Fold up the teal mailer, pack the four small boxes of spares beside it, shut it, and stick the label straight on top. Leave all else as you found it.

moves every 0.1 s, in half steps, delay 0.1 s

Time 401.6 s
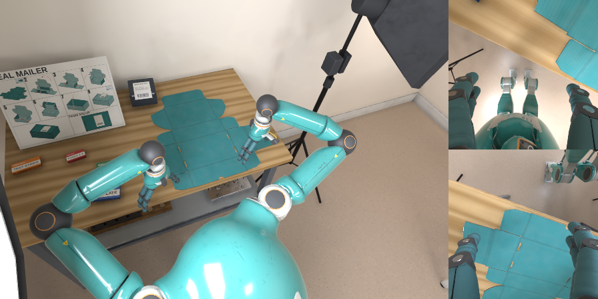C553 R546724420500600500430500429126t500425646i512574647m488574647e615689406 L461730372501600500570499571126t500575645i512426647m488426647e404683324

hold
R500496500 L500496500
R500484500e496504512 L500484500e500500504
R500470500e495500519 L502468499e500492506
R500458500501500502500e493490520 L502456499501500502500e503478503
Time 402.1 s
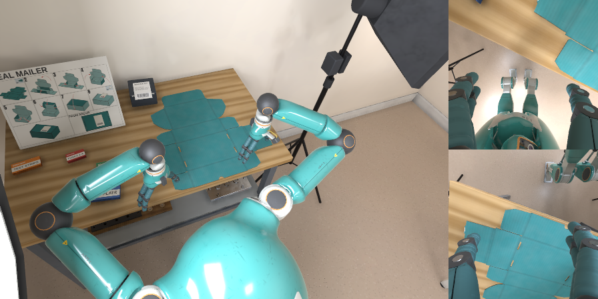C553 R546721420499600500430500429126t500425646i512574647m488574647e615690407 L461727372501600500570499571126t500575645i512426647m488426647e404683325

R499448498e491480519 L500448500e505468502
R501444497502500499500e490472517 L500446500e506462498
R502450499e494466511 L500450500e507460495
R500452500e496462506 L499454498e506460493
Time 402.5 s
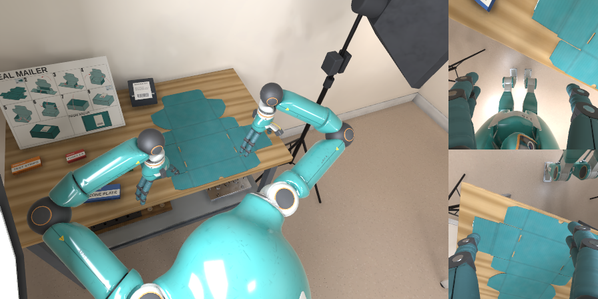C553 R547710420499600501430500429126t500425646i512574647m488574647e613686411 L461715372500600501570500571126t500575645i512426647m488426647e406676325

R500458500500500500500e497464503 L502458499503500501500e506462493
R500464500e499468503 L502462499e506466493
R500464500e501466502 L500462500e508464493
R500462500e502462499 L500462500e510462492
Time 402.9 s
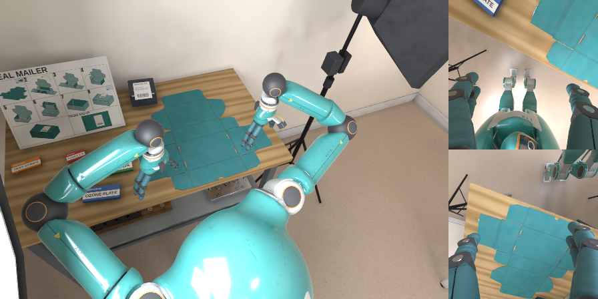C553 R547700420498600501430500428126t500425646i512574647m488574647e613678412 L461706371499600502570499571126t500575645i512426647m488426647e407668324

R500464500e502464499 L500466500e510464492
R500468500e502466499 L500470500e509468490
R500472500e502464499 L498474501499500498500e511470489
R499484503499500498500e505464496 L499486503497500499500e510478487
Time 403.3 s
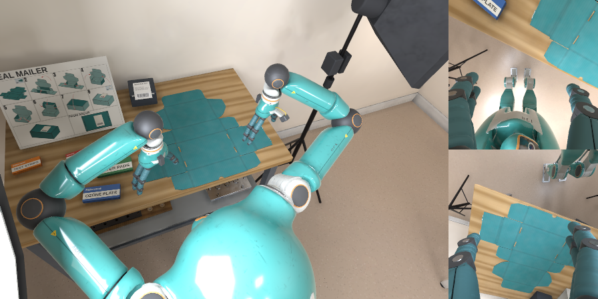C553 R547693420498600501430500428126t500425646i512574647m488574647e613670412 L461698371499600502570499571126t500575645i512426647m488426647e409660322

R497498503e500482500 L499502503497500499500e505496496
R499504503499500498500
R500502500
hold
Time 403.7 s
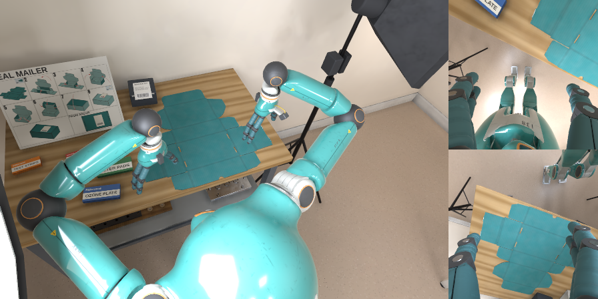C553 R546692420500600500430500428126t500425646i512574647m488574647e613666412 L461699372500600500570500571126t500575645i512426647m488426647e410659321

hold
hold
hold
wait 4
B499499499
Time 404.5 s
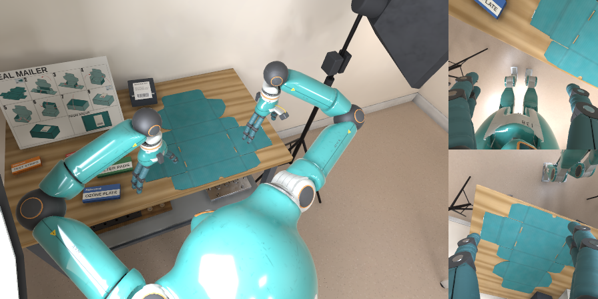C553 R546692420500600500430500428126t500425646i512574647m488574647e613666412 L461698372500600500570500571126t500575645i512426647m488426647e410658320

B496496491
B490489478
L504498500500500500500 B484482464
B478476452
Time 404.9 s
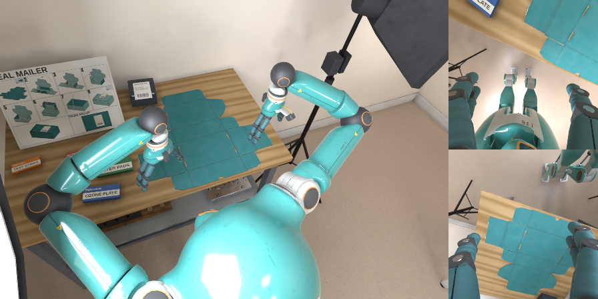C553 R555692419500600500427500432126t500425646i512574647m488574647e619666409 L467698375501600500573499568126t500575645i512426647m488426647e413658324

B473472443
B471469438
B471469437
B472471441
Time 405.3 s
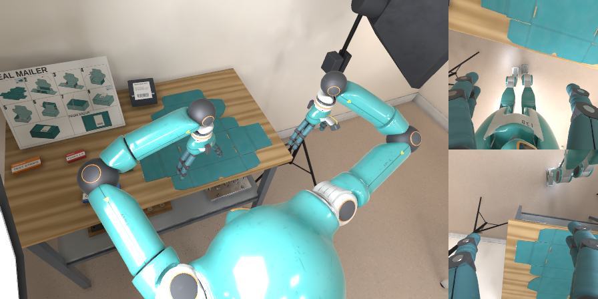C553 R593692412500600500416500446126t500425646i512574647m488574647e652666392 L499698384500600500584500554126t500575645i512426647m488426647e435658342

L497500499 B475475447
B480479456
B486485469
B493492484
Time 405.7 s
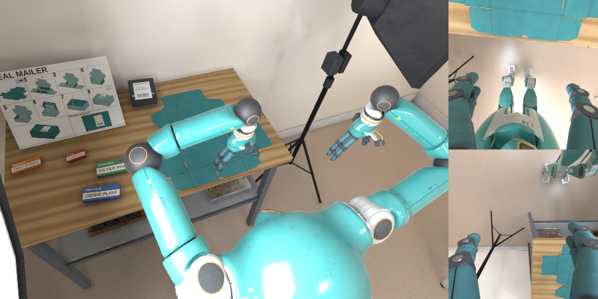C553 R624692400499600501409500459126t500425646i512574647m488574647e680666370 L527698386500600500591500541126t500575645i512426647m488426647e458658356

hold
hold
hold
hold
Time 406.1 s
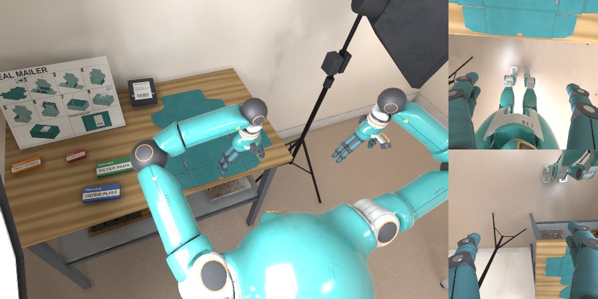C553 R626692399500600501408500460126t500425646i512574647m488574647e685666366 L528698387500600500592500539126t500575645i512426647m488426647e462658358

hold
hold
hold
hold
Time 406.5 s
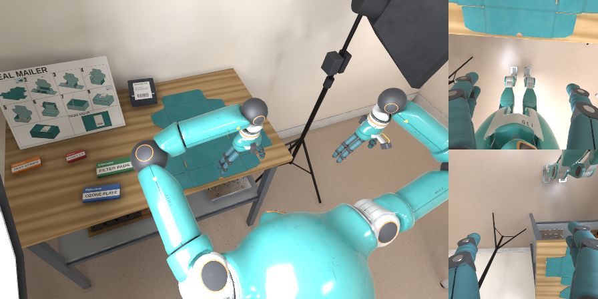C553 R626692399500600500408500460126t500425646i512574647m488574647e685666366 L529698387500600500592500539126t500575645i512426647m488426647e462658358

L502500499
L505500496497500497500
L509502490495500493500e497498497
L512504487494500490500e493496494
L516502481490500487500e493494494
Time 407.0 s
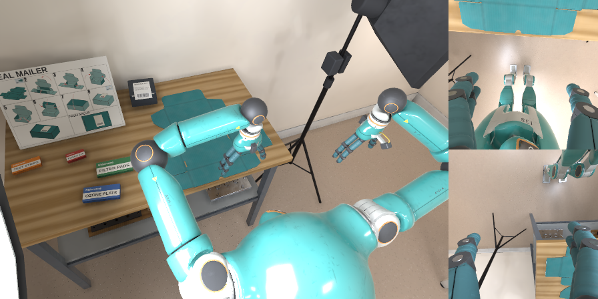C553 R626692399500600500408500460126t500425646i512574647m488574647e685666366 L530698385503600498592498539126t500575645i512426647m488426647e462658358

L521502476488500486500e491498495
L524500473484498483500e489500494
L528498467480496478500e487494490
L532494463479494474500e485496489
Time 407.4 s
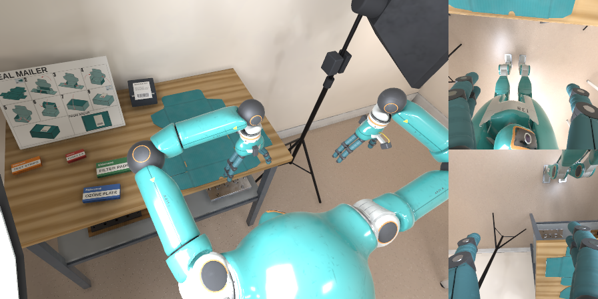C553 R626692399500600500408500460126t500425646i512574647m488574647e685666366 L535699380514598489591492540126t500575645i512426647m488426647e460657357

L536488461477492470500e485496489
L539484463474490469500e481496486
L541474464471486466500e483494485
L544466465468482465500e481496484
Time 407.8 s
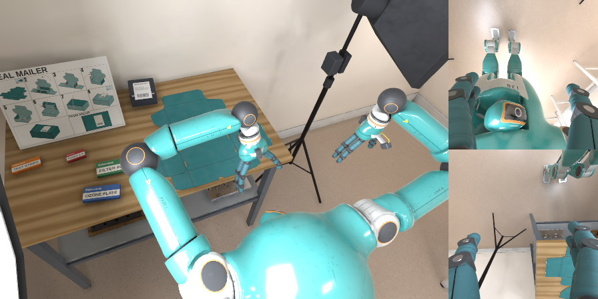C553 R626692399500600500408500460126t500425646i512574647m488574647e685666366 L543696371535590474586481548126t500575645i512426647m488426647e457656354

L544460471467478462500e478498483
L544450480464474461500e477496481
L542440491463470461500e479494481
L538436504461464462500e478492477
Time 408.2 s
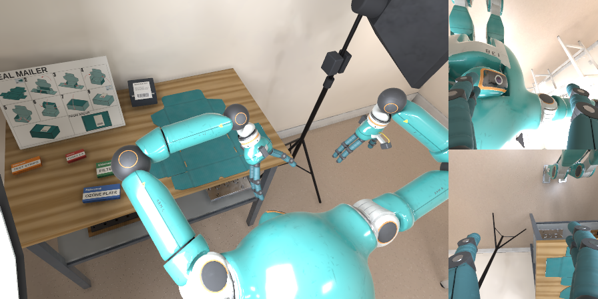C553 R626692399500600500408500460126t500425646i512574647m488574647e685666366 L554686365563568462569473567126t500575645i512426647m488426647e452655350

L532432519458458461500e475496476
L524430538456454462500e475498476
L514434555455450464500e474498474
L501440571453444465500e475496471
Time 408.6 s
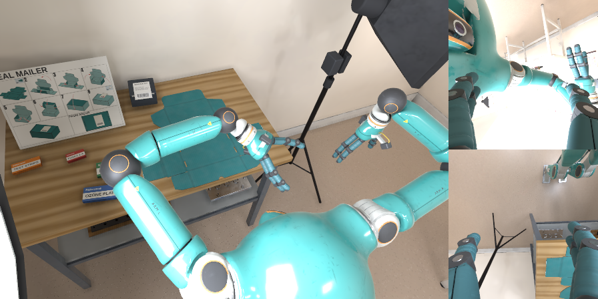C553 R626692399500600500408500460126t500425646i512574647m488574647e685666366 L561671369589535470538483591126t500575645i512426647m488426647e447653345

L486452588450440469500e475498471
L469464599450438473500e475500471
L453482606449436476500e474500469
L434500614448432478500e476496467
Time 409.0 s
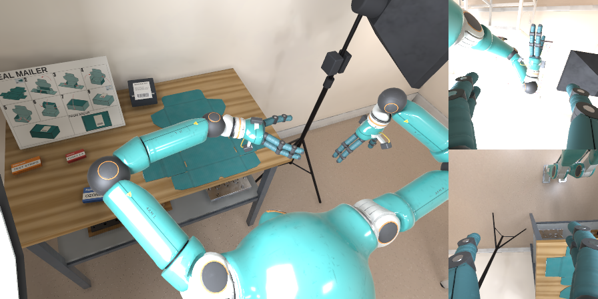C553 R626692399500600500408500460126t500425646i512574647m488574647e685666366 L559659389600508505494515599126t500575645i512426647m488426647e442652339

L414512613451428486500e477494464
L400526604458428493500e474500463
L390536586466432501500e477502464
L388542565471438508500e481504469
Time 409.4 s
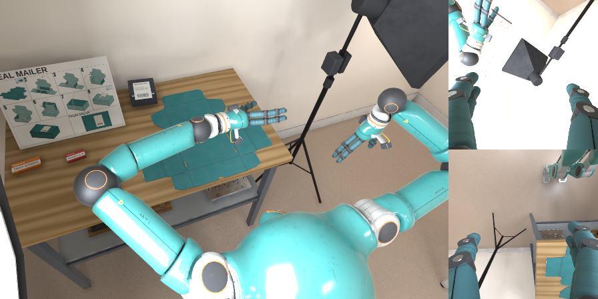C553 R626692399500600501408500460126t500425646i512574647m488574647e685666366 L541662414584507553451551571126t500575645i512426647m488426647e437651332

L387548546471444514500e480502467
L388552527469448519500e483500468
L390560506465452521500e485500469
L396558489463458522500e484498467
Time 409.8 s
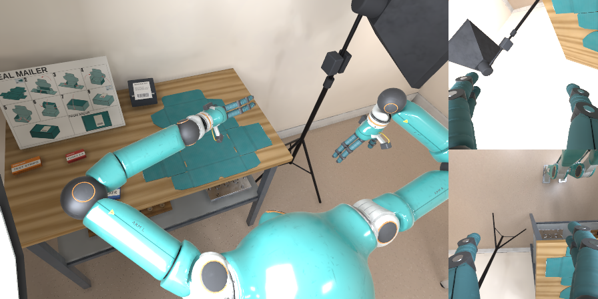C553 R626692399500600500408500460126t500425646i512574647m488574647e685666366 L515674425553530579423556530126t500575645i512426647m488426647e433652325

L401564474462464522500e486502471
L410566459459470521500e486502471
L418558447458476519500e491496473
L427552437458480519500e492498475
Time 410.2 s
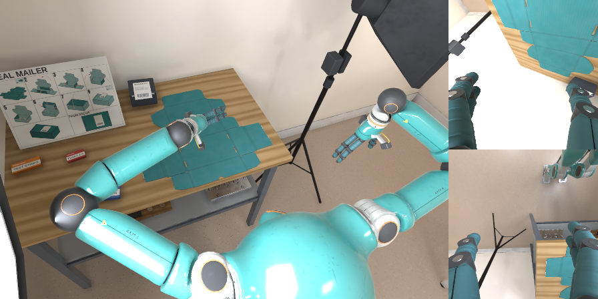C553 R626692399500600500408500460126t500425646i512574647m488574647e685666366 L492688420524559577411546492126t500575645i512426647m488426647e430652318

L437548431459484517500e493500477
L447540429460488514500e493498479
L453534427460490514500e495500483
L460530428462492513500
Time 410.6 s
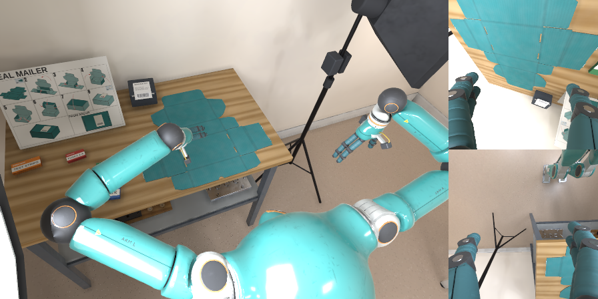C553 R626692399500600501408500460126t500425646i512574647m488574647e685666366 L477699404506582557409528470126t500575645i512426647m488426647e428652312

L466522432465496510500
L472516436469498508500
L476512443473498507500
L481510449476500505500
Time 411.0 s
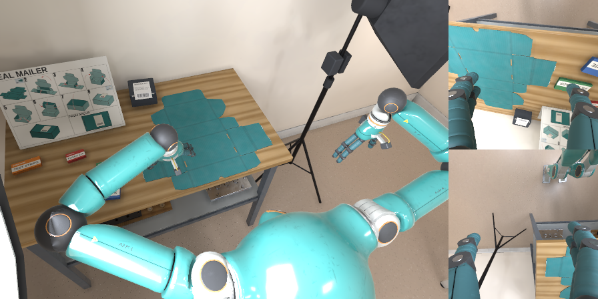C553 R626692399500600500408500460126t500425646i512574647m488574647e685666366 L469705388497594534409512461126t500575645i512426647m488426647e427651307

L486506456480500504500
L490504465484500504500
L492502475488500503500e498508501
L496502484492500501500e497506499
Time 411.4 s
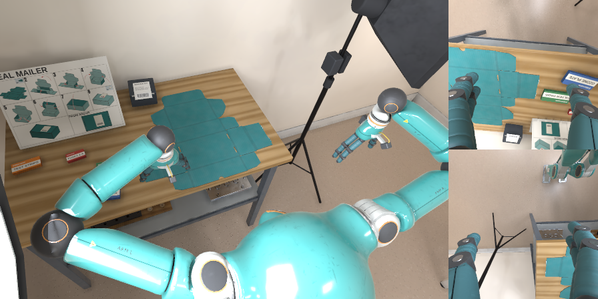C553 R626692399500600501408500460126t500425646i512574647m488574647e685666366 L466706378494598520408502460126t500575645i512426647m488426647e426651305

L497502493e500502500
L499498498498500501500
hold
hold
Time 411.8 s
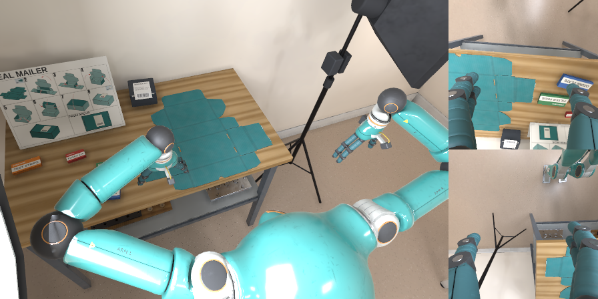C553 R626692399500600500408500460126t500425646i512574647m488574647e685666366 L465706375493598516408500460126t500575645i512426647m488426647e426652305

hold
hold
R496502500499498503500
R490504497498496505500
R483504496497494508500
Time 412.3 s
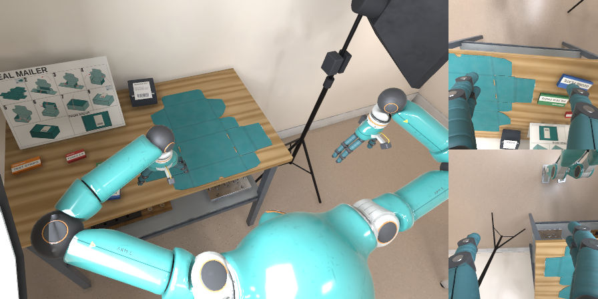C553 R626692399498600500409499459126t500425646i512574647m488574647e685666366 L465706375493599516408500460126t500575645i512426647m488426647e426652305

R474506495494490511500
R467508492493486516500
R459508489491484521500
R452508487491484525500e499510507
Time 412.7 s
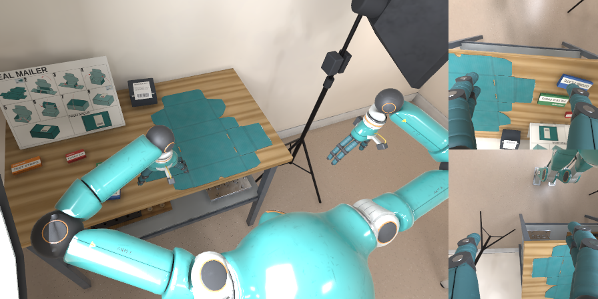C553 R619694397489599495413488452126t500425646i512574647m488574647e684666367 L465706375493599516408500460126t500575645i512426647m488426647e426652305

R444506484490482528500e496512512
R439502482488480533500
R433498480487480538500
R426492478486482540500e497510510
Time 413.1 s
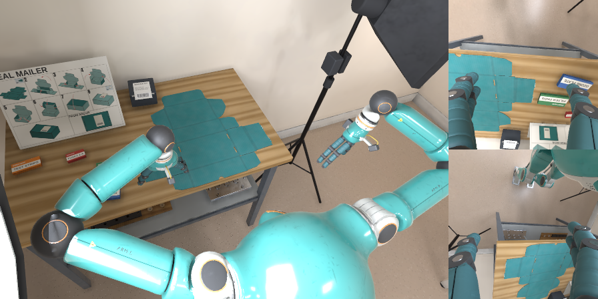C553 R606694393468593483426465442126t500425646i512574647m488574647e684668368 L465706375493599516408500460126t500575645i512426647m488426647e426652305

R424484477486484545500e495512513
R422476478486486549500e496512510
R421466481484488552500e496514512
R421460487483492554500e493516516
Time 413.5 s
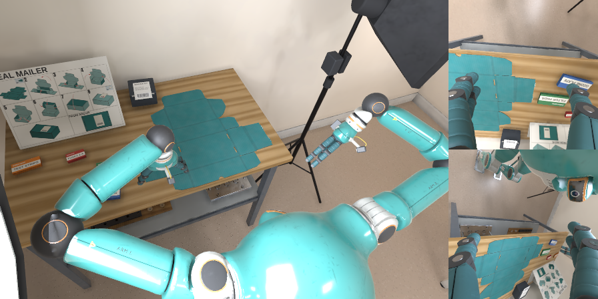C553 R588690388442575469450437440126t500425646i512574647m488574647e683669371 L465706375493598516408500460126t500575645i512426647m488426647e426651305

R420450496484498556500e492512516
R424444505483504554500e493512516
R429440516483510554500e492510516
R435440531483516553500e493512516
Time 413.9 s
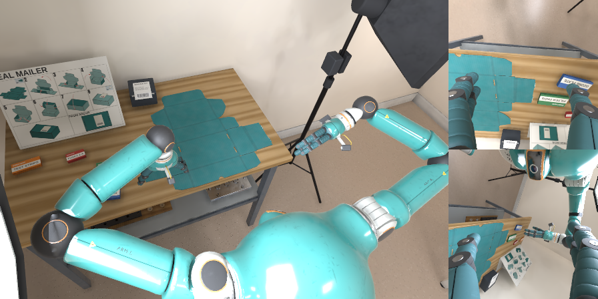C553 R571677387419542460481416449126t500425646i512574647m488574647e681671374 L465706375493599516408500460126t500575645i512426647m488426647e426651305

R440440548482524551500e492516518
R447450565480532545500e491516519
R455460579481538538500e492508516
R463476593481544532500e490506517
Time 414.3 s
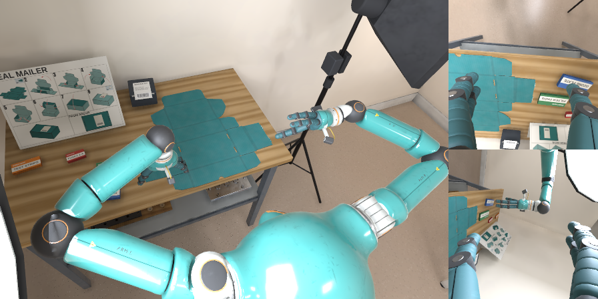C553 R558664399404506474504407464126t500425646i512574647m488574647e679673378 L465706375493599516408500460126t500575645i512426647m488426647e426652305

R470494605477550522500e491512519
R481510616472554516500e489514520
R494522622469556508500e487518516
R504534620467556503500e488518522
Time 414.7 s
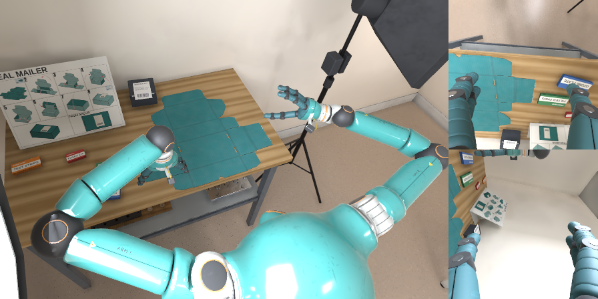C553 R552664423401490511507402480126t500425646i512574647m488574647e677674382 L465706375493599516408500460126t500575645i512426647m488426647e426652305

R504536604474552495500e482516525
R497538583487542484500e477508529
R493528561499532477500e474500530
R490538545500526468500e472496531
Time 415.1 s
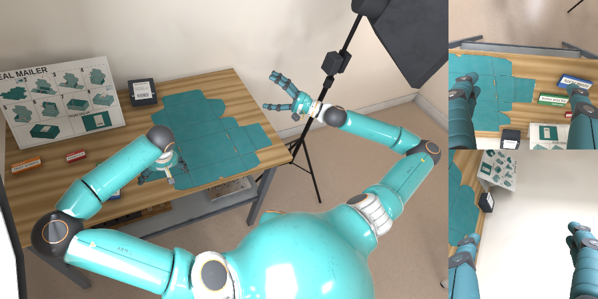C553 R552671445411501545496400494126t500425646i512574647m488574647e673677387 L465706375493598516408500460126t500575645i512426647m488426647e426652305

R490546532497520462500e473488528
R491546521496514458500e474482526
R495550509496508454500
R497558497495502452500
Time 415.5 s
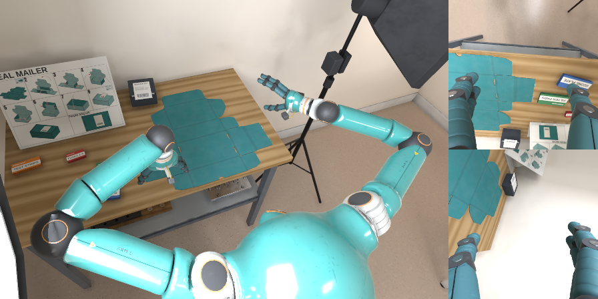C553 R549682451421527555466406497126t500425646i512574647m488574647e667674394 L465706375493598516408500460126t500575645i512426647m488426647e426651305

R502550488495498450500e474478521
R507550480492494449500e475474519
R510546472492488449500e476474516
R512540467493484451500e476472514
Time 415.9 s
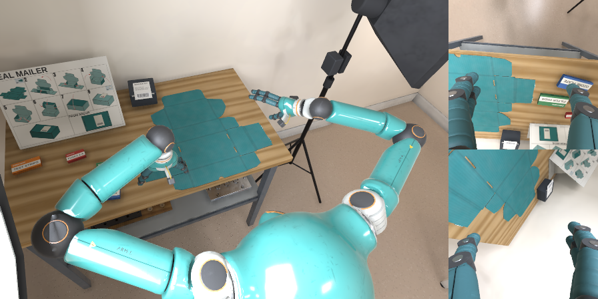C553 R550695447435556551434425498126t500425646i512574647m488574647e661670398 L465706375493599516408500460126t500575645i512426647m488426647e426652305

R518540465491482452500e473470513
R522532463492480454500e476468510
R525524460491480456500e478472509
R526520459490480459500e480474508
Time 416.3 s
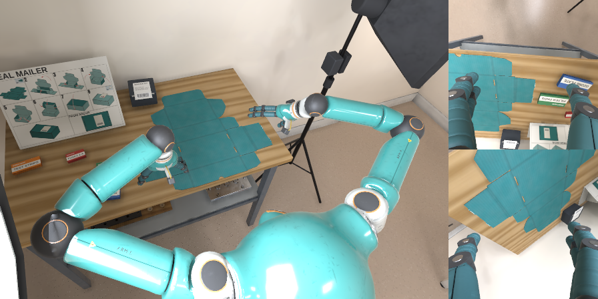C553 R555703439453579540412453490126t500425646i512574647m488574647e656664401 L465706375493598516408500460126t500575645i512426647m488426647e426651305

R527516461490478461500e481478508
R528508463490478465500e484476504
R529504464489480468500e488474503
R528504467490482471500e486478503
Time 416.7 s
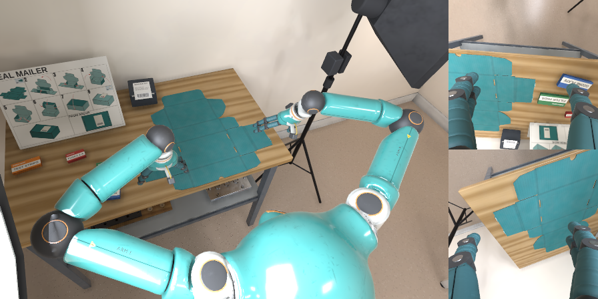C553 R562706430472592528405478477126t500425646i512574647m488574647e653658402 L465706375493598516408500460126t500575645i512426647m488426647e426651305

R525500472492482475500e488484503
R522498476491484478500e490482502
R519500479492488481500e490484502
R517498482494490485500e494488500 Le498508501
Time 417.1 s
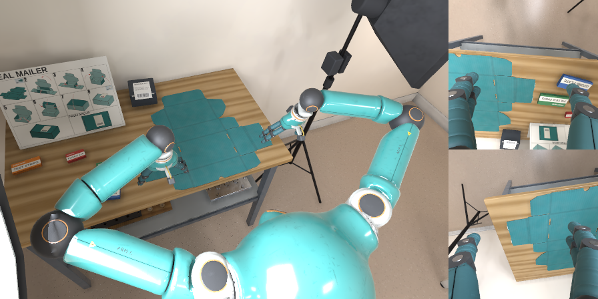C553 R568707424486597519406494465126t500425646i512574647m488574647e650654402 L465706375493599516408500460126t500575645i512426647m488426647e426651305

R512498487495492489500e496492500
R510498492497496493500
R505496496498498496500
hold
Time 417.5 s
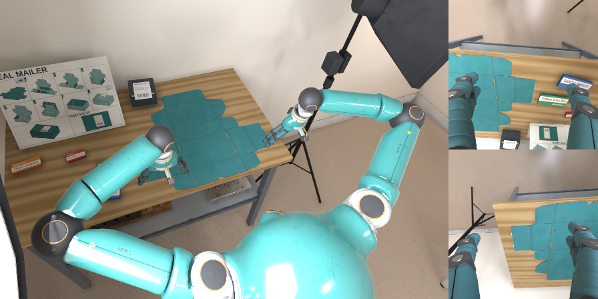C553 R570706421493598516408500461126t500425646i512574647m488574647e649652402 L465706375493598516408500460126t500575645i512426647m488426647e426652305

hold
hold
R496502506t500501500i500499500m500499500 L498502505t500499500i500501500m500501500
R481514538503500501500t500509500i500491500m500491500 L487514536503500501500t500491500i500509500m500509500
R463530574508500503500t500512500i500488500m500488500 L477526570506500504500t500488500i500512500m500512500
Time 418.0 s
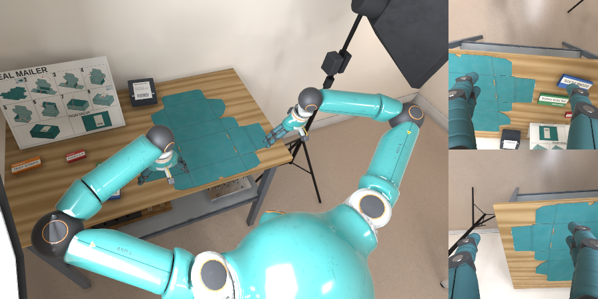C553 R570706422493598516408500460126t500425646i512574647m488574647e649652402 L465706376493598516408500460126t500575646i512426647m488426647e426652305

R455538590510498503500t500511500i500489500m500489500 L470534586508502503500t500489500i500511500m500511500e509514548
R454538593510498503500t500508499i500490499m500490499 L469532588510502503500t500491500i500511500m500511500
R455536590510500504500t500507500i500489500m500489500e450522527 L470530586510500504500t500493500i500511500m500511500
R455536590510500504500t500506500i500489500m500489500e447518524 L470532586509500505500t500494500i500511500m500511500
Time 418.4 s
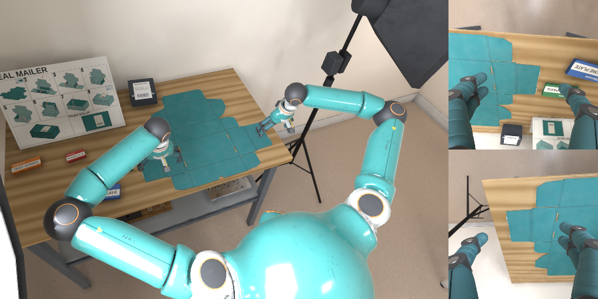C553 R561714440491597521408500460105t500438646i512560647m488560647e639657409 L459713393492597521408500461105t500562646i512440647m488440647e428656315

R455536590510500504500t500506500i500488500m500488500 L468532586508502503500t500494500i500511500m500511500
R455538590510500504500t500507500i500489500m500489500 L468534586508502503500t500494500i500511500m500511500
R453536591510498504500t500507500i500489500m500489500 L468532586510500504500t500493500i500511500m500511500
R453534591510498504500t500508500i500488500m500488500 L470530586510500504500t500492500i500511500m500511500
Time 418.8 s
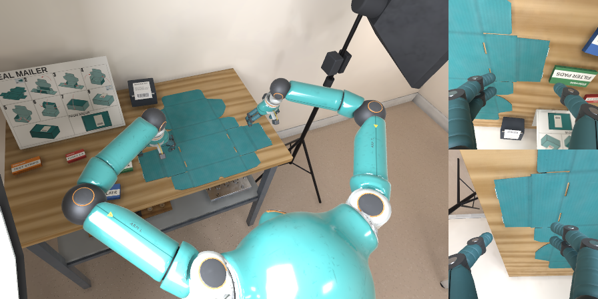C553 R551722459488596527408500460084t500446646i512546647m488546647e627662414 L452720412489596526408500462085t500554646i512453647m488453647e431661327

R456536587510500504500t500509500i500488500m500488500 L470530586509502505500t500491500i500512500m500512500
R461544583510500504500t500509500i500488500m500488500e433534510 L470532586509502505500t500491500i500512500m500512500
R479568560t500509500i500488500m500488500e453540506 L471538581510500503500t500491500i500512500m500512500e536528552
R497584534t500509500i500488500m500488500e477546503 L471546570508500503500t500491500i500513500m500513500
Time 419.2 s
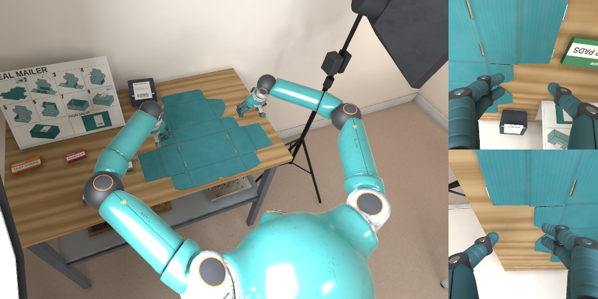C553 R541731478485593532409500460061t500455646i512533647m488533647e612670417 L446727431487594531407500462062t500545646i512466647m488466647e438668340

R504556516504500500500t500512500i500487500m500487500 L474560547t500489500i500513500m500513500
Rt500512500i500487500m500487500 L480580519t500488500i500513500m500513500
Rt500512500i500488500m500488500 L487552505t500487499i500512499m500512499
Rt500513500i500494500m500494500 Lt500487499i500506499m500506499
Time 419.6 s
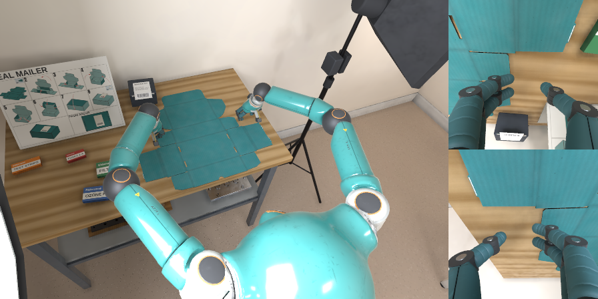C553 R540743483485593534409500460034t500468646i512519647m488519647e608677418 L441741442486593534407500462035t500533646i512480647m488480647e444677347

Rt500513500i500496500m500496500 L501500502t500487500i500505500m500505500
Rt500513500 Lt500488500
R500502500t500507497i500493497m500493497 Lt500497499i500504499m500504499
Rt500504500i500499500m500499500 Lt500488495i500511496m500511496
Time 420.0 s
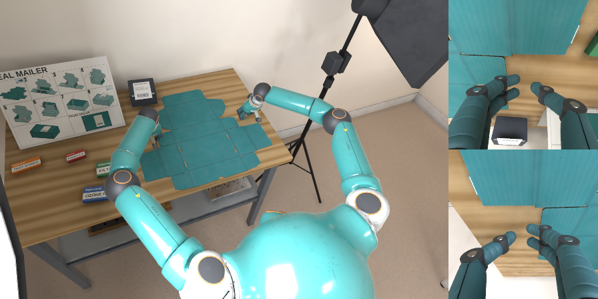C553 R540743483485593535409500460013t500483646i512512647m488512647e608677418 L440743442486593534407500462013t500518646i512488647m488488647e444678348

R500508500t500502500 L499506498t500496499i500503499m500503499
R501520497498500501500i500502501m500502501 L501514497t500487496i500508497m500508497
R501528497 L502522499t500484493i500511495m500511495
R500528500 L500524500t500502501i500497501m500497501
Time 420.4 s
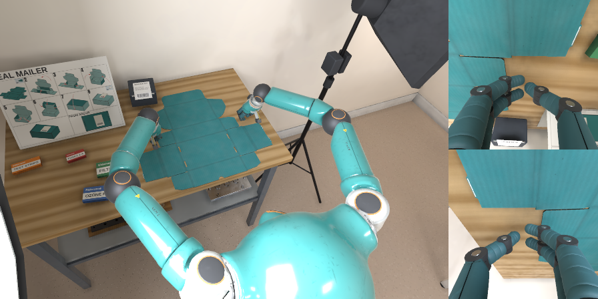C553 R541745482485593534408500460007t500487645i512511647m488511647e608678418 L440744441486593535407500462000t500510643i512494645m488494645e444679347

R500520500 L500524500t500507504i500492503m500492503
R500510500 L500524500502500499500
L500518500
hold
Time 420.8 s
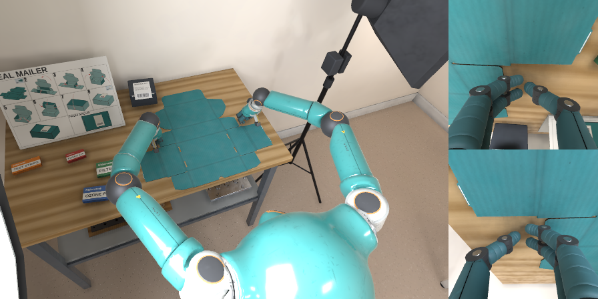C553 R541749482485593534408499460006t500487646i512511647m488511647e608680418 L440750442486593535407500462003t500511645i512491646m488491646e444682348

hold
Li500498501
R498500496 L503504497
R497502488 L508504493498500501500
R496502484 L513504490i500497501
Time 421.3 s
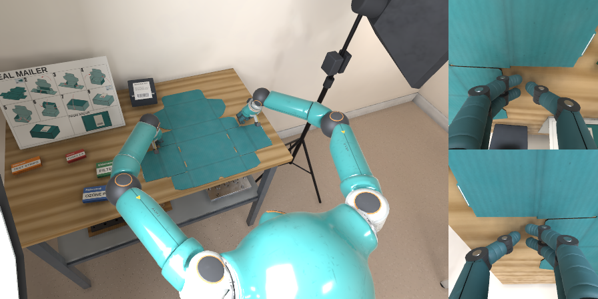C553 R540749482485593534408499460006t500487646i512511647m488511647e608680418 L440750441486592535407501462005t500512646i512490646m488489647e444682347

R498504484 L515504489
R505504474499500498500 L516504476497500499500i500496502
R515504457497498497500 L519504457493500499500i500495502
R521504446492498497500i500502501 L523504445490500497500
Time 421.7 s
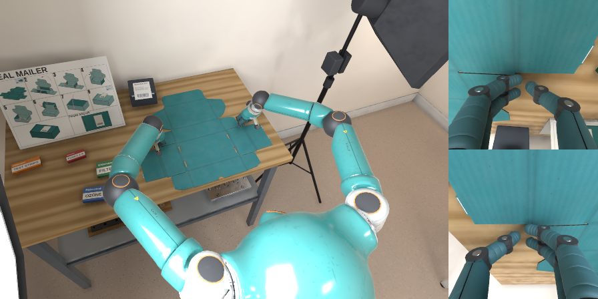C553 R540750478485593534408500460006t500487646i512510646m488511647e611679418 L443750438486593535407500462005t500512646i512490646m488489647e442681346

R523504445490500497500i500503501 L523506441490500497500
R523504445490500496500 L523506441492500497500i500496502
R523504445491500495500 L523506441490500496500
R523504445492500497500i500504502 L523506441490500496500
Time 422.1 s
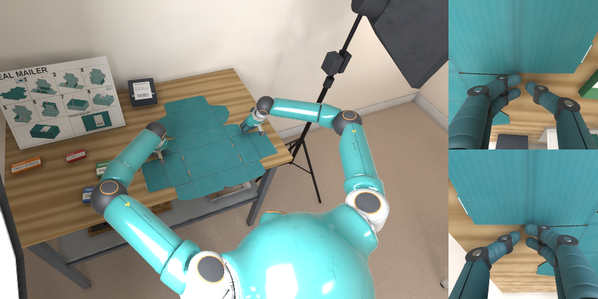C553 R545750466487595529409500459006t500487646i512510646m488511647e619677417 L448750427488595530407500462006t500512646i512489646m488489647e436679339

R525504444490500497500 L523506441490500496500
R521504452492500497500 L520504449
R513504469494500496500 L513504464493498499500
R506504482 L507504480
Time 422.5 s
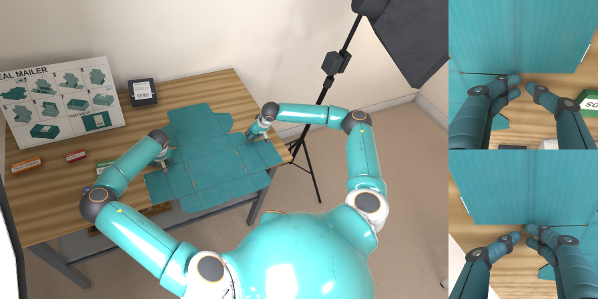C553 R550749455489596524409500459006t500487646i512511647m488511647e626676416 L453750415490596524407500462006t500512646i512488647m488489647e432677333

hold
Ri500503501
R502504499
Ri500504501m500501500 Lt500501500i500497501
R499476498t500491500i500514501m500510500 L499484498501502497500t500509500i500488501m500491500
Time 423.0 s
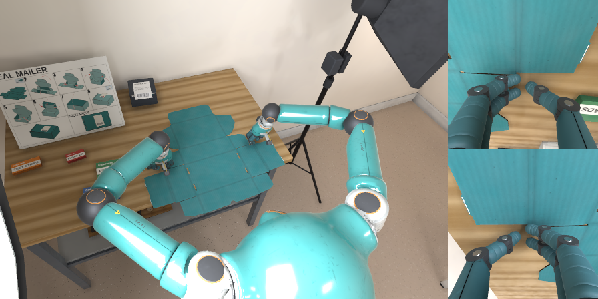C553 R551749453490597522409500459007t500487646i512511647m488511647e626675416 L454750412490597522408500461006t500512646i512488647m488489647e432677332

R498434496t500483500i500525500m500518500 L498454501503502492500t500517500i500477500m500483500
R489426472494500502500t500476500i500527499m500525500 L495444504508500484500t500524500i500473499m500475500
R477462434486498502500t500473500i500525499m500528500e495476498 L492464506512500476500t500523500i500479499m500476500
R469488409480498499500t500472500i500523500m500529500e487488501 L489482509514500471500i500488499
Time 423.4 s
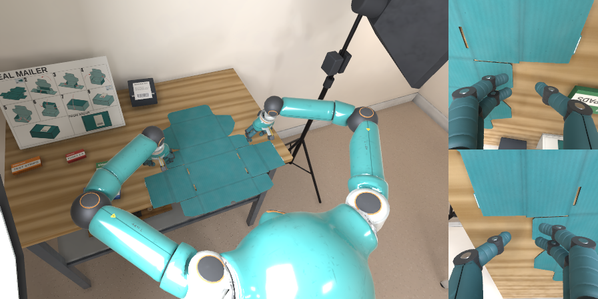C553 R550738448489598519409498459046t500469646i512535647m488530647e628671415 L454742413499596526408510462045t500531646i512466647m488471647e430674329

R467492403478500500500t500474500i500524500m500529500e484494502 L485484511515502468500i500496500
R461496406481500501500t500479499i500520499m500522499e478498505 L487484510515502468500i500499500
R454500409484498502500t500486499i500512499m500513499e468502507 L489482509517500467500m500499500
R446506412487498501500e455506507 L488484507517500467500
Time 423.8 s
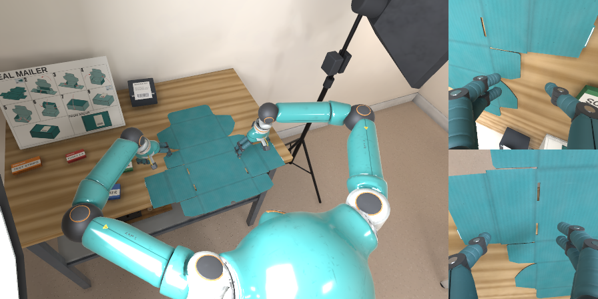C553 R542737426489599505409492458104t500439646i512561647m488561647e624669416 L451738415522590537413535465066t500542646i512459647m488459647e426676321

R439510415491500499500t500496500i500502500e443508508 L487484510515502468500
R435514416492500501500t500499500e433510506 L487486510515502468500
R436516418492500501500 L489488509515500468500
R436514418494500500500 L489484511516500470500
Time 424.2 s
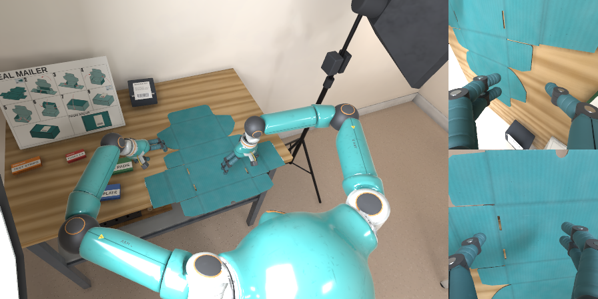C553 R530739407489599498410489459113t500434645i512564647m488564647e612670417 L449734417543577546425559471066t500542646i512459647m488459647e424682316

R436516418494498500500 L491490510515502468500
R454518441 L497506519517502467500
R480522473 L507530534517500467500e515558522
R498526494 L515546541515500468500
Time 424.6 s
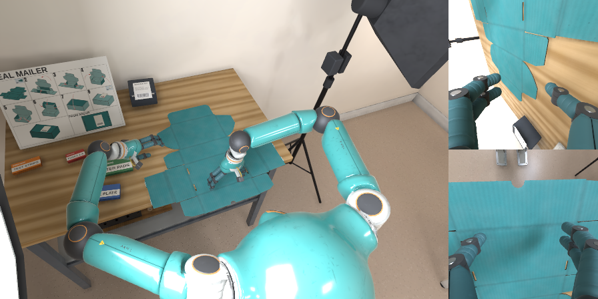C553 R518742392489599495410488458112t500434645i512564647m488564647e597674417 L448733421560559554442579480066t500542646i512459647m488459647e425690315

R501528502 L518546544516500470500
R501528502 L513536531511500478500
R500526500 L505518513504500490500
R500518500e500504500
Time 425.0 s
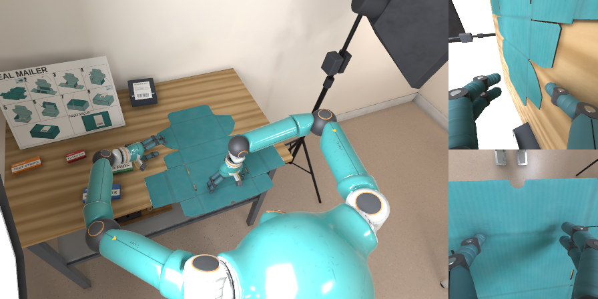C553 R518748392489599495410488458113t500434645i512564647m488564647e596677417 L452741429570541559458590488066t500542646i512459647m488459647e431704324

hold
hold
Rt500502501 L500500500
hold
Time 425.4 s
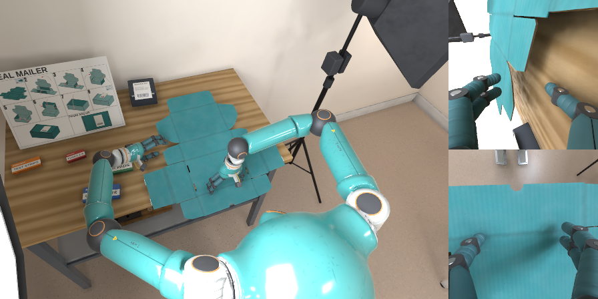C553 R518750392490599495410488458113t500434645i512564647m488564647e595678416 L452741429570540559458590488066t500542646i512459647m488459647e431705324

L513500512
L536500529
L552500542
L555500544500498500500
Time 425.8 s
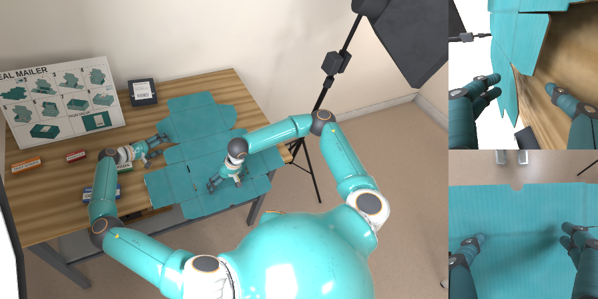C553 R518750392490599495410489458113t500434646i512564647m488564647e595678416 L457741433570540559458590488066t500542646i512459647m488459647e433705326

Rt500502500 L554500543
Rt500502500 L554500543
Rt500503500 L539500532
L517500515
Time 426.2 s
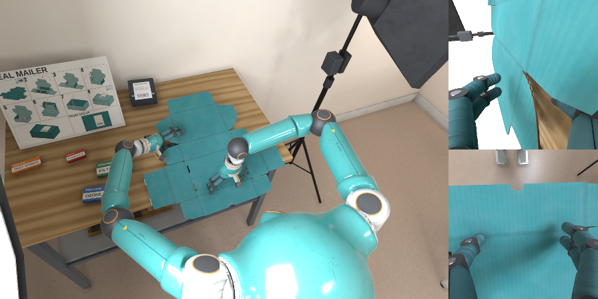C553 R518750392490599495410489458113t500434645i512564647m488564647e595678416 L469741442570540559458590488066t500542646i512459647m488459647e438707334

R500504500
hold
Rt500503501
L500500500
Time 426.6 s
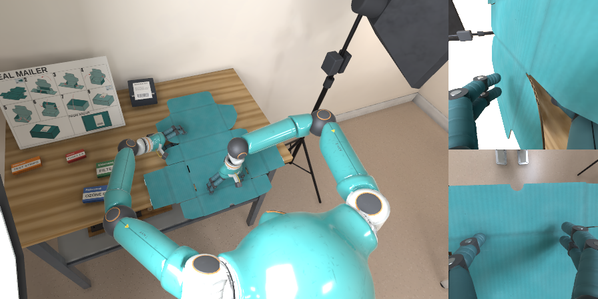C553 R519750392490599495410489458113t500434645i512564647m488564647e595678416 L470741443570540559458590488066t500542646i512459647m488459647e439707335

R501498502
R502478506503502503500
R504462509509502507500t500503501
R509470518521502509500t500500501
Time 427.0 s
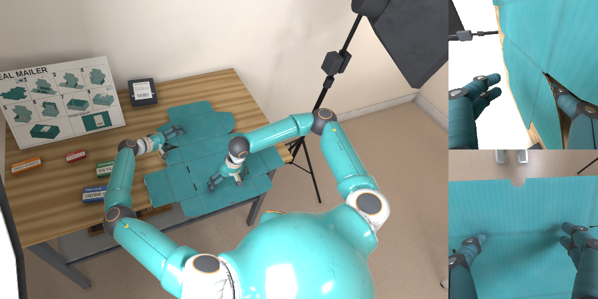C553 R519747393489599497409489459110t500437646i512564647m488564647e596677417 L470741443570540559458590488066t500542646i512459647m488459647e439707335

R515490526530504509500t500498500
R516498528532502510500
R514498529532502510500
R516498528532502510500
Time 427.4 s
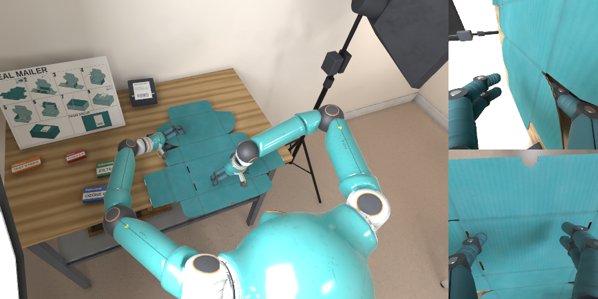C553 R522744399481596519410491458112t500435646i512564647m488564647e600672417 L470741443570540559458590488066t500542646i512459647m488459647e439707335

R515498526533502512500e508492499 Lt500500499
R515500526535504512500
R514500529532504510500
R514504529532502509500
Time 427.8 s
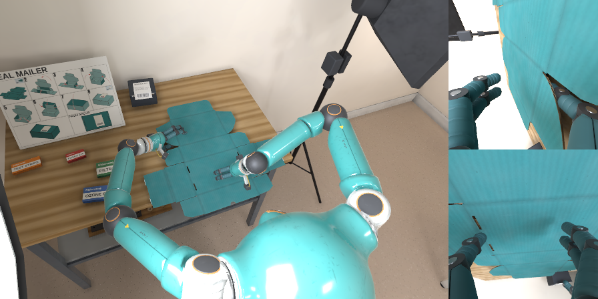C553 R525744406474586543409493459112t500435646i512564647m488564647e602671417 L470741443570540559458590488066t500543645i512459647m488459647e439707335

R509508533527502508500 Lt500499500
R493522542516500507500
R485530547507500501500
R488522529
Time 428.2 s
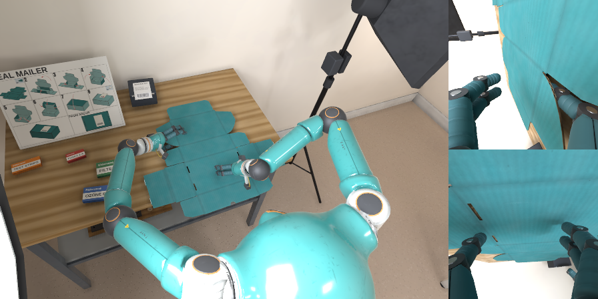C553 R525747414469577556409494459112t500435646i512564647m488564647e603675417 L470741443570540559458590488066t500542645i512459647m488459647e439707335

Lt500499501
R501504502
hold
hold
R501510502
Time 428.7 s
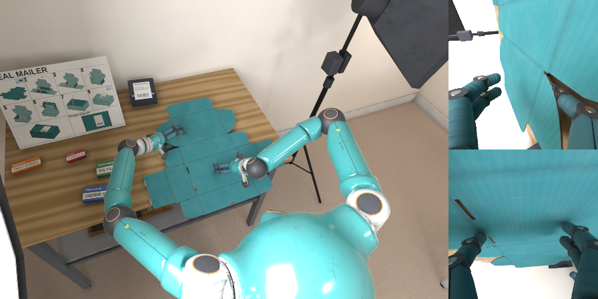C553 R523748417469576557409494459112t500435646i512565646m488564647e603676417 L470741443570540559458590488067t500543646i512459647m488459647e439707335

R501514502i500499501
R503516501 Lt500498500
R503516501t500500499
hold
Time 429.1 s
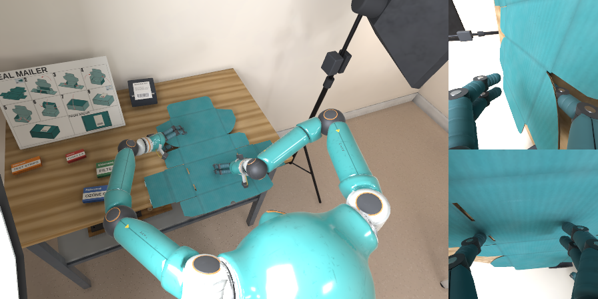C553 R523749417469576557409494458112t500435646i512565647m488564647e603677417 L470741443570540559458590488067t500543646i512459647m488459647e439707335

Ri500498500
Lt500497499
Ri500498501
R502512499t500501501 L500494500502500504500
R502516499i500497501 L501482497510508509500
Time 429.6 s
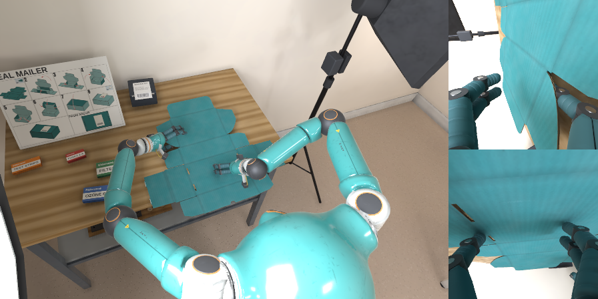C553 R523749417468576557409493458113t500434645i512565646m488564647e603677417 L470741443570540559459590488066t500542645i512459647m488459647e439707335

R502518499 L503470490521514513500
R502520499 L505464485526516515500t500497500
Ri500498501 L506462478527518517500
Rt500502501 L508462473526518515500e479490476
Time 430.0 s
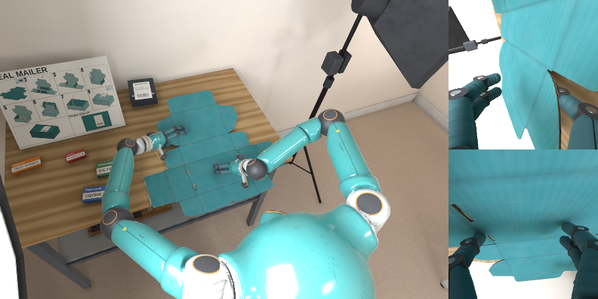C553 R523749417468576557409493459113t500434645i512564646m488564647e603678417 L471736441571538559451587503067t500543645i512459647m488459647e437706333

L509464470528518515500t500496500e480492472
Rt500503501i500498502 L512466465528518515500e480498467
L515466457527518513500e480500463
L516468450528518510500e479504459
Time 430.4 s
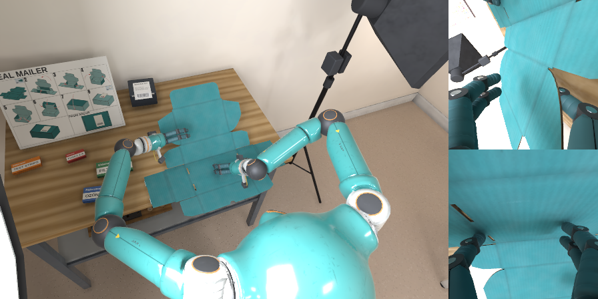C553 R523749417468576557409493459113t500434645i512564646m488564647e603678417 L473728434575534557443577528067t500543645i512459647m488459647e433706326

Rt500503501 L518470443527520508500e481508454
L518478439527520508500e482512451
Rt500503501 L520484438529518508500e485514448
L521494435527516508500e489516446
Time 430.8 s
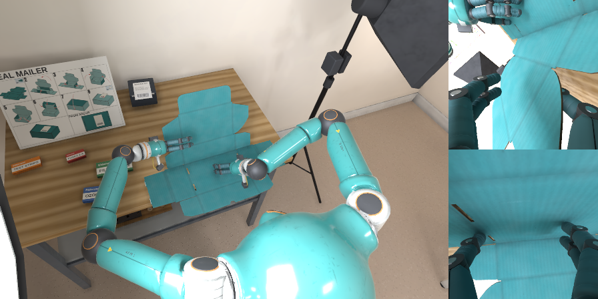C553 R523749417468576557409493458113t500434645i512564647m488564647e603678417 L477722421580529552443565551066t500542645i512459647m488459647e429707316

L522502433525516507500e491514445
Rt500504501 L522510433521516509500t500496501
L521520435517514510500
Ri500497500 L522526437516512508500
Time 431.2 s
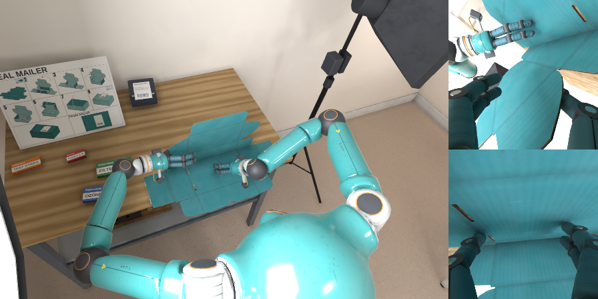C553 R523749417468576557409493458113t500434645i512564647m488564647e603678417 L482721406584524548447549569066t500542645i512459647m488459647e427710304

L516526455510510504500t500496500
L497500508497500499500
Ri500497501 L478474561484490492500t500497499e499480550
L470472586476484488500t500499499e502474568
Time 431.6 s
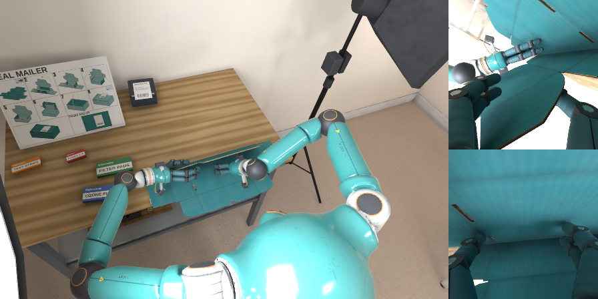C553 R523749417469576557409494459113t500434645i512565646m488564647e603678417 L485725398586524545449542575064t500540646i512459647m488459647e427713298

L469484588473482487500t500500499e508480568
Rt500504501 L473496580472482490500t500501500e512482562
L477508574470482491500t500502500e513482557
Ri500496502 L478518567471482492500t500502500e512484551
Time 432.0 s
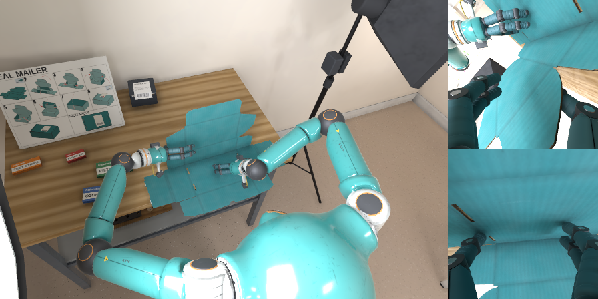C553 R523749417469576557409494459113t500434645i512565646m488564647e603678417 L479721416582526550445560558063t500539645i512459647m488459647e428708313

R502522499 L476526564471480492500t500502500e515488548
Rt500505501 L467532557473480492500t500502500e517492541
L456540540475482493500e514496529
Ri500496502 L444548499482488494500e500506496
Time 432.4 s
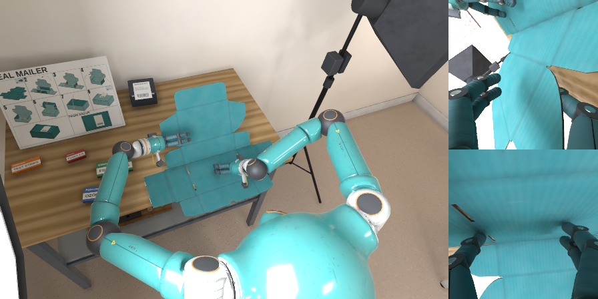C553 R523749417468576557409493459113t500434645i512565646m488564647e603678417 L473726430577533555443574536065t500541645i512459647m488459647e432706324

L441542466490494496500e487510469
L460526471e489508472
Ri500495502 L488508492e496502491
R502520499
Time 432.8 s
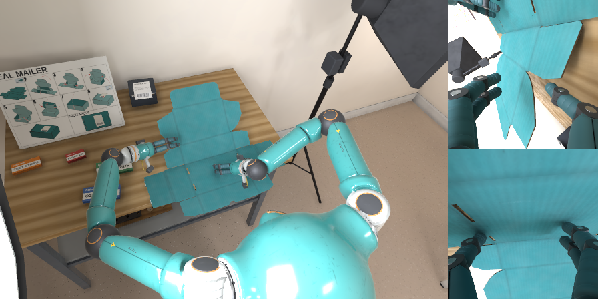C553 R523749417468576557409493459113t500434645i512565647m488564647e603678417 L463734427575535556444579526066t500542645i512459647m488459647e431707321

hold
hold
Ri500495501
R502522499 L497502503
hold
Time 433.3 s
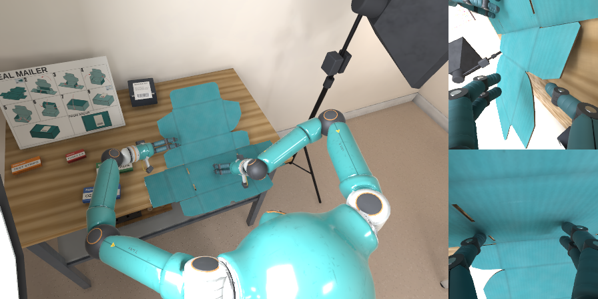C553 R523749417468576557409493459112t500435645i512565647m488564647e603678417 L463734427575535556444579526066t500542645i512459647m488459647e431707321

L497502503
hold
Ri500494502
hold
L503512492506504504500
Rt500505502 L510528477517514510500
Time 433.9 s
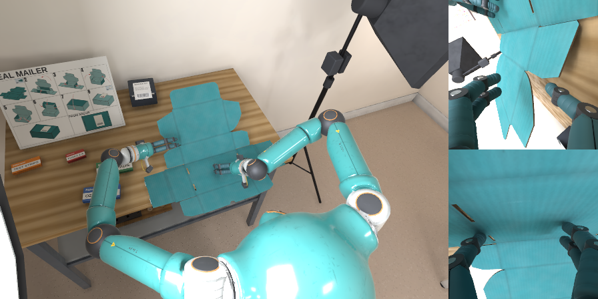C553 R523749417468576557409493459113t500435645i512565646m488564647e603678417 L463734427575535556444578527066t500542645i512459647m488459647e431707321

L512540467523520514500
L512542467526522515500
L514524466519520516500
Ri500494501 L513496464513514516500
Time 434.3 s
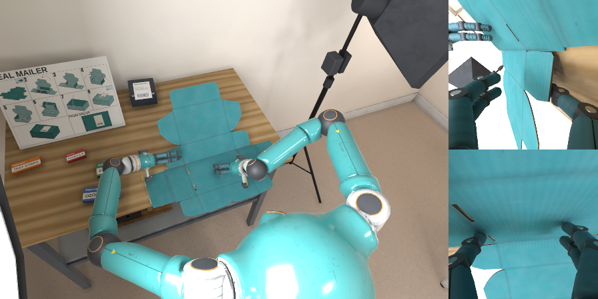C553 R523749417468576557409494459113t500434646i512565647m488564647e603678417 L466742419579534551441566547066t500542645i512459647m488459647e432713317

L515480463509510518500e477472464
Rt500506501 L520480464508512520500
L527484465510514524500
L532490467512516523500t500498500
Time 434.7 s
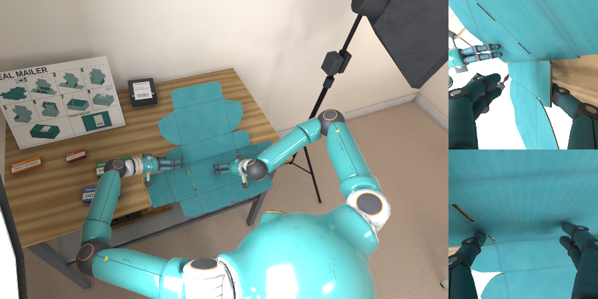C553 R523749417469576558409494459113t500434646i512565646m488564647e603678417 L470738411578542547437552558068t500544645i512459647m488459647e428709310

Rt500506501i500493502 L538490476514518523500
L543490484514520524500
L547494498516520524500t500497500
Rt500506501 L546500511516520524500
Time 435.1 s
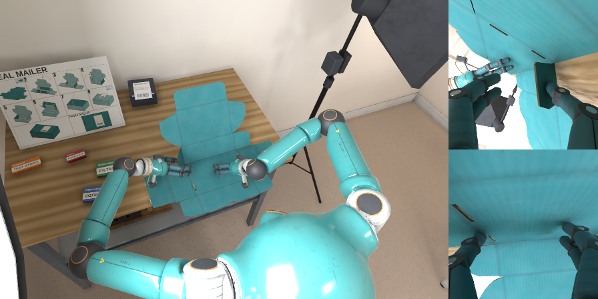C553 R523749417469576558409494459113t500434646i512565646m488564647e603678417 L478736406575552541438533571067t500544645i512459647m488459647e425704307

L542504524515518522500t500497500e510492539
Ri500492503 L533508534512516519500e513496549
Rt500506501 L525514540506516515500e520502554
L522522543500514511500e524504559
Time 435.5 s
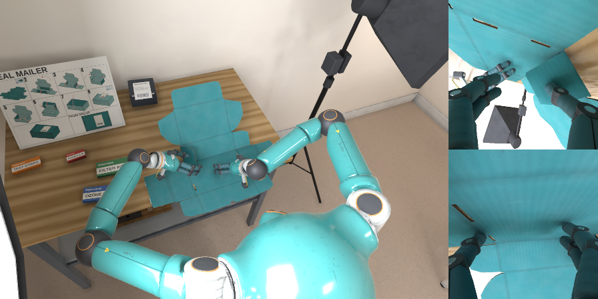C553 R523749417468575558409493459113t500435645i512565646m488564647e603678417 L487737411572559537444515582065t500541645i512459647m488459647e427703315

L517524543497510510500
L513534538497506508500
L507526527t500501500
L503514512
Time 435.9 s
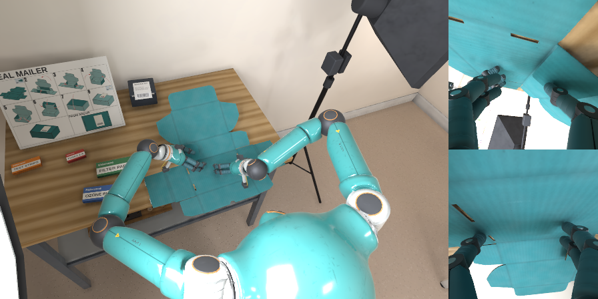C553 R523749417468576557409493459112t500435645i512565647m488564647e603678417 L490743419570564532449513585064t500540645i512459647m488459647e433705327

L495484483500500500500t500502500
L487452451
Ri500491502 L480446441493494494500t500502501
L479468450486486486500t500501500
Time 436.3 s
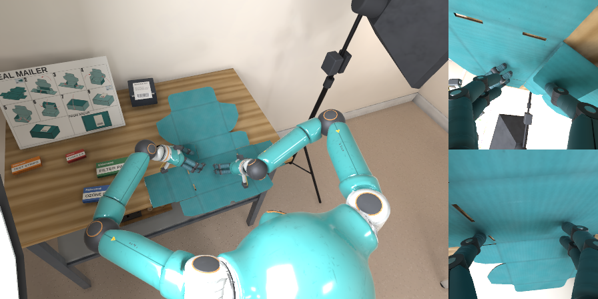C553 R523749417468576557409493459112t500435645i512565647m488564647e603678417 L489737413570564532449514585065t500541645i512459647m488459647e431703324

L480484461483482481500
L478490463480480478500
L477492464478478477500e482488451
Rt500507502 L477492464480478478500
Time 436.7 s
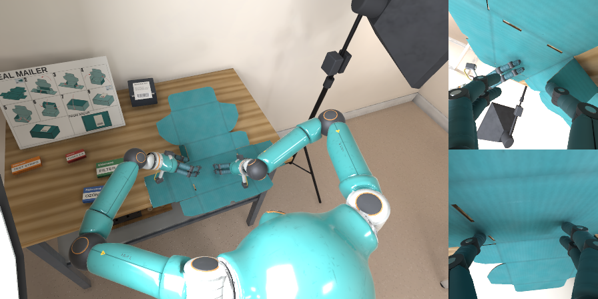C553 R523749417468576557409493458113t500434645i512564647m488564647e603678417 L485733403574558534440532573066t500542645i512459647m488459647e425700312

L477490464480478478500
L477490466480478478500
L477492466480478478500
L479492465480478478500
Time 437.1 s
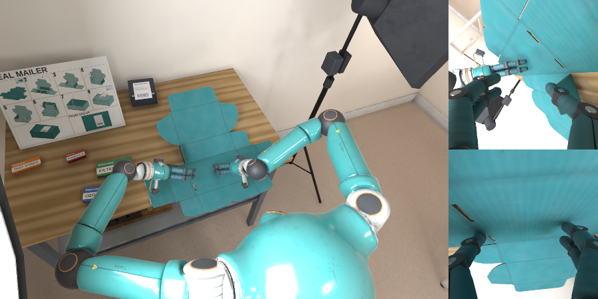C553 R523749417468576557409493459112t500434645i512564647m488564647e603678418 L480730395576551539436553556066t500542645i512459647m488459647e422697301

L478490463478478479500
Ri500491501 L477492464478478479500
L477492466480478478500
L478492463480478478500
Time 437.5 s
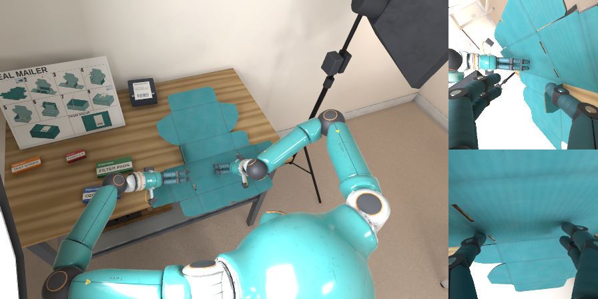C553 R523749417468576557409493459112t500434645i512564646m488564647e603678417 L475728387577546545438570535066t500542645i512459647m488459647e420693289

L483502464480480478500e502488447
L487520464481482475500e507516454
L492532464480484473500e510536455
Ri500490503 L494536464480484473500e513544453
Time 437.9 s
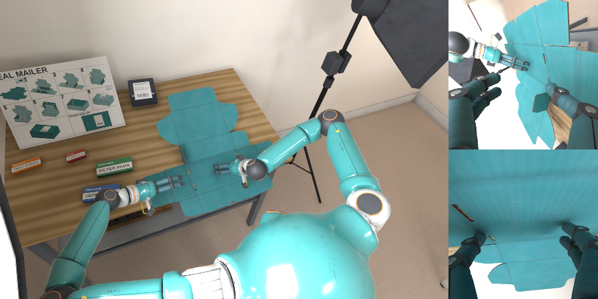C553 R523749417469576558409494459113t500434645i512565646m488564647e603678417 L472729378577539550448584514066t500542645i512459647m488459647e421691278

L494538464480484473500e517546452
L491536463480484473500e521546450
L493538462480484473500e523550452
L494536464480484473500e528550452
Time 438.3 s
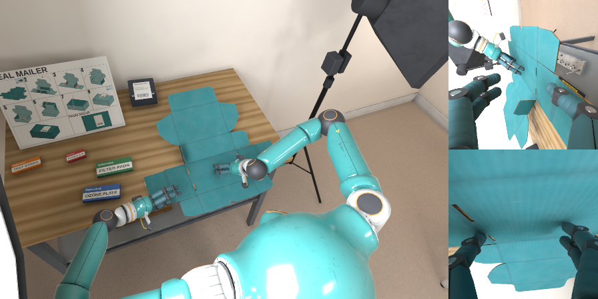C553 R523749417469576557409493459112t500435646i512565646m488564647e603678417 L471737370577531555465594495066t500542645i512459647m488459647e425701267

Rt500508502 L504546483485488478500e530562473
L519562514491494489500
Rt500507501 L521556524496498495500
R503524501 L509524516
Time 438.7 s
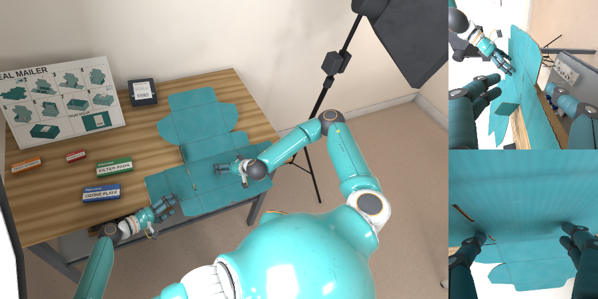C553 R523749417469575558409494459112t500435646i512565646m488564647e603678417 L473747368577526558479596484066t500542645i512459647m488459647e430714261

L502506504
R502522499
Ri500489503
L516500508
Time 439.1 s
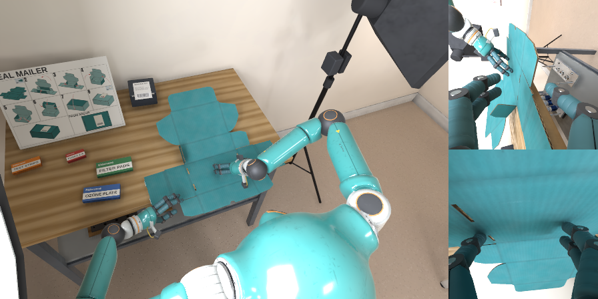C553 R523749417468576557409493459112t500435645i512564646m488564647e603678417 L474749369577526558479596484066t500542645i512459647m488459647e431716263

L544498519
L550490521
L533476517498498501500
L517466510495498504500e479460511
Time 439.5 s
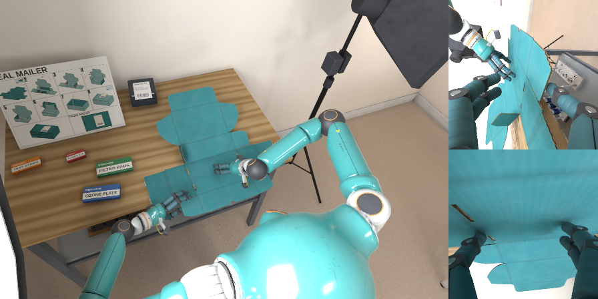C553 R523749417468576557409493459112t500435645i512564647m488564647e603678417 L482747372577527558479596484066t500542645i512459647m488459647e431717265

L509458507492500507500
Rt500507502 L509456511491500510500
L514458514492500512500
L521462515490504513500t500498500
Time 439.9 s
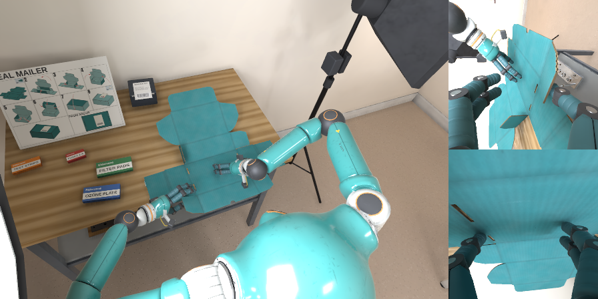C553 R523749417468576557409493458112t500435645i512564647m488564647e603678417 L485738374574535557473594479068t500544645i512459647m488459647e426707269

Ri500490502 L529468518487508516500
L535476518486510519500t500497500
L540484514487510521500
L543490510487508521500t500496500
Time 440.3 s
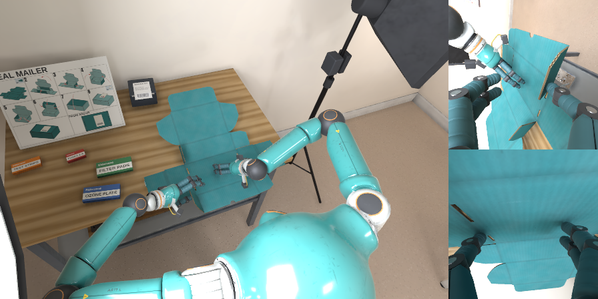C553 R523749417468576557409493459112t500435646i512564647m488564647e603678417 L492732377572549549459587472067t500544645i512459647m488459647e421694279

L545496510487508521500
L546504511485510521500e499490572
L544512512485510521500
L541516516486508523500
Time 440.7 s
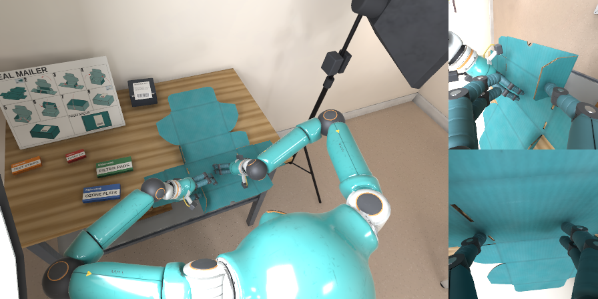C553 R523749417468576557409493459112t500435646i512564647m488564647e603678417 L501732379565565538443576468065t500541645i512459647m488459647e420690293

L538520515486508523500
Ri500491502 L536524513489510520500t500501500
Rt500508501 L532530510492512516500
L527536508495512513500
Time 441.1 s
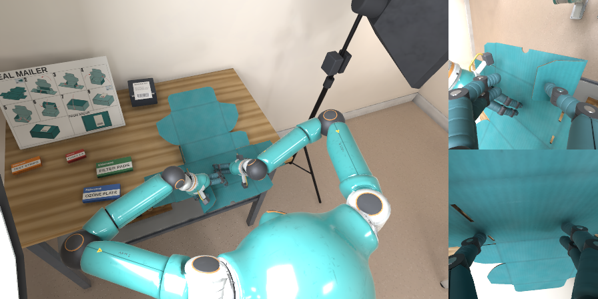C553 R523749417468576557409493459112t500435646i512564647m488564647e603678417 L509737381556578528430563466064t500540645i512459647m488459647e423692310

L523540508495510509500
L516530507497506503500t500501500
L506514504
L499484503500500500500
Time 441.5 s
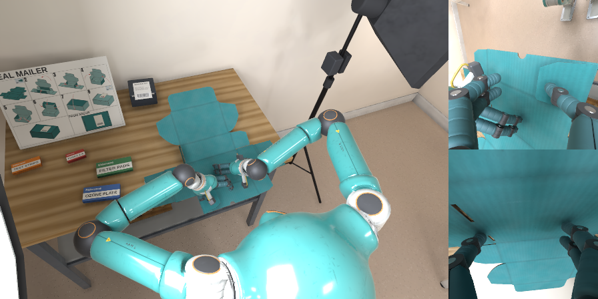C553 R523749417468576557409493459111t500435645i512564647m488564647e603678417 L514744382553582522424557469065t500541645i512459647m488459647e427697319

L498446501t500502501
Rt500507502 L496420500
Rt500506502 L493416499
L494438500
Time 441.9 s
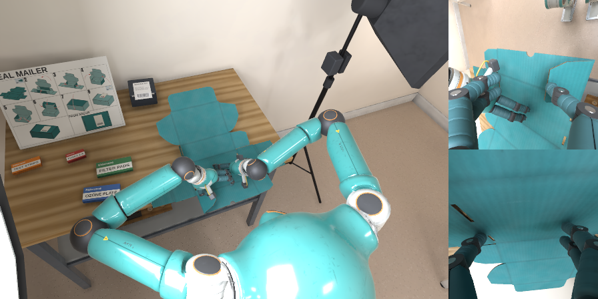C553 R523749417468576557409493459111t500435645i512564647m488564647e603678417 L513731382553582522424557469067t500543646i512459647m488459647e426691320

L496474502
L499496503t500499499
hold
Rt500505501
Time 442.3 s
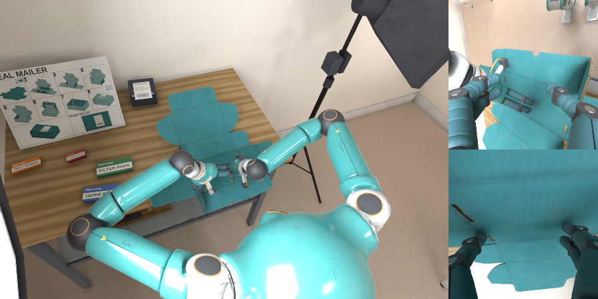C553 R523749417468576557409493459111t500435646i512564647m488564647e603678417 L513725381553582522424557469066t500542646i512459647m488459647e426687320

hold
R508514503491500493500t500509500i500490500m500492500 Lt500508500i500493500m500492500
R514498507478500488500t500512500i500487500m500488500 Lt500516500i500484500m500484500
R518482512469500482500m500488500 Lt500516500m500484500
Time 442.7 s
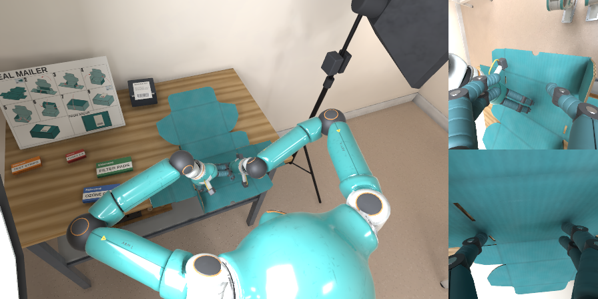C553 R524749417470579554409494459106t500438646i512563646m488560647e604677417 L512726382553582522424557469072t500545645i512456647m488456647e426687320

R518468512467500483500t500507500i500487501m500488500
R520462511469496487500t500504500i500488500m500488500
R527468519472490494500t500504500i500490500m500490500
R538474530475484502500t500506500i500496500m500495500
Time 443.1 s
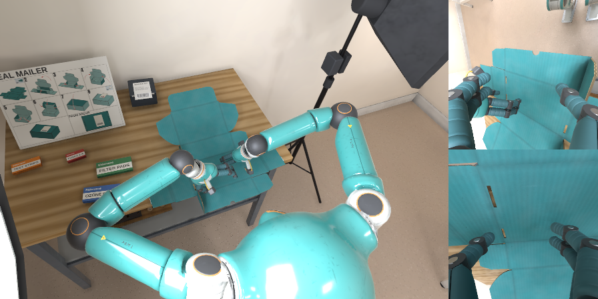C553 R528743420479592533410494458081t500448646i512546647m488546647e610669417 L512725382553582522424558469098t500558645i512444647m488443647e426687320

R549482536478478509500t500508500i500497500m500497500
R553486539480474515500t500501500i500496500m500496500
R556486542480474515500t500513499i500485499m500486499
R554486543480474515500t500503500i500499500m500499500
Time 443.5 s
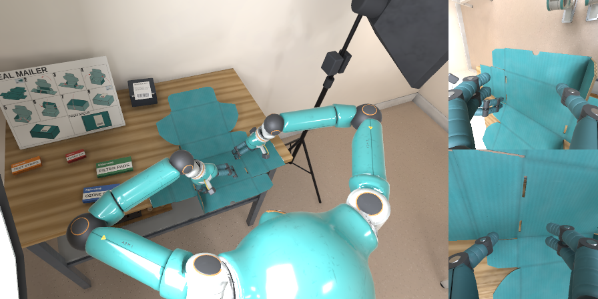C553 R539738427468594514419480445070t500454646i512541647m488541647e628667414 L512725382553582522424558469099t500559645i512443647m488443647e426687320

R553486541480474515500t500503500
R552488542481474517500t500498500 L494502507496500506500
R546490539483476518500 L481502523493500520500
R538496534489478522500e528518489 L472504533491500530500e521468550
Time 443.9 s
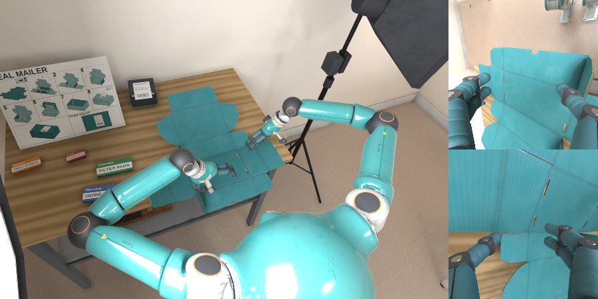C553 R549734436455589493434462435065t500458646i512540647m488540647e642669410 L511725383550584521422554468099t500559645i512443647m488442647e426687321

R523504530496482528500m500501500 L471504536490500532500
R511510526500488532500 L471502536490498534500
R506512526503490533500 L471502536490498534500
R508512525504490535500 L476510542490500532500
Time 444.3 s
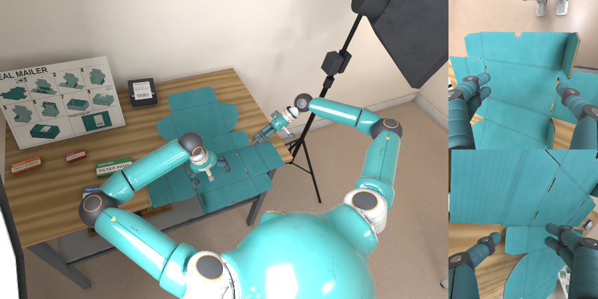C553 R553734443438577484452447430066t500458646i512541647m488541647e648675408 L504726391527595514412531464099t500559645i512443647m488442647e432680332

R506514526504490535500 L488528559489500531500
R506514526503490533500 L500544574492498527500
R506514526503490533500 L505552580494498526500
R504512524503490533500 L505554565494500522500
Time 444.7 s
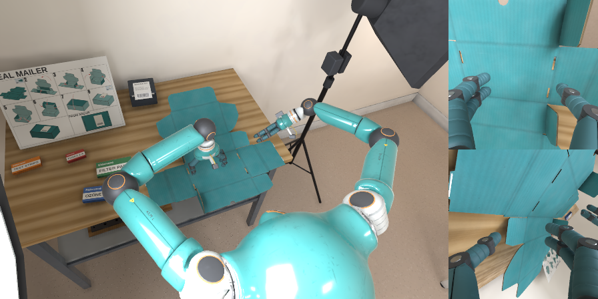C553 R555736449422559481472439426066t500458646i512541647m488541647e651685406 L502733404506600507408508462099t500559645i512443647m488442647e443679346

R504512524503490533500e485570495 L505556533
R493520520504492531500e475578497 L501556508
R473538513502496521500e459578500 L498556501
R464538508500498511500e458560502 L500544500
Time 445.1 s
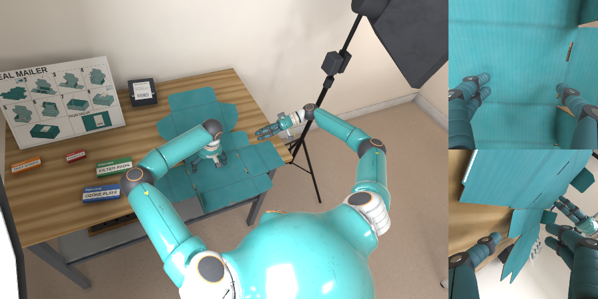C553 R554740454411539477492436423066t500458646i512541647m488541647e647700406 L502745411499600504407500462099t500559645i512443647m488442647e451683354

R480522504 L500524500
hold
hold
R500500500500500500500
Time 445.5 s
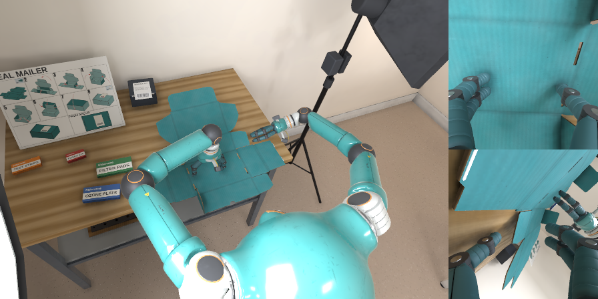C553 R550743455410536476494436423066t500458646i512541647m488541647e642708406 L502749411499600505407501462099t500559645i512443647m488442647e451687354

hold
hold
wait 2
L502498499
hold
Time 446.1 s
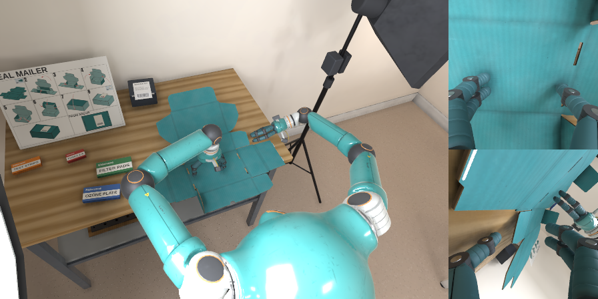C553 R550743455410536476494436423066t500458646i512541647m488541647e642708406 L502749411499600505407501462099t500559645i512443647m488442647e451687354

hold
hold
L499504498
L499510498
L500514500
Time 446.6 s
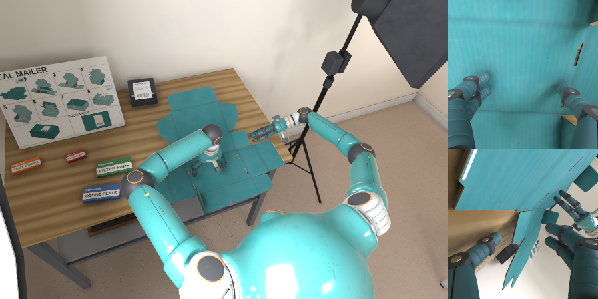C553 R550743455410536476494436423066t500458646i512541647m488541647e642708406 L502750410499600505407501462099t500559645i512443647m488442647e451687354

L501514502
R500502500 L500514500i500499500
L498516501i500498500
hold
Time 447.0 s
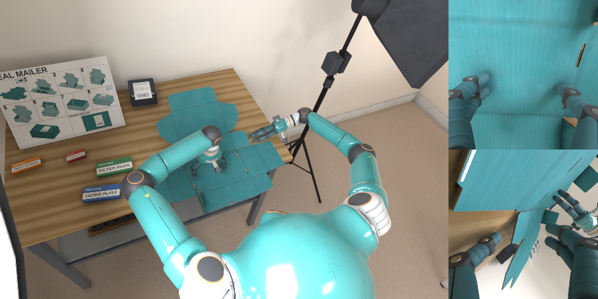C553 R550743454410536476494436423066t500458646i512541647m488541647e642708406 L502750410500600505407502462099t500560645i512444647m488442647e451687354

Lt500499501
Lt500498501i500497500
R488498498
R467498494501498502500e483516501 L498520501
R451498490502496504500e473522502
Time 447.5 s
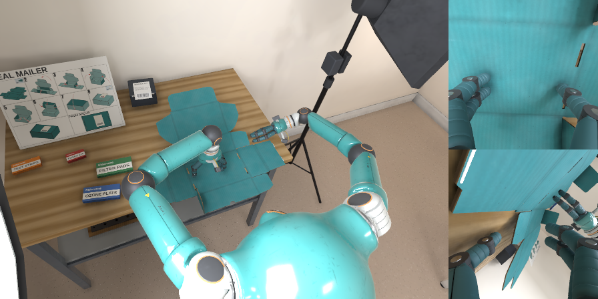C553 R549743454410536476494436423066t500458646i512541647m488541647e641708406 L502750410499600505407501462099t500560645i512444646m488442647e452687354

R445500488499496503500 Li500496500
R457492485503496501500 Lt500497501
R485478478508494499500 Li500496501
R508472471514492497500
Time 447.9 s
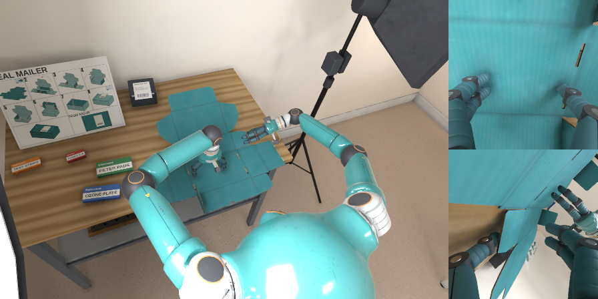C553 R539742451410535474498437423066t500458646i512541647m488541647e636711407 L502751410499600504407501462099t500560645i512444646m488442647e452687354

R513476464519490494500 Li500495501
R509482459523488493500 Lt500497501
R506484456525486492500t500501500 L500522500
R498484458526482494500
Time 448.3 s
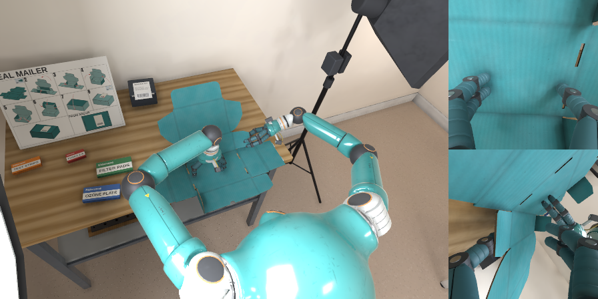C553 R541737443413542473501448414067t500457646i512541647m488541647e644707405 L502750410500600505407501462099t500559645i512444647m488442647e451687354

R486484460526480496500t500502500e509474505 Li500494500
R475486465526480496500 Lt500496501
R466492469528480495500t500503500
R460500475527480498500 Li500493499
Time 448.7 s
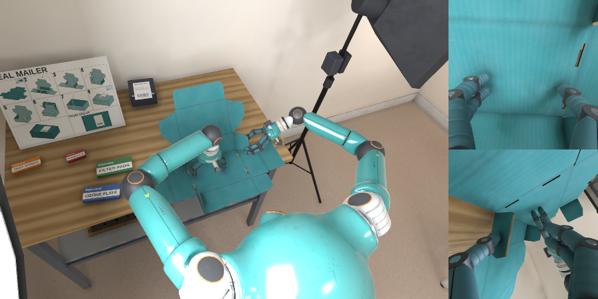C553 R539734433419552472511467406067t500457646i512541647m488541647e647702406 L502750410500600505407501462099t500559645i512444647m488442647e451688354

R455508486524480496500 L500520500
R455516495519482494500 Lt500496501
R455520501514486492500
R459526506508488493500 L500520500
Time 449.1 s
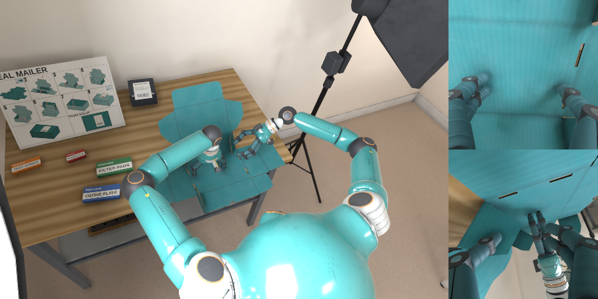C553 R530736429425559471524484404065t500459645i512541647m488541647e639702409 L502750410499600504407501462100t500559646i512442647m488442647e451687354

R463532511503492492500
R472528511502496495500e461502510 L500522500
R486516508t500499500
R510490498500500500500
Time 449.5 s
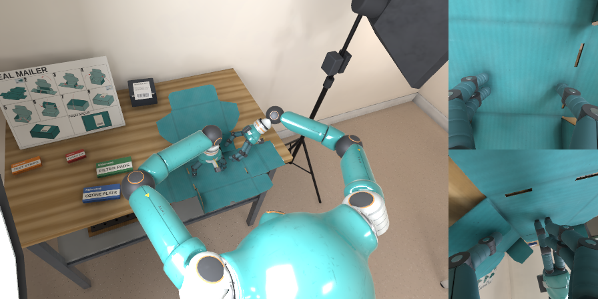C553 R522742430430564469530487406064t500460645i512541647m488541647e629703412 L502750410499600505407501462100t500559646i512442646m488442647e452687354

R537458480t500498500 Li500496500
R554444474494504500500
R554462478483512501500
R547482487474520500500 Lt500496500
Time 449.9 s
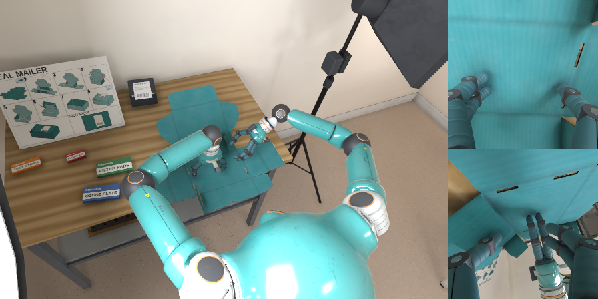C553 R529734427430564469529486405065t500459645i512541647m488541647e637699411 L502750410499600505407501462100t500559646i512442646m488442647e452687354

R542488491471522499500
R540490492470522500500e545488479 Li500497500
R540490492470522501500e545486479
R543492493470522500500
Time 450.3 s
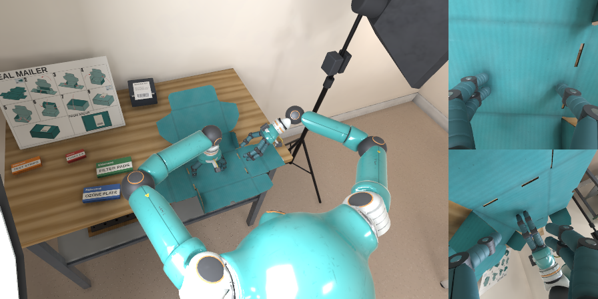C553 R539731424425558468514466407065t500458645i512541647m488541647e648697406 L502750410499600505407501462100t500558645i512441646m488442647e451687354

R542492491470522500500 Lt500496501
R540488492472522501500 Li500498500
R540490492472522501500
R542490491470522500500 Lt500496502
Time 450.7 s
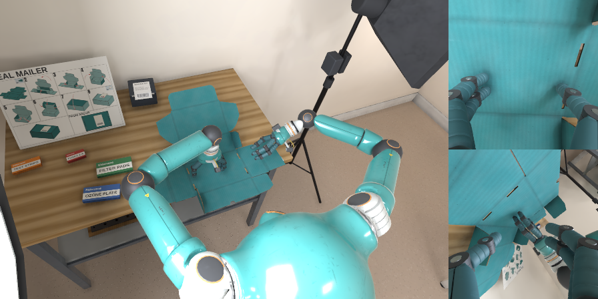C553 R548728422420551469498446416065t500458645i512541647m488541647e658694400 L502751410499600505407501462100t500559645i512441646m488442647e451687354

R542492491470522500500 Li500498501
R542492491472522501500
R540490492472522501500 Li500498501
R539498489470522500500e533490465
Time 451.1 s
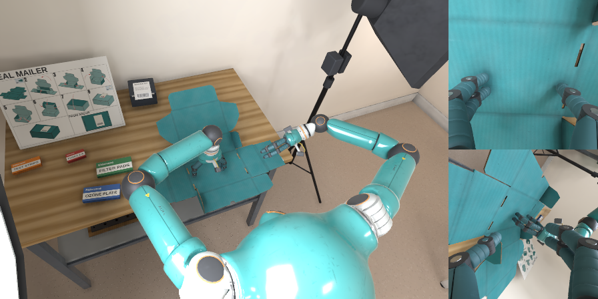C553 R557726420415545473484429431065t500458645i512541647m488541647e668689393 L502750410499600505407501462100t500559646i512442646m488442647e452687354

R535518486468520500500e532518461
R533532480467516503500e526536463
R530536479467516505500e525540462 Li500499500
R530538479467516505500e526542457
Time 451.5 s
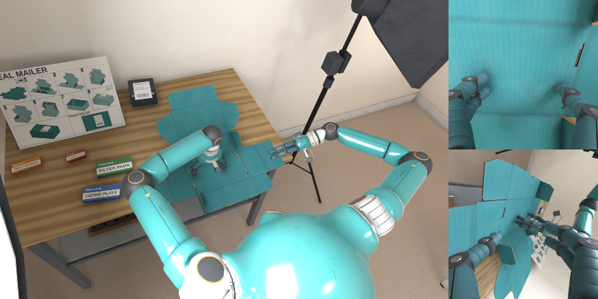C553 R565728416411539476476415453065t500458645i512541647m488541647e675691385 L502750410499600505407501462100t500559646i512442647m488442647e452687354

R531536481467516505500e524544453 Lt500496500
R530536479467516503500e521544452
R530536479467516503500e520548449 Lt500495500
R515544483473514502500e507564454
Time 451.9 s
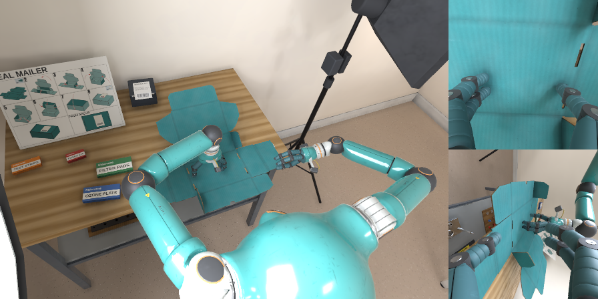C553 R573736412407530479474406479065t500458645i512541647m488541647e680700375 L502750410499600505407501462100t500559645i512442646m488442647e452687354

R484562492484508502500e484578476
R470558500492504501500e475562497
R479532502 L500522500t500495501i500500501
hold
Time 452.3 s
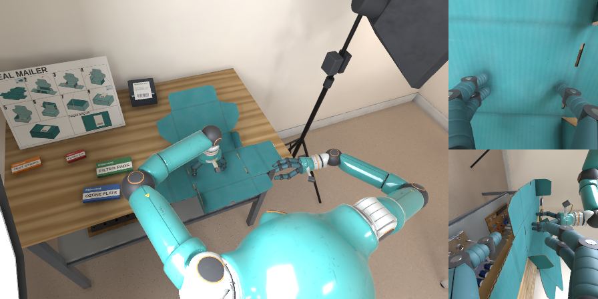C553 R571746409405525482475403495065t500458645i512541647m488541647e678714369 L502751410499600505407501462100t500559645i512442646m488442647e452687354

hold
hold
hold
R500502504 Lt500495502
Li500500501
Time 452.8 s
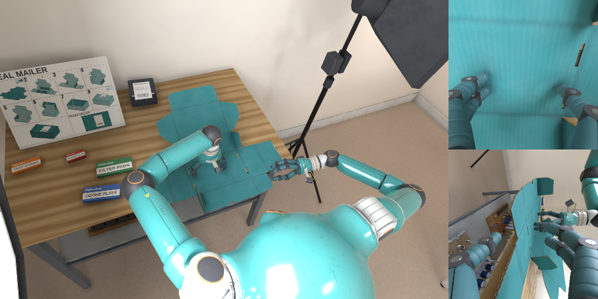C553 R571747409405526482475403495065t500458645i512541647m488541647e678715369 L502750410499600505407501462100t500559645i512442646m488442647e452687354

hold
hold
R468502490 Lt500494501
R440498481499498498500
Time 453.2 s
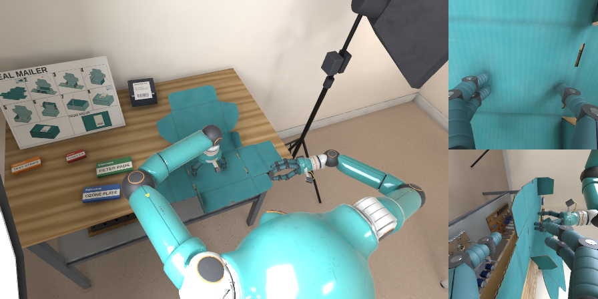C553 R571747410405526482475403495065t500458645i512541647m488541647e678715369 L502750410499600505407501462100t500559646i512442647m488442647e452687354

R453480485
R479464496501500493500 L500524500i500501501
R489456500502500488500e510442529 Li500501500
R486452502503500486500e506434534 L500522500
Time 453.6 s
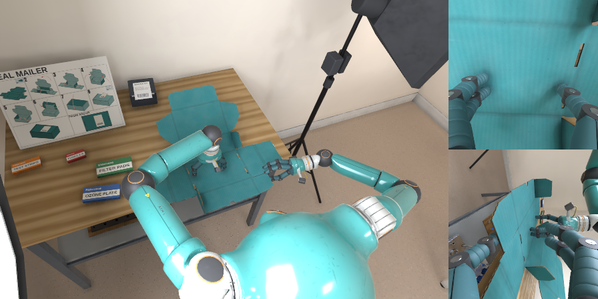C553 R562743406406528481472404494066t500458645i512541647m488541647e676714374 L502750410499600505407501462100t500559646i512442647m488442647e452687354

R476456499504498483500e495434541
R470460495503496481500
R465466488504494479500 Li500501501
R463476483505492476500t500502500
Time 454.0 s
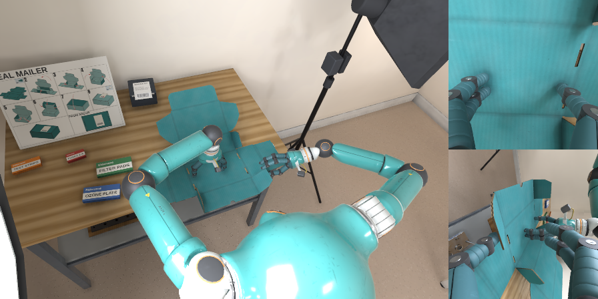C553 R557734405411541480460409491067t500457645i512541647m488541647e675699383 L502750410499600505407500462100t500559646i512442646m488442647e452687354

R460486477507490475500 Lt500494500
R459494474506490474500
R459502474506492474500t500502500e448484552 Lt500493500
R460508475508492473500e440492553 L500522500t500493501
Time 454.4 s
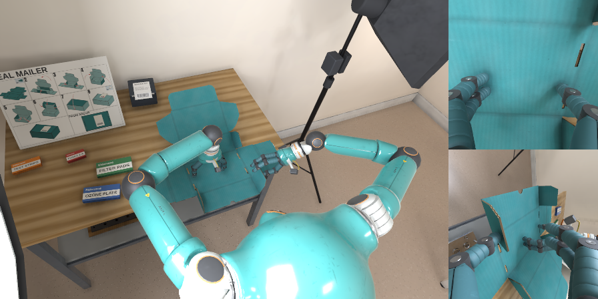C553 R549731399422558476445418483066t500457645i512541647m488541647e667692394 L502751410499600505407501462100t500559645i512442646m488442647e452687354

R458514476508490473500e431504552 L500522500i500502501
R459522480508490473500
R463528483507490475500
R469534482507488480500
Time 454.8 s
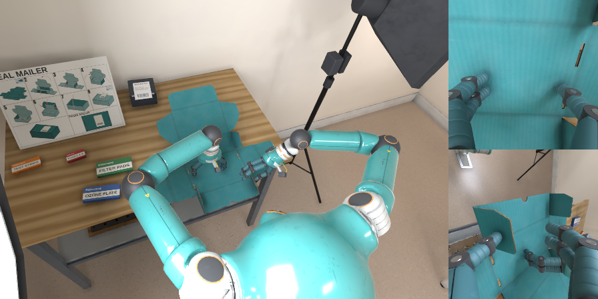C553 R540734393437574476431433473065t500459645i512541647m488541647e652691405 L502751410499600505407501462100t500559645i512442646m488442647e452687354

R474538485505488487500
R478540489503490492500t500499500 Li500502502
R487528495
R496504500 Lt500492502
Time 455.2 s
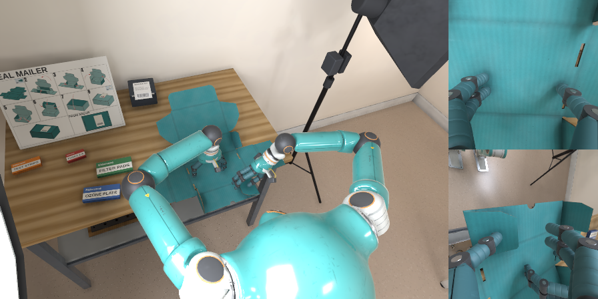C553 R535742390448582475426442464064t500459645i512541647m488541647e640696410 L502751410499600505407501462100t500559645i512442646m488442647e452687354

R499466503500500500500t500499500 Li500503501
R502432504t500498500 L500524500
R502416506
R504422505 L500522500
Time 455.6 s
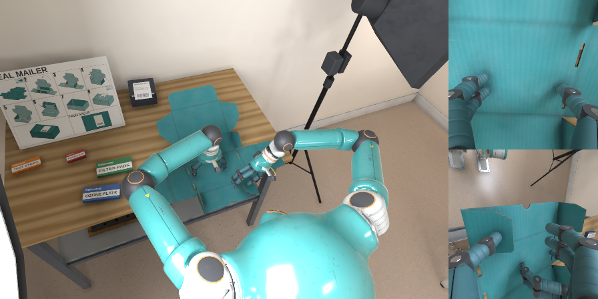C553 R535735390449582475426443463065t500458645i512541647m488541647e639693411 L502750410499600505407501462100t500559645i512442647m488442647e452687354

R504452505498500501500
R502484504
hold
hold
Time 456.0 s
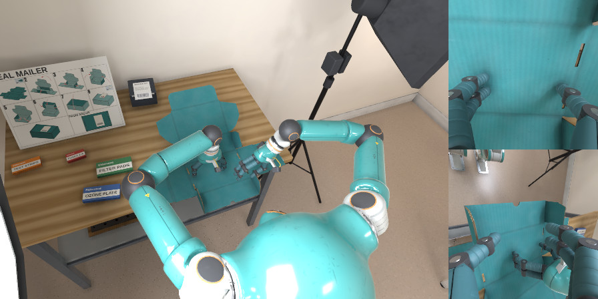C553 R536724390449582474426443464066t500457645i512541647m488541647e640687411 L502750410499600505407501462100t500559646i512442647m488442647e452687354

hold
hold
hold
Lt500491501
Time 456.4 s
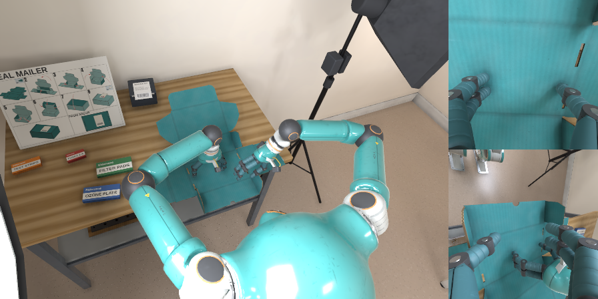C553 R536724390449582474427443464066t500457645i512541647m488541647e640687411 L502750410499600505407501462100t500559646i512442647m488442647e452687354

R503502503 Li500503501
R526498511494504511500
R553492519488508524500e601492450
R570490523484510530500 L500522500i500504501
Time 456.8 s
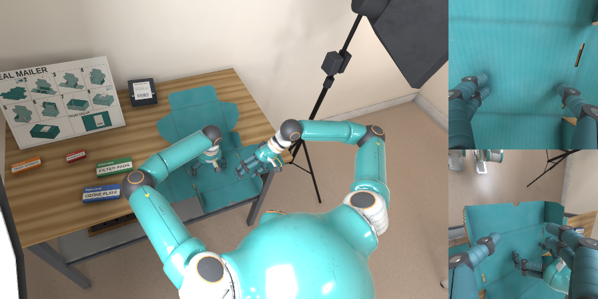C553 R538724391446580473428440466066t500457645i512541647m488541647e644687410 L502750410499600505407501462099t500558646i512442647m488442647e452687354

R572490522484510530500
R566496518484510530500
R558504515484510530500 Li500504501
R545522510484510530500
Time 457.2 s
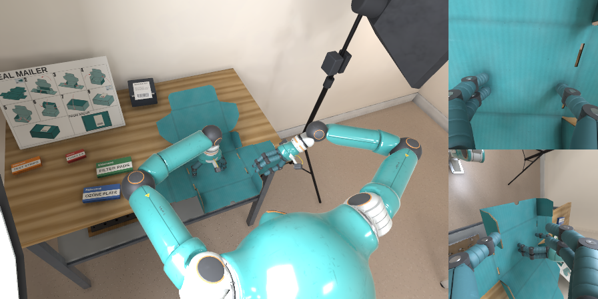C553 R552721395427562470442421479066t500457645i512541647m488541647e667683393 L502750410499600505407501462099t500559645i512442647m488442647e452687354

R533542502484510530500
R526552496484510530500 Li500505501
R524554495486510529500e527594444
R515562494488508524500e515618442
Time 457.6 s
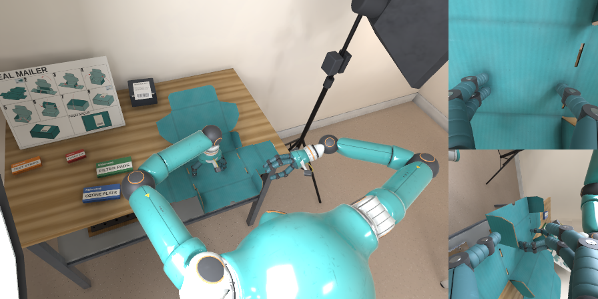C553 R560728396413539471461408494066t500457645i512541647m488541647e677690381 L502750410499600505407501462099t500559645i512442646m488442647e452687354

R502570495491506519500e497614451
R482578494e479590476
R463582494499500503500e467572498
R437558483e461552520
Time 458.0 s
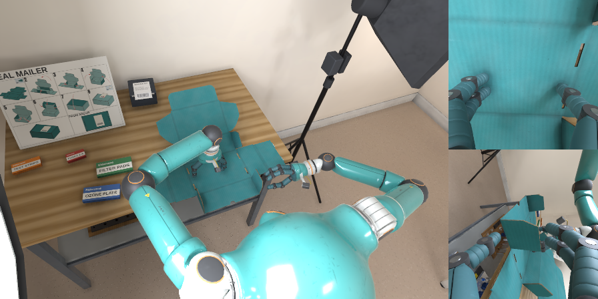C553 R561742395407524474475403501066t500457645i512541647m488541647e677713371 L502750410499600505407501462099t500559645i512442646m488442647e452687354

R421528476e458534535 Lt500492501
R443508487i500493500e471514529 L500524500i500506502
R476500495i500495500e488500513
Re500496504
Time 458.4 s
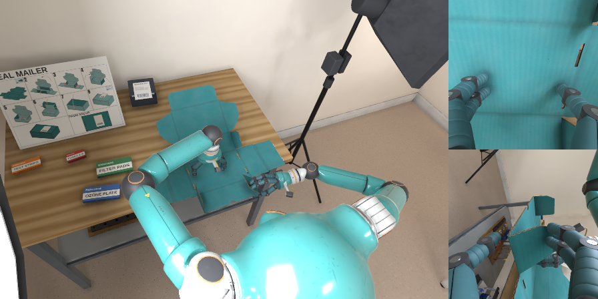C553 R547749391407524473475403501067t500457645i512542647m488541646e669722376 L502750411499600505407501462100t500559645i512442646m488442647e452687354

Rt500501500i500498500
R501500502497502499500t500503500i500496500m500497500
R499488507491506493500t500505500m500495500 L499522498
R497478510481510486500t500502500i500498500m500498500
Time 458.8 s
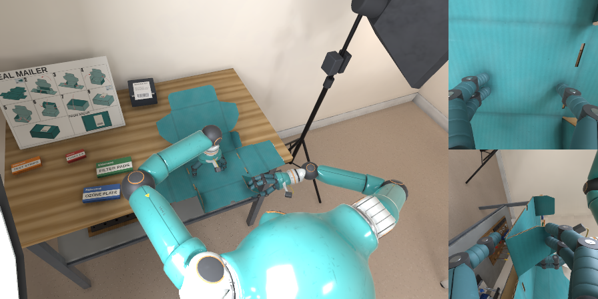C553 R547749390407524474475403502065t500458645i512539647m488541647e669721377 L502750411499600505407501462100t500559645i512442647m488442647e452687354

R498476512475512482500t500506500i500495500m500495500
R496480512473512481500t500507499i500494499m500495499 Lt500492502i500506501
R495482513471514482500t500508499i500494499m500494499
R493482516472516479500t500509499i500493499m500494499
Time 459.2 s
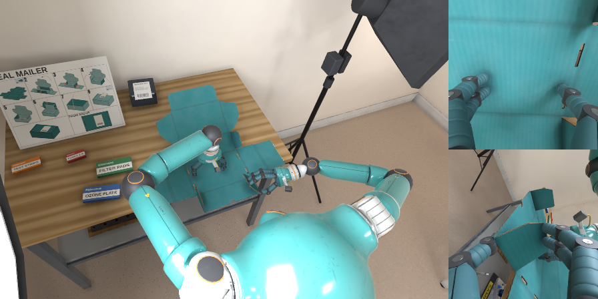C553 R546745392408531476464409521056t500462645i512535647m488536646e670711383 L502750411499600505407501462100t500559645i512442647m488442647e451687354

R492482516477514475500t500510499i500492499m500494500e483422548 Li500506501
R487480516482514473500t500508499i500493499m500497500e474410552
R483476518487512469500t500505499i500499500m500500501e467412550
R482476518491512467500t500503500m500503501
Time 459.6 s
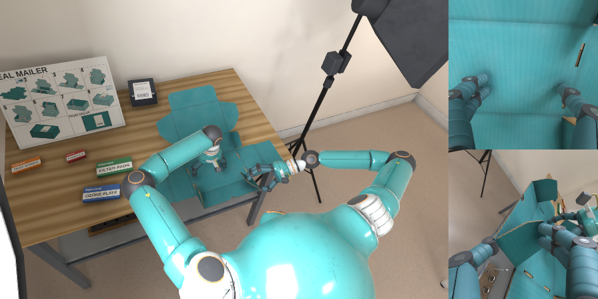C553 R545742394413544479451423541047t500465645i512529646m488529646e667695393 L502750411499600505407501462100t500559646i512443647m488442647e452687354

R482482518490512465500t500502500i500503500 Lt500491501
R481486517490512465500t500502500m500503500 L499524498
R480490515492510464500t500502500i500503501
R478492515492510464500t500502500m500502500
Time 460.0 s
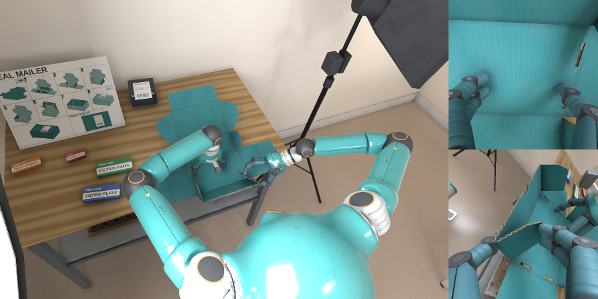C553 R542739397425564481437441550051t500463645i512531646m488532647e658682401 L502750411499600505407501462100t500559646i512443646m488442647e452687354

R477494514490512465500
R479494513489512463500t500503500i500501500 Lt500491501
R483498516489510463500m500501500
R483498516490510465500e430482531
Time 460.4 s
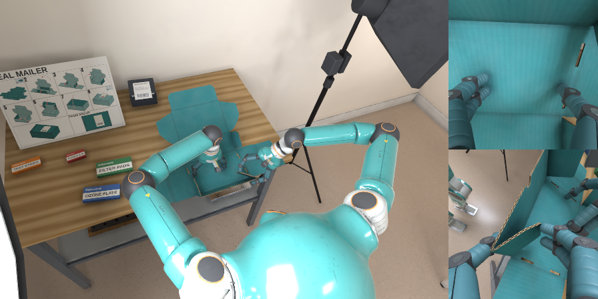C553 R539738399443580482429463559054t500462645i512533647m488534647e647679409 L502750411499600505407501462100t500559646i512443646m488442647e452687354

R483502516492510464500t500503500
R481508517491510463500m500501500
R482514518489510463500
R484520519489510463500
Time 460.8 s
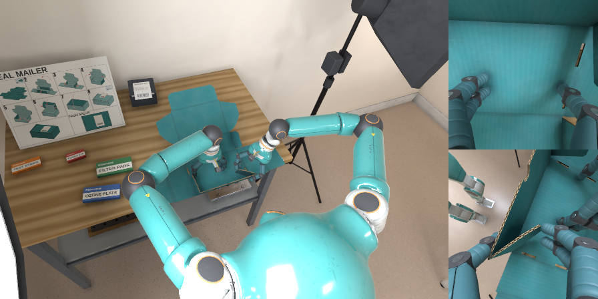C553 R537739402464591479427486567055t500462645i512534646m488534646e632676414 L502750411499600505407501462100t500559646i512443646m488442647e452687354

R486524519489508463500
R485524517489508463500t500502500i500502500m500501500
R485524517490510465500 Li500506502
R490516513495506476500m500501500
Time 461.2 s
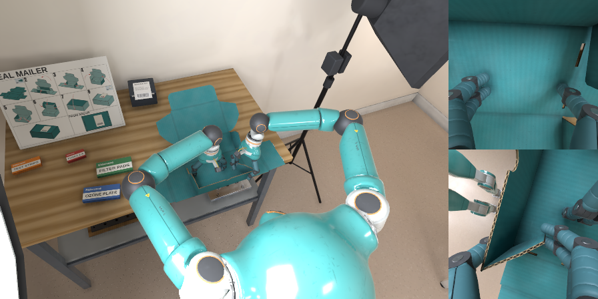C553 R535743405488596474431511572056t500461645i512534646m488535646e616677417 L502750411499600505407501462100t500559646i512442646m488442647e452687354

hold
R497504503t500503500
Rt500504500
R499502503500500500500 Lt500491501
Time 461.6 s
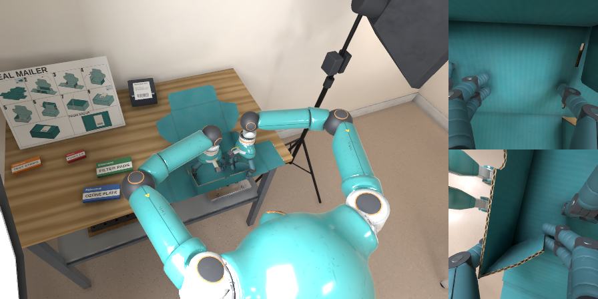C553 R534745407497596472435520574057t500461645i512535646m488536646e610677418 L502750411499600505407501462100t500559646i512442647m488442647e452687354

hold
R499502503t500504500 Lt500491500
Rt500504500
hold
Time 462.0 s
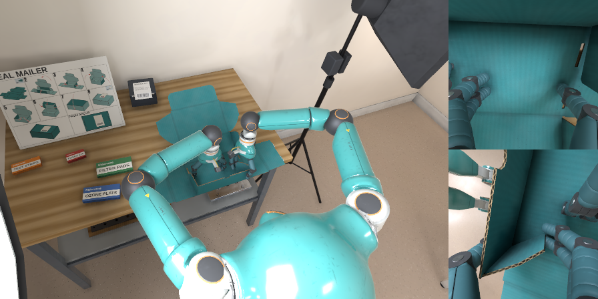C553 R534745407497596473436519574056t500462646i512535646m488536646e610677418 L502750411499600505407501462099t500559645i512442647m488442647e451687354

R497504503497498499500t500504500
R493508505495498493500 Lt500492501
R492512506495500489500t500504500
R493510503496500491500 Lt500492502i500506501
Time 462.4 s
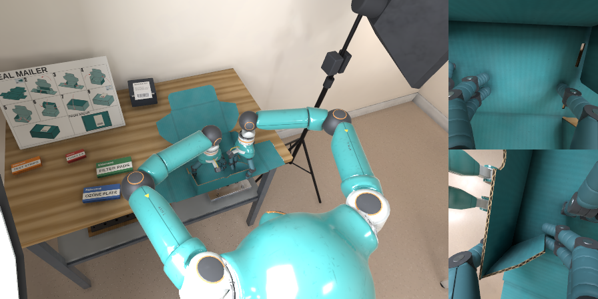C553 R534745407500596471436522574056t500462646i512535646m488536646e608677418 L502750411500600505407502462099t500559645i512442647m488442647e451688354

hold
hold
Lt500491502
R496506502
R496510502t500504499
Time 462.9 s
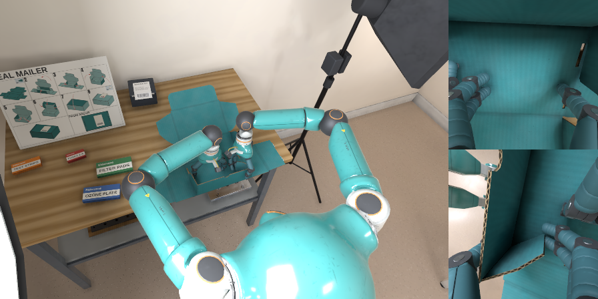C553 R533746407503595470438525574056t500463646i512535646m488536646e606678418 L502750411499600505407501462099t500559645i512443647m488442647e452688354

R496514502
R499514503
R499514503t500504500
Rm500501501
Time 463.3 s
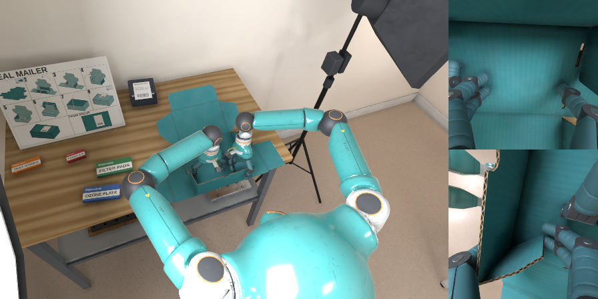C553 R533747407502596471437524574056t500462645i512535646m488535646e605678418 L502750411499600505407501462099t500559646i512442647m488442647e452687354

Rt500505500m500502501
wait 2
Rm500503501 L498510501t500491501i500508501m500505500
R500516500m500503502 L497518499t500486500i500513500m500512500
R500518500m500504502 L500518500t500488500i500512500
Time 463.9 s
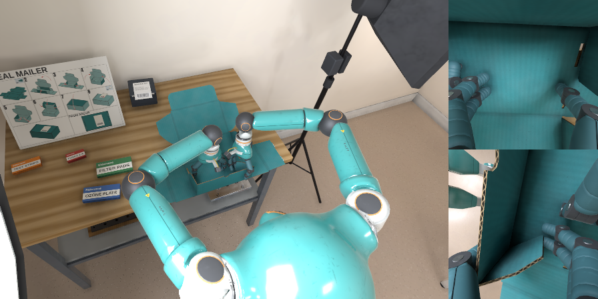C553 R533747407502596471437524574055t500462645i512535646m488534646e605678418 L502750411499600504407501462096t500557646i512443647m488444647e452687354

L500508500i500512500m500512500
Rt500506500m500505502 L500470500t500490500i500514501m500512500
L498424501i500513501m500512500
R502518499m500507502 L499394503t500495500i500512500m500512500
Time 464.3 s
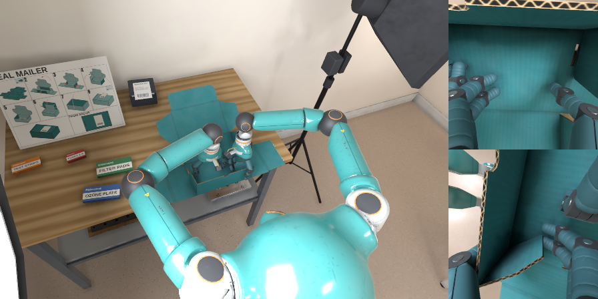C553 R533747407502596471437523574055t500462645i512535646m488533646e605678418 L502745410499600505407501462072t500547646i512456647m488459647e451686354

L497396499499498498500t500495500i500512500m500512500
Rm500508502 L484426493491486489500t500493500i500512500m500512500
R502520499 L469456487482474477500t500490500i500512500m500511500
Rm500509502 L456476483475466471500t500488500i500511500m500505500e470500474
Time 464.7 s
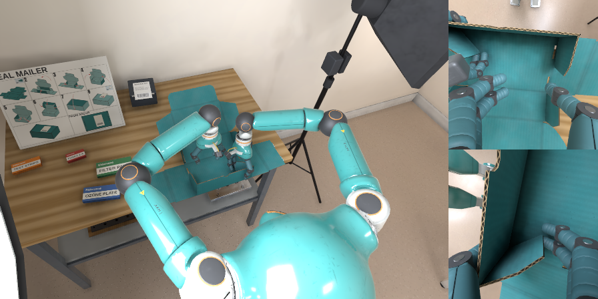C553 R533747407502596472437523574054t500463646i512535646m488534646e605678418 L500726409504600501411504456052t500540646i512469647m488473647e450677353

L453484480474462468500t500488500i500506500m500504500e465506467
L453486480473462466500t500488500i500505500
Rm500510502 L452488479473462466500t500494499i500506499m500507499
Rm500511503 L452488479474462468500t500484494i500515495m500515495
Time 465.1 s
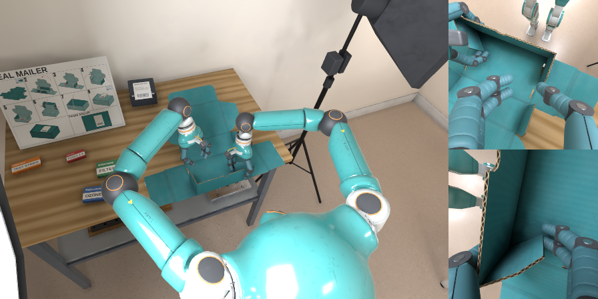C553 R533747407502596472437523574054t500463646i512535646m488534646e605678418 L491721404531594487429513431032t500526646i512478647m488478647e442678346

L452488479474462468500t500497499i500502499m500502499
Rm500512503 L453490480474462468500t500489497i500506498m500506498
L454492482473460466500t500504503i500492503m500492503
Rm500513502 L462496498473460466500i500494502m500494502
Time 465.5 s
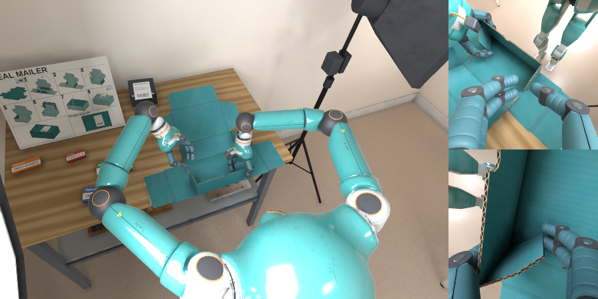C553 R533747407502596472437523574054t500463646i512535646m488534646e605678418 L481718398557580483456512411015t500517643i512485645m488486645e435682338

L471500514474462468500
Rm500514502 L476502521474462468500
L477502522476462467500e495522489
R502518499m500515502 L474504521475462465500
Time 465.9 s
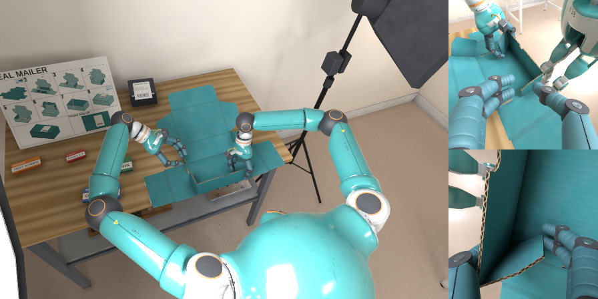C553 R533747407502596472437523574054t500463646i512535646m488534646e605678418 L476717401580560489486500401025t500522645i512479647m488480646e433688333

Rt500505499 L474504521473460466500
Rm500516502 L478504520474460468500
L478502520474462468500e494542474
Rm500516502 L478502520476462467500e498558473
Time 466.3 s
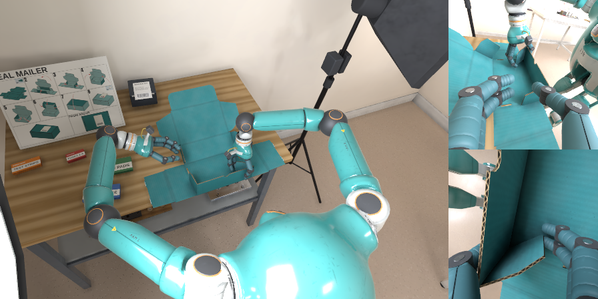C553 R533747407502596472437523574054t500464645i512535646m488534646e606678418 L471716405593537506514480403025t500522645i512479647m488479646e431694329

Rm500516502 L478504520476462467500e502566467
Rt500503499m500517502 L478502520473460466500e504566462
L480502519473460466500e505566459
Rt500503500 L480502519476462467500e506562456
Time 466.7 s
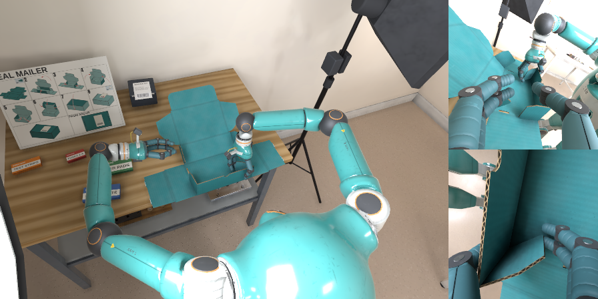C553 R533747407502596472437523575054t500464645i512535646m488534646e606678418 L466716410594516529533456417025t500522645i512479647m488479646e432707323

Rm500518502 L482508525476464469500e509554464
L496536549485476478500
L511562569
Rm500518502 L513550553
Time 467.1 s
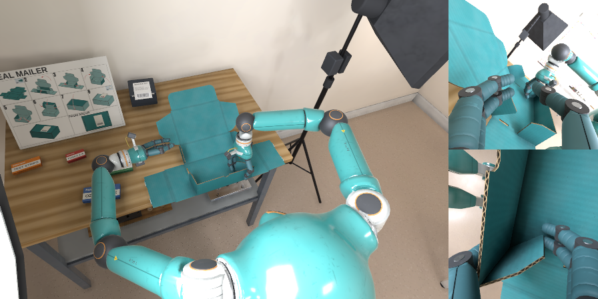C553 R533747407502596472437523575055t500463646i512535646m488535646e606678418 L464721418588504547540439432025t500522645i512479647m488479647e434718318

hold
Rm500519501
Rm500520501 L498502501
L502504506
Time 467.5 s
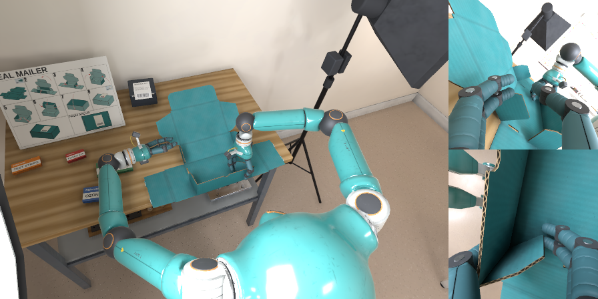C553 R533747407502596472437523575055t500463646i512535646m488535646e606678418 L465724422588504547540439432026t500522645i512479647m488479647e439719325

Rt500503499 L526504522498500501500
L553506534
Rm500520501 L560508530501500502500
L551508514504502505500
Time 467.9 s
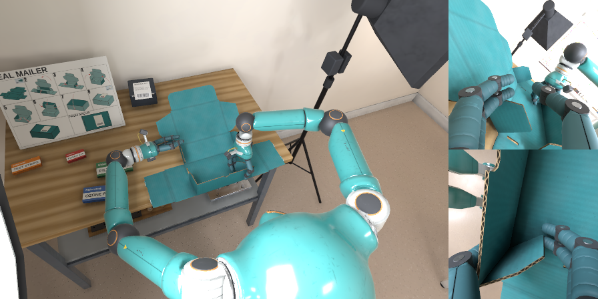C553 R533747407502596472437523575055t500463645i512535646m488535646e606678418 L473725427588505547540439432026t500522645i512479647m488479647e441720327

Rt500502500m500521501 L536504487513506510500
L525502466522508512500
L517502458528510515500e487512464
Rm500522501 L517504458530510516500e488510466
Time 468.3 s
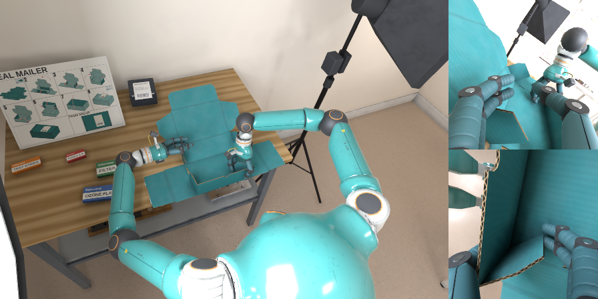C553 R533747407502596472437523575055t500463645i512535646m488535646e606678418 L481725422590506544541451423026t500522645i512479647m488479647e441724325

L518508460532510515500
L518512460532510515500
L516516461532508515500
Rm500522501 L517518463534506514500m500499500
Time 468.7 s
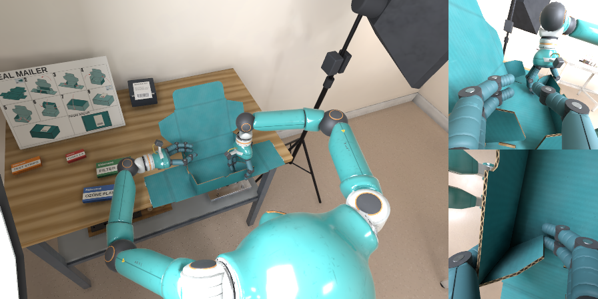C553 R533747407502596472438523575055t500463645i512535646m488535646e606678418 L485726413592507539540477411026t500522645i512479647m488479647e440727318

L518522465534506514500
Rm500523501 L516526465531504513500
L515530468529502512500
L513534473526500511500
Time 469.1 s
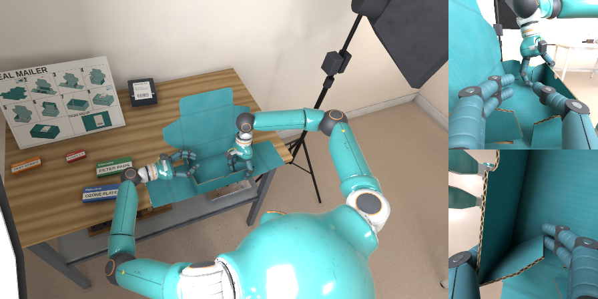C553 R533747407502596472438523575055t500463645i512535646m488535646e606678418 L489730405592507538538505408026t500522645i512479647m488478647e441732310

L505526487515500505500
Rm500523501 Lm500501500
R499520503m500523501 L498514501
Lt500502500
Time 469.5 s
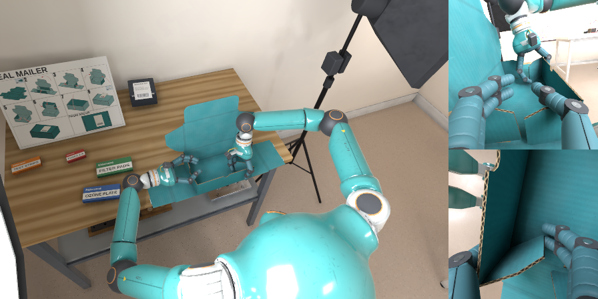C553 R533747407502596472438523575055t500463645i512535646m488535646e606678418 L490732402592507539538516409025t500521645i512479647m488479647e442736306

Rt500502500m500524501
R499518503 Lt500503500
Lt500504501
hold
L501514502500500500500t500505501
hold
Rm500525501 L499516503
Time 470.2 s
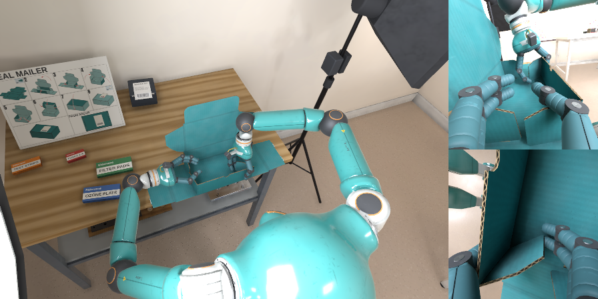C553 R533747407502596472438523575055t500463646i512535646m488535646e605678418 L490732402592507539538516409025t500521645i512479647m488479647e442735306

Lt500504501
Lt500504501
Lm500499500
Lt500504501
R499500503500500500500
R502478499496498500500
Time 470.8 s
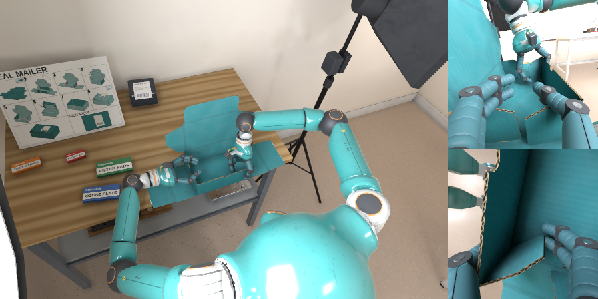C553 R533747407502596472438523575055t500463646i512535646m488537647e605678418 L490732402592507539537516409026t500523646i512479647m488479646e442735306

R505450491t500501500 L500516500
R505422487m500491500
R507406491t500499500m500480499 L499514498m500499501
R513414501497502503500t500498500m500479499e524454495 Lt500502500
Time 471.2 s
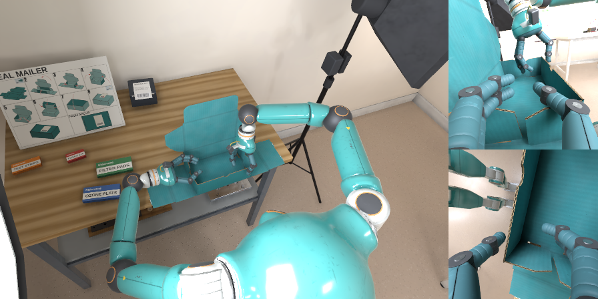C553 R534733406502596471437524574063t500465645i512535646m488554648e607673418 L490732402592507539538516409027t500523646i512479647m488479646e442735306

R522430511496506512500 L500516500
R540458525497512525500m500494499
R559486538496518538500m500497500
R569502547497522545500
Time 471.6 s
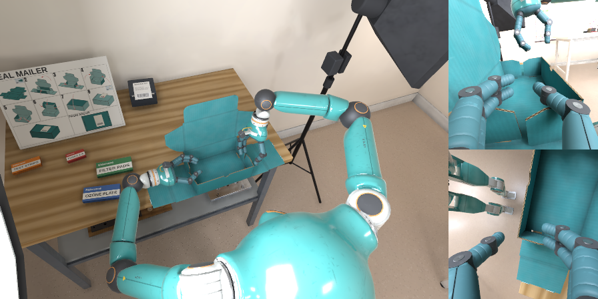C553 R541720409487594470439516578056t500463645i512535646m488537646e619666416 L490732402592507539538516409027t500523646i512479647m488478647e442735306

R570506549497522546500 Lt500501500m500500499
R569506547496522549500
R568506545496522547500 Lm500501499
R571518536491518547500
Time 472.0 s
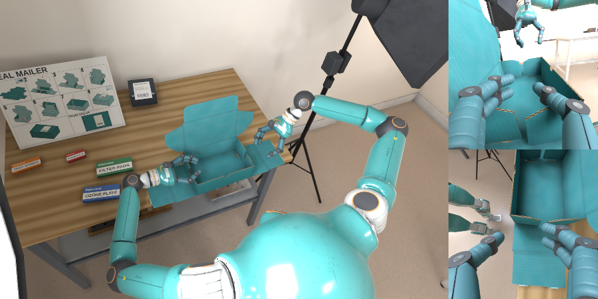C553 R555720420449582473451498587056t500463645i512535646m488536647e650671406 L490732402592507539538516409027t500523645i512479647m488479646e442735306

R574534523485514547500e576510438
R576544516480512547500
R576544516480510547500
R562538514484508539500e531542470
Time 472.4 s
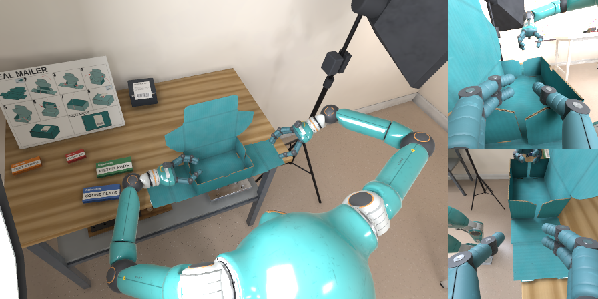C553 R571727425421555472463494593056t500463645i512535646m488536647e668673393 L490732402592507539538516409026t500522645i512479647m488479646e442735306

R542530509489506531500e523564478
R533524506489504526500e522578474
R535526505488504524500e517580473
R534530493492510523500e521576461 Lm500500501
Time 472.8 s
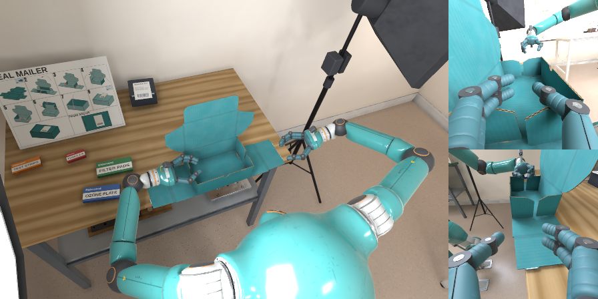C553 R581732428409532473469495595056t500463645i512535646m488536647e674686387 L490732402592507539538516409026t500522645i512479647m488479646e442736306

R530544473494516522500e532572437 Lm500499501
R527548461496522521500e535570423
R528556452496526523500e532580405
R536570440496532528500e524606374
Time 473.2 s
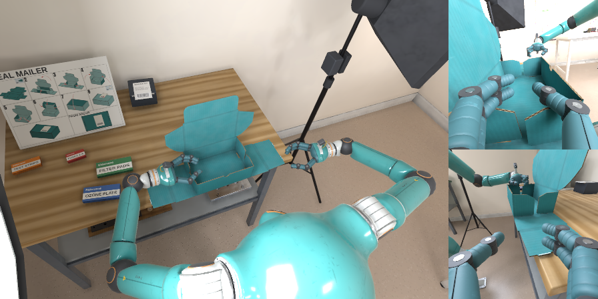C553 R588740422402516485484495599056t500463645i512535646m488536647e680702374 L490732402592507539538516409026t500522645i512479647m488479647e442736306

R535584442496530528500e498626364
R516600472498518516500e461628410
R497592497e444602463
R491554504e462552492 Lm500500499
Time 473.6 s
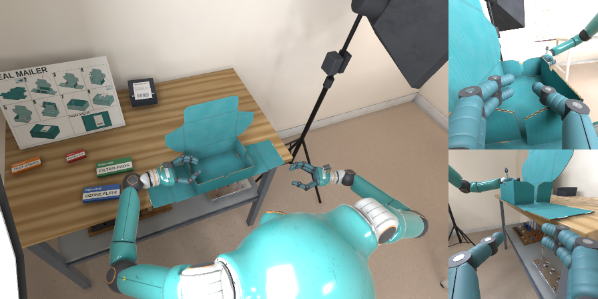C553 R594759414400500503503495600056t500463645i512535646m488536647e679727350 L490732402592507539538516409026t500522645i512479647m488478647e442736306

R496516502 Lt500503501
hold
hold
hold
R471500499498500501500e486520493
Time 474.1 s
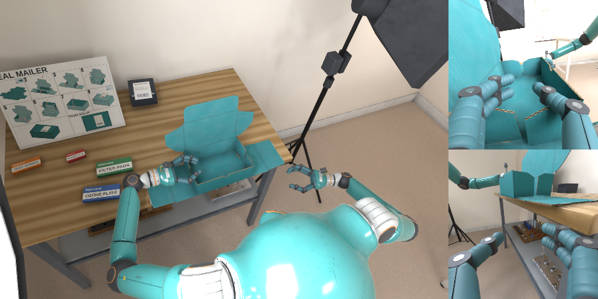C553 R593763415400500503503495600056t500463645i512535646m488536647e674733349 L490732402592507539538516409026t500523646i512479647m488479646e442735306

R446498496e477530492
R439492495498502501500
R445482497 Lt500502500m500500501
R462456496502500499500
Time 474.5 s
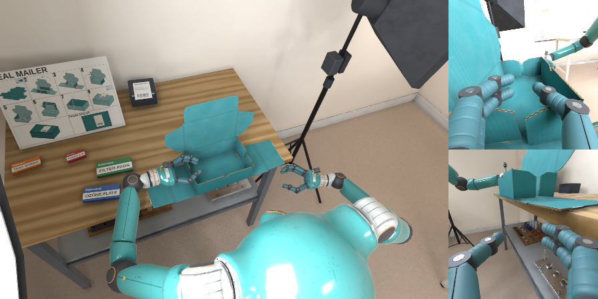C553 R584762414400500503503496600056t500463645i512535646m488536647e671738348 L490732402592507539537516409027t500523646i512479647m488479646e442735306

R477434501506498498500
R479442522515494494500
R473462544524492495500i500501500
R471478555529492497500m500502500e476498564
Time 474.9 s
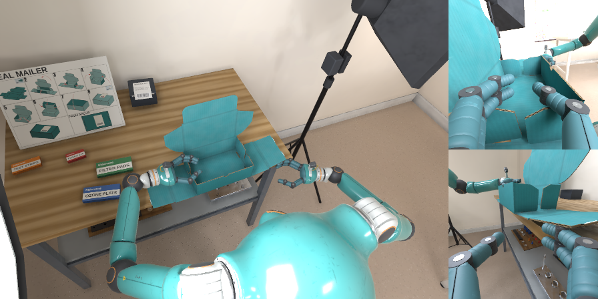C553 R577751415400502501501491600055t500463645i512535646m488534647e673735351 L490732402592507539538516409026t500522645i512479647m488479647e442735306

R473488550533490497500e471502562
R481490532534488499500
R486490512533488502500
R487486505533488502500
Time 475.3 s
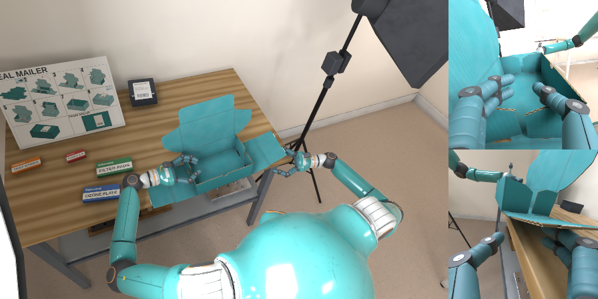C553 R572747424400504494493467594056t500463645i512535646m488536647e667735363 L490732402592507539537516409026t500522645i512479647m488479647e442735306

R486484503533488502500i500501501 Lm500500499
R484484502532488504500i500501501
R481482501532488504500
R481480501532488504500
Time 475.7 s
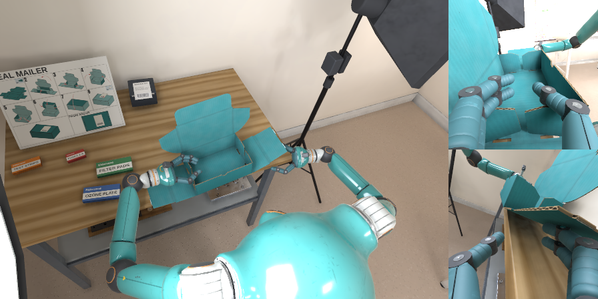C553 R569744425401505487487445582056t500463645i512536647m488536647e663737367 L490732402592507539537516409026t500522645i512479647m488479646e442735306

R479480502533488506500i500501500 Lm500499500
R477482501533488506500
R474482500533488506500
R472480501533488506500 Lm500500501
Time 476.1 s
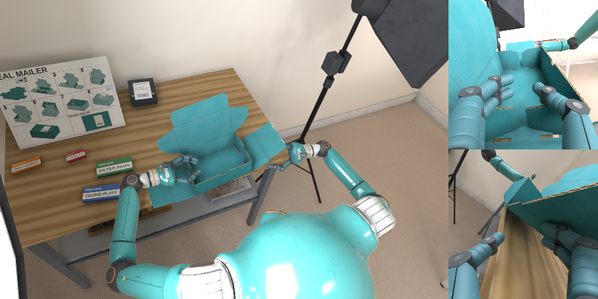C553 R565739424402505480483425564056t500463645i512536647m488536647e658738372 L490732402592507539537516409026t500522645i512479647m488479646e442735306

R472480501532488504500e480496525 L503514501
R471482499533488506500i500501500e480496525
R469486498533488508500
R467488498532488509500
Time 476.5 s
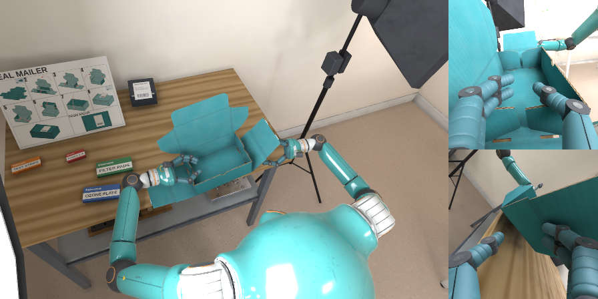C553 R559735424404506473482411542056t500463645i512536647m488536647e653738377 L490732402592508539537516409027t500523645i512479647m488478647e442735306

R467486498532488509500 Lt500501501
R464484496532488509500
R459482495530488509500
R455482495530486509500
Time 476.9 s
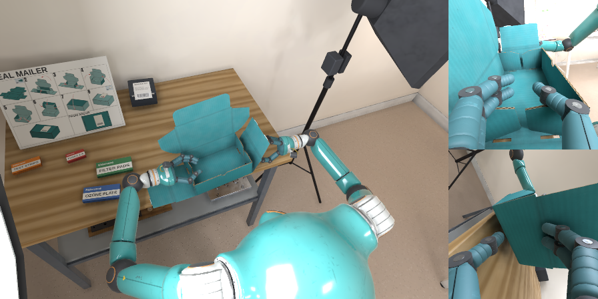C553 R552732423406507466486402517056t500463645i512535647m488536647e646739381 L490732402592507539537516409026t500522646i512479647m488479647e442735306

R455482495530488509500i500502500
R471488497518494506500 Lm500500499
R488496498 L500514500t500502500
Ri500499500
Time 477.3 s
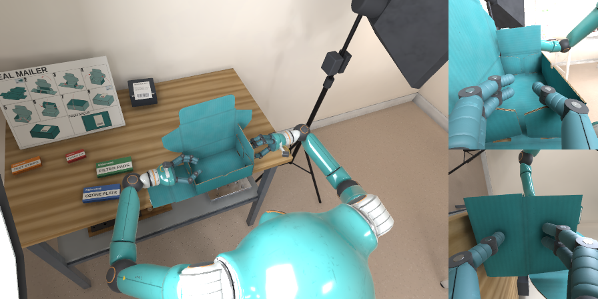C553 R543728422409508460492400497056t500463645i512537647m488536647e639739386 L490732402592507539537516409026t500522646i512479647m488479647e442735306

R497502499500500500500i500499500 L500514500
L500516500
R497502499501500497500m500501500 Lt500502500m500499501
R495500498507500486500
R492500497514502475500
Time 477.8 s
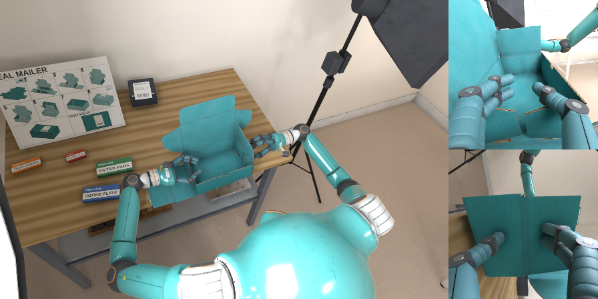C553 R543728422409509460492400496056t500463645i512536647m488536647e639739386 L490732402592507539538516409026t500522646i512479647m488479646e442736306

R492498497518502471500 Lm500499500
R491500495518502469500e519454531 Lt500503500m500499500
R489500494518502469500
R489502494518502469500
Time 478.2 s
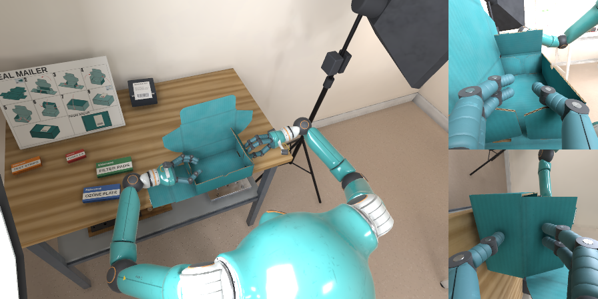C553 R542728421413532464472405485056t500463645i512535646m488536647e643731392 L490732402592507539538516409026t500522645i512479647m488479647e442735306

R490502496517502467500i500501501
R490502496517502467500
R490504496517502467500i500502501
R488504496517502467500
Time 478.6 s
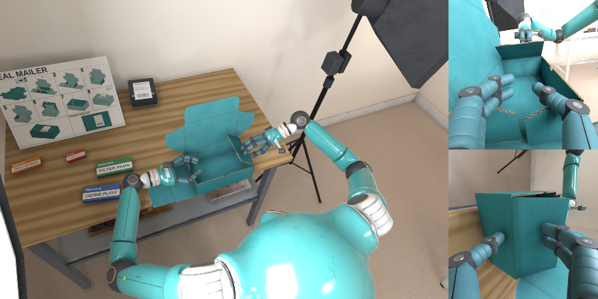C553 R540729420423556470450417473056t500463645i512535646m488536647e644722398 L490732402592507539538516409025t500522645i512479647m488479647e442736306

R488504496519504468500 Lt500504501
R488506496519504468500
R490506497518504469500
R490506497516504470500i500501500
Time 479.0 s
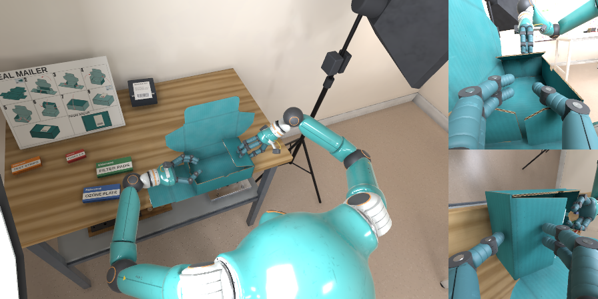C553 R538730419438576481432436464056t500463645i512536647m488536647e639713405 L490732402592507539538516409026t500522645i512479647m488479647e442735306

R490508497517504467500
R490510497517504467500
R490510497516504470500
R493512499515504468500
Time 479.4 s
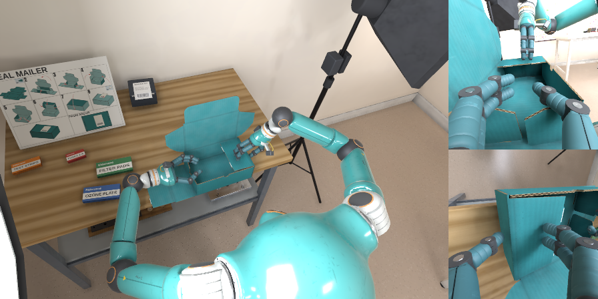C553 R536732418458590493418459460057t500463645i512537647m488536647e630706411 L490732402592507539538516409026t500522645i512479647m488479647e442735306

R494512500517504467500
R494514502518504469500i500499500
R499518503518504469500
R501522502516504470500e454472510
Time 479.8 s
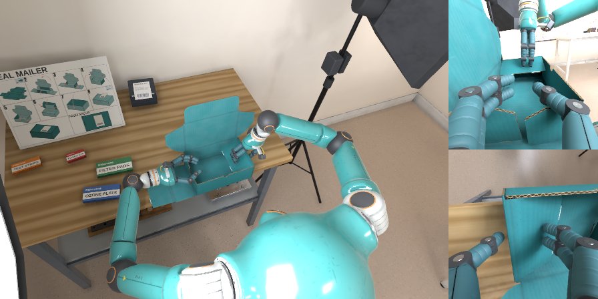C553 R536735418480598506410484459057t500463645i512537647m488536647e619701414 L490732402592507539538516409026t500522645i512479647m488479647e442735306

R501516502509504481500i500498500e473476507 Lm500498501
hold
R501504502
Lm500499500
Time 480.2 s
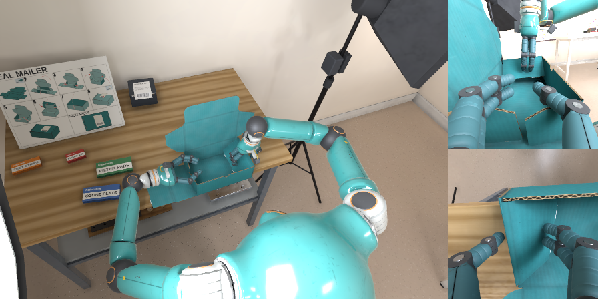C553 R536738418494599514408500460057t500463645i512537646m488536647e612697416 L490732402592507539538516409027t500522645i512479647m488478647e442735306

hold
R501504502t500504500i500499500m500496500
R507518506499500498500t500505500i500500501m500495500
R513532510499498498500t500505500i500500501m500495500 Lm500499500
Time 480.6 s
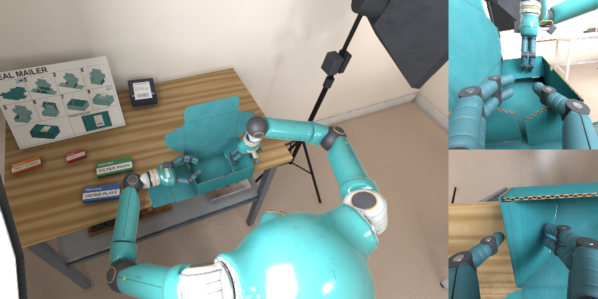C553 R536738418494599513408500460056t500463645i512537646m488536647e613697416 L490732402592507539538516409027t500522645i512479647m488478647e442735306

R517536510t500505500i500500501m500500501 Lt500503501
R516534508t500505500i500500499m500501500 Lm500500499
R511526506t500505500i500500499
R504514505t500505500
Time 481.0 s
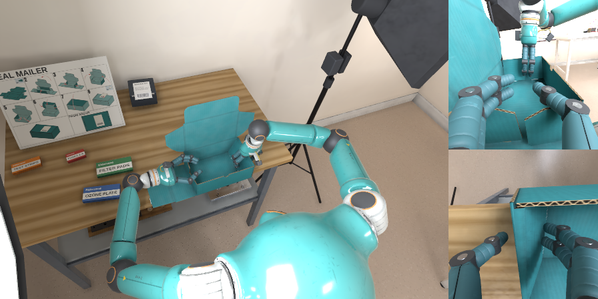C553 R539745420495599513409500460050t500469646i512537647m488535647e616700415 L490732402592507539538516409027t500523646i512479647m488479647e442735306

R502508504t500505500 Lm500499500
R502506504t500505500m500499500
R501506502t500505500m500499500 Lt500502500
R501506502t500505500m500500501 Lm500498501
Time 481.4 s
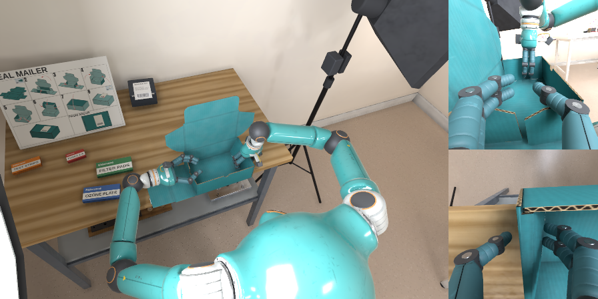C553 R540747420494599513409500460044t500475646i512538646m488536646e617701415 L490732402592507539538516409027t500523646i512479647m488479646e442735306

R501506502t500505500m500500501
Rt500505500m500499500
Rt500505500m500499499
Rt500505500
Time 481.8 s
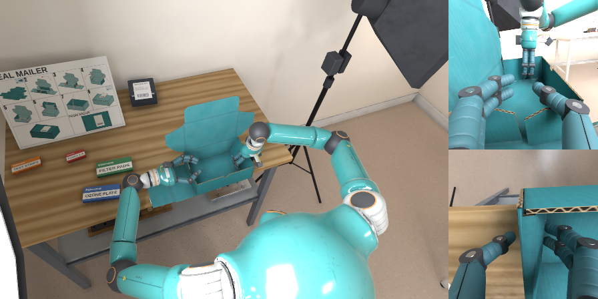C553 R540747420494599513409500460040t500481645i512538646m488537647e618701414 L490732402592507539538516409026t500522645i512479647m488478647e442735306

Rt500505500
Rt500505500i500500501m500500501
Rt500505500m500500501
Rt500505500
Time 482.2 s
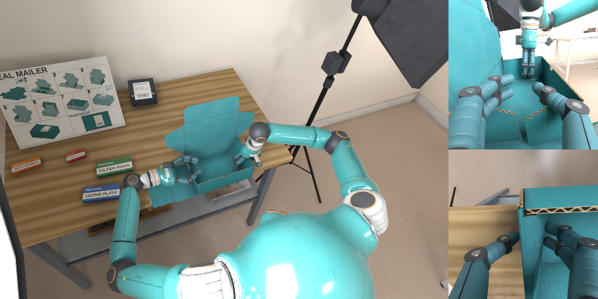C553 R540747420495599513408500460034t500487645i512539646m488538646e618701414 L490732402592507539538516409026t500522645i512479647m488478647e442735306

Rt500505500
Rt500505500 Lm500500501
Rt500504498i500495499m500495499
Rt500513492i500486497m500486497
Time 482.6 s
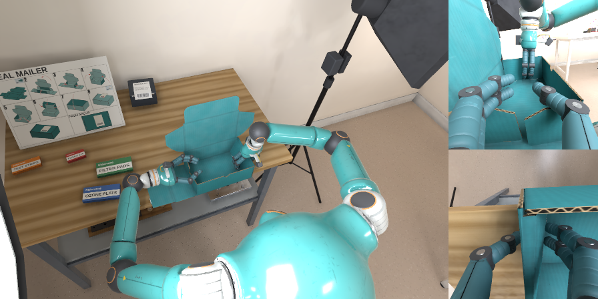C553 R540747420495599513408500460030t500492646i512540647m488538647e618701414 L490732402592507539538516409026t500522645i512479647m488478647e442735306

Rt500522485i500477495m500477495
Rt500525483i500475494m500475494 Lm500500499
Rt500525484i500476495m500477495
Rt500525485i500480496m500480495 Lm500500499
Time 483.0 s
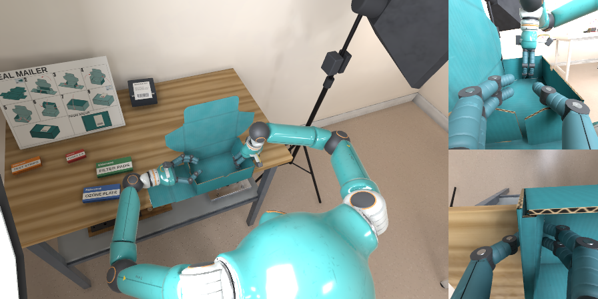C553 R541748421495599513408500460018t500496643i512532645m488531645e618701414 L490732402592507539538516409026t500522646i512479647m488479647e442735306

Rt500519489i500488498m500486497
Ri500487497
R495498498498500501500t500520488i500486496m500484496
Rt500521487i500485496m500483495
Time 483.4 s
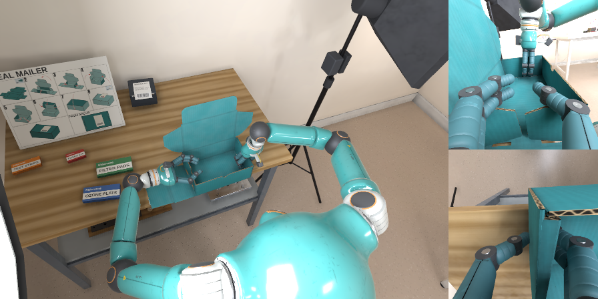C553 R541748421495599513408501460004t500503641i512524645m488524645e618701414 L490732402592507539537516409026t500523646i512479647m488479646e442735306

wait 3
R493498499
Lt500502500
hold
R493498499
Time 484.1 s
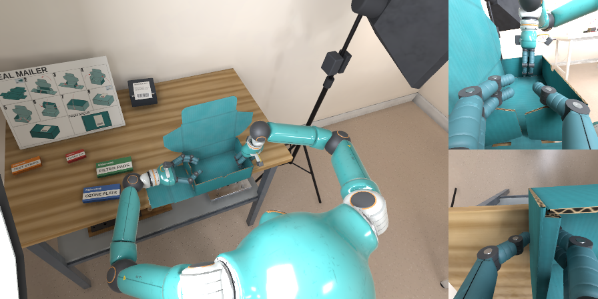C553 R541747421495599512408500460003t500504642i512524645m488524645e618701414 L490732402592507539537516409026t500522645i512479647m488479646e442735306

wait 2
R495502498t500519487i500484495m500482494 Lm500499501
R495506498
R495508498
R493508499 Lt500502501m500499500
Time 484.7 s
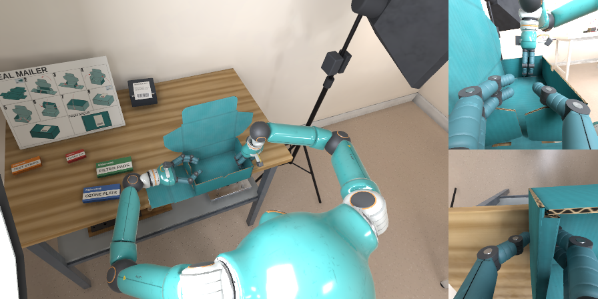C553 R541748421495599512408500460003t500504642i512524645m488524645e618701414 L490732402592507539537516409026t500522645i512479647m488479647e442735306

R493506499
hold
hold
hold
R494504496510498504500t500514492i500487496m500486495
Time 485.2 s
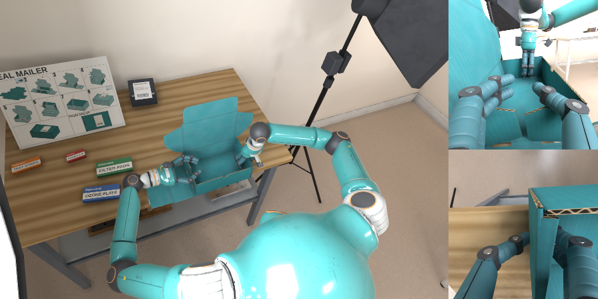C553 R541748421495599513408500460003t500504642i512524645m488524645e618702414 L490732402592507539537516409027t500522646i512479647m488478647e442735306

R496504495523498508500t500511494i500490497m500488496
R496502495526498511500t500509496i500492498m500490497 Lm500500499
R496502495527500513500t500508496i500494498m500492497
R496502495527500513500t500507497i500495499m500493498 Lt500502500
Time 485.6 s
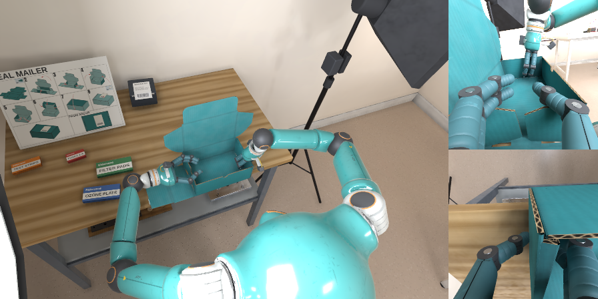C553 R541748421489596525409501460004t500503643i512524645m488524645e621702414 L490732402592507539537516409026t500522646i512479647m488478647e442735306

R496502495526498511500t500507497i500496499m500494498
R495502498516498507500i500497500m500495499 Lm500499501
Rt500508496i500498500m500496499
R496502500t500509496i500496500m500494499
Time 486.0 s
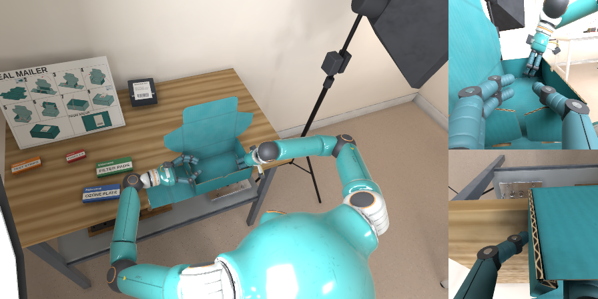C553 R541748420482589541409501460005t500501644i512524645m488524645e624704413 L490732402592507539537516409026t500522646i512479647m488479646e442736306

hold
L498498501500500500500t500506500i500496500m500495500
R496502500 L503480501503500503500t500517500i500487500m500485500
L506466504510502509500t500518499i500487500m500483499
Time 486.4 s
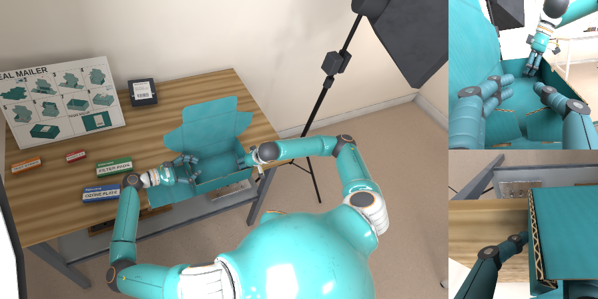C553 R541748420482589541409500460005t500502644i512524645m488524646e624704413 L490732402592508539537516409031t500525646i512477647m488476647e442735306

Rt500508496i500495499 L511470506518504517500t500512499m500490500
L515480509524504521500t500502500m500497500
L516486508525506524500t500497500m500501500
L517488510525506524500m500502500
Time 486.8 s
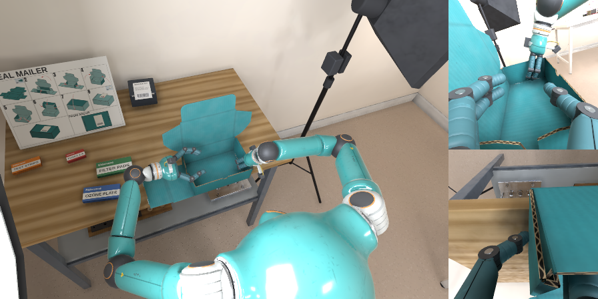C553 R540748420482589541409500459005t500502644i512524645m488524646e624704413 L493726403591515538532534411057t500539645i512466647m488464647e440733308

L517488510525506524500
L518488508525506524500
L516488508526504526500t500499500
L516488508524504527500
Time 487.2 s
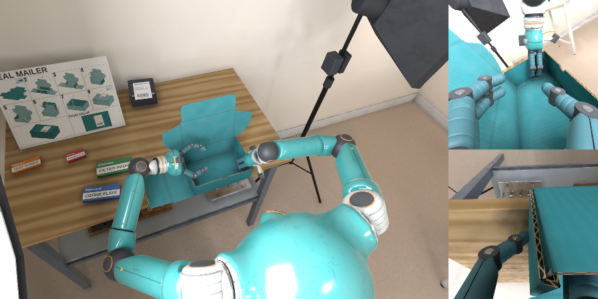C553 R540748420482589541409500459005t500502644i512524645m488524646e624704413 L497723405589525538519555419054t500536645i512466647m488465647e439730312

L517488510523506525500
L517488510525506524500
L518488508525506524500e492480512
L518488508523506525500
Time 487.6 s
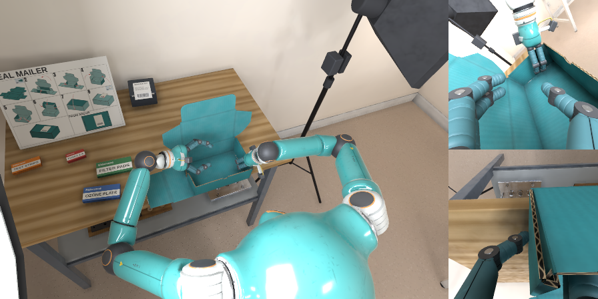C553 R540748420482589541409500459005t500502644i512524645m488524646e624704413 L501721408585535540503572431053t500536645i512466647m488466647e439727315

L516488508523504525500
L520490511525504524500
L538492525525506524500
L561496542522506523500
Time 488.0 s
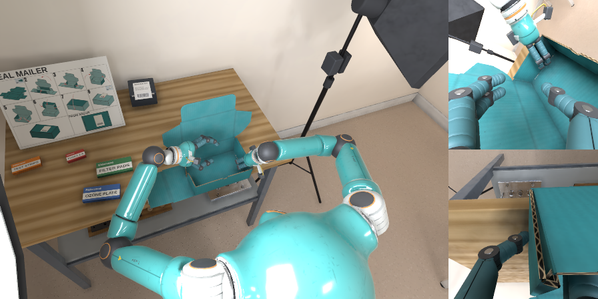C553 R540748420482589541409500459005t500502644i512524645m488524646e624704413 L505718410579542544486583446053t500536645i512466647m488466647e437722318

L576498553520504522500
L583500559519504520500
L583500561521504519500
L583500561521504519500
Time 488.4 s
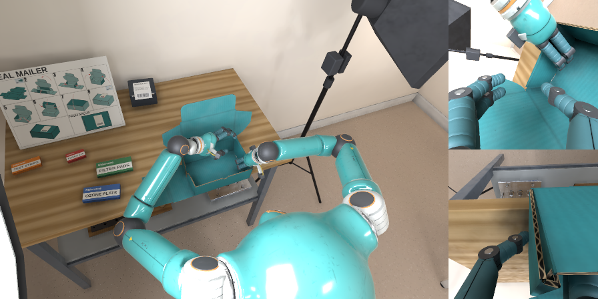C553 R540748420482589541409500459005t500502644i512524645m488524646e624704413 L522718422574548548470587460053t500536645i512466647m488466647e444720333

L586504556515502515500
L584508546508500510500
L552506526504500505500
L516502508
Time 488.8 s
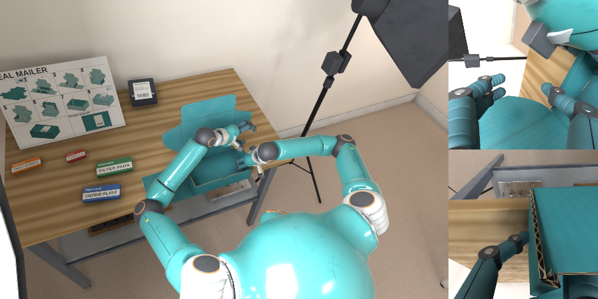C553 R540748420482589541409500459005t500502644i512524645m488524646e624704413 L540719433570550551460586469053t500536645i512466647m488466647e457717347

hold
hold
L497502499
L494512500
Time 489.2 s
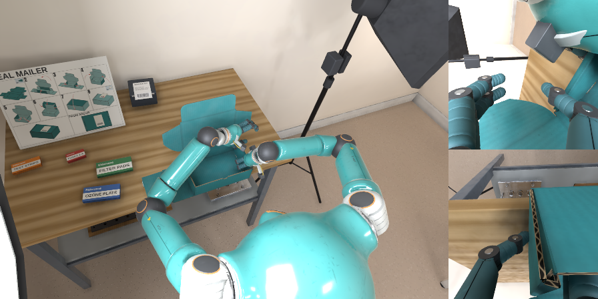C553 R540748420482589541409500459005t500502644i512524645m488524646e624704413 L540719434569550552460587470053t500536645i512466647m488466647e458717348

L488522503500498500500
L485526506
L487526505
L493524503
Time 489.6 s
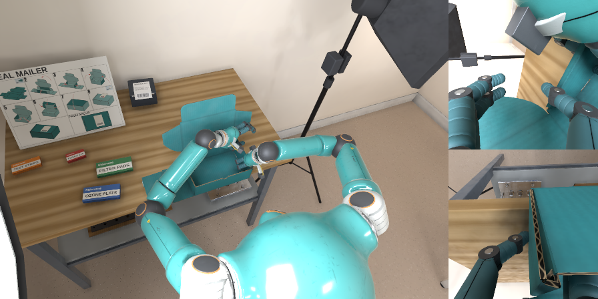C553 R540748420482589541409500459005t500502644i512524645m488524646e624704413 L538723435569550552460587469053t500536645i512466647m488466647e458719347

L496520502
L498520501t500504501
L500520500t500507502
L500520500500500500500t500509502
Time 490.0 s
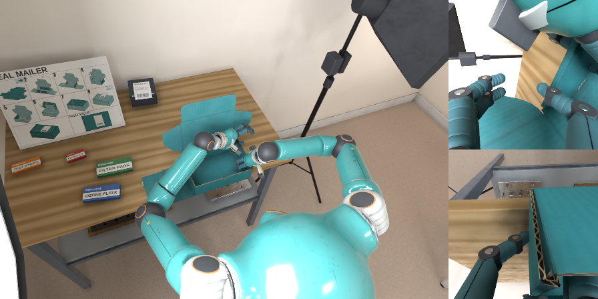C553 R540748420482589541409500459005t500502644i512524645m488524646e624704413 L537725435569550553461587470045t500528644i512466647m488466647e457720345

L501522502t500512502
L501524502t500515502
Lt500517502
L501524502t500519502
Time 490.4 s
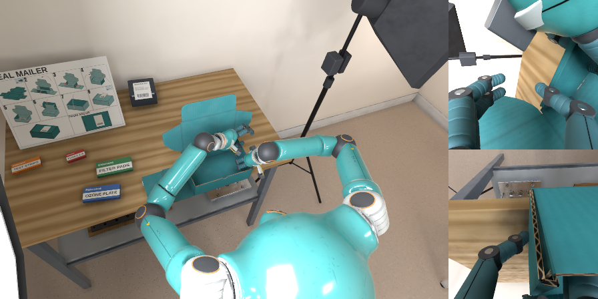C553 R540748420482589541409500460005t500502644i512524645m488524646e624704413 L537726434569549553461587470043t500526644i512466647m488466647e457721345

Lt500521503
Lt500523502
Lt500525502
Ri500496500m500492498 Lt500526502
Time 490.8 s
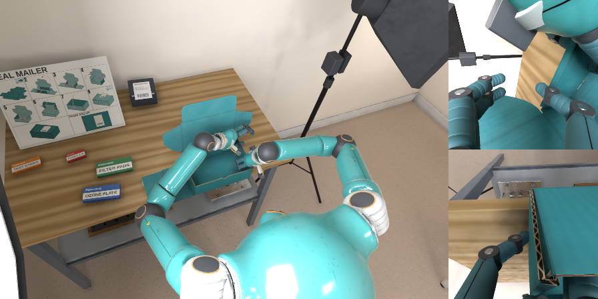C553 R540748420482589541409500460005t500502644i512524645m488524646e624704413 L537725434569549553461587470045t500527644i512466647m488466647e457720345

Rt500511494i500493499m500490497 L498524501498500501500t500527502
Rt500519487i500486496m500483493 L483504490496500502500t500528501
Rt500523484i500482495m500479492 L462486477495502504500t500529501
R501502502502500499500i500481494 L437484461494504507500t500527499
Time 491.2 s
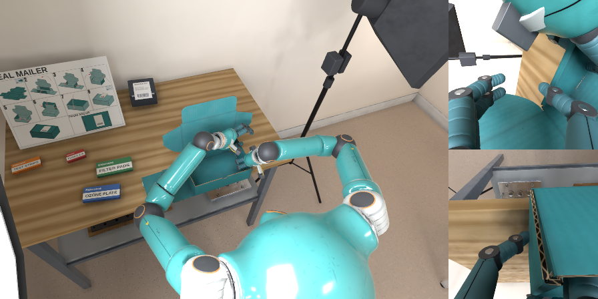C553 R540748420482589541409500459004t500503644i512524645m488524646e624704413 L535724433569551552460586469051t500534646i512466647m488466647e456720345

Rm500479492 L420492448492506507500t500521499
L416488444495506509500t500490500
R500502500499500498500 L417488445495506509500t500481500
R499502503489500494500 L419490445493506509500t500480500
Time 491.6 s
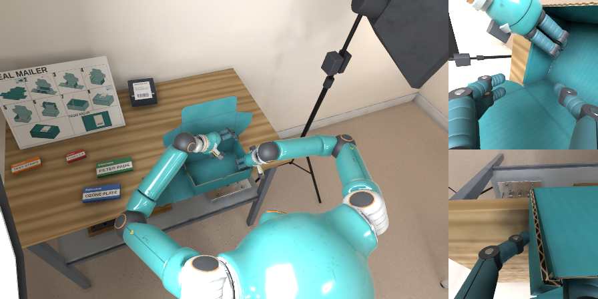C553 R540748420482589541409500459003t500503644i512524645m488524646e624704413 L518721422567557548453582467069t500551646i512466647m488466647e445716336

R499500503479502491500 L419492445493506509500
R499500503476502488500 L417492445492506507500
R499500503473502487500 L417492445492506507500
R499502503473502487500 L419492445493506509500
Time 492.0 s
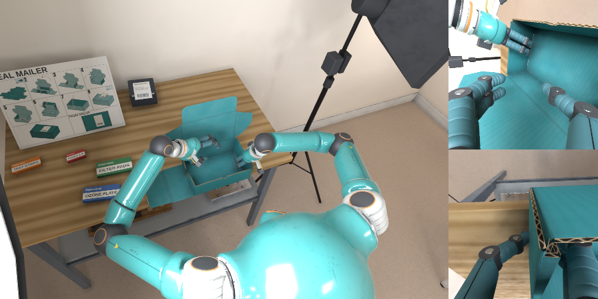C553 R540748421488596527408500460003t500503644i512524646m488523645e622703413 L500719409565564542447577465053t500536645i512466647m488466647e434711324

R499502503476500488500 L425494449493504509500
R501502502484500493500 L453496470
L485500491496502502500
L501500502498502501500
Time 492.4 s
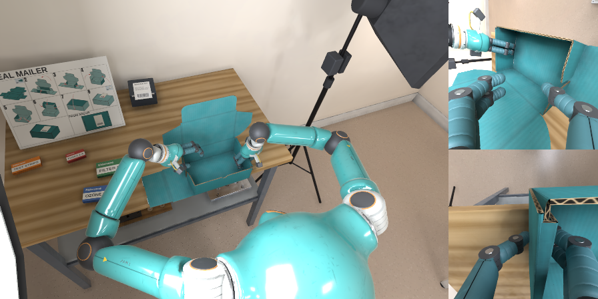C553 R540748421494599513409500460003t500503644i512524646m488523644e618701414 L487718400562568538442573464053t500536645i512466647m488466647e428707314

hold
Rt500517489i500486495m500485496
Rt500506497i500495499m500495499
R500506500t500499500i500501500m500501500
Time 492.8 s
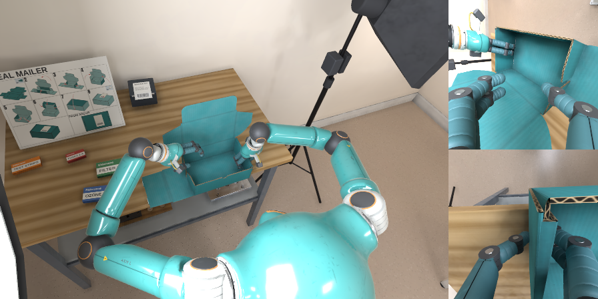C553 R540748421494599513408500460003t500503644i512524646m488523645e618701414 L487718401563569537442573464053t500536645i512466647m488466647e428707314

R500506500t500498500i500502500m500502500
R500506500t500497500i500503500m500503500
Rt500496500i500504500m500503500
R501504502t500477501i500512500m500514501
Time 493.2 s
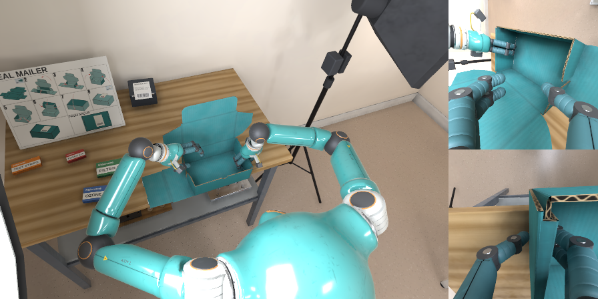C553 R540749420494599513408500460009t500500644i512527646m488526645e618702414 L487718401562569537442573464053t500536645i512466647m488466647e428707314

Rt500469502i500524500m500521502
R500502500t500466502i500536499m500527502
Rt500464500i500544496m500526501
Ri500540494m500517500
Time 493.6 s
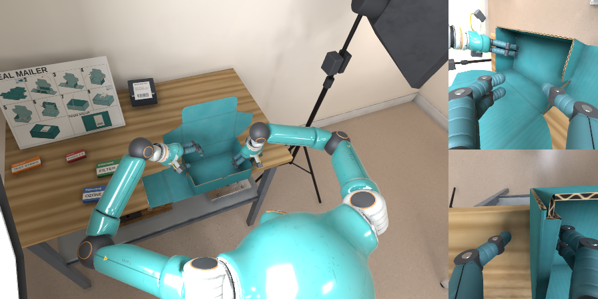C553 R541748421494599513408500460063t500469646i512549647m488549647e618702414 L487718401562569537441573464053t500536645i512466647m488466647e428707314

Ri500527493m500507499
R497500499i500496501m500499499
R490500496503500492500i500482505m500495500
R482500492505500487500i500478505m500494500
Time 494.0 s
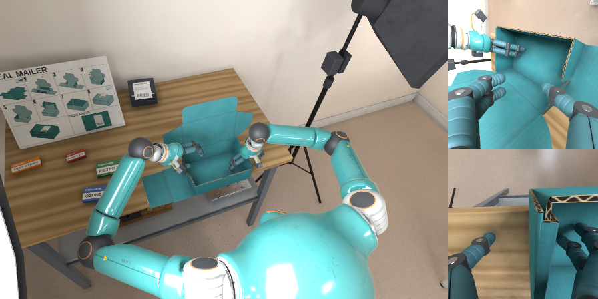C553 R540749420495599513408501460102t500449645i512576643m488559647e618702414 L487718401562569537441573464053t500536645i512466647m488466647e428707314

R484500493504500490500i500483503m500494500
Ri500485502m500494500
Ri500486502
Ri500486502m500498500
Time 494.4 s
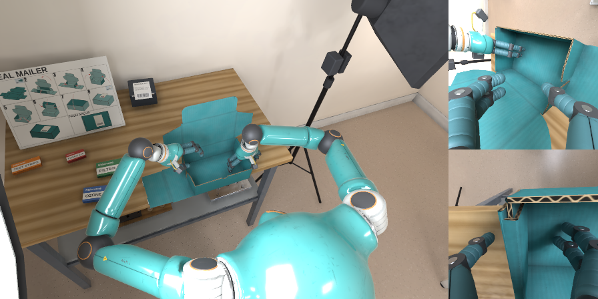C553 R537748419500599515409506460092t500448645i512563645m488552647e612701415 L487718401562569537442573464053t500536645i512466647m488466647e428707314

Ri500486502
Ri500486502
R505512502
R505516502i500489502
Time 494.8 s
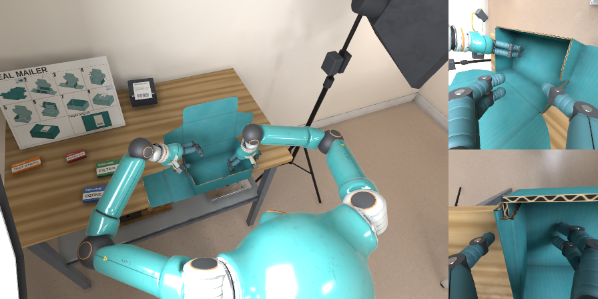C553 R537748419499599515409505460088t500448645i512555646m488551647e612701415 L487718401563569537442573464053t500536645i512466647m488466647e428707314

R505518502
R505518502
hold
hold
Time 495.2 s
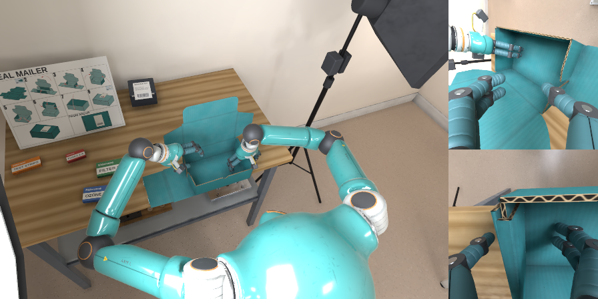C553 R537748419498599514409504460087t500448645i512553646m488551647e612701415 L487718400563569537442573464053t500536645i512466647m488466647e428707314

Ri500493503 L459504480t500501500i500498500m500498500
R508520503 L421506459
Ri500493503 L413508451497496497500
L424510458492492490500
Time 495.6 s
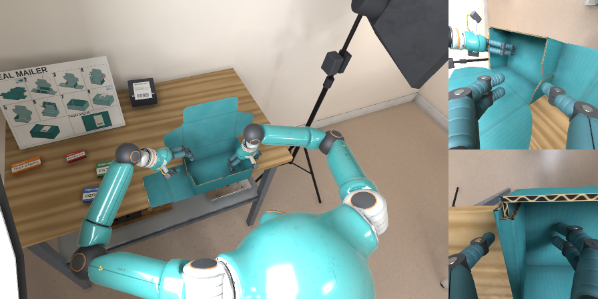C553 R537748419498599514409503460087t500448645i512554646m488551647e612701415 L476719394562568537442573464055t500536645i512464647m488464647e426706307

Ri500494502 L444514469481486480500
L463518478470478469500e496500469
Ri500494502 L471518482466474464500
Ri500495502 L473518481466474464500
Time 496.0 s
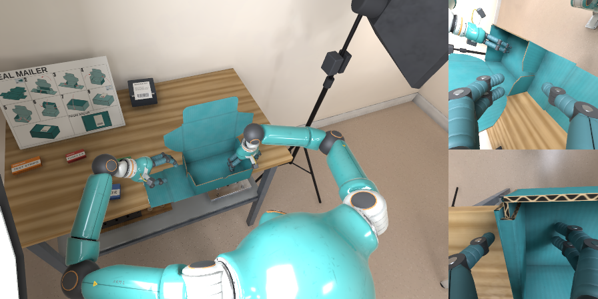C553 R537748419497599514409503460087t500448645i512554647m488551647e613701415 L466722387570563535461574445056t500537645i512464647m488464647e424706296

L473520481466476464500
L472520479466474464500
Ri500496502 L472520479466474464500
L472520479466474464500
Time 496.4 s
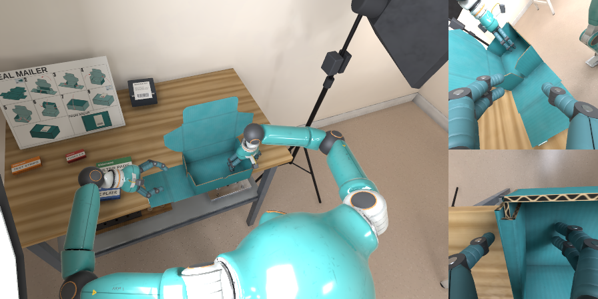C553 R537748419497599514409503460087t500448645i512554647m488551647e613701415 L460726382578551535494563422056t500537645i512464647m488464647e424708290

L473520481466474464500
Ri500496502 L473520481468476465500
L472520479468476464500e502504469
L474522478466474464500
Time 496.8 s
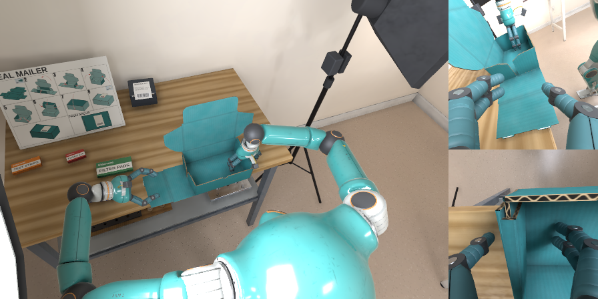C553 R537748419497599514409503460088t500448645i512554647m488551647e613701415 L454730377583538540524539411056t500537645i512464647m488464647e425711284

Ri500497502 L472522479466474464500
L477522475470474465500
L489544457486470467500e529538428
L502566436504466468500e563584396
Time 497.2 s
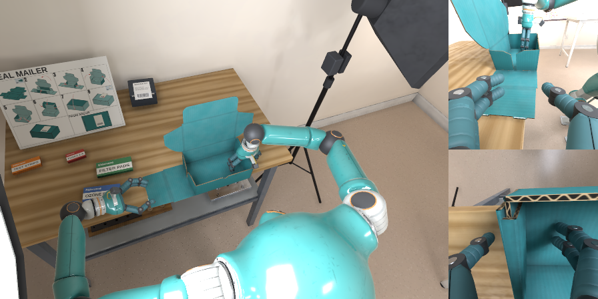C553 R537748419497599514409503460088t500448645i512554647m488551647e613702415 L449734372583526550549508413056t500537645i512464647m488464647e426712276

L511578422518460469500e597606383
Ri500497502 L514586423521460472500e612600398
L508598456515474483500e596590461
L503606492e558570520
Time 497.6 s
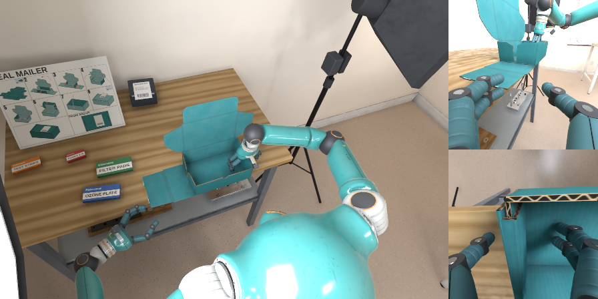C553 R537748419497599514409503460088t500448645i512555647m488551647e613702415 L451752356568502573573504432056t500537645i512464647m488464647e445731253

L501570508
Ri500498501 L500524506
Ri500498501 L501504502498500501500
hold
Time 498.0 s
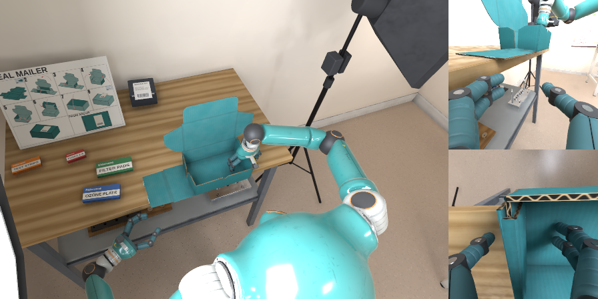C553 R537748419497599514409503459088t500448645i512555647m488551647e613701415 L451763356567500574574504433056t500537645i512464647m488464647e452741256

L502500506
L522498521
L542496535
R504520500 L546486537
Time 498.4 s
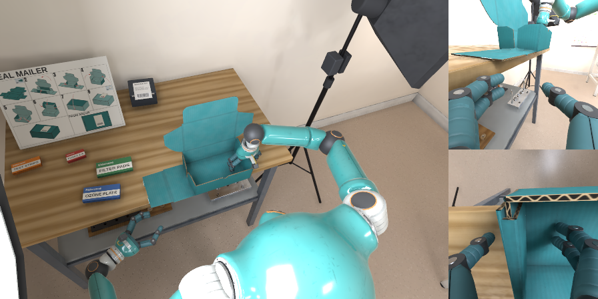C553 R537748419498599514409503460088t500448645i512555646m488551647e613701415 L454763359567501574574504433056t500537645i512464647m488464647e453741256

L540472533
Ri500498502 L527446524501500502500
L516428517504502509500e475474491
L496446538509506518500
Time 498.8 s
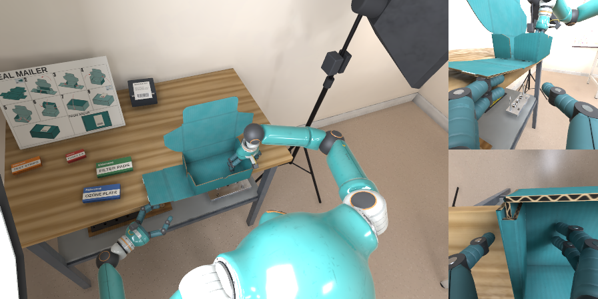C553 R537748419498599514409503460088t500448645i512555646m488551647e613701415 L462754365567501574574505433056t500537645i512464647m488464647e454742256

L481474564517510525500
L481486560522512528500
Ri500499501 L491488541524512527500
L499490524525512524500
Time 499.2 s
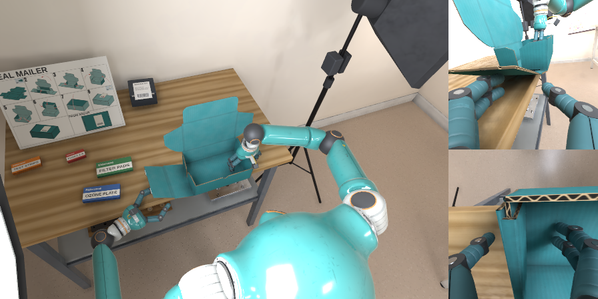C553 R537748419498599514409503460088t500448645i512555647m488551647e613701415 L459748376572505569565528430056t500537645i512464646m488464647e447740266

L504488516525512524500
L508484514527512524500
L511482515529512523500
L513480516528512521500
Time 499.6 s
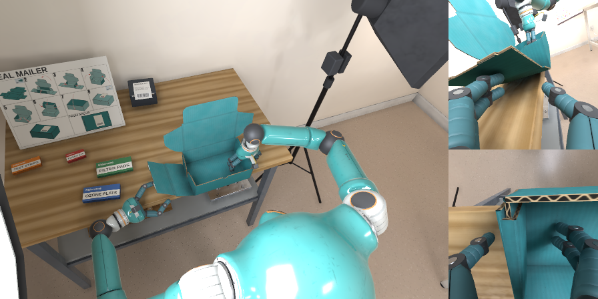C553 R537748419498599514409504460088t500448645i512555646m488551647e613701415 L460745379578505563552553433056t500537645i512464646m488464647e446741274

Ri500499502 L515480515526512522500
L516480517529512523500
L517480519528512521500e494498528
L519480520528512521500e494496528
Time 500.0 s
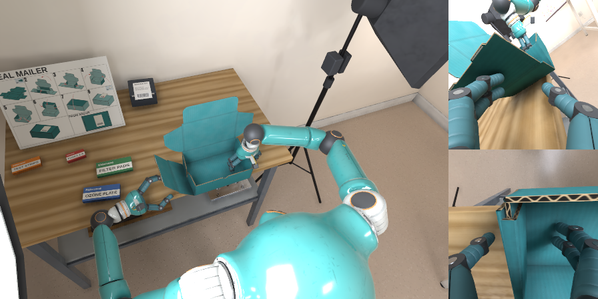C553 R537748419498599514409504460088t500448645i512555646m488551647e613701415 L464740382582505557535574443056t500537645i512464647m488464647e446742281

L519480520528512521500
Ri500500502 L522480521530512520500
L522482521530512520500
L522486523529512518500
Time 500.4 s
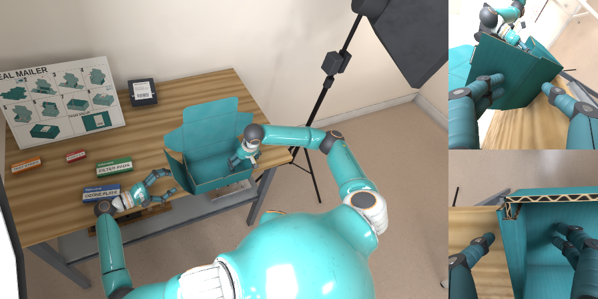C553 R537748419498599514409504460088t500448645i512555647m488551647e613701415 L468735386586506550518589459056t500537645i512464646m488464647e445741288

L525486524530512516500
Ri500500501 L530486526530512516500
L533482528531512518500
L536480530531514518500
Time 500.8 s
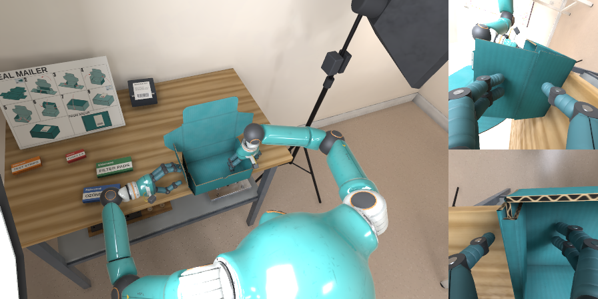C553 R537748419498599514409503460088t500448645i512555647m488551647e613701415 L475732391590506543503598480056t500537645i512464646m488464647e446742296

L538480530528514516500
L525488520517508510500
L507496508
hold
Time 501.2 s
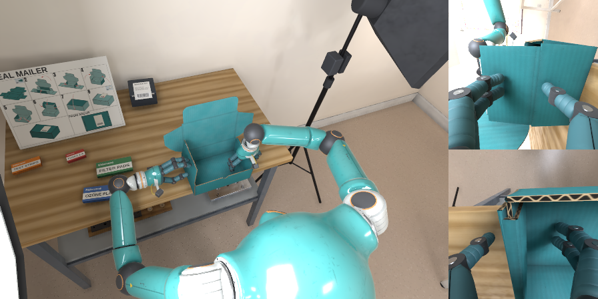C553 R537748419498599514409504460088t500448645i512555647m488551647e613701415 L481729396592509538492600497056t500537645i512464647m488464647e448741305

hold
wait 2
L504500505495498513500
L509500505492498527500
L510498504492500533500
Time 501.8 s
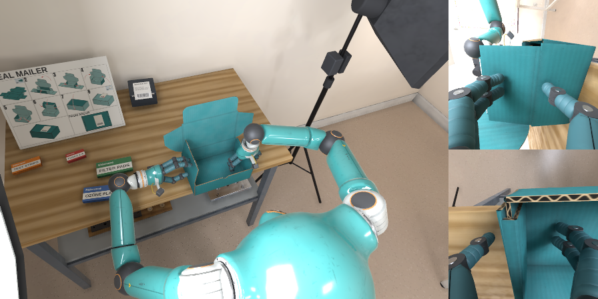C553 R537748419498599514409504460088t500448645i512555647m488551647e613701415 L481728396591516538485599494056t500537645i512464647m488464647e447740305

L510500504490500534500
L513502505488498535500
Ri500501501 L513502505490498534500i500501500
L512502504490498534500
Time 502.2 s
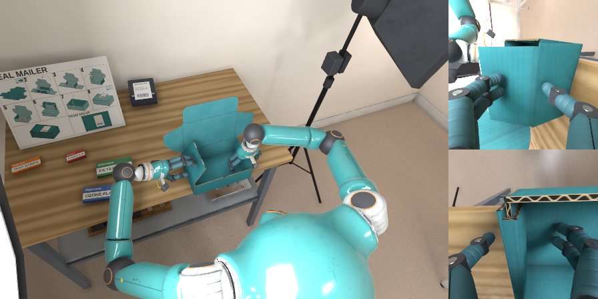C553 R537748419498599514409504460088t500448645i512555647m488551647e613701415 L484729397583541537460591487057t500537645i512463646m488464647e440733307

L510504504488498535500i500502500e473456518
L510504504488498535500
L511504506490498534500
L511506506490498534500i500503500
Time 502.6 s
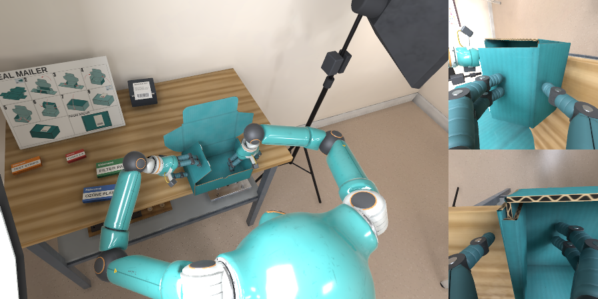C553 R537748419498599514409504460088t500448645i512555646m488551647e613702415 L486730398569564534439576480057t500537645i512463646m488464647e435724311

L510508504490498534500
L510508504490498534500
L510508504488496535500
L509508505488496535500i500502501
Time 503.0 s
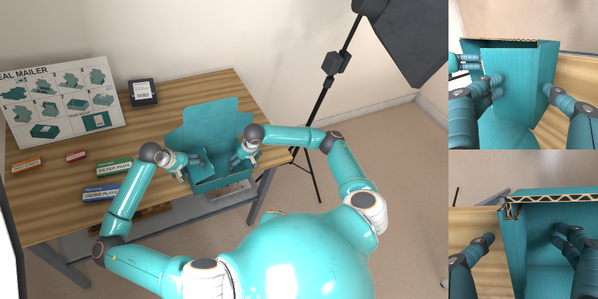C553 R537748419498599514409504460088t500448645i512555646m488551647e613702415 L488731398549582529422556473056t500537645i512464646m488464647e433716318

L509510505490496532500
L507512506490496532500
L507514506488496533500
Ri500500502 L505514507488496535500
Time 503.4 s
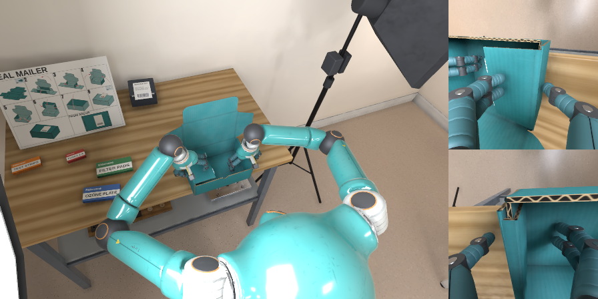C553 R537748419498599514409504460088t500448645i512555646m488551647e613702415 L489734399526594523411533467055t500537645i512465647m488464647e435709327

L502516506488496535500e516464545
L499520503488496533500i500500499e514458540
L496524502489496531500i500499499e514460535
L496518502495496519500e509476522
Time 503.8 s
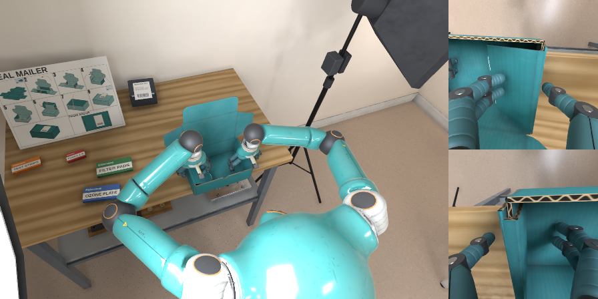C553 R537748419498599514409504460088t500448645i512555647m488551647e613701415 L489737399501599515407506463055t500537645i512465647m488464647e439702337

L498508501499498507500
hold
Ri500500501 Li500500501
hold
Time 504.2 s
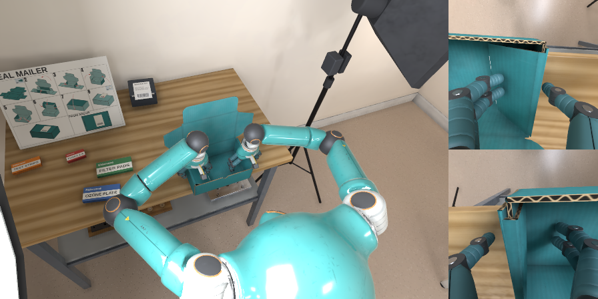C553 R537748419498599514409503460088t500448645i512555647m488551647e613702415 L488739399495599514408500461056t500537645i512463646m488464647e440699340

L498504501t500496500i500500501m500504500
L493518499t500495500m500505500e493494492
L485532495498502501500t500495500m500505500e486488486
L480536493t500495500m500501500e486498482
L480536493t500495500m500499500e491510482
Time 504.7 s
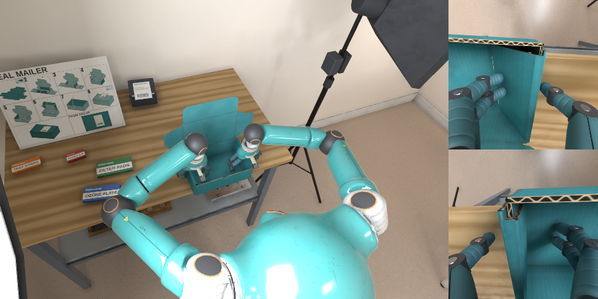C553 R537748419498599514409504460088t500448645i512555647m488551647e613702415 L487742398495599513407500462051t500533646i512463647m488467647e438697339

L486526497t500495500m500499500
L494514500t500495500
L496508502t500495500
L496506502t500495500m500501500
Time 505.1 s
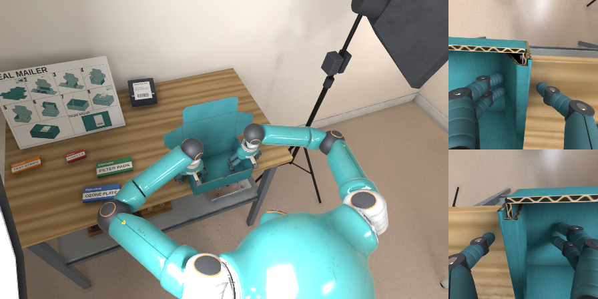C553 R537748419498599514409504460088t500448645i512555646m488551647e613701415 L484747397495599513407500462046t500527646i512463647m488465646e437699336

L496506502t500495500m500501500
L496506502t500495500m500501500
Lt500495500m500501500
L498504501t500495500m500501500
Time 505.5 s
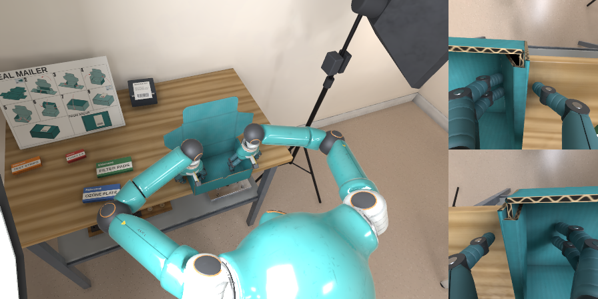C553 R537748419498599514409504460088t500448645i512555646m488551647e613701415 L484747397495599513407500462041t500522645i512463647m488465646e437699335

Lt500495500m500501500
Lt500495500m500501500
Lt500495500m500501500
Lt500495500m500501500
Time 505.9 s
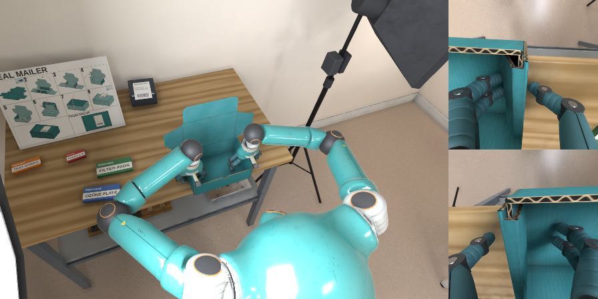C553 R537748419498599514409504460088t500448645i512555646m488551647e613701415 L484748397495599513407500462035t500516645i512463647m488465646e437699335

Lt500495500m500501500
Ri500499501 Lt500495500m500501500
Lt500495500m500501500
Lt500497500
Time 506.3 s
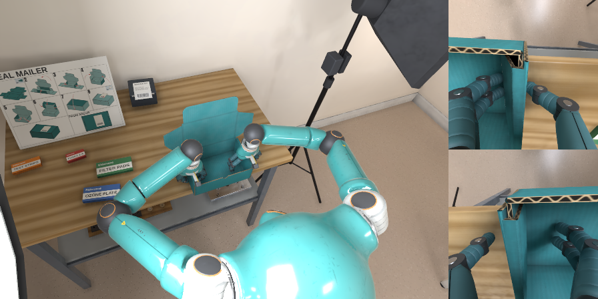C553 R537748419498599514409504460088t500448645i512555646m488551647e613701415 L484748397495599513407500462029t500510646i512463647m488465646e437699335

R503520501 Lt500492496i500509499m500508499
Lt500482489i500518496m500517497
Lt500473481i500526493m500526493
Ri500500502 Lt500474483
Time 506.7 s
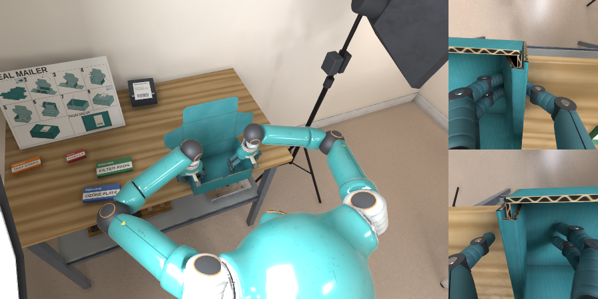C553 R537748419498599514409504460088t500448645i512555646m488551647e613701415 L484748397495599513407500462023t500507645i512466646m488468646e437699335

Lt500473483i500523494m500524494
Li500519495m500520495
L506496504499500498500t500475484
Lt500476486i500511498m500513497
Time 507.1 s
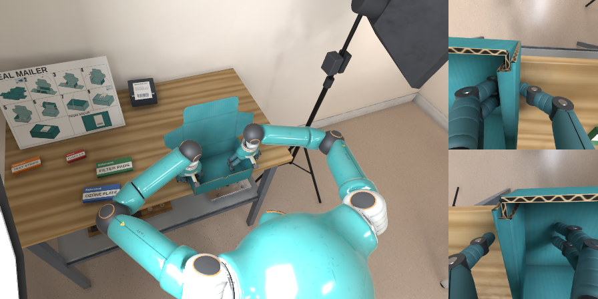C553 R537748419498599514409504459087t500448645i512553647m488551647e613701415 L483749397494599513408499462004t500500642i512479644m488480644e436700335

Ri500502501
Ri500503501 Lt500477485m500514496
L509496505t500477484i500512496m500515495
Ri500504501 L509496505
Ri500505501
L509494505
hold
Ri500506501
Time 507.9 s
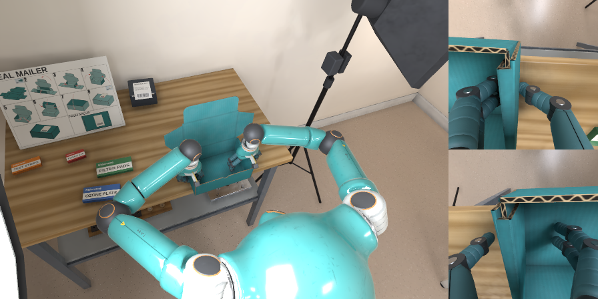C553 R537748419498599514409504460087t500448645i512553647m488551647e613701415 L483748397494599512408499462004t500499643i512479645m488479645e436699335

L509494505
Ri500507501
hold
Ri500507501
Ri500508500
hold
L509498505
Ri500509500 L509502505
L509504505
L509508505
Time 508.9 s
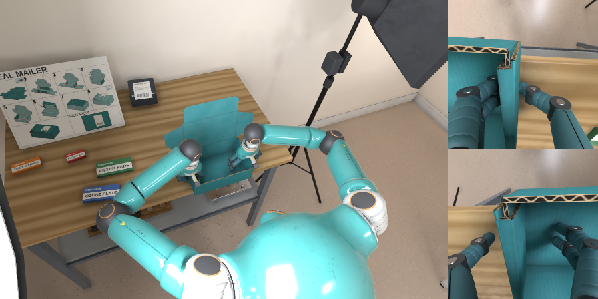C553 R537748419498599514409504460087t500448645i512554647m488551647e613701415 L483748397494599512408499462003t500499643i512479645m488479645e436700335

Ri500509500
hold
Ri500510500
hold
Lt500479487i500511497
Ri500510499 L508508503510502503500t500483490i500507498m500511496
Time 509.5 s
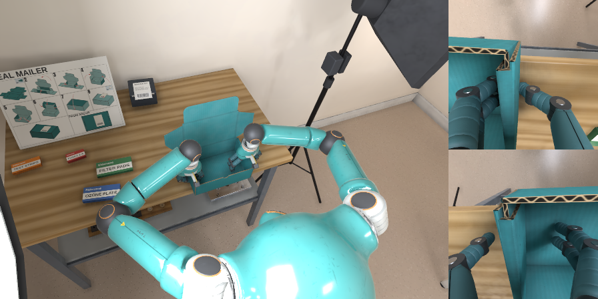C553 R537748419498599514409504460087t500448645i512554647m488551647e613701415 L483748397495599513408500462003t500499643i512479645m488479645e436700335

Ri500511499 L510506503520502507500t500486492i500504499m500508497
L509506501526502511500t500488494i500502500m500506498
L510506503528502510500t500490494i500501500m500505498
L510506503528502510500t500491495i500501500
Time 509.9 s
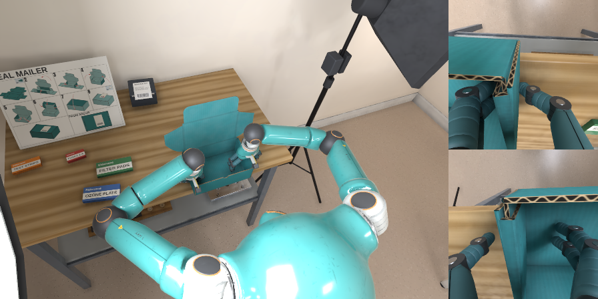C553 R538748419498599514409504460088t500448645i512555646m488551647e613701415 L483748397488595527407499462004t500500643i512478645m488478645e435700332

L510504503527502508500i500501500m500504499
L508504503518502506500t500492496
Ri500511500 Li500500501m500503499
hold
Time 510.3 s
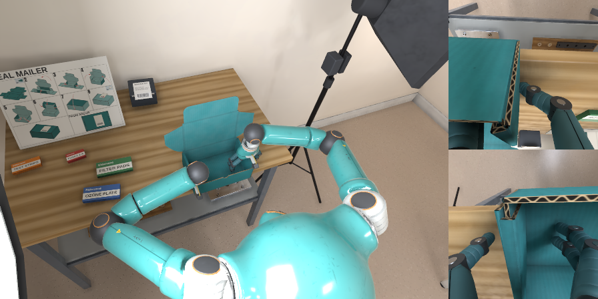C553 R538748419498599514409504460088t500448645i512555646m488551647e613701415 L483749397483589541407500463005t500500643i512478645m488478645e433702328

L509502505502500499500
Li500501499
Lt500492496i500503498m500503499
Rt500501500i500505500m500498500 Lm500502499
R502520499t500510500i500491500m500489500 Li500502499
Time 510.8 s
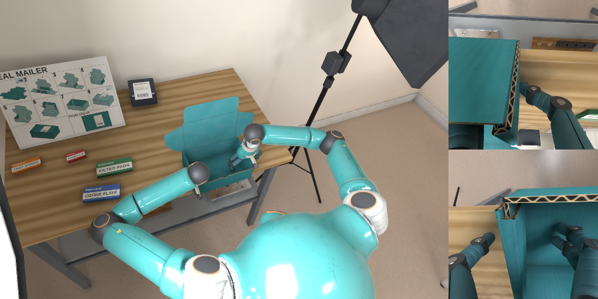C553 R538748419498599514409504460088t500448645i512555647m488551647e613701415 L483749397482589542407500462005t500501643i512478645m488478645e433702329

R501516497t500511500i500489500m500488500 Li500501500
R502512499i500487500m500488500 L506502504
R504506500t500505500i500486501m500495500 Lt500491497i500503500m500505499
R504472500t500503500i500486501m500495500e493460509 Lt500492497i500505499
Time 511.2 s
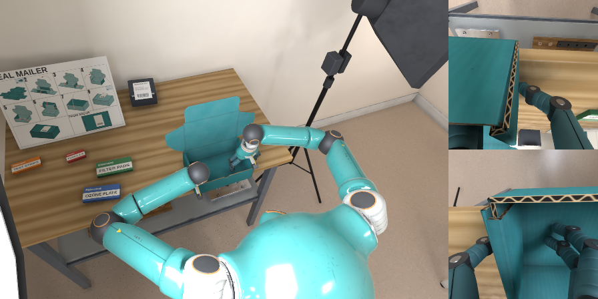C553 R537748419499599514409505460069t500458645i512549646m488539647e612701415 L483749397483589542407500463005t500499643i512477645m488477645e433703329

R503428501t500503500i500487501m500496500e494414518 Lt500493498m500507499
R499398503t500504500i500495500e495396515 Li500507498m500508498
R500400500500502500500t500501500i500499500m500499500e499406507 Lt500493497
R491428499496502510500t500511499i500492499m500492499e510444503 Li500508498m500509498
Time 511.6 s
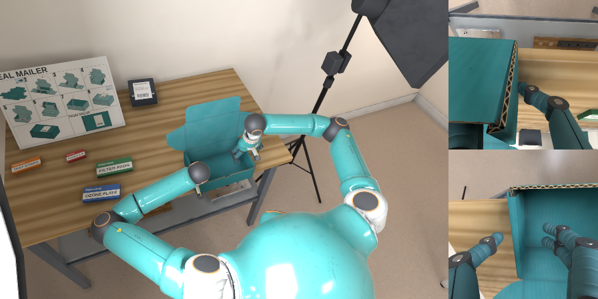C553 R538732419501599516409507460057t500462645i512536647m488535647e611687417 L484748397483589542407500463005t500498644i512476646m488476646e433703329

R481464497489504522500t500502500i500498500m500498500
R476484495486504529500t500511498i500491499m500491499
R474488495485504532500t500497500i500502500m500503500
R474492494486504534500e531534496
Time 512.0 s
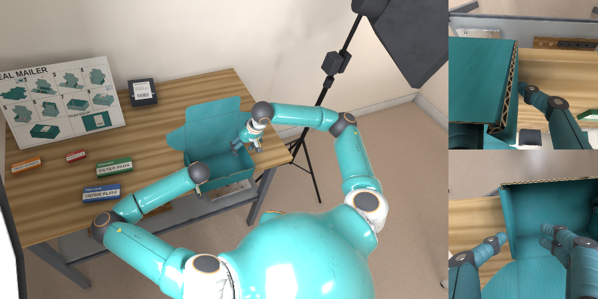C553 R533723418484598508408488463044t500469645i512531646m488530646e615681418 L484748397483589542407500463005t500498644i512476646m488477646e433703329

R474492495486504534500t500495501e530540494
R474492495486504534500
R474490494486504534500
R475492493485504532500
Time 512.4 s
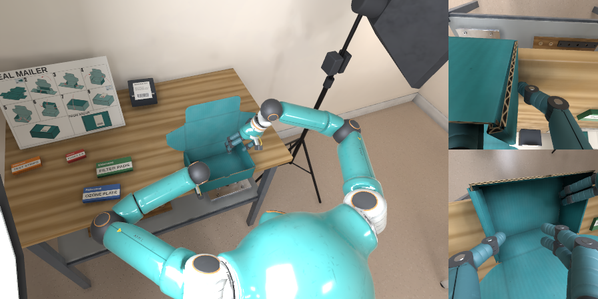C553 R527721417460592499413462468052t500465645i512534646m488534646e621688416 L484748397483589542407500463005t500498644i512476646m488476646e433703329

R474492494485504532500
R474492494486504534500
R472492494488504533500
R454496493488504529500
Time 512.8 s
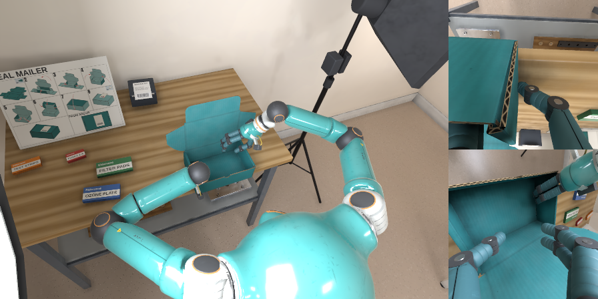C553 R521718415438578491425438477052t500465645i512534646m488534646e627695414 L484748397483589542407500463005t500498644i512476646m488477646e433703329

R428500488489502526500
R410504485490502523500
R403504484490504523500
R401504485490504523500
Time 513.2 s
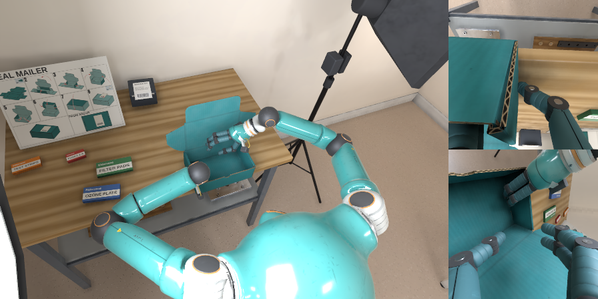C553 R504717412425564486438423484052t500465645i512534646m488534646e621704413 L484748397483589542407500463005t500498644i512476646m488477646e433703329

R401504485491504521500
R400506478494502518500
R404510472498502512500
R437508478
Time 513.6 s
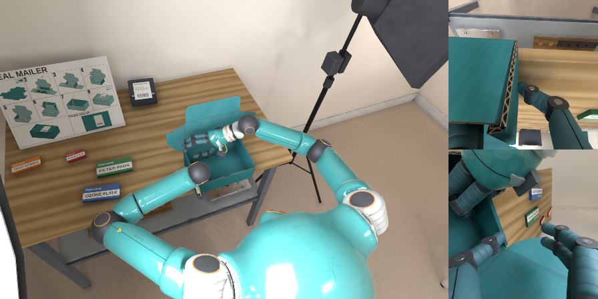C553 R482718408416552484449414491052t500465645i512534646m488534646e604711411 L484748397483589542407500463005t500498644i512476646m488477646e433703329

R477504490
hold
R503500501498500501500 Lt500494497i500509497
R501500502
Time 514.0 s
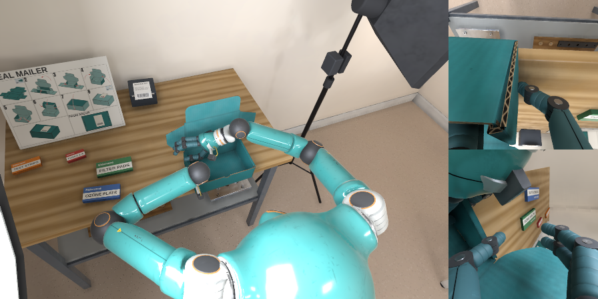C553 R477718406415551484450414491052t500465645i512534646m488534646e597712410 L484748397483589542407500463005t500498644i512476646m488477646e433703329

hold
R500502500
R499510503
R497520508503502501500
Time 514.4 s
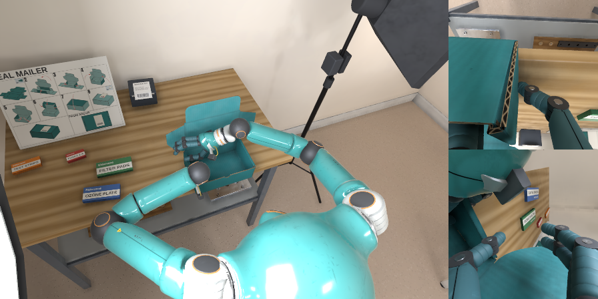C553 R477718406415550484450414492052t500465645i512534646m488534646e597712410 L484748397483589542407500463005t500498644i512477645m488477646e433703329

R497524510
R497524510501502502500
R499522507500502500500
R500522504
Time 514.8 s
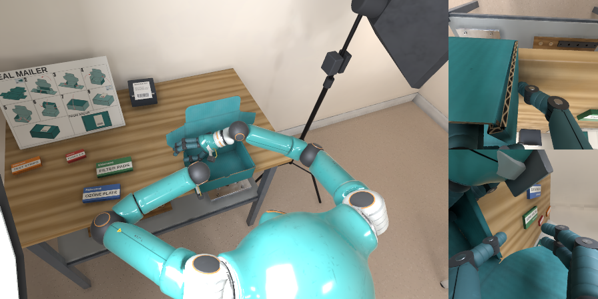C553 R476722408414549486451413492049t500468645i512534646m488534646e598715409 L484748397483589542407500463005t500498644i512477645m488477646e433703329

R501522502t500495501
R499522503t500492501
R499522503t500489502
R499524503t500486502
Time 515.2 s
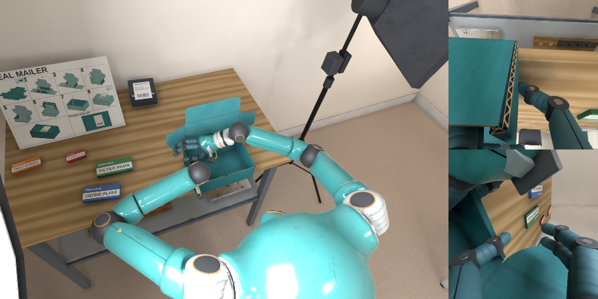C553 R476724408414550486451413492044t500474644i512534646m488534646e598715409 L484749397483589542407500463005t500499644i512477645m488477646e433703329

R499526503t500484502
R499526503t500482502
Rt500479502
Rt500477502
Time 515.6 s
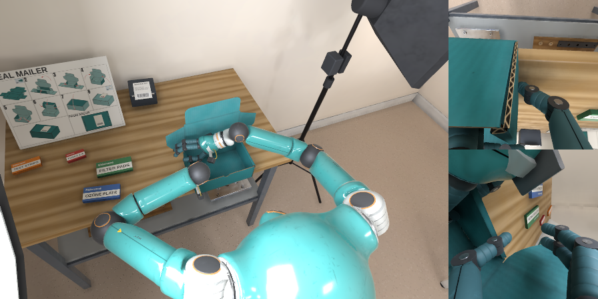C553 R476724408414550487451413491043t500474644i512534646m488534646e598715409 L484749397483589542407500463005t500499644i512477645m488477646e433703329

Rt500475502
Rt500474502
R501526502t500473502 Lt500493497i500510497m500510497
R516510507499500498500t500472502 Lt500484491i500517494m500517494
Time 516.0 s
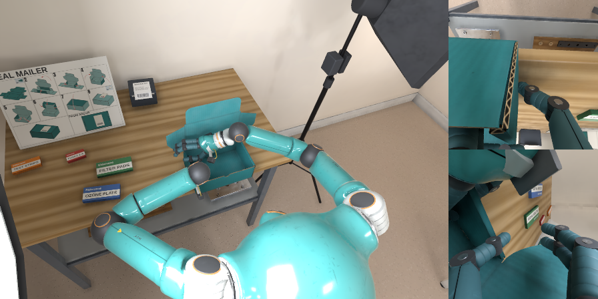C553 R476724408414550487451413491045t500472644i512534646m488534646e598715409 L484749397483589542407500463005t500498644i512477645m488477646e433703329

R537490511500498496500t500471501 Lt500479486i500522491m500522491
R567484516501498491500t500471500 Lm500523491
R592490523500496489500 Lt500480487i500523491
R598488523501494491500t500502500 L500500500
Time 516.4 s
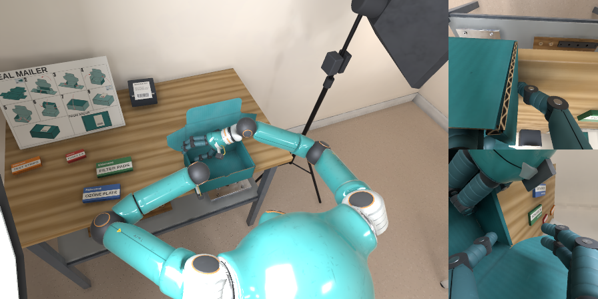C553 R487721410417554486447416490070t500447646i512534646m488534646e604713411 L484749397483589542407500463003t500497644i512477645m488477645e433703329

R597490521500494489500t500517500
R596492519500496489500t500520500 L499500503492500497500
R599492520502496488500t500514500 L499500503479500491500
R600492522502494488500 L499500503474500489500
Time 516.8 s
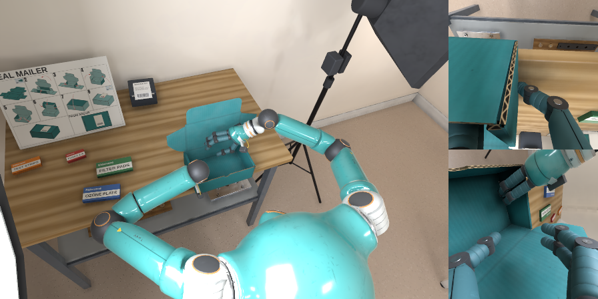C553 R508719415422560484441420487057t500460645i512534646m488534646e621709412 L484749397485591538407500463003t500497644i512477645m488477645e433703329

R597492521500494489500 L499500503472500490500
R597492521500494489500 L499502503472500490500
R595494520502494488500 L499502503474498489500
R562496514501496491500 L499502503482498492500
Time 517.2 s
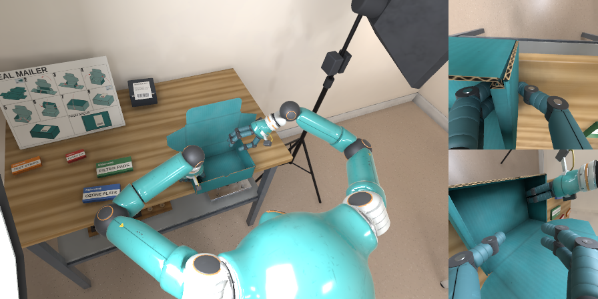C553 R530717420427566482436425484053t500464646i512534646m488534646e638704409 L484748397493598519407500463003t500498644i512478646m488478645e435700333

R522500506
R501502502 L499504498496500500500
L499504498497500499500
hold
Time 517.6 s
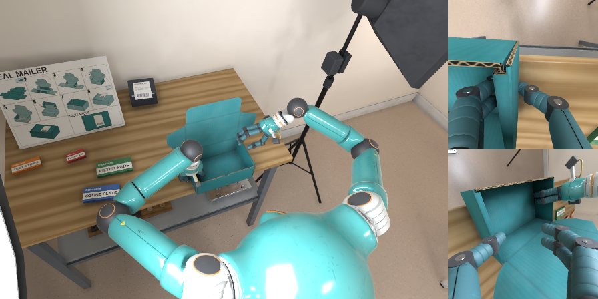C553 R535717421429568481434427483053t500464646i512534646m488534646e643702407 L484748397495599514407500463003t500498644i512478645m488478644e436700335

hold
R500500500
hold
R501500497 Lm500520493
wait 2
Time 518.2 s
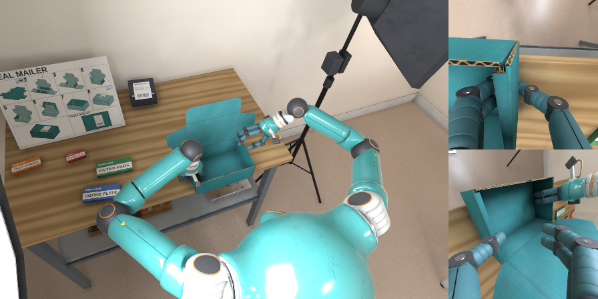C553 R535717421430568481434427483053t500464646i512534646m488534646e643702407 L484748397495599514407501463003t500498644i512478645m488478644e436700335

hold
R544496512
R590490524 L500502500
R608486527e578474459
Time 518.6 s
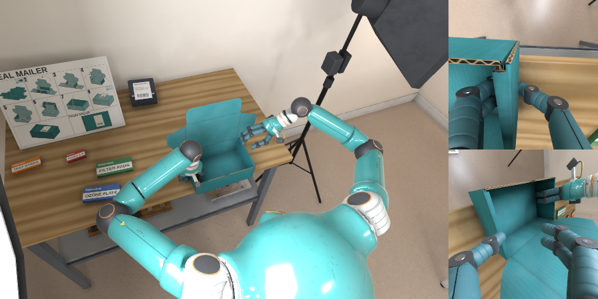C553 R542716422430569481434427483053t500464646i512534646m488534646e646701406 L484748397495599514407501463003t500498644i512478645m488478644e436700335

R604488527e570468460 L494502502
R601488525e563472459 L469502513
R603488525e556476458 L440502527
R604486527e552472457 L428500534
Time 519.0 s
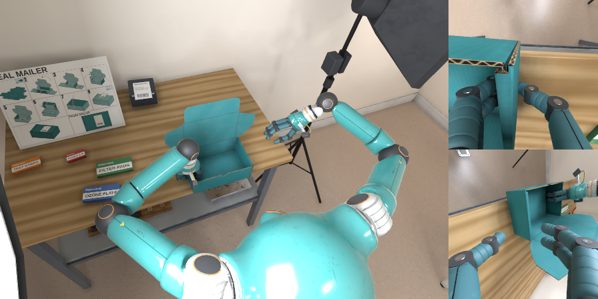C553 R565713428429568482434427483053t500464646i512534646m488534646e662695397 L479748399495599514407501463003t500498644i512478645m488478644e436700334

R603490525499500498500 L428502534
R600498511502498488500 L428500536
R596506497506496478500 L434498534
R593514485509494468500 L460504519
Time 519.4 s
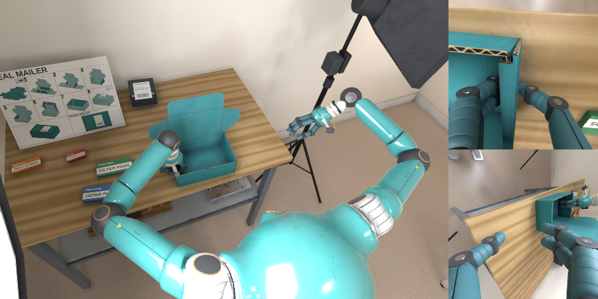C553 R588712432433572482430431481053t500464646i512534646m488534646e672689388 L464748407496599513407501463003t500499644i512479645m488478645e434697332

R592518482512492465500 L487508505501498502500
R591520480511492463500 L500510500
R591520480511492463500 L500514500
R589520479511492463500
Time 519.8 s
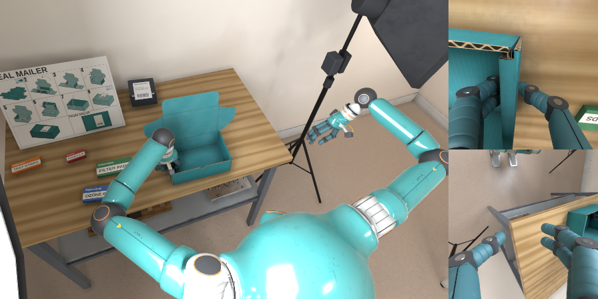C553 R609717428455588486416453472053t500464646i512534646m488534646e679676379 L460749408495599513407501462003t500498644i512479645m488478645e434697332

R589522479511494463500
R589522481512494465500 L500514500
R589520481512492465500
R589520481511492463500
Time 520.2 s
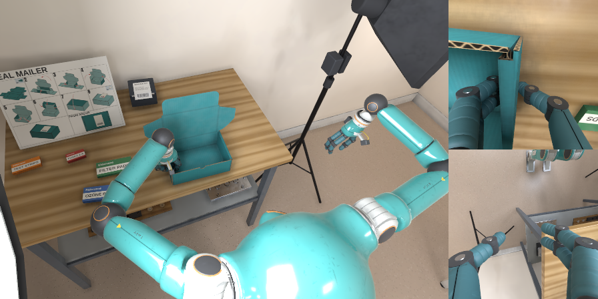C553 R630721424480598494409479464053t500464646i512534646m488534646e684679371 L460749408495599514407501462003t500498644i512479644m488478645e434697332

R583520481510494466500e518510460 Le503508501
R550514490506498478500e513494473 Le500500500
R516506498e503494492
hold
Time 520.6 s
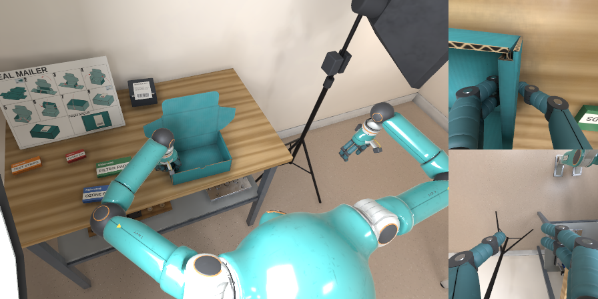C553 R644725421500600500408500461053t500464646i512534646m488534646e688682363 L460749408495599514407501462003t500498644i512479644m488478645e434697332

hold
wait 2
R497500503
hold
hold
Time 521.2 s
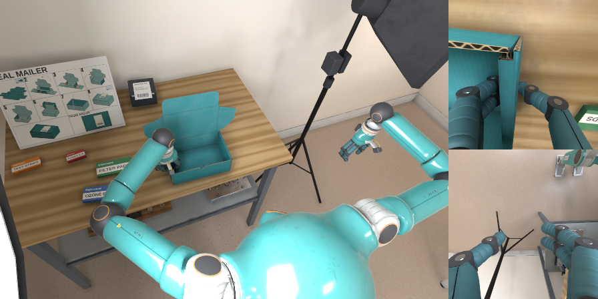C553 R644725421500600500408500461053t500464646i512534646m488534646e688681363 L460749408495599514407501462003t500498644i512479644m488478645e434696332

hold
L499502503500500500500
hold
R498500501 Lt500478485m500520493
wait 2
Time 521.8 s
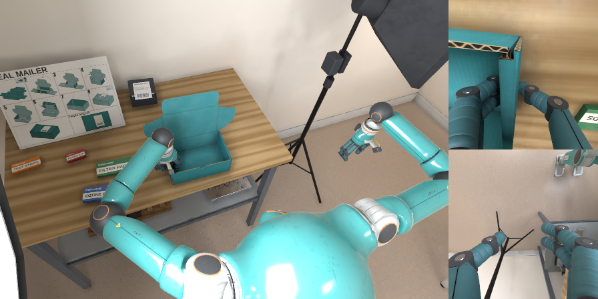C553 R644725421500600500408500461053t500464646i512534646m488534646e688681363 L460749409496599514407501462003t500499644i512479645m488478645e434696332

Lt500484490i500515494m500515496
L501508497t500495498i500504499m500504499
L501512497498500501500t500501500i500499500m500499500
L501514497t500502500i500498500m500498500
Lt500503500i500497500m500497500
Lt500505500i500496500m500496500
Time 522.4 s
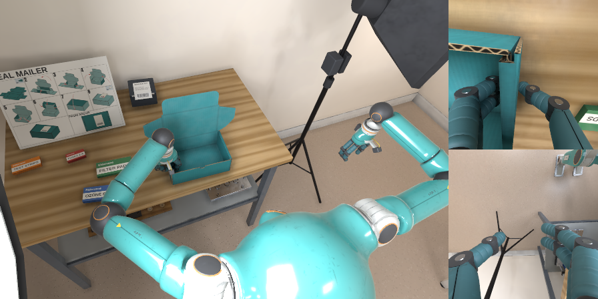C553 R644725421500600500408500461053t500464646i512534646m488534646e688681363 L460750409495599513407501462007t500501645i512477645m488476645e434696332

Lt500520500i500484502m500486501
Lt500526500i500476501m500484501
Lt500526500i500474501m500488501
Lt500516500i500477500m500496500
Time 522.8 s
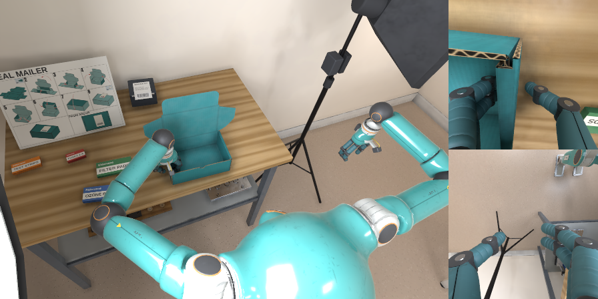C553 R644725421500600500408500461053t500464646i512534646m488534646e688681363 L460750408495599513407500462033t500516645i512468645m488465646e434697332

Li500484500m500502500
Li500490500m500505500
Li500496500m500507500
Li500500501m500507500
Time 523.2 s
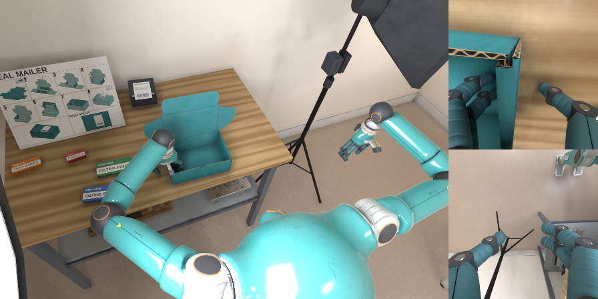C553 R644725421500600500408500461053t500464646i512534646m488534646e688681363 L460750408495599513407501462060t500532645i512447646m488462646e434697332

Li500502501
Li500504501
Li500506501
Li500508501
Li500509501
Li500511500
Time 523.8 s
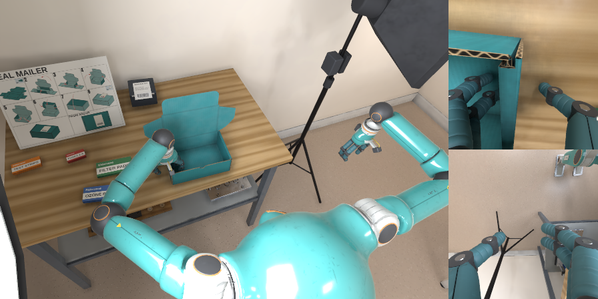C553 R644725421500600500408500461053t500464646i512534646m488534646e688681363 L461750409496599513407501462056t500532645i512448646m488469646e434697332

Li500511500
Li500511500
Li500509500
Li500508500
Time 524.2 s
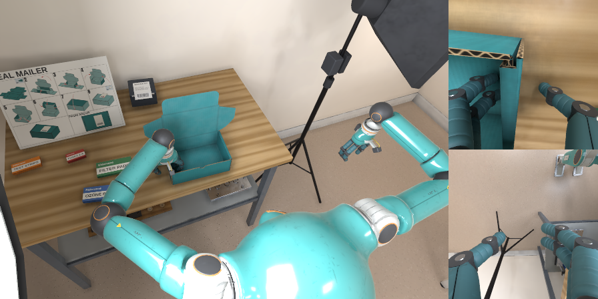C553 R644725421500600500408500461053t500464646i512534646m488534646e688681363 L461750409496599513407501462053t500532645i512455646m488469646e434697332

Li500507500
hold
hold
hold
Li500504501
hold
Li500503501
L497504499
hold
Li500502500
hold
Li500501500
hold
hold
Li500501500
hold
Li500500501
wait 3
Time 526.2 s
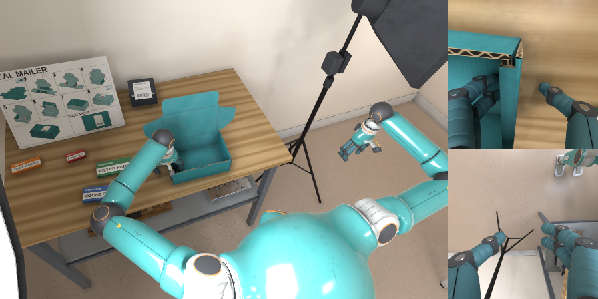C553 R644725421500600500408500461053t500464646i512534646m488534646e688681363 L460750408496599513407501462052t500532645i512458647m488469646e434697332

Li500499500
hold
hold
hold
Li500499500
hold
hold
Li500498500
L500502500
hold
L500500500
hold
hold
hold
Li500499501
hold
hold
L500502500
hold
hold
hold
hold
Li500499500
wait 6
Li500499499
hold
hold
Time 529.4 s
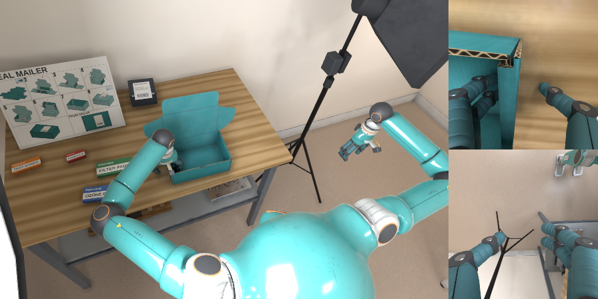C553 R644725421500600500408500461053t500464646i512534646m488534646e688681363 L460750408495599513407501462052t500532645i512456646m488469646e434697332

Li500499500
hold
hold
hold
Li500500501
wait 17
L500456500t500511500i500488500m500489500
L501412497t500520500i500476499m500481500
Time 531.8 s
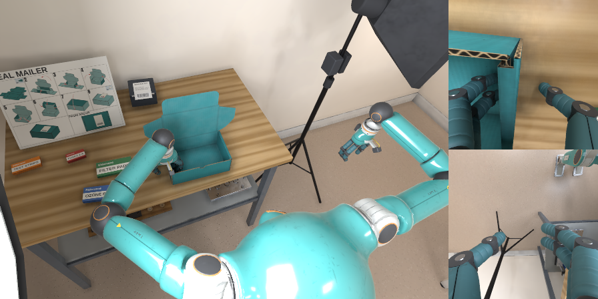C553 R644725421500600500408500461053t500464646i512534646m488534646e688681363 L460750408495599513407501462052t500532645i512457647m488469646e434697332

L503394492t500520500i500481499m500480500
L507408480500498500500i500492499
L505428470500488500500i500503500
L501454465497474499500i500506500
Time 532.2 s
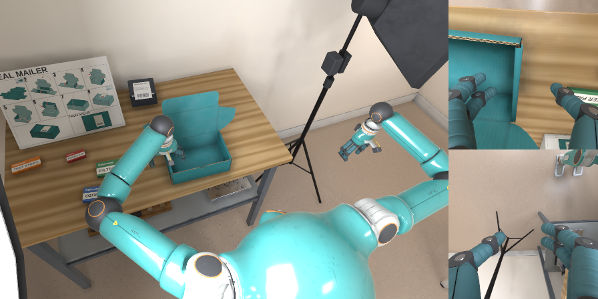C553 R644725421500600500408500461053t500464646i512534646m488534646e688681363 L461730406495599513408501462091t500552645i512437646m488450647e433688333

L492478471497460499500i500507500
L485494478500450500500i500507500e492488486
L482500482500446500500e489476485
L481500484500444500500e493476488
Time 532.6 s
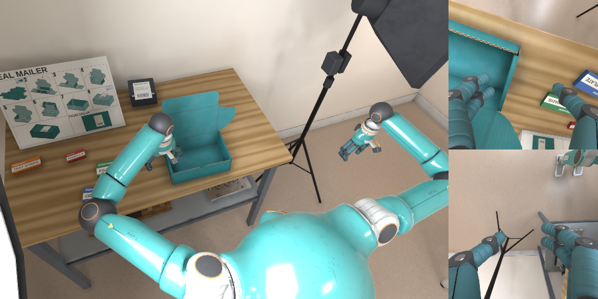C553 R644725421500600500408500461053t500464646i512534646m488534646e688681363 L460724400492599511422500438090t500553645i512444646m488448646e430684329

L481502484499444498500
L481498484500444500500
R500502500 L482502482498444501500e494480490
L482500482500446500500e493476488
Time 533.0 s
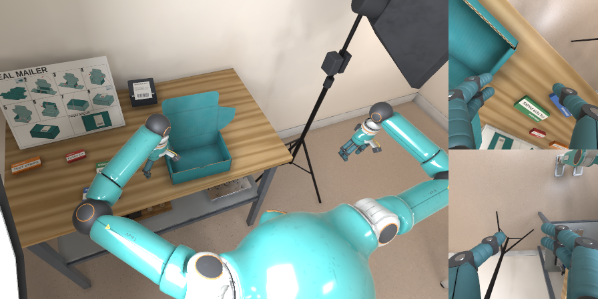C553 R644725421500600500408500461053t500464646i512534646m488534646e688681363 L455724396488599507455500411089t500553645i512447646m488448646e429681327

L480500482500446500500e494488490
L480500482499444498500
L480500482499444498500
L481498484500444500500e497480488
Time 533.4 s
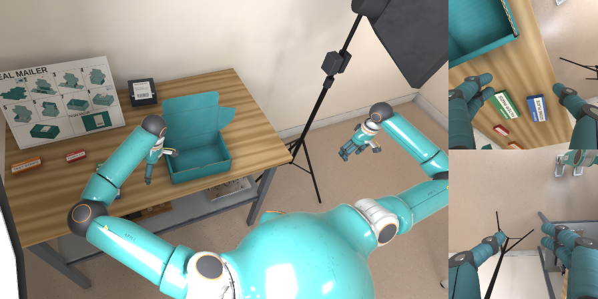C553 R644725421500600500408500461053t500464646i512534646m488534646e688682363 L451724392486599501496500400089t500553645i512447646m488448646e428678325

L482500483498444501500e497476488
L482500483500444500500
L480506482500446500500
L481498484500450500500
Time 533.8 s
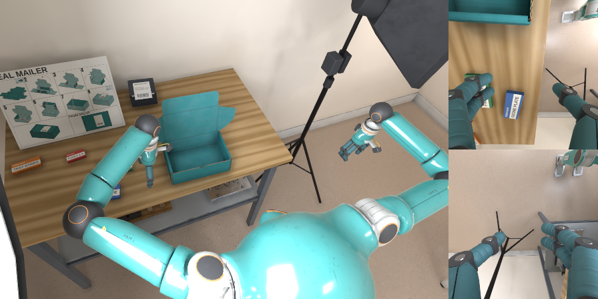C553 R644725421500600500408500461053t500464646i512534646m488534646e688681363 L447724388487599495538500407089t500553645i512447646m488448646e427675322

L489498489500468500500
hold
L500500500
hold
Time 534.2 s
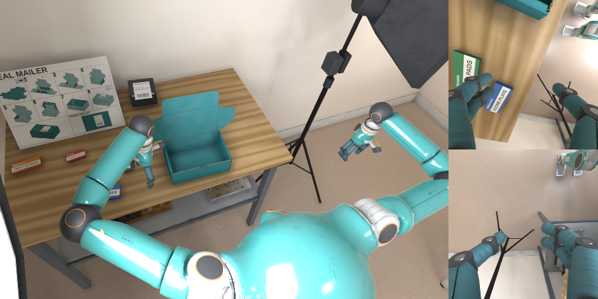C553 R644725421500600500408500461053t500464646i512534646m488534646e688681363 L444723385489599492559500419089t500553645i512447646m488448646e426675320

hold
B500502499
B501506496
B502511493
B502515490
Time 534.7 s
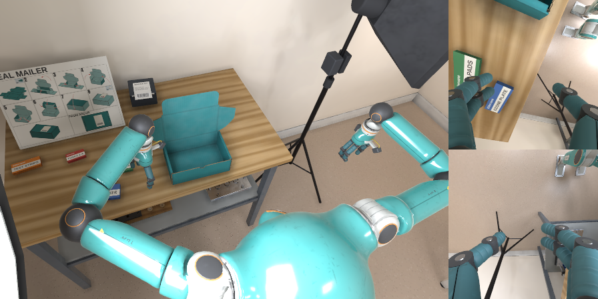C553 R644725420500600500408500461053t500464646i512534646m488534646e687681362 L444723386488599492558500419089t500553645i512447646m488448646e425675321

B503519488
B504523486
B504526484
B504528481
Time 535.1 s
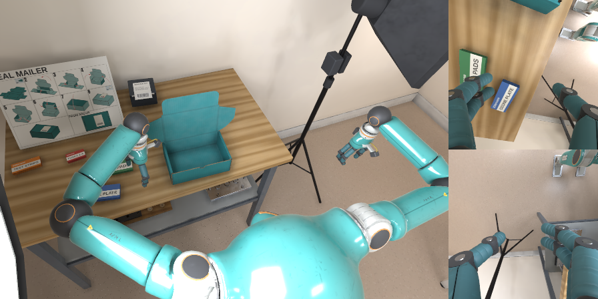C553 R640725415500600500407500464053t500464646i512534646m488534646e681681356 L439723388488599492555500417089t500553645i512447646m488448646e418675324

B505531480
B506533479
B506535477
L498502501 B506537476
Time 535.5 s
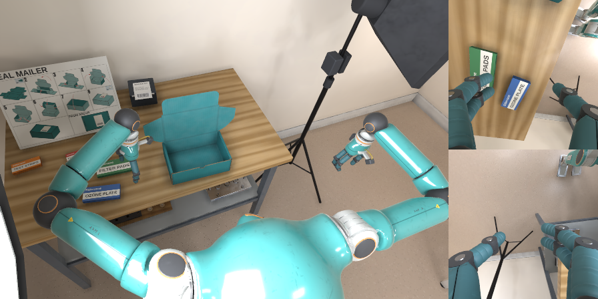C553 R634725407500600500405500470053t500464646i512534646m488534646e671681345 L431723392488599493550500414089t500553645i512447646m488448646e407675329

B506537476
B506537476
B506537476
B506536477
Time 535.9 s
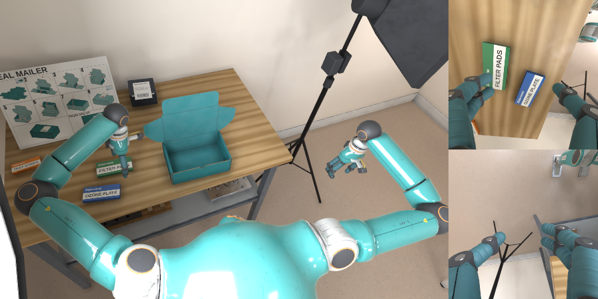C553 R625725398500600500403500477053t500464646i512534646m488534646e658681333 L422724398487599494544500410089t500553645i512447646m488448646e393675337

B506535478
B505533479
B505531480
B505528482
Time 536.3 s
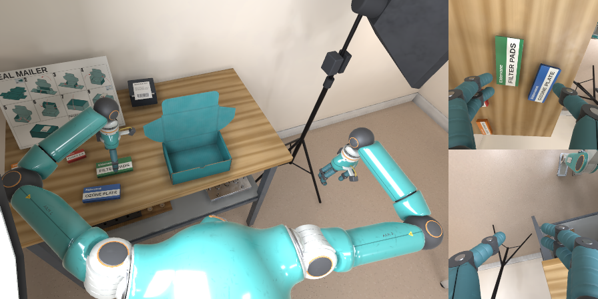C553 R616725390500600500401500484053t500464646i512534646m488534646e645681323 L414724404487599495537500407089t500553645i512447646m488448646e381675345

B504524484
B503521486
B503518489
B502514491
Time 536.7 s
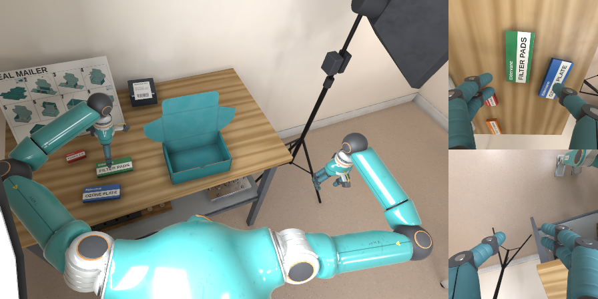C553 R610725384500600500401500489053t500464646i512534646m488534646e635681316 L408724408487599496533500405089t500553645i512447646m488448646e372675351

B501509494
B501505497
hold
hold
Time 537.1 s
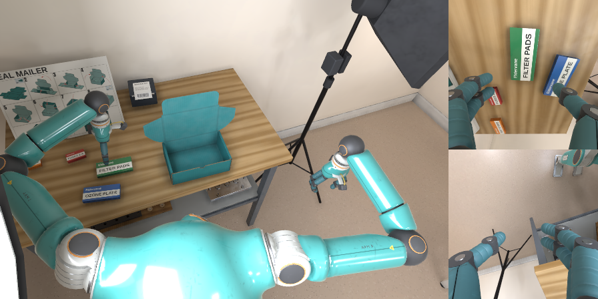C553 R607725382500600500400500491053t500464646i512534646m488534646e631681313 L406724410487599496531500405089t500553645i512447646m488448646e369675354

hold
hold
L505542502
L511584506
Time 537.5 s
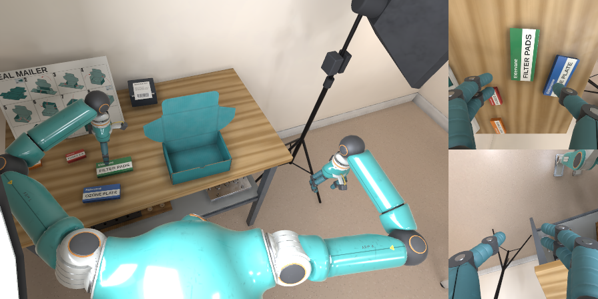C553 R607725382500600500400500491053t500464646i512534646m488534646e631681313 L406723410487599496531500405089t500553645i512447646m488448646e369675354

L509600505
L503596503
L500578500
L500554500
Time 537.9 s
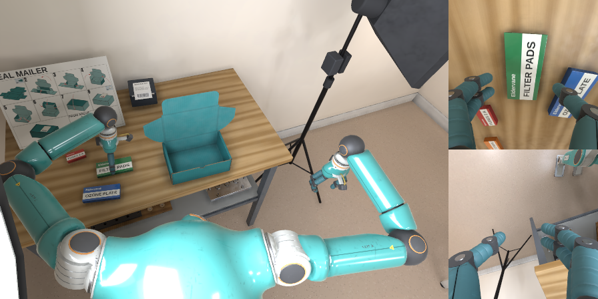C553 R607725382500600500400500491053t500464646i512534646m488534646e631681313 L408743411487599496531500405089t500553645i512447646m488448646e370684355

L500528500
L500510500
hold
hold
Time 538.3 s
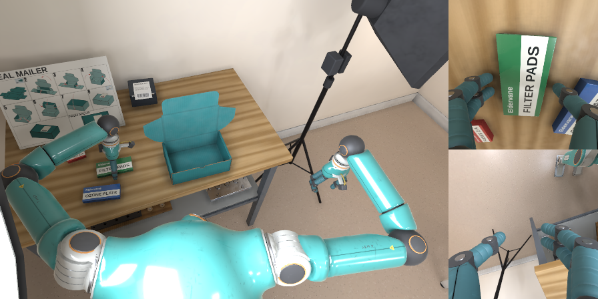C553 R607725382500600500400500491053t500464646i512534646m488534646e631681313 L408751411487599496531500405089t500553645i512447646m488448646e370688355

Lt500497500i500506500m500506500
hold
Lt500497500
Lt500497500i500506500m500505500
Lt500497500i500506500m500505500
Lt500497500m500505500
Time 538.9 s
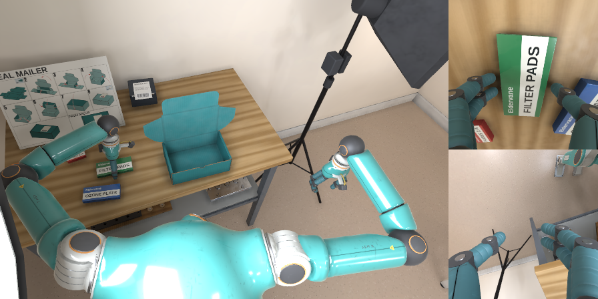C553 R607725382500600500400500491053t500464646i512534646m488534646e631681313 L408751411487599496531500405080t500550645i512452646m488454646e370688355

Lt500497500i500506500m500505500
Lt500496500i500506500m500505500
Lm500505500
Lt500496500i500505500m500505500
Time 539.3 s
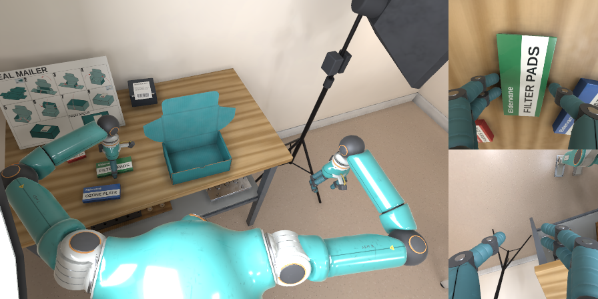C553 R607725382500600500400500491053t500464646i512534646m488534646e631681313 L408751411487599496531500405071t500547645i512458646m488460646e370688355

Lt500495500i500505500m500505500
Lt500495500i500505500m500505500
Lt500500501i500505500m500499500
Lt500501500i500505500
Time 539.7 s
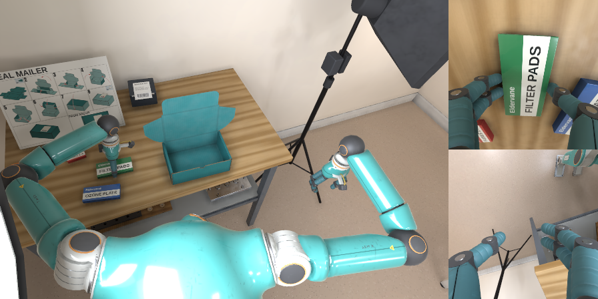C553 R607725382500600500400500491053t500464646i512534646m488534646e631681313 L408751411487599496531500405064t500543646i512462646m488463647e370688355

Lt500497500i500501500m500502500
Lt500492499i500503500m500506499
Lt500487499i500506500m500509499
Lt500487499i500508500m500509499
Li500509499m500510499
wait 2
L500458500i500509499
L500416500497502499500e499456503
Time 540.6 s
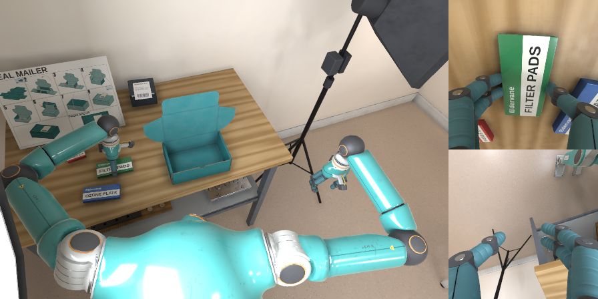C553 R607725382500600500400500491053t500464646i512534646m488534646e631681313 L408751411487599496531500405061t500542646i512463646m488463646e370688355

L501396502
L506402498498502501500
L524426490500514500500
L548454480500530500500
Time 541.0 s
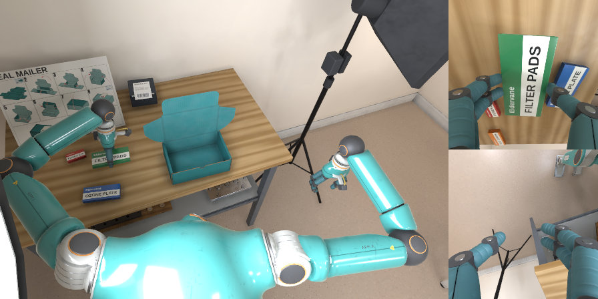C553 R607725382500600500400500491053t500464646i512534646m488534646e631681313 L408731411487599496529500404061t500542646i512463646m488463647e370678355

L571478473500542500500e518480518
L583490470500550500500e522476521
L586496467498552501500e528486527
L587496464498552501500
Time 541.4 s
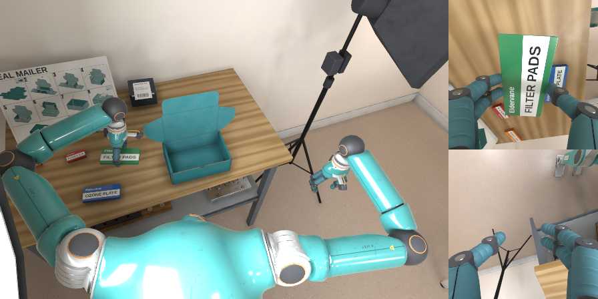C553 R607725382500600500400500491053t500464646i512534646m488534646e631681313 L422724406486599500500500400061t500542646i512463646m488463647e373674358

L588496466500552500500
L588496472500554500500
L595498500499554498500e561484544
L604498531499552498500e579478550
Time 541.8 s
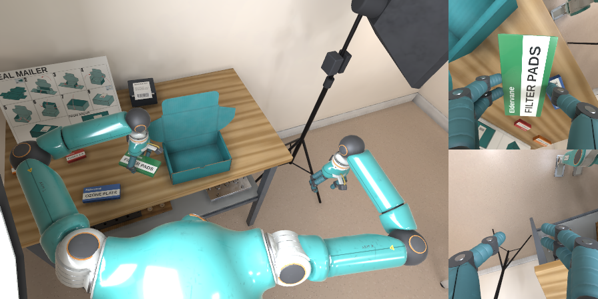C553 R607725382500600500400500491053t500464646i512534646m488534646e631681313 L442723399486599505460500408061t500542646i512463646m488463647e382674366

L605500545500550500500e590490550
L606500547500552500500e594500544
L606500547500552500500e596502539
L607498549502552499500e597500531
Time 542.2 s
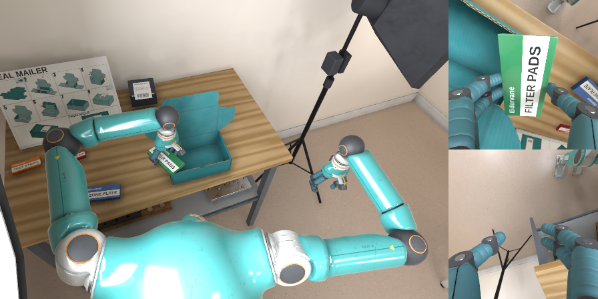C553 R607725382500600500400500491053t500464646i512534646m488534646e631681313 L465723407490599509428499431061t500542646i512463646m488463647e401671377

L606500547502552499500e598502523
L600498543502548499500e592498514
L561500527502530499500
L519502509
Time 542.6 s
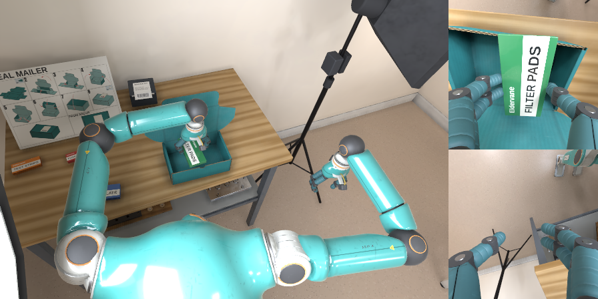C553 R607725382500600500400500491053t500464646i512534646m488534646e631681313 L488723418494599512407499463061t500542646i512463646m488463647e423671382

L499498503
hold
L499506503
L498526516501500497500
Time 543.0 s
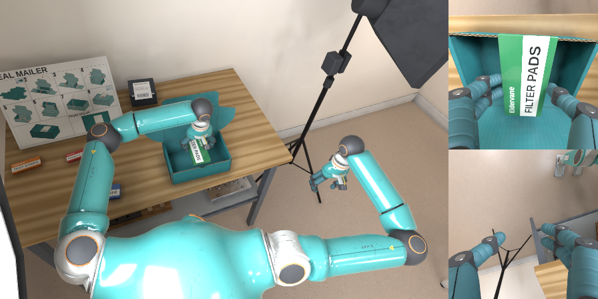C553 R607725382500600500400500491053t500464646i512534646m488534646e631681313 L490723419495599513405499468061t500542646i512463646m488463647e425671382

L495550526
L495568519499500498500
L499574507
L501576502
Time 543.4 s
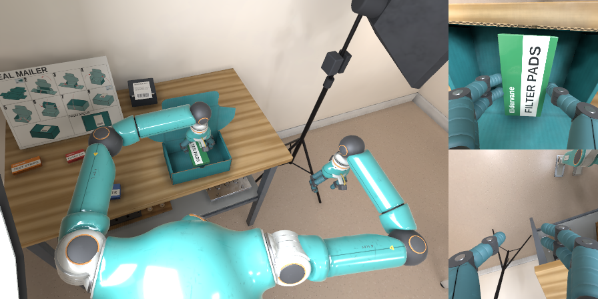C553 R607725382500600500400500491053t500464646i512534646m488534646e631681313 L490733423496599513405500468061t500542646i512463646m488463647e425677383

L498572501
L498556501
L500536500
L500516500
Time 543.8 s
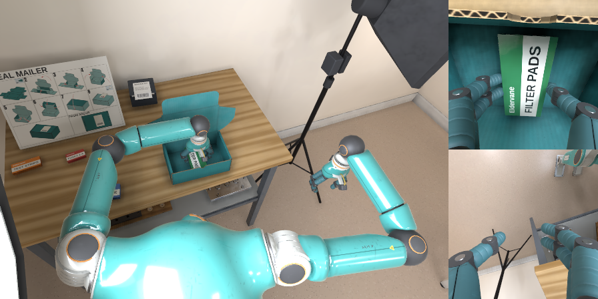C553 R607725382500600500400500491053t500464646i512534646m488534646e631681313 L490748423496599513405501468061t500542646i512463646m488463647e425685382

hold
L500500500
hold
Lt500491499i500507499m500507499
Lt500497500i500502500m500502500
L500498500501500502500t500501500i500499500m500499500
Lt500502500i500498500m500498500
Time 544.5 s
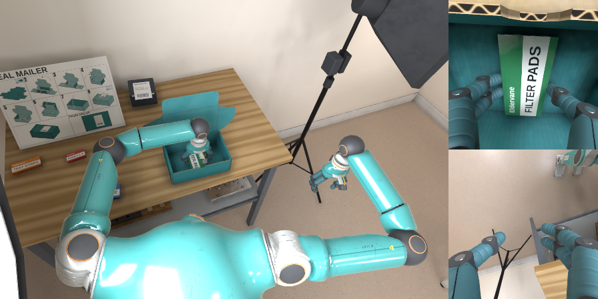C553 R607725382500600500400500491053t500464646i512534646m488534646e631681313 L490750423496599513405501468062t500542646i512463646m488463647e425687382

Lt500503500i500497500m500497500
Lt500504500i500496500m500496500
Lt500509500i500489500m500489500
Lt500506500
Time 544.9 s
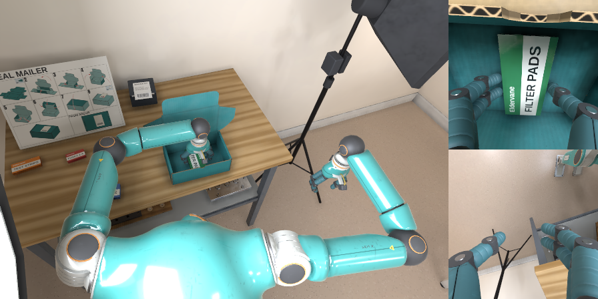C553 R607725382500600500400500491053t500464646i512534646m488534646e631681313 L490750423496599513405500468068t500545646i512460646m488460647e425686382

hold
hold
L502456499t500499500i500499500m500499500e503468503
L502414499
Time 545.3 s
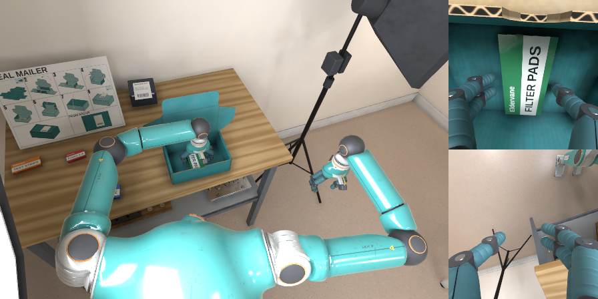C553 R607725382500600500400500491053t500464646i512534646m488534646e631681313 L490750423496599513405500468083t500551646i512451646m488451647e425686382

L503400492
L503412481498498501500i500501500
L493426466498492501500
L474448452498482501500
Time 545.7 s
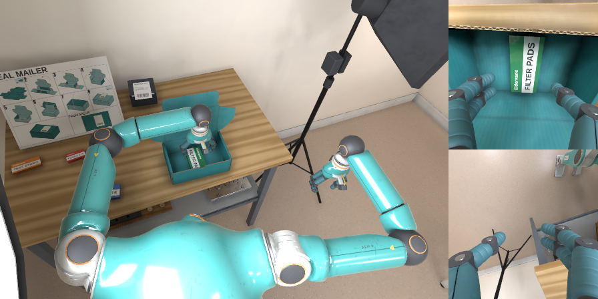C553 R607725382500600500400500491053t500464646i512534646m488534646e631681313 L490730421495599514406500467082t500550646i512451646m488451647e425675382

L439474452500468500500
L406494456500456500500e411492483
L390504459498450501500e401496474
L390504459497450499500e403500469
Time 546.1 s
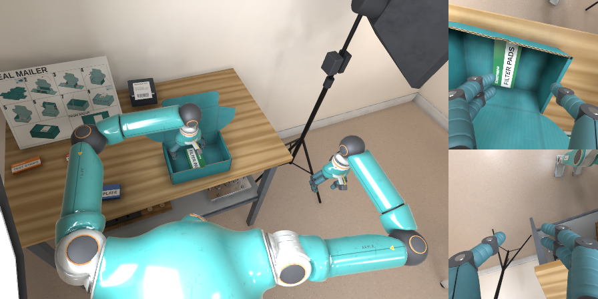C553 R607725382500600500400500491053t500464646i512534646m488534646e631681313 L478723411492599513415500447082t500550646i512451646m488451647e411671380

L390502459497450499500e404500461
L390504459498448501500e407498454
L391500461498448501500
L392502458498450501500
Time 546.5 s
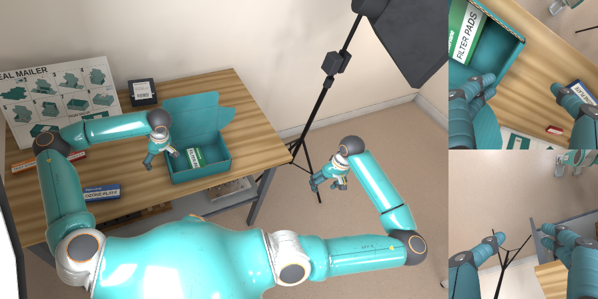C553 R607725382500600500400500491053t500464646i512534646m488534646e631681313 L453723402489599509442501419082t500550646i512451646m488451647e390671371

L390504459498450501500
L391502461498450501500
L391502461497450499500
L392502458498450501500
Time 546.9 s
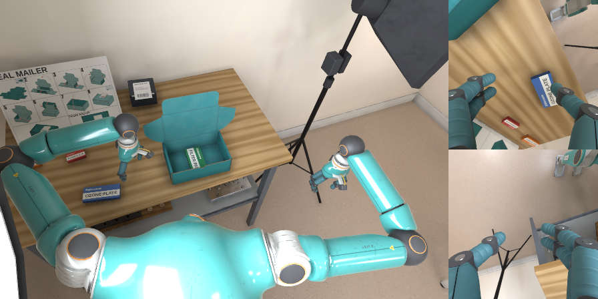C553 R607725382500600500400500491053t500464646i512534646m488534646e631681313 L429724392487599503477500403082t500550646i512451646m488451647e371670356

L392502458498450501500
L398502462500454500500
L437500478500472500500
L480500493
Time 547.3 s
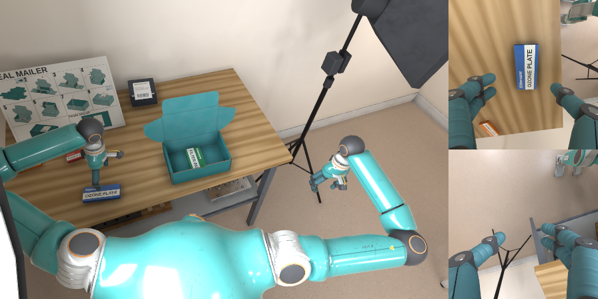C553 R607725382500600500400500491053t500464646i512534646m488534646e631681313 L406724383487599498514500401082t500550646i512451646m488451647e358666335

hold
hold
hold
hold
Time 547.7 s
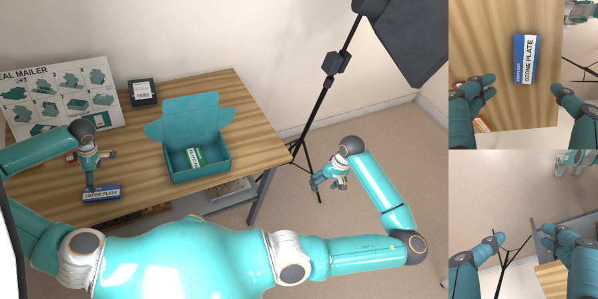C553 R607725382500600500400500491053t500464646i512534646m488534646e631681313 L403724382487599497518499402082t500550646i512451646m488451647e357665332

L501540497e497506499
L501580493501500502500e496520502
L500594494e499530507
L499590498
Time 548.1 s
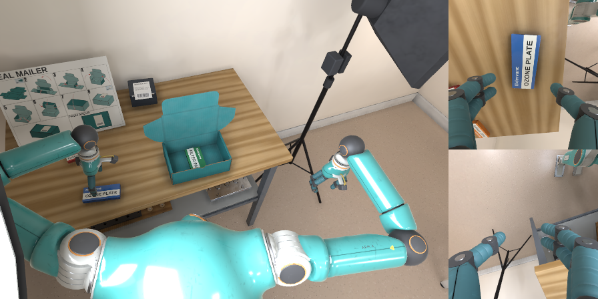C553 R607725382500600500400500491053t500464646i512534646m488534646e631681313 L403733381486599497518500402082t500550646i512451646m488451647e357667333

L500574500
L500554500
L500528500
hold
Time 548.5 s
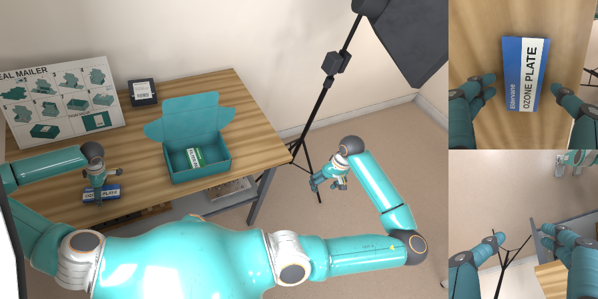C553 R607725382500600500400500491053t500464646i512534646m488534646e631681313 L403749381486599497518500402082t500550646i512451646m488451647e357674335

hold
hold
Lt500496500i500505500m500504500
Lt500495500m500505500
Li500505500
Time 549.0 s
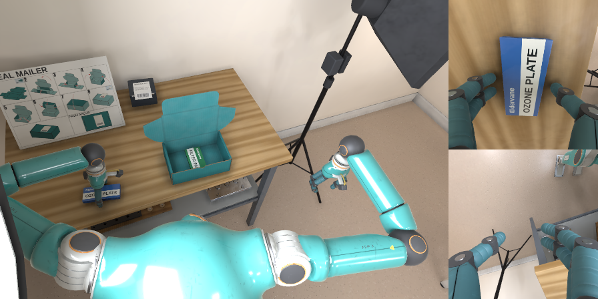C553 R607725382500600500400500491053t500464646i512534646m488534646e631681313 L403750381486599497518500402081t500550646i512452646m488451647e357675335

Li500505500m500505500
Li500505500m500505500
Lt500498500i500505500m500505500
Lt500497500i500505500m500505500
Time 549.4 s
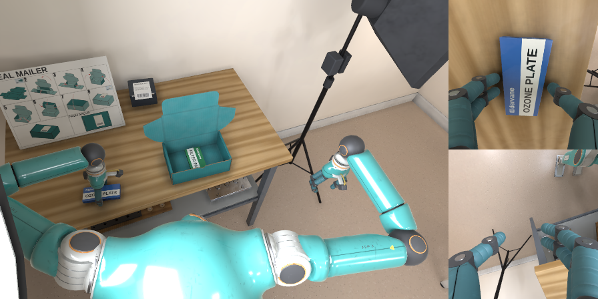C553 R607725382500600500400500491053t500464646i512534646m488534646e631681313 L403750381486599497518500402071t500545646i512458646m488457647e357675335

Lt500496500i500505500m500505500
Lt500495500i500505500m500505500
Lt500495500i500505500m500505500
Lt500495500i500505500m500505500
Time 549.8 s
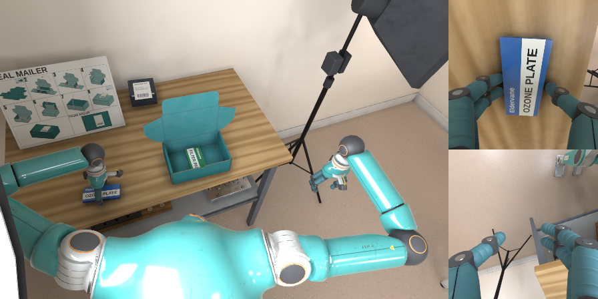C553 R607725382500600500400500491053t500464646i512534646m488534646e631681313 L403750381486599497518500402061t500542646i512464646m488463647e357675335

Lt500495500i500505500m500505500
Lt500500499i500499500m500505500
Lt500497500i500502500m500502500
Lt500493499i500505499m500504499
Lt500488498i500508498m500507498
Lt500488498i500509498m500508498
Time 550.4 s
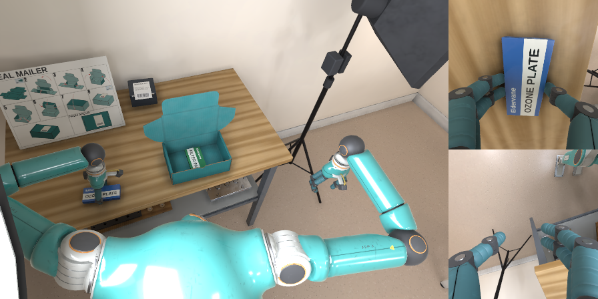C553 R607725382500600500400500491053t500464646i512534646m488534646e631681313 L403750381486599497518500402053t500538645i512467646m488467646e357675335

Lt500488498m500509499
Lt500488498i500509499m500509499
hold
hold
L500454500
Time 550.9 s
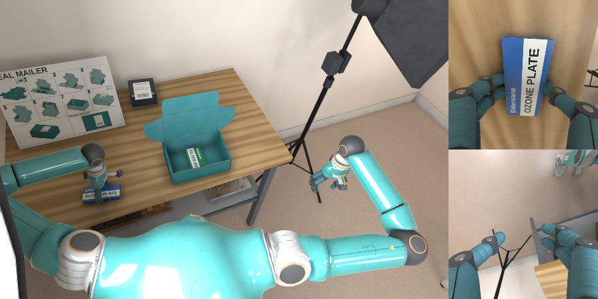C553 R607725382500600500400500491053t500464646i512534646m488534646e631681313 L403750381486599497518500402053t500537645i512467646m488467647e357675335

L501408502
L501388502
L507396501500504500500
L541428516500518500500
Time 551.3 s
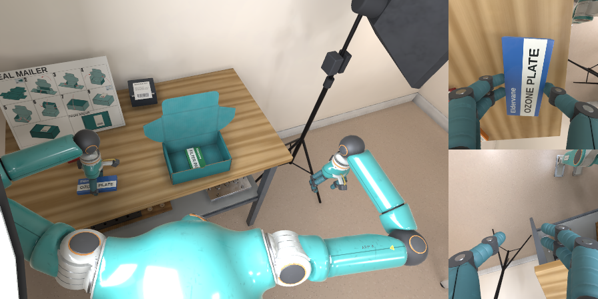C553 R607725382500600500400500491053t500464646i512534646m488534646e631681313 L403731381486599498518501402053t500537645i512467647m488467647e356668333

L578462533500536500500e537502575
L603486544498548501500e554514599
L615494548498552501500e569516606
L617496549500554500500
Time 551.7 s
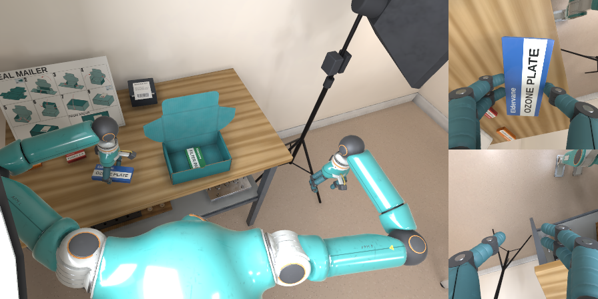C553 R607725382500600500400500491053t500464646i512534646m488534646e631681314 L421724389486599501489500401053t500537645i512467647m488467647e364668346

L617498547502554499500
L617500547502554499500
L615498548500554500500
L617496549500554500500
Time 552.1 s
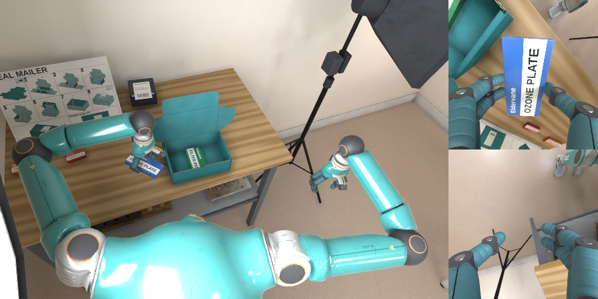C553 R607725382500600500400500491053t500464646i512534646m488534646e631681314 L447723400488599507450500414053t500537645i512467647m488467647e382671366

L616496550502554499500e599498550
L615498548502554499500e599496541
L615498548502554499500e602498534
L615498548502554499500e604498527
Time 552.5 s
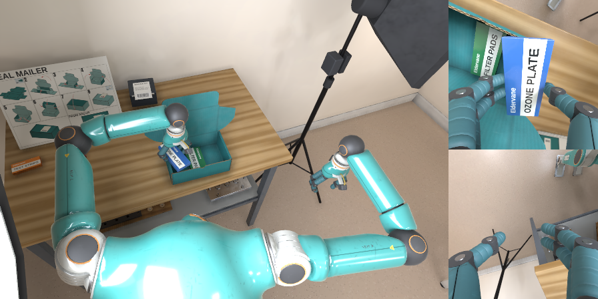C553 R607725382500600500400500491053t500464646i512534646m488534646e631681314 L473723411491599511419499441053t500537645i512467647m488467647e405671378

L607496545502550499500e597496516
L565498527501532497500
L522498511
hold
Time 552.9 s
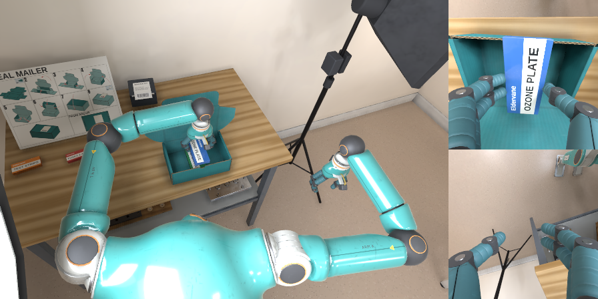C553 R607725382500600500400500491053t500464646i512534646m488534646e631681313 L491722418495599513405499468053t500537645i512467647m488468647e425671382

hold
hold
hold
L496536517
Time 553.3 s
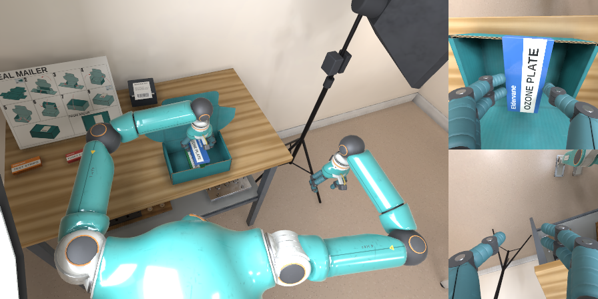C553 R607725382500600500400500491053t500464646i512534646m488534646e631681313 L491722418496599513405500468053t500537645i512467647m488468647e425671382

L494572533
L495596526
L497594510
L498570501
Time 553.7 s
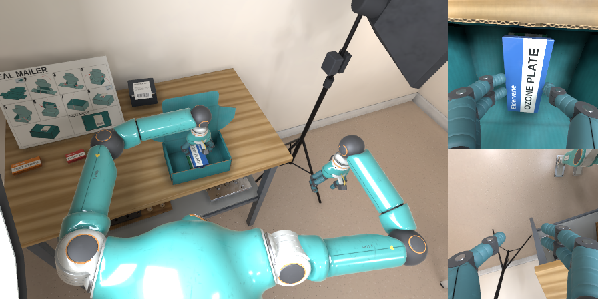C553 R607725382500600500400500491053t500464646i512534646m488534646e631681313 L490739423496599513406500467053t500537645i512467647m488468647e425679383

L499538498
L502516499
L500508500501500502500
hold
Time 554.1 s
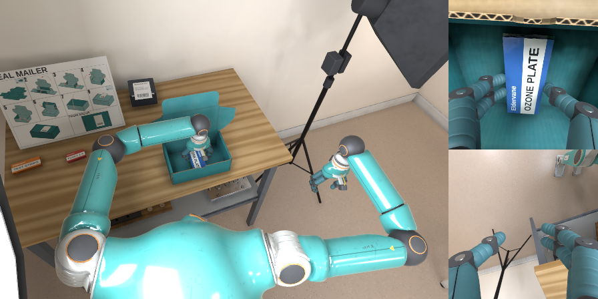C553 R607725382500600500400500491053t500464646i512534646m488534646e631681313 L490745423496599514406501467052t500538645i512468646m488468646e425684382

hold
L501500502500500500500
hold
hold
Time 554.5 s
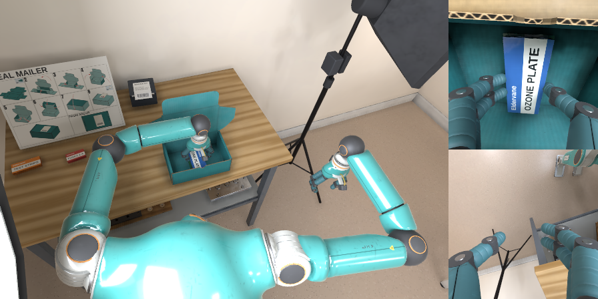C553 R607725382500600500400500491053t500464646i512534646m488534646e631681313 L490745423496599514405501467052t500538645i512468646m488468646e425684382

hold
L500500500500500500500
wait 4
L500500500500500500500
hold
hold
hold
L499506498498500501500t500493499i500505499m500505499
L498510496496500502500t500499500i500501500m500501500
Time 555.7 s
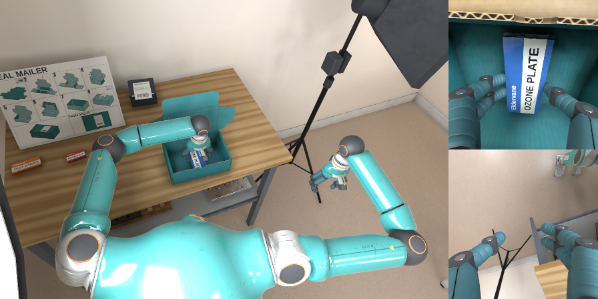C553 R607725382500600500400500491053t500464646i512534646m488534646e631681313 L490745423496599515405501468053t500537645i512468647m488468646e425684382

Lt500501500i500499500m500499500
L497508497t500502500i500497500m500498500
Lt500503500i500496500m500497500
Lt500506500i500492500m500492500
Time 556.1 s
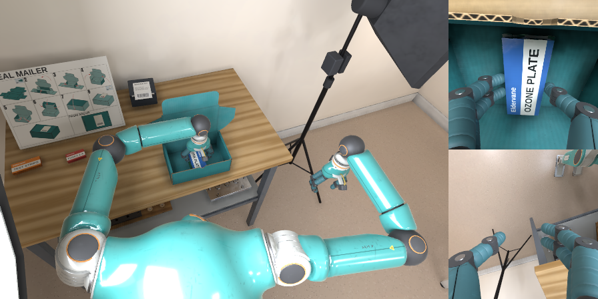C553 R607725382500600500400500491053t500464646i512534646m488534646e631681313 L490746423496599513405500468056t500539645i512466647m488466647e425685382

Lt500509500i500489500m500487500
Lt500505500i500491500m500490500
hold
L500492500i500501500m500501500
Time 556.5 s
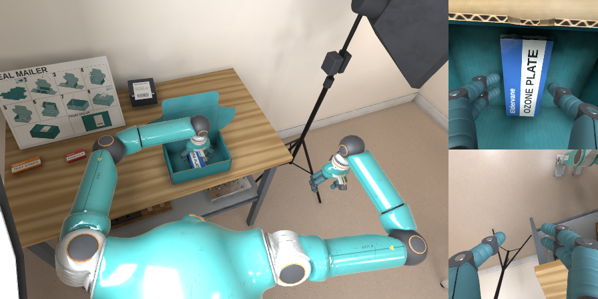C553 R607725382500600500400500491053t500464646i512534646m488534646e631681313 L490746423496599513405500468074t500547645i512456647m488456647e425685382

L502456499t500496500i500504500m500504500
L503416497t500497500i500503500m500503500
L508402482t500495500i500503500m500503500
L503414466498498501500t500499500i500501500m500501500
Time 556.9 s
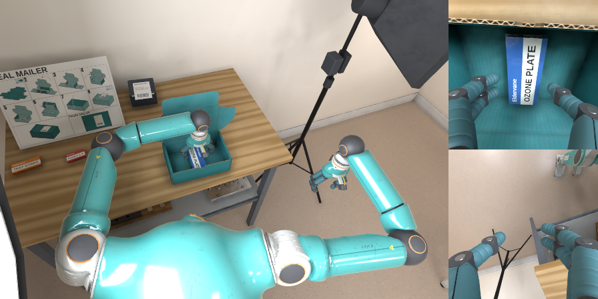C553 R607725382500600500400500491053t500464646i512534646m488534646e631681313 L490737422496599513405500467070t500544645i512458647m488457647e425680383

L470442458498486501500
L432472456500474500500e429480490
L403492458500464500500
L388498459498460501500
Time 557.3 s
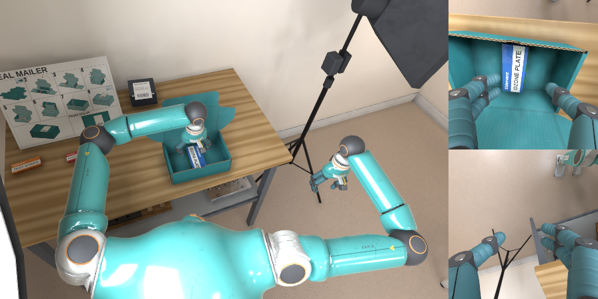C553 R607725382500600500400500491053t500464646i512534646m488534646e631681313 L484723414494599513409500458068t500543645i512458647m488458647e417673381

L385500461498460501500
L385502461498458501500
L385502461498458501500
L383500464498458501500
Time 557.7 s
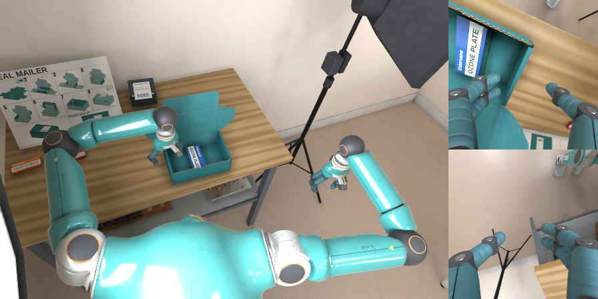C553 R607725382500600500400500491053t500464646i512534646m488534646e631682313 L459723405491599511426500433068t500543645i512458647m488458647e394673374

L383500468498460501500e409488431
L384502476498462501500e416484426
L381502490498464501500
L379504506498466501500
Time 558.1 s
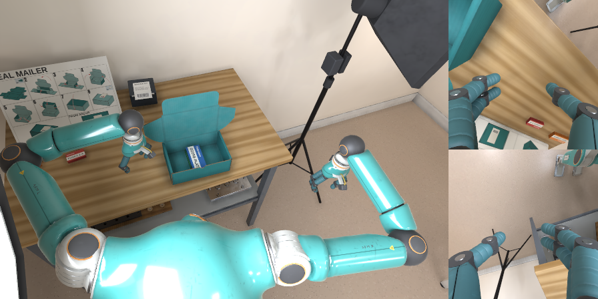C553 R607725382500600500400500491053t500464646i512534646m488534646e631681313 L433723398488599507450500413068t500543645i512458647m488458647e374671359

L380502513500468500500
L380502513500468500500
L379502511500468500500
L377502512500468500500
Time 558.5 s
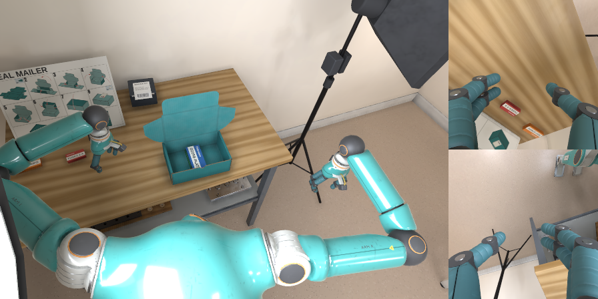C553 R607725382500600500400500491053t500464646i512534646m488534646e631681313 L406724400487599503473500404068t500543645i512458647m488458647e362670344

L378502513501468502500
L380502513501466502500e486488465
L379502511501466502500e489492472
L377502512501468502500e493498483
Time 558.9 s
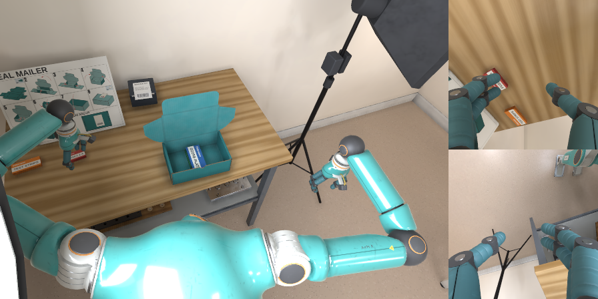C553 R607725382500600500400500491053t500464646i512534646m488534646e631681313 L379724402487599500498499400068t500543645i512458647m488458647e357668334

L379506511500468500500e497500493
L378498513503468501500
L377504512501468502500
L382504512499468503500
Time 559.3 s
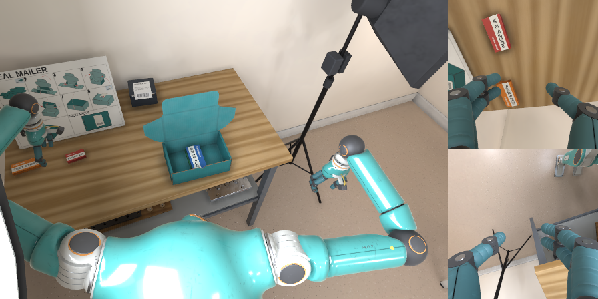C553 R607725382500600500400500491053t500464646i512534646m488534646e631681313 L352725404487599497523500403068t500543645i512458647m488458647e356668332

L392504512501472502500
L401502511501474502500
L425500507501480502500
L466500506501490502500
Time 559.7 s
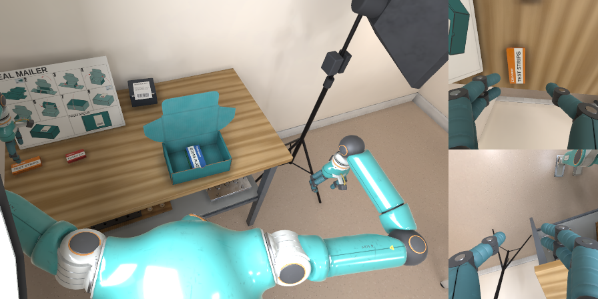C553 R607725382500600500400500491053t500464646i512534646m488534646e631681313 L328725406489599494545499411068t500543645i512458647m488458647e360671340

hold
hold
hold
hold
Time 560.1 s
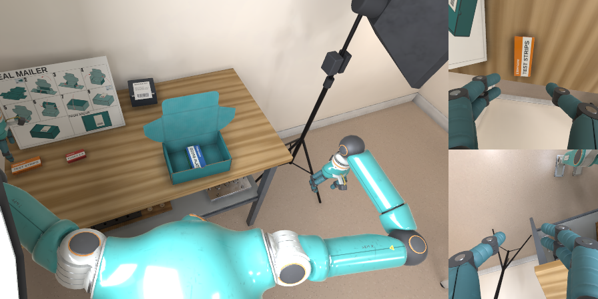C553 R607725382500600500400500491053t500464646i512534646m488534646e631681313 L323725407488599493549500413068t500543645i512458647m488458647e361672343

L507538508498502501500
L513576512
L513592510500502500500
L504586505
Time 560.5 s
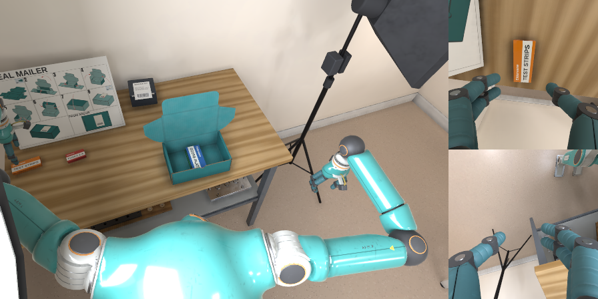C553 R607725382500600500400500491053t500464646i512534646m488534646e631681313 L325734408488599492548499412068t500543645i512458647m488458647e362676344

L501572502
L500554500e503516501
L500528500
L500508500
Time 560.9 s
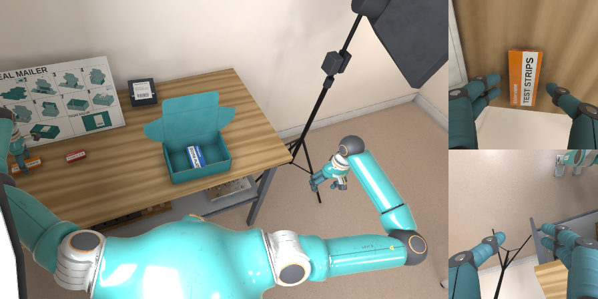C553 R607725382500600500400500491053t500464646i512534646m488534646e631681313 L325750409488599493547499412068t500543645i512458647m488458647e362682345

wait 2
Lt500496500i500504500m500504500
Lt500495500i500505500m500505500
Lt500495500m500505500
Lt500495500i500505500m500505500
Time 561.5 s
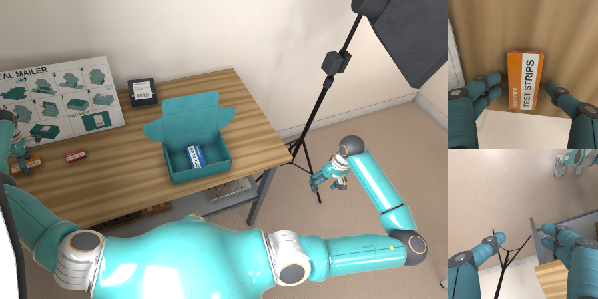C553 R607725382500600500400500491053t500464646i512534646m488534646e631681313 L325751409488599493547500412063t500541645i512460647m488460647e362683345

Lt500495500i500505500m500505500
Lt500495500i500505500m500505500
Lt500495500i500505500m500505500
Lt500495500i500505500m500505500
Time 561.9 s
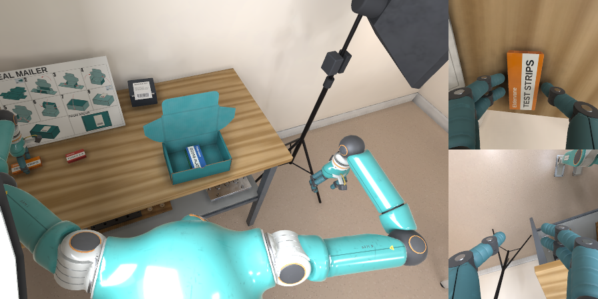C553 R607725382500600500400500491053t500464646i512534646m488534646e631681313 L325751409488599493547500412052t500535645i512465647m488466647e362683345

Lt500495500i500505500m500505500
Lt500495500i500505500m500505500
Lt500495500i500505500m500505500
Lt500499500i500501500m500501500
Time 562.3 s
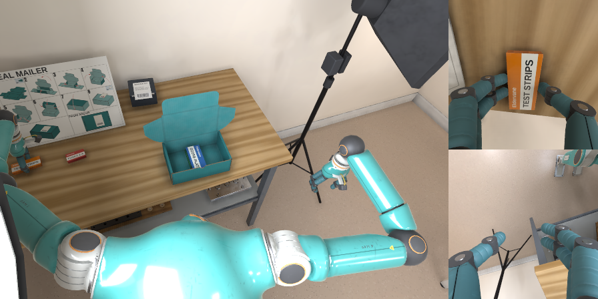C553 R607725382500600500400500491053t500464646i512534646m488534646e631681313 L325751409488599493547500412042t500530646i512470647m488471647e362683345

Lt500496499i500503499m500504499
Lt500491497i500506498m500507498
Lt500488497i500509498m500509498
hold
Lt500489497m500509498
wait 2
L500456500
L499410498501500502500
L499392498
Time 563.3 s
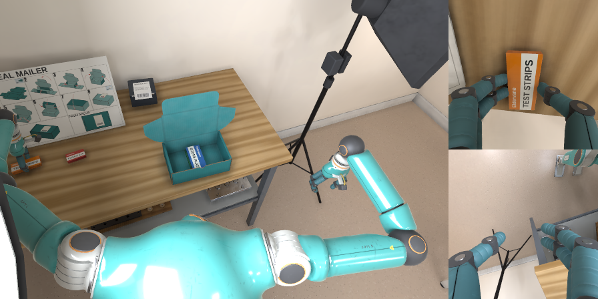C553 R607725382500600500400500491053t500464646i512534646m488534646e631681313 L325747409488599493547499412040t500528645i512471646m488471647e362681344

L507402497500502500500
L537428496499512498500
L570458491500524500500
L598480486500534500500
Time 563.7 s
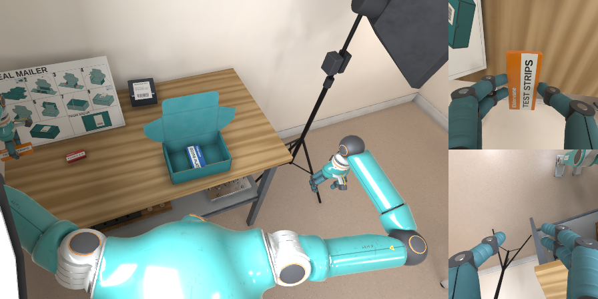C553 R607725382500600500400500491053t500464646i512534646m488534646e631681313 L329727408487599494544500410040t500528645i512471646m488471647e360672341

L615492485499538498500e485480463
L621500485497540499500e491482473
L621500485499540498500
L623500484499540498500
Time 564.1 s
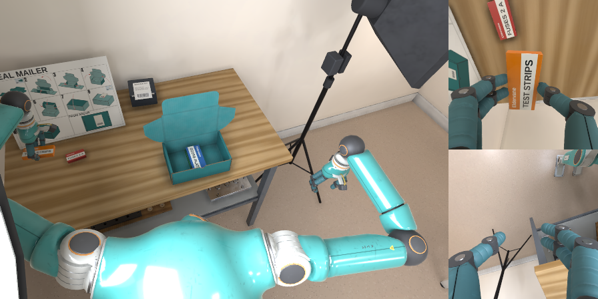C553 R607725382500600500400500491053t500464646i512534646m488534646e631681313 L352723405485599498517501402040t500528645i512471646m488471647e356667332

L621496485499542498500
L624500486499542498500
L622500487499540498500
L621500485497540499500
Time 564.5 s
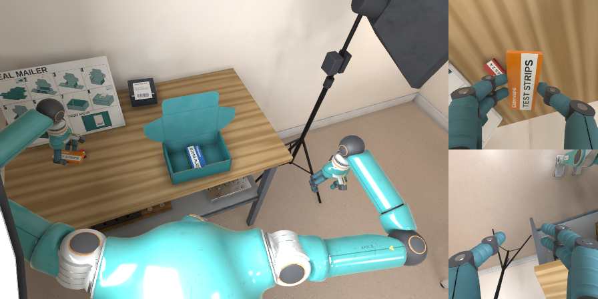C553 R607725382500600500400500491053t500464646i512534646m488534646e631682314 L379723402485599503486501401040t500528645i512471646m488471647e356667332

L621498485497542499500e519502542
L621498485499542498500
L619498486499540498500
L620500487500540500500
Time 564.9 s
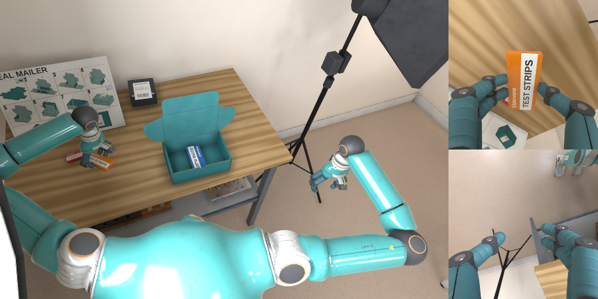C553 R607725382500600500400500491053t500464646i512534646m488534646e631681314 L405723399487599507456500410040t500528645i512471646m488471647e361668342

L619498494500538500500
L617500510499534498500
L615500528499530498500e578508578
L613500538500528500500e588504576
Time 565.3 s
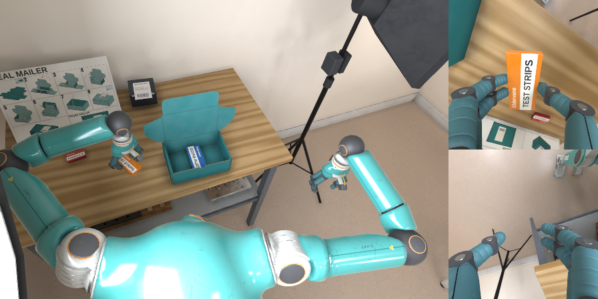C553 R607725382500600500400500491053t500464646i512534646m488534646e631681314 L432722398489599510432500426040t500528645i512471646m488471647e372672358

L614498540500528500500e593504570
L614502540500528500500e597506562
L614498540502528499500e599502552
L613500538502528499500e602502543
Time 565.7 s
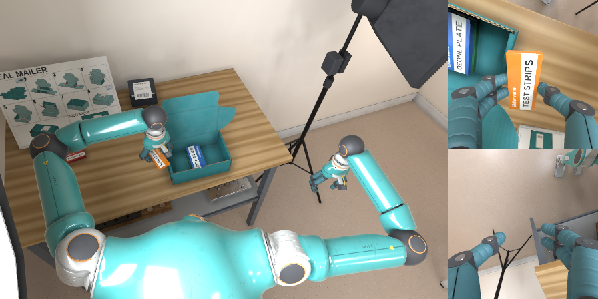C553 R607725382500600500400500491053t500464646i512534646m488534646e631681314 L457722407491599511418499443040t500528645i512471646m488471647e393673373

L615500539501528497500e605498535
L615498539501526497500
L606502537502524499500
L566500523502516499500
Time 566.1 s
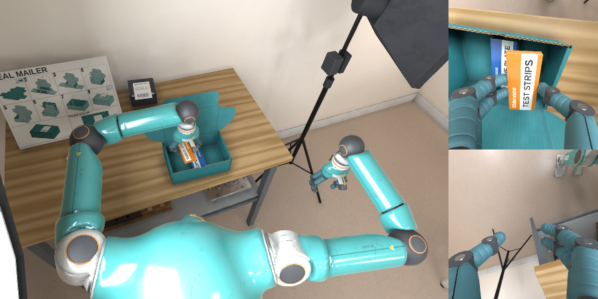C553 R607725382500600500400500491053t500464646i512534646m488534646e631681314 L482723415494599512408500461040t500528645i512471646m488471647e416673381

L520500507
hold
hold
L492528516
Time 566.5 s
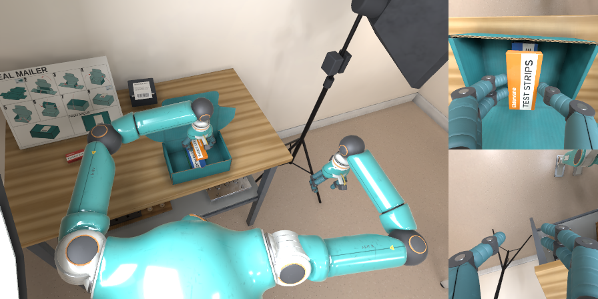C553 R607725382500600500400500491053t500464646i512534646m488534646e631681313 L491723418495599513405500468040t500528645i512471646m488471647e425672382

L488558529
L489578522
L495576509
L499558503
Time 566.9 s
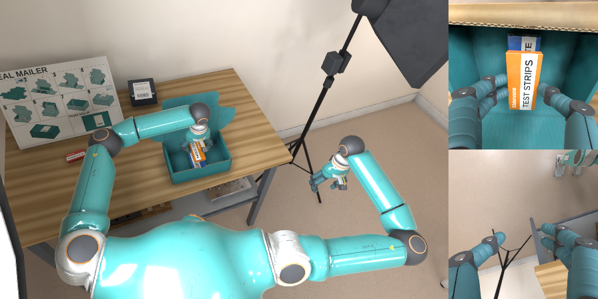C553 R607725382500600500400500491053t500464646i512534646m488534646e631681313 L489733422496599513406500467040t500528645i512471646m488471647e424679383

L500536500
L500516500
hold
L502500499
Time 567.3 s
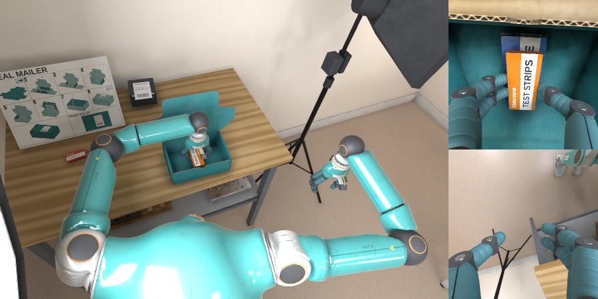C553 R607725382500600500400500491053t500464646i512534646m488534646e631681313 L489742423496599513405500467040t500528645i512471646m488471647e424684382

hold
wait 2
Lt500495499i500504499m500505499
Lt500501500i500501500m500501500
Lt500502500i500498500m500498500
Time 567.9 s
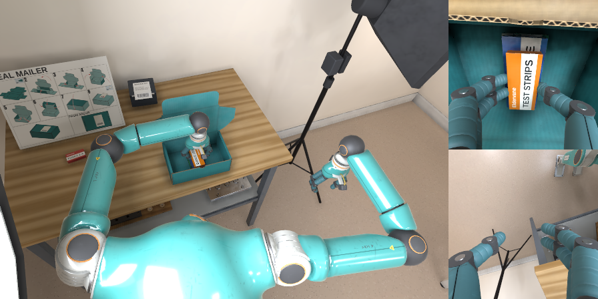C553 R607725382500600500400500491053t500464646i512534646m488534646e631681313 L489742423496599513405500467040t500528645i512471646m488471647e424684382

L500498500t500502500i500497500m500497500
Lt500503500i500496500m500496500
Lt500508500i500492500m500492500
Lt500509500m500492500
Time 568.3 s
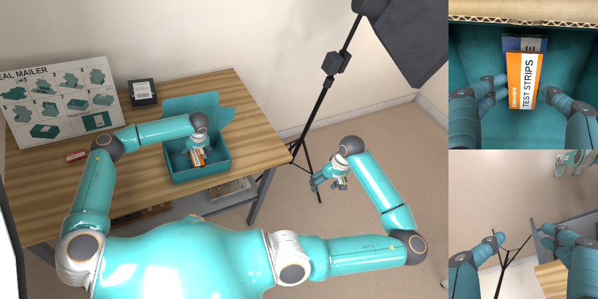C553 R607725382500600500400500491053t500464646i512534646m488534646e631681313 L489742422496599513405500467046t500531645i512468646m488469647e424684382

Li500494500
hold
L500494500t500502500i500498500m500498500
L500458500e503470501
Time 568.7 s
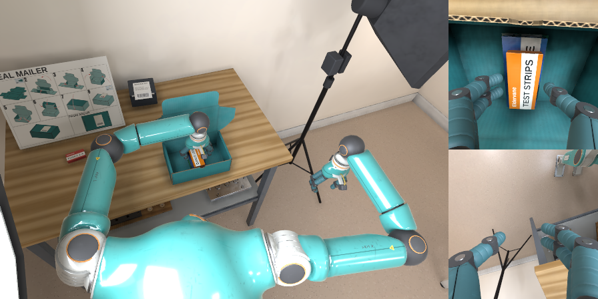C553 R607725382500600500400500491053t500464646i512534646m488534646e631681313 L489742423496599513405500467061t500540645i512462646m488461647e424684382

L500418496e501448502
L505410474500498500500
L499432451498494501500
L459460448498476501500
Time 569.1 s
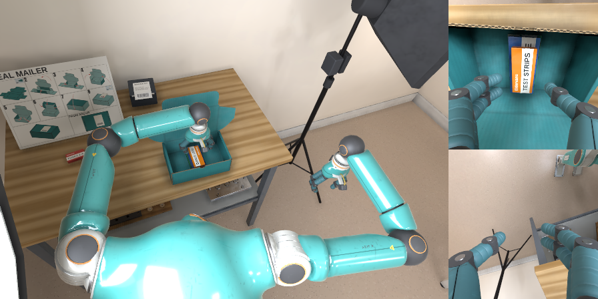C553 R607725382500600500400500491053t500464646i512534646m488534646e631681313 L489728420496599513406500467063t500541645i512461646m488461647e424675382

L413488456498456501500
L390500459498448501500
L387502458498446501500
L389502457500446500500e401496463
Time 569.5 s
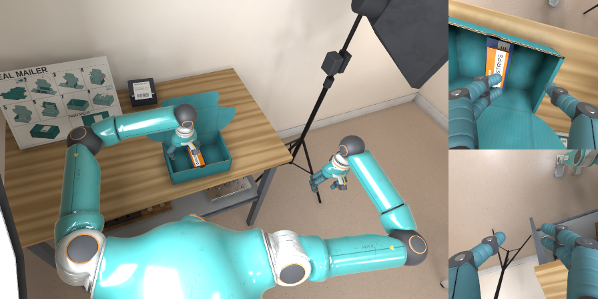C553 R607725382500600500400500491053t500464646i512534646m488534646e631681313 L474723410492599512418500443063t500541645i512461646m488460647e408674380

L390502459498448501500e404492455
L388502464498448501500
L388500475497448499500
L387502499497452499500
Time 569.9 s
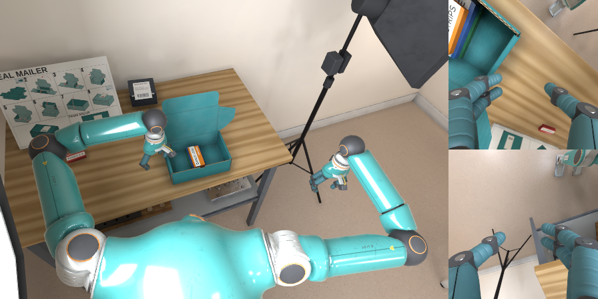C553 R607725382500600500400500491053t500464646i512534646m488534646e631681313 L450723401488599508447501415063t500541645i512461646m488460647e387673370

L388502522498458501500
L389504535499460503500
L388502537501458502500
L385502536500458500500
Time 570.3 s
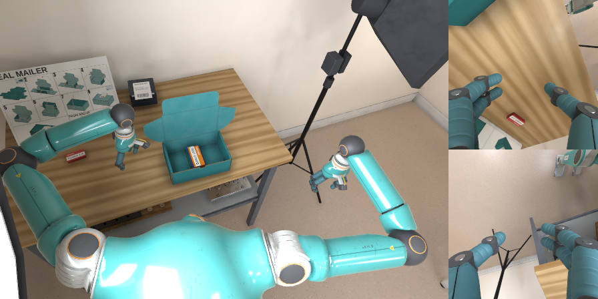C553 R607725382500600500400500491053t500464646i512534646m488534646e631681313 L425724403487599502479499402063t500541645i512461646m488460647e373673358

L387502536500460500500e473488466
L387502536500460500500
L387502536501460502500
L387504536501460502500
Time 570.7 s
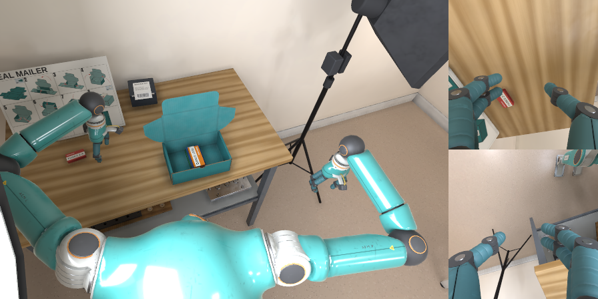C553 R607725382500600500400500491053t500464646i512534646m488534646e631681313 L400724411487599498510499401063t500541645i512461646m488460647e366671350

L387502536501458502500
L387502536501458502500
L394502533501462502500
L437502520501478502500
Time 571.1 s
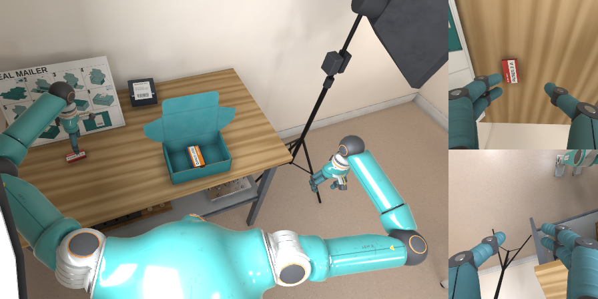C553 R607725382500600500400500491053t500464646i512534646m488534646e631681313 L374725419488599493541499409063t500541645i512461646m488460647e366672350

L479500507
L500498500503500501500
hold
hold
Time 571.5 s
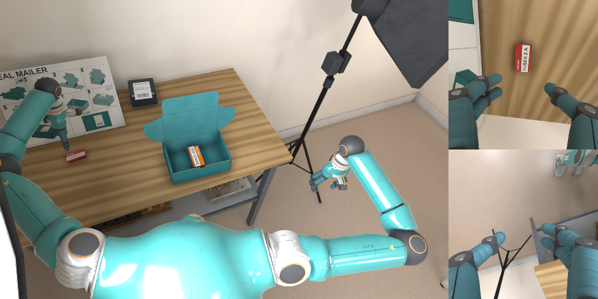C553 R607725382500600500400500491053t500464646i512534646m488534646e631681313 L366725421488599493550499414063t500541645i512461646m488460647e367673351

L501502502
hold
L503522503
L506558508500502500500
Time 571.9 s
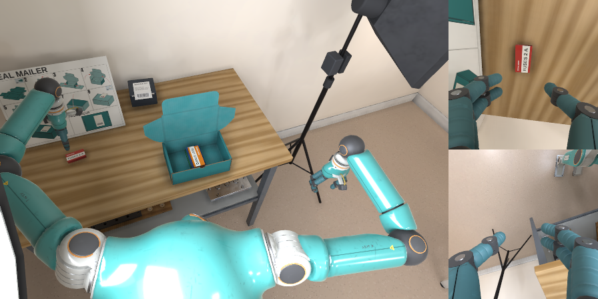C553 R607725382500600500400500491053t500464646i512534646m488534646e631681313 L366725421488599493550500413063t500541645i512461646m488460647e367673351

L506586508e504532509
L504594505e502534506
L501584502501500502500e502532504
L500566500
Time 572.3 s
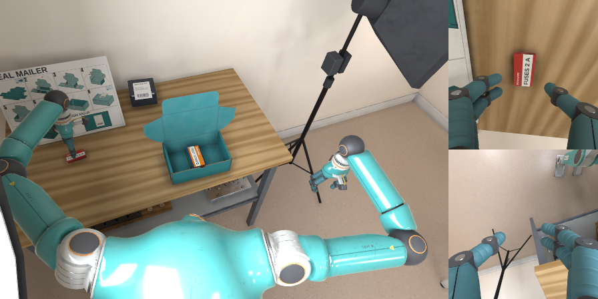C553 R607725382500600500400500491053t500464646i512534646m488534646e631681313 L367741423488599493549499413063t500541645i512461646m488460647e367679352

L500542500
hold
hold
hold
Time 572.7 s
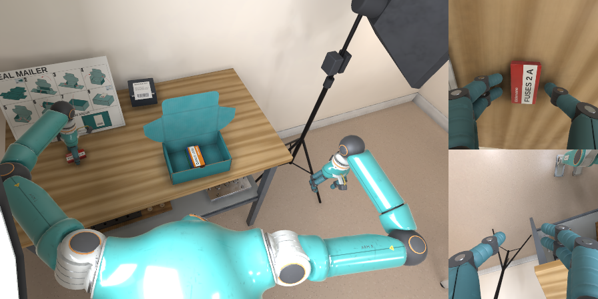C553 R607725382500600500400500491053t500464646i512534646m488534646e631681313 L367751423487599493549500413063t500541645i512461646m488460647e368683353

L500502500t500496500i500504501m500504500
Lt500495500i500505500m500505500
Lt500495500m500505500
Lt500495500i500505500m500505500
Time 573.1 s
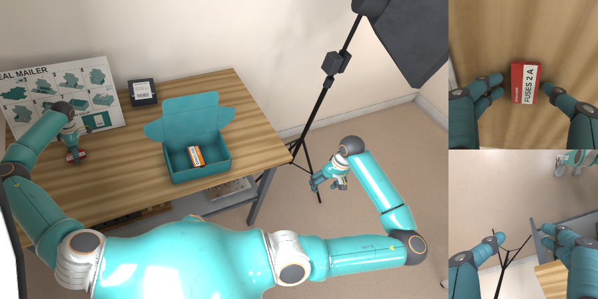C553 R607725382500600500400500491053t500464646i512534646m488534646e631681314 L367751423487599494549501413057t500537645i512462647m488464647e368683353

Lt500495500i500505500m500505500
Lt500495500m500505500
Lt500495500i500505500m500505500
Lt500495500i500505500m500505500
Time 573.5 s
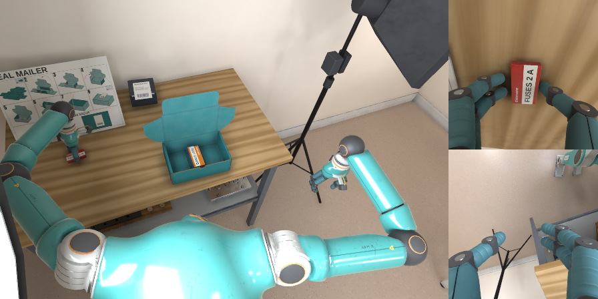C553 R607725382500600500400500491053t500464646i512534646m488534646e631681314 L367751423487599494549501413048t500532646i512465646m488469647e368683353

Lt500495500m500505500
Lt500495500i500505500m500506500
Lt500495500i500505500m500506500
Lt500501500m500501500
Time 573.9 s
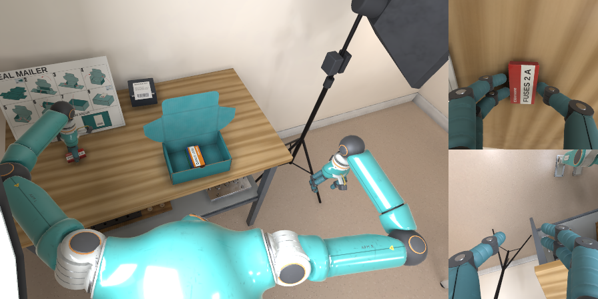C553 R607725382500600500400500491053t500464646i512534646m488534646e631681314 L367751423487599494549501413040t500527646i512468646m488473647e368683353

Li500505500
Lt500501499i500505500m500500499
hold
Lt500499500i500505500
Lt500500501i500505500
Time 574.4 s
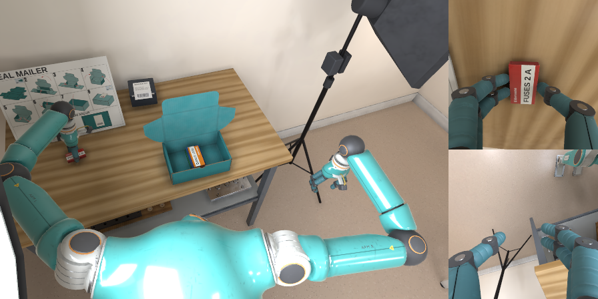C553 R607725382500600500400500491053t500464646i512534646m488534646e631681314 L367751423487599494549501413039t500529645i512472646m488473647e368683353

hold
Li500505500
Lt500497499i500501500m500502500
Lt500492498i500504499m500505499
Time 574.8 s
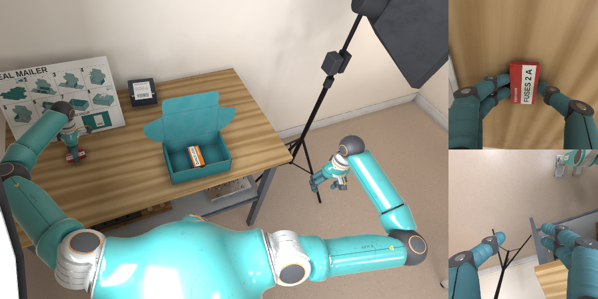C553 R607725382500600500400500491053t500464646i512534646m488534646e631681314 L367751423487599494549501413039t500529646i512474647m488473647e368683353

Lt500488496i500507498m500508498
Lt500488497i500509498m500508498
Lt500489497i500510498m500509498
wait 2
L501458497497500499500
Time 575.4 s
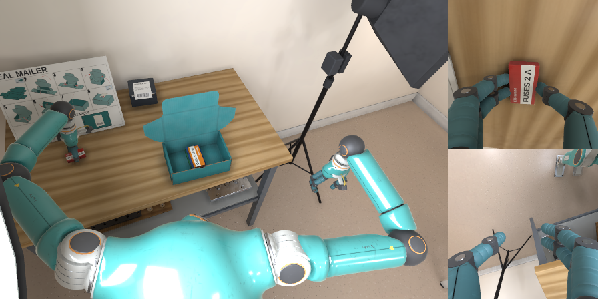C553 R607725382500600500400500491053t500464646i512534646m488534646e631681314 L367751423487599494549501413035t500526645i512474646m488474646e368683353

L500414496
L501390497
L507400495497504499500t500493498i500506498m500506498
L538428487499518498500
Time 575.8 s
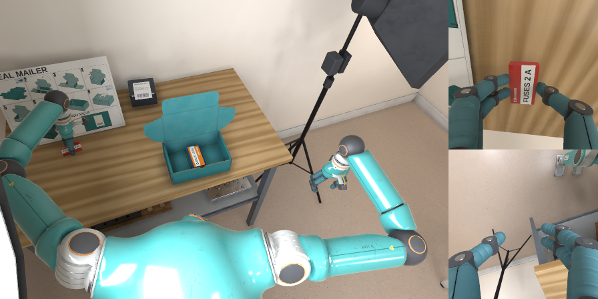C553 R607725382500600500400500491053t500464646i512534646m488534646e631681314 L367736422488599493549500413035t500526645i512474646m488474646e367677352

L573460477500534500500e492474486
L599482468499544503500i500506499m500506499
L613492464498550501500t500491498i500507499m500507499
L616500461497554499500t500490498i500508499
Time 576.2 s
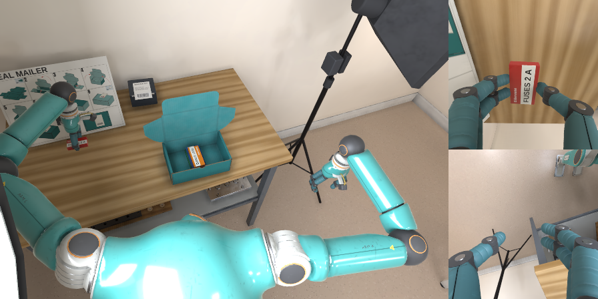C553 R607725382500600500400500491053t500464646i512534646m488534646e631681313 L381724418486599496529500404036t500527645i512474646m488474646e366671349

L617496463499554498500t500489497i500509498m500509498
L619498462499554498500
L619498462499554498500e522498528
L616496461499554498500t500491497i500508498m500507498e529496534
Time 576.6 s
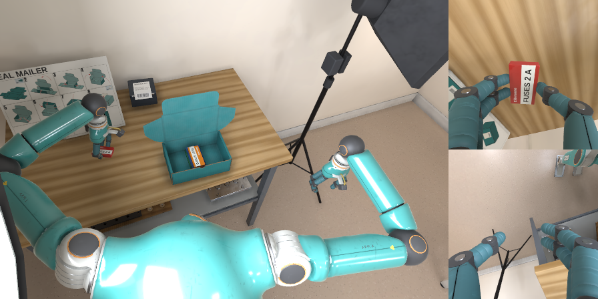C553 R607725382500600500400500491053t500464646i512534646m488534646e631681313 L407724409485599501488500401035t500527645i512474647m488474646e367672352

L616496461498554501500t500490497m500508498e536502541
L616498461498554501500t500491497m500507498e546504548
L614498468499552498500t500493498i500506498m500506498
L614498492499548498500
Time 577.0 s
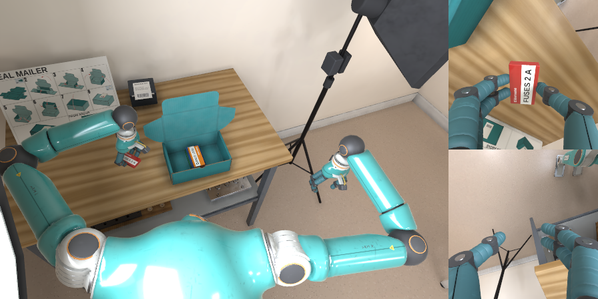C553 R607725382500600500400500491053t500464646i512534646m488534646e631681314 L433723401487599507449499414035t500527645i512474647m488474646e376672361

L612498521500540500500m500506499
L613500538500536500500i500506499
L612500547499536498500
L611500550499536498500
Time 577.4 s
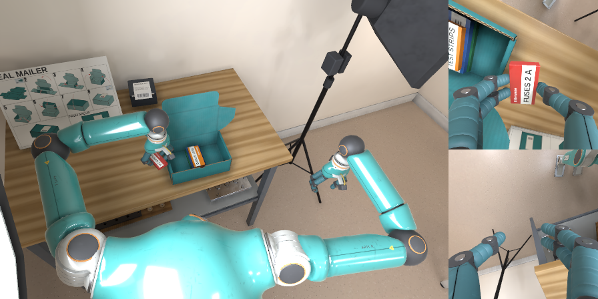C553 R607725382500600500400500491053t500464646i512534646m488534646e631681314 L458723404490599510424499436036t500527645i512474646m488474646e394673374

L610500548502536499500t500490497i500508498m500507498e604494533
L612500547502536499500t500489497m500508498e608490525
L603500546502534499500i500509498
L563500528502522499500
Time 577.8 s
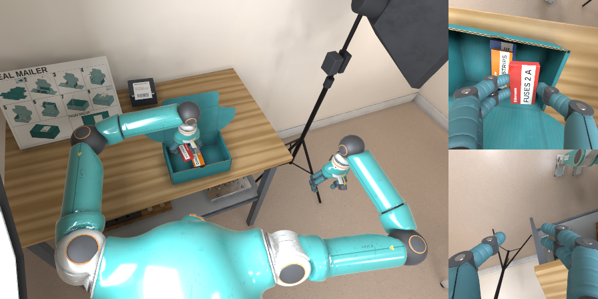C553 R607725382500600500400500491053t500464646i512534646m488534646e631681314 L483723414493599512409499459035t500527645i512474646m488474646e417673381

L520498511
L499500503t500491498i500507498m500507498
Lt500493499i500506499m500506499
L499504503
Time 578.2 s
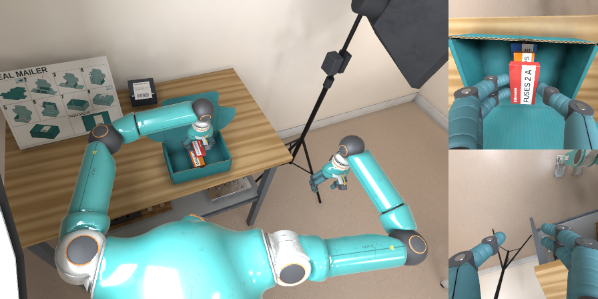C553 R607725382500600500400500491053t500464646i512534646m488534646e631681313 L491723418494599513405499468035t500527645i512474646m488474646e425673383

L494522518501498497500t500492498
L489542531
L490558523
L497562508
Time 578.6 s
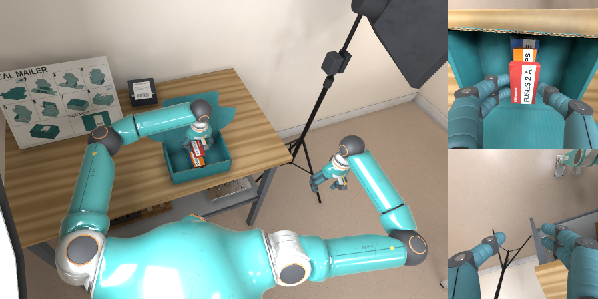C553 R607725382500600500400500491053t500464646i512534646m488534646e631681313 L490728422496599513406500467036t500527646i512474647m488474647e425676383

L501550502
L500532500
L500516500
hold
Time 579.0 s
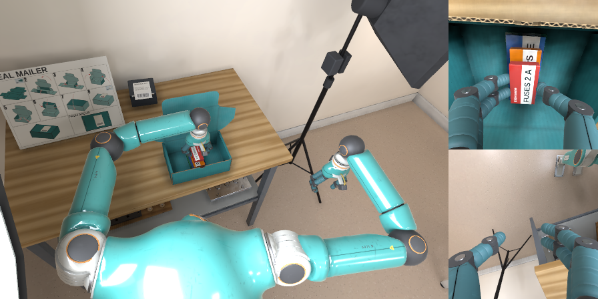C553 R607725382500600500400500491053t500464646i512534646m488534646e631681313 L489738423496599513406500467036t500527646i512474647m488474647e425682383

hold
Lt500494499i500505499m500505499
L500500500t500498500i500502500m500502500
L500498500t500501500i500499500m500499500
L502498499498500501500t500502500i500498500m500498500
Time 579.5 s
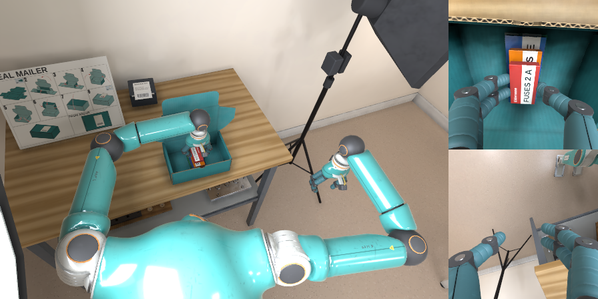C553 R607725382500600500400500491053t500464646i512534646m488534646e631681313 L489739423496599514406500467036t500528646i512474647m488474647e424682383

Lt500503500i500496500m500496500
Lt500504500i500495500m500495500
Lt500508500i500491500m500491500
hold
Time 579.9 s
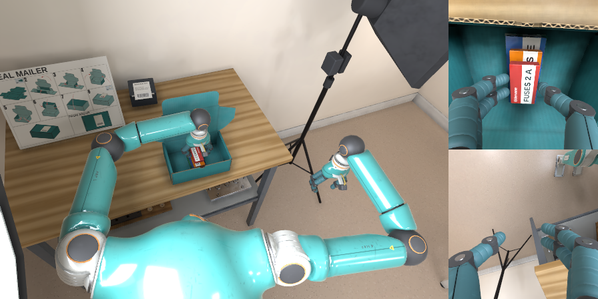C553 R607725382500600500400500491053t500464646i512534646m488534646e631681313 L490739423495599513406500467043t500531646i512471647m488471647e425682383

hold
hold
R459504527513504516500t500503500i500497501m500497501 L503458492
R418506553526508531500t500504499i500497500m500497500 L503420481e496452500
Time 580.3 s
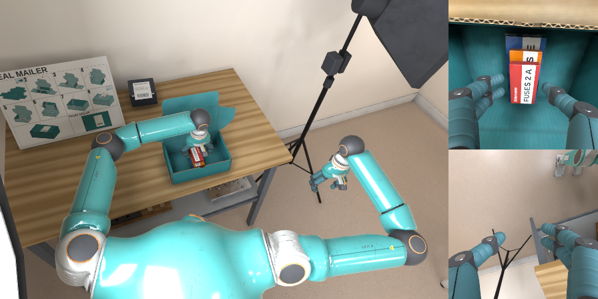C553 R607725382500600500400500491053t500464646i512534646m488534646e631681313 L490739423495599513406500467056t500537646i512464647m488464647e425682383

R403506564532508535500t500514497i500490499m500489499 L488418466500502500500
R403508564532508536500t500504499i500497499m500497499 L466438454500504500500
R401508564532508536500t500499500i500500501m500501500 L432454455500508500500
R401506564532508536500t500494502i500503501m500504501 L402464460500510500500
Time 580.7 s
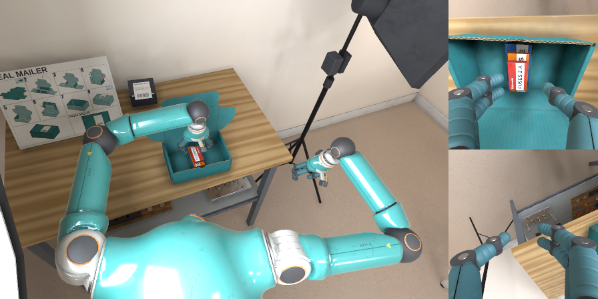C553 R587726395476595521403477495037t500474644i512528646m488527646e631686317 L487723416496599513405500469057t500537646i512463647m488464647e420673382

R399506565533508538500t500496501 L387470462498510501500
R406508560530508535500 L387468462498510501500
R442504537518506523500 L387468462498510501500e394480446
R479500513508502510500 L389470461498510501500
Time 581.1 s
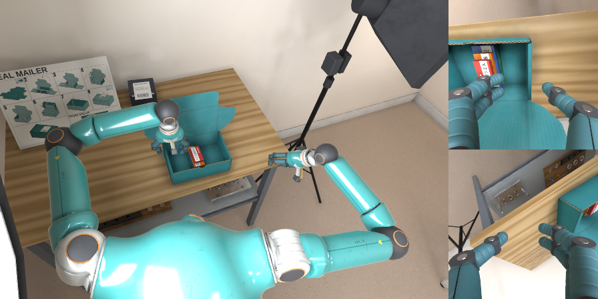C553 R565727409455579542412453493046t500468645i512531647m488531647e629695321 L464715407497599514403500476057t500537646i512463647m488464647e396671375

L389470461498510501500
L389470468498510501500
L392480499498508501500
L395490534498508501500
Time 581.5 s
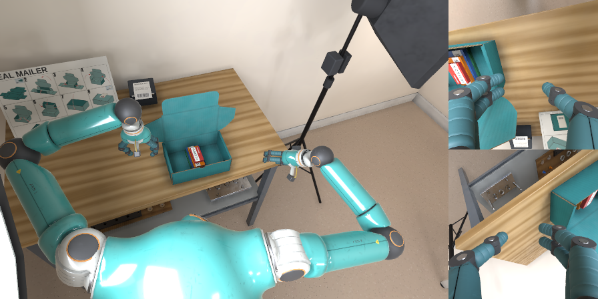C553 R563727411452575546414450492046t500468645i512531647m488531647e629697322 L439708399498599514401500484057t500537646i512463647m488464647e375667359

L399496559500508500500
L401498569500508500500
L401500569501506502500e489496485
L406500565501506502500
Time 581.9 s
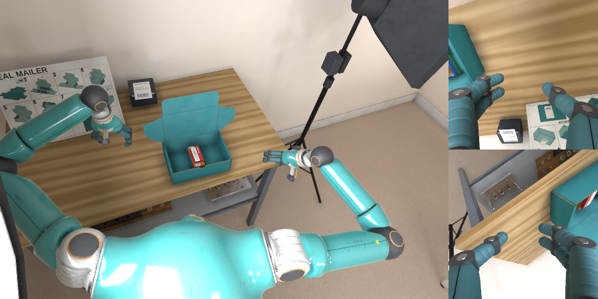C553 R563727411452575546414450492046t500468645i512531647m488531647e629697322 L417707410499599513401501490057t500537646i512463647m488464647e367668350

L441498541
L482502514
hold
hold
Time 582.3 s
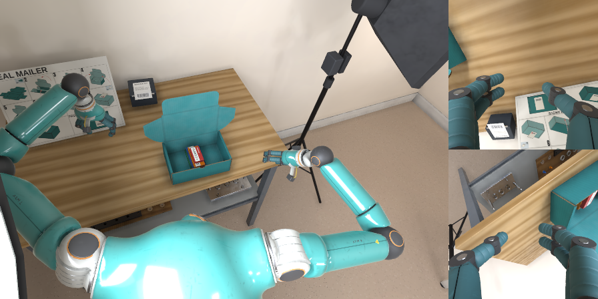C553 R563727411452575546414450492046t500468645i512531647m488531647e629697322 L404707419500599513400501493057t500537646i512463647m488464647e366667349

hold
hold
R502500499 L503500501
hold
hold
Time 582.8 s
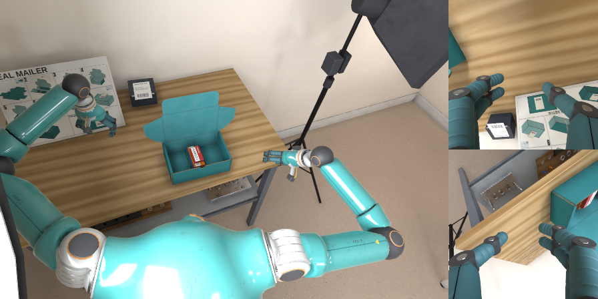C553 R563727411452575546414450492046t500468645i512531647m488531647e629697322 L404707418499599514400500493057t500537646i512463647m488464647e366667349

hold
B499499501
B497495504
B494489509
B491483513
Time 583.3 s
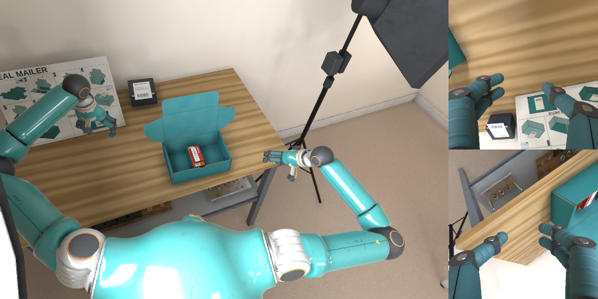C553 R563727411452575545414450492046t500468645i512531647m488531647e629697322 L404707418499599514400500492057t500537646i512463647m488464647e367667348

B488478517
B486473520
B484470523
B482467525
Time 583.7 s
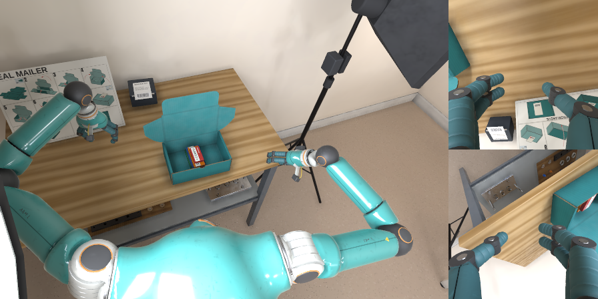C553 R567727410450575543414450487046t500468645i512531647m488531647e637697325 L408707409499599514401500487057t500537646i512463647m488464647e374667338

B481465527
B481464528
B481465528
B482466526
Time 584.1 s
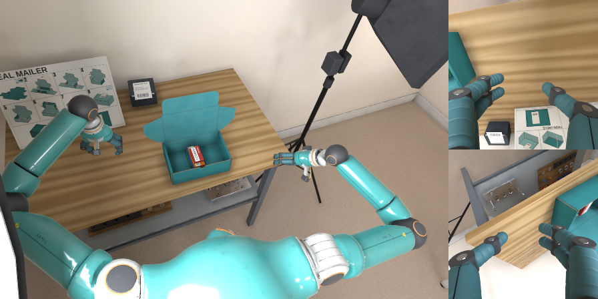C553 R573727410446575539416450480046t500468645i512531647m488531647e650697330 L415707395497599514402500479057t500537646i512463647m488464647e386667322

B483468525
B484470523
B486474520
B489479516
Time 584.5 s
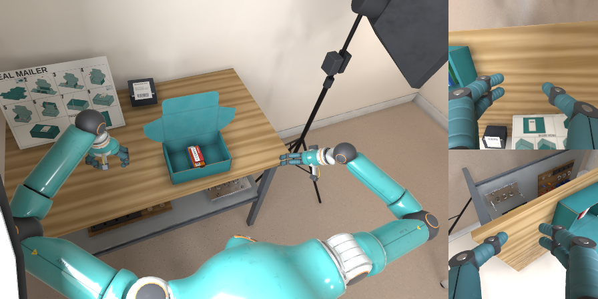C553 R579727410444575534417450474046t500468645i512531647m488531647e662697336 L422707383496599513404500472057t500537646i512463647m488464647e399667307

B492485512
B494490508
R497500499
hold
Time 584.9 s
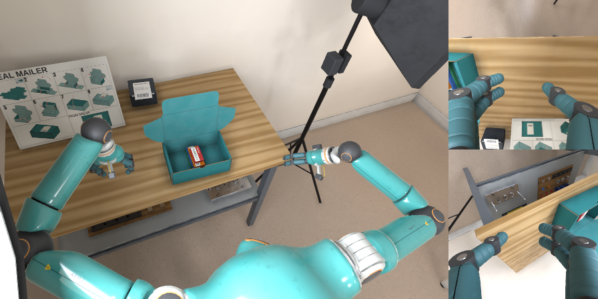C553 R582727410442575532419450471046t500468645i512531647m488531647e668697340 L426707377496599513405500468057t500537646i512463647m488464647e407667301

hold
hold
hold
hold
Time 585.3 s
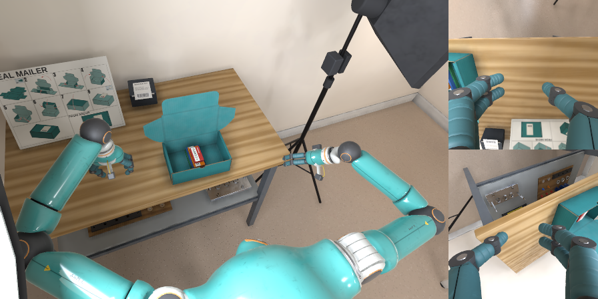C553 R582727410442575532419450471046t500468645i512531647m488531647e668697339 L426707377496599513405500468057t500537646i512463647m488464647e407667300

hold
hold
R487480516481510508500
R477460533463520515500
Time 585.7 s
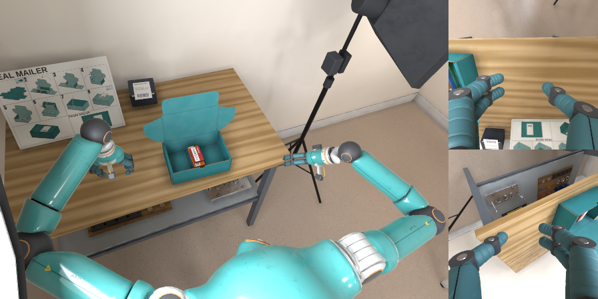C553 R582727410442575531419449472046t500468645i512531647m488531647e668697339 L426707377496599513405500468057t500537646i512463647m488464647e407667300

R473454539457524517500
R472454537456524518500
R472452537456524520500
R472454537458524519500
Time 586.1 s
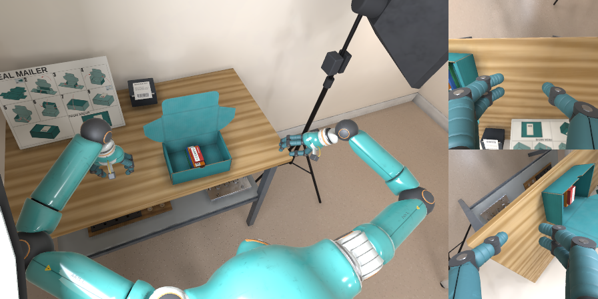C553 R575717418436575516425434506046t500468645i512531647m488531647e662692352 L426707377496599513405500468057t500537646i512463647m488464647e407667301

R471456536456522518500
R471456536456522518500
R472456537458524519500
R472456537458524519500
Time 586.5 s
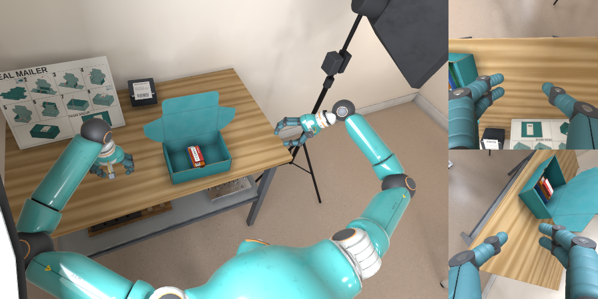C553 R569707425427569503438433541046t500468645i512531647m488531647e652692364 L426707377496599513405500468057t500537646i512463647m488464647e407667301

R471456536457524517500
R471456536457524517500
R471456536458524519500
R470458536458524519500
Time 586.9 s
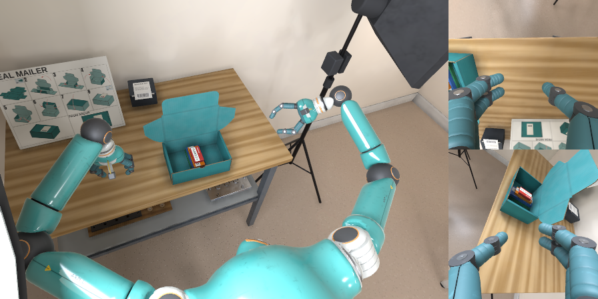C553 R562696433419558495456444571046t500468645i512531647m488531647e642692374 L426707377496599513405500468057t500537646i512463647m488464647e407667300

R462458535458522519500
R451460533460522519500
R426466530461522516500e451492529
R402472529465520514500e441494531
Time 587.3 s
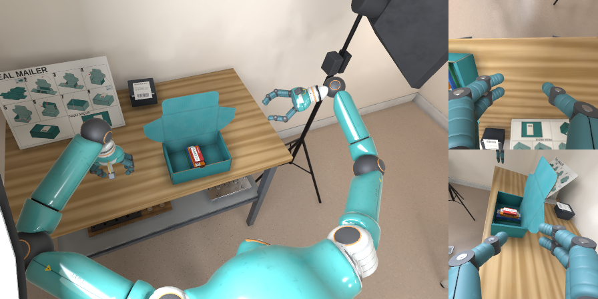C553 R552687441411544493476466591046t500468645i512531647m488531647e632691380 L426707377496599513405500468057t500537646i512463647m488464647e407667300

R391474530467520516500e432498530
R391474530467520516500
R393472529467520516500
R399478528469518515500
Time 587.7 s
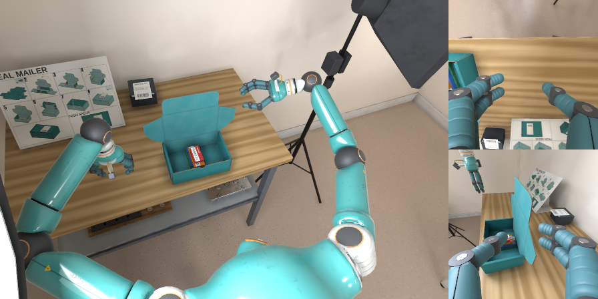C553 R528681447406532495491491599046t500468645i512531647m488531647e617689387 L426707377496599513405500468057t500537646i512463647m488464647e407667300

R438484517480512510500
hold
hold
hold
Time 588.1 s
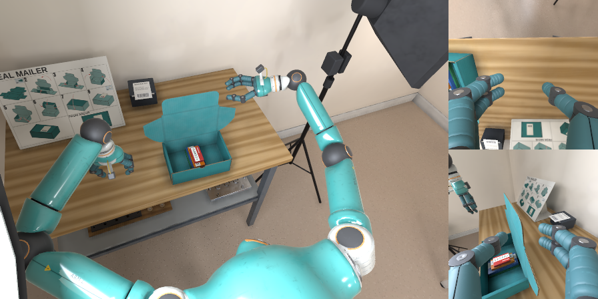C553 R517678450404527498498503600046t500468645i512531647m488531647e607689390 L426707377496599513405500468057t500537646i512463647m488464647e407667301

hold
R498500501
R498500501
R498500501
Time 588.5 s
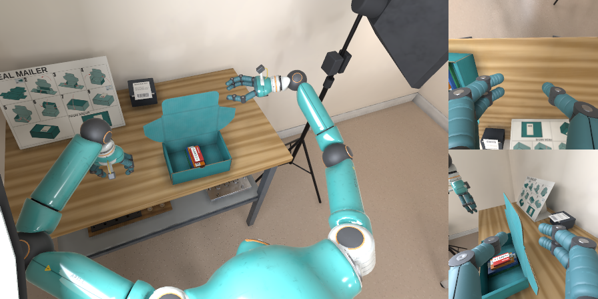C553 R517678450404526498498503600046t500468645i512531647m488531647e607689390 L426707377496599513405500468057t500537646i512463647m488464647e407667300

hold
hold
R469510498
R440522496
R427526495499500498500
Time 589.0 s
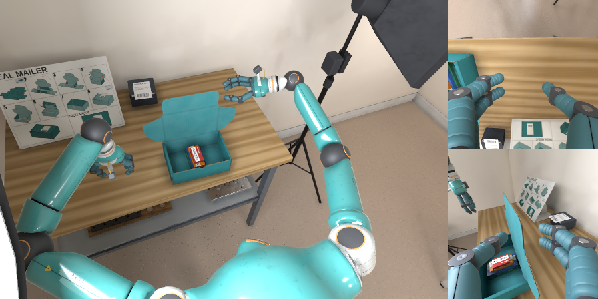C553 R513679449404526498498503600046t500468645i512531647m488531647e605689390 L426707377496599513405500468057t500537646i512463647m488464647e407667300

R433524495
R460514497
R487504499
hold
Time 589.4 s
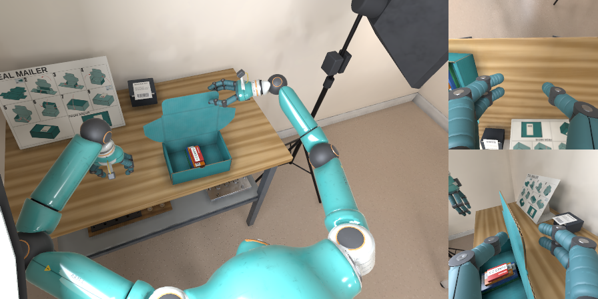C553 R501683449404527498499503600046t500468645i512531647m488531647e596691391 L426707377496599513405500468057t500537646i512463647m488464647e407667300

hold
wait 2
R503500501
R504500500
hold
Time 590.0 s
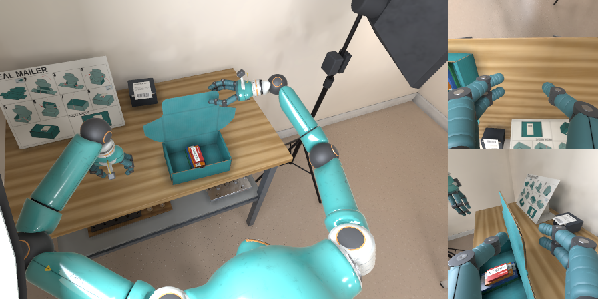C553 R502683449404527498499503600046t500468645i512531647m488531647e596691391 L426707377496599513405500468057t500537646i512463647m488464647e407667300

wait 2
Rt500505500i500495500m500495500
hold
Ri500495500m500495500
Rt500505500i500495500m500494500
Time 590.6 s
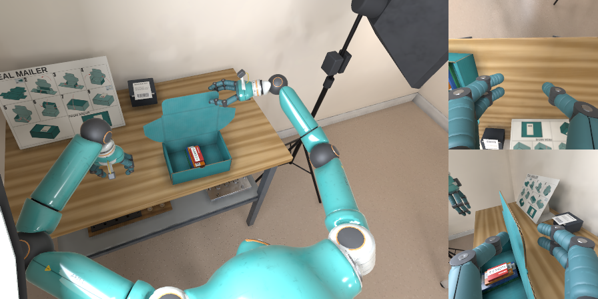C553 R502683449404527498499503600040t500471645i512528647m488528647e597691390 L426707377496599513405500468057t500537646i512463647m488464647e407667300

Rt500505500i500495500m500495500
Ri500495500m500494500
Rt500505500i500495500m500494500
Rt500505500i500495500m500494500
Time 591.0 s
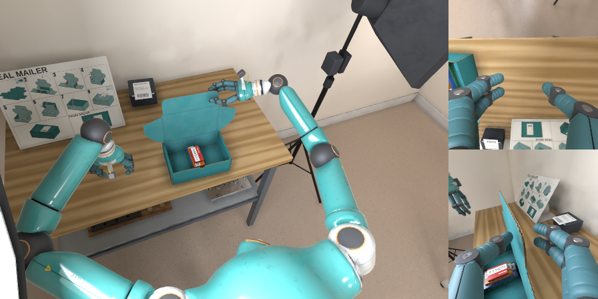C553 R502683449404527498499503600029t500476645i512522647m488523647e597691390 L426707377496599513405500468057t500537646i512463647m488464647e407667300

Ri500495500m500494500
Rt500505500i500495500m500494500
Rt500504500i500495500m500494500
Rt500504500i500495500m500494500
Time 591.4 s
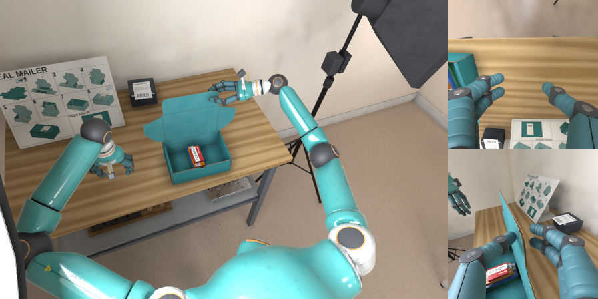C553 R502683449404527498499503600018t500481645i512517647m488516647e597691390 L426707377496599513405500468057t500537646i512463647m488464647e407667300

Rt500505500i500495500m500494500
Rt500505500i500495500m500494500
Rt500505500i500494500m500494500
Rt500505500i500494500m500495500
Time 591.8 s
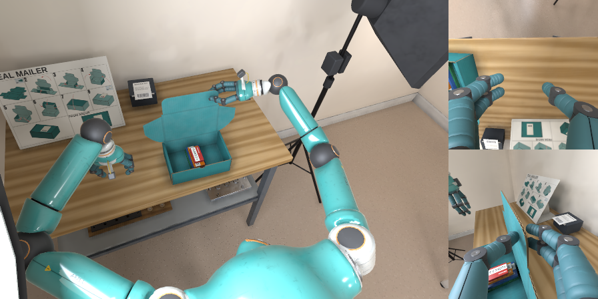C553 R502683449404527498499503600007t500486646i512511647m488509647e597691390 L426707377496599513405500468057t500537646i512463647m488464647e407667300

Rt500501500i500494500
Rt500510495i500493496m500491495
Rt500521488i500486492m500482490
Rt500529482i500481488m500476486
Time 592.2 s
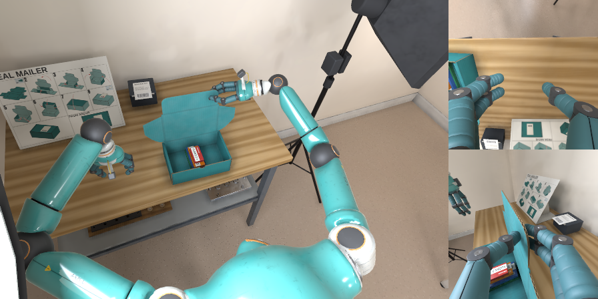C553 R502683449404527498499503600000t500489646i512505647m488507648e597691390 L426707377496599513405500468057t500537646i512463647m488464647e407667300

Rt500527483m500477487
R500500500
Rm500476487
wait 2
R501502493515496505500
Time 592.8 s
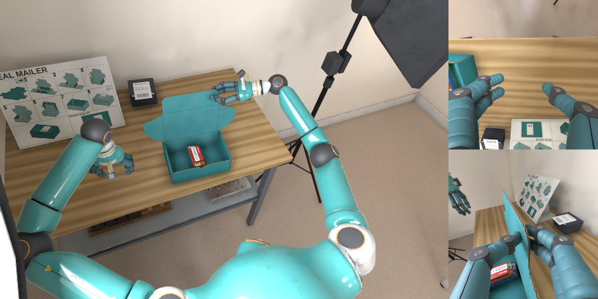C553 R502683449404527498498503600000t500491644i512505645m488506646e597691390 L426707377496599513405500468057t500537646i512463647m488464647e407667300

R504502488530490509500e517520495
R503504486532490510500
R503504486532490510500
R503508486534490510500t500525485i500479489m500478488
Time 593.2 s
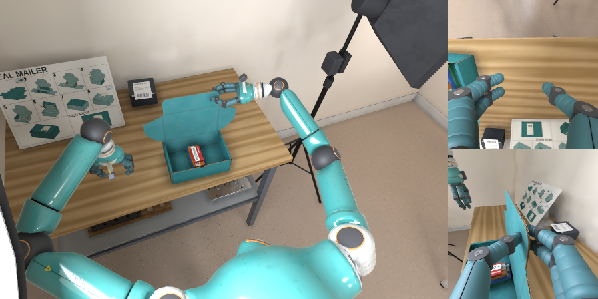C553 R502683447402522497494486599000t500491644i512506646m488505646e599694390 L426707377496599513405500468057t500537646i512463647m488464647e407667300

R503510486536490509500
R503512486536490509500
R502514488535490507500
R500518489535490507500i500477487m500480489
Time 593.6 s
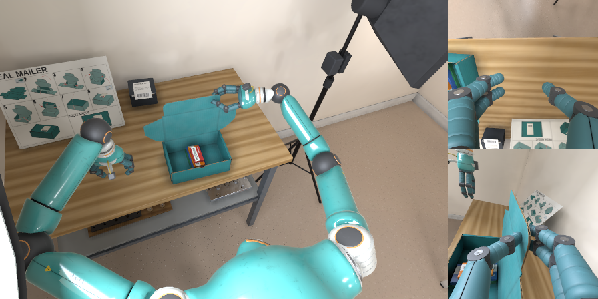C553 R504684443401515496490460591000t500491644i512507646m488503646e601700388 L426707377496599513405500468057t500537646i512463647m488464647e407667300

R500520489535490505500
R500524489536492504500
R501526491536492504500
R499530492536492503500i500474486m500482489
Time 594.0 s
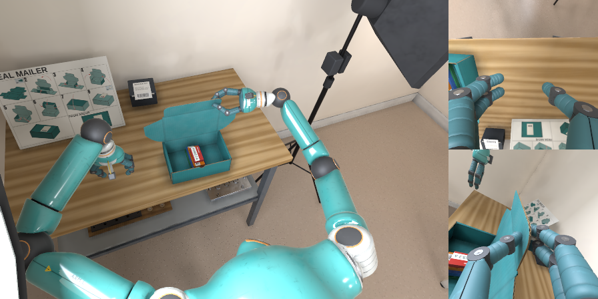C553 R505684441401510493489436576000t500492644i512509647m488503646e602705387 L426707377496599513405500468057t500537646i512463647m488464647e407667300

R500530494538492502500
R500530494538494502500
R500528494536494503500i500477487m500479488e504514494
R500528494535494501500
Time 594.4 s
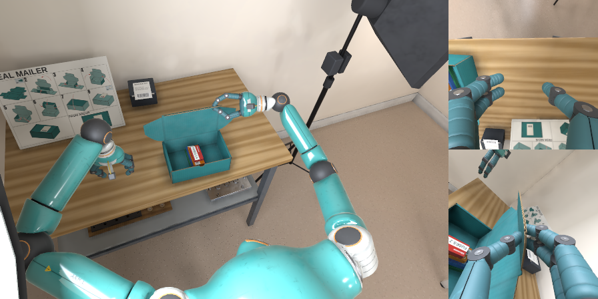C553 R506687439401507491489417555000t500492644i512507646m488504646e601709385 L426707377496599513405500468057t500537646i512463647m488464647e407667301

R498526494538496502500
R498526496536496503500i500479489
R498526496535496505500
R497526497535498507500
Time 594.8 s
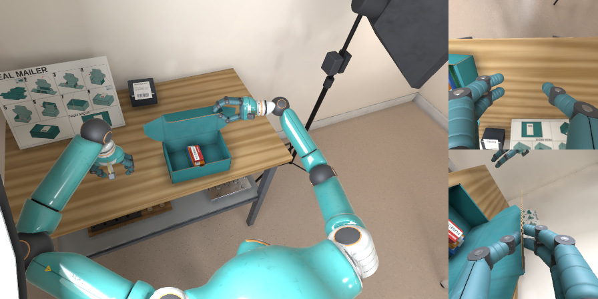C553 R506691437401506491491405530000t500492644i512506645m488505646e602713384 L426707377496599513405500468057t500537646i512463647m488464647e407667300

R497528497536498509500
R496528500534498510500
R496528500534498510500
R496526500534498510500
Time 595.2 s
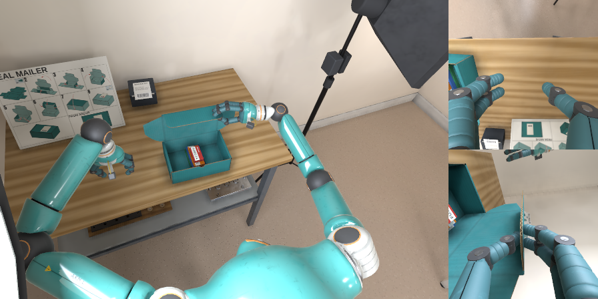C553 R506694437400501491499400504000t500492644i512505645m488505646e601718381 L426707377496599513405500468057t500537646i512463647m488464647e407667300

R494526500532498510500
R493528503532500510500
R493526505534500510500
R496526506534498510500
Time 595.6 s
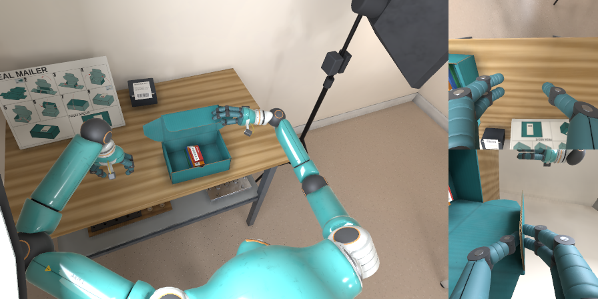C553 R506698437401493491509403477000t500492644i512505645m488505646e597723379 L426707377496599513405500468057t500537646i512463647m488464647e407667300

R494524507534498510500
R494524507534498510500
R493524509533498512500
R493524509533500512500
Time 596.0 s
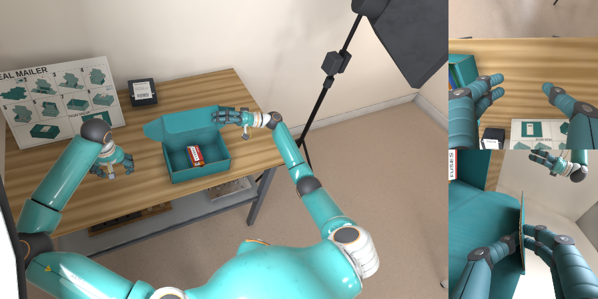C553 R506701438402487488517414452000t500491644i512505645m488505646e592724378 L426707377496599513405500468057t500537646i512463647m488464647e407667300

R493522509532500509500
R495518504519498503500i500481490m500477487
R496512502
R497506497486500493500
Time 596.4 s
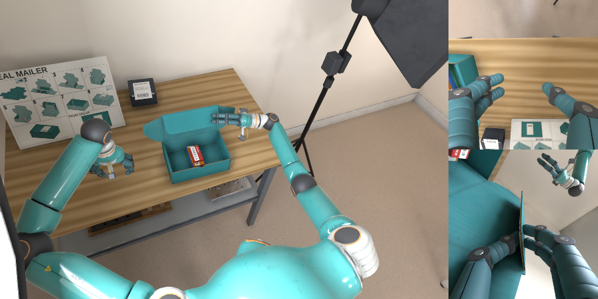C553 R505704440403482485524428435000t500491644i512505645m488505646e587722379 L426707377496599513405500468057t500537646i512463647m488464647e407667300

R500500494471502488500
R501496491464500487500e531512496
R501494491463500485500
R499494492463500485500
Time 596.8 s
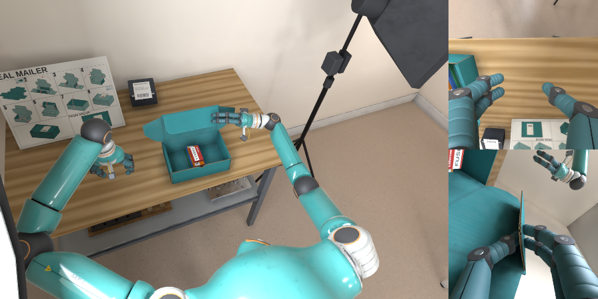C553 R506702439402485487519417447000t500491644i512505645m488505646e591724379 L426707377496599513405500468057t500537646i512463647m488464647e407667301

R500492494463500485500
R498492496463500485500
R498492496464502487500
R498490496462502487500
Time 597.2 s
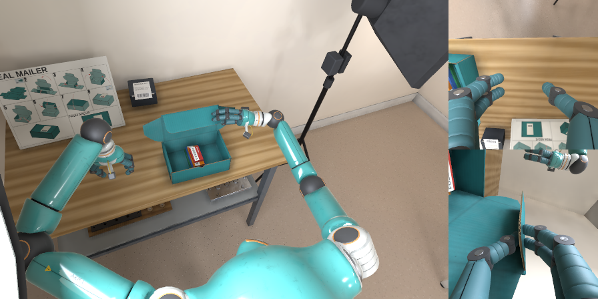C553 R506699437401492490510405471000t500491644i512505645m488505646e596723379 L426707377496599513405500468057t500537646i512463647m488464647e407667300

R499490498464500487500
R500488500464500487500
R498488501464500487500
R498488501464500487500
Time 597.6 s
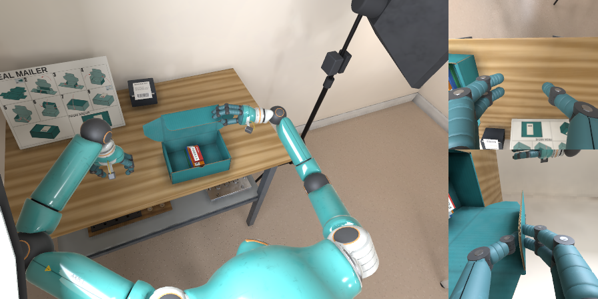C553 R506696437400499491501400496000t500491644i512505645m488505646e600720381 L426707377496599513405500468057t500537646i512463647m488464647e407667300

R499488503466500486500e512470513
R499494503477500492500e510478509
Rt500526484i500482491
R500504500
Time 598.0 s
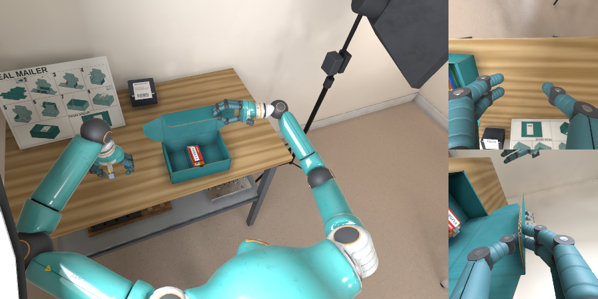C553 R506693437401505490494402518000t500491644i512505645m488505646e602715383 L426707377496599513405500468057t500537646i512463647m488464647e407667300

R500504500499500498500
hold
Rt500520489i500486494m500482491
R501504502497500497500t500507497i500495498m500493497
R499502503492500497500t500499500i500501500m500501500
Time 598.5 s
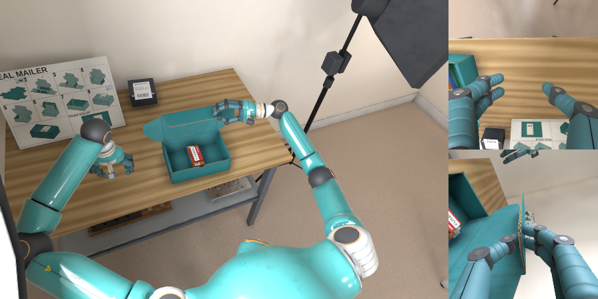C553 R506693437401505490493402518000t500491644i512505645m488506646e602715383 L426707377496599513405500468057t500537646i512463647m488464647e407667300

R499502503492500497500t500498500i500502500m500502500
R498502501492500497500t500497500i500503500m500503500
R500502500492502497500t500496500i500504500m500503500
R505500502494502496500t500487500i500516500m500515500
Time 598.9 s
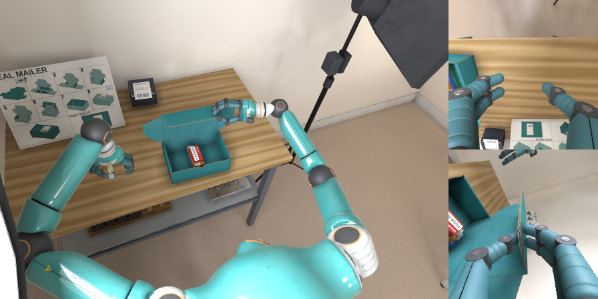C553 R506693437401507490491403524003t500488645i512507645m488509646e602714384 L426707377496599513405500468057t500537646i512463647m488464647e407667301

R530496505492500497500t500482501i500521501m500524500
R559492506491500499500m500523499
R572490507491500499500m500512500
R568490507491500499500m500502500
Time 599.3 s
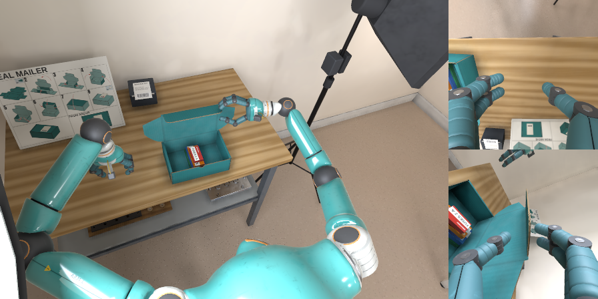C553 R515692438401508490489405529040t500471646i512526646m488530646e606713383 L426707377496599513405500468057t500537646i512463647m488464647e407667300

R541494505i500502500
R514500503497500499500
hold
hold
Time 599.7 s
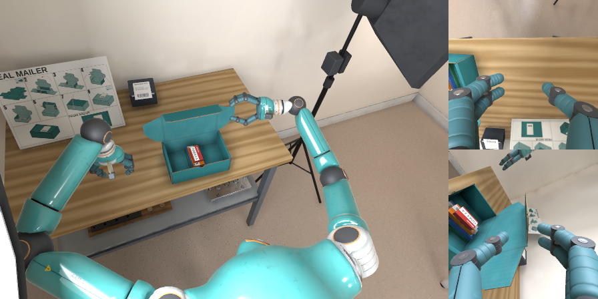C553 R522691439401509490489406533043t500469646i512529646m488530646e612712382 L426707377496599513405500468057t500537646i512463647m488464647e407667300

R515500505481510491500t500498499i500502500m500501500 L502494514497480488500t500495500i500504500m500504500
R530500509465522482500 L502488532492460475500i500505500m500505500
R538500513459526478500t500499500 L503484538490452471500i500505500m500505500
R538504513456524477500 L502486536493452473500t500496499
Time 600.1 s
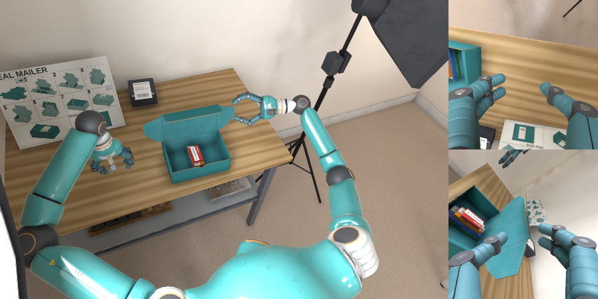C553 R526691441401517498485415550045t500468645i512530646m488531646e616710382 L427705381505599509414509450050t500534646i512467647m488467647e408668304

R537500511455524480500e544454497 L501484534493452473500t500499500
R537500511457526479500 L501486534492452471500
R538498513456526477500 L504486535492454471500t500501500
R536500513456524477500 L504488535491454473500
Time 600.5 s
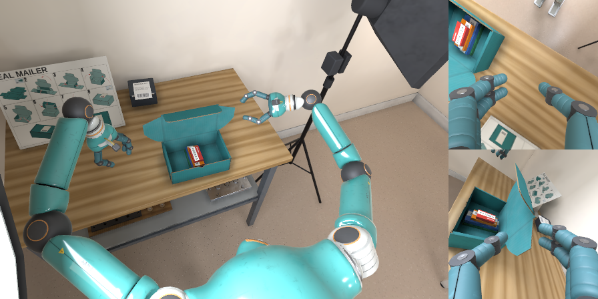C553 R534692443406534507484439578045t500468646i512531646m488531646e626701381 L428702389524597509442521422046t500532646i512468647m488469647e412668312

R536500513457524479500 L502486536491452473500
R532500515457526479500 L501486534493452473500
R500502522456526477500 L503486533493452473500
R465506532456524477500 L503486533492452471500
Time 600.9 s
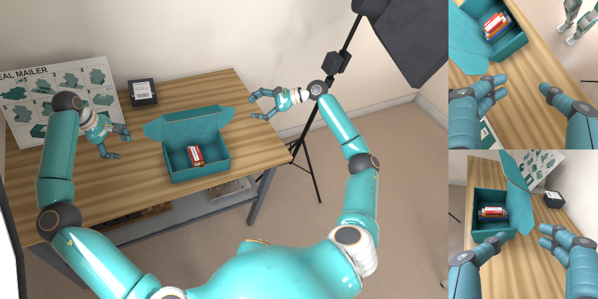C553 R541693447415552509492471595045t500468646i512531646m488531646e628691382 L429698397539591514479524405047t500532646i512468647m488469647e416669318

R438510538456524477500 L499488535492454471500
R432508539461524479500 L502490536493454473500e504500505
R455504523477514486500 L507492538493452473500
R485500506491506495500 L512494540493452473500
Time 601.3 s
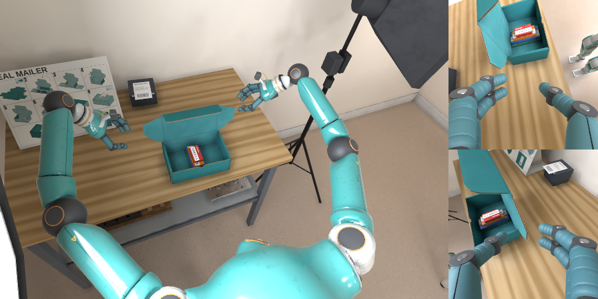C553 R528695454426567503505502600045t500468646i512531646m488531646e608681390 L430696405551582525518518403047t500532646i512468647m488469647e419669321

L519502546492452471500
L524508553492452471500
R498502501 L523512556493452473500
L521510550494456474500
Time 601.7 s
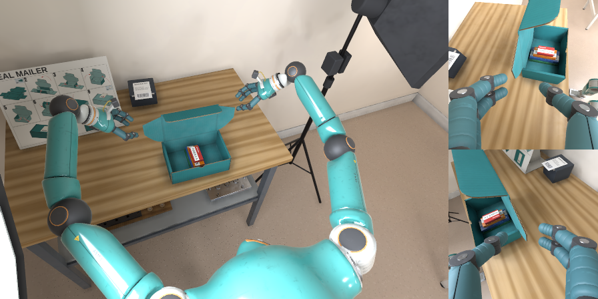C553 R528695454427568503507504600045t500468646i512531646m488531646e605679391 L434696416556572540555504416047t500532646i512468647m488469647e419673323

L514506529497474482500
L506500508500490494500
L500500500500498500500
hold
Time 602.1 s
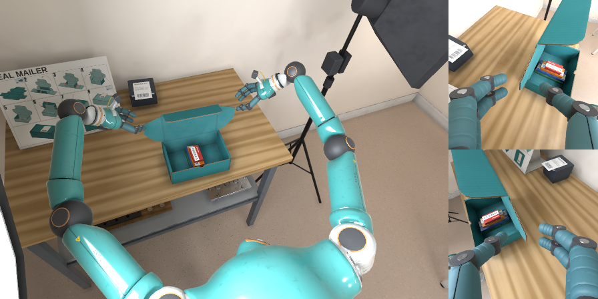C553 R528695454427568503507504600045t500468646i512531646m488531646e605679391 L437697422555568548568496427047t500532646i512468647m488469647e419676323

hold
R484520502500498500500 L514518514
R467538503 L526536526
R458548504500498500500 L531546533
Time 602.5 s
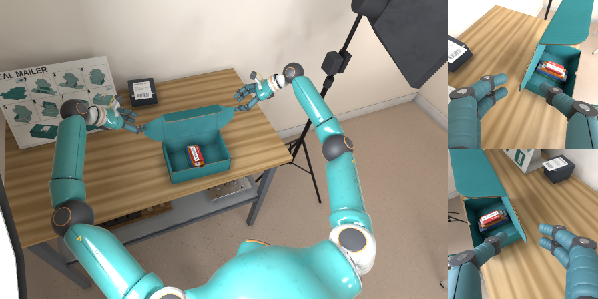C553 R525698454427568502506504600045t500468646i512531646m488531646e604680391 L439700423556568548568496427047t500532646i512468647m488469647e420676324

R463542504502498499500 L529540529
R478526500 L518524517
R493508499
R500500500
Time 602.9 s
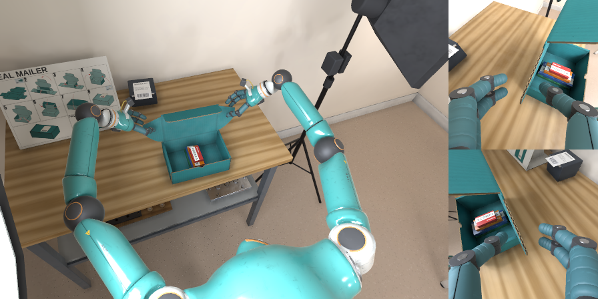C553 R519705455427568502505503600045t500468646i512531646m488531646e598684391 L443707428556568548568496427047t500532646i512468647m488469647e424680328

L500500500
Rt500504500i500496500m500496500 Lt500496500i500505500m500505500
Rt500505500i500495500 Lt500495500
Rt500505500m500496500 Lt500495500i500505500m500505500
Rt500505500i500495500m500496500 Lt500495500i500505500m500505500
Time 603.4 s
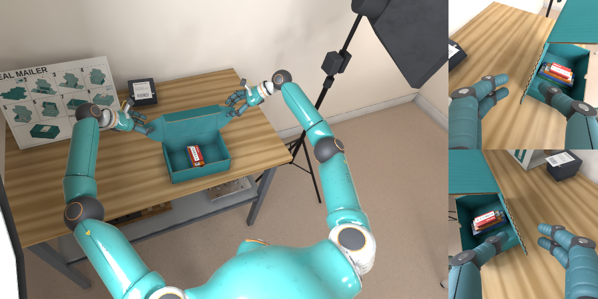C553 R519705455427568502505503600040t500471646i512528646m488529646e598684391 L443707428555568548568496427041t500530646i512471647m488472647e424680328

Rt500505500i500495500m500496500 Lt500495500i500505500m500505500
Rt500505500m500496500 Lt500495500i500505500m500505500
Rt500505500i500496500m500496500 Lt500495500i500505500m500505500
Rt500505500i500496500m500496500 Lt500495500i500505500m500505500
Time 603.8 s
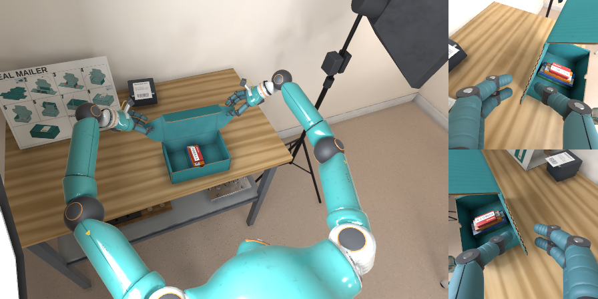C553 R519705455427568502505503600030t500477646i512523646m488524646e598684391 L443707428555568548568496427030t500524646i512477647m488477647e424680328

Rt500505500i500496500m500496500 Lt500495500i500505500m500505500
Rt500505500i500496500m500496500 Lt500495500i500505500m500505500
Rt500505500i500496500m500496500 Lt500495500i500505500m500505500
Rt500505500i500496500m500496500 Lt500495500i500505500m500505500
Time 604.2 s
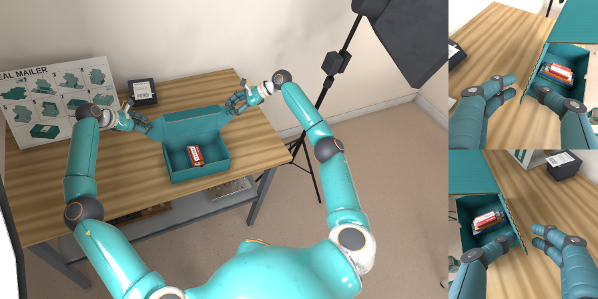C553 R519705455427568502505503600020t500482646i512519646m488520646e598684391 L443707428555568548568496427019t500518645i512482647m488482647e424680328

Rt500505500i500496500m500496500 Lt500495500i500506500m500506500
Rt500506499i500496500m500496500 Lt500495500i500506500m500506500
Rt500506499i500496500m500496500 Lt500495500i500506500m500506500
Rt500505500i500496500m500496500 Lt500495500i500506500m500506500
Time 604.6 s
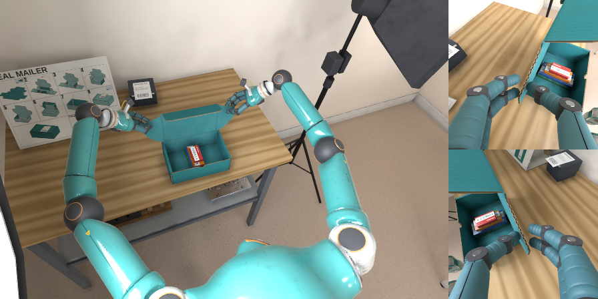C553 R519705455427568502505503600010t500488646i512514646m488515646e598684391 L443707428555568548568496427007t500513646i512488647m488489647e424680328

Rt500499500i500495500m500496500 Lt500500499i500506500m500501500
Ri500495500m500501500 Lt500489495i500508497m500510496
Ri500495500m500501500 Lt500479488i500514492m500518491
Ri500495500 Lt500471482i500519487m500524486
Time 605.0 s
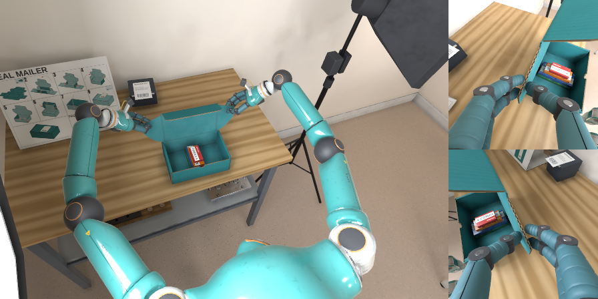C553 R519705455427568502505503600005t500489646i512509647m488513647e598684391 L443706428555568548568496427001t500511645i512495647m488490648e424680328

Rt500506498i500497499m500495499 Li500518489
Rt500517492i500489494m500486495 Lt500473484m500524487
Rt500526485i500482489m500479490
Rt500526483i500480488m500479489
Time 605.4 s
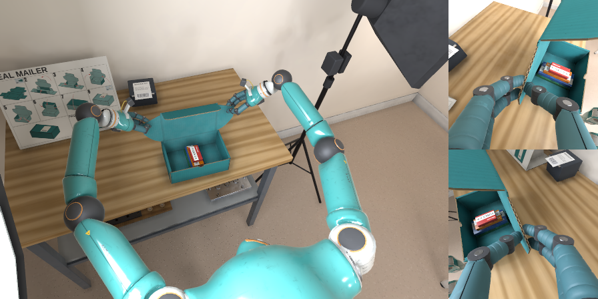C553 R519705455427568502505503600000t500491645i512506646m488511646e598684391 L443707428555568548568497426000t500508644i512496645m488492646e424680328

Rt500526484i500480489m500479490
Rt500525485
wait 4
L497500499
hold
hold
hold
R504500490505512502500 L501500487505488502500e464502459
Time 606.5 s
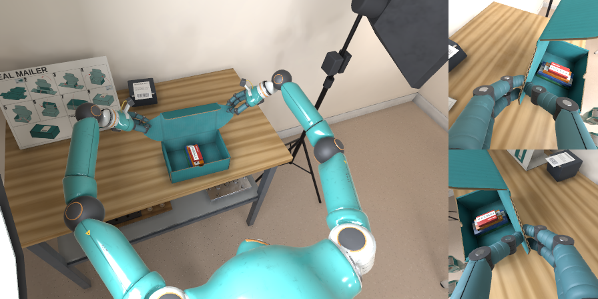C553 R519705455427568502505503600000t500493644i512505645m488510646e598684391 L443707428556568548568497426000t500508644i512496645m488492646e424680328

R507500475510524503500e585520487 L508500473510476504500
R508500467508530503500 L514500466508470503500
R506502467503534503500 L516500470504466500500
R500500470503534503500 L518500475504464498500
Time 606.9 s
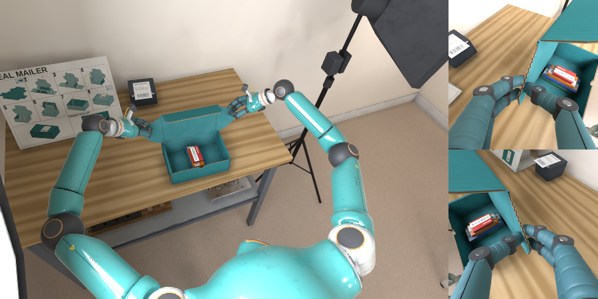C553 R520705450428567518523498597000t500493644i512505645m488510646e611687389 L445707424544567560580502440000t500508644i512496645m488492646e415681317

R497502471503534503500 L521502478504464498500
R493502468502536504500t500524485m500478488 L524504479504464498500
R491502467502536506500 L527504480504466498500
R487502469504534505500 L530504483503466497500t500475485i500519489m500525486
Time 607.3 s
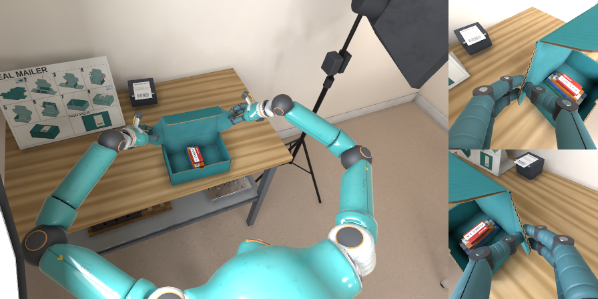C553 R520706444435565539548497587000t500494644i512505646m488510646e621686386 L449707419525564572593504464000t500507644i512495645m488492646e409677307

R483504470504534505500 L531506487503464497500
R480504473502534506500i500478487m500480490e483502507 L532506489504464498500
R477504475502534506500e471504510 L532508493504466498500e513504527
R475504476504536505500 L532508498504466498500i500521489m500523488e519508535
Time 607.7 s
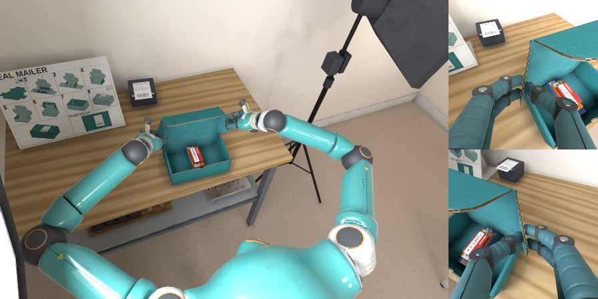C553 R518706439445562556570497572000t500494644i512506646m488509645e621686386 L454707416506562579599504490000t500507644i512495645m488493645e409675307

R474504478504536505500 L532508500504464498500e524514542
R473504481502534506500i500476487m500483492 L533510502506464498500e531516550
R473502483502534506500 L532508504506464498500e537524554
R475506480507532506500 L529512503508468499500i500522488m500520489e538540551
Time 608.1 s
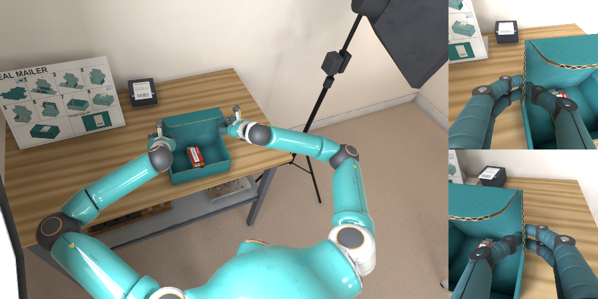C553 R514707435460559571587499550000t500493644i512507646m488507644e612689389 L460707415485558580599502517000t500508644i512494646m488494645e414677316

R478510479512526508500e447544502 L525516498512474502500e534554540
R488518475519516509500e467566492 L521524489519480503500e524566522
R497526471528508510500i500475486m500485494e491576482 L517532482526488506500e514578503
R500532470533502512500e505580476 L512538478531496511500e507590486
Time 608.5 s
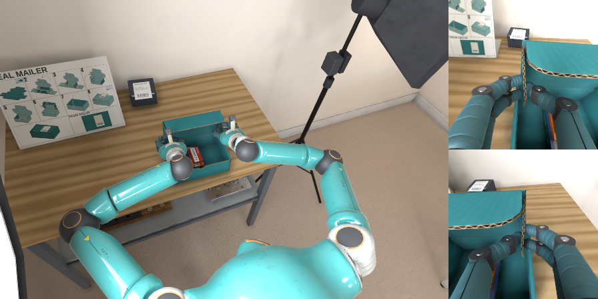C553 R512709431470547583594501534000t500493644i512508646m488506644e602697389 L464709413470547583594499535000t500508645i512494646m488495645e420688323

R501536471533498512500e514582471 L512540478531500513500t500474484m500519491e506598474
R502538473534496510500e520582464 L509542479531502513500e507600465
R503536475536494509500e524578458 L507542480532504515500e510596455
R505540476535492507500e529576454 L508544482532506515500e511594448
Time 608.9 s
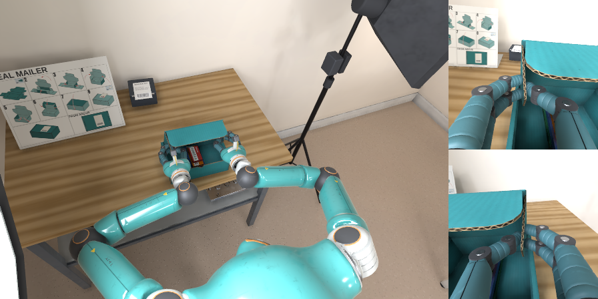C553 R514715425467522592594502533000t500493644i512508646m488506644e605714383 L466716408466522592594498535000t500508645i512494646m488495645e421707318

R505540481535490505500e531572448 L507544484531508518500e516594439
R504542483535492505500e527568446 L505546485531508518500e527600428
R502544484535492507500e521572435 L504546488531506518500e545612419
R499536487526494505500i500474485m500487493e512560445 L503538492522504512500e545590432
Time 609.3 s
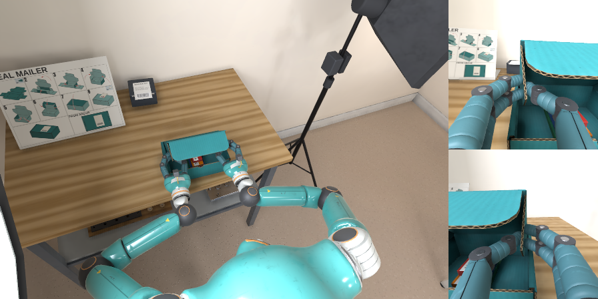C553 R516722422463495593593499537000t500493644i512508646m488506644e612730372 L467723404470495595595501530000t500508645i512494646m488495645e425728305

R497520493513496499500e504530472 L500522496509502507500e525542466
L501508502502500504500
hold
hold
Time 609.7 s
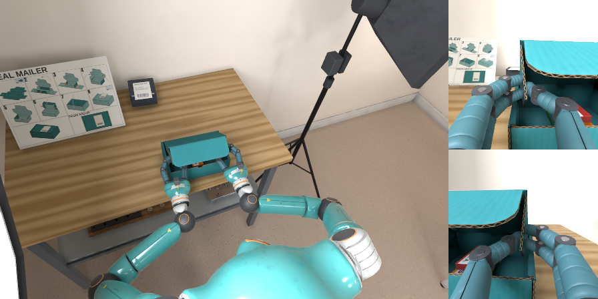C553 R517725421462486591592498539000t500493644i512508646m488506644e614738365 L467726403471486595595502530000t500508645i512493646m488496645e431739296

Rt500524485i500475486m500488495
Rt500512494i500487495m500494498 Lt500473483i500523487m500517491
R495504498t500499500i500499500m500500501e496510491
Rt500498500i500501500m500501500e497512488
R497504499t500498500i500502500m500503500
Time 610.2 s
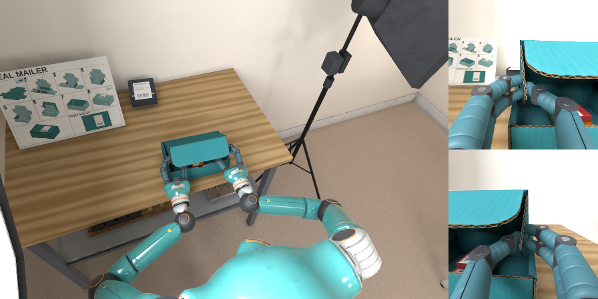C553 R516725421461487591592498539000t500491645i512509647m488507645e614738364 L467726403471486595595502530000t500508645i512493646m488495645e431739296

Rt500497499i500503499m500504499
Rt500491500i500509499m500510500 L503506501
Rt500486500i500515499m500517501
Rt500487501i500515499m500519501
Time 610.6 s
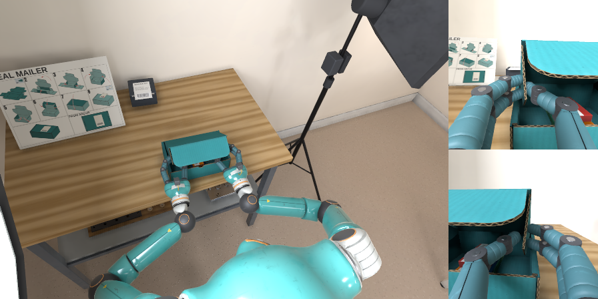C553 R516725420461487591592497539012t500485645i512516646m488514645e614739363 L467726403471486595595502530000t500508645i512494645m488495645e431739296

Ri500512500m500517501
Ri500504501m500508501
Ri500498501m500498501
R502500499m500494500e498510490
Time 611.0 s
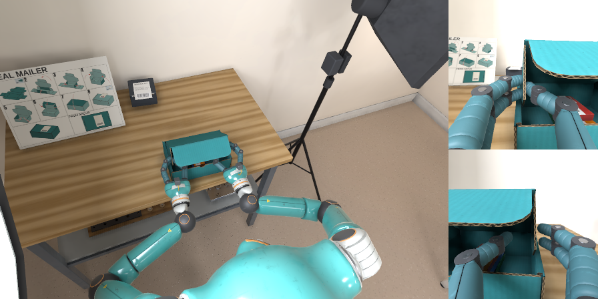C553 R516725420461487591592497539038t500475645i512529646m488531646e614739363 L467726403471486595595503530000t500508645i512494645m488495645e431739296

R512504478i500496500m500494500e510530461
R533510448e526550427
R561506460e549546413
R584496504498500501500e564524424
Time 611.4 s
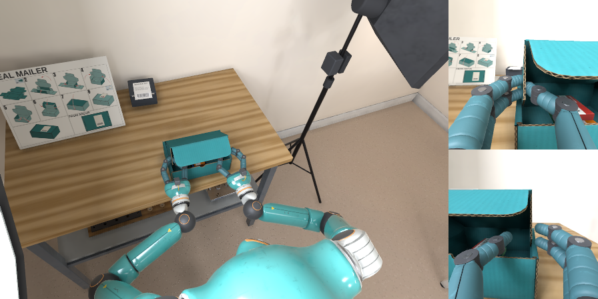C553 R521727414461487591592497539033t500475645i512525647m488525646e616745355 L467726403471487595595503530000t500508645i512494645m488495646e431739296

R587488533497498499500e567502447
R575486536493496494500e560488467
R552482526485492491500e550474495
R526474515479486485500e541460526
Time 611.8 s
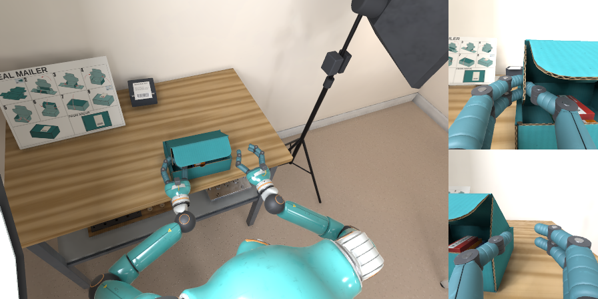C553 R539724420459492591591495541033t500475645i512525647m488525646e630747342 L467726403471487595595503530000t500508645i512494645m488495646e431739296

R511472511473484483500e541440552
R506472510473482481500
R506472510473482481500
R508474510471484482500
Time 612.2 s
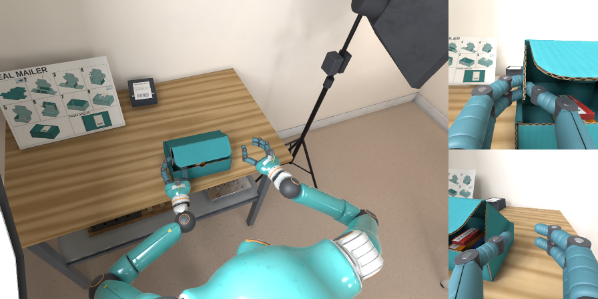C553 R541718422447515584584493554033t500475645i512525647m488525646e640734352 L467727403471487595595503530000t500508645i512494645m488495646e431739296

R507472508470484480500
R508472510470482480500
R508472510471482482500
R508472510471482482500
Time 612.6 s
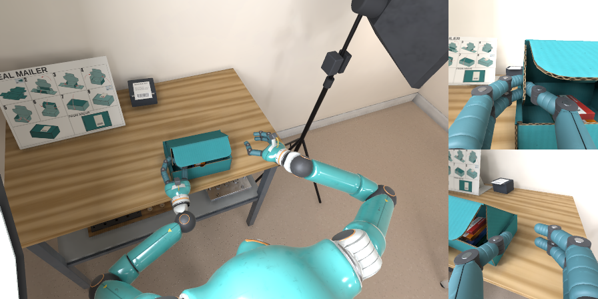C553 R542713423441539570574493567033t500475645i512525647m488525646e647710364 L467727403471487595595503530000t500508645i512494645m488495646e431739296

R506472510471482482500
R506470508471484482500
R504478505479488487500e490450517
R501492502491494493500
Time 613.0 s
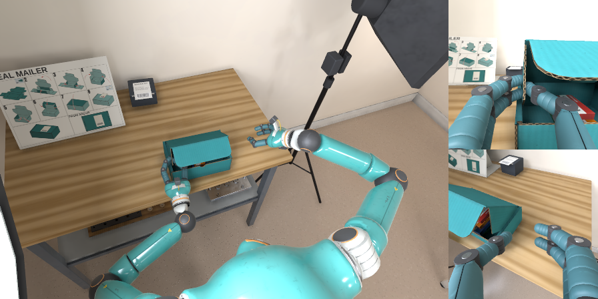C553 R543707424440560553565498576033t500475645i512524647m488525646e647691369 L467727403471487595595503530000t500508645i512494645m488495646e431739296

hold
hold
R498498501499496498500t500499500i500501500m500501500
R483480501495482489500t500490500i500509500m500509500
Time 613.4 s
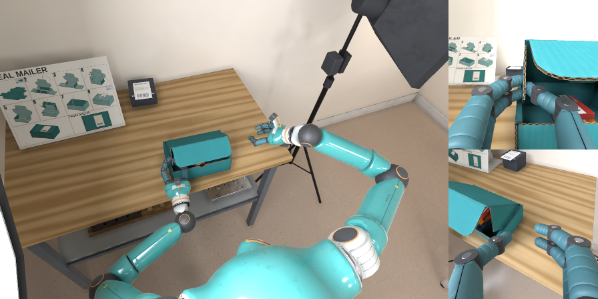C553 R543706424440562550563499578033t500475645i512525647m488525646e647688370 L467727403471487595595503530000t500508645i512494645m488495646e431739296

R465460499493466477500t500482500i500518500m500517500
R454450497491458473500t500475500i500525500m500524500
R454450497490458471500t500476500i500524500m500524500
R454450497490458471500
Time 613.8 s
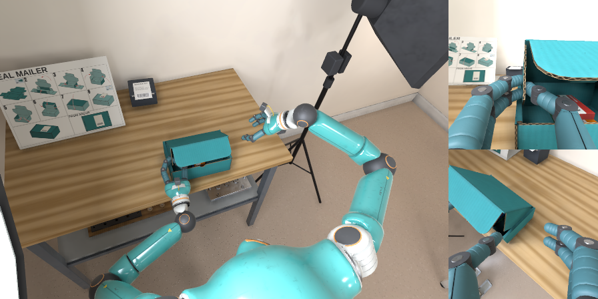C553 R535698423441574531540494591071t500455646i512543647m488543647e637684378 L467727403471487595595503530000t500508645i512494645m488495646e431739296

R453450496492458471500
R450456495493458473500
R444468490493458473500
R430504481492458471500
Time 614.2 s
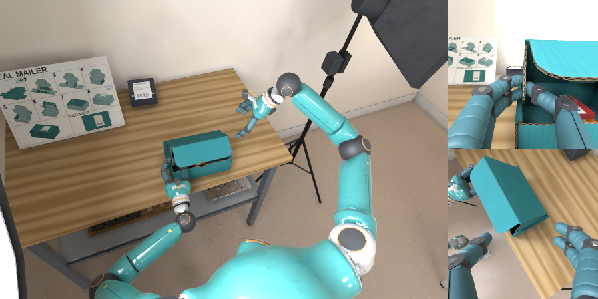C553 R525688421451587508507495600094t500443646i512555647m488555647e615676388 L467727403471487595595503530000t500508645i512494645m488495646e431740296

R412538471492456471500
R406556467493458473500
R412556469494462474500
R443554489498476484500
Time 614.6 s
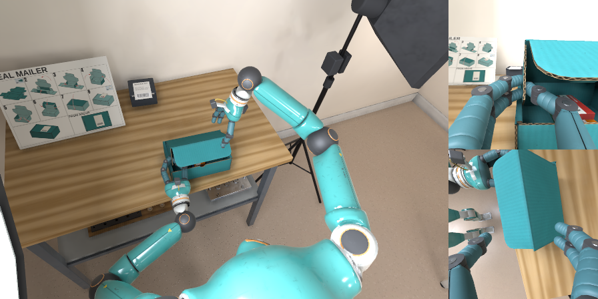C553 R507697414472595490474503596095t500443646i512555647m488555647e588672391 L467727403471487595595503530000t500508645i512494645m488495646e431740296

R476552510
R496554523 Lt500473482i500521489
R498550520e500518500
R495532513500500500500e499508498
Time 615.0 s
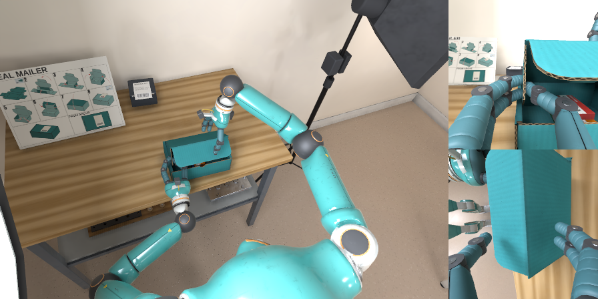C553 R501708416477596487467505594095t500443646i512555647m488555647e578675390 L467727403471487595595503530000t500508645i512494645m488495646e431739296

hold
hold
hold
hold
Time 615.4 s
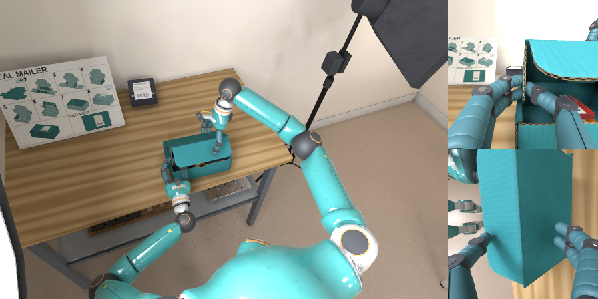C553 R501711417477596487467505594095t500443646i512555647m488555647e577676390 L467727403471487595595503530000t500508644i512494645m488495646e431739296

hold
Lt500485493i500511495m500509496e502506495
Lt500499500i500501500m500501500e507512491
L501502497t500502500i500499500m500499500
L503502492t500503500i500497500m500497500e513518484
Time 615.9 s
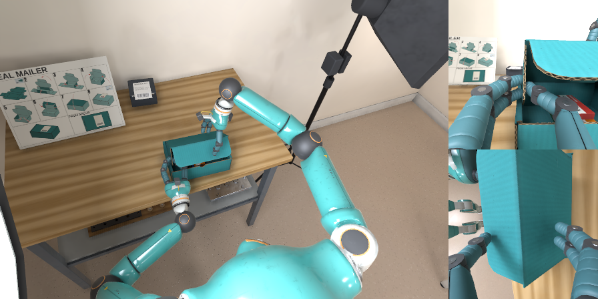C553 R501711417477597487467505594095t500443646i512555647m488555647e577676390 L467727403471487595595503530000t500509645i512493646m488493646e432741295

L513506462t500503499i500497499m500497499e528540452
L515508436t500508500i500491500m500490500e540556419
L479500444t500514500i500485500m500485500e528544411
L438494465i500486501m500486501e510524418
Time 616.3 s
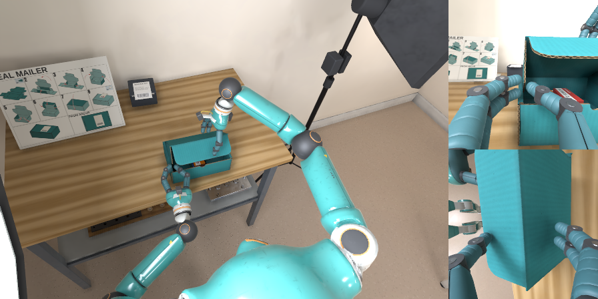C553 R501711417477596487467505594095t500443646i512555647m488555647e577676390 L468728394471488595595503530010t500515645i512488645m488488646e437748285

L417494478e503512423
L414490479e504508431
L417482476e505504439
L420476474m500499500e503502449
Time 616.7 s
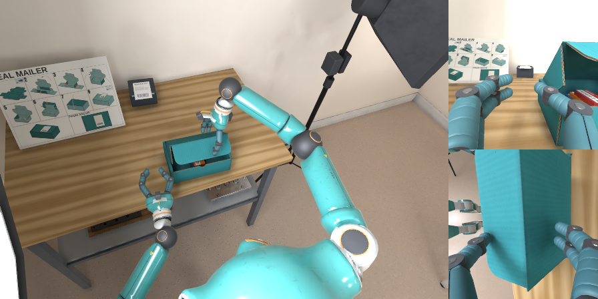C553 R501711417477596487467505594095t500443646i512555647m488555647e577676390 L450726389471487595595504530032t500525645i512476646m488477646e439752269

L422468474e494496459
L427470476e484488466
L455478486e488490481
L485492495
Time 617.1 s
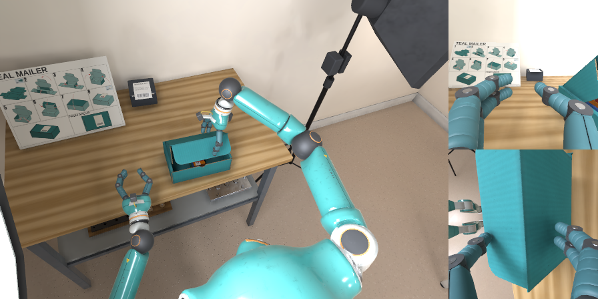C553 R501711417477597487467505594095t500443646i512555647m488555647e577676390 L435719383471487595595504530032t500526645i512476646m488476647e437750259

hold
hold
L500500500
hold
R501510502t500501500
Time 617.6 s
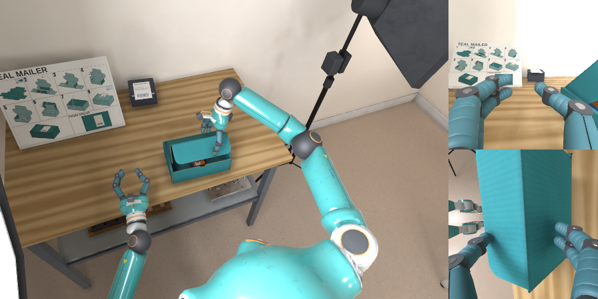C553 R501711417477597487467505594095t500443646i512555647m488555647e577676390 L434719383471487595595504530032t500526645i512476646m488476647e437750258

R499526507503500501500
R496540512
R495542515
R496532512
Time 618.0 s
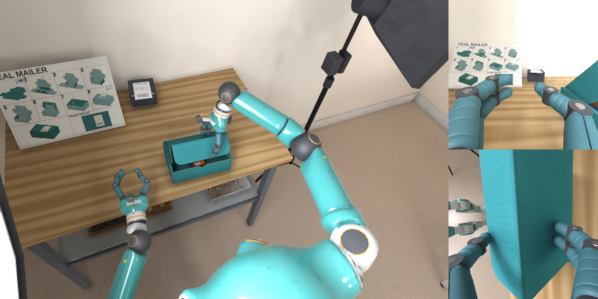C553 R500717419477596488467504594095t500443645i512555647m488556646e577679390 L434719383471487595595504530032t500526645i512476646m488476647e437750258

R499518507
hold
hold
hold
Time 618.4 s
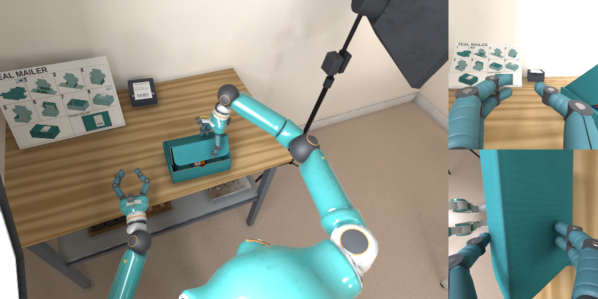C553 R500719420476597489467503594096t500442645i512555647m488557646e576680390 L434719383471487595595504530032t500526645i512476646m488476647e437750258

R501508502503500501500i500493500
R501510502507500501500i500489499
R500512500510500503500
R499510503510500503500t500507501i500498500m500494501
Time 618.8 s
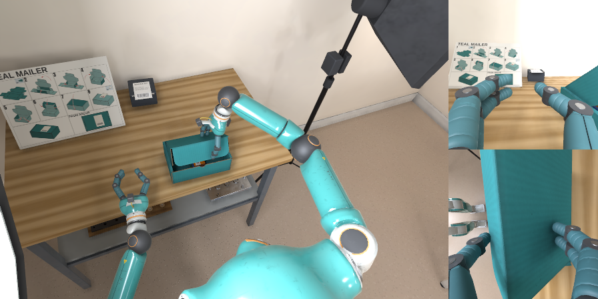C553 R500720420475597493467499594094t500442645i512550646m488556646e578681390 L434719383471487595595504530032t500526645i512476646m488476647e437750258

R499508503510500503500t500508501i500501501m500494501
R499508503510500504500t500509501i500501501m500493501
R501510502510500504500t500506500i500498500
R499510503510500503500i500497500m500495500
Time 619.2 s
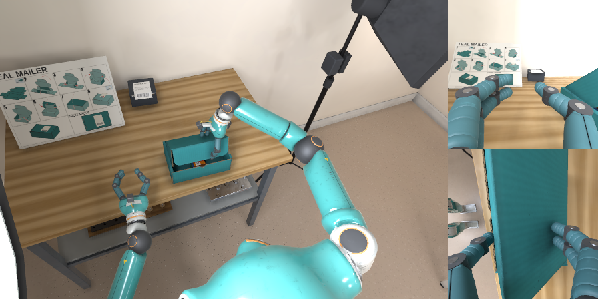C553 R499722421473596500467490594086t500448646i512550647m488553647e581683391 L434719383471487595595504530032t500526645i512476646m488476647e437750258

R499506503507500501500t500503500i500496500m500495500
Rt500504500i500497500m500495500
Rt500505500i500496500m500495500
Rm500495500
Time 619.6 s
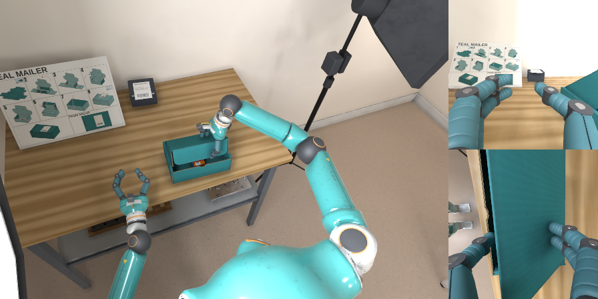C553 R499723421472596504468486594081t500450646i512546647m488550647e583684391 L434719383471487595595504530032t500526645i512476646m488476647e437750258

Rt500505500i500496500m500494500
Rt500505500m500494500
Rt500505500i500496500m500493500
Rt500505500
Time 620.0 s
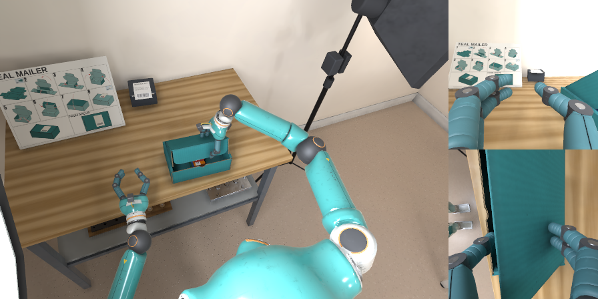C553 R499723421472596504468486594078t500452646i512545647m488549646e583684391 L434719383471487595595504530032t500526645i512476646m488476647e437750258

hold
hold
hold
R501506497503500501500
R503510497508500503500
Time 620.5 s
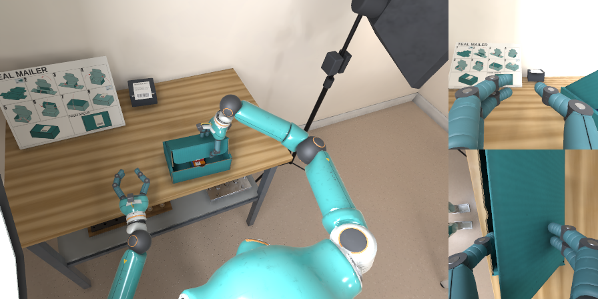C553 R499723421472596505468486594077t500453646i512544647m488549646e583684391 L434719383471487595595504530032t500526645i512476646m488476647e437750258

R502514495510500504500
R502516495512500504500
R502516495512498502500
R502516495512498502500i500496500m500493500
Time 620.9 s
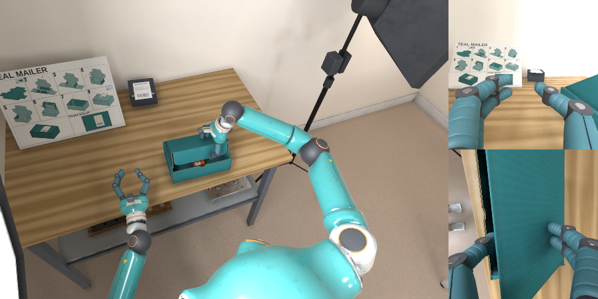C553 R499725421469594512468478592076t500454646i512544647m488549646e587686391 L434719383471487595595504530032t500526645i512476646m488476647e437750258

R502514495510500504500
R502514495510500504500
R503516497510500504500
R500516496510500503500
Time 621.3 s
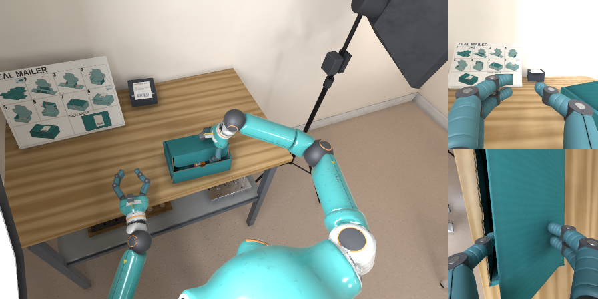C553 R500727420466592521469468590075t500454646i512544647m488548646e591688391 L434719383471487595595504530032t500526645i512476646m488476647e437750258

R501510497507500501500
hold
hold
R502500495489500494500t500502500i500497500m500495500e490488502
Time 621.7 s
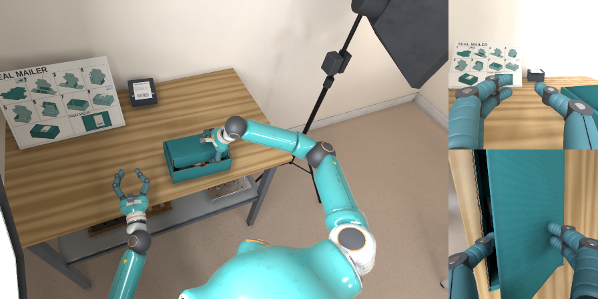C553 R500728420464590526470463588075t500454646i512544647m488548646e593689391 L434719383471487595595504530032t500526645i512476646m488476647e437750258

R503496490480500489500t500501500i500499500m500498500
R502494488476500488500t500499500i500501500m500501500
R501494487476502488500t500498500i500501500m500501500
R501492487475502486500t500497500i500502500m500502500
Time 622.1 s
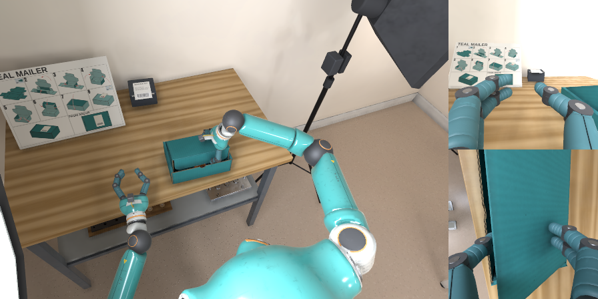C553 R500727418470594516468474591078t500453646i512546647m488551646e590687391 L434719383471487595595504530032t500526645i512476646m488476647e437750258

R501494487475500486500t500496500i500502500m500502500
R502500488474500489500t500488500i500510500m500508501
R503508492475500491500i500512500m500508501
R502514495475500491500t500492499i500511500m500506501
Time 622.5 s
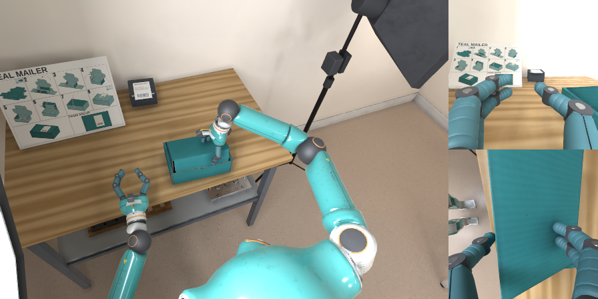C553 R501725415478598500467493594091t500448646i512553646m488558645e583684391 L434719383471487595595504530032t500526645i512476646m488476647e437750259

R501516497475500491500t500498500i500507500
R499518498480500493500i500499500m500499502
R500516500m500497502
R500512500495500498500i500496500m500496502
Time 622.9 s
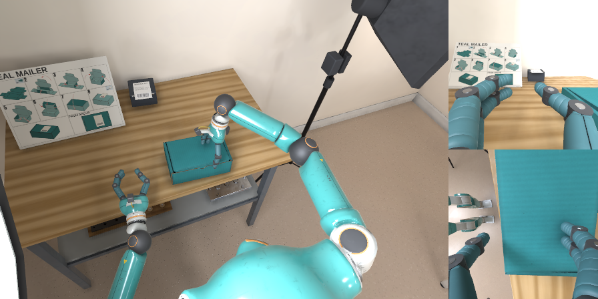C553 R501727414484597485467509594108t500440646i512563646m488566646e577684390 L434719383471487595595504530032t500526645i512476646m488476647e437750258

Rm500495501
Rm500494501
Rm500493501
R501504497t500502500i500495500 L497498503499502503500t500503500i500496500m500496500
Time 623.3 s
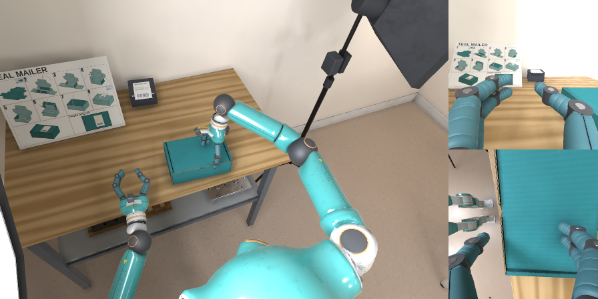C553 R501728414484598485467509594106t500440646i512560646m488566646e576684390 L434719383471487595595504530032t500526645i512476646m488476647e437750258

R506474498496496500500t500510500i500487500m500486501 L483490511491502519500
R514444497498490501500 L470480521480504536500
R532448493505474502500i500488500m500488500 L464476523477506544500
R550478490509458501500t500504500i500488500m500489500e551486507 L462476524478506546500e407396516
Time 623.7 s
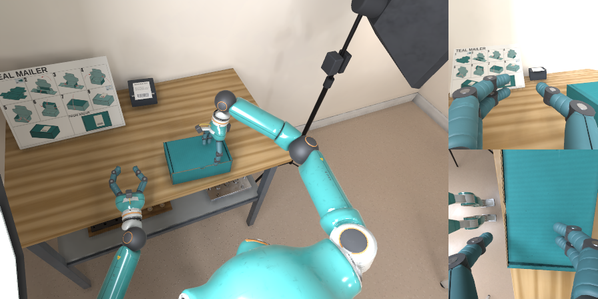C553 R503722414484597484464510593088t500447646i512550646m488555647e577682390 L431717385474490596594519527038t500528645i512473646m488473647e427743260

R562492492511452500500t500503500i500488500m500489500 L463476526476506547500
R563490491513450501500t500505500i500488500m500488500 L465476525476506547500
R563492489514450503500t500508500i500488500m500488500 L464478523475504545500
R561492490513450501500t500509500i500488500m500488500 L462476524475504545500
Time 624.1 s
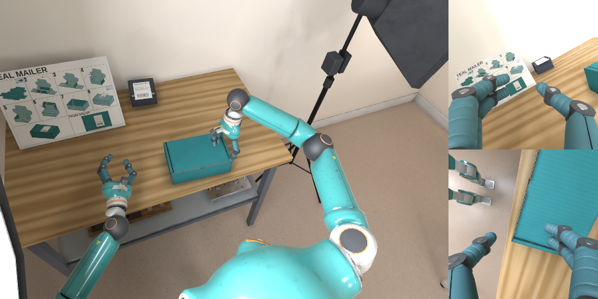C553 R515718412488599489434500575071t500451646i512537646m488542647e590680392 L423712391481499598582555517039t500528645i512472646m488472647e409720264

R561492490513450501500t500509500i500488500m500488500 L460480525476506547500e465392521
R561494490513452501500t500511500i500488500m500488500 L461486527477506544500e476404521
R561492490513452501500t500512500i500488500m500487500 L458490528477506544500e485416526
R561490490513450501500t500512500i500489500m500487500 L456492531476506547500e490426528
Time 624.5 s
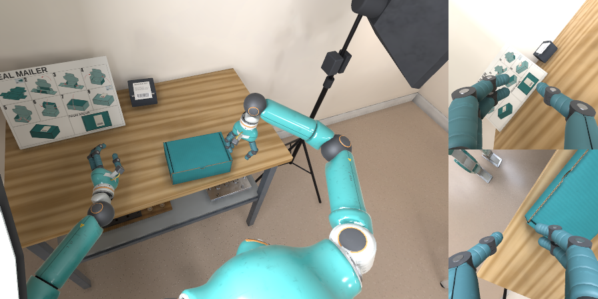C553 R529716410489599496411492545047t500462646i512524647m488529647e604680391 L415708397483511598558581501039t500528645i512472646m488472647e401697269

R561492490512450502500t500513500i500495500m500488500 L456494531475504545500e495438530
R563492491512450502500t500513500i500496500m500494500 L458492530477504544500e500444530
R563492491513452501500t500513500m500495500 L458494530478506546500
R563492489514452503500t500507497i500493498m500493498 L459496527479506543500
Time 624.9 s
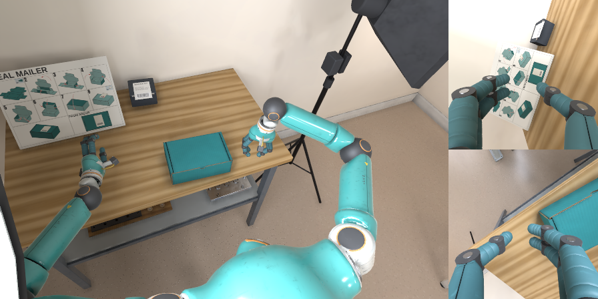C553 R543714409487599503401487508021t500477646i512515647m488515647e619679387 L405707404481522596527595484039t500528645i512472646m488472647e400683275

R563494489513450501500t500504500i500499500m500498500 L476498516485504526500
R557492492513454501500t500502500 L493498505
R534494494507472501500 L500500500
R510498498502490499500m500501500
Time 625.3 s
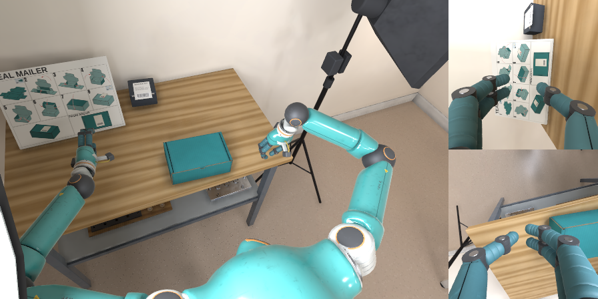C553 R556713407483598509405486471010t500485645i512511646m488512647e635677379 L400706407479528594506596473039t500528645i512472646m488472647e401678280

hold
hold
hold
hold
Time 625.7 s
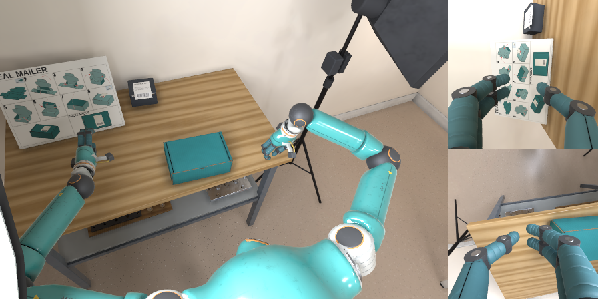C553 R558712407483598509407487466010t500486646i512512647m488513647e636676379 L400706407479528594507596473039t500528645i512472646m488472647e401678280

L502502499
hold
hold
L501500502
hold
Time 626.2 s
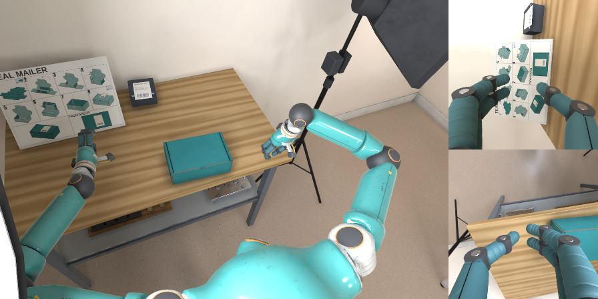C553 R558712407483598509407487467010t500486646i512512647m488513647e636676379 L400706407479528594507596473039t500528645i512472646m488472647e401678280

L500500500
B504501497
B514505488
B527509475
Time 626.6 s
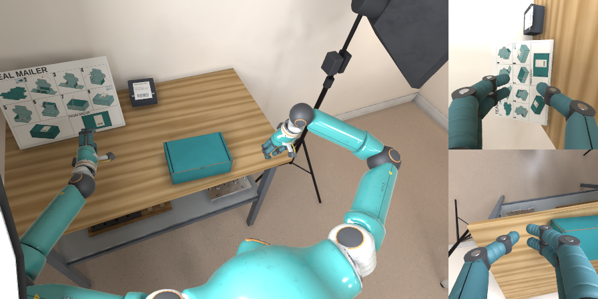C553 R558712407483598510406487467010t500486646i512512647m488513647e636676379 L400706409479528594506596473039t500528645i512472646m488472647e400678281

B540512464
R497504508 B550515456
B555516452
B554515452
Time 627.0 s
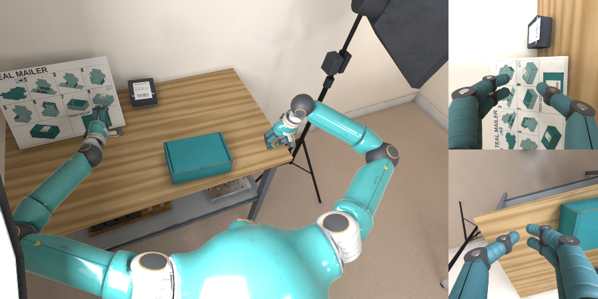C553 R562712420484598511403487478010t500486646i512512647m488513647e636676382 L405706441490528596504596472039t500528645i512472646m488472647e392678309

B549514456
B539512464
B527508475
B513504488
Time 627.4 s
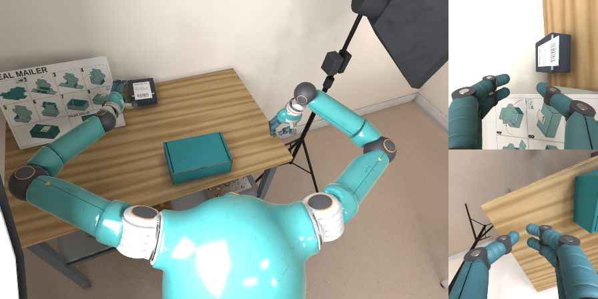C553 R567713435486598513401487491010t500486646i512512647m488513647e637676387 L415707475502528596500596472039t500528645i512472646m488472647e384678347

hold
hold
hold
hold
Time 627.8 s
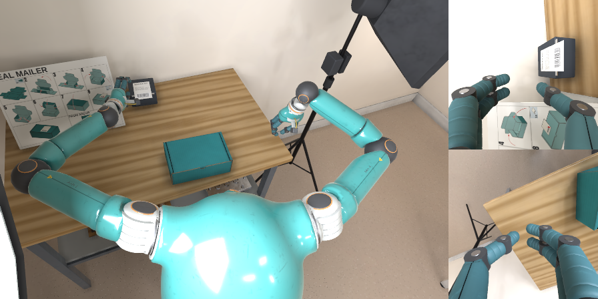C553 R568712435486598513401487492010t500486646i512512647m488513647e637676388 L416706476503528596500596472039t500528645i512472646m488472647e384678353

hold
hold
hold
L518538501506500500500
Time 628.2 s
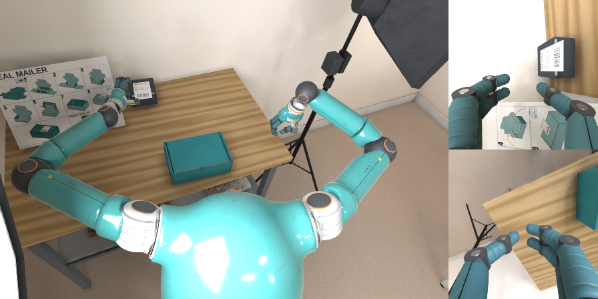C553 R568712435486598513401487492010t500486646i512512647m488513647e637676388 L416706476503528596500596472039t500528645i512472646m488472647e384678353

L537578506512500502500
L544596508513500501500
L539588512517500499500
L525586529517500499500e539616516
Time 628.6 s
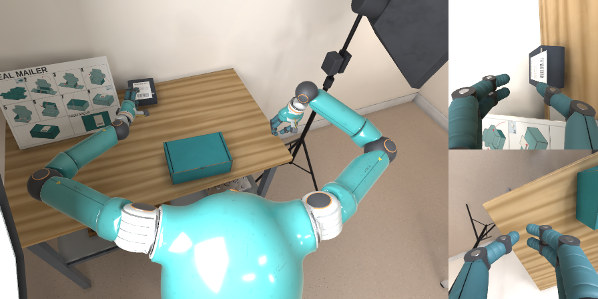C553 R568712435486598513401487492010t500486646i512512647m488513647e637676388 L423722478504520598499598480039t500528645i512472646m488472647e386693355

L509578544517500499500e551608520
L501550545
L499520535
L501500530
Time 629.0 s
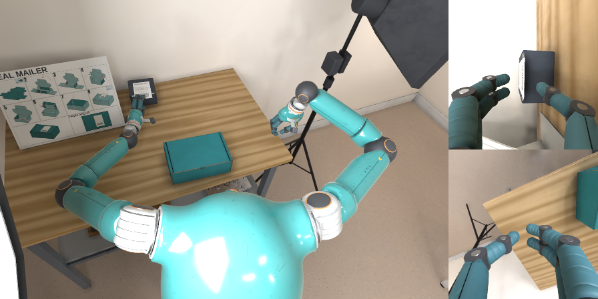C553 R568712435486598513401487492010t500486646i512512647m488513647e637676388 L425735487504511599500599489039t500528645i512472646m488472647e395715360

L501502530
L500502530
L499502529
L501500517
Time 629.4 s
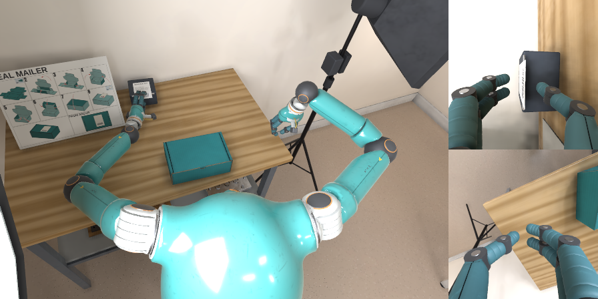C553 R568712435486598513401487492010t500486646i512512647m488513647e637676388 L425736493504511599500599489039t500528645i512472646m488472647e399716365

hold
L500500500
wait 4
L497498499
hold
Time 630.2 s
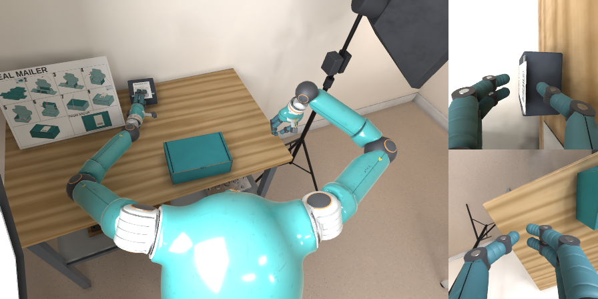C553 R568712435486598513401487492010t500486646i512512647m488513647e637676388 L425736495504511599500599489039t500528645i512472646m488472647e401716366

hold
hold
Lt500496500i500504500m500505500
hold
Li500504500m500505500
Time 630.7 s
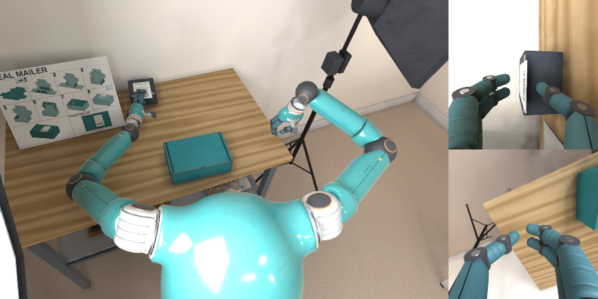C553 R568712435486598513401487492010t500486646i512512647m488513647e637676388 L425735494504511599500599489036t500527645i512474646m488474647e401716366

Lt500496500i500504500m500505500
Lt500496500i500504500m500505500
Lt500496500i500504500m500505500
Lt500496500i500504500m500505500
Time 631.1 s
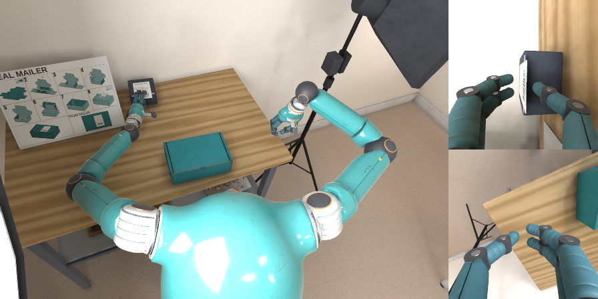C553 R568712435486598513401487492010t500486646i512512647m488513647e637676388 L425735494503511599500599489026t500522645i512478646m488480647e401716366

Lt500496500i500504500m500505500
Lt500496500i500504500m500505500
Lt500496500i500504500m500505500
Lt500496500i500504500m500505500
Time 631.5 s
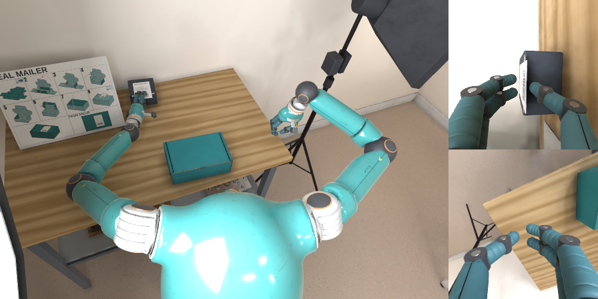C553 R568712435486598513401487492010t500486646i512512647m488513647e637676388 L425735494504511599500599489017t500518645i512483646m488485647e401716366

Lt500496500i500504500m500505500
Lt500496501i500504501m500505500
Lt500496501i500504501m500505500
Lt500496500i500504500m500505500
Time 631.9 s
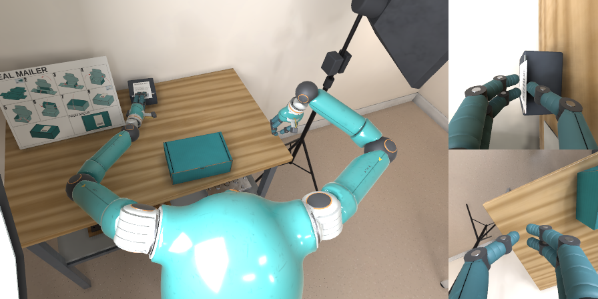C553 R568712435486598513401487492010t500486646i512512647m488513647e637676388 L425735494504511599500599489007t500513645i512487647m488490647e401716366

Lt500495500i500506500m500505500
Lt500494500i500506500
Li500505500m500501500
Lt500498499i500501499m500503499
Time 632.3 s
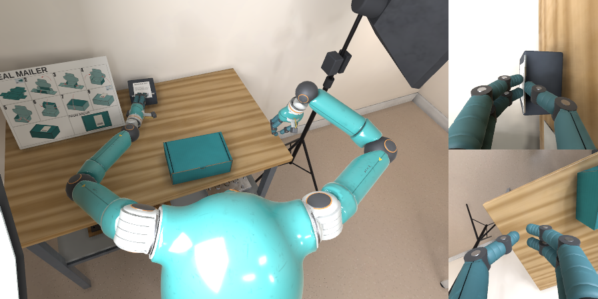C553 R568712435486598513401487492010t500486646i512512647m488513647e637676388 L425735494504511599500599489000t500508646i512492647m488494647e401716366

Lt500498498i500501498m500505498
hold
Lt500495498i500504499m500507498
Li500503500m500506498
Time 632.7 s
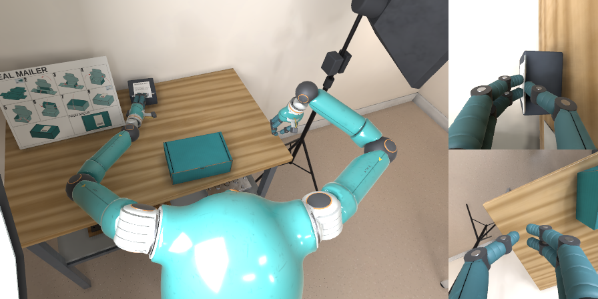C553 R568712435486598513401487492010t500486646i512512647m488513647e637676388 L425735494503511599500599489000t500509646i512493646m488494647e401716366

hold
hold
L502474495502500499500
L504448490504500500500
L507436484504500500500
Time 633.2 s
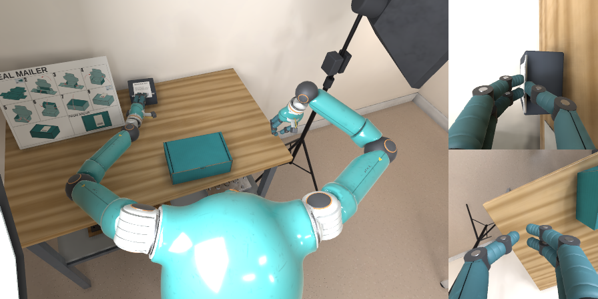C553 R568713435486598513401487492010t500486646i512512647m488513647e637676388 L425733494503510599500599490000t500509646i512494647m488495647e400715366

L504436483506500500500e475460493
L505436485506500500500e478460494
L504436488504500500500
L503436490504500500500
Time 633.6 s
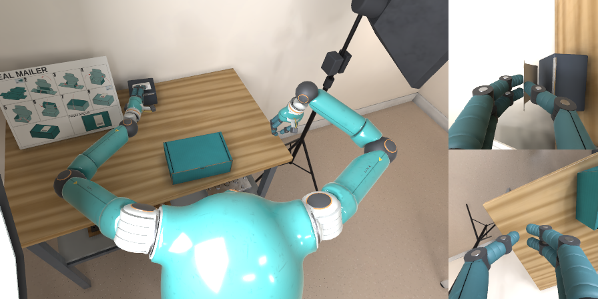C553 R568712435486598513401487492010t500486646i512512647m488513647e637676388 L426719491503506600500600494000t500508646i512493647m488496647e395707364

L503440490504500500500
L501462493
L501488497
hold
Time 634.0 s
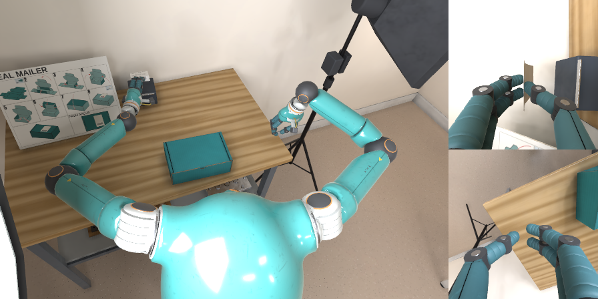C553 R568712435486598513401487492010t500486646i512512647m488513647e637676388 L427707489503503600500600497000t500508646i512493647m488496647e392700364

hold
B499500501
B492500510
B480500525
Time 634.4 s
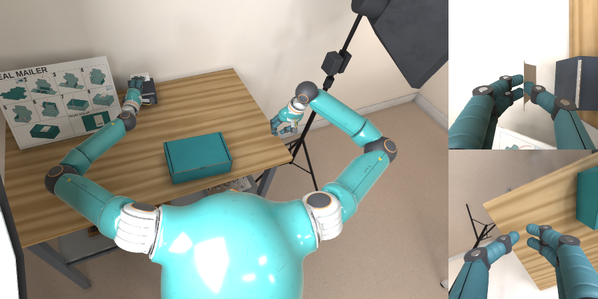C553 R568712435486598513401487492010t500486646i512512647m488513647e637676388 L427707489503503600500600497000t500508646i512493647m488496647e392700363

B466500542
B455500555
B450499562
B450499563
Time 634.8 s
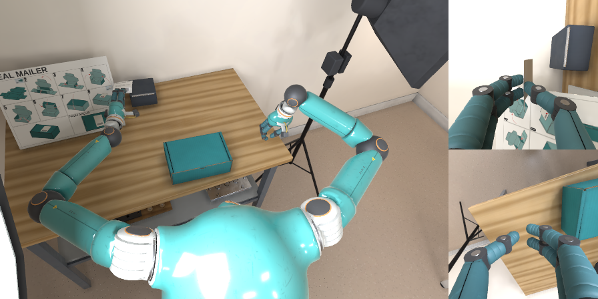C553 R555713427484598511403487480010t500486646i512512647m488513647e629676388 L408708464492503600500600497000t500508646i512493647m488495647e388700335

B454499558
B462499547
B474500533
B489500515
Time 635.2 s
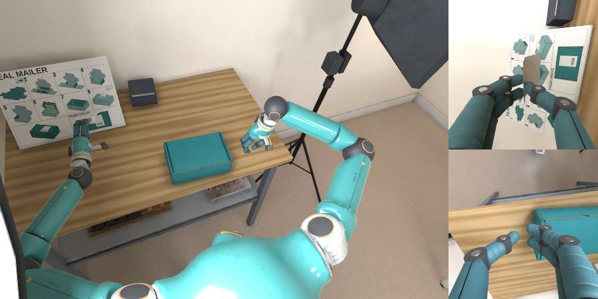C553 R538712411483598509408487464010t500486646i512512647m488513647e617676386 L387707421474503597501600497000t500508646i512493647m488496647e389700292

hold
hold
hold
hold
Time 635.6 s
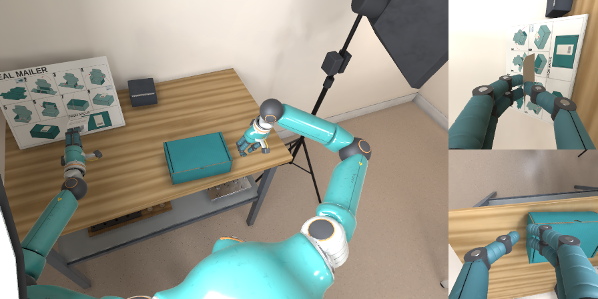C553 R535713409483598508409487461010t500486646i512512647m488513647e615676386 L384708416472504596501600497000t500508646i512493647m488496647e390700286

hold
hold
hold
hold
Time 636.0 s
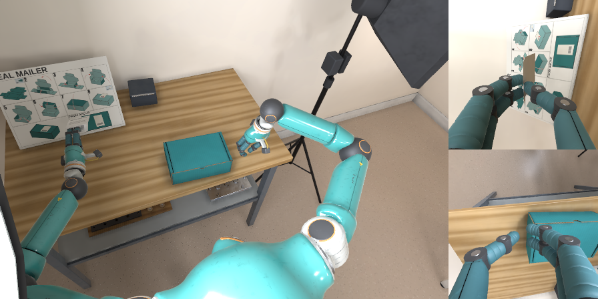C553 R535712409482598508409487461010t500486646i512512647m488513647e615676386 L384707415472503596501600497000t500508646i512493647m488496647e390700286

hold
R474494530497502499500 L545500499497504497500
R446488563493506499500 L590500498491508495500
R433484575492506497500 L603500499490508496500
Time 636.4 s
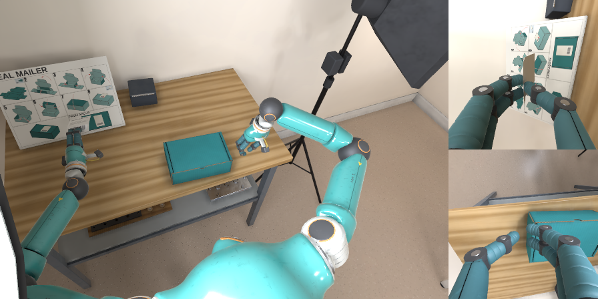C553 R533712411483598508409487462010t500486646i512512647m488513647e612677387 L388707415473504596501600496000t500508646i512493647m488496647e390700286

R435484574495506498500 L602500497490508496500e503484523
R436484572495506498500 L604498496490510496500e505486528
R440484566495506498500 L604496496491510495500e508492531
R463490541 L605500498491510495500e511498539
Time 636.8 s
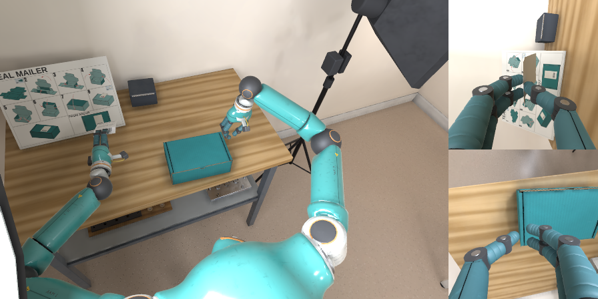C553 R519708427485599502407486467010t500486646i512512647m488513647e591676394 L411707414480513597504599488000t500508646i512493647m488496647e391697290

L603500499490510496500e516500543
R501500502 L604500496490508496500e520504548
L604494496491508495500e525502550
R500500500500500500500 L604498496491508495500e529506555
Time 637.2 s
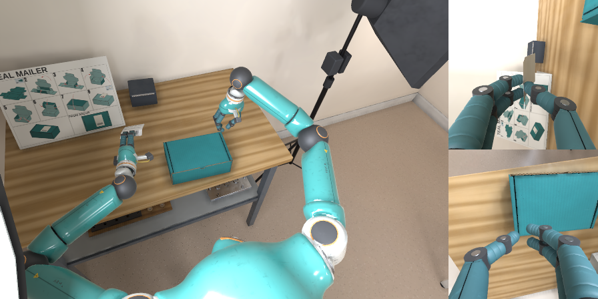C553 R514707433485599501406486468010t500486646i512512647m488513647e583675395 L434707414487520597507598481000t500508646i512493647m488496647e394697300

L603496499491508495500e535506559
R500502500 L605500498491508495500e540508561
L604496496492508497500e545506562
L602498497492508497500e551506561
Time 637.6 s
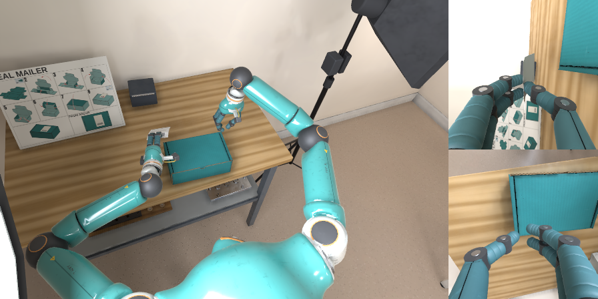C553 R514707433485599501406486468010t500486646i512512647m488513647e583675395 L457707413493526596509596474000t500508646i512493647m488496647e402699313

L603498499492508497500e558504563
L603498499491506495500e562502561
L600504496491506495500e564504556
L579520498495506498500e552514537
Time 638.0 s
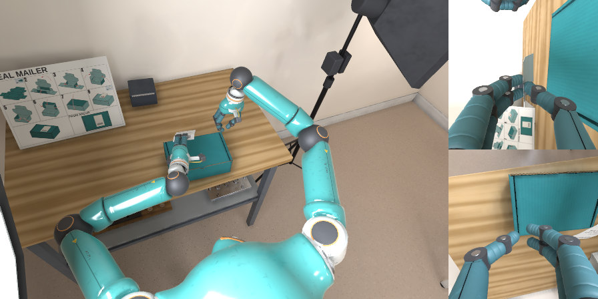C553 R514707433485599501406486468010t500486646i512512647m488513647e583675395 L481707413499533595511594468000t500508646i512493647m488496647e414700326

L556540499497504497500e538524519
L527532498497502499500e518520508
hold
L500500500
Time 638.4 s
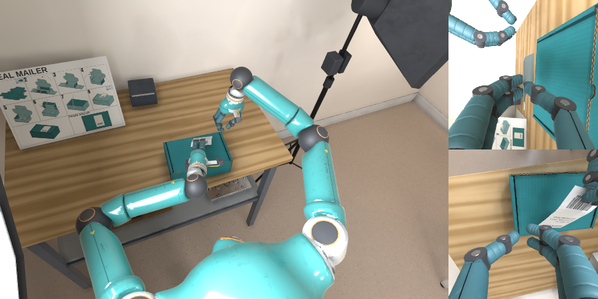C553 R514707433485599501406486468010t500486646i512512647m488513647e583675395 L493712412503536593511593464000t500508646i512493647m488496647e423703332

hold
hold
hold
hold
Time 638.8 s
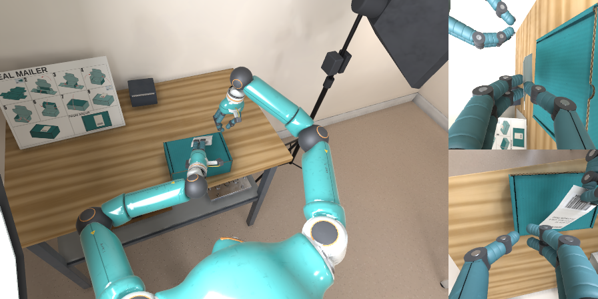C553 R514707433485599501406486468010t500486646i512512647m488513647e583675395 L494712412503536593511593464000t500508646i512493647m488496647e423704332

L499502503
hold
hold
hold
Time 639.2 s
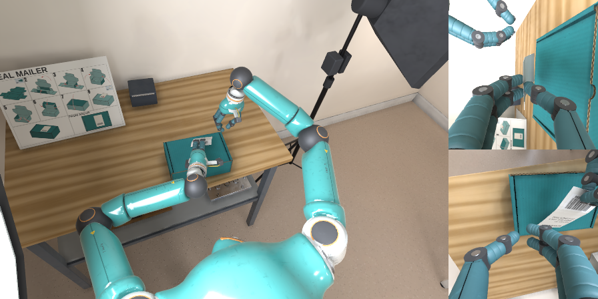C553 R514707433485599501406486468010t500486646i512512647m488513647e583675395 L493712412503536593511593464000t500508646i512493647m488496647e423704332

L500506504499488507500
L499514509498476516500
L502518510497470519500
L501518508497472519500
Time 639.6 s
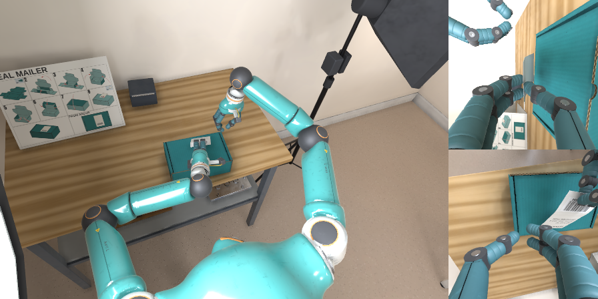C553 R514707432485599501406486468010t500486646i512512647m488513647e583675395 L493714413493536593509593464000t500508646i512493647m488496647e428704335

L502522499497480514500
L503530490499488507500e523506508
L504536488
L505534487
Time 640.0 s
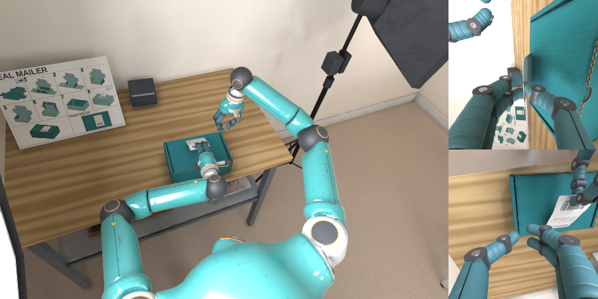C553 R514707433485599501406486468010t500486646i512512647m488513647e583675395 L493719413475537590505593464000t500508646i512493647m488496647e437705339

L503524490498500501500
hold
hold
hold
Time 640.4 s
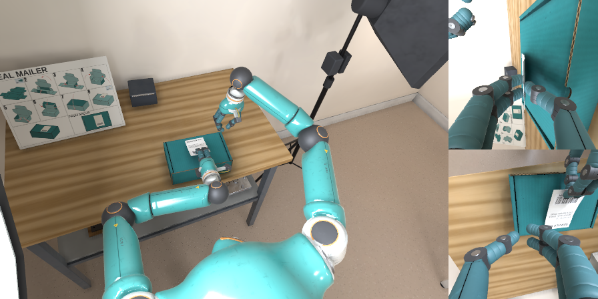C553 R514707433485599501406486468010t500486646i512512647m488513647e583675395 L494724411474537589505593463000t500508646i512493647m488496647e437707338

R474512504500486500500
R447522509500472500500
R435526511500468500500
R437524511500468500500
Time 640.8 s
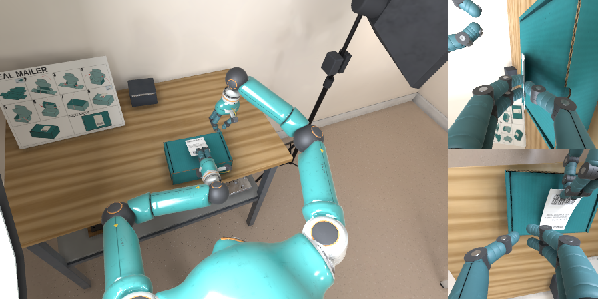C553 R508710433485599499410486459010t500486646i512512647m488513647e577675396 L494724411474537589505593463000t500508646i512493647m488496647e437707338

R440524507500468500500
R443526504502468499500
R447530492502468499500
R452532479500468500500
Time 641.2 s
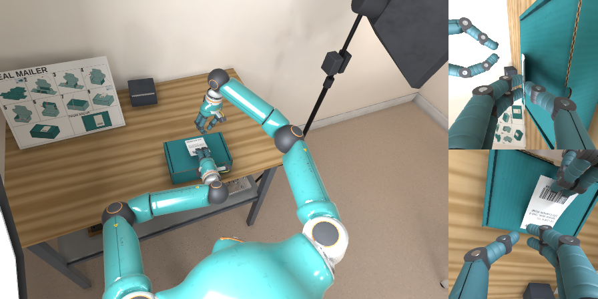C553 R495715435486599495423486438010t500486646i512512647m488513647e562676395 L494724411474537589505593463000t500508646i512493647m488496647e437707338

R454532473500468500500
R460532475500472500500
R476526484500482500500
R493522492 L500502500
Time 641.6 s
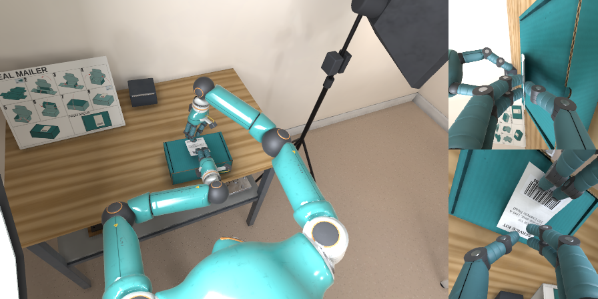C553 R485722429487599492440486422010t500486646i512512647m488513647e553679393 L494724411474537589505593463000t500508646i512493647m488496647e437707338

R501518497 L501504502
R501518497 L501506502
R499518498 L500506500
R499518498e507502501 L498508501
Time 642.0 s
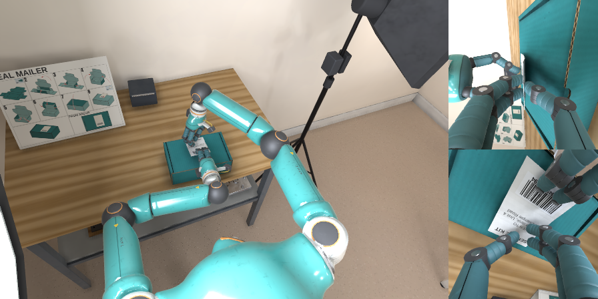C553 R484727428488599491442486420010t500486646i512512647m488513647e553682393 L494725412474537589505593463000t500508646i512493647m488496647e437708338

Re504498500
hold
hold
Ri500501500
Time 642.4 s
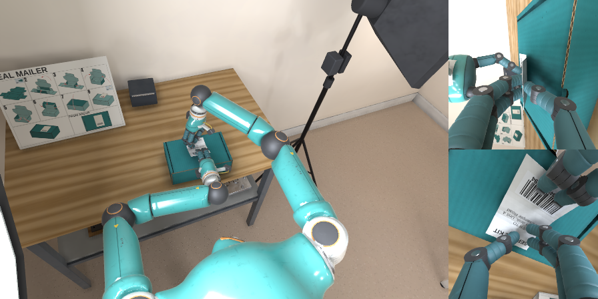C553 R484729428487599492442486420010t500486646i512512646m488513647e554682393 L494726412474537589505593463000t500508646i512493647m488496647e437708338

R500502500
R500506500
R500510500
R500512500
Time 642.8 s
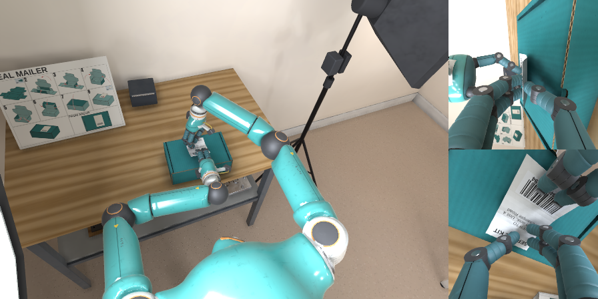C553 R484729428487599492442486420009t500486645i512513646m488513647e554682393 L494726412474537589505593463000t500508646i512493647m488495647e437708338

R500514500
hold
Ri500500501
Rt500498501
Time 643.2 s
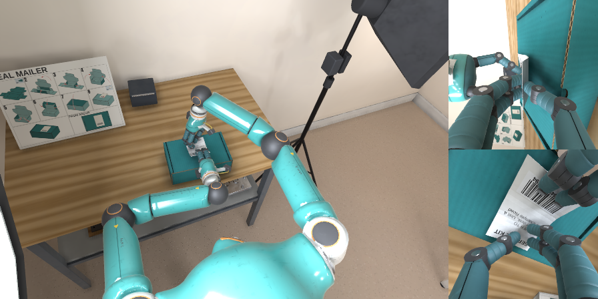C553 R484729428487599492442486420009t500487645i512513646m488513647e554682393 L493726412474537589505593463000t500508646i512493647m488495647e437708338

hold
Lt500496498i500501499m500503499
R500514500t500497502 L499498503488500496500t500498500i500501500m500501500
R500516500 L500498504473500492500t500501500i500499500m500499500
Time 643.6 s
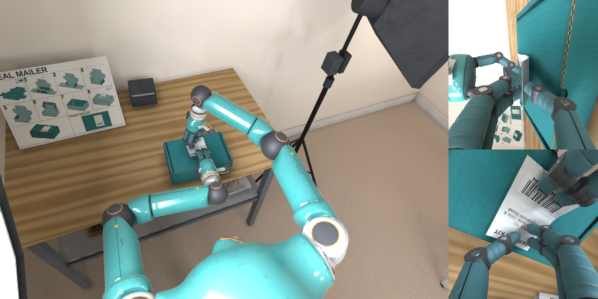C553 R484729428487599492442486420009t500487645i512513647m488513647e554682393 L493726412474537589505593463000t500509646i512493647m488495647e437708338

L498498505468500490500t500502500i500498500m500498500
Rt500496502 L498498505468500490500t500504500i500496500m500497500
L498498505468500490500t500505500i500495500m500495500e506478510
Rt500495503 L498500505467500488500t500510500i500492500m500489500
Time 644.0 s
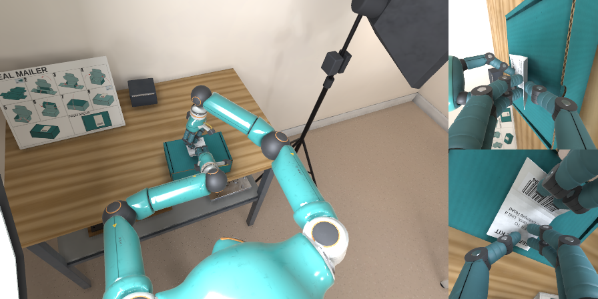C553 R484729428487599492442486420008t500488644i512513647m488513647e554682393 L493726412477557579511582443001t500510646i512491647m488494648e438706339

Rt500494503 L499500507468500490500t500510499m500491499
L499500507468500490500t500508499
Rt500493503i500500499 L497498508468500490500t500505499
L497498503470500491500t500502499m500499500
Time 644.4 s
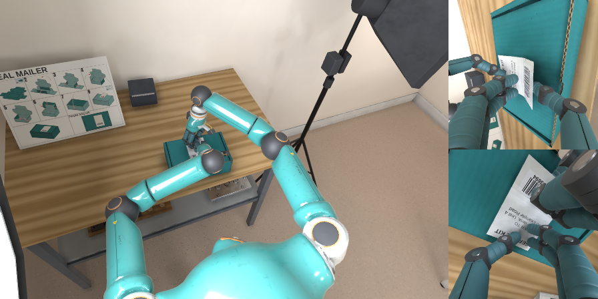C553 R484729428488599492442486420008t500488645i512513647m488513647e554682393 L493727413483577562517564425019t500520646i512484647m488485647e441702341

L500498496481500495500t500501499
Rt500492503 L504498490t500500499
L505498487t500499500
Rt500491504 L507498484t500499500
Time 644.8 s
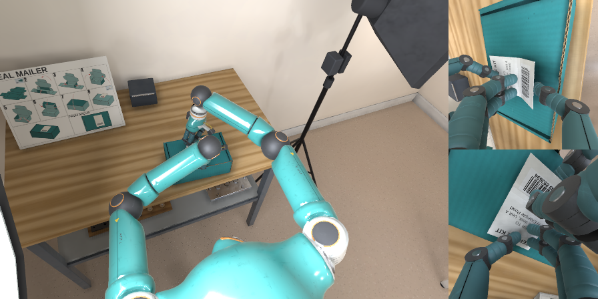C553 R484729428488599492442486420007t500489644i512513646m488513647e554682393 L493727413487586550519552417021t500521645i512483647m488484647e443700343

Rt500490504 L505498485t500499500
Rt500489504 L505498485t500498500
Rt500489504 L502502488
Rt500488504 L503502490
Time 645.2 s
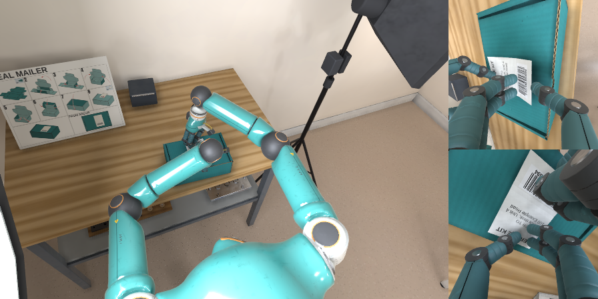C553 R484729428487599492442486420007t500488645i512513646m488513647e554682393 L494727409487586550519552417019t500520645i512483647m488483647e442701342

L503502490
L503502492
Rt500487505 L503502497
hold
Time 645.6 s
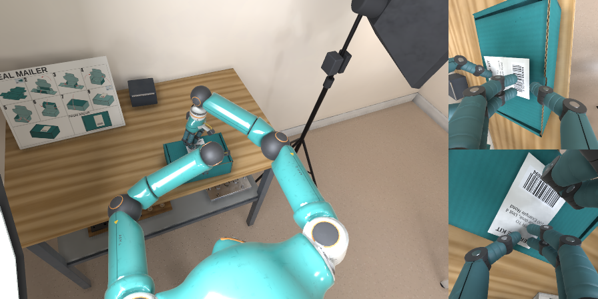C553 R484729428487599492442486420008t500488645i512513646m488513647e554682393 L495727407487585550519552417018t500518645i512483647m488483647e442701342

Rt500487505
Rt500486504 L499500503
Rt500486504
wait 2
Rt500486504 L500502504
hold
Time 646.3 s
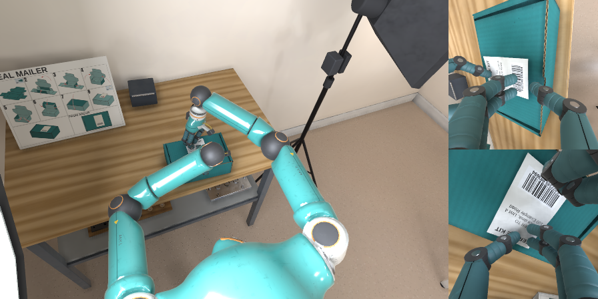C553 R484729427487599492442486420009t500487645i512513646m488513647e554682393 L495727406487585550519552417018t500518645i512483647m488483647e442701342

hold
hold
L503496492499500498500t500508501i500491500m500491500
L500490478t500514501i500486500m500485500e488492498
L466484464497498499500e451470490
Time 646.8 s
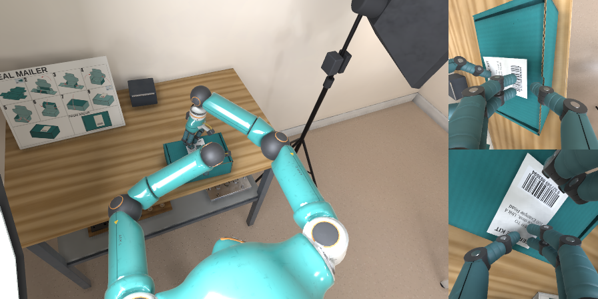C553 R484729427487599492442486420009t500487645i512513646m488513647e553682393 L496726405487586550520552417024t500521645i512480647m488480647e442701342

L432478456t500508500e412448476
L416474452499502498500e398440462
L415474451497506499500m500499500e402456451
Rt500487504 L416472452498508501500e414476442
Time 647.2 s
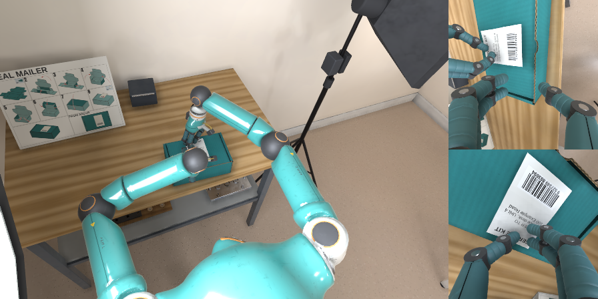C553 R483729427487599492442486420009t500486645i512513646m488513647e554682393 L481721395488586550519552417045t500532646i512470647m488469647e426692337

L422472458498510501500e424486441
L451480475
hold
R504518505t500488504
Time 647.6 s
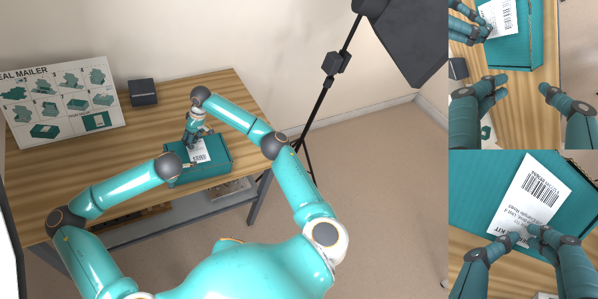C553 R483729427487599492442486420010t500486645i512513646m488513647e554682393 L468716387490586550515551415046t500532646i512469647m488469647e411688326

hold
L499502503500500500500
Rt500488504
R504514505
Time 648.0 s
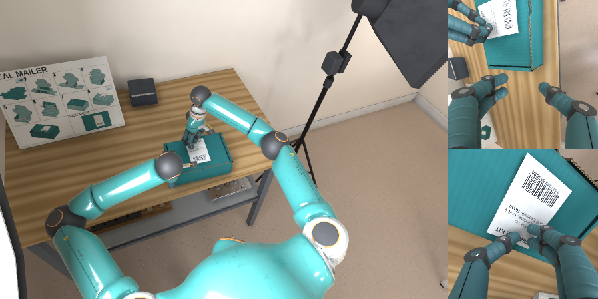C553 R483729427487599492442486420010t500486645i512513646m488513647e554682393 L468716387490586550515551415046t500532646i512469647m488469647e411688326

R504510505t500489504
R502506506
R502506510
R501508513
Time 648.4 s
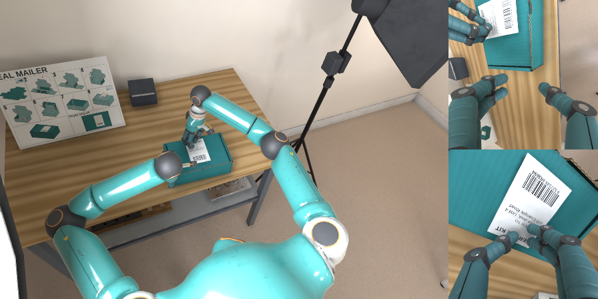C553 R484729428487599492442486420012t500484646i512513646m488513647e553682393 L468716387490586550515551415046t500532646i512469647m488469647e411688326

R499508513t500492502
R497508510t500493502
hold
R503510497t500495501
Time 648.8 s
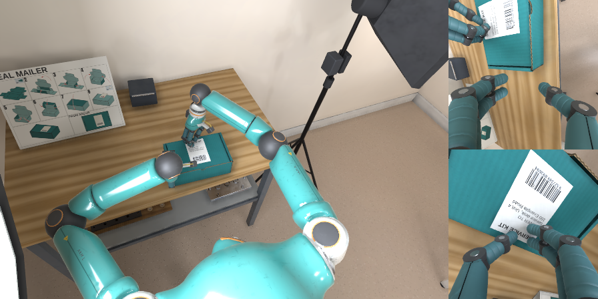C553 R483729429488599491442486420013t500483647i512513646m488513647e551681392 L468716387490586550515551415046t500532646i512469647m488469647e411688326

R507510484t500496501
R512510471t500498500
R512510467t500499500
R512508467t500501500
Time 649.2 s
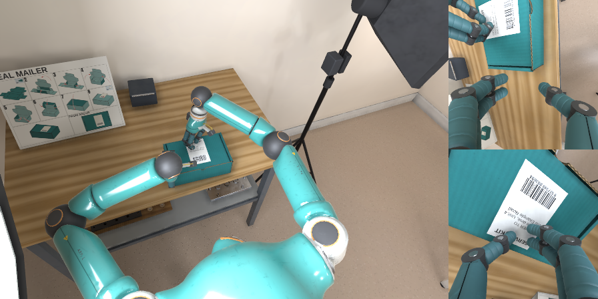C553 R485728426487599492442486420015t500481647i512513646m488513647e555682393 L468716387490586550515551415046t500532646i512469647m488469647e411688326

R512508467t500502500
R510508468t500503500
R510506468
R512506467t500502500
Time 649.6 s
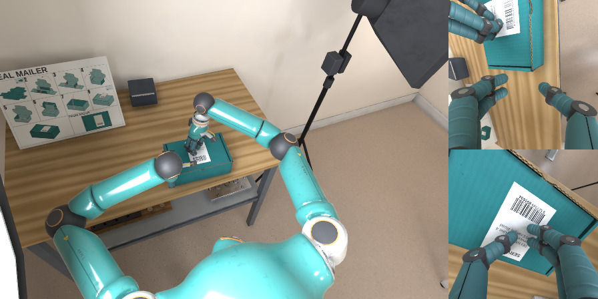C553 R487729419487599492442486420012t500484646i512513646m488513647e562685394 L468716387490586550515551415046t500532646i512469647m488469647e411688326

R512506467t500502500
R510506468
R510506468
R510506468
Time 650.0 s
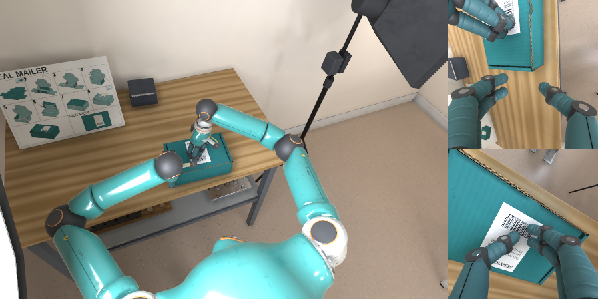C553 R490729412487599492442486420009t500486646i512513646m488513647e567687395 L468716387490586550515551415046t500532646i512469647m488469647e411688326

R510506468
R509506475
R505506487t500499500
R502506495
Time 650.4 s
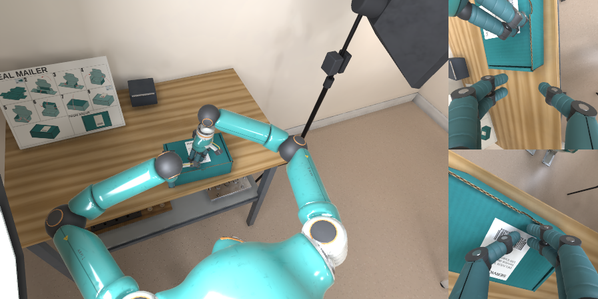C553 R492729406487599492442486420009t500487646i512513646m488513647e570688395 L468716387490586550515551415046t500532646i512469647m488469647e411688326

hold
Rt500498500
hold
Rt500498501
R501484502500502500500t500488501i500508500m500509500
R505456507500506500500t500477500i500517500m500517500
R512446514500514500500t500475500i500523500m500524500
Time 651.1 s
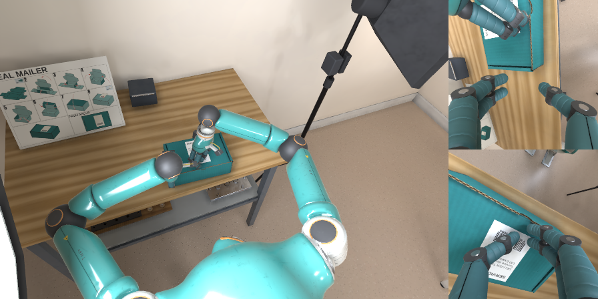C553 R492728406488599492441486420013t500484646i512514646m488514647e570688395 L468716387490586550515551415046t500532646i512469647m488469647e411688326

R519462525500524500500t500484499
R524476533500532500500t500493500i500511500
R528480536500534500500
R527480534500532500500
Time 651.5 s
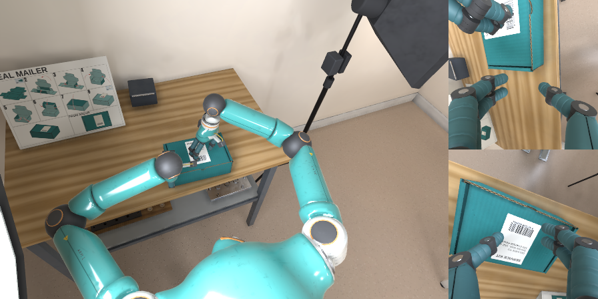C553 R496719411487599494429486431057t500461645i512536646m488536647e573683396 L468716387490586550515551415046t500532646i512469647m488469647e411688326

R525480535500532500500
R525480535500532500500
R527480534500532500500
R532478536500530500500
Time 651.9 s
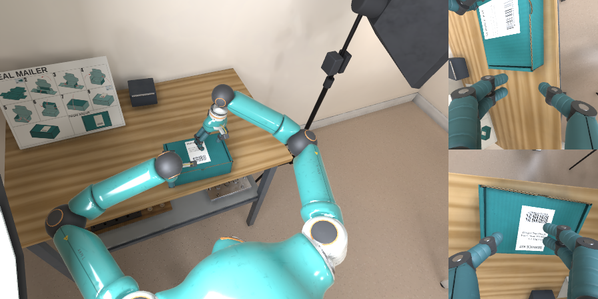C553 R501715419486599497414486451059t500461645i512537646m488538647e576681396 L468716387490586550515551415046t500532646i512469647m488469647e411688326

R540474540500522500500
R551470544500514500500
R561466548
R553472539
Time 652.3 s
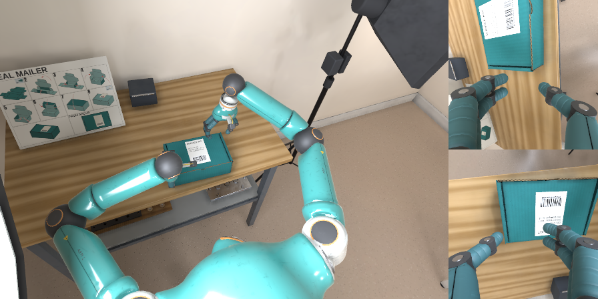C553 R510709428485599499407486467059t500461645i512537646m488538647e581677396 L468716387490586550515551415046t500532646i512469647m488469647e411688326

R525486518
hold
hold
R500502500
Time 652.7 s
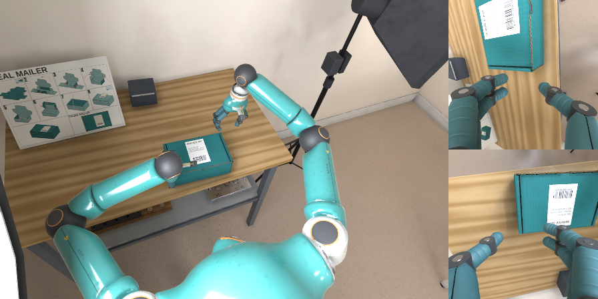C553 R517705433485599500407486467059t500461645i512537646m488538647e584675395 L468716387490586550515551415046t500532646i512469647m488469647e411688326

hold
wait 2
R500502500
hold
hold
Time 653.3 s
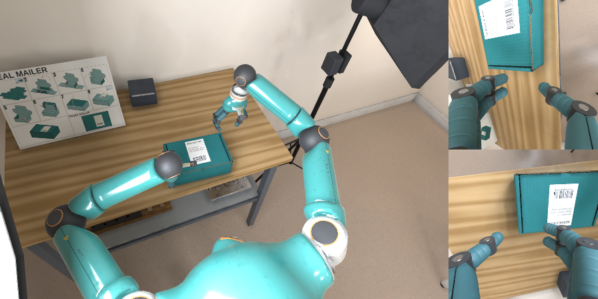C553 R517706433485599500407486467059t500461645i512537646m488538647e584675395 L468716387490586550515551415046t500532646i512469647m488469647e411688326

hold
R539496480t500492500i500509500m500508500e553480491 L467486494t500508500i500492500m500493500
R576494458t500483500i500517500m500517500e598478481 L436474487t500516500i500484500m500484500
R591490448t500480500i500524500m500524500 L428468482t500524500i500476500m500477500
R589494448t500473500i500523501m500525500 L426472483t500525500i500473500m500473500
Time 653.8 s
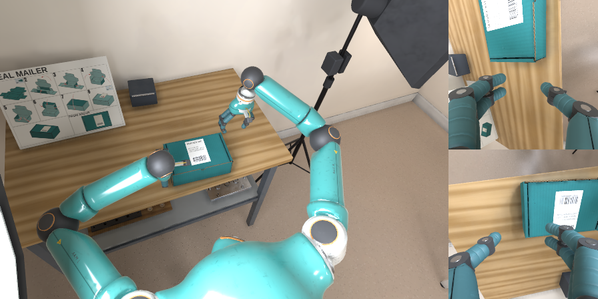C553 R525705429486599500407486467072t500455646i512544647m488544647e594672393 L461713386490586550515551415057t500538646i512464647m488463647e406687321

R590492450t500477499i500519500m500518500 L425470485t500529499i500474499m500472499
R582494453t500485500i500513500m500513500 L431474485t500520500i500479499m500479499
R552496470i500508499m500508499 L458482491t500511500i500487499m500487499
R518498491t500499500 Lt500506499
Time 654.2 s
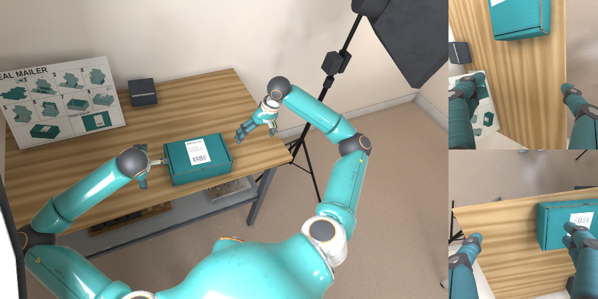C553 R544703418485599501407486467126t500426645i512570647m488570647e615671385 L446707382490586550515551415121t500570646i512433647m488431647e397683310

Lt500503499i500498500
Ri500501500 Lt500502499
hold
Rt500499500
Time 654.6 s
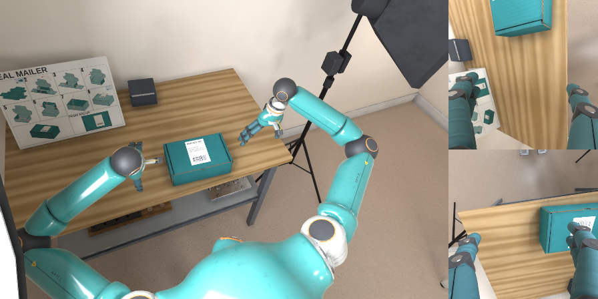C553 R546703417486599500407486467126t500426646i512573647m488574646e617671384 L444706382490586550515551415126t500575645i512426647m488426646e397683308

L501500497
R500498500 L500500496
hold
hold
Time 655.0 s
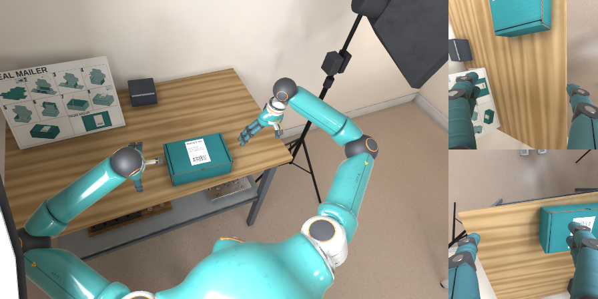C553 R546703417486599500407486467126t500425646i512574647m488574646e617671384 L444706382490586550515551415126t500575645i512426647m488426646e396683308

hold
hold
hold
hold
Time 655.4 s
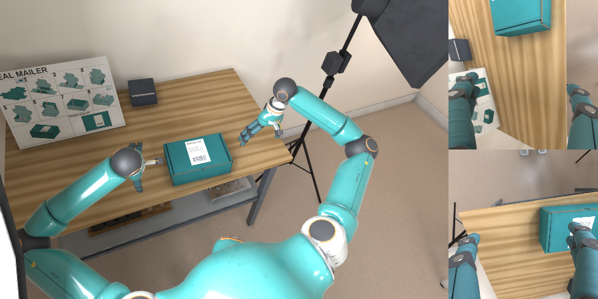C553 R546703417486599500407486467126t500425646i512574647m488574646e617671384 L444706382490586550515551415126t500575645i512426647m488426646e396683308

hold
hold
hold
hold
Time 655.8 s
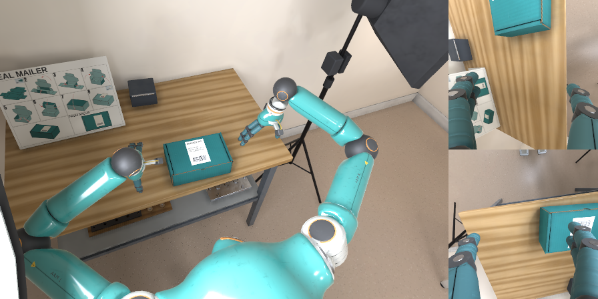C553 R546703417486599500407486467126t500425646i512574647m488574646e617671384 L444706382490586550515551415126t500575645i512426647m488426646e396683308

done
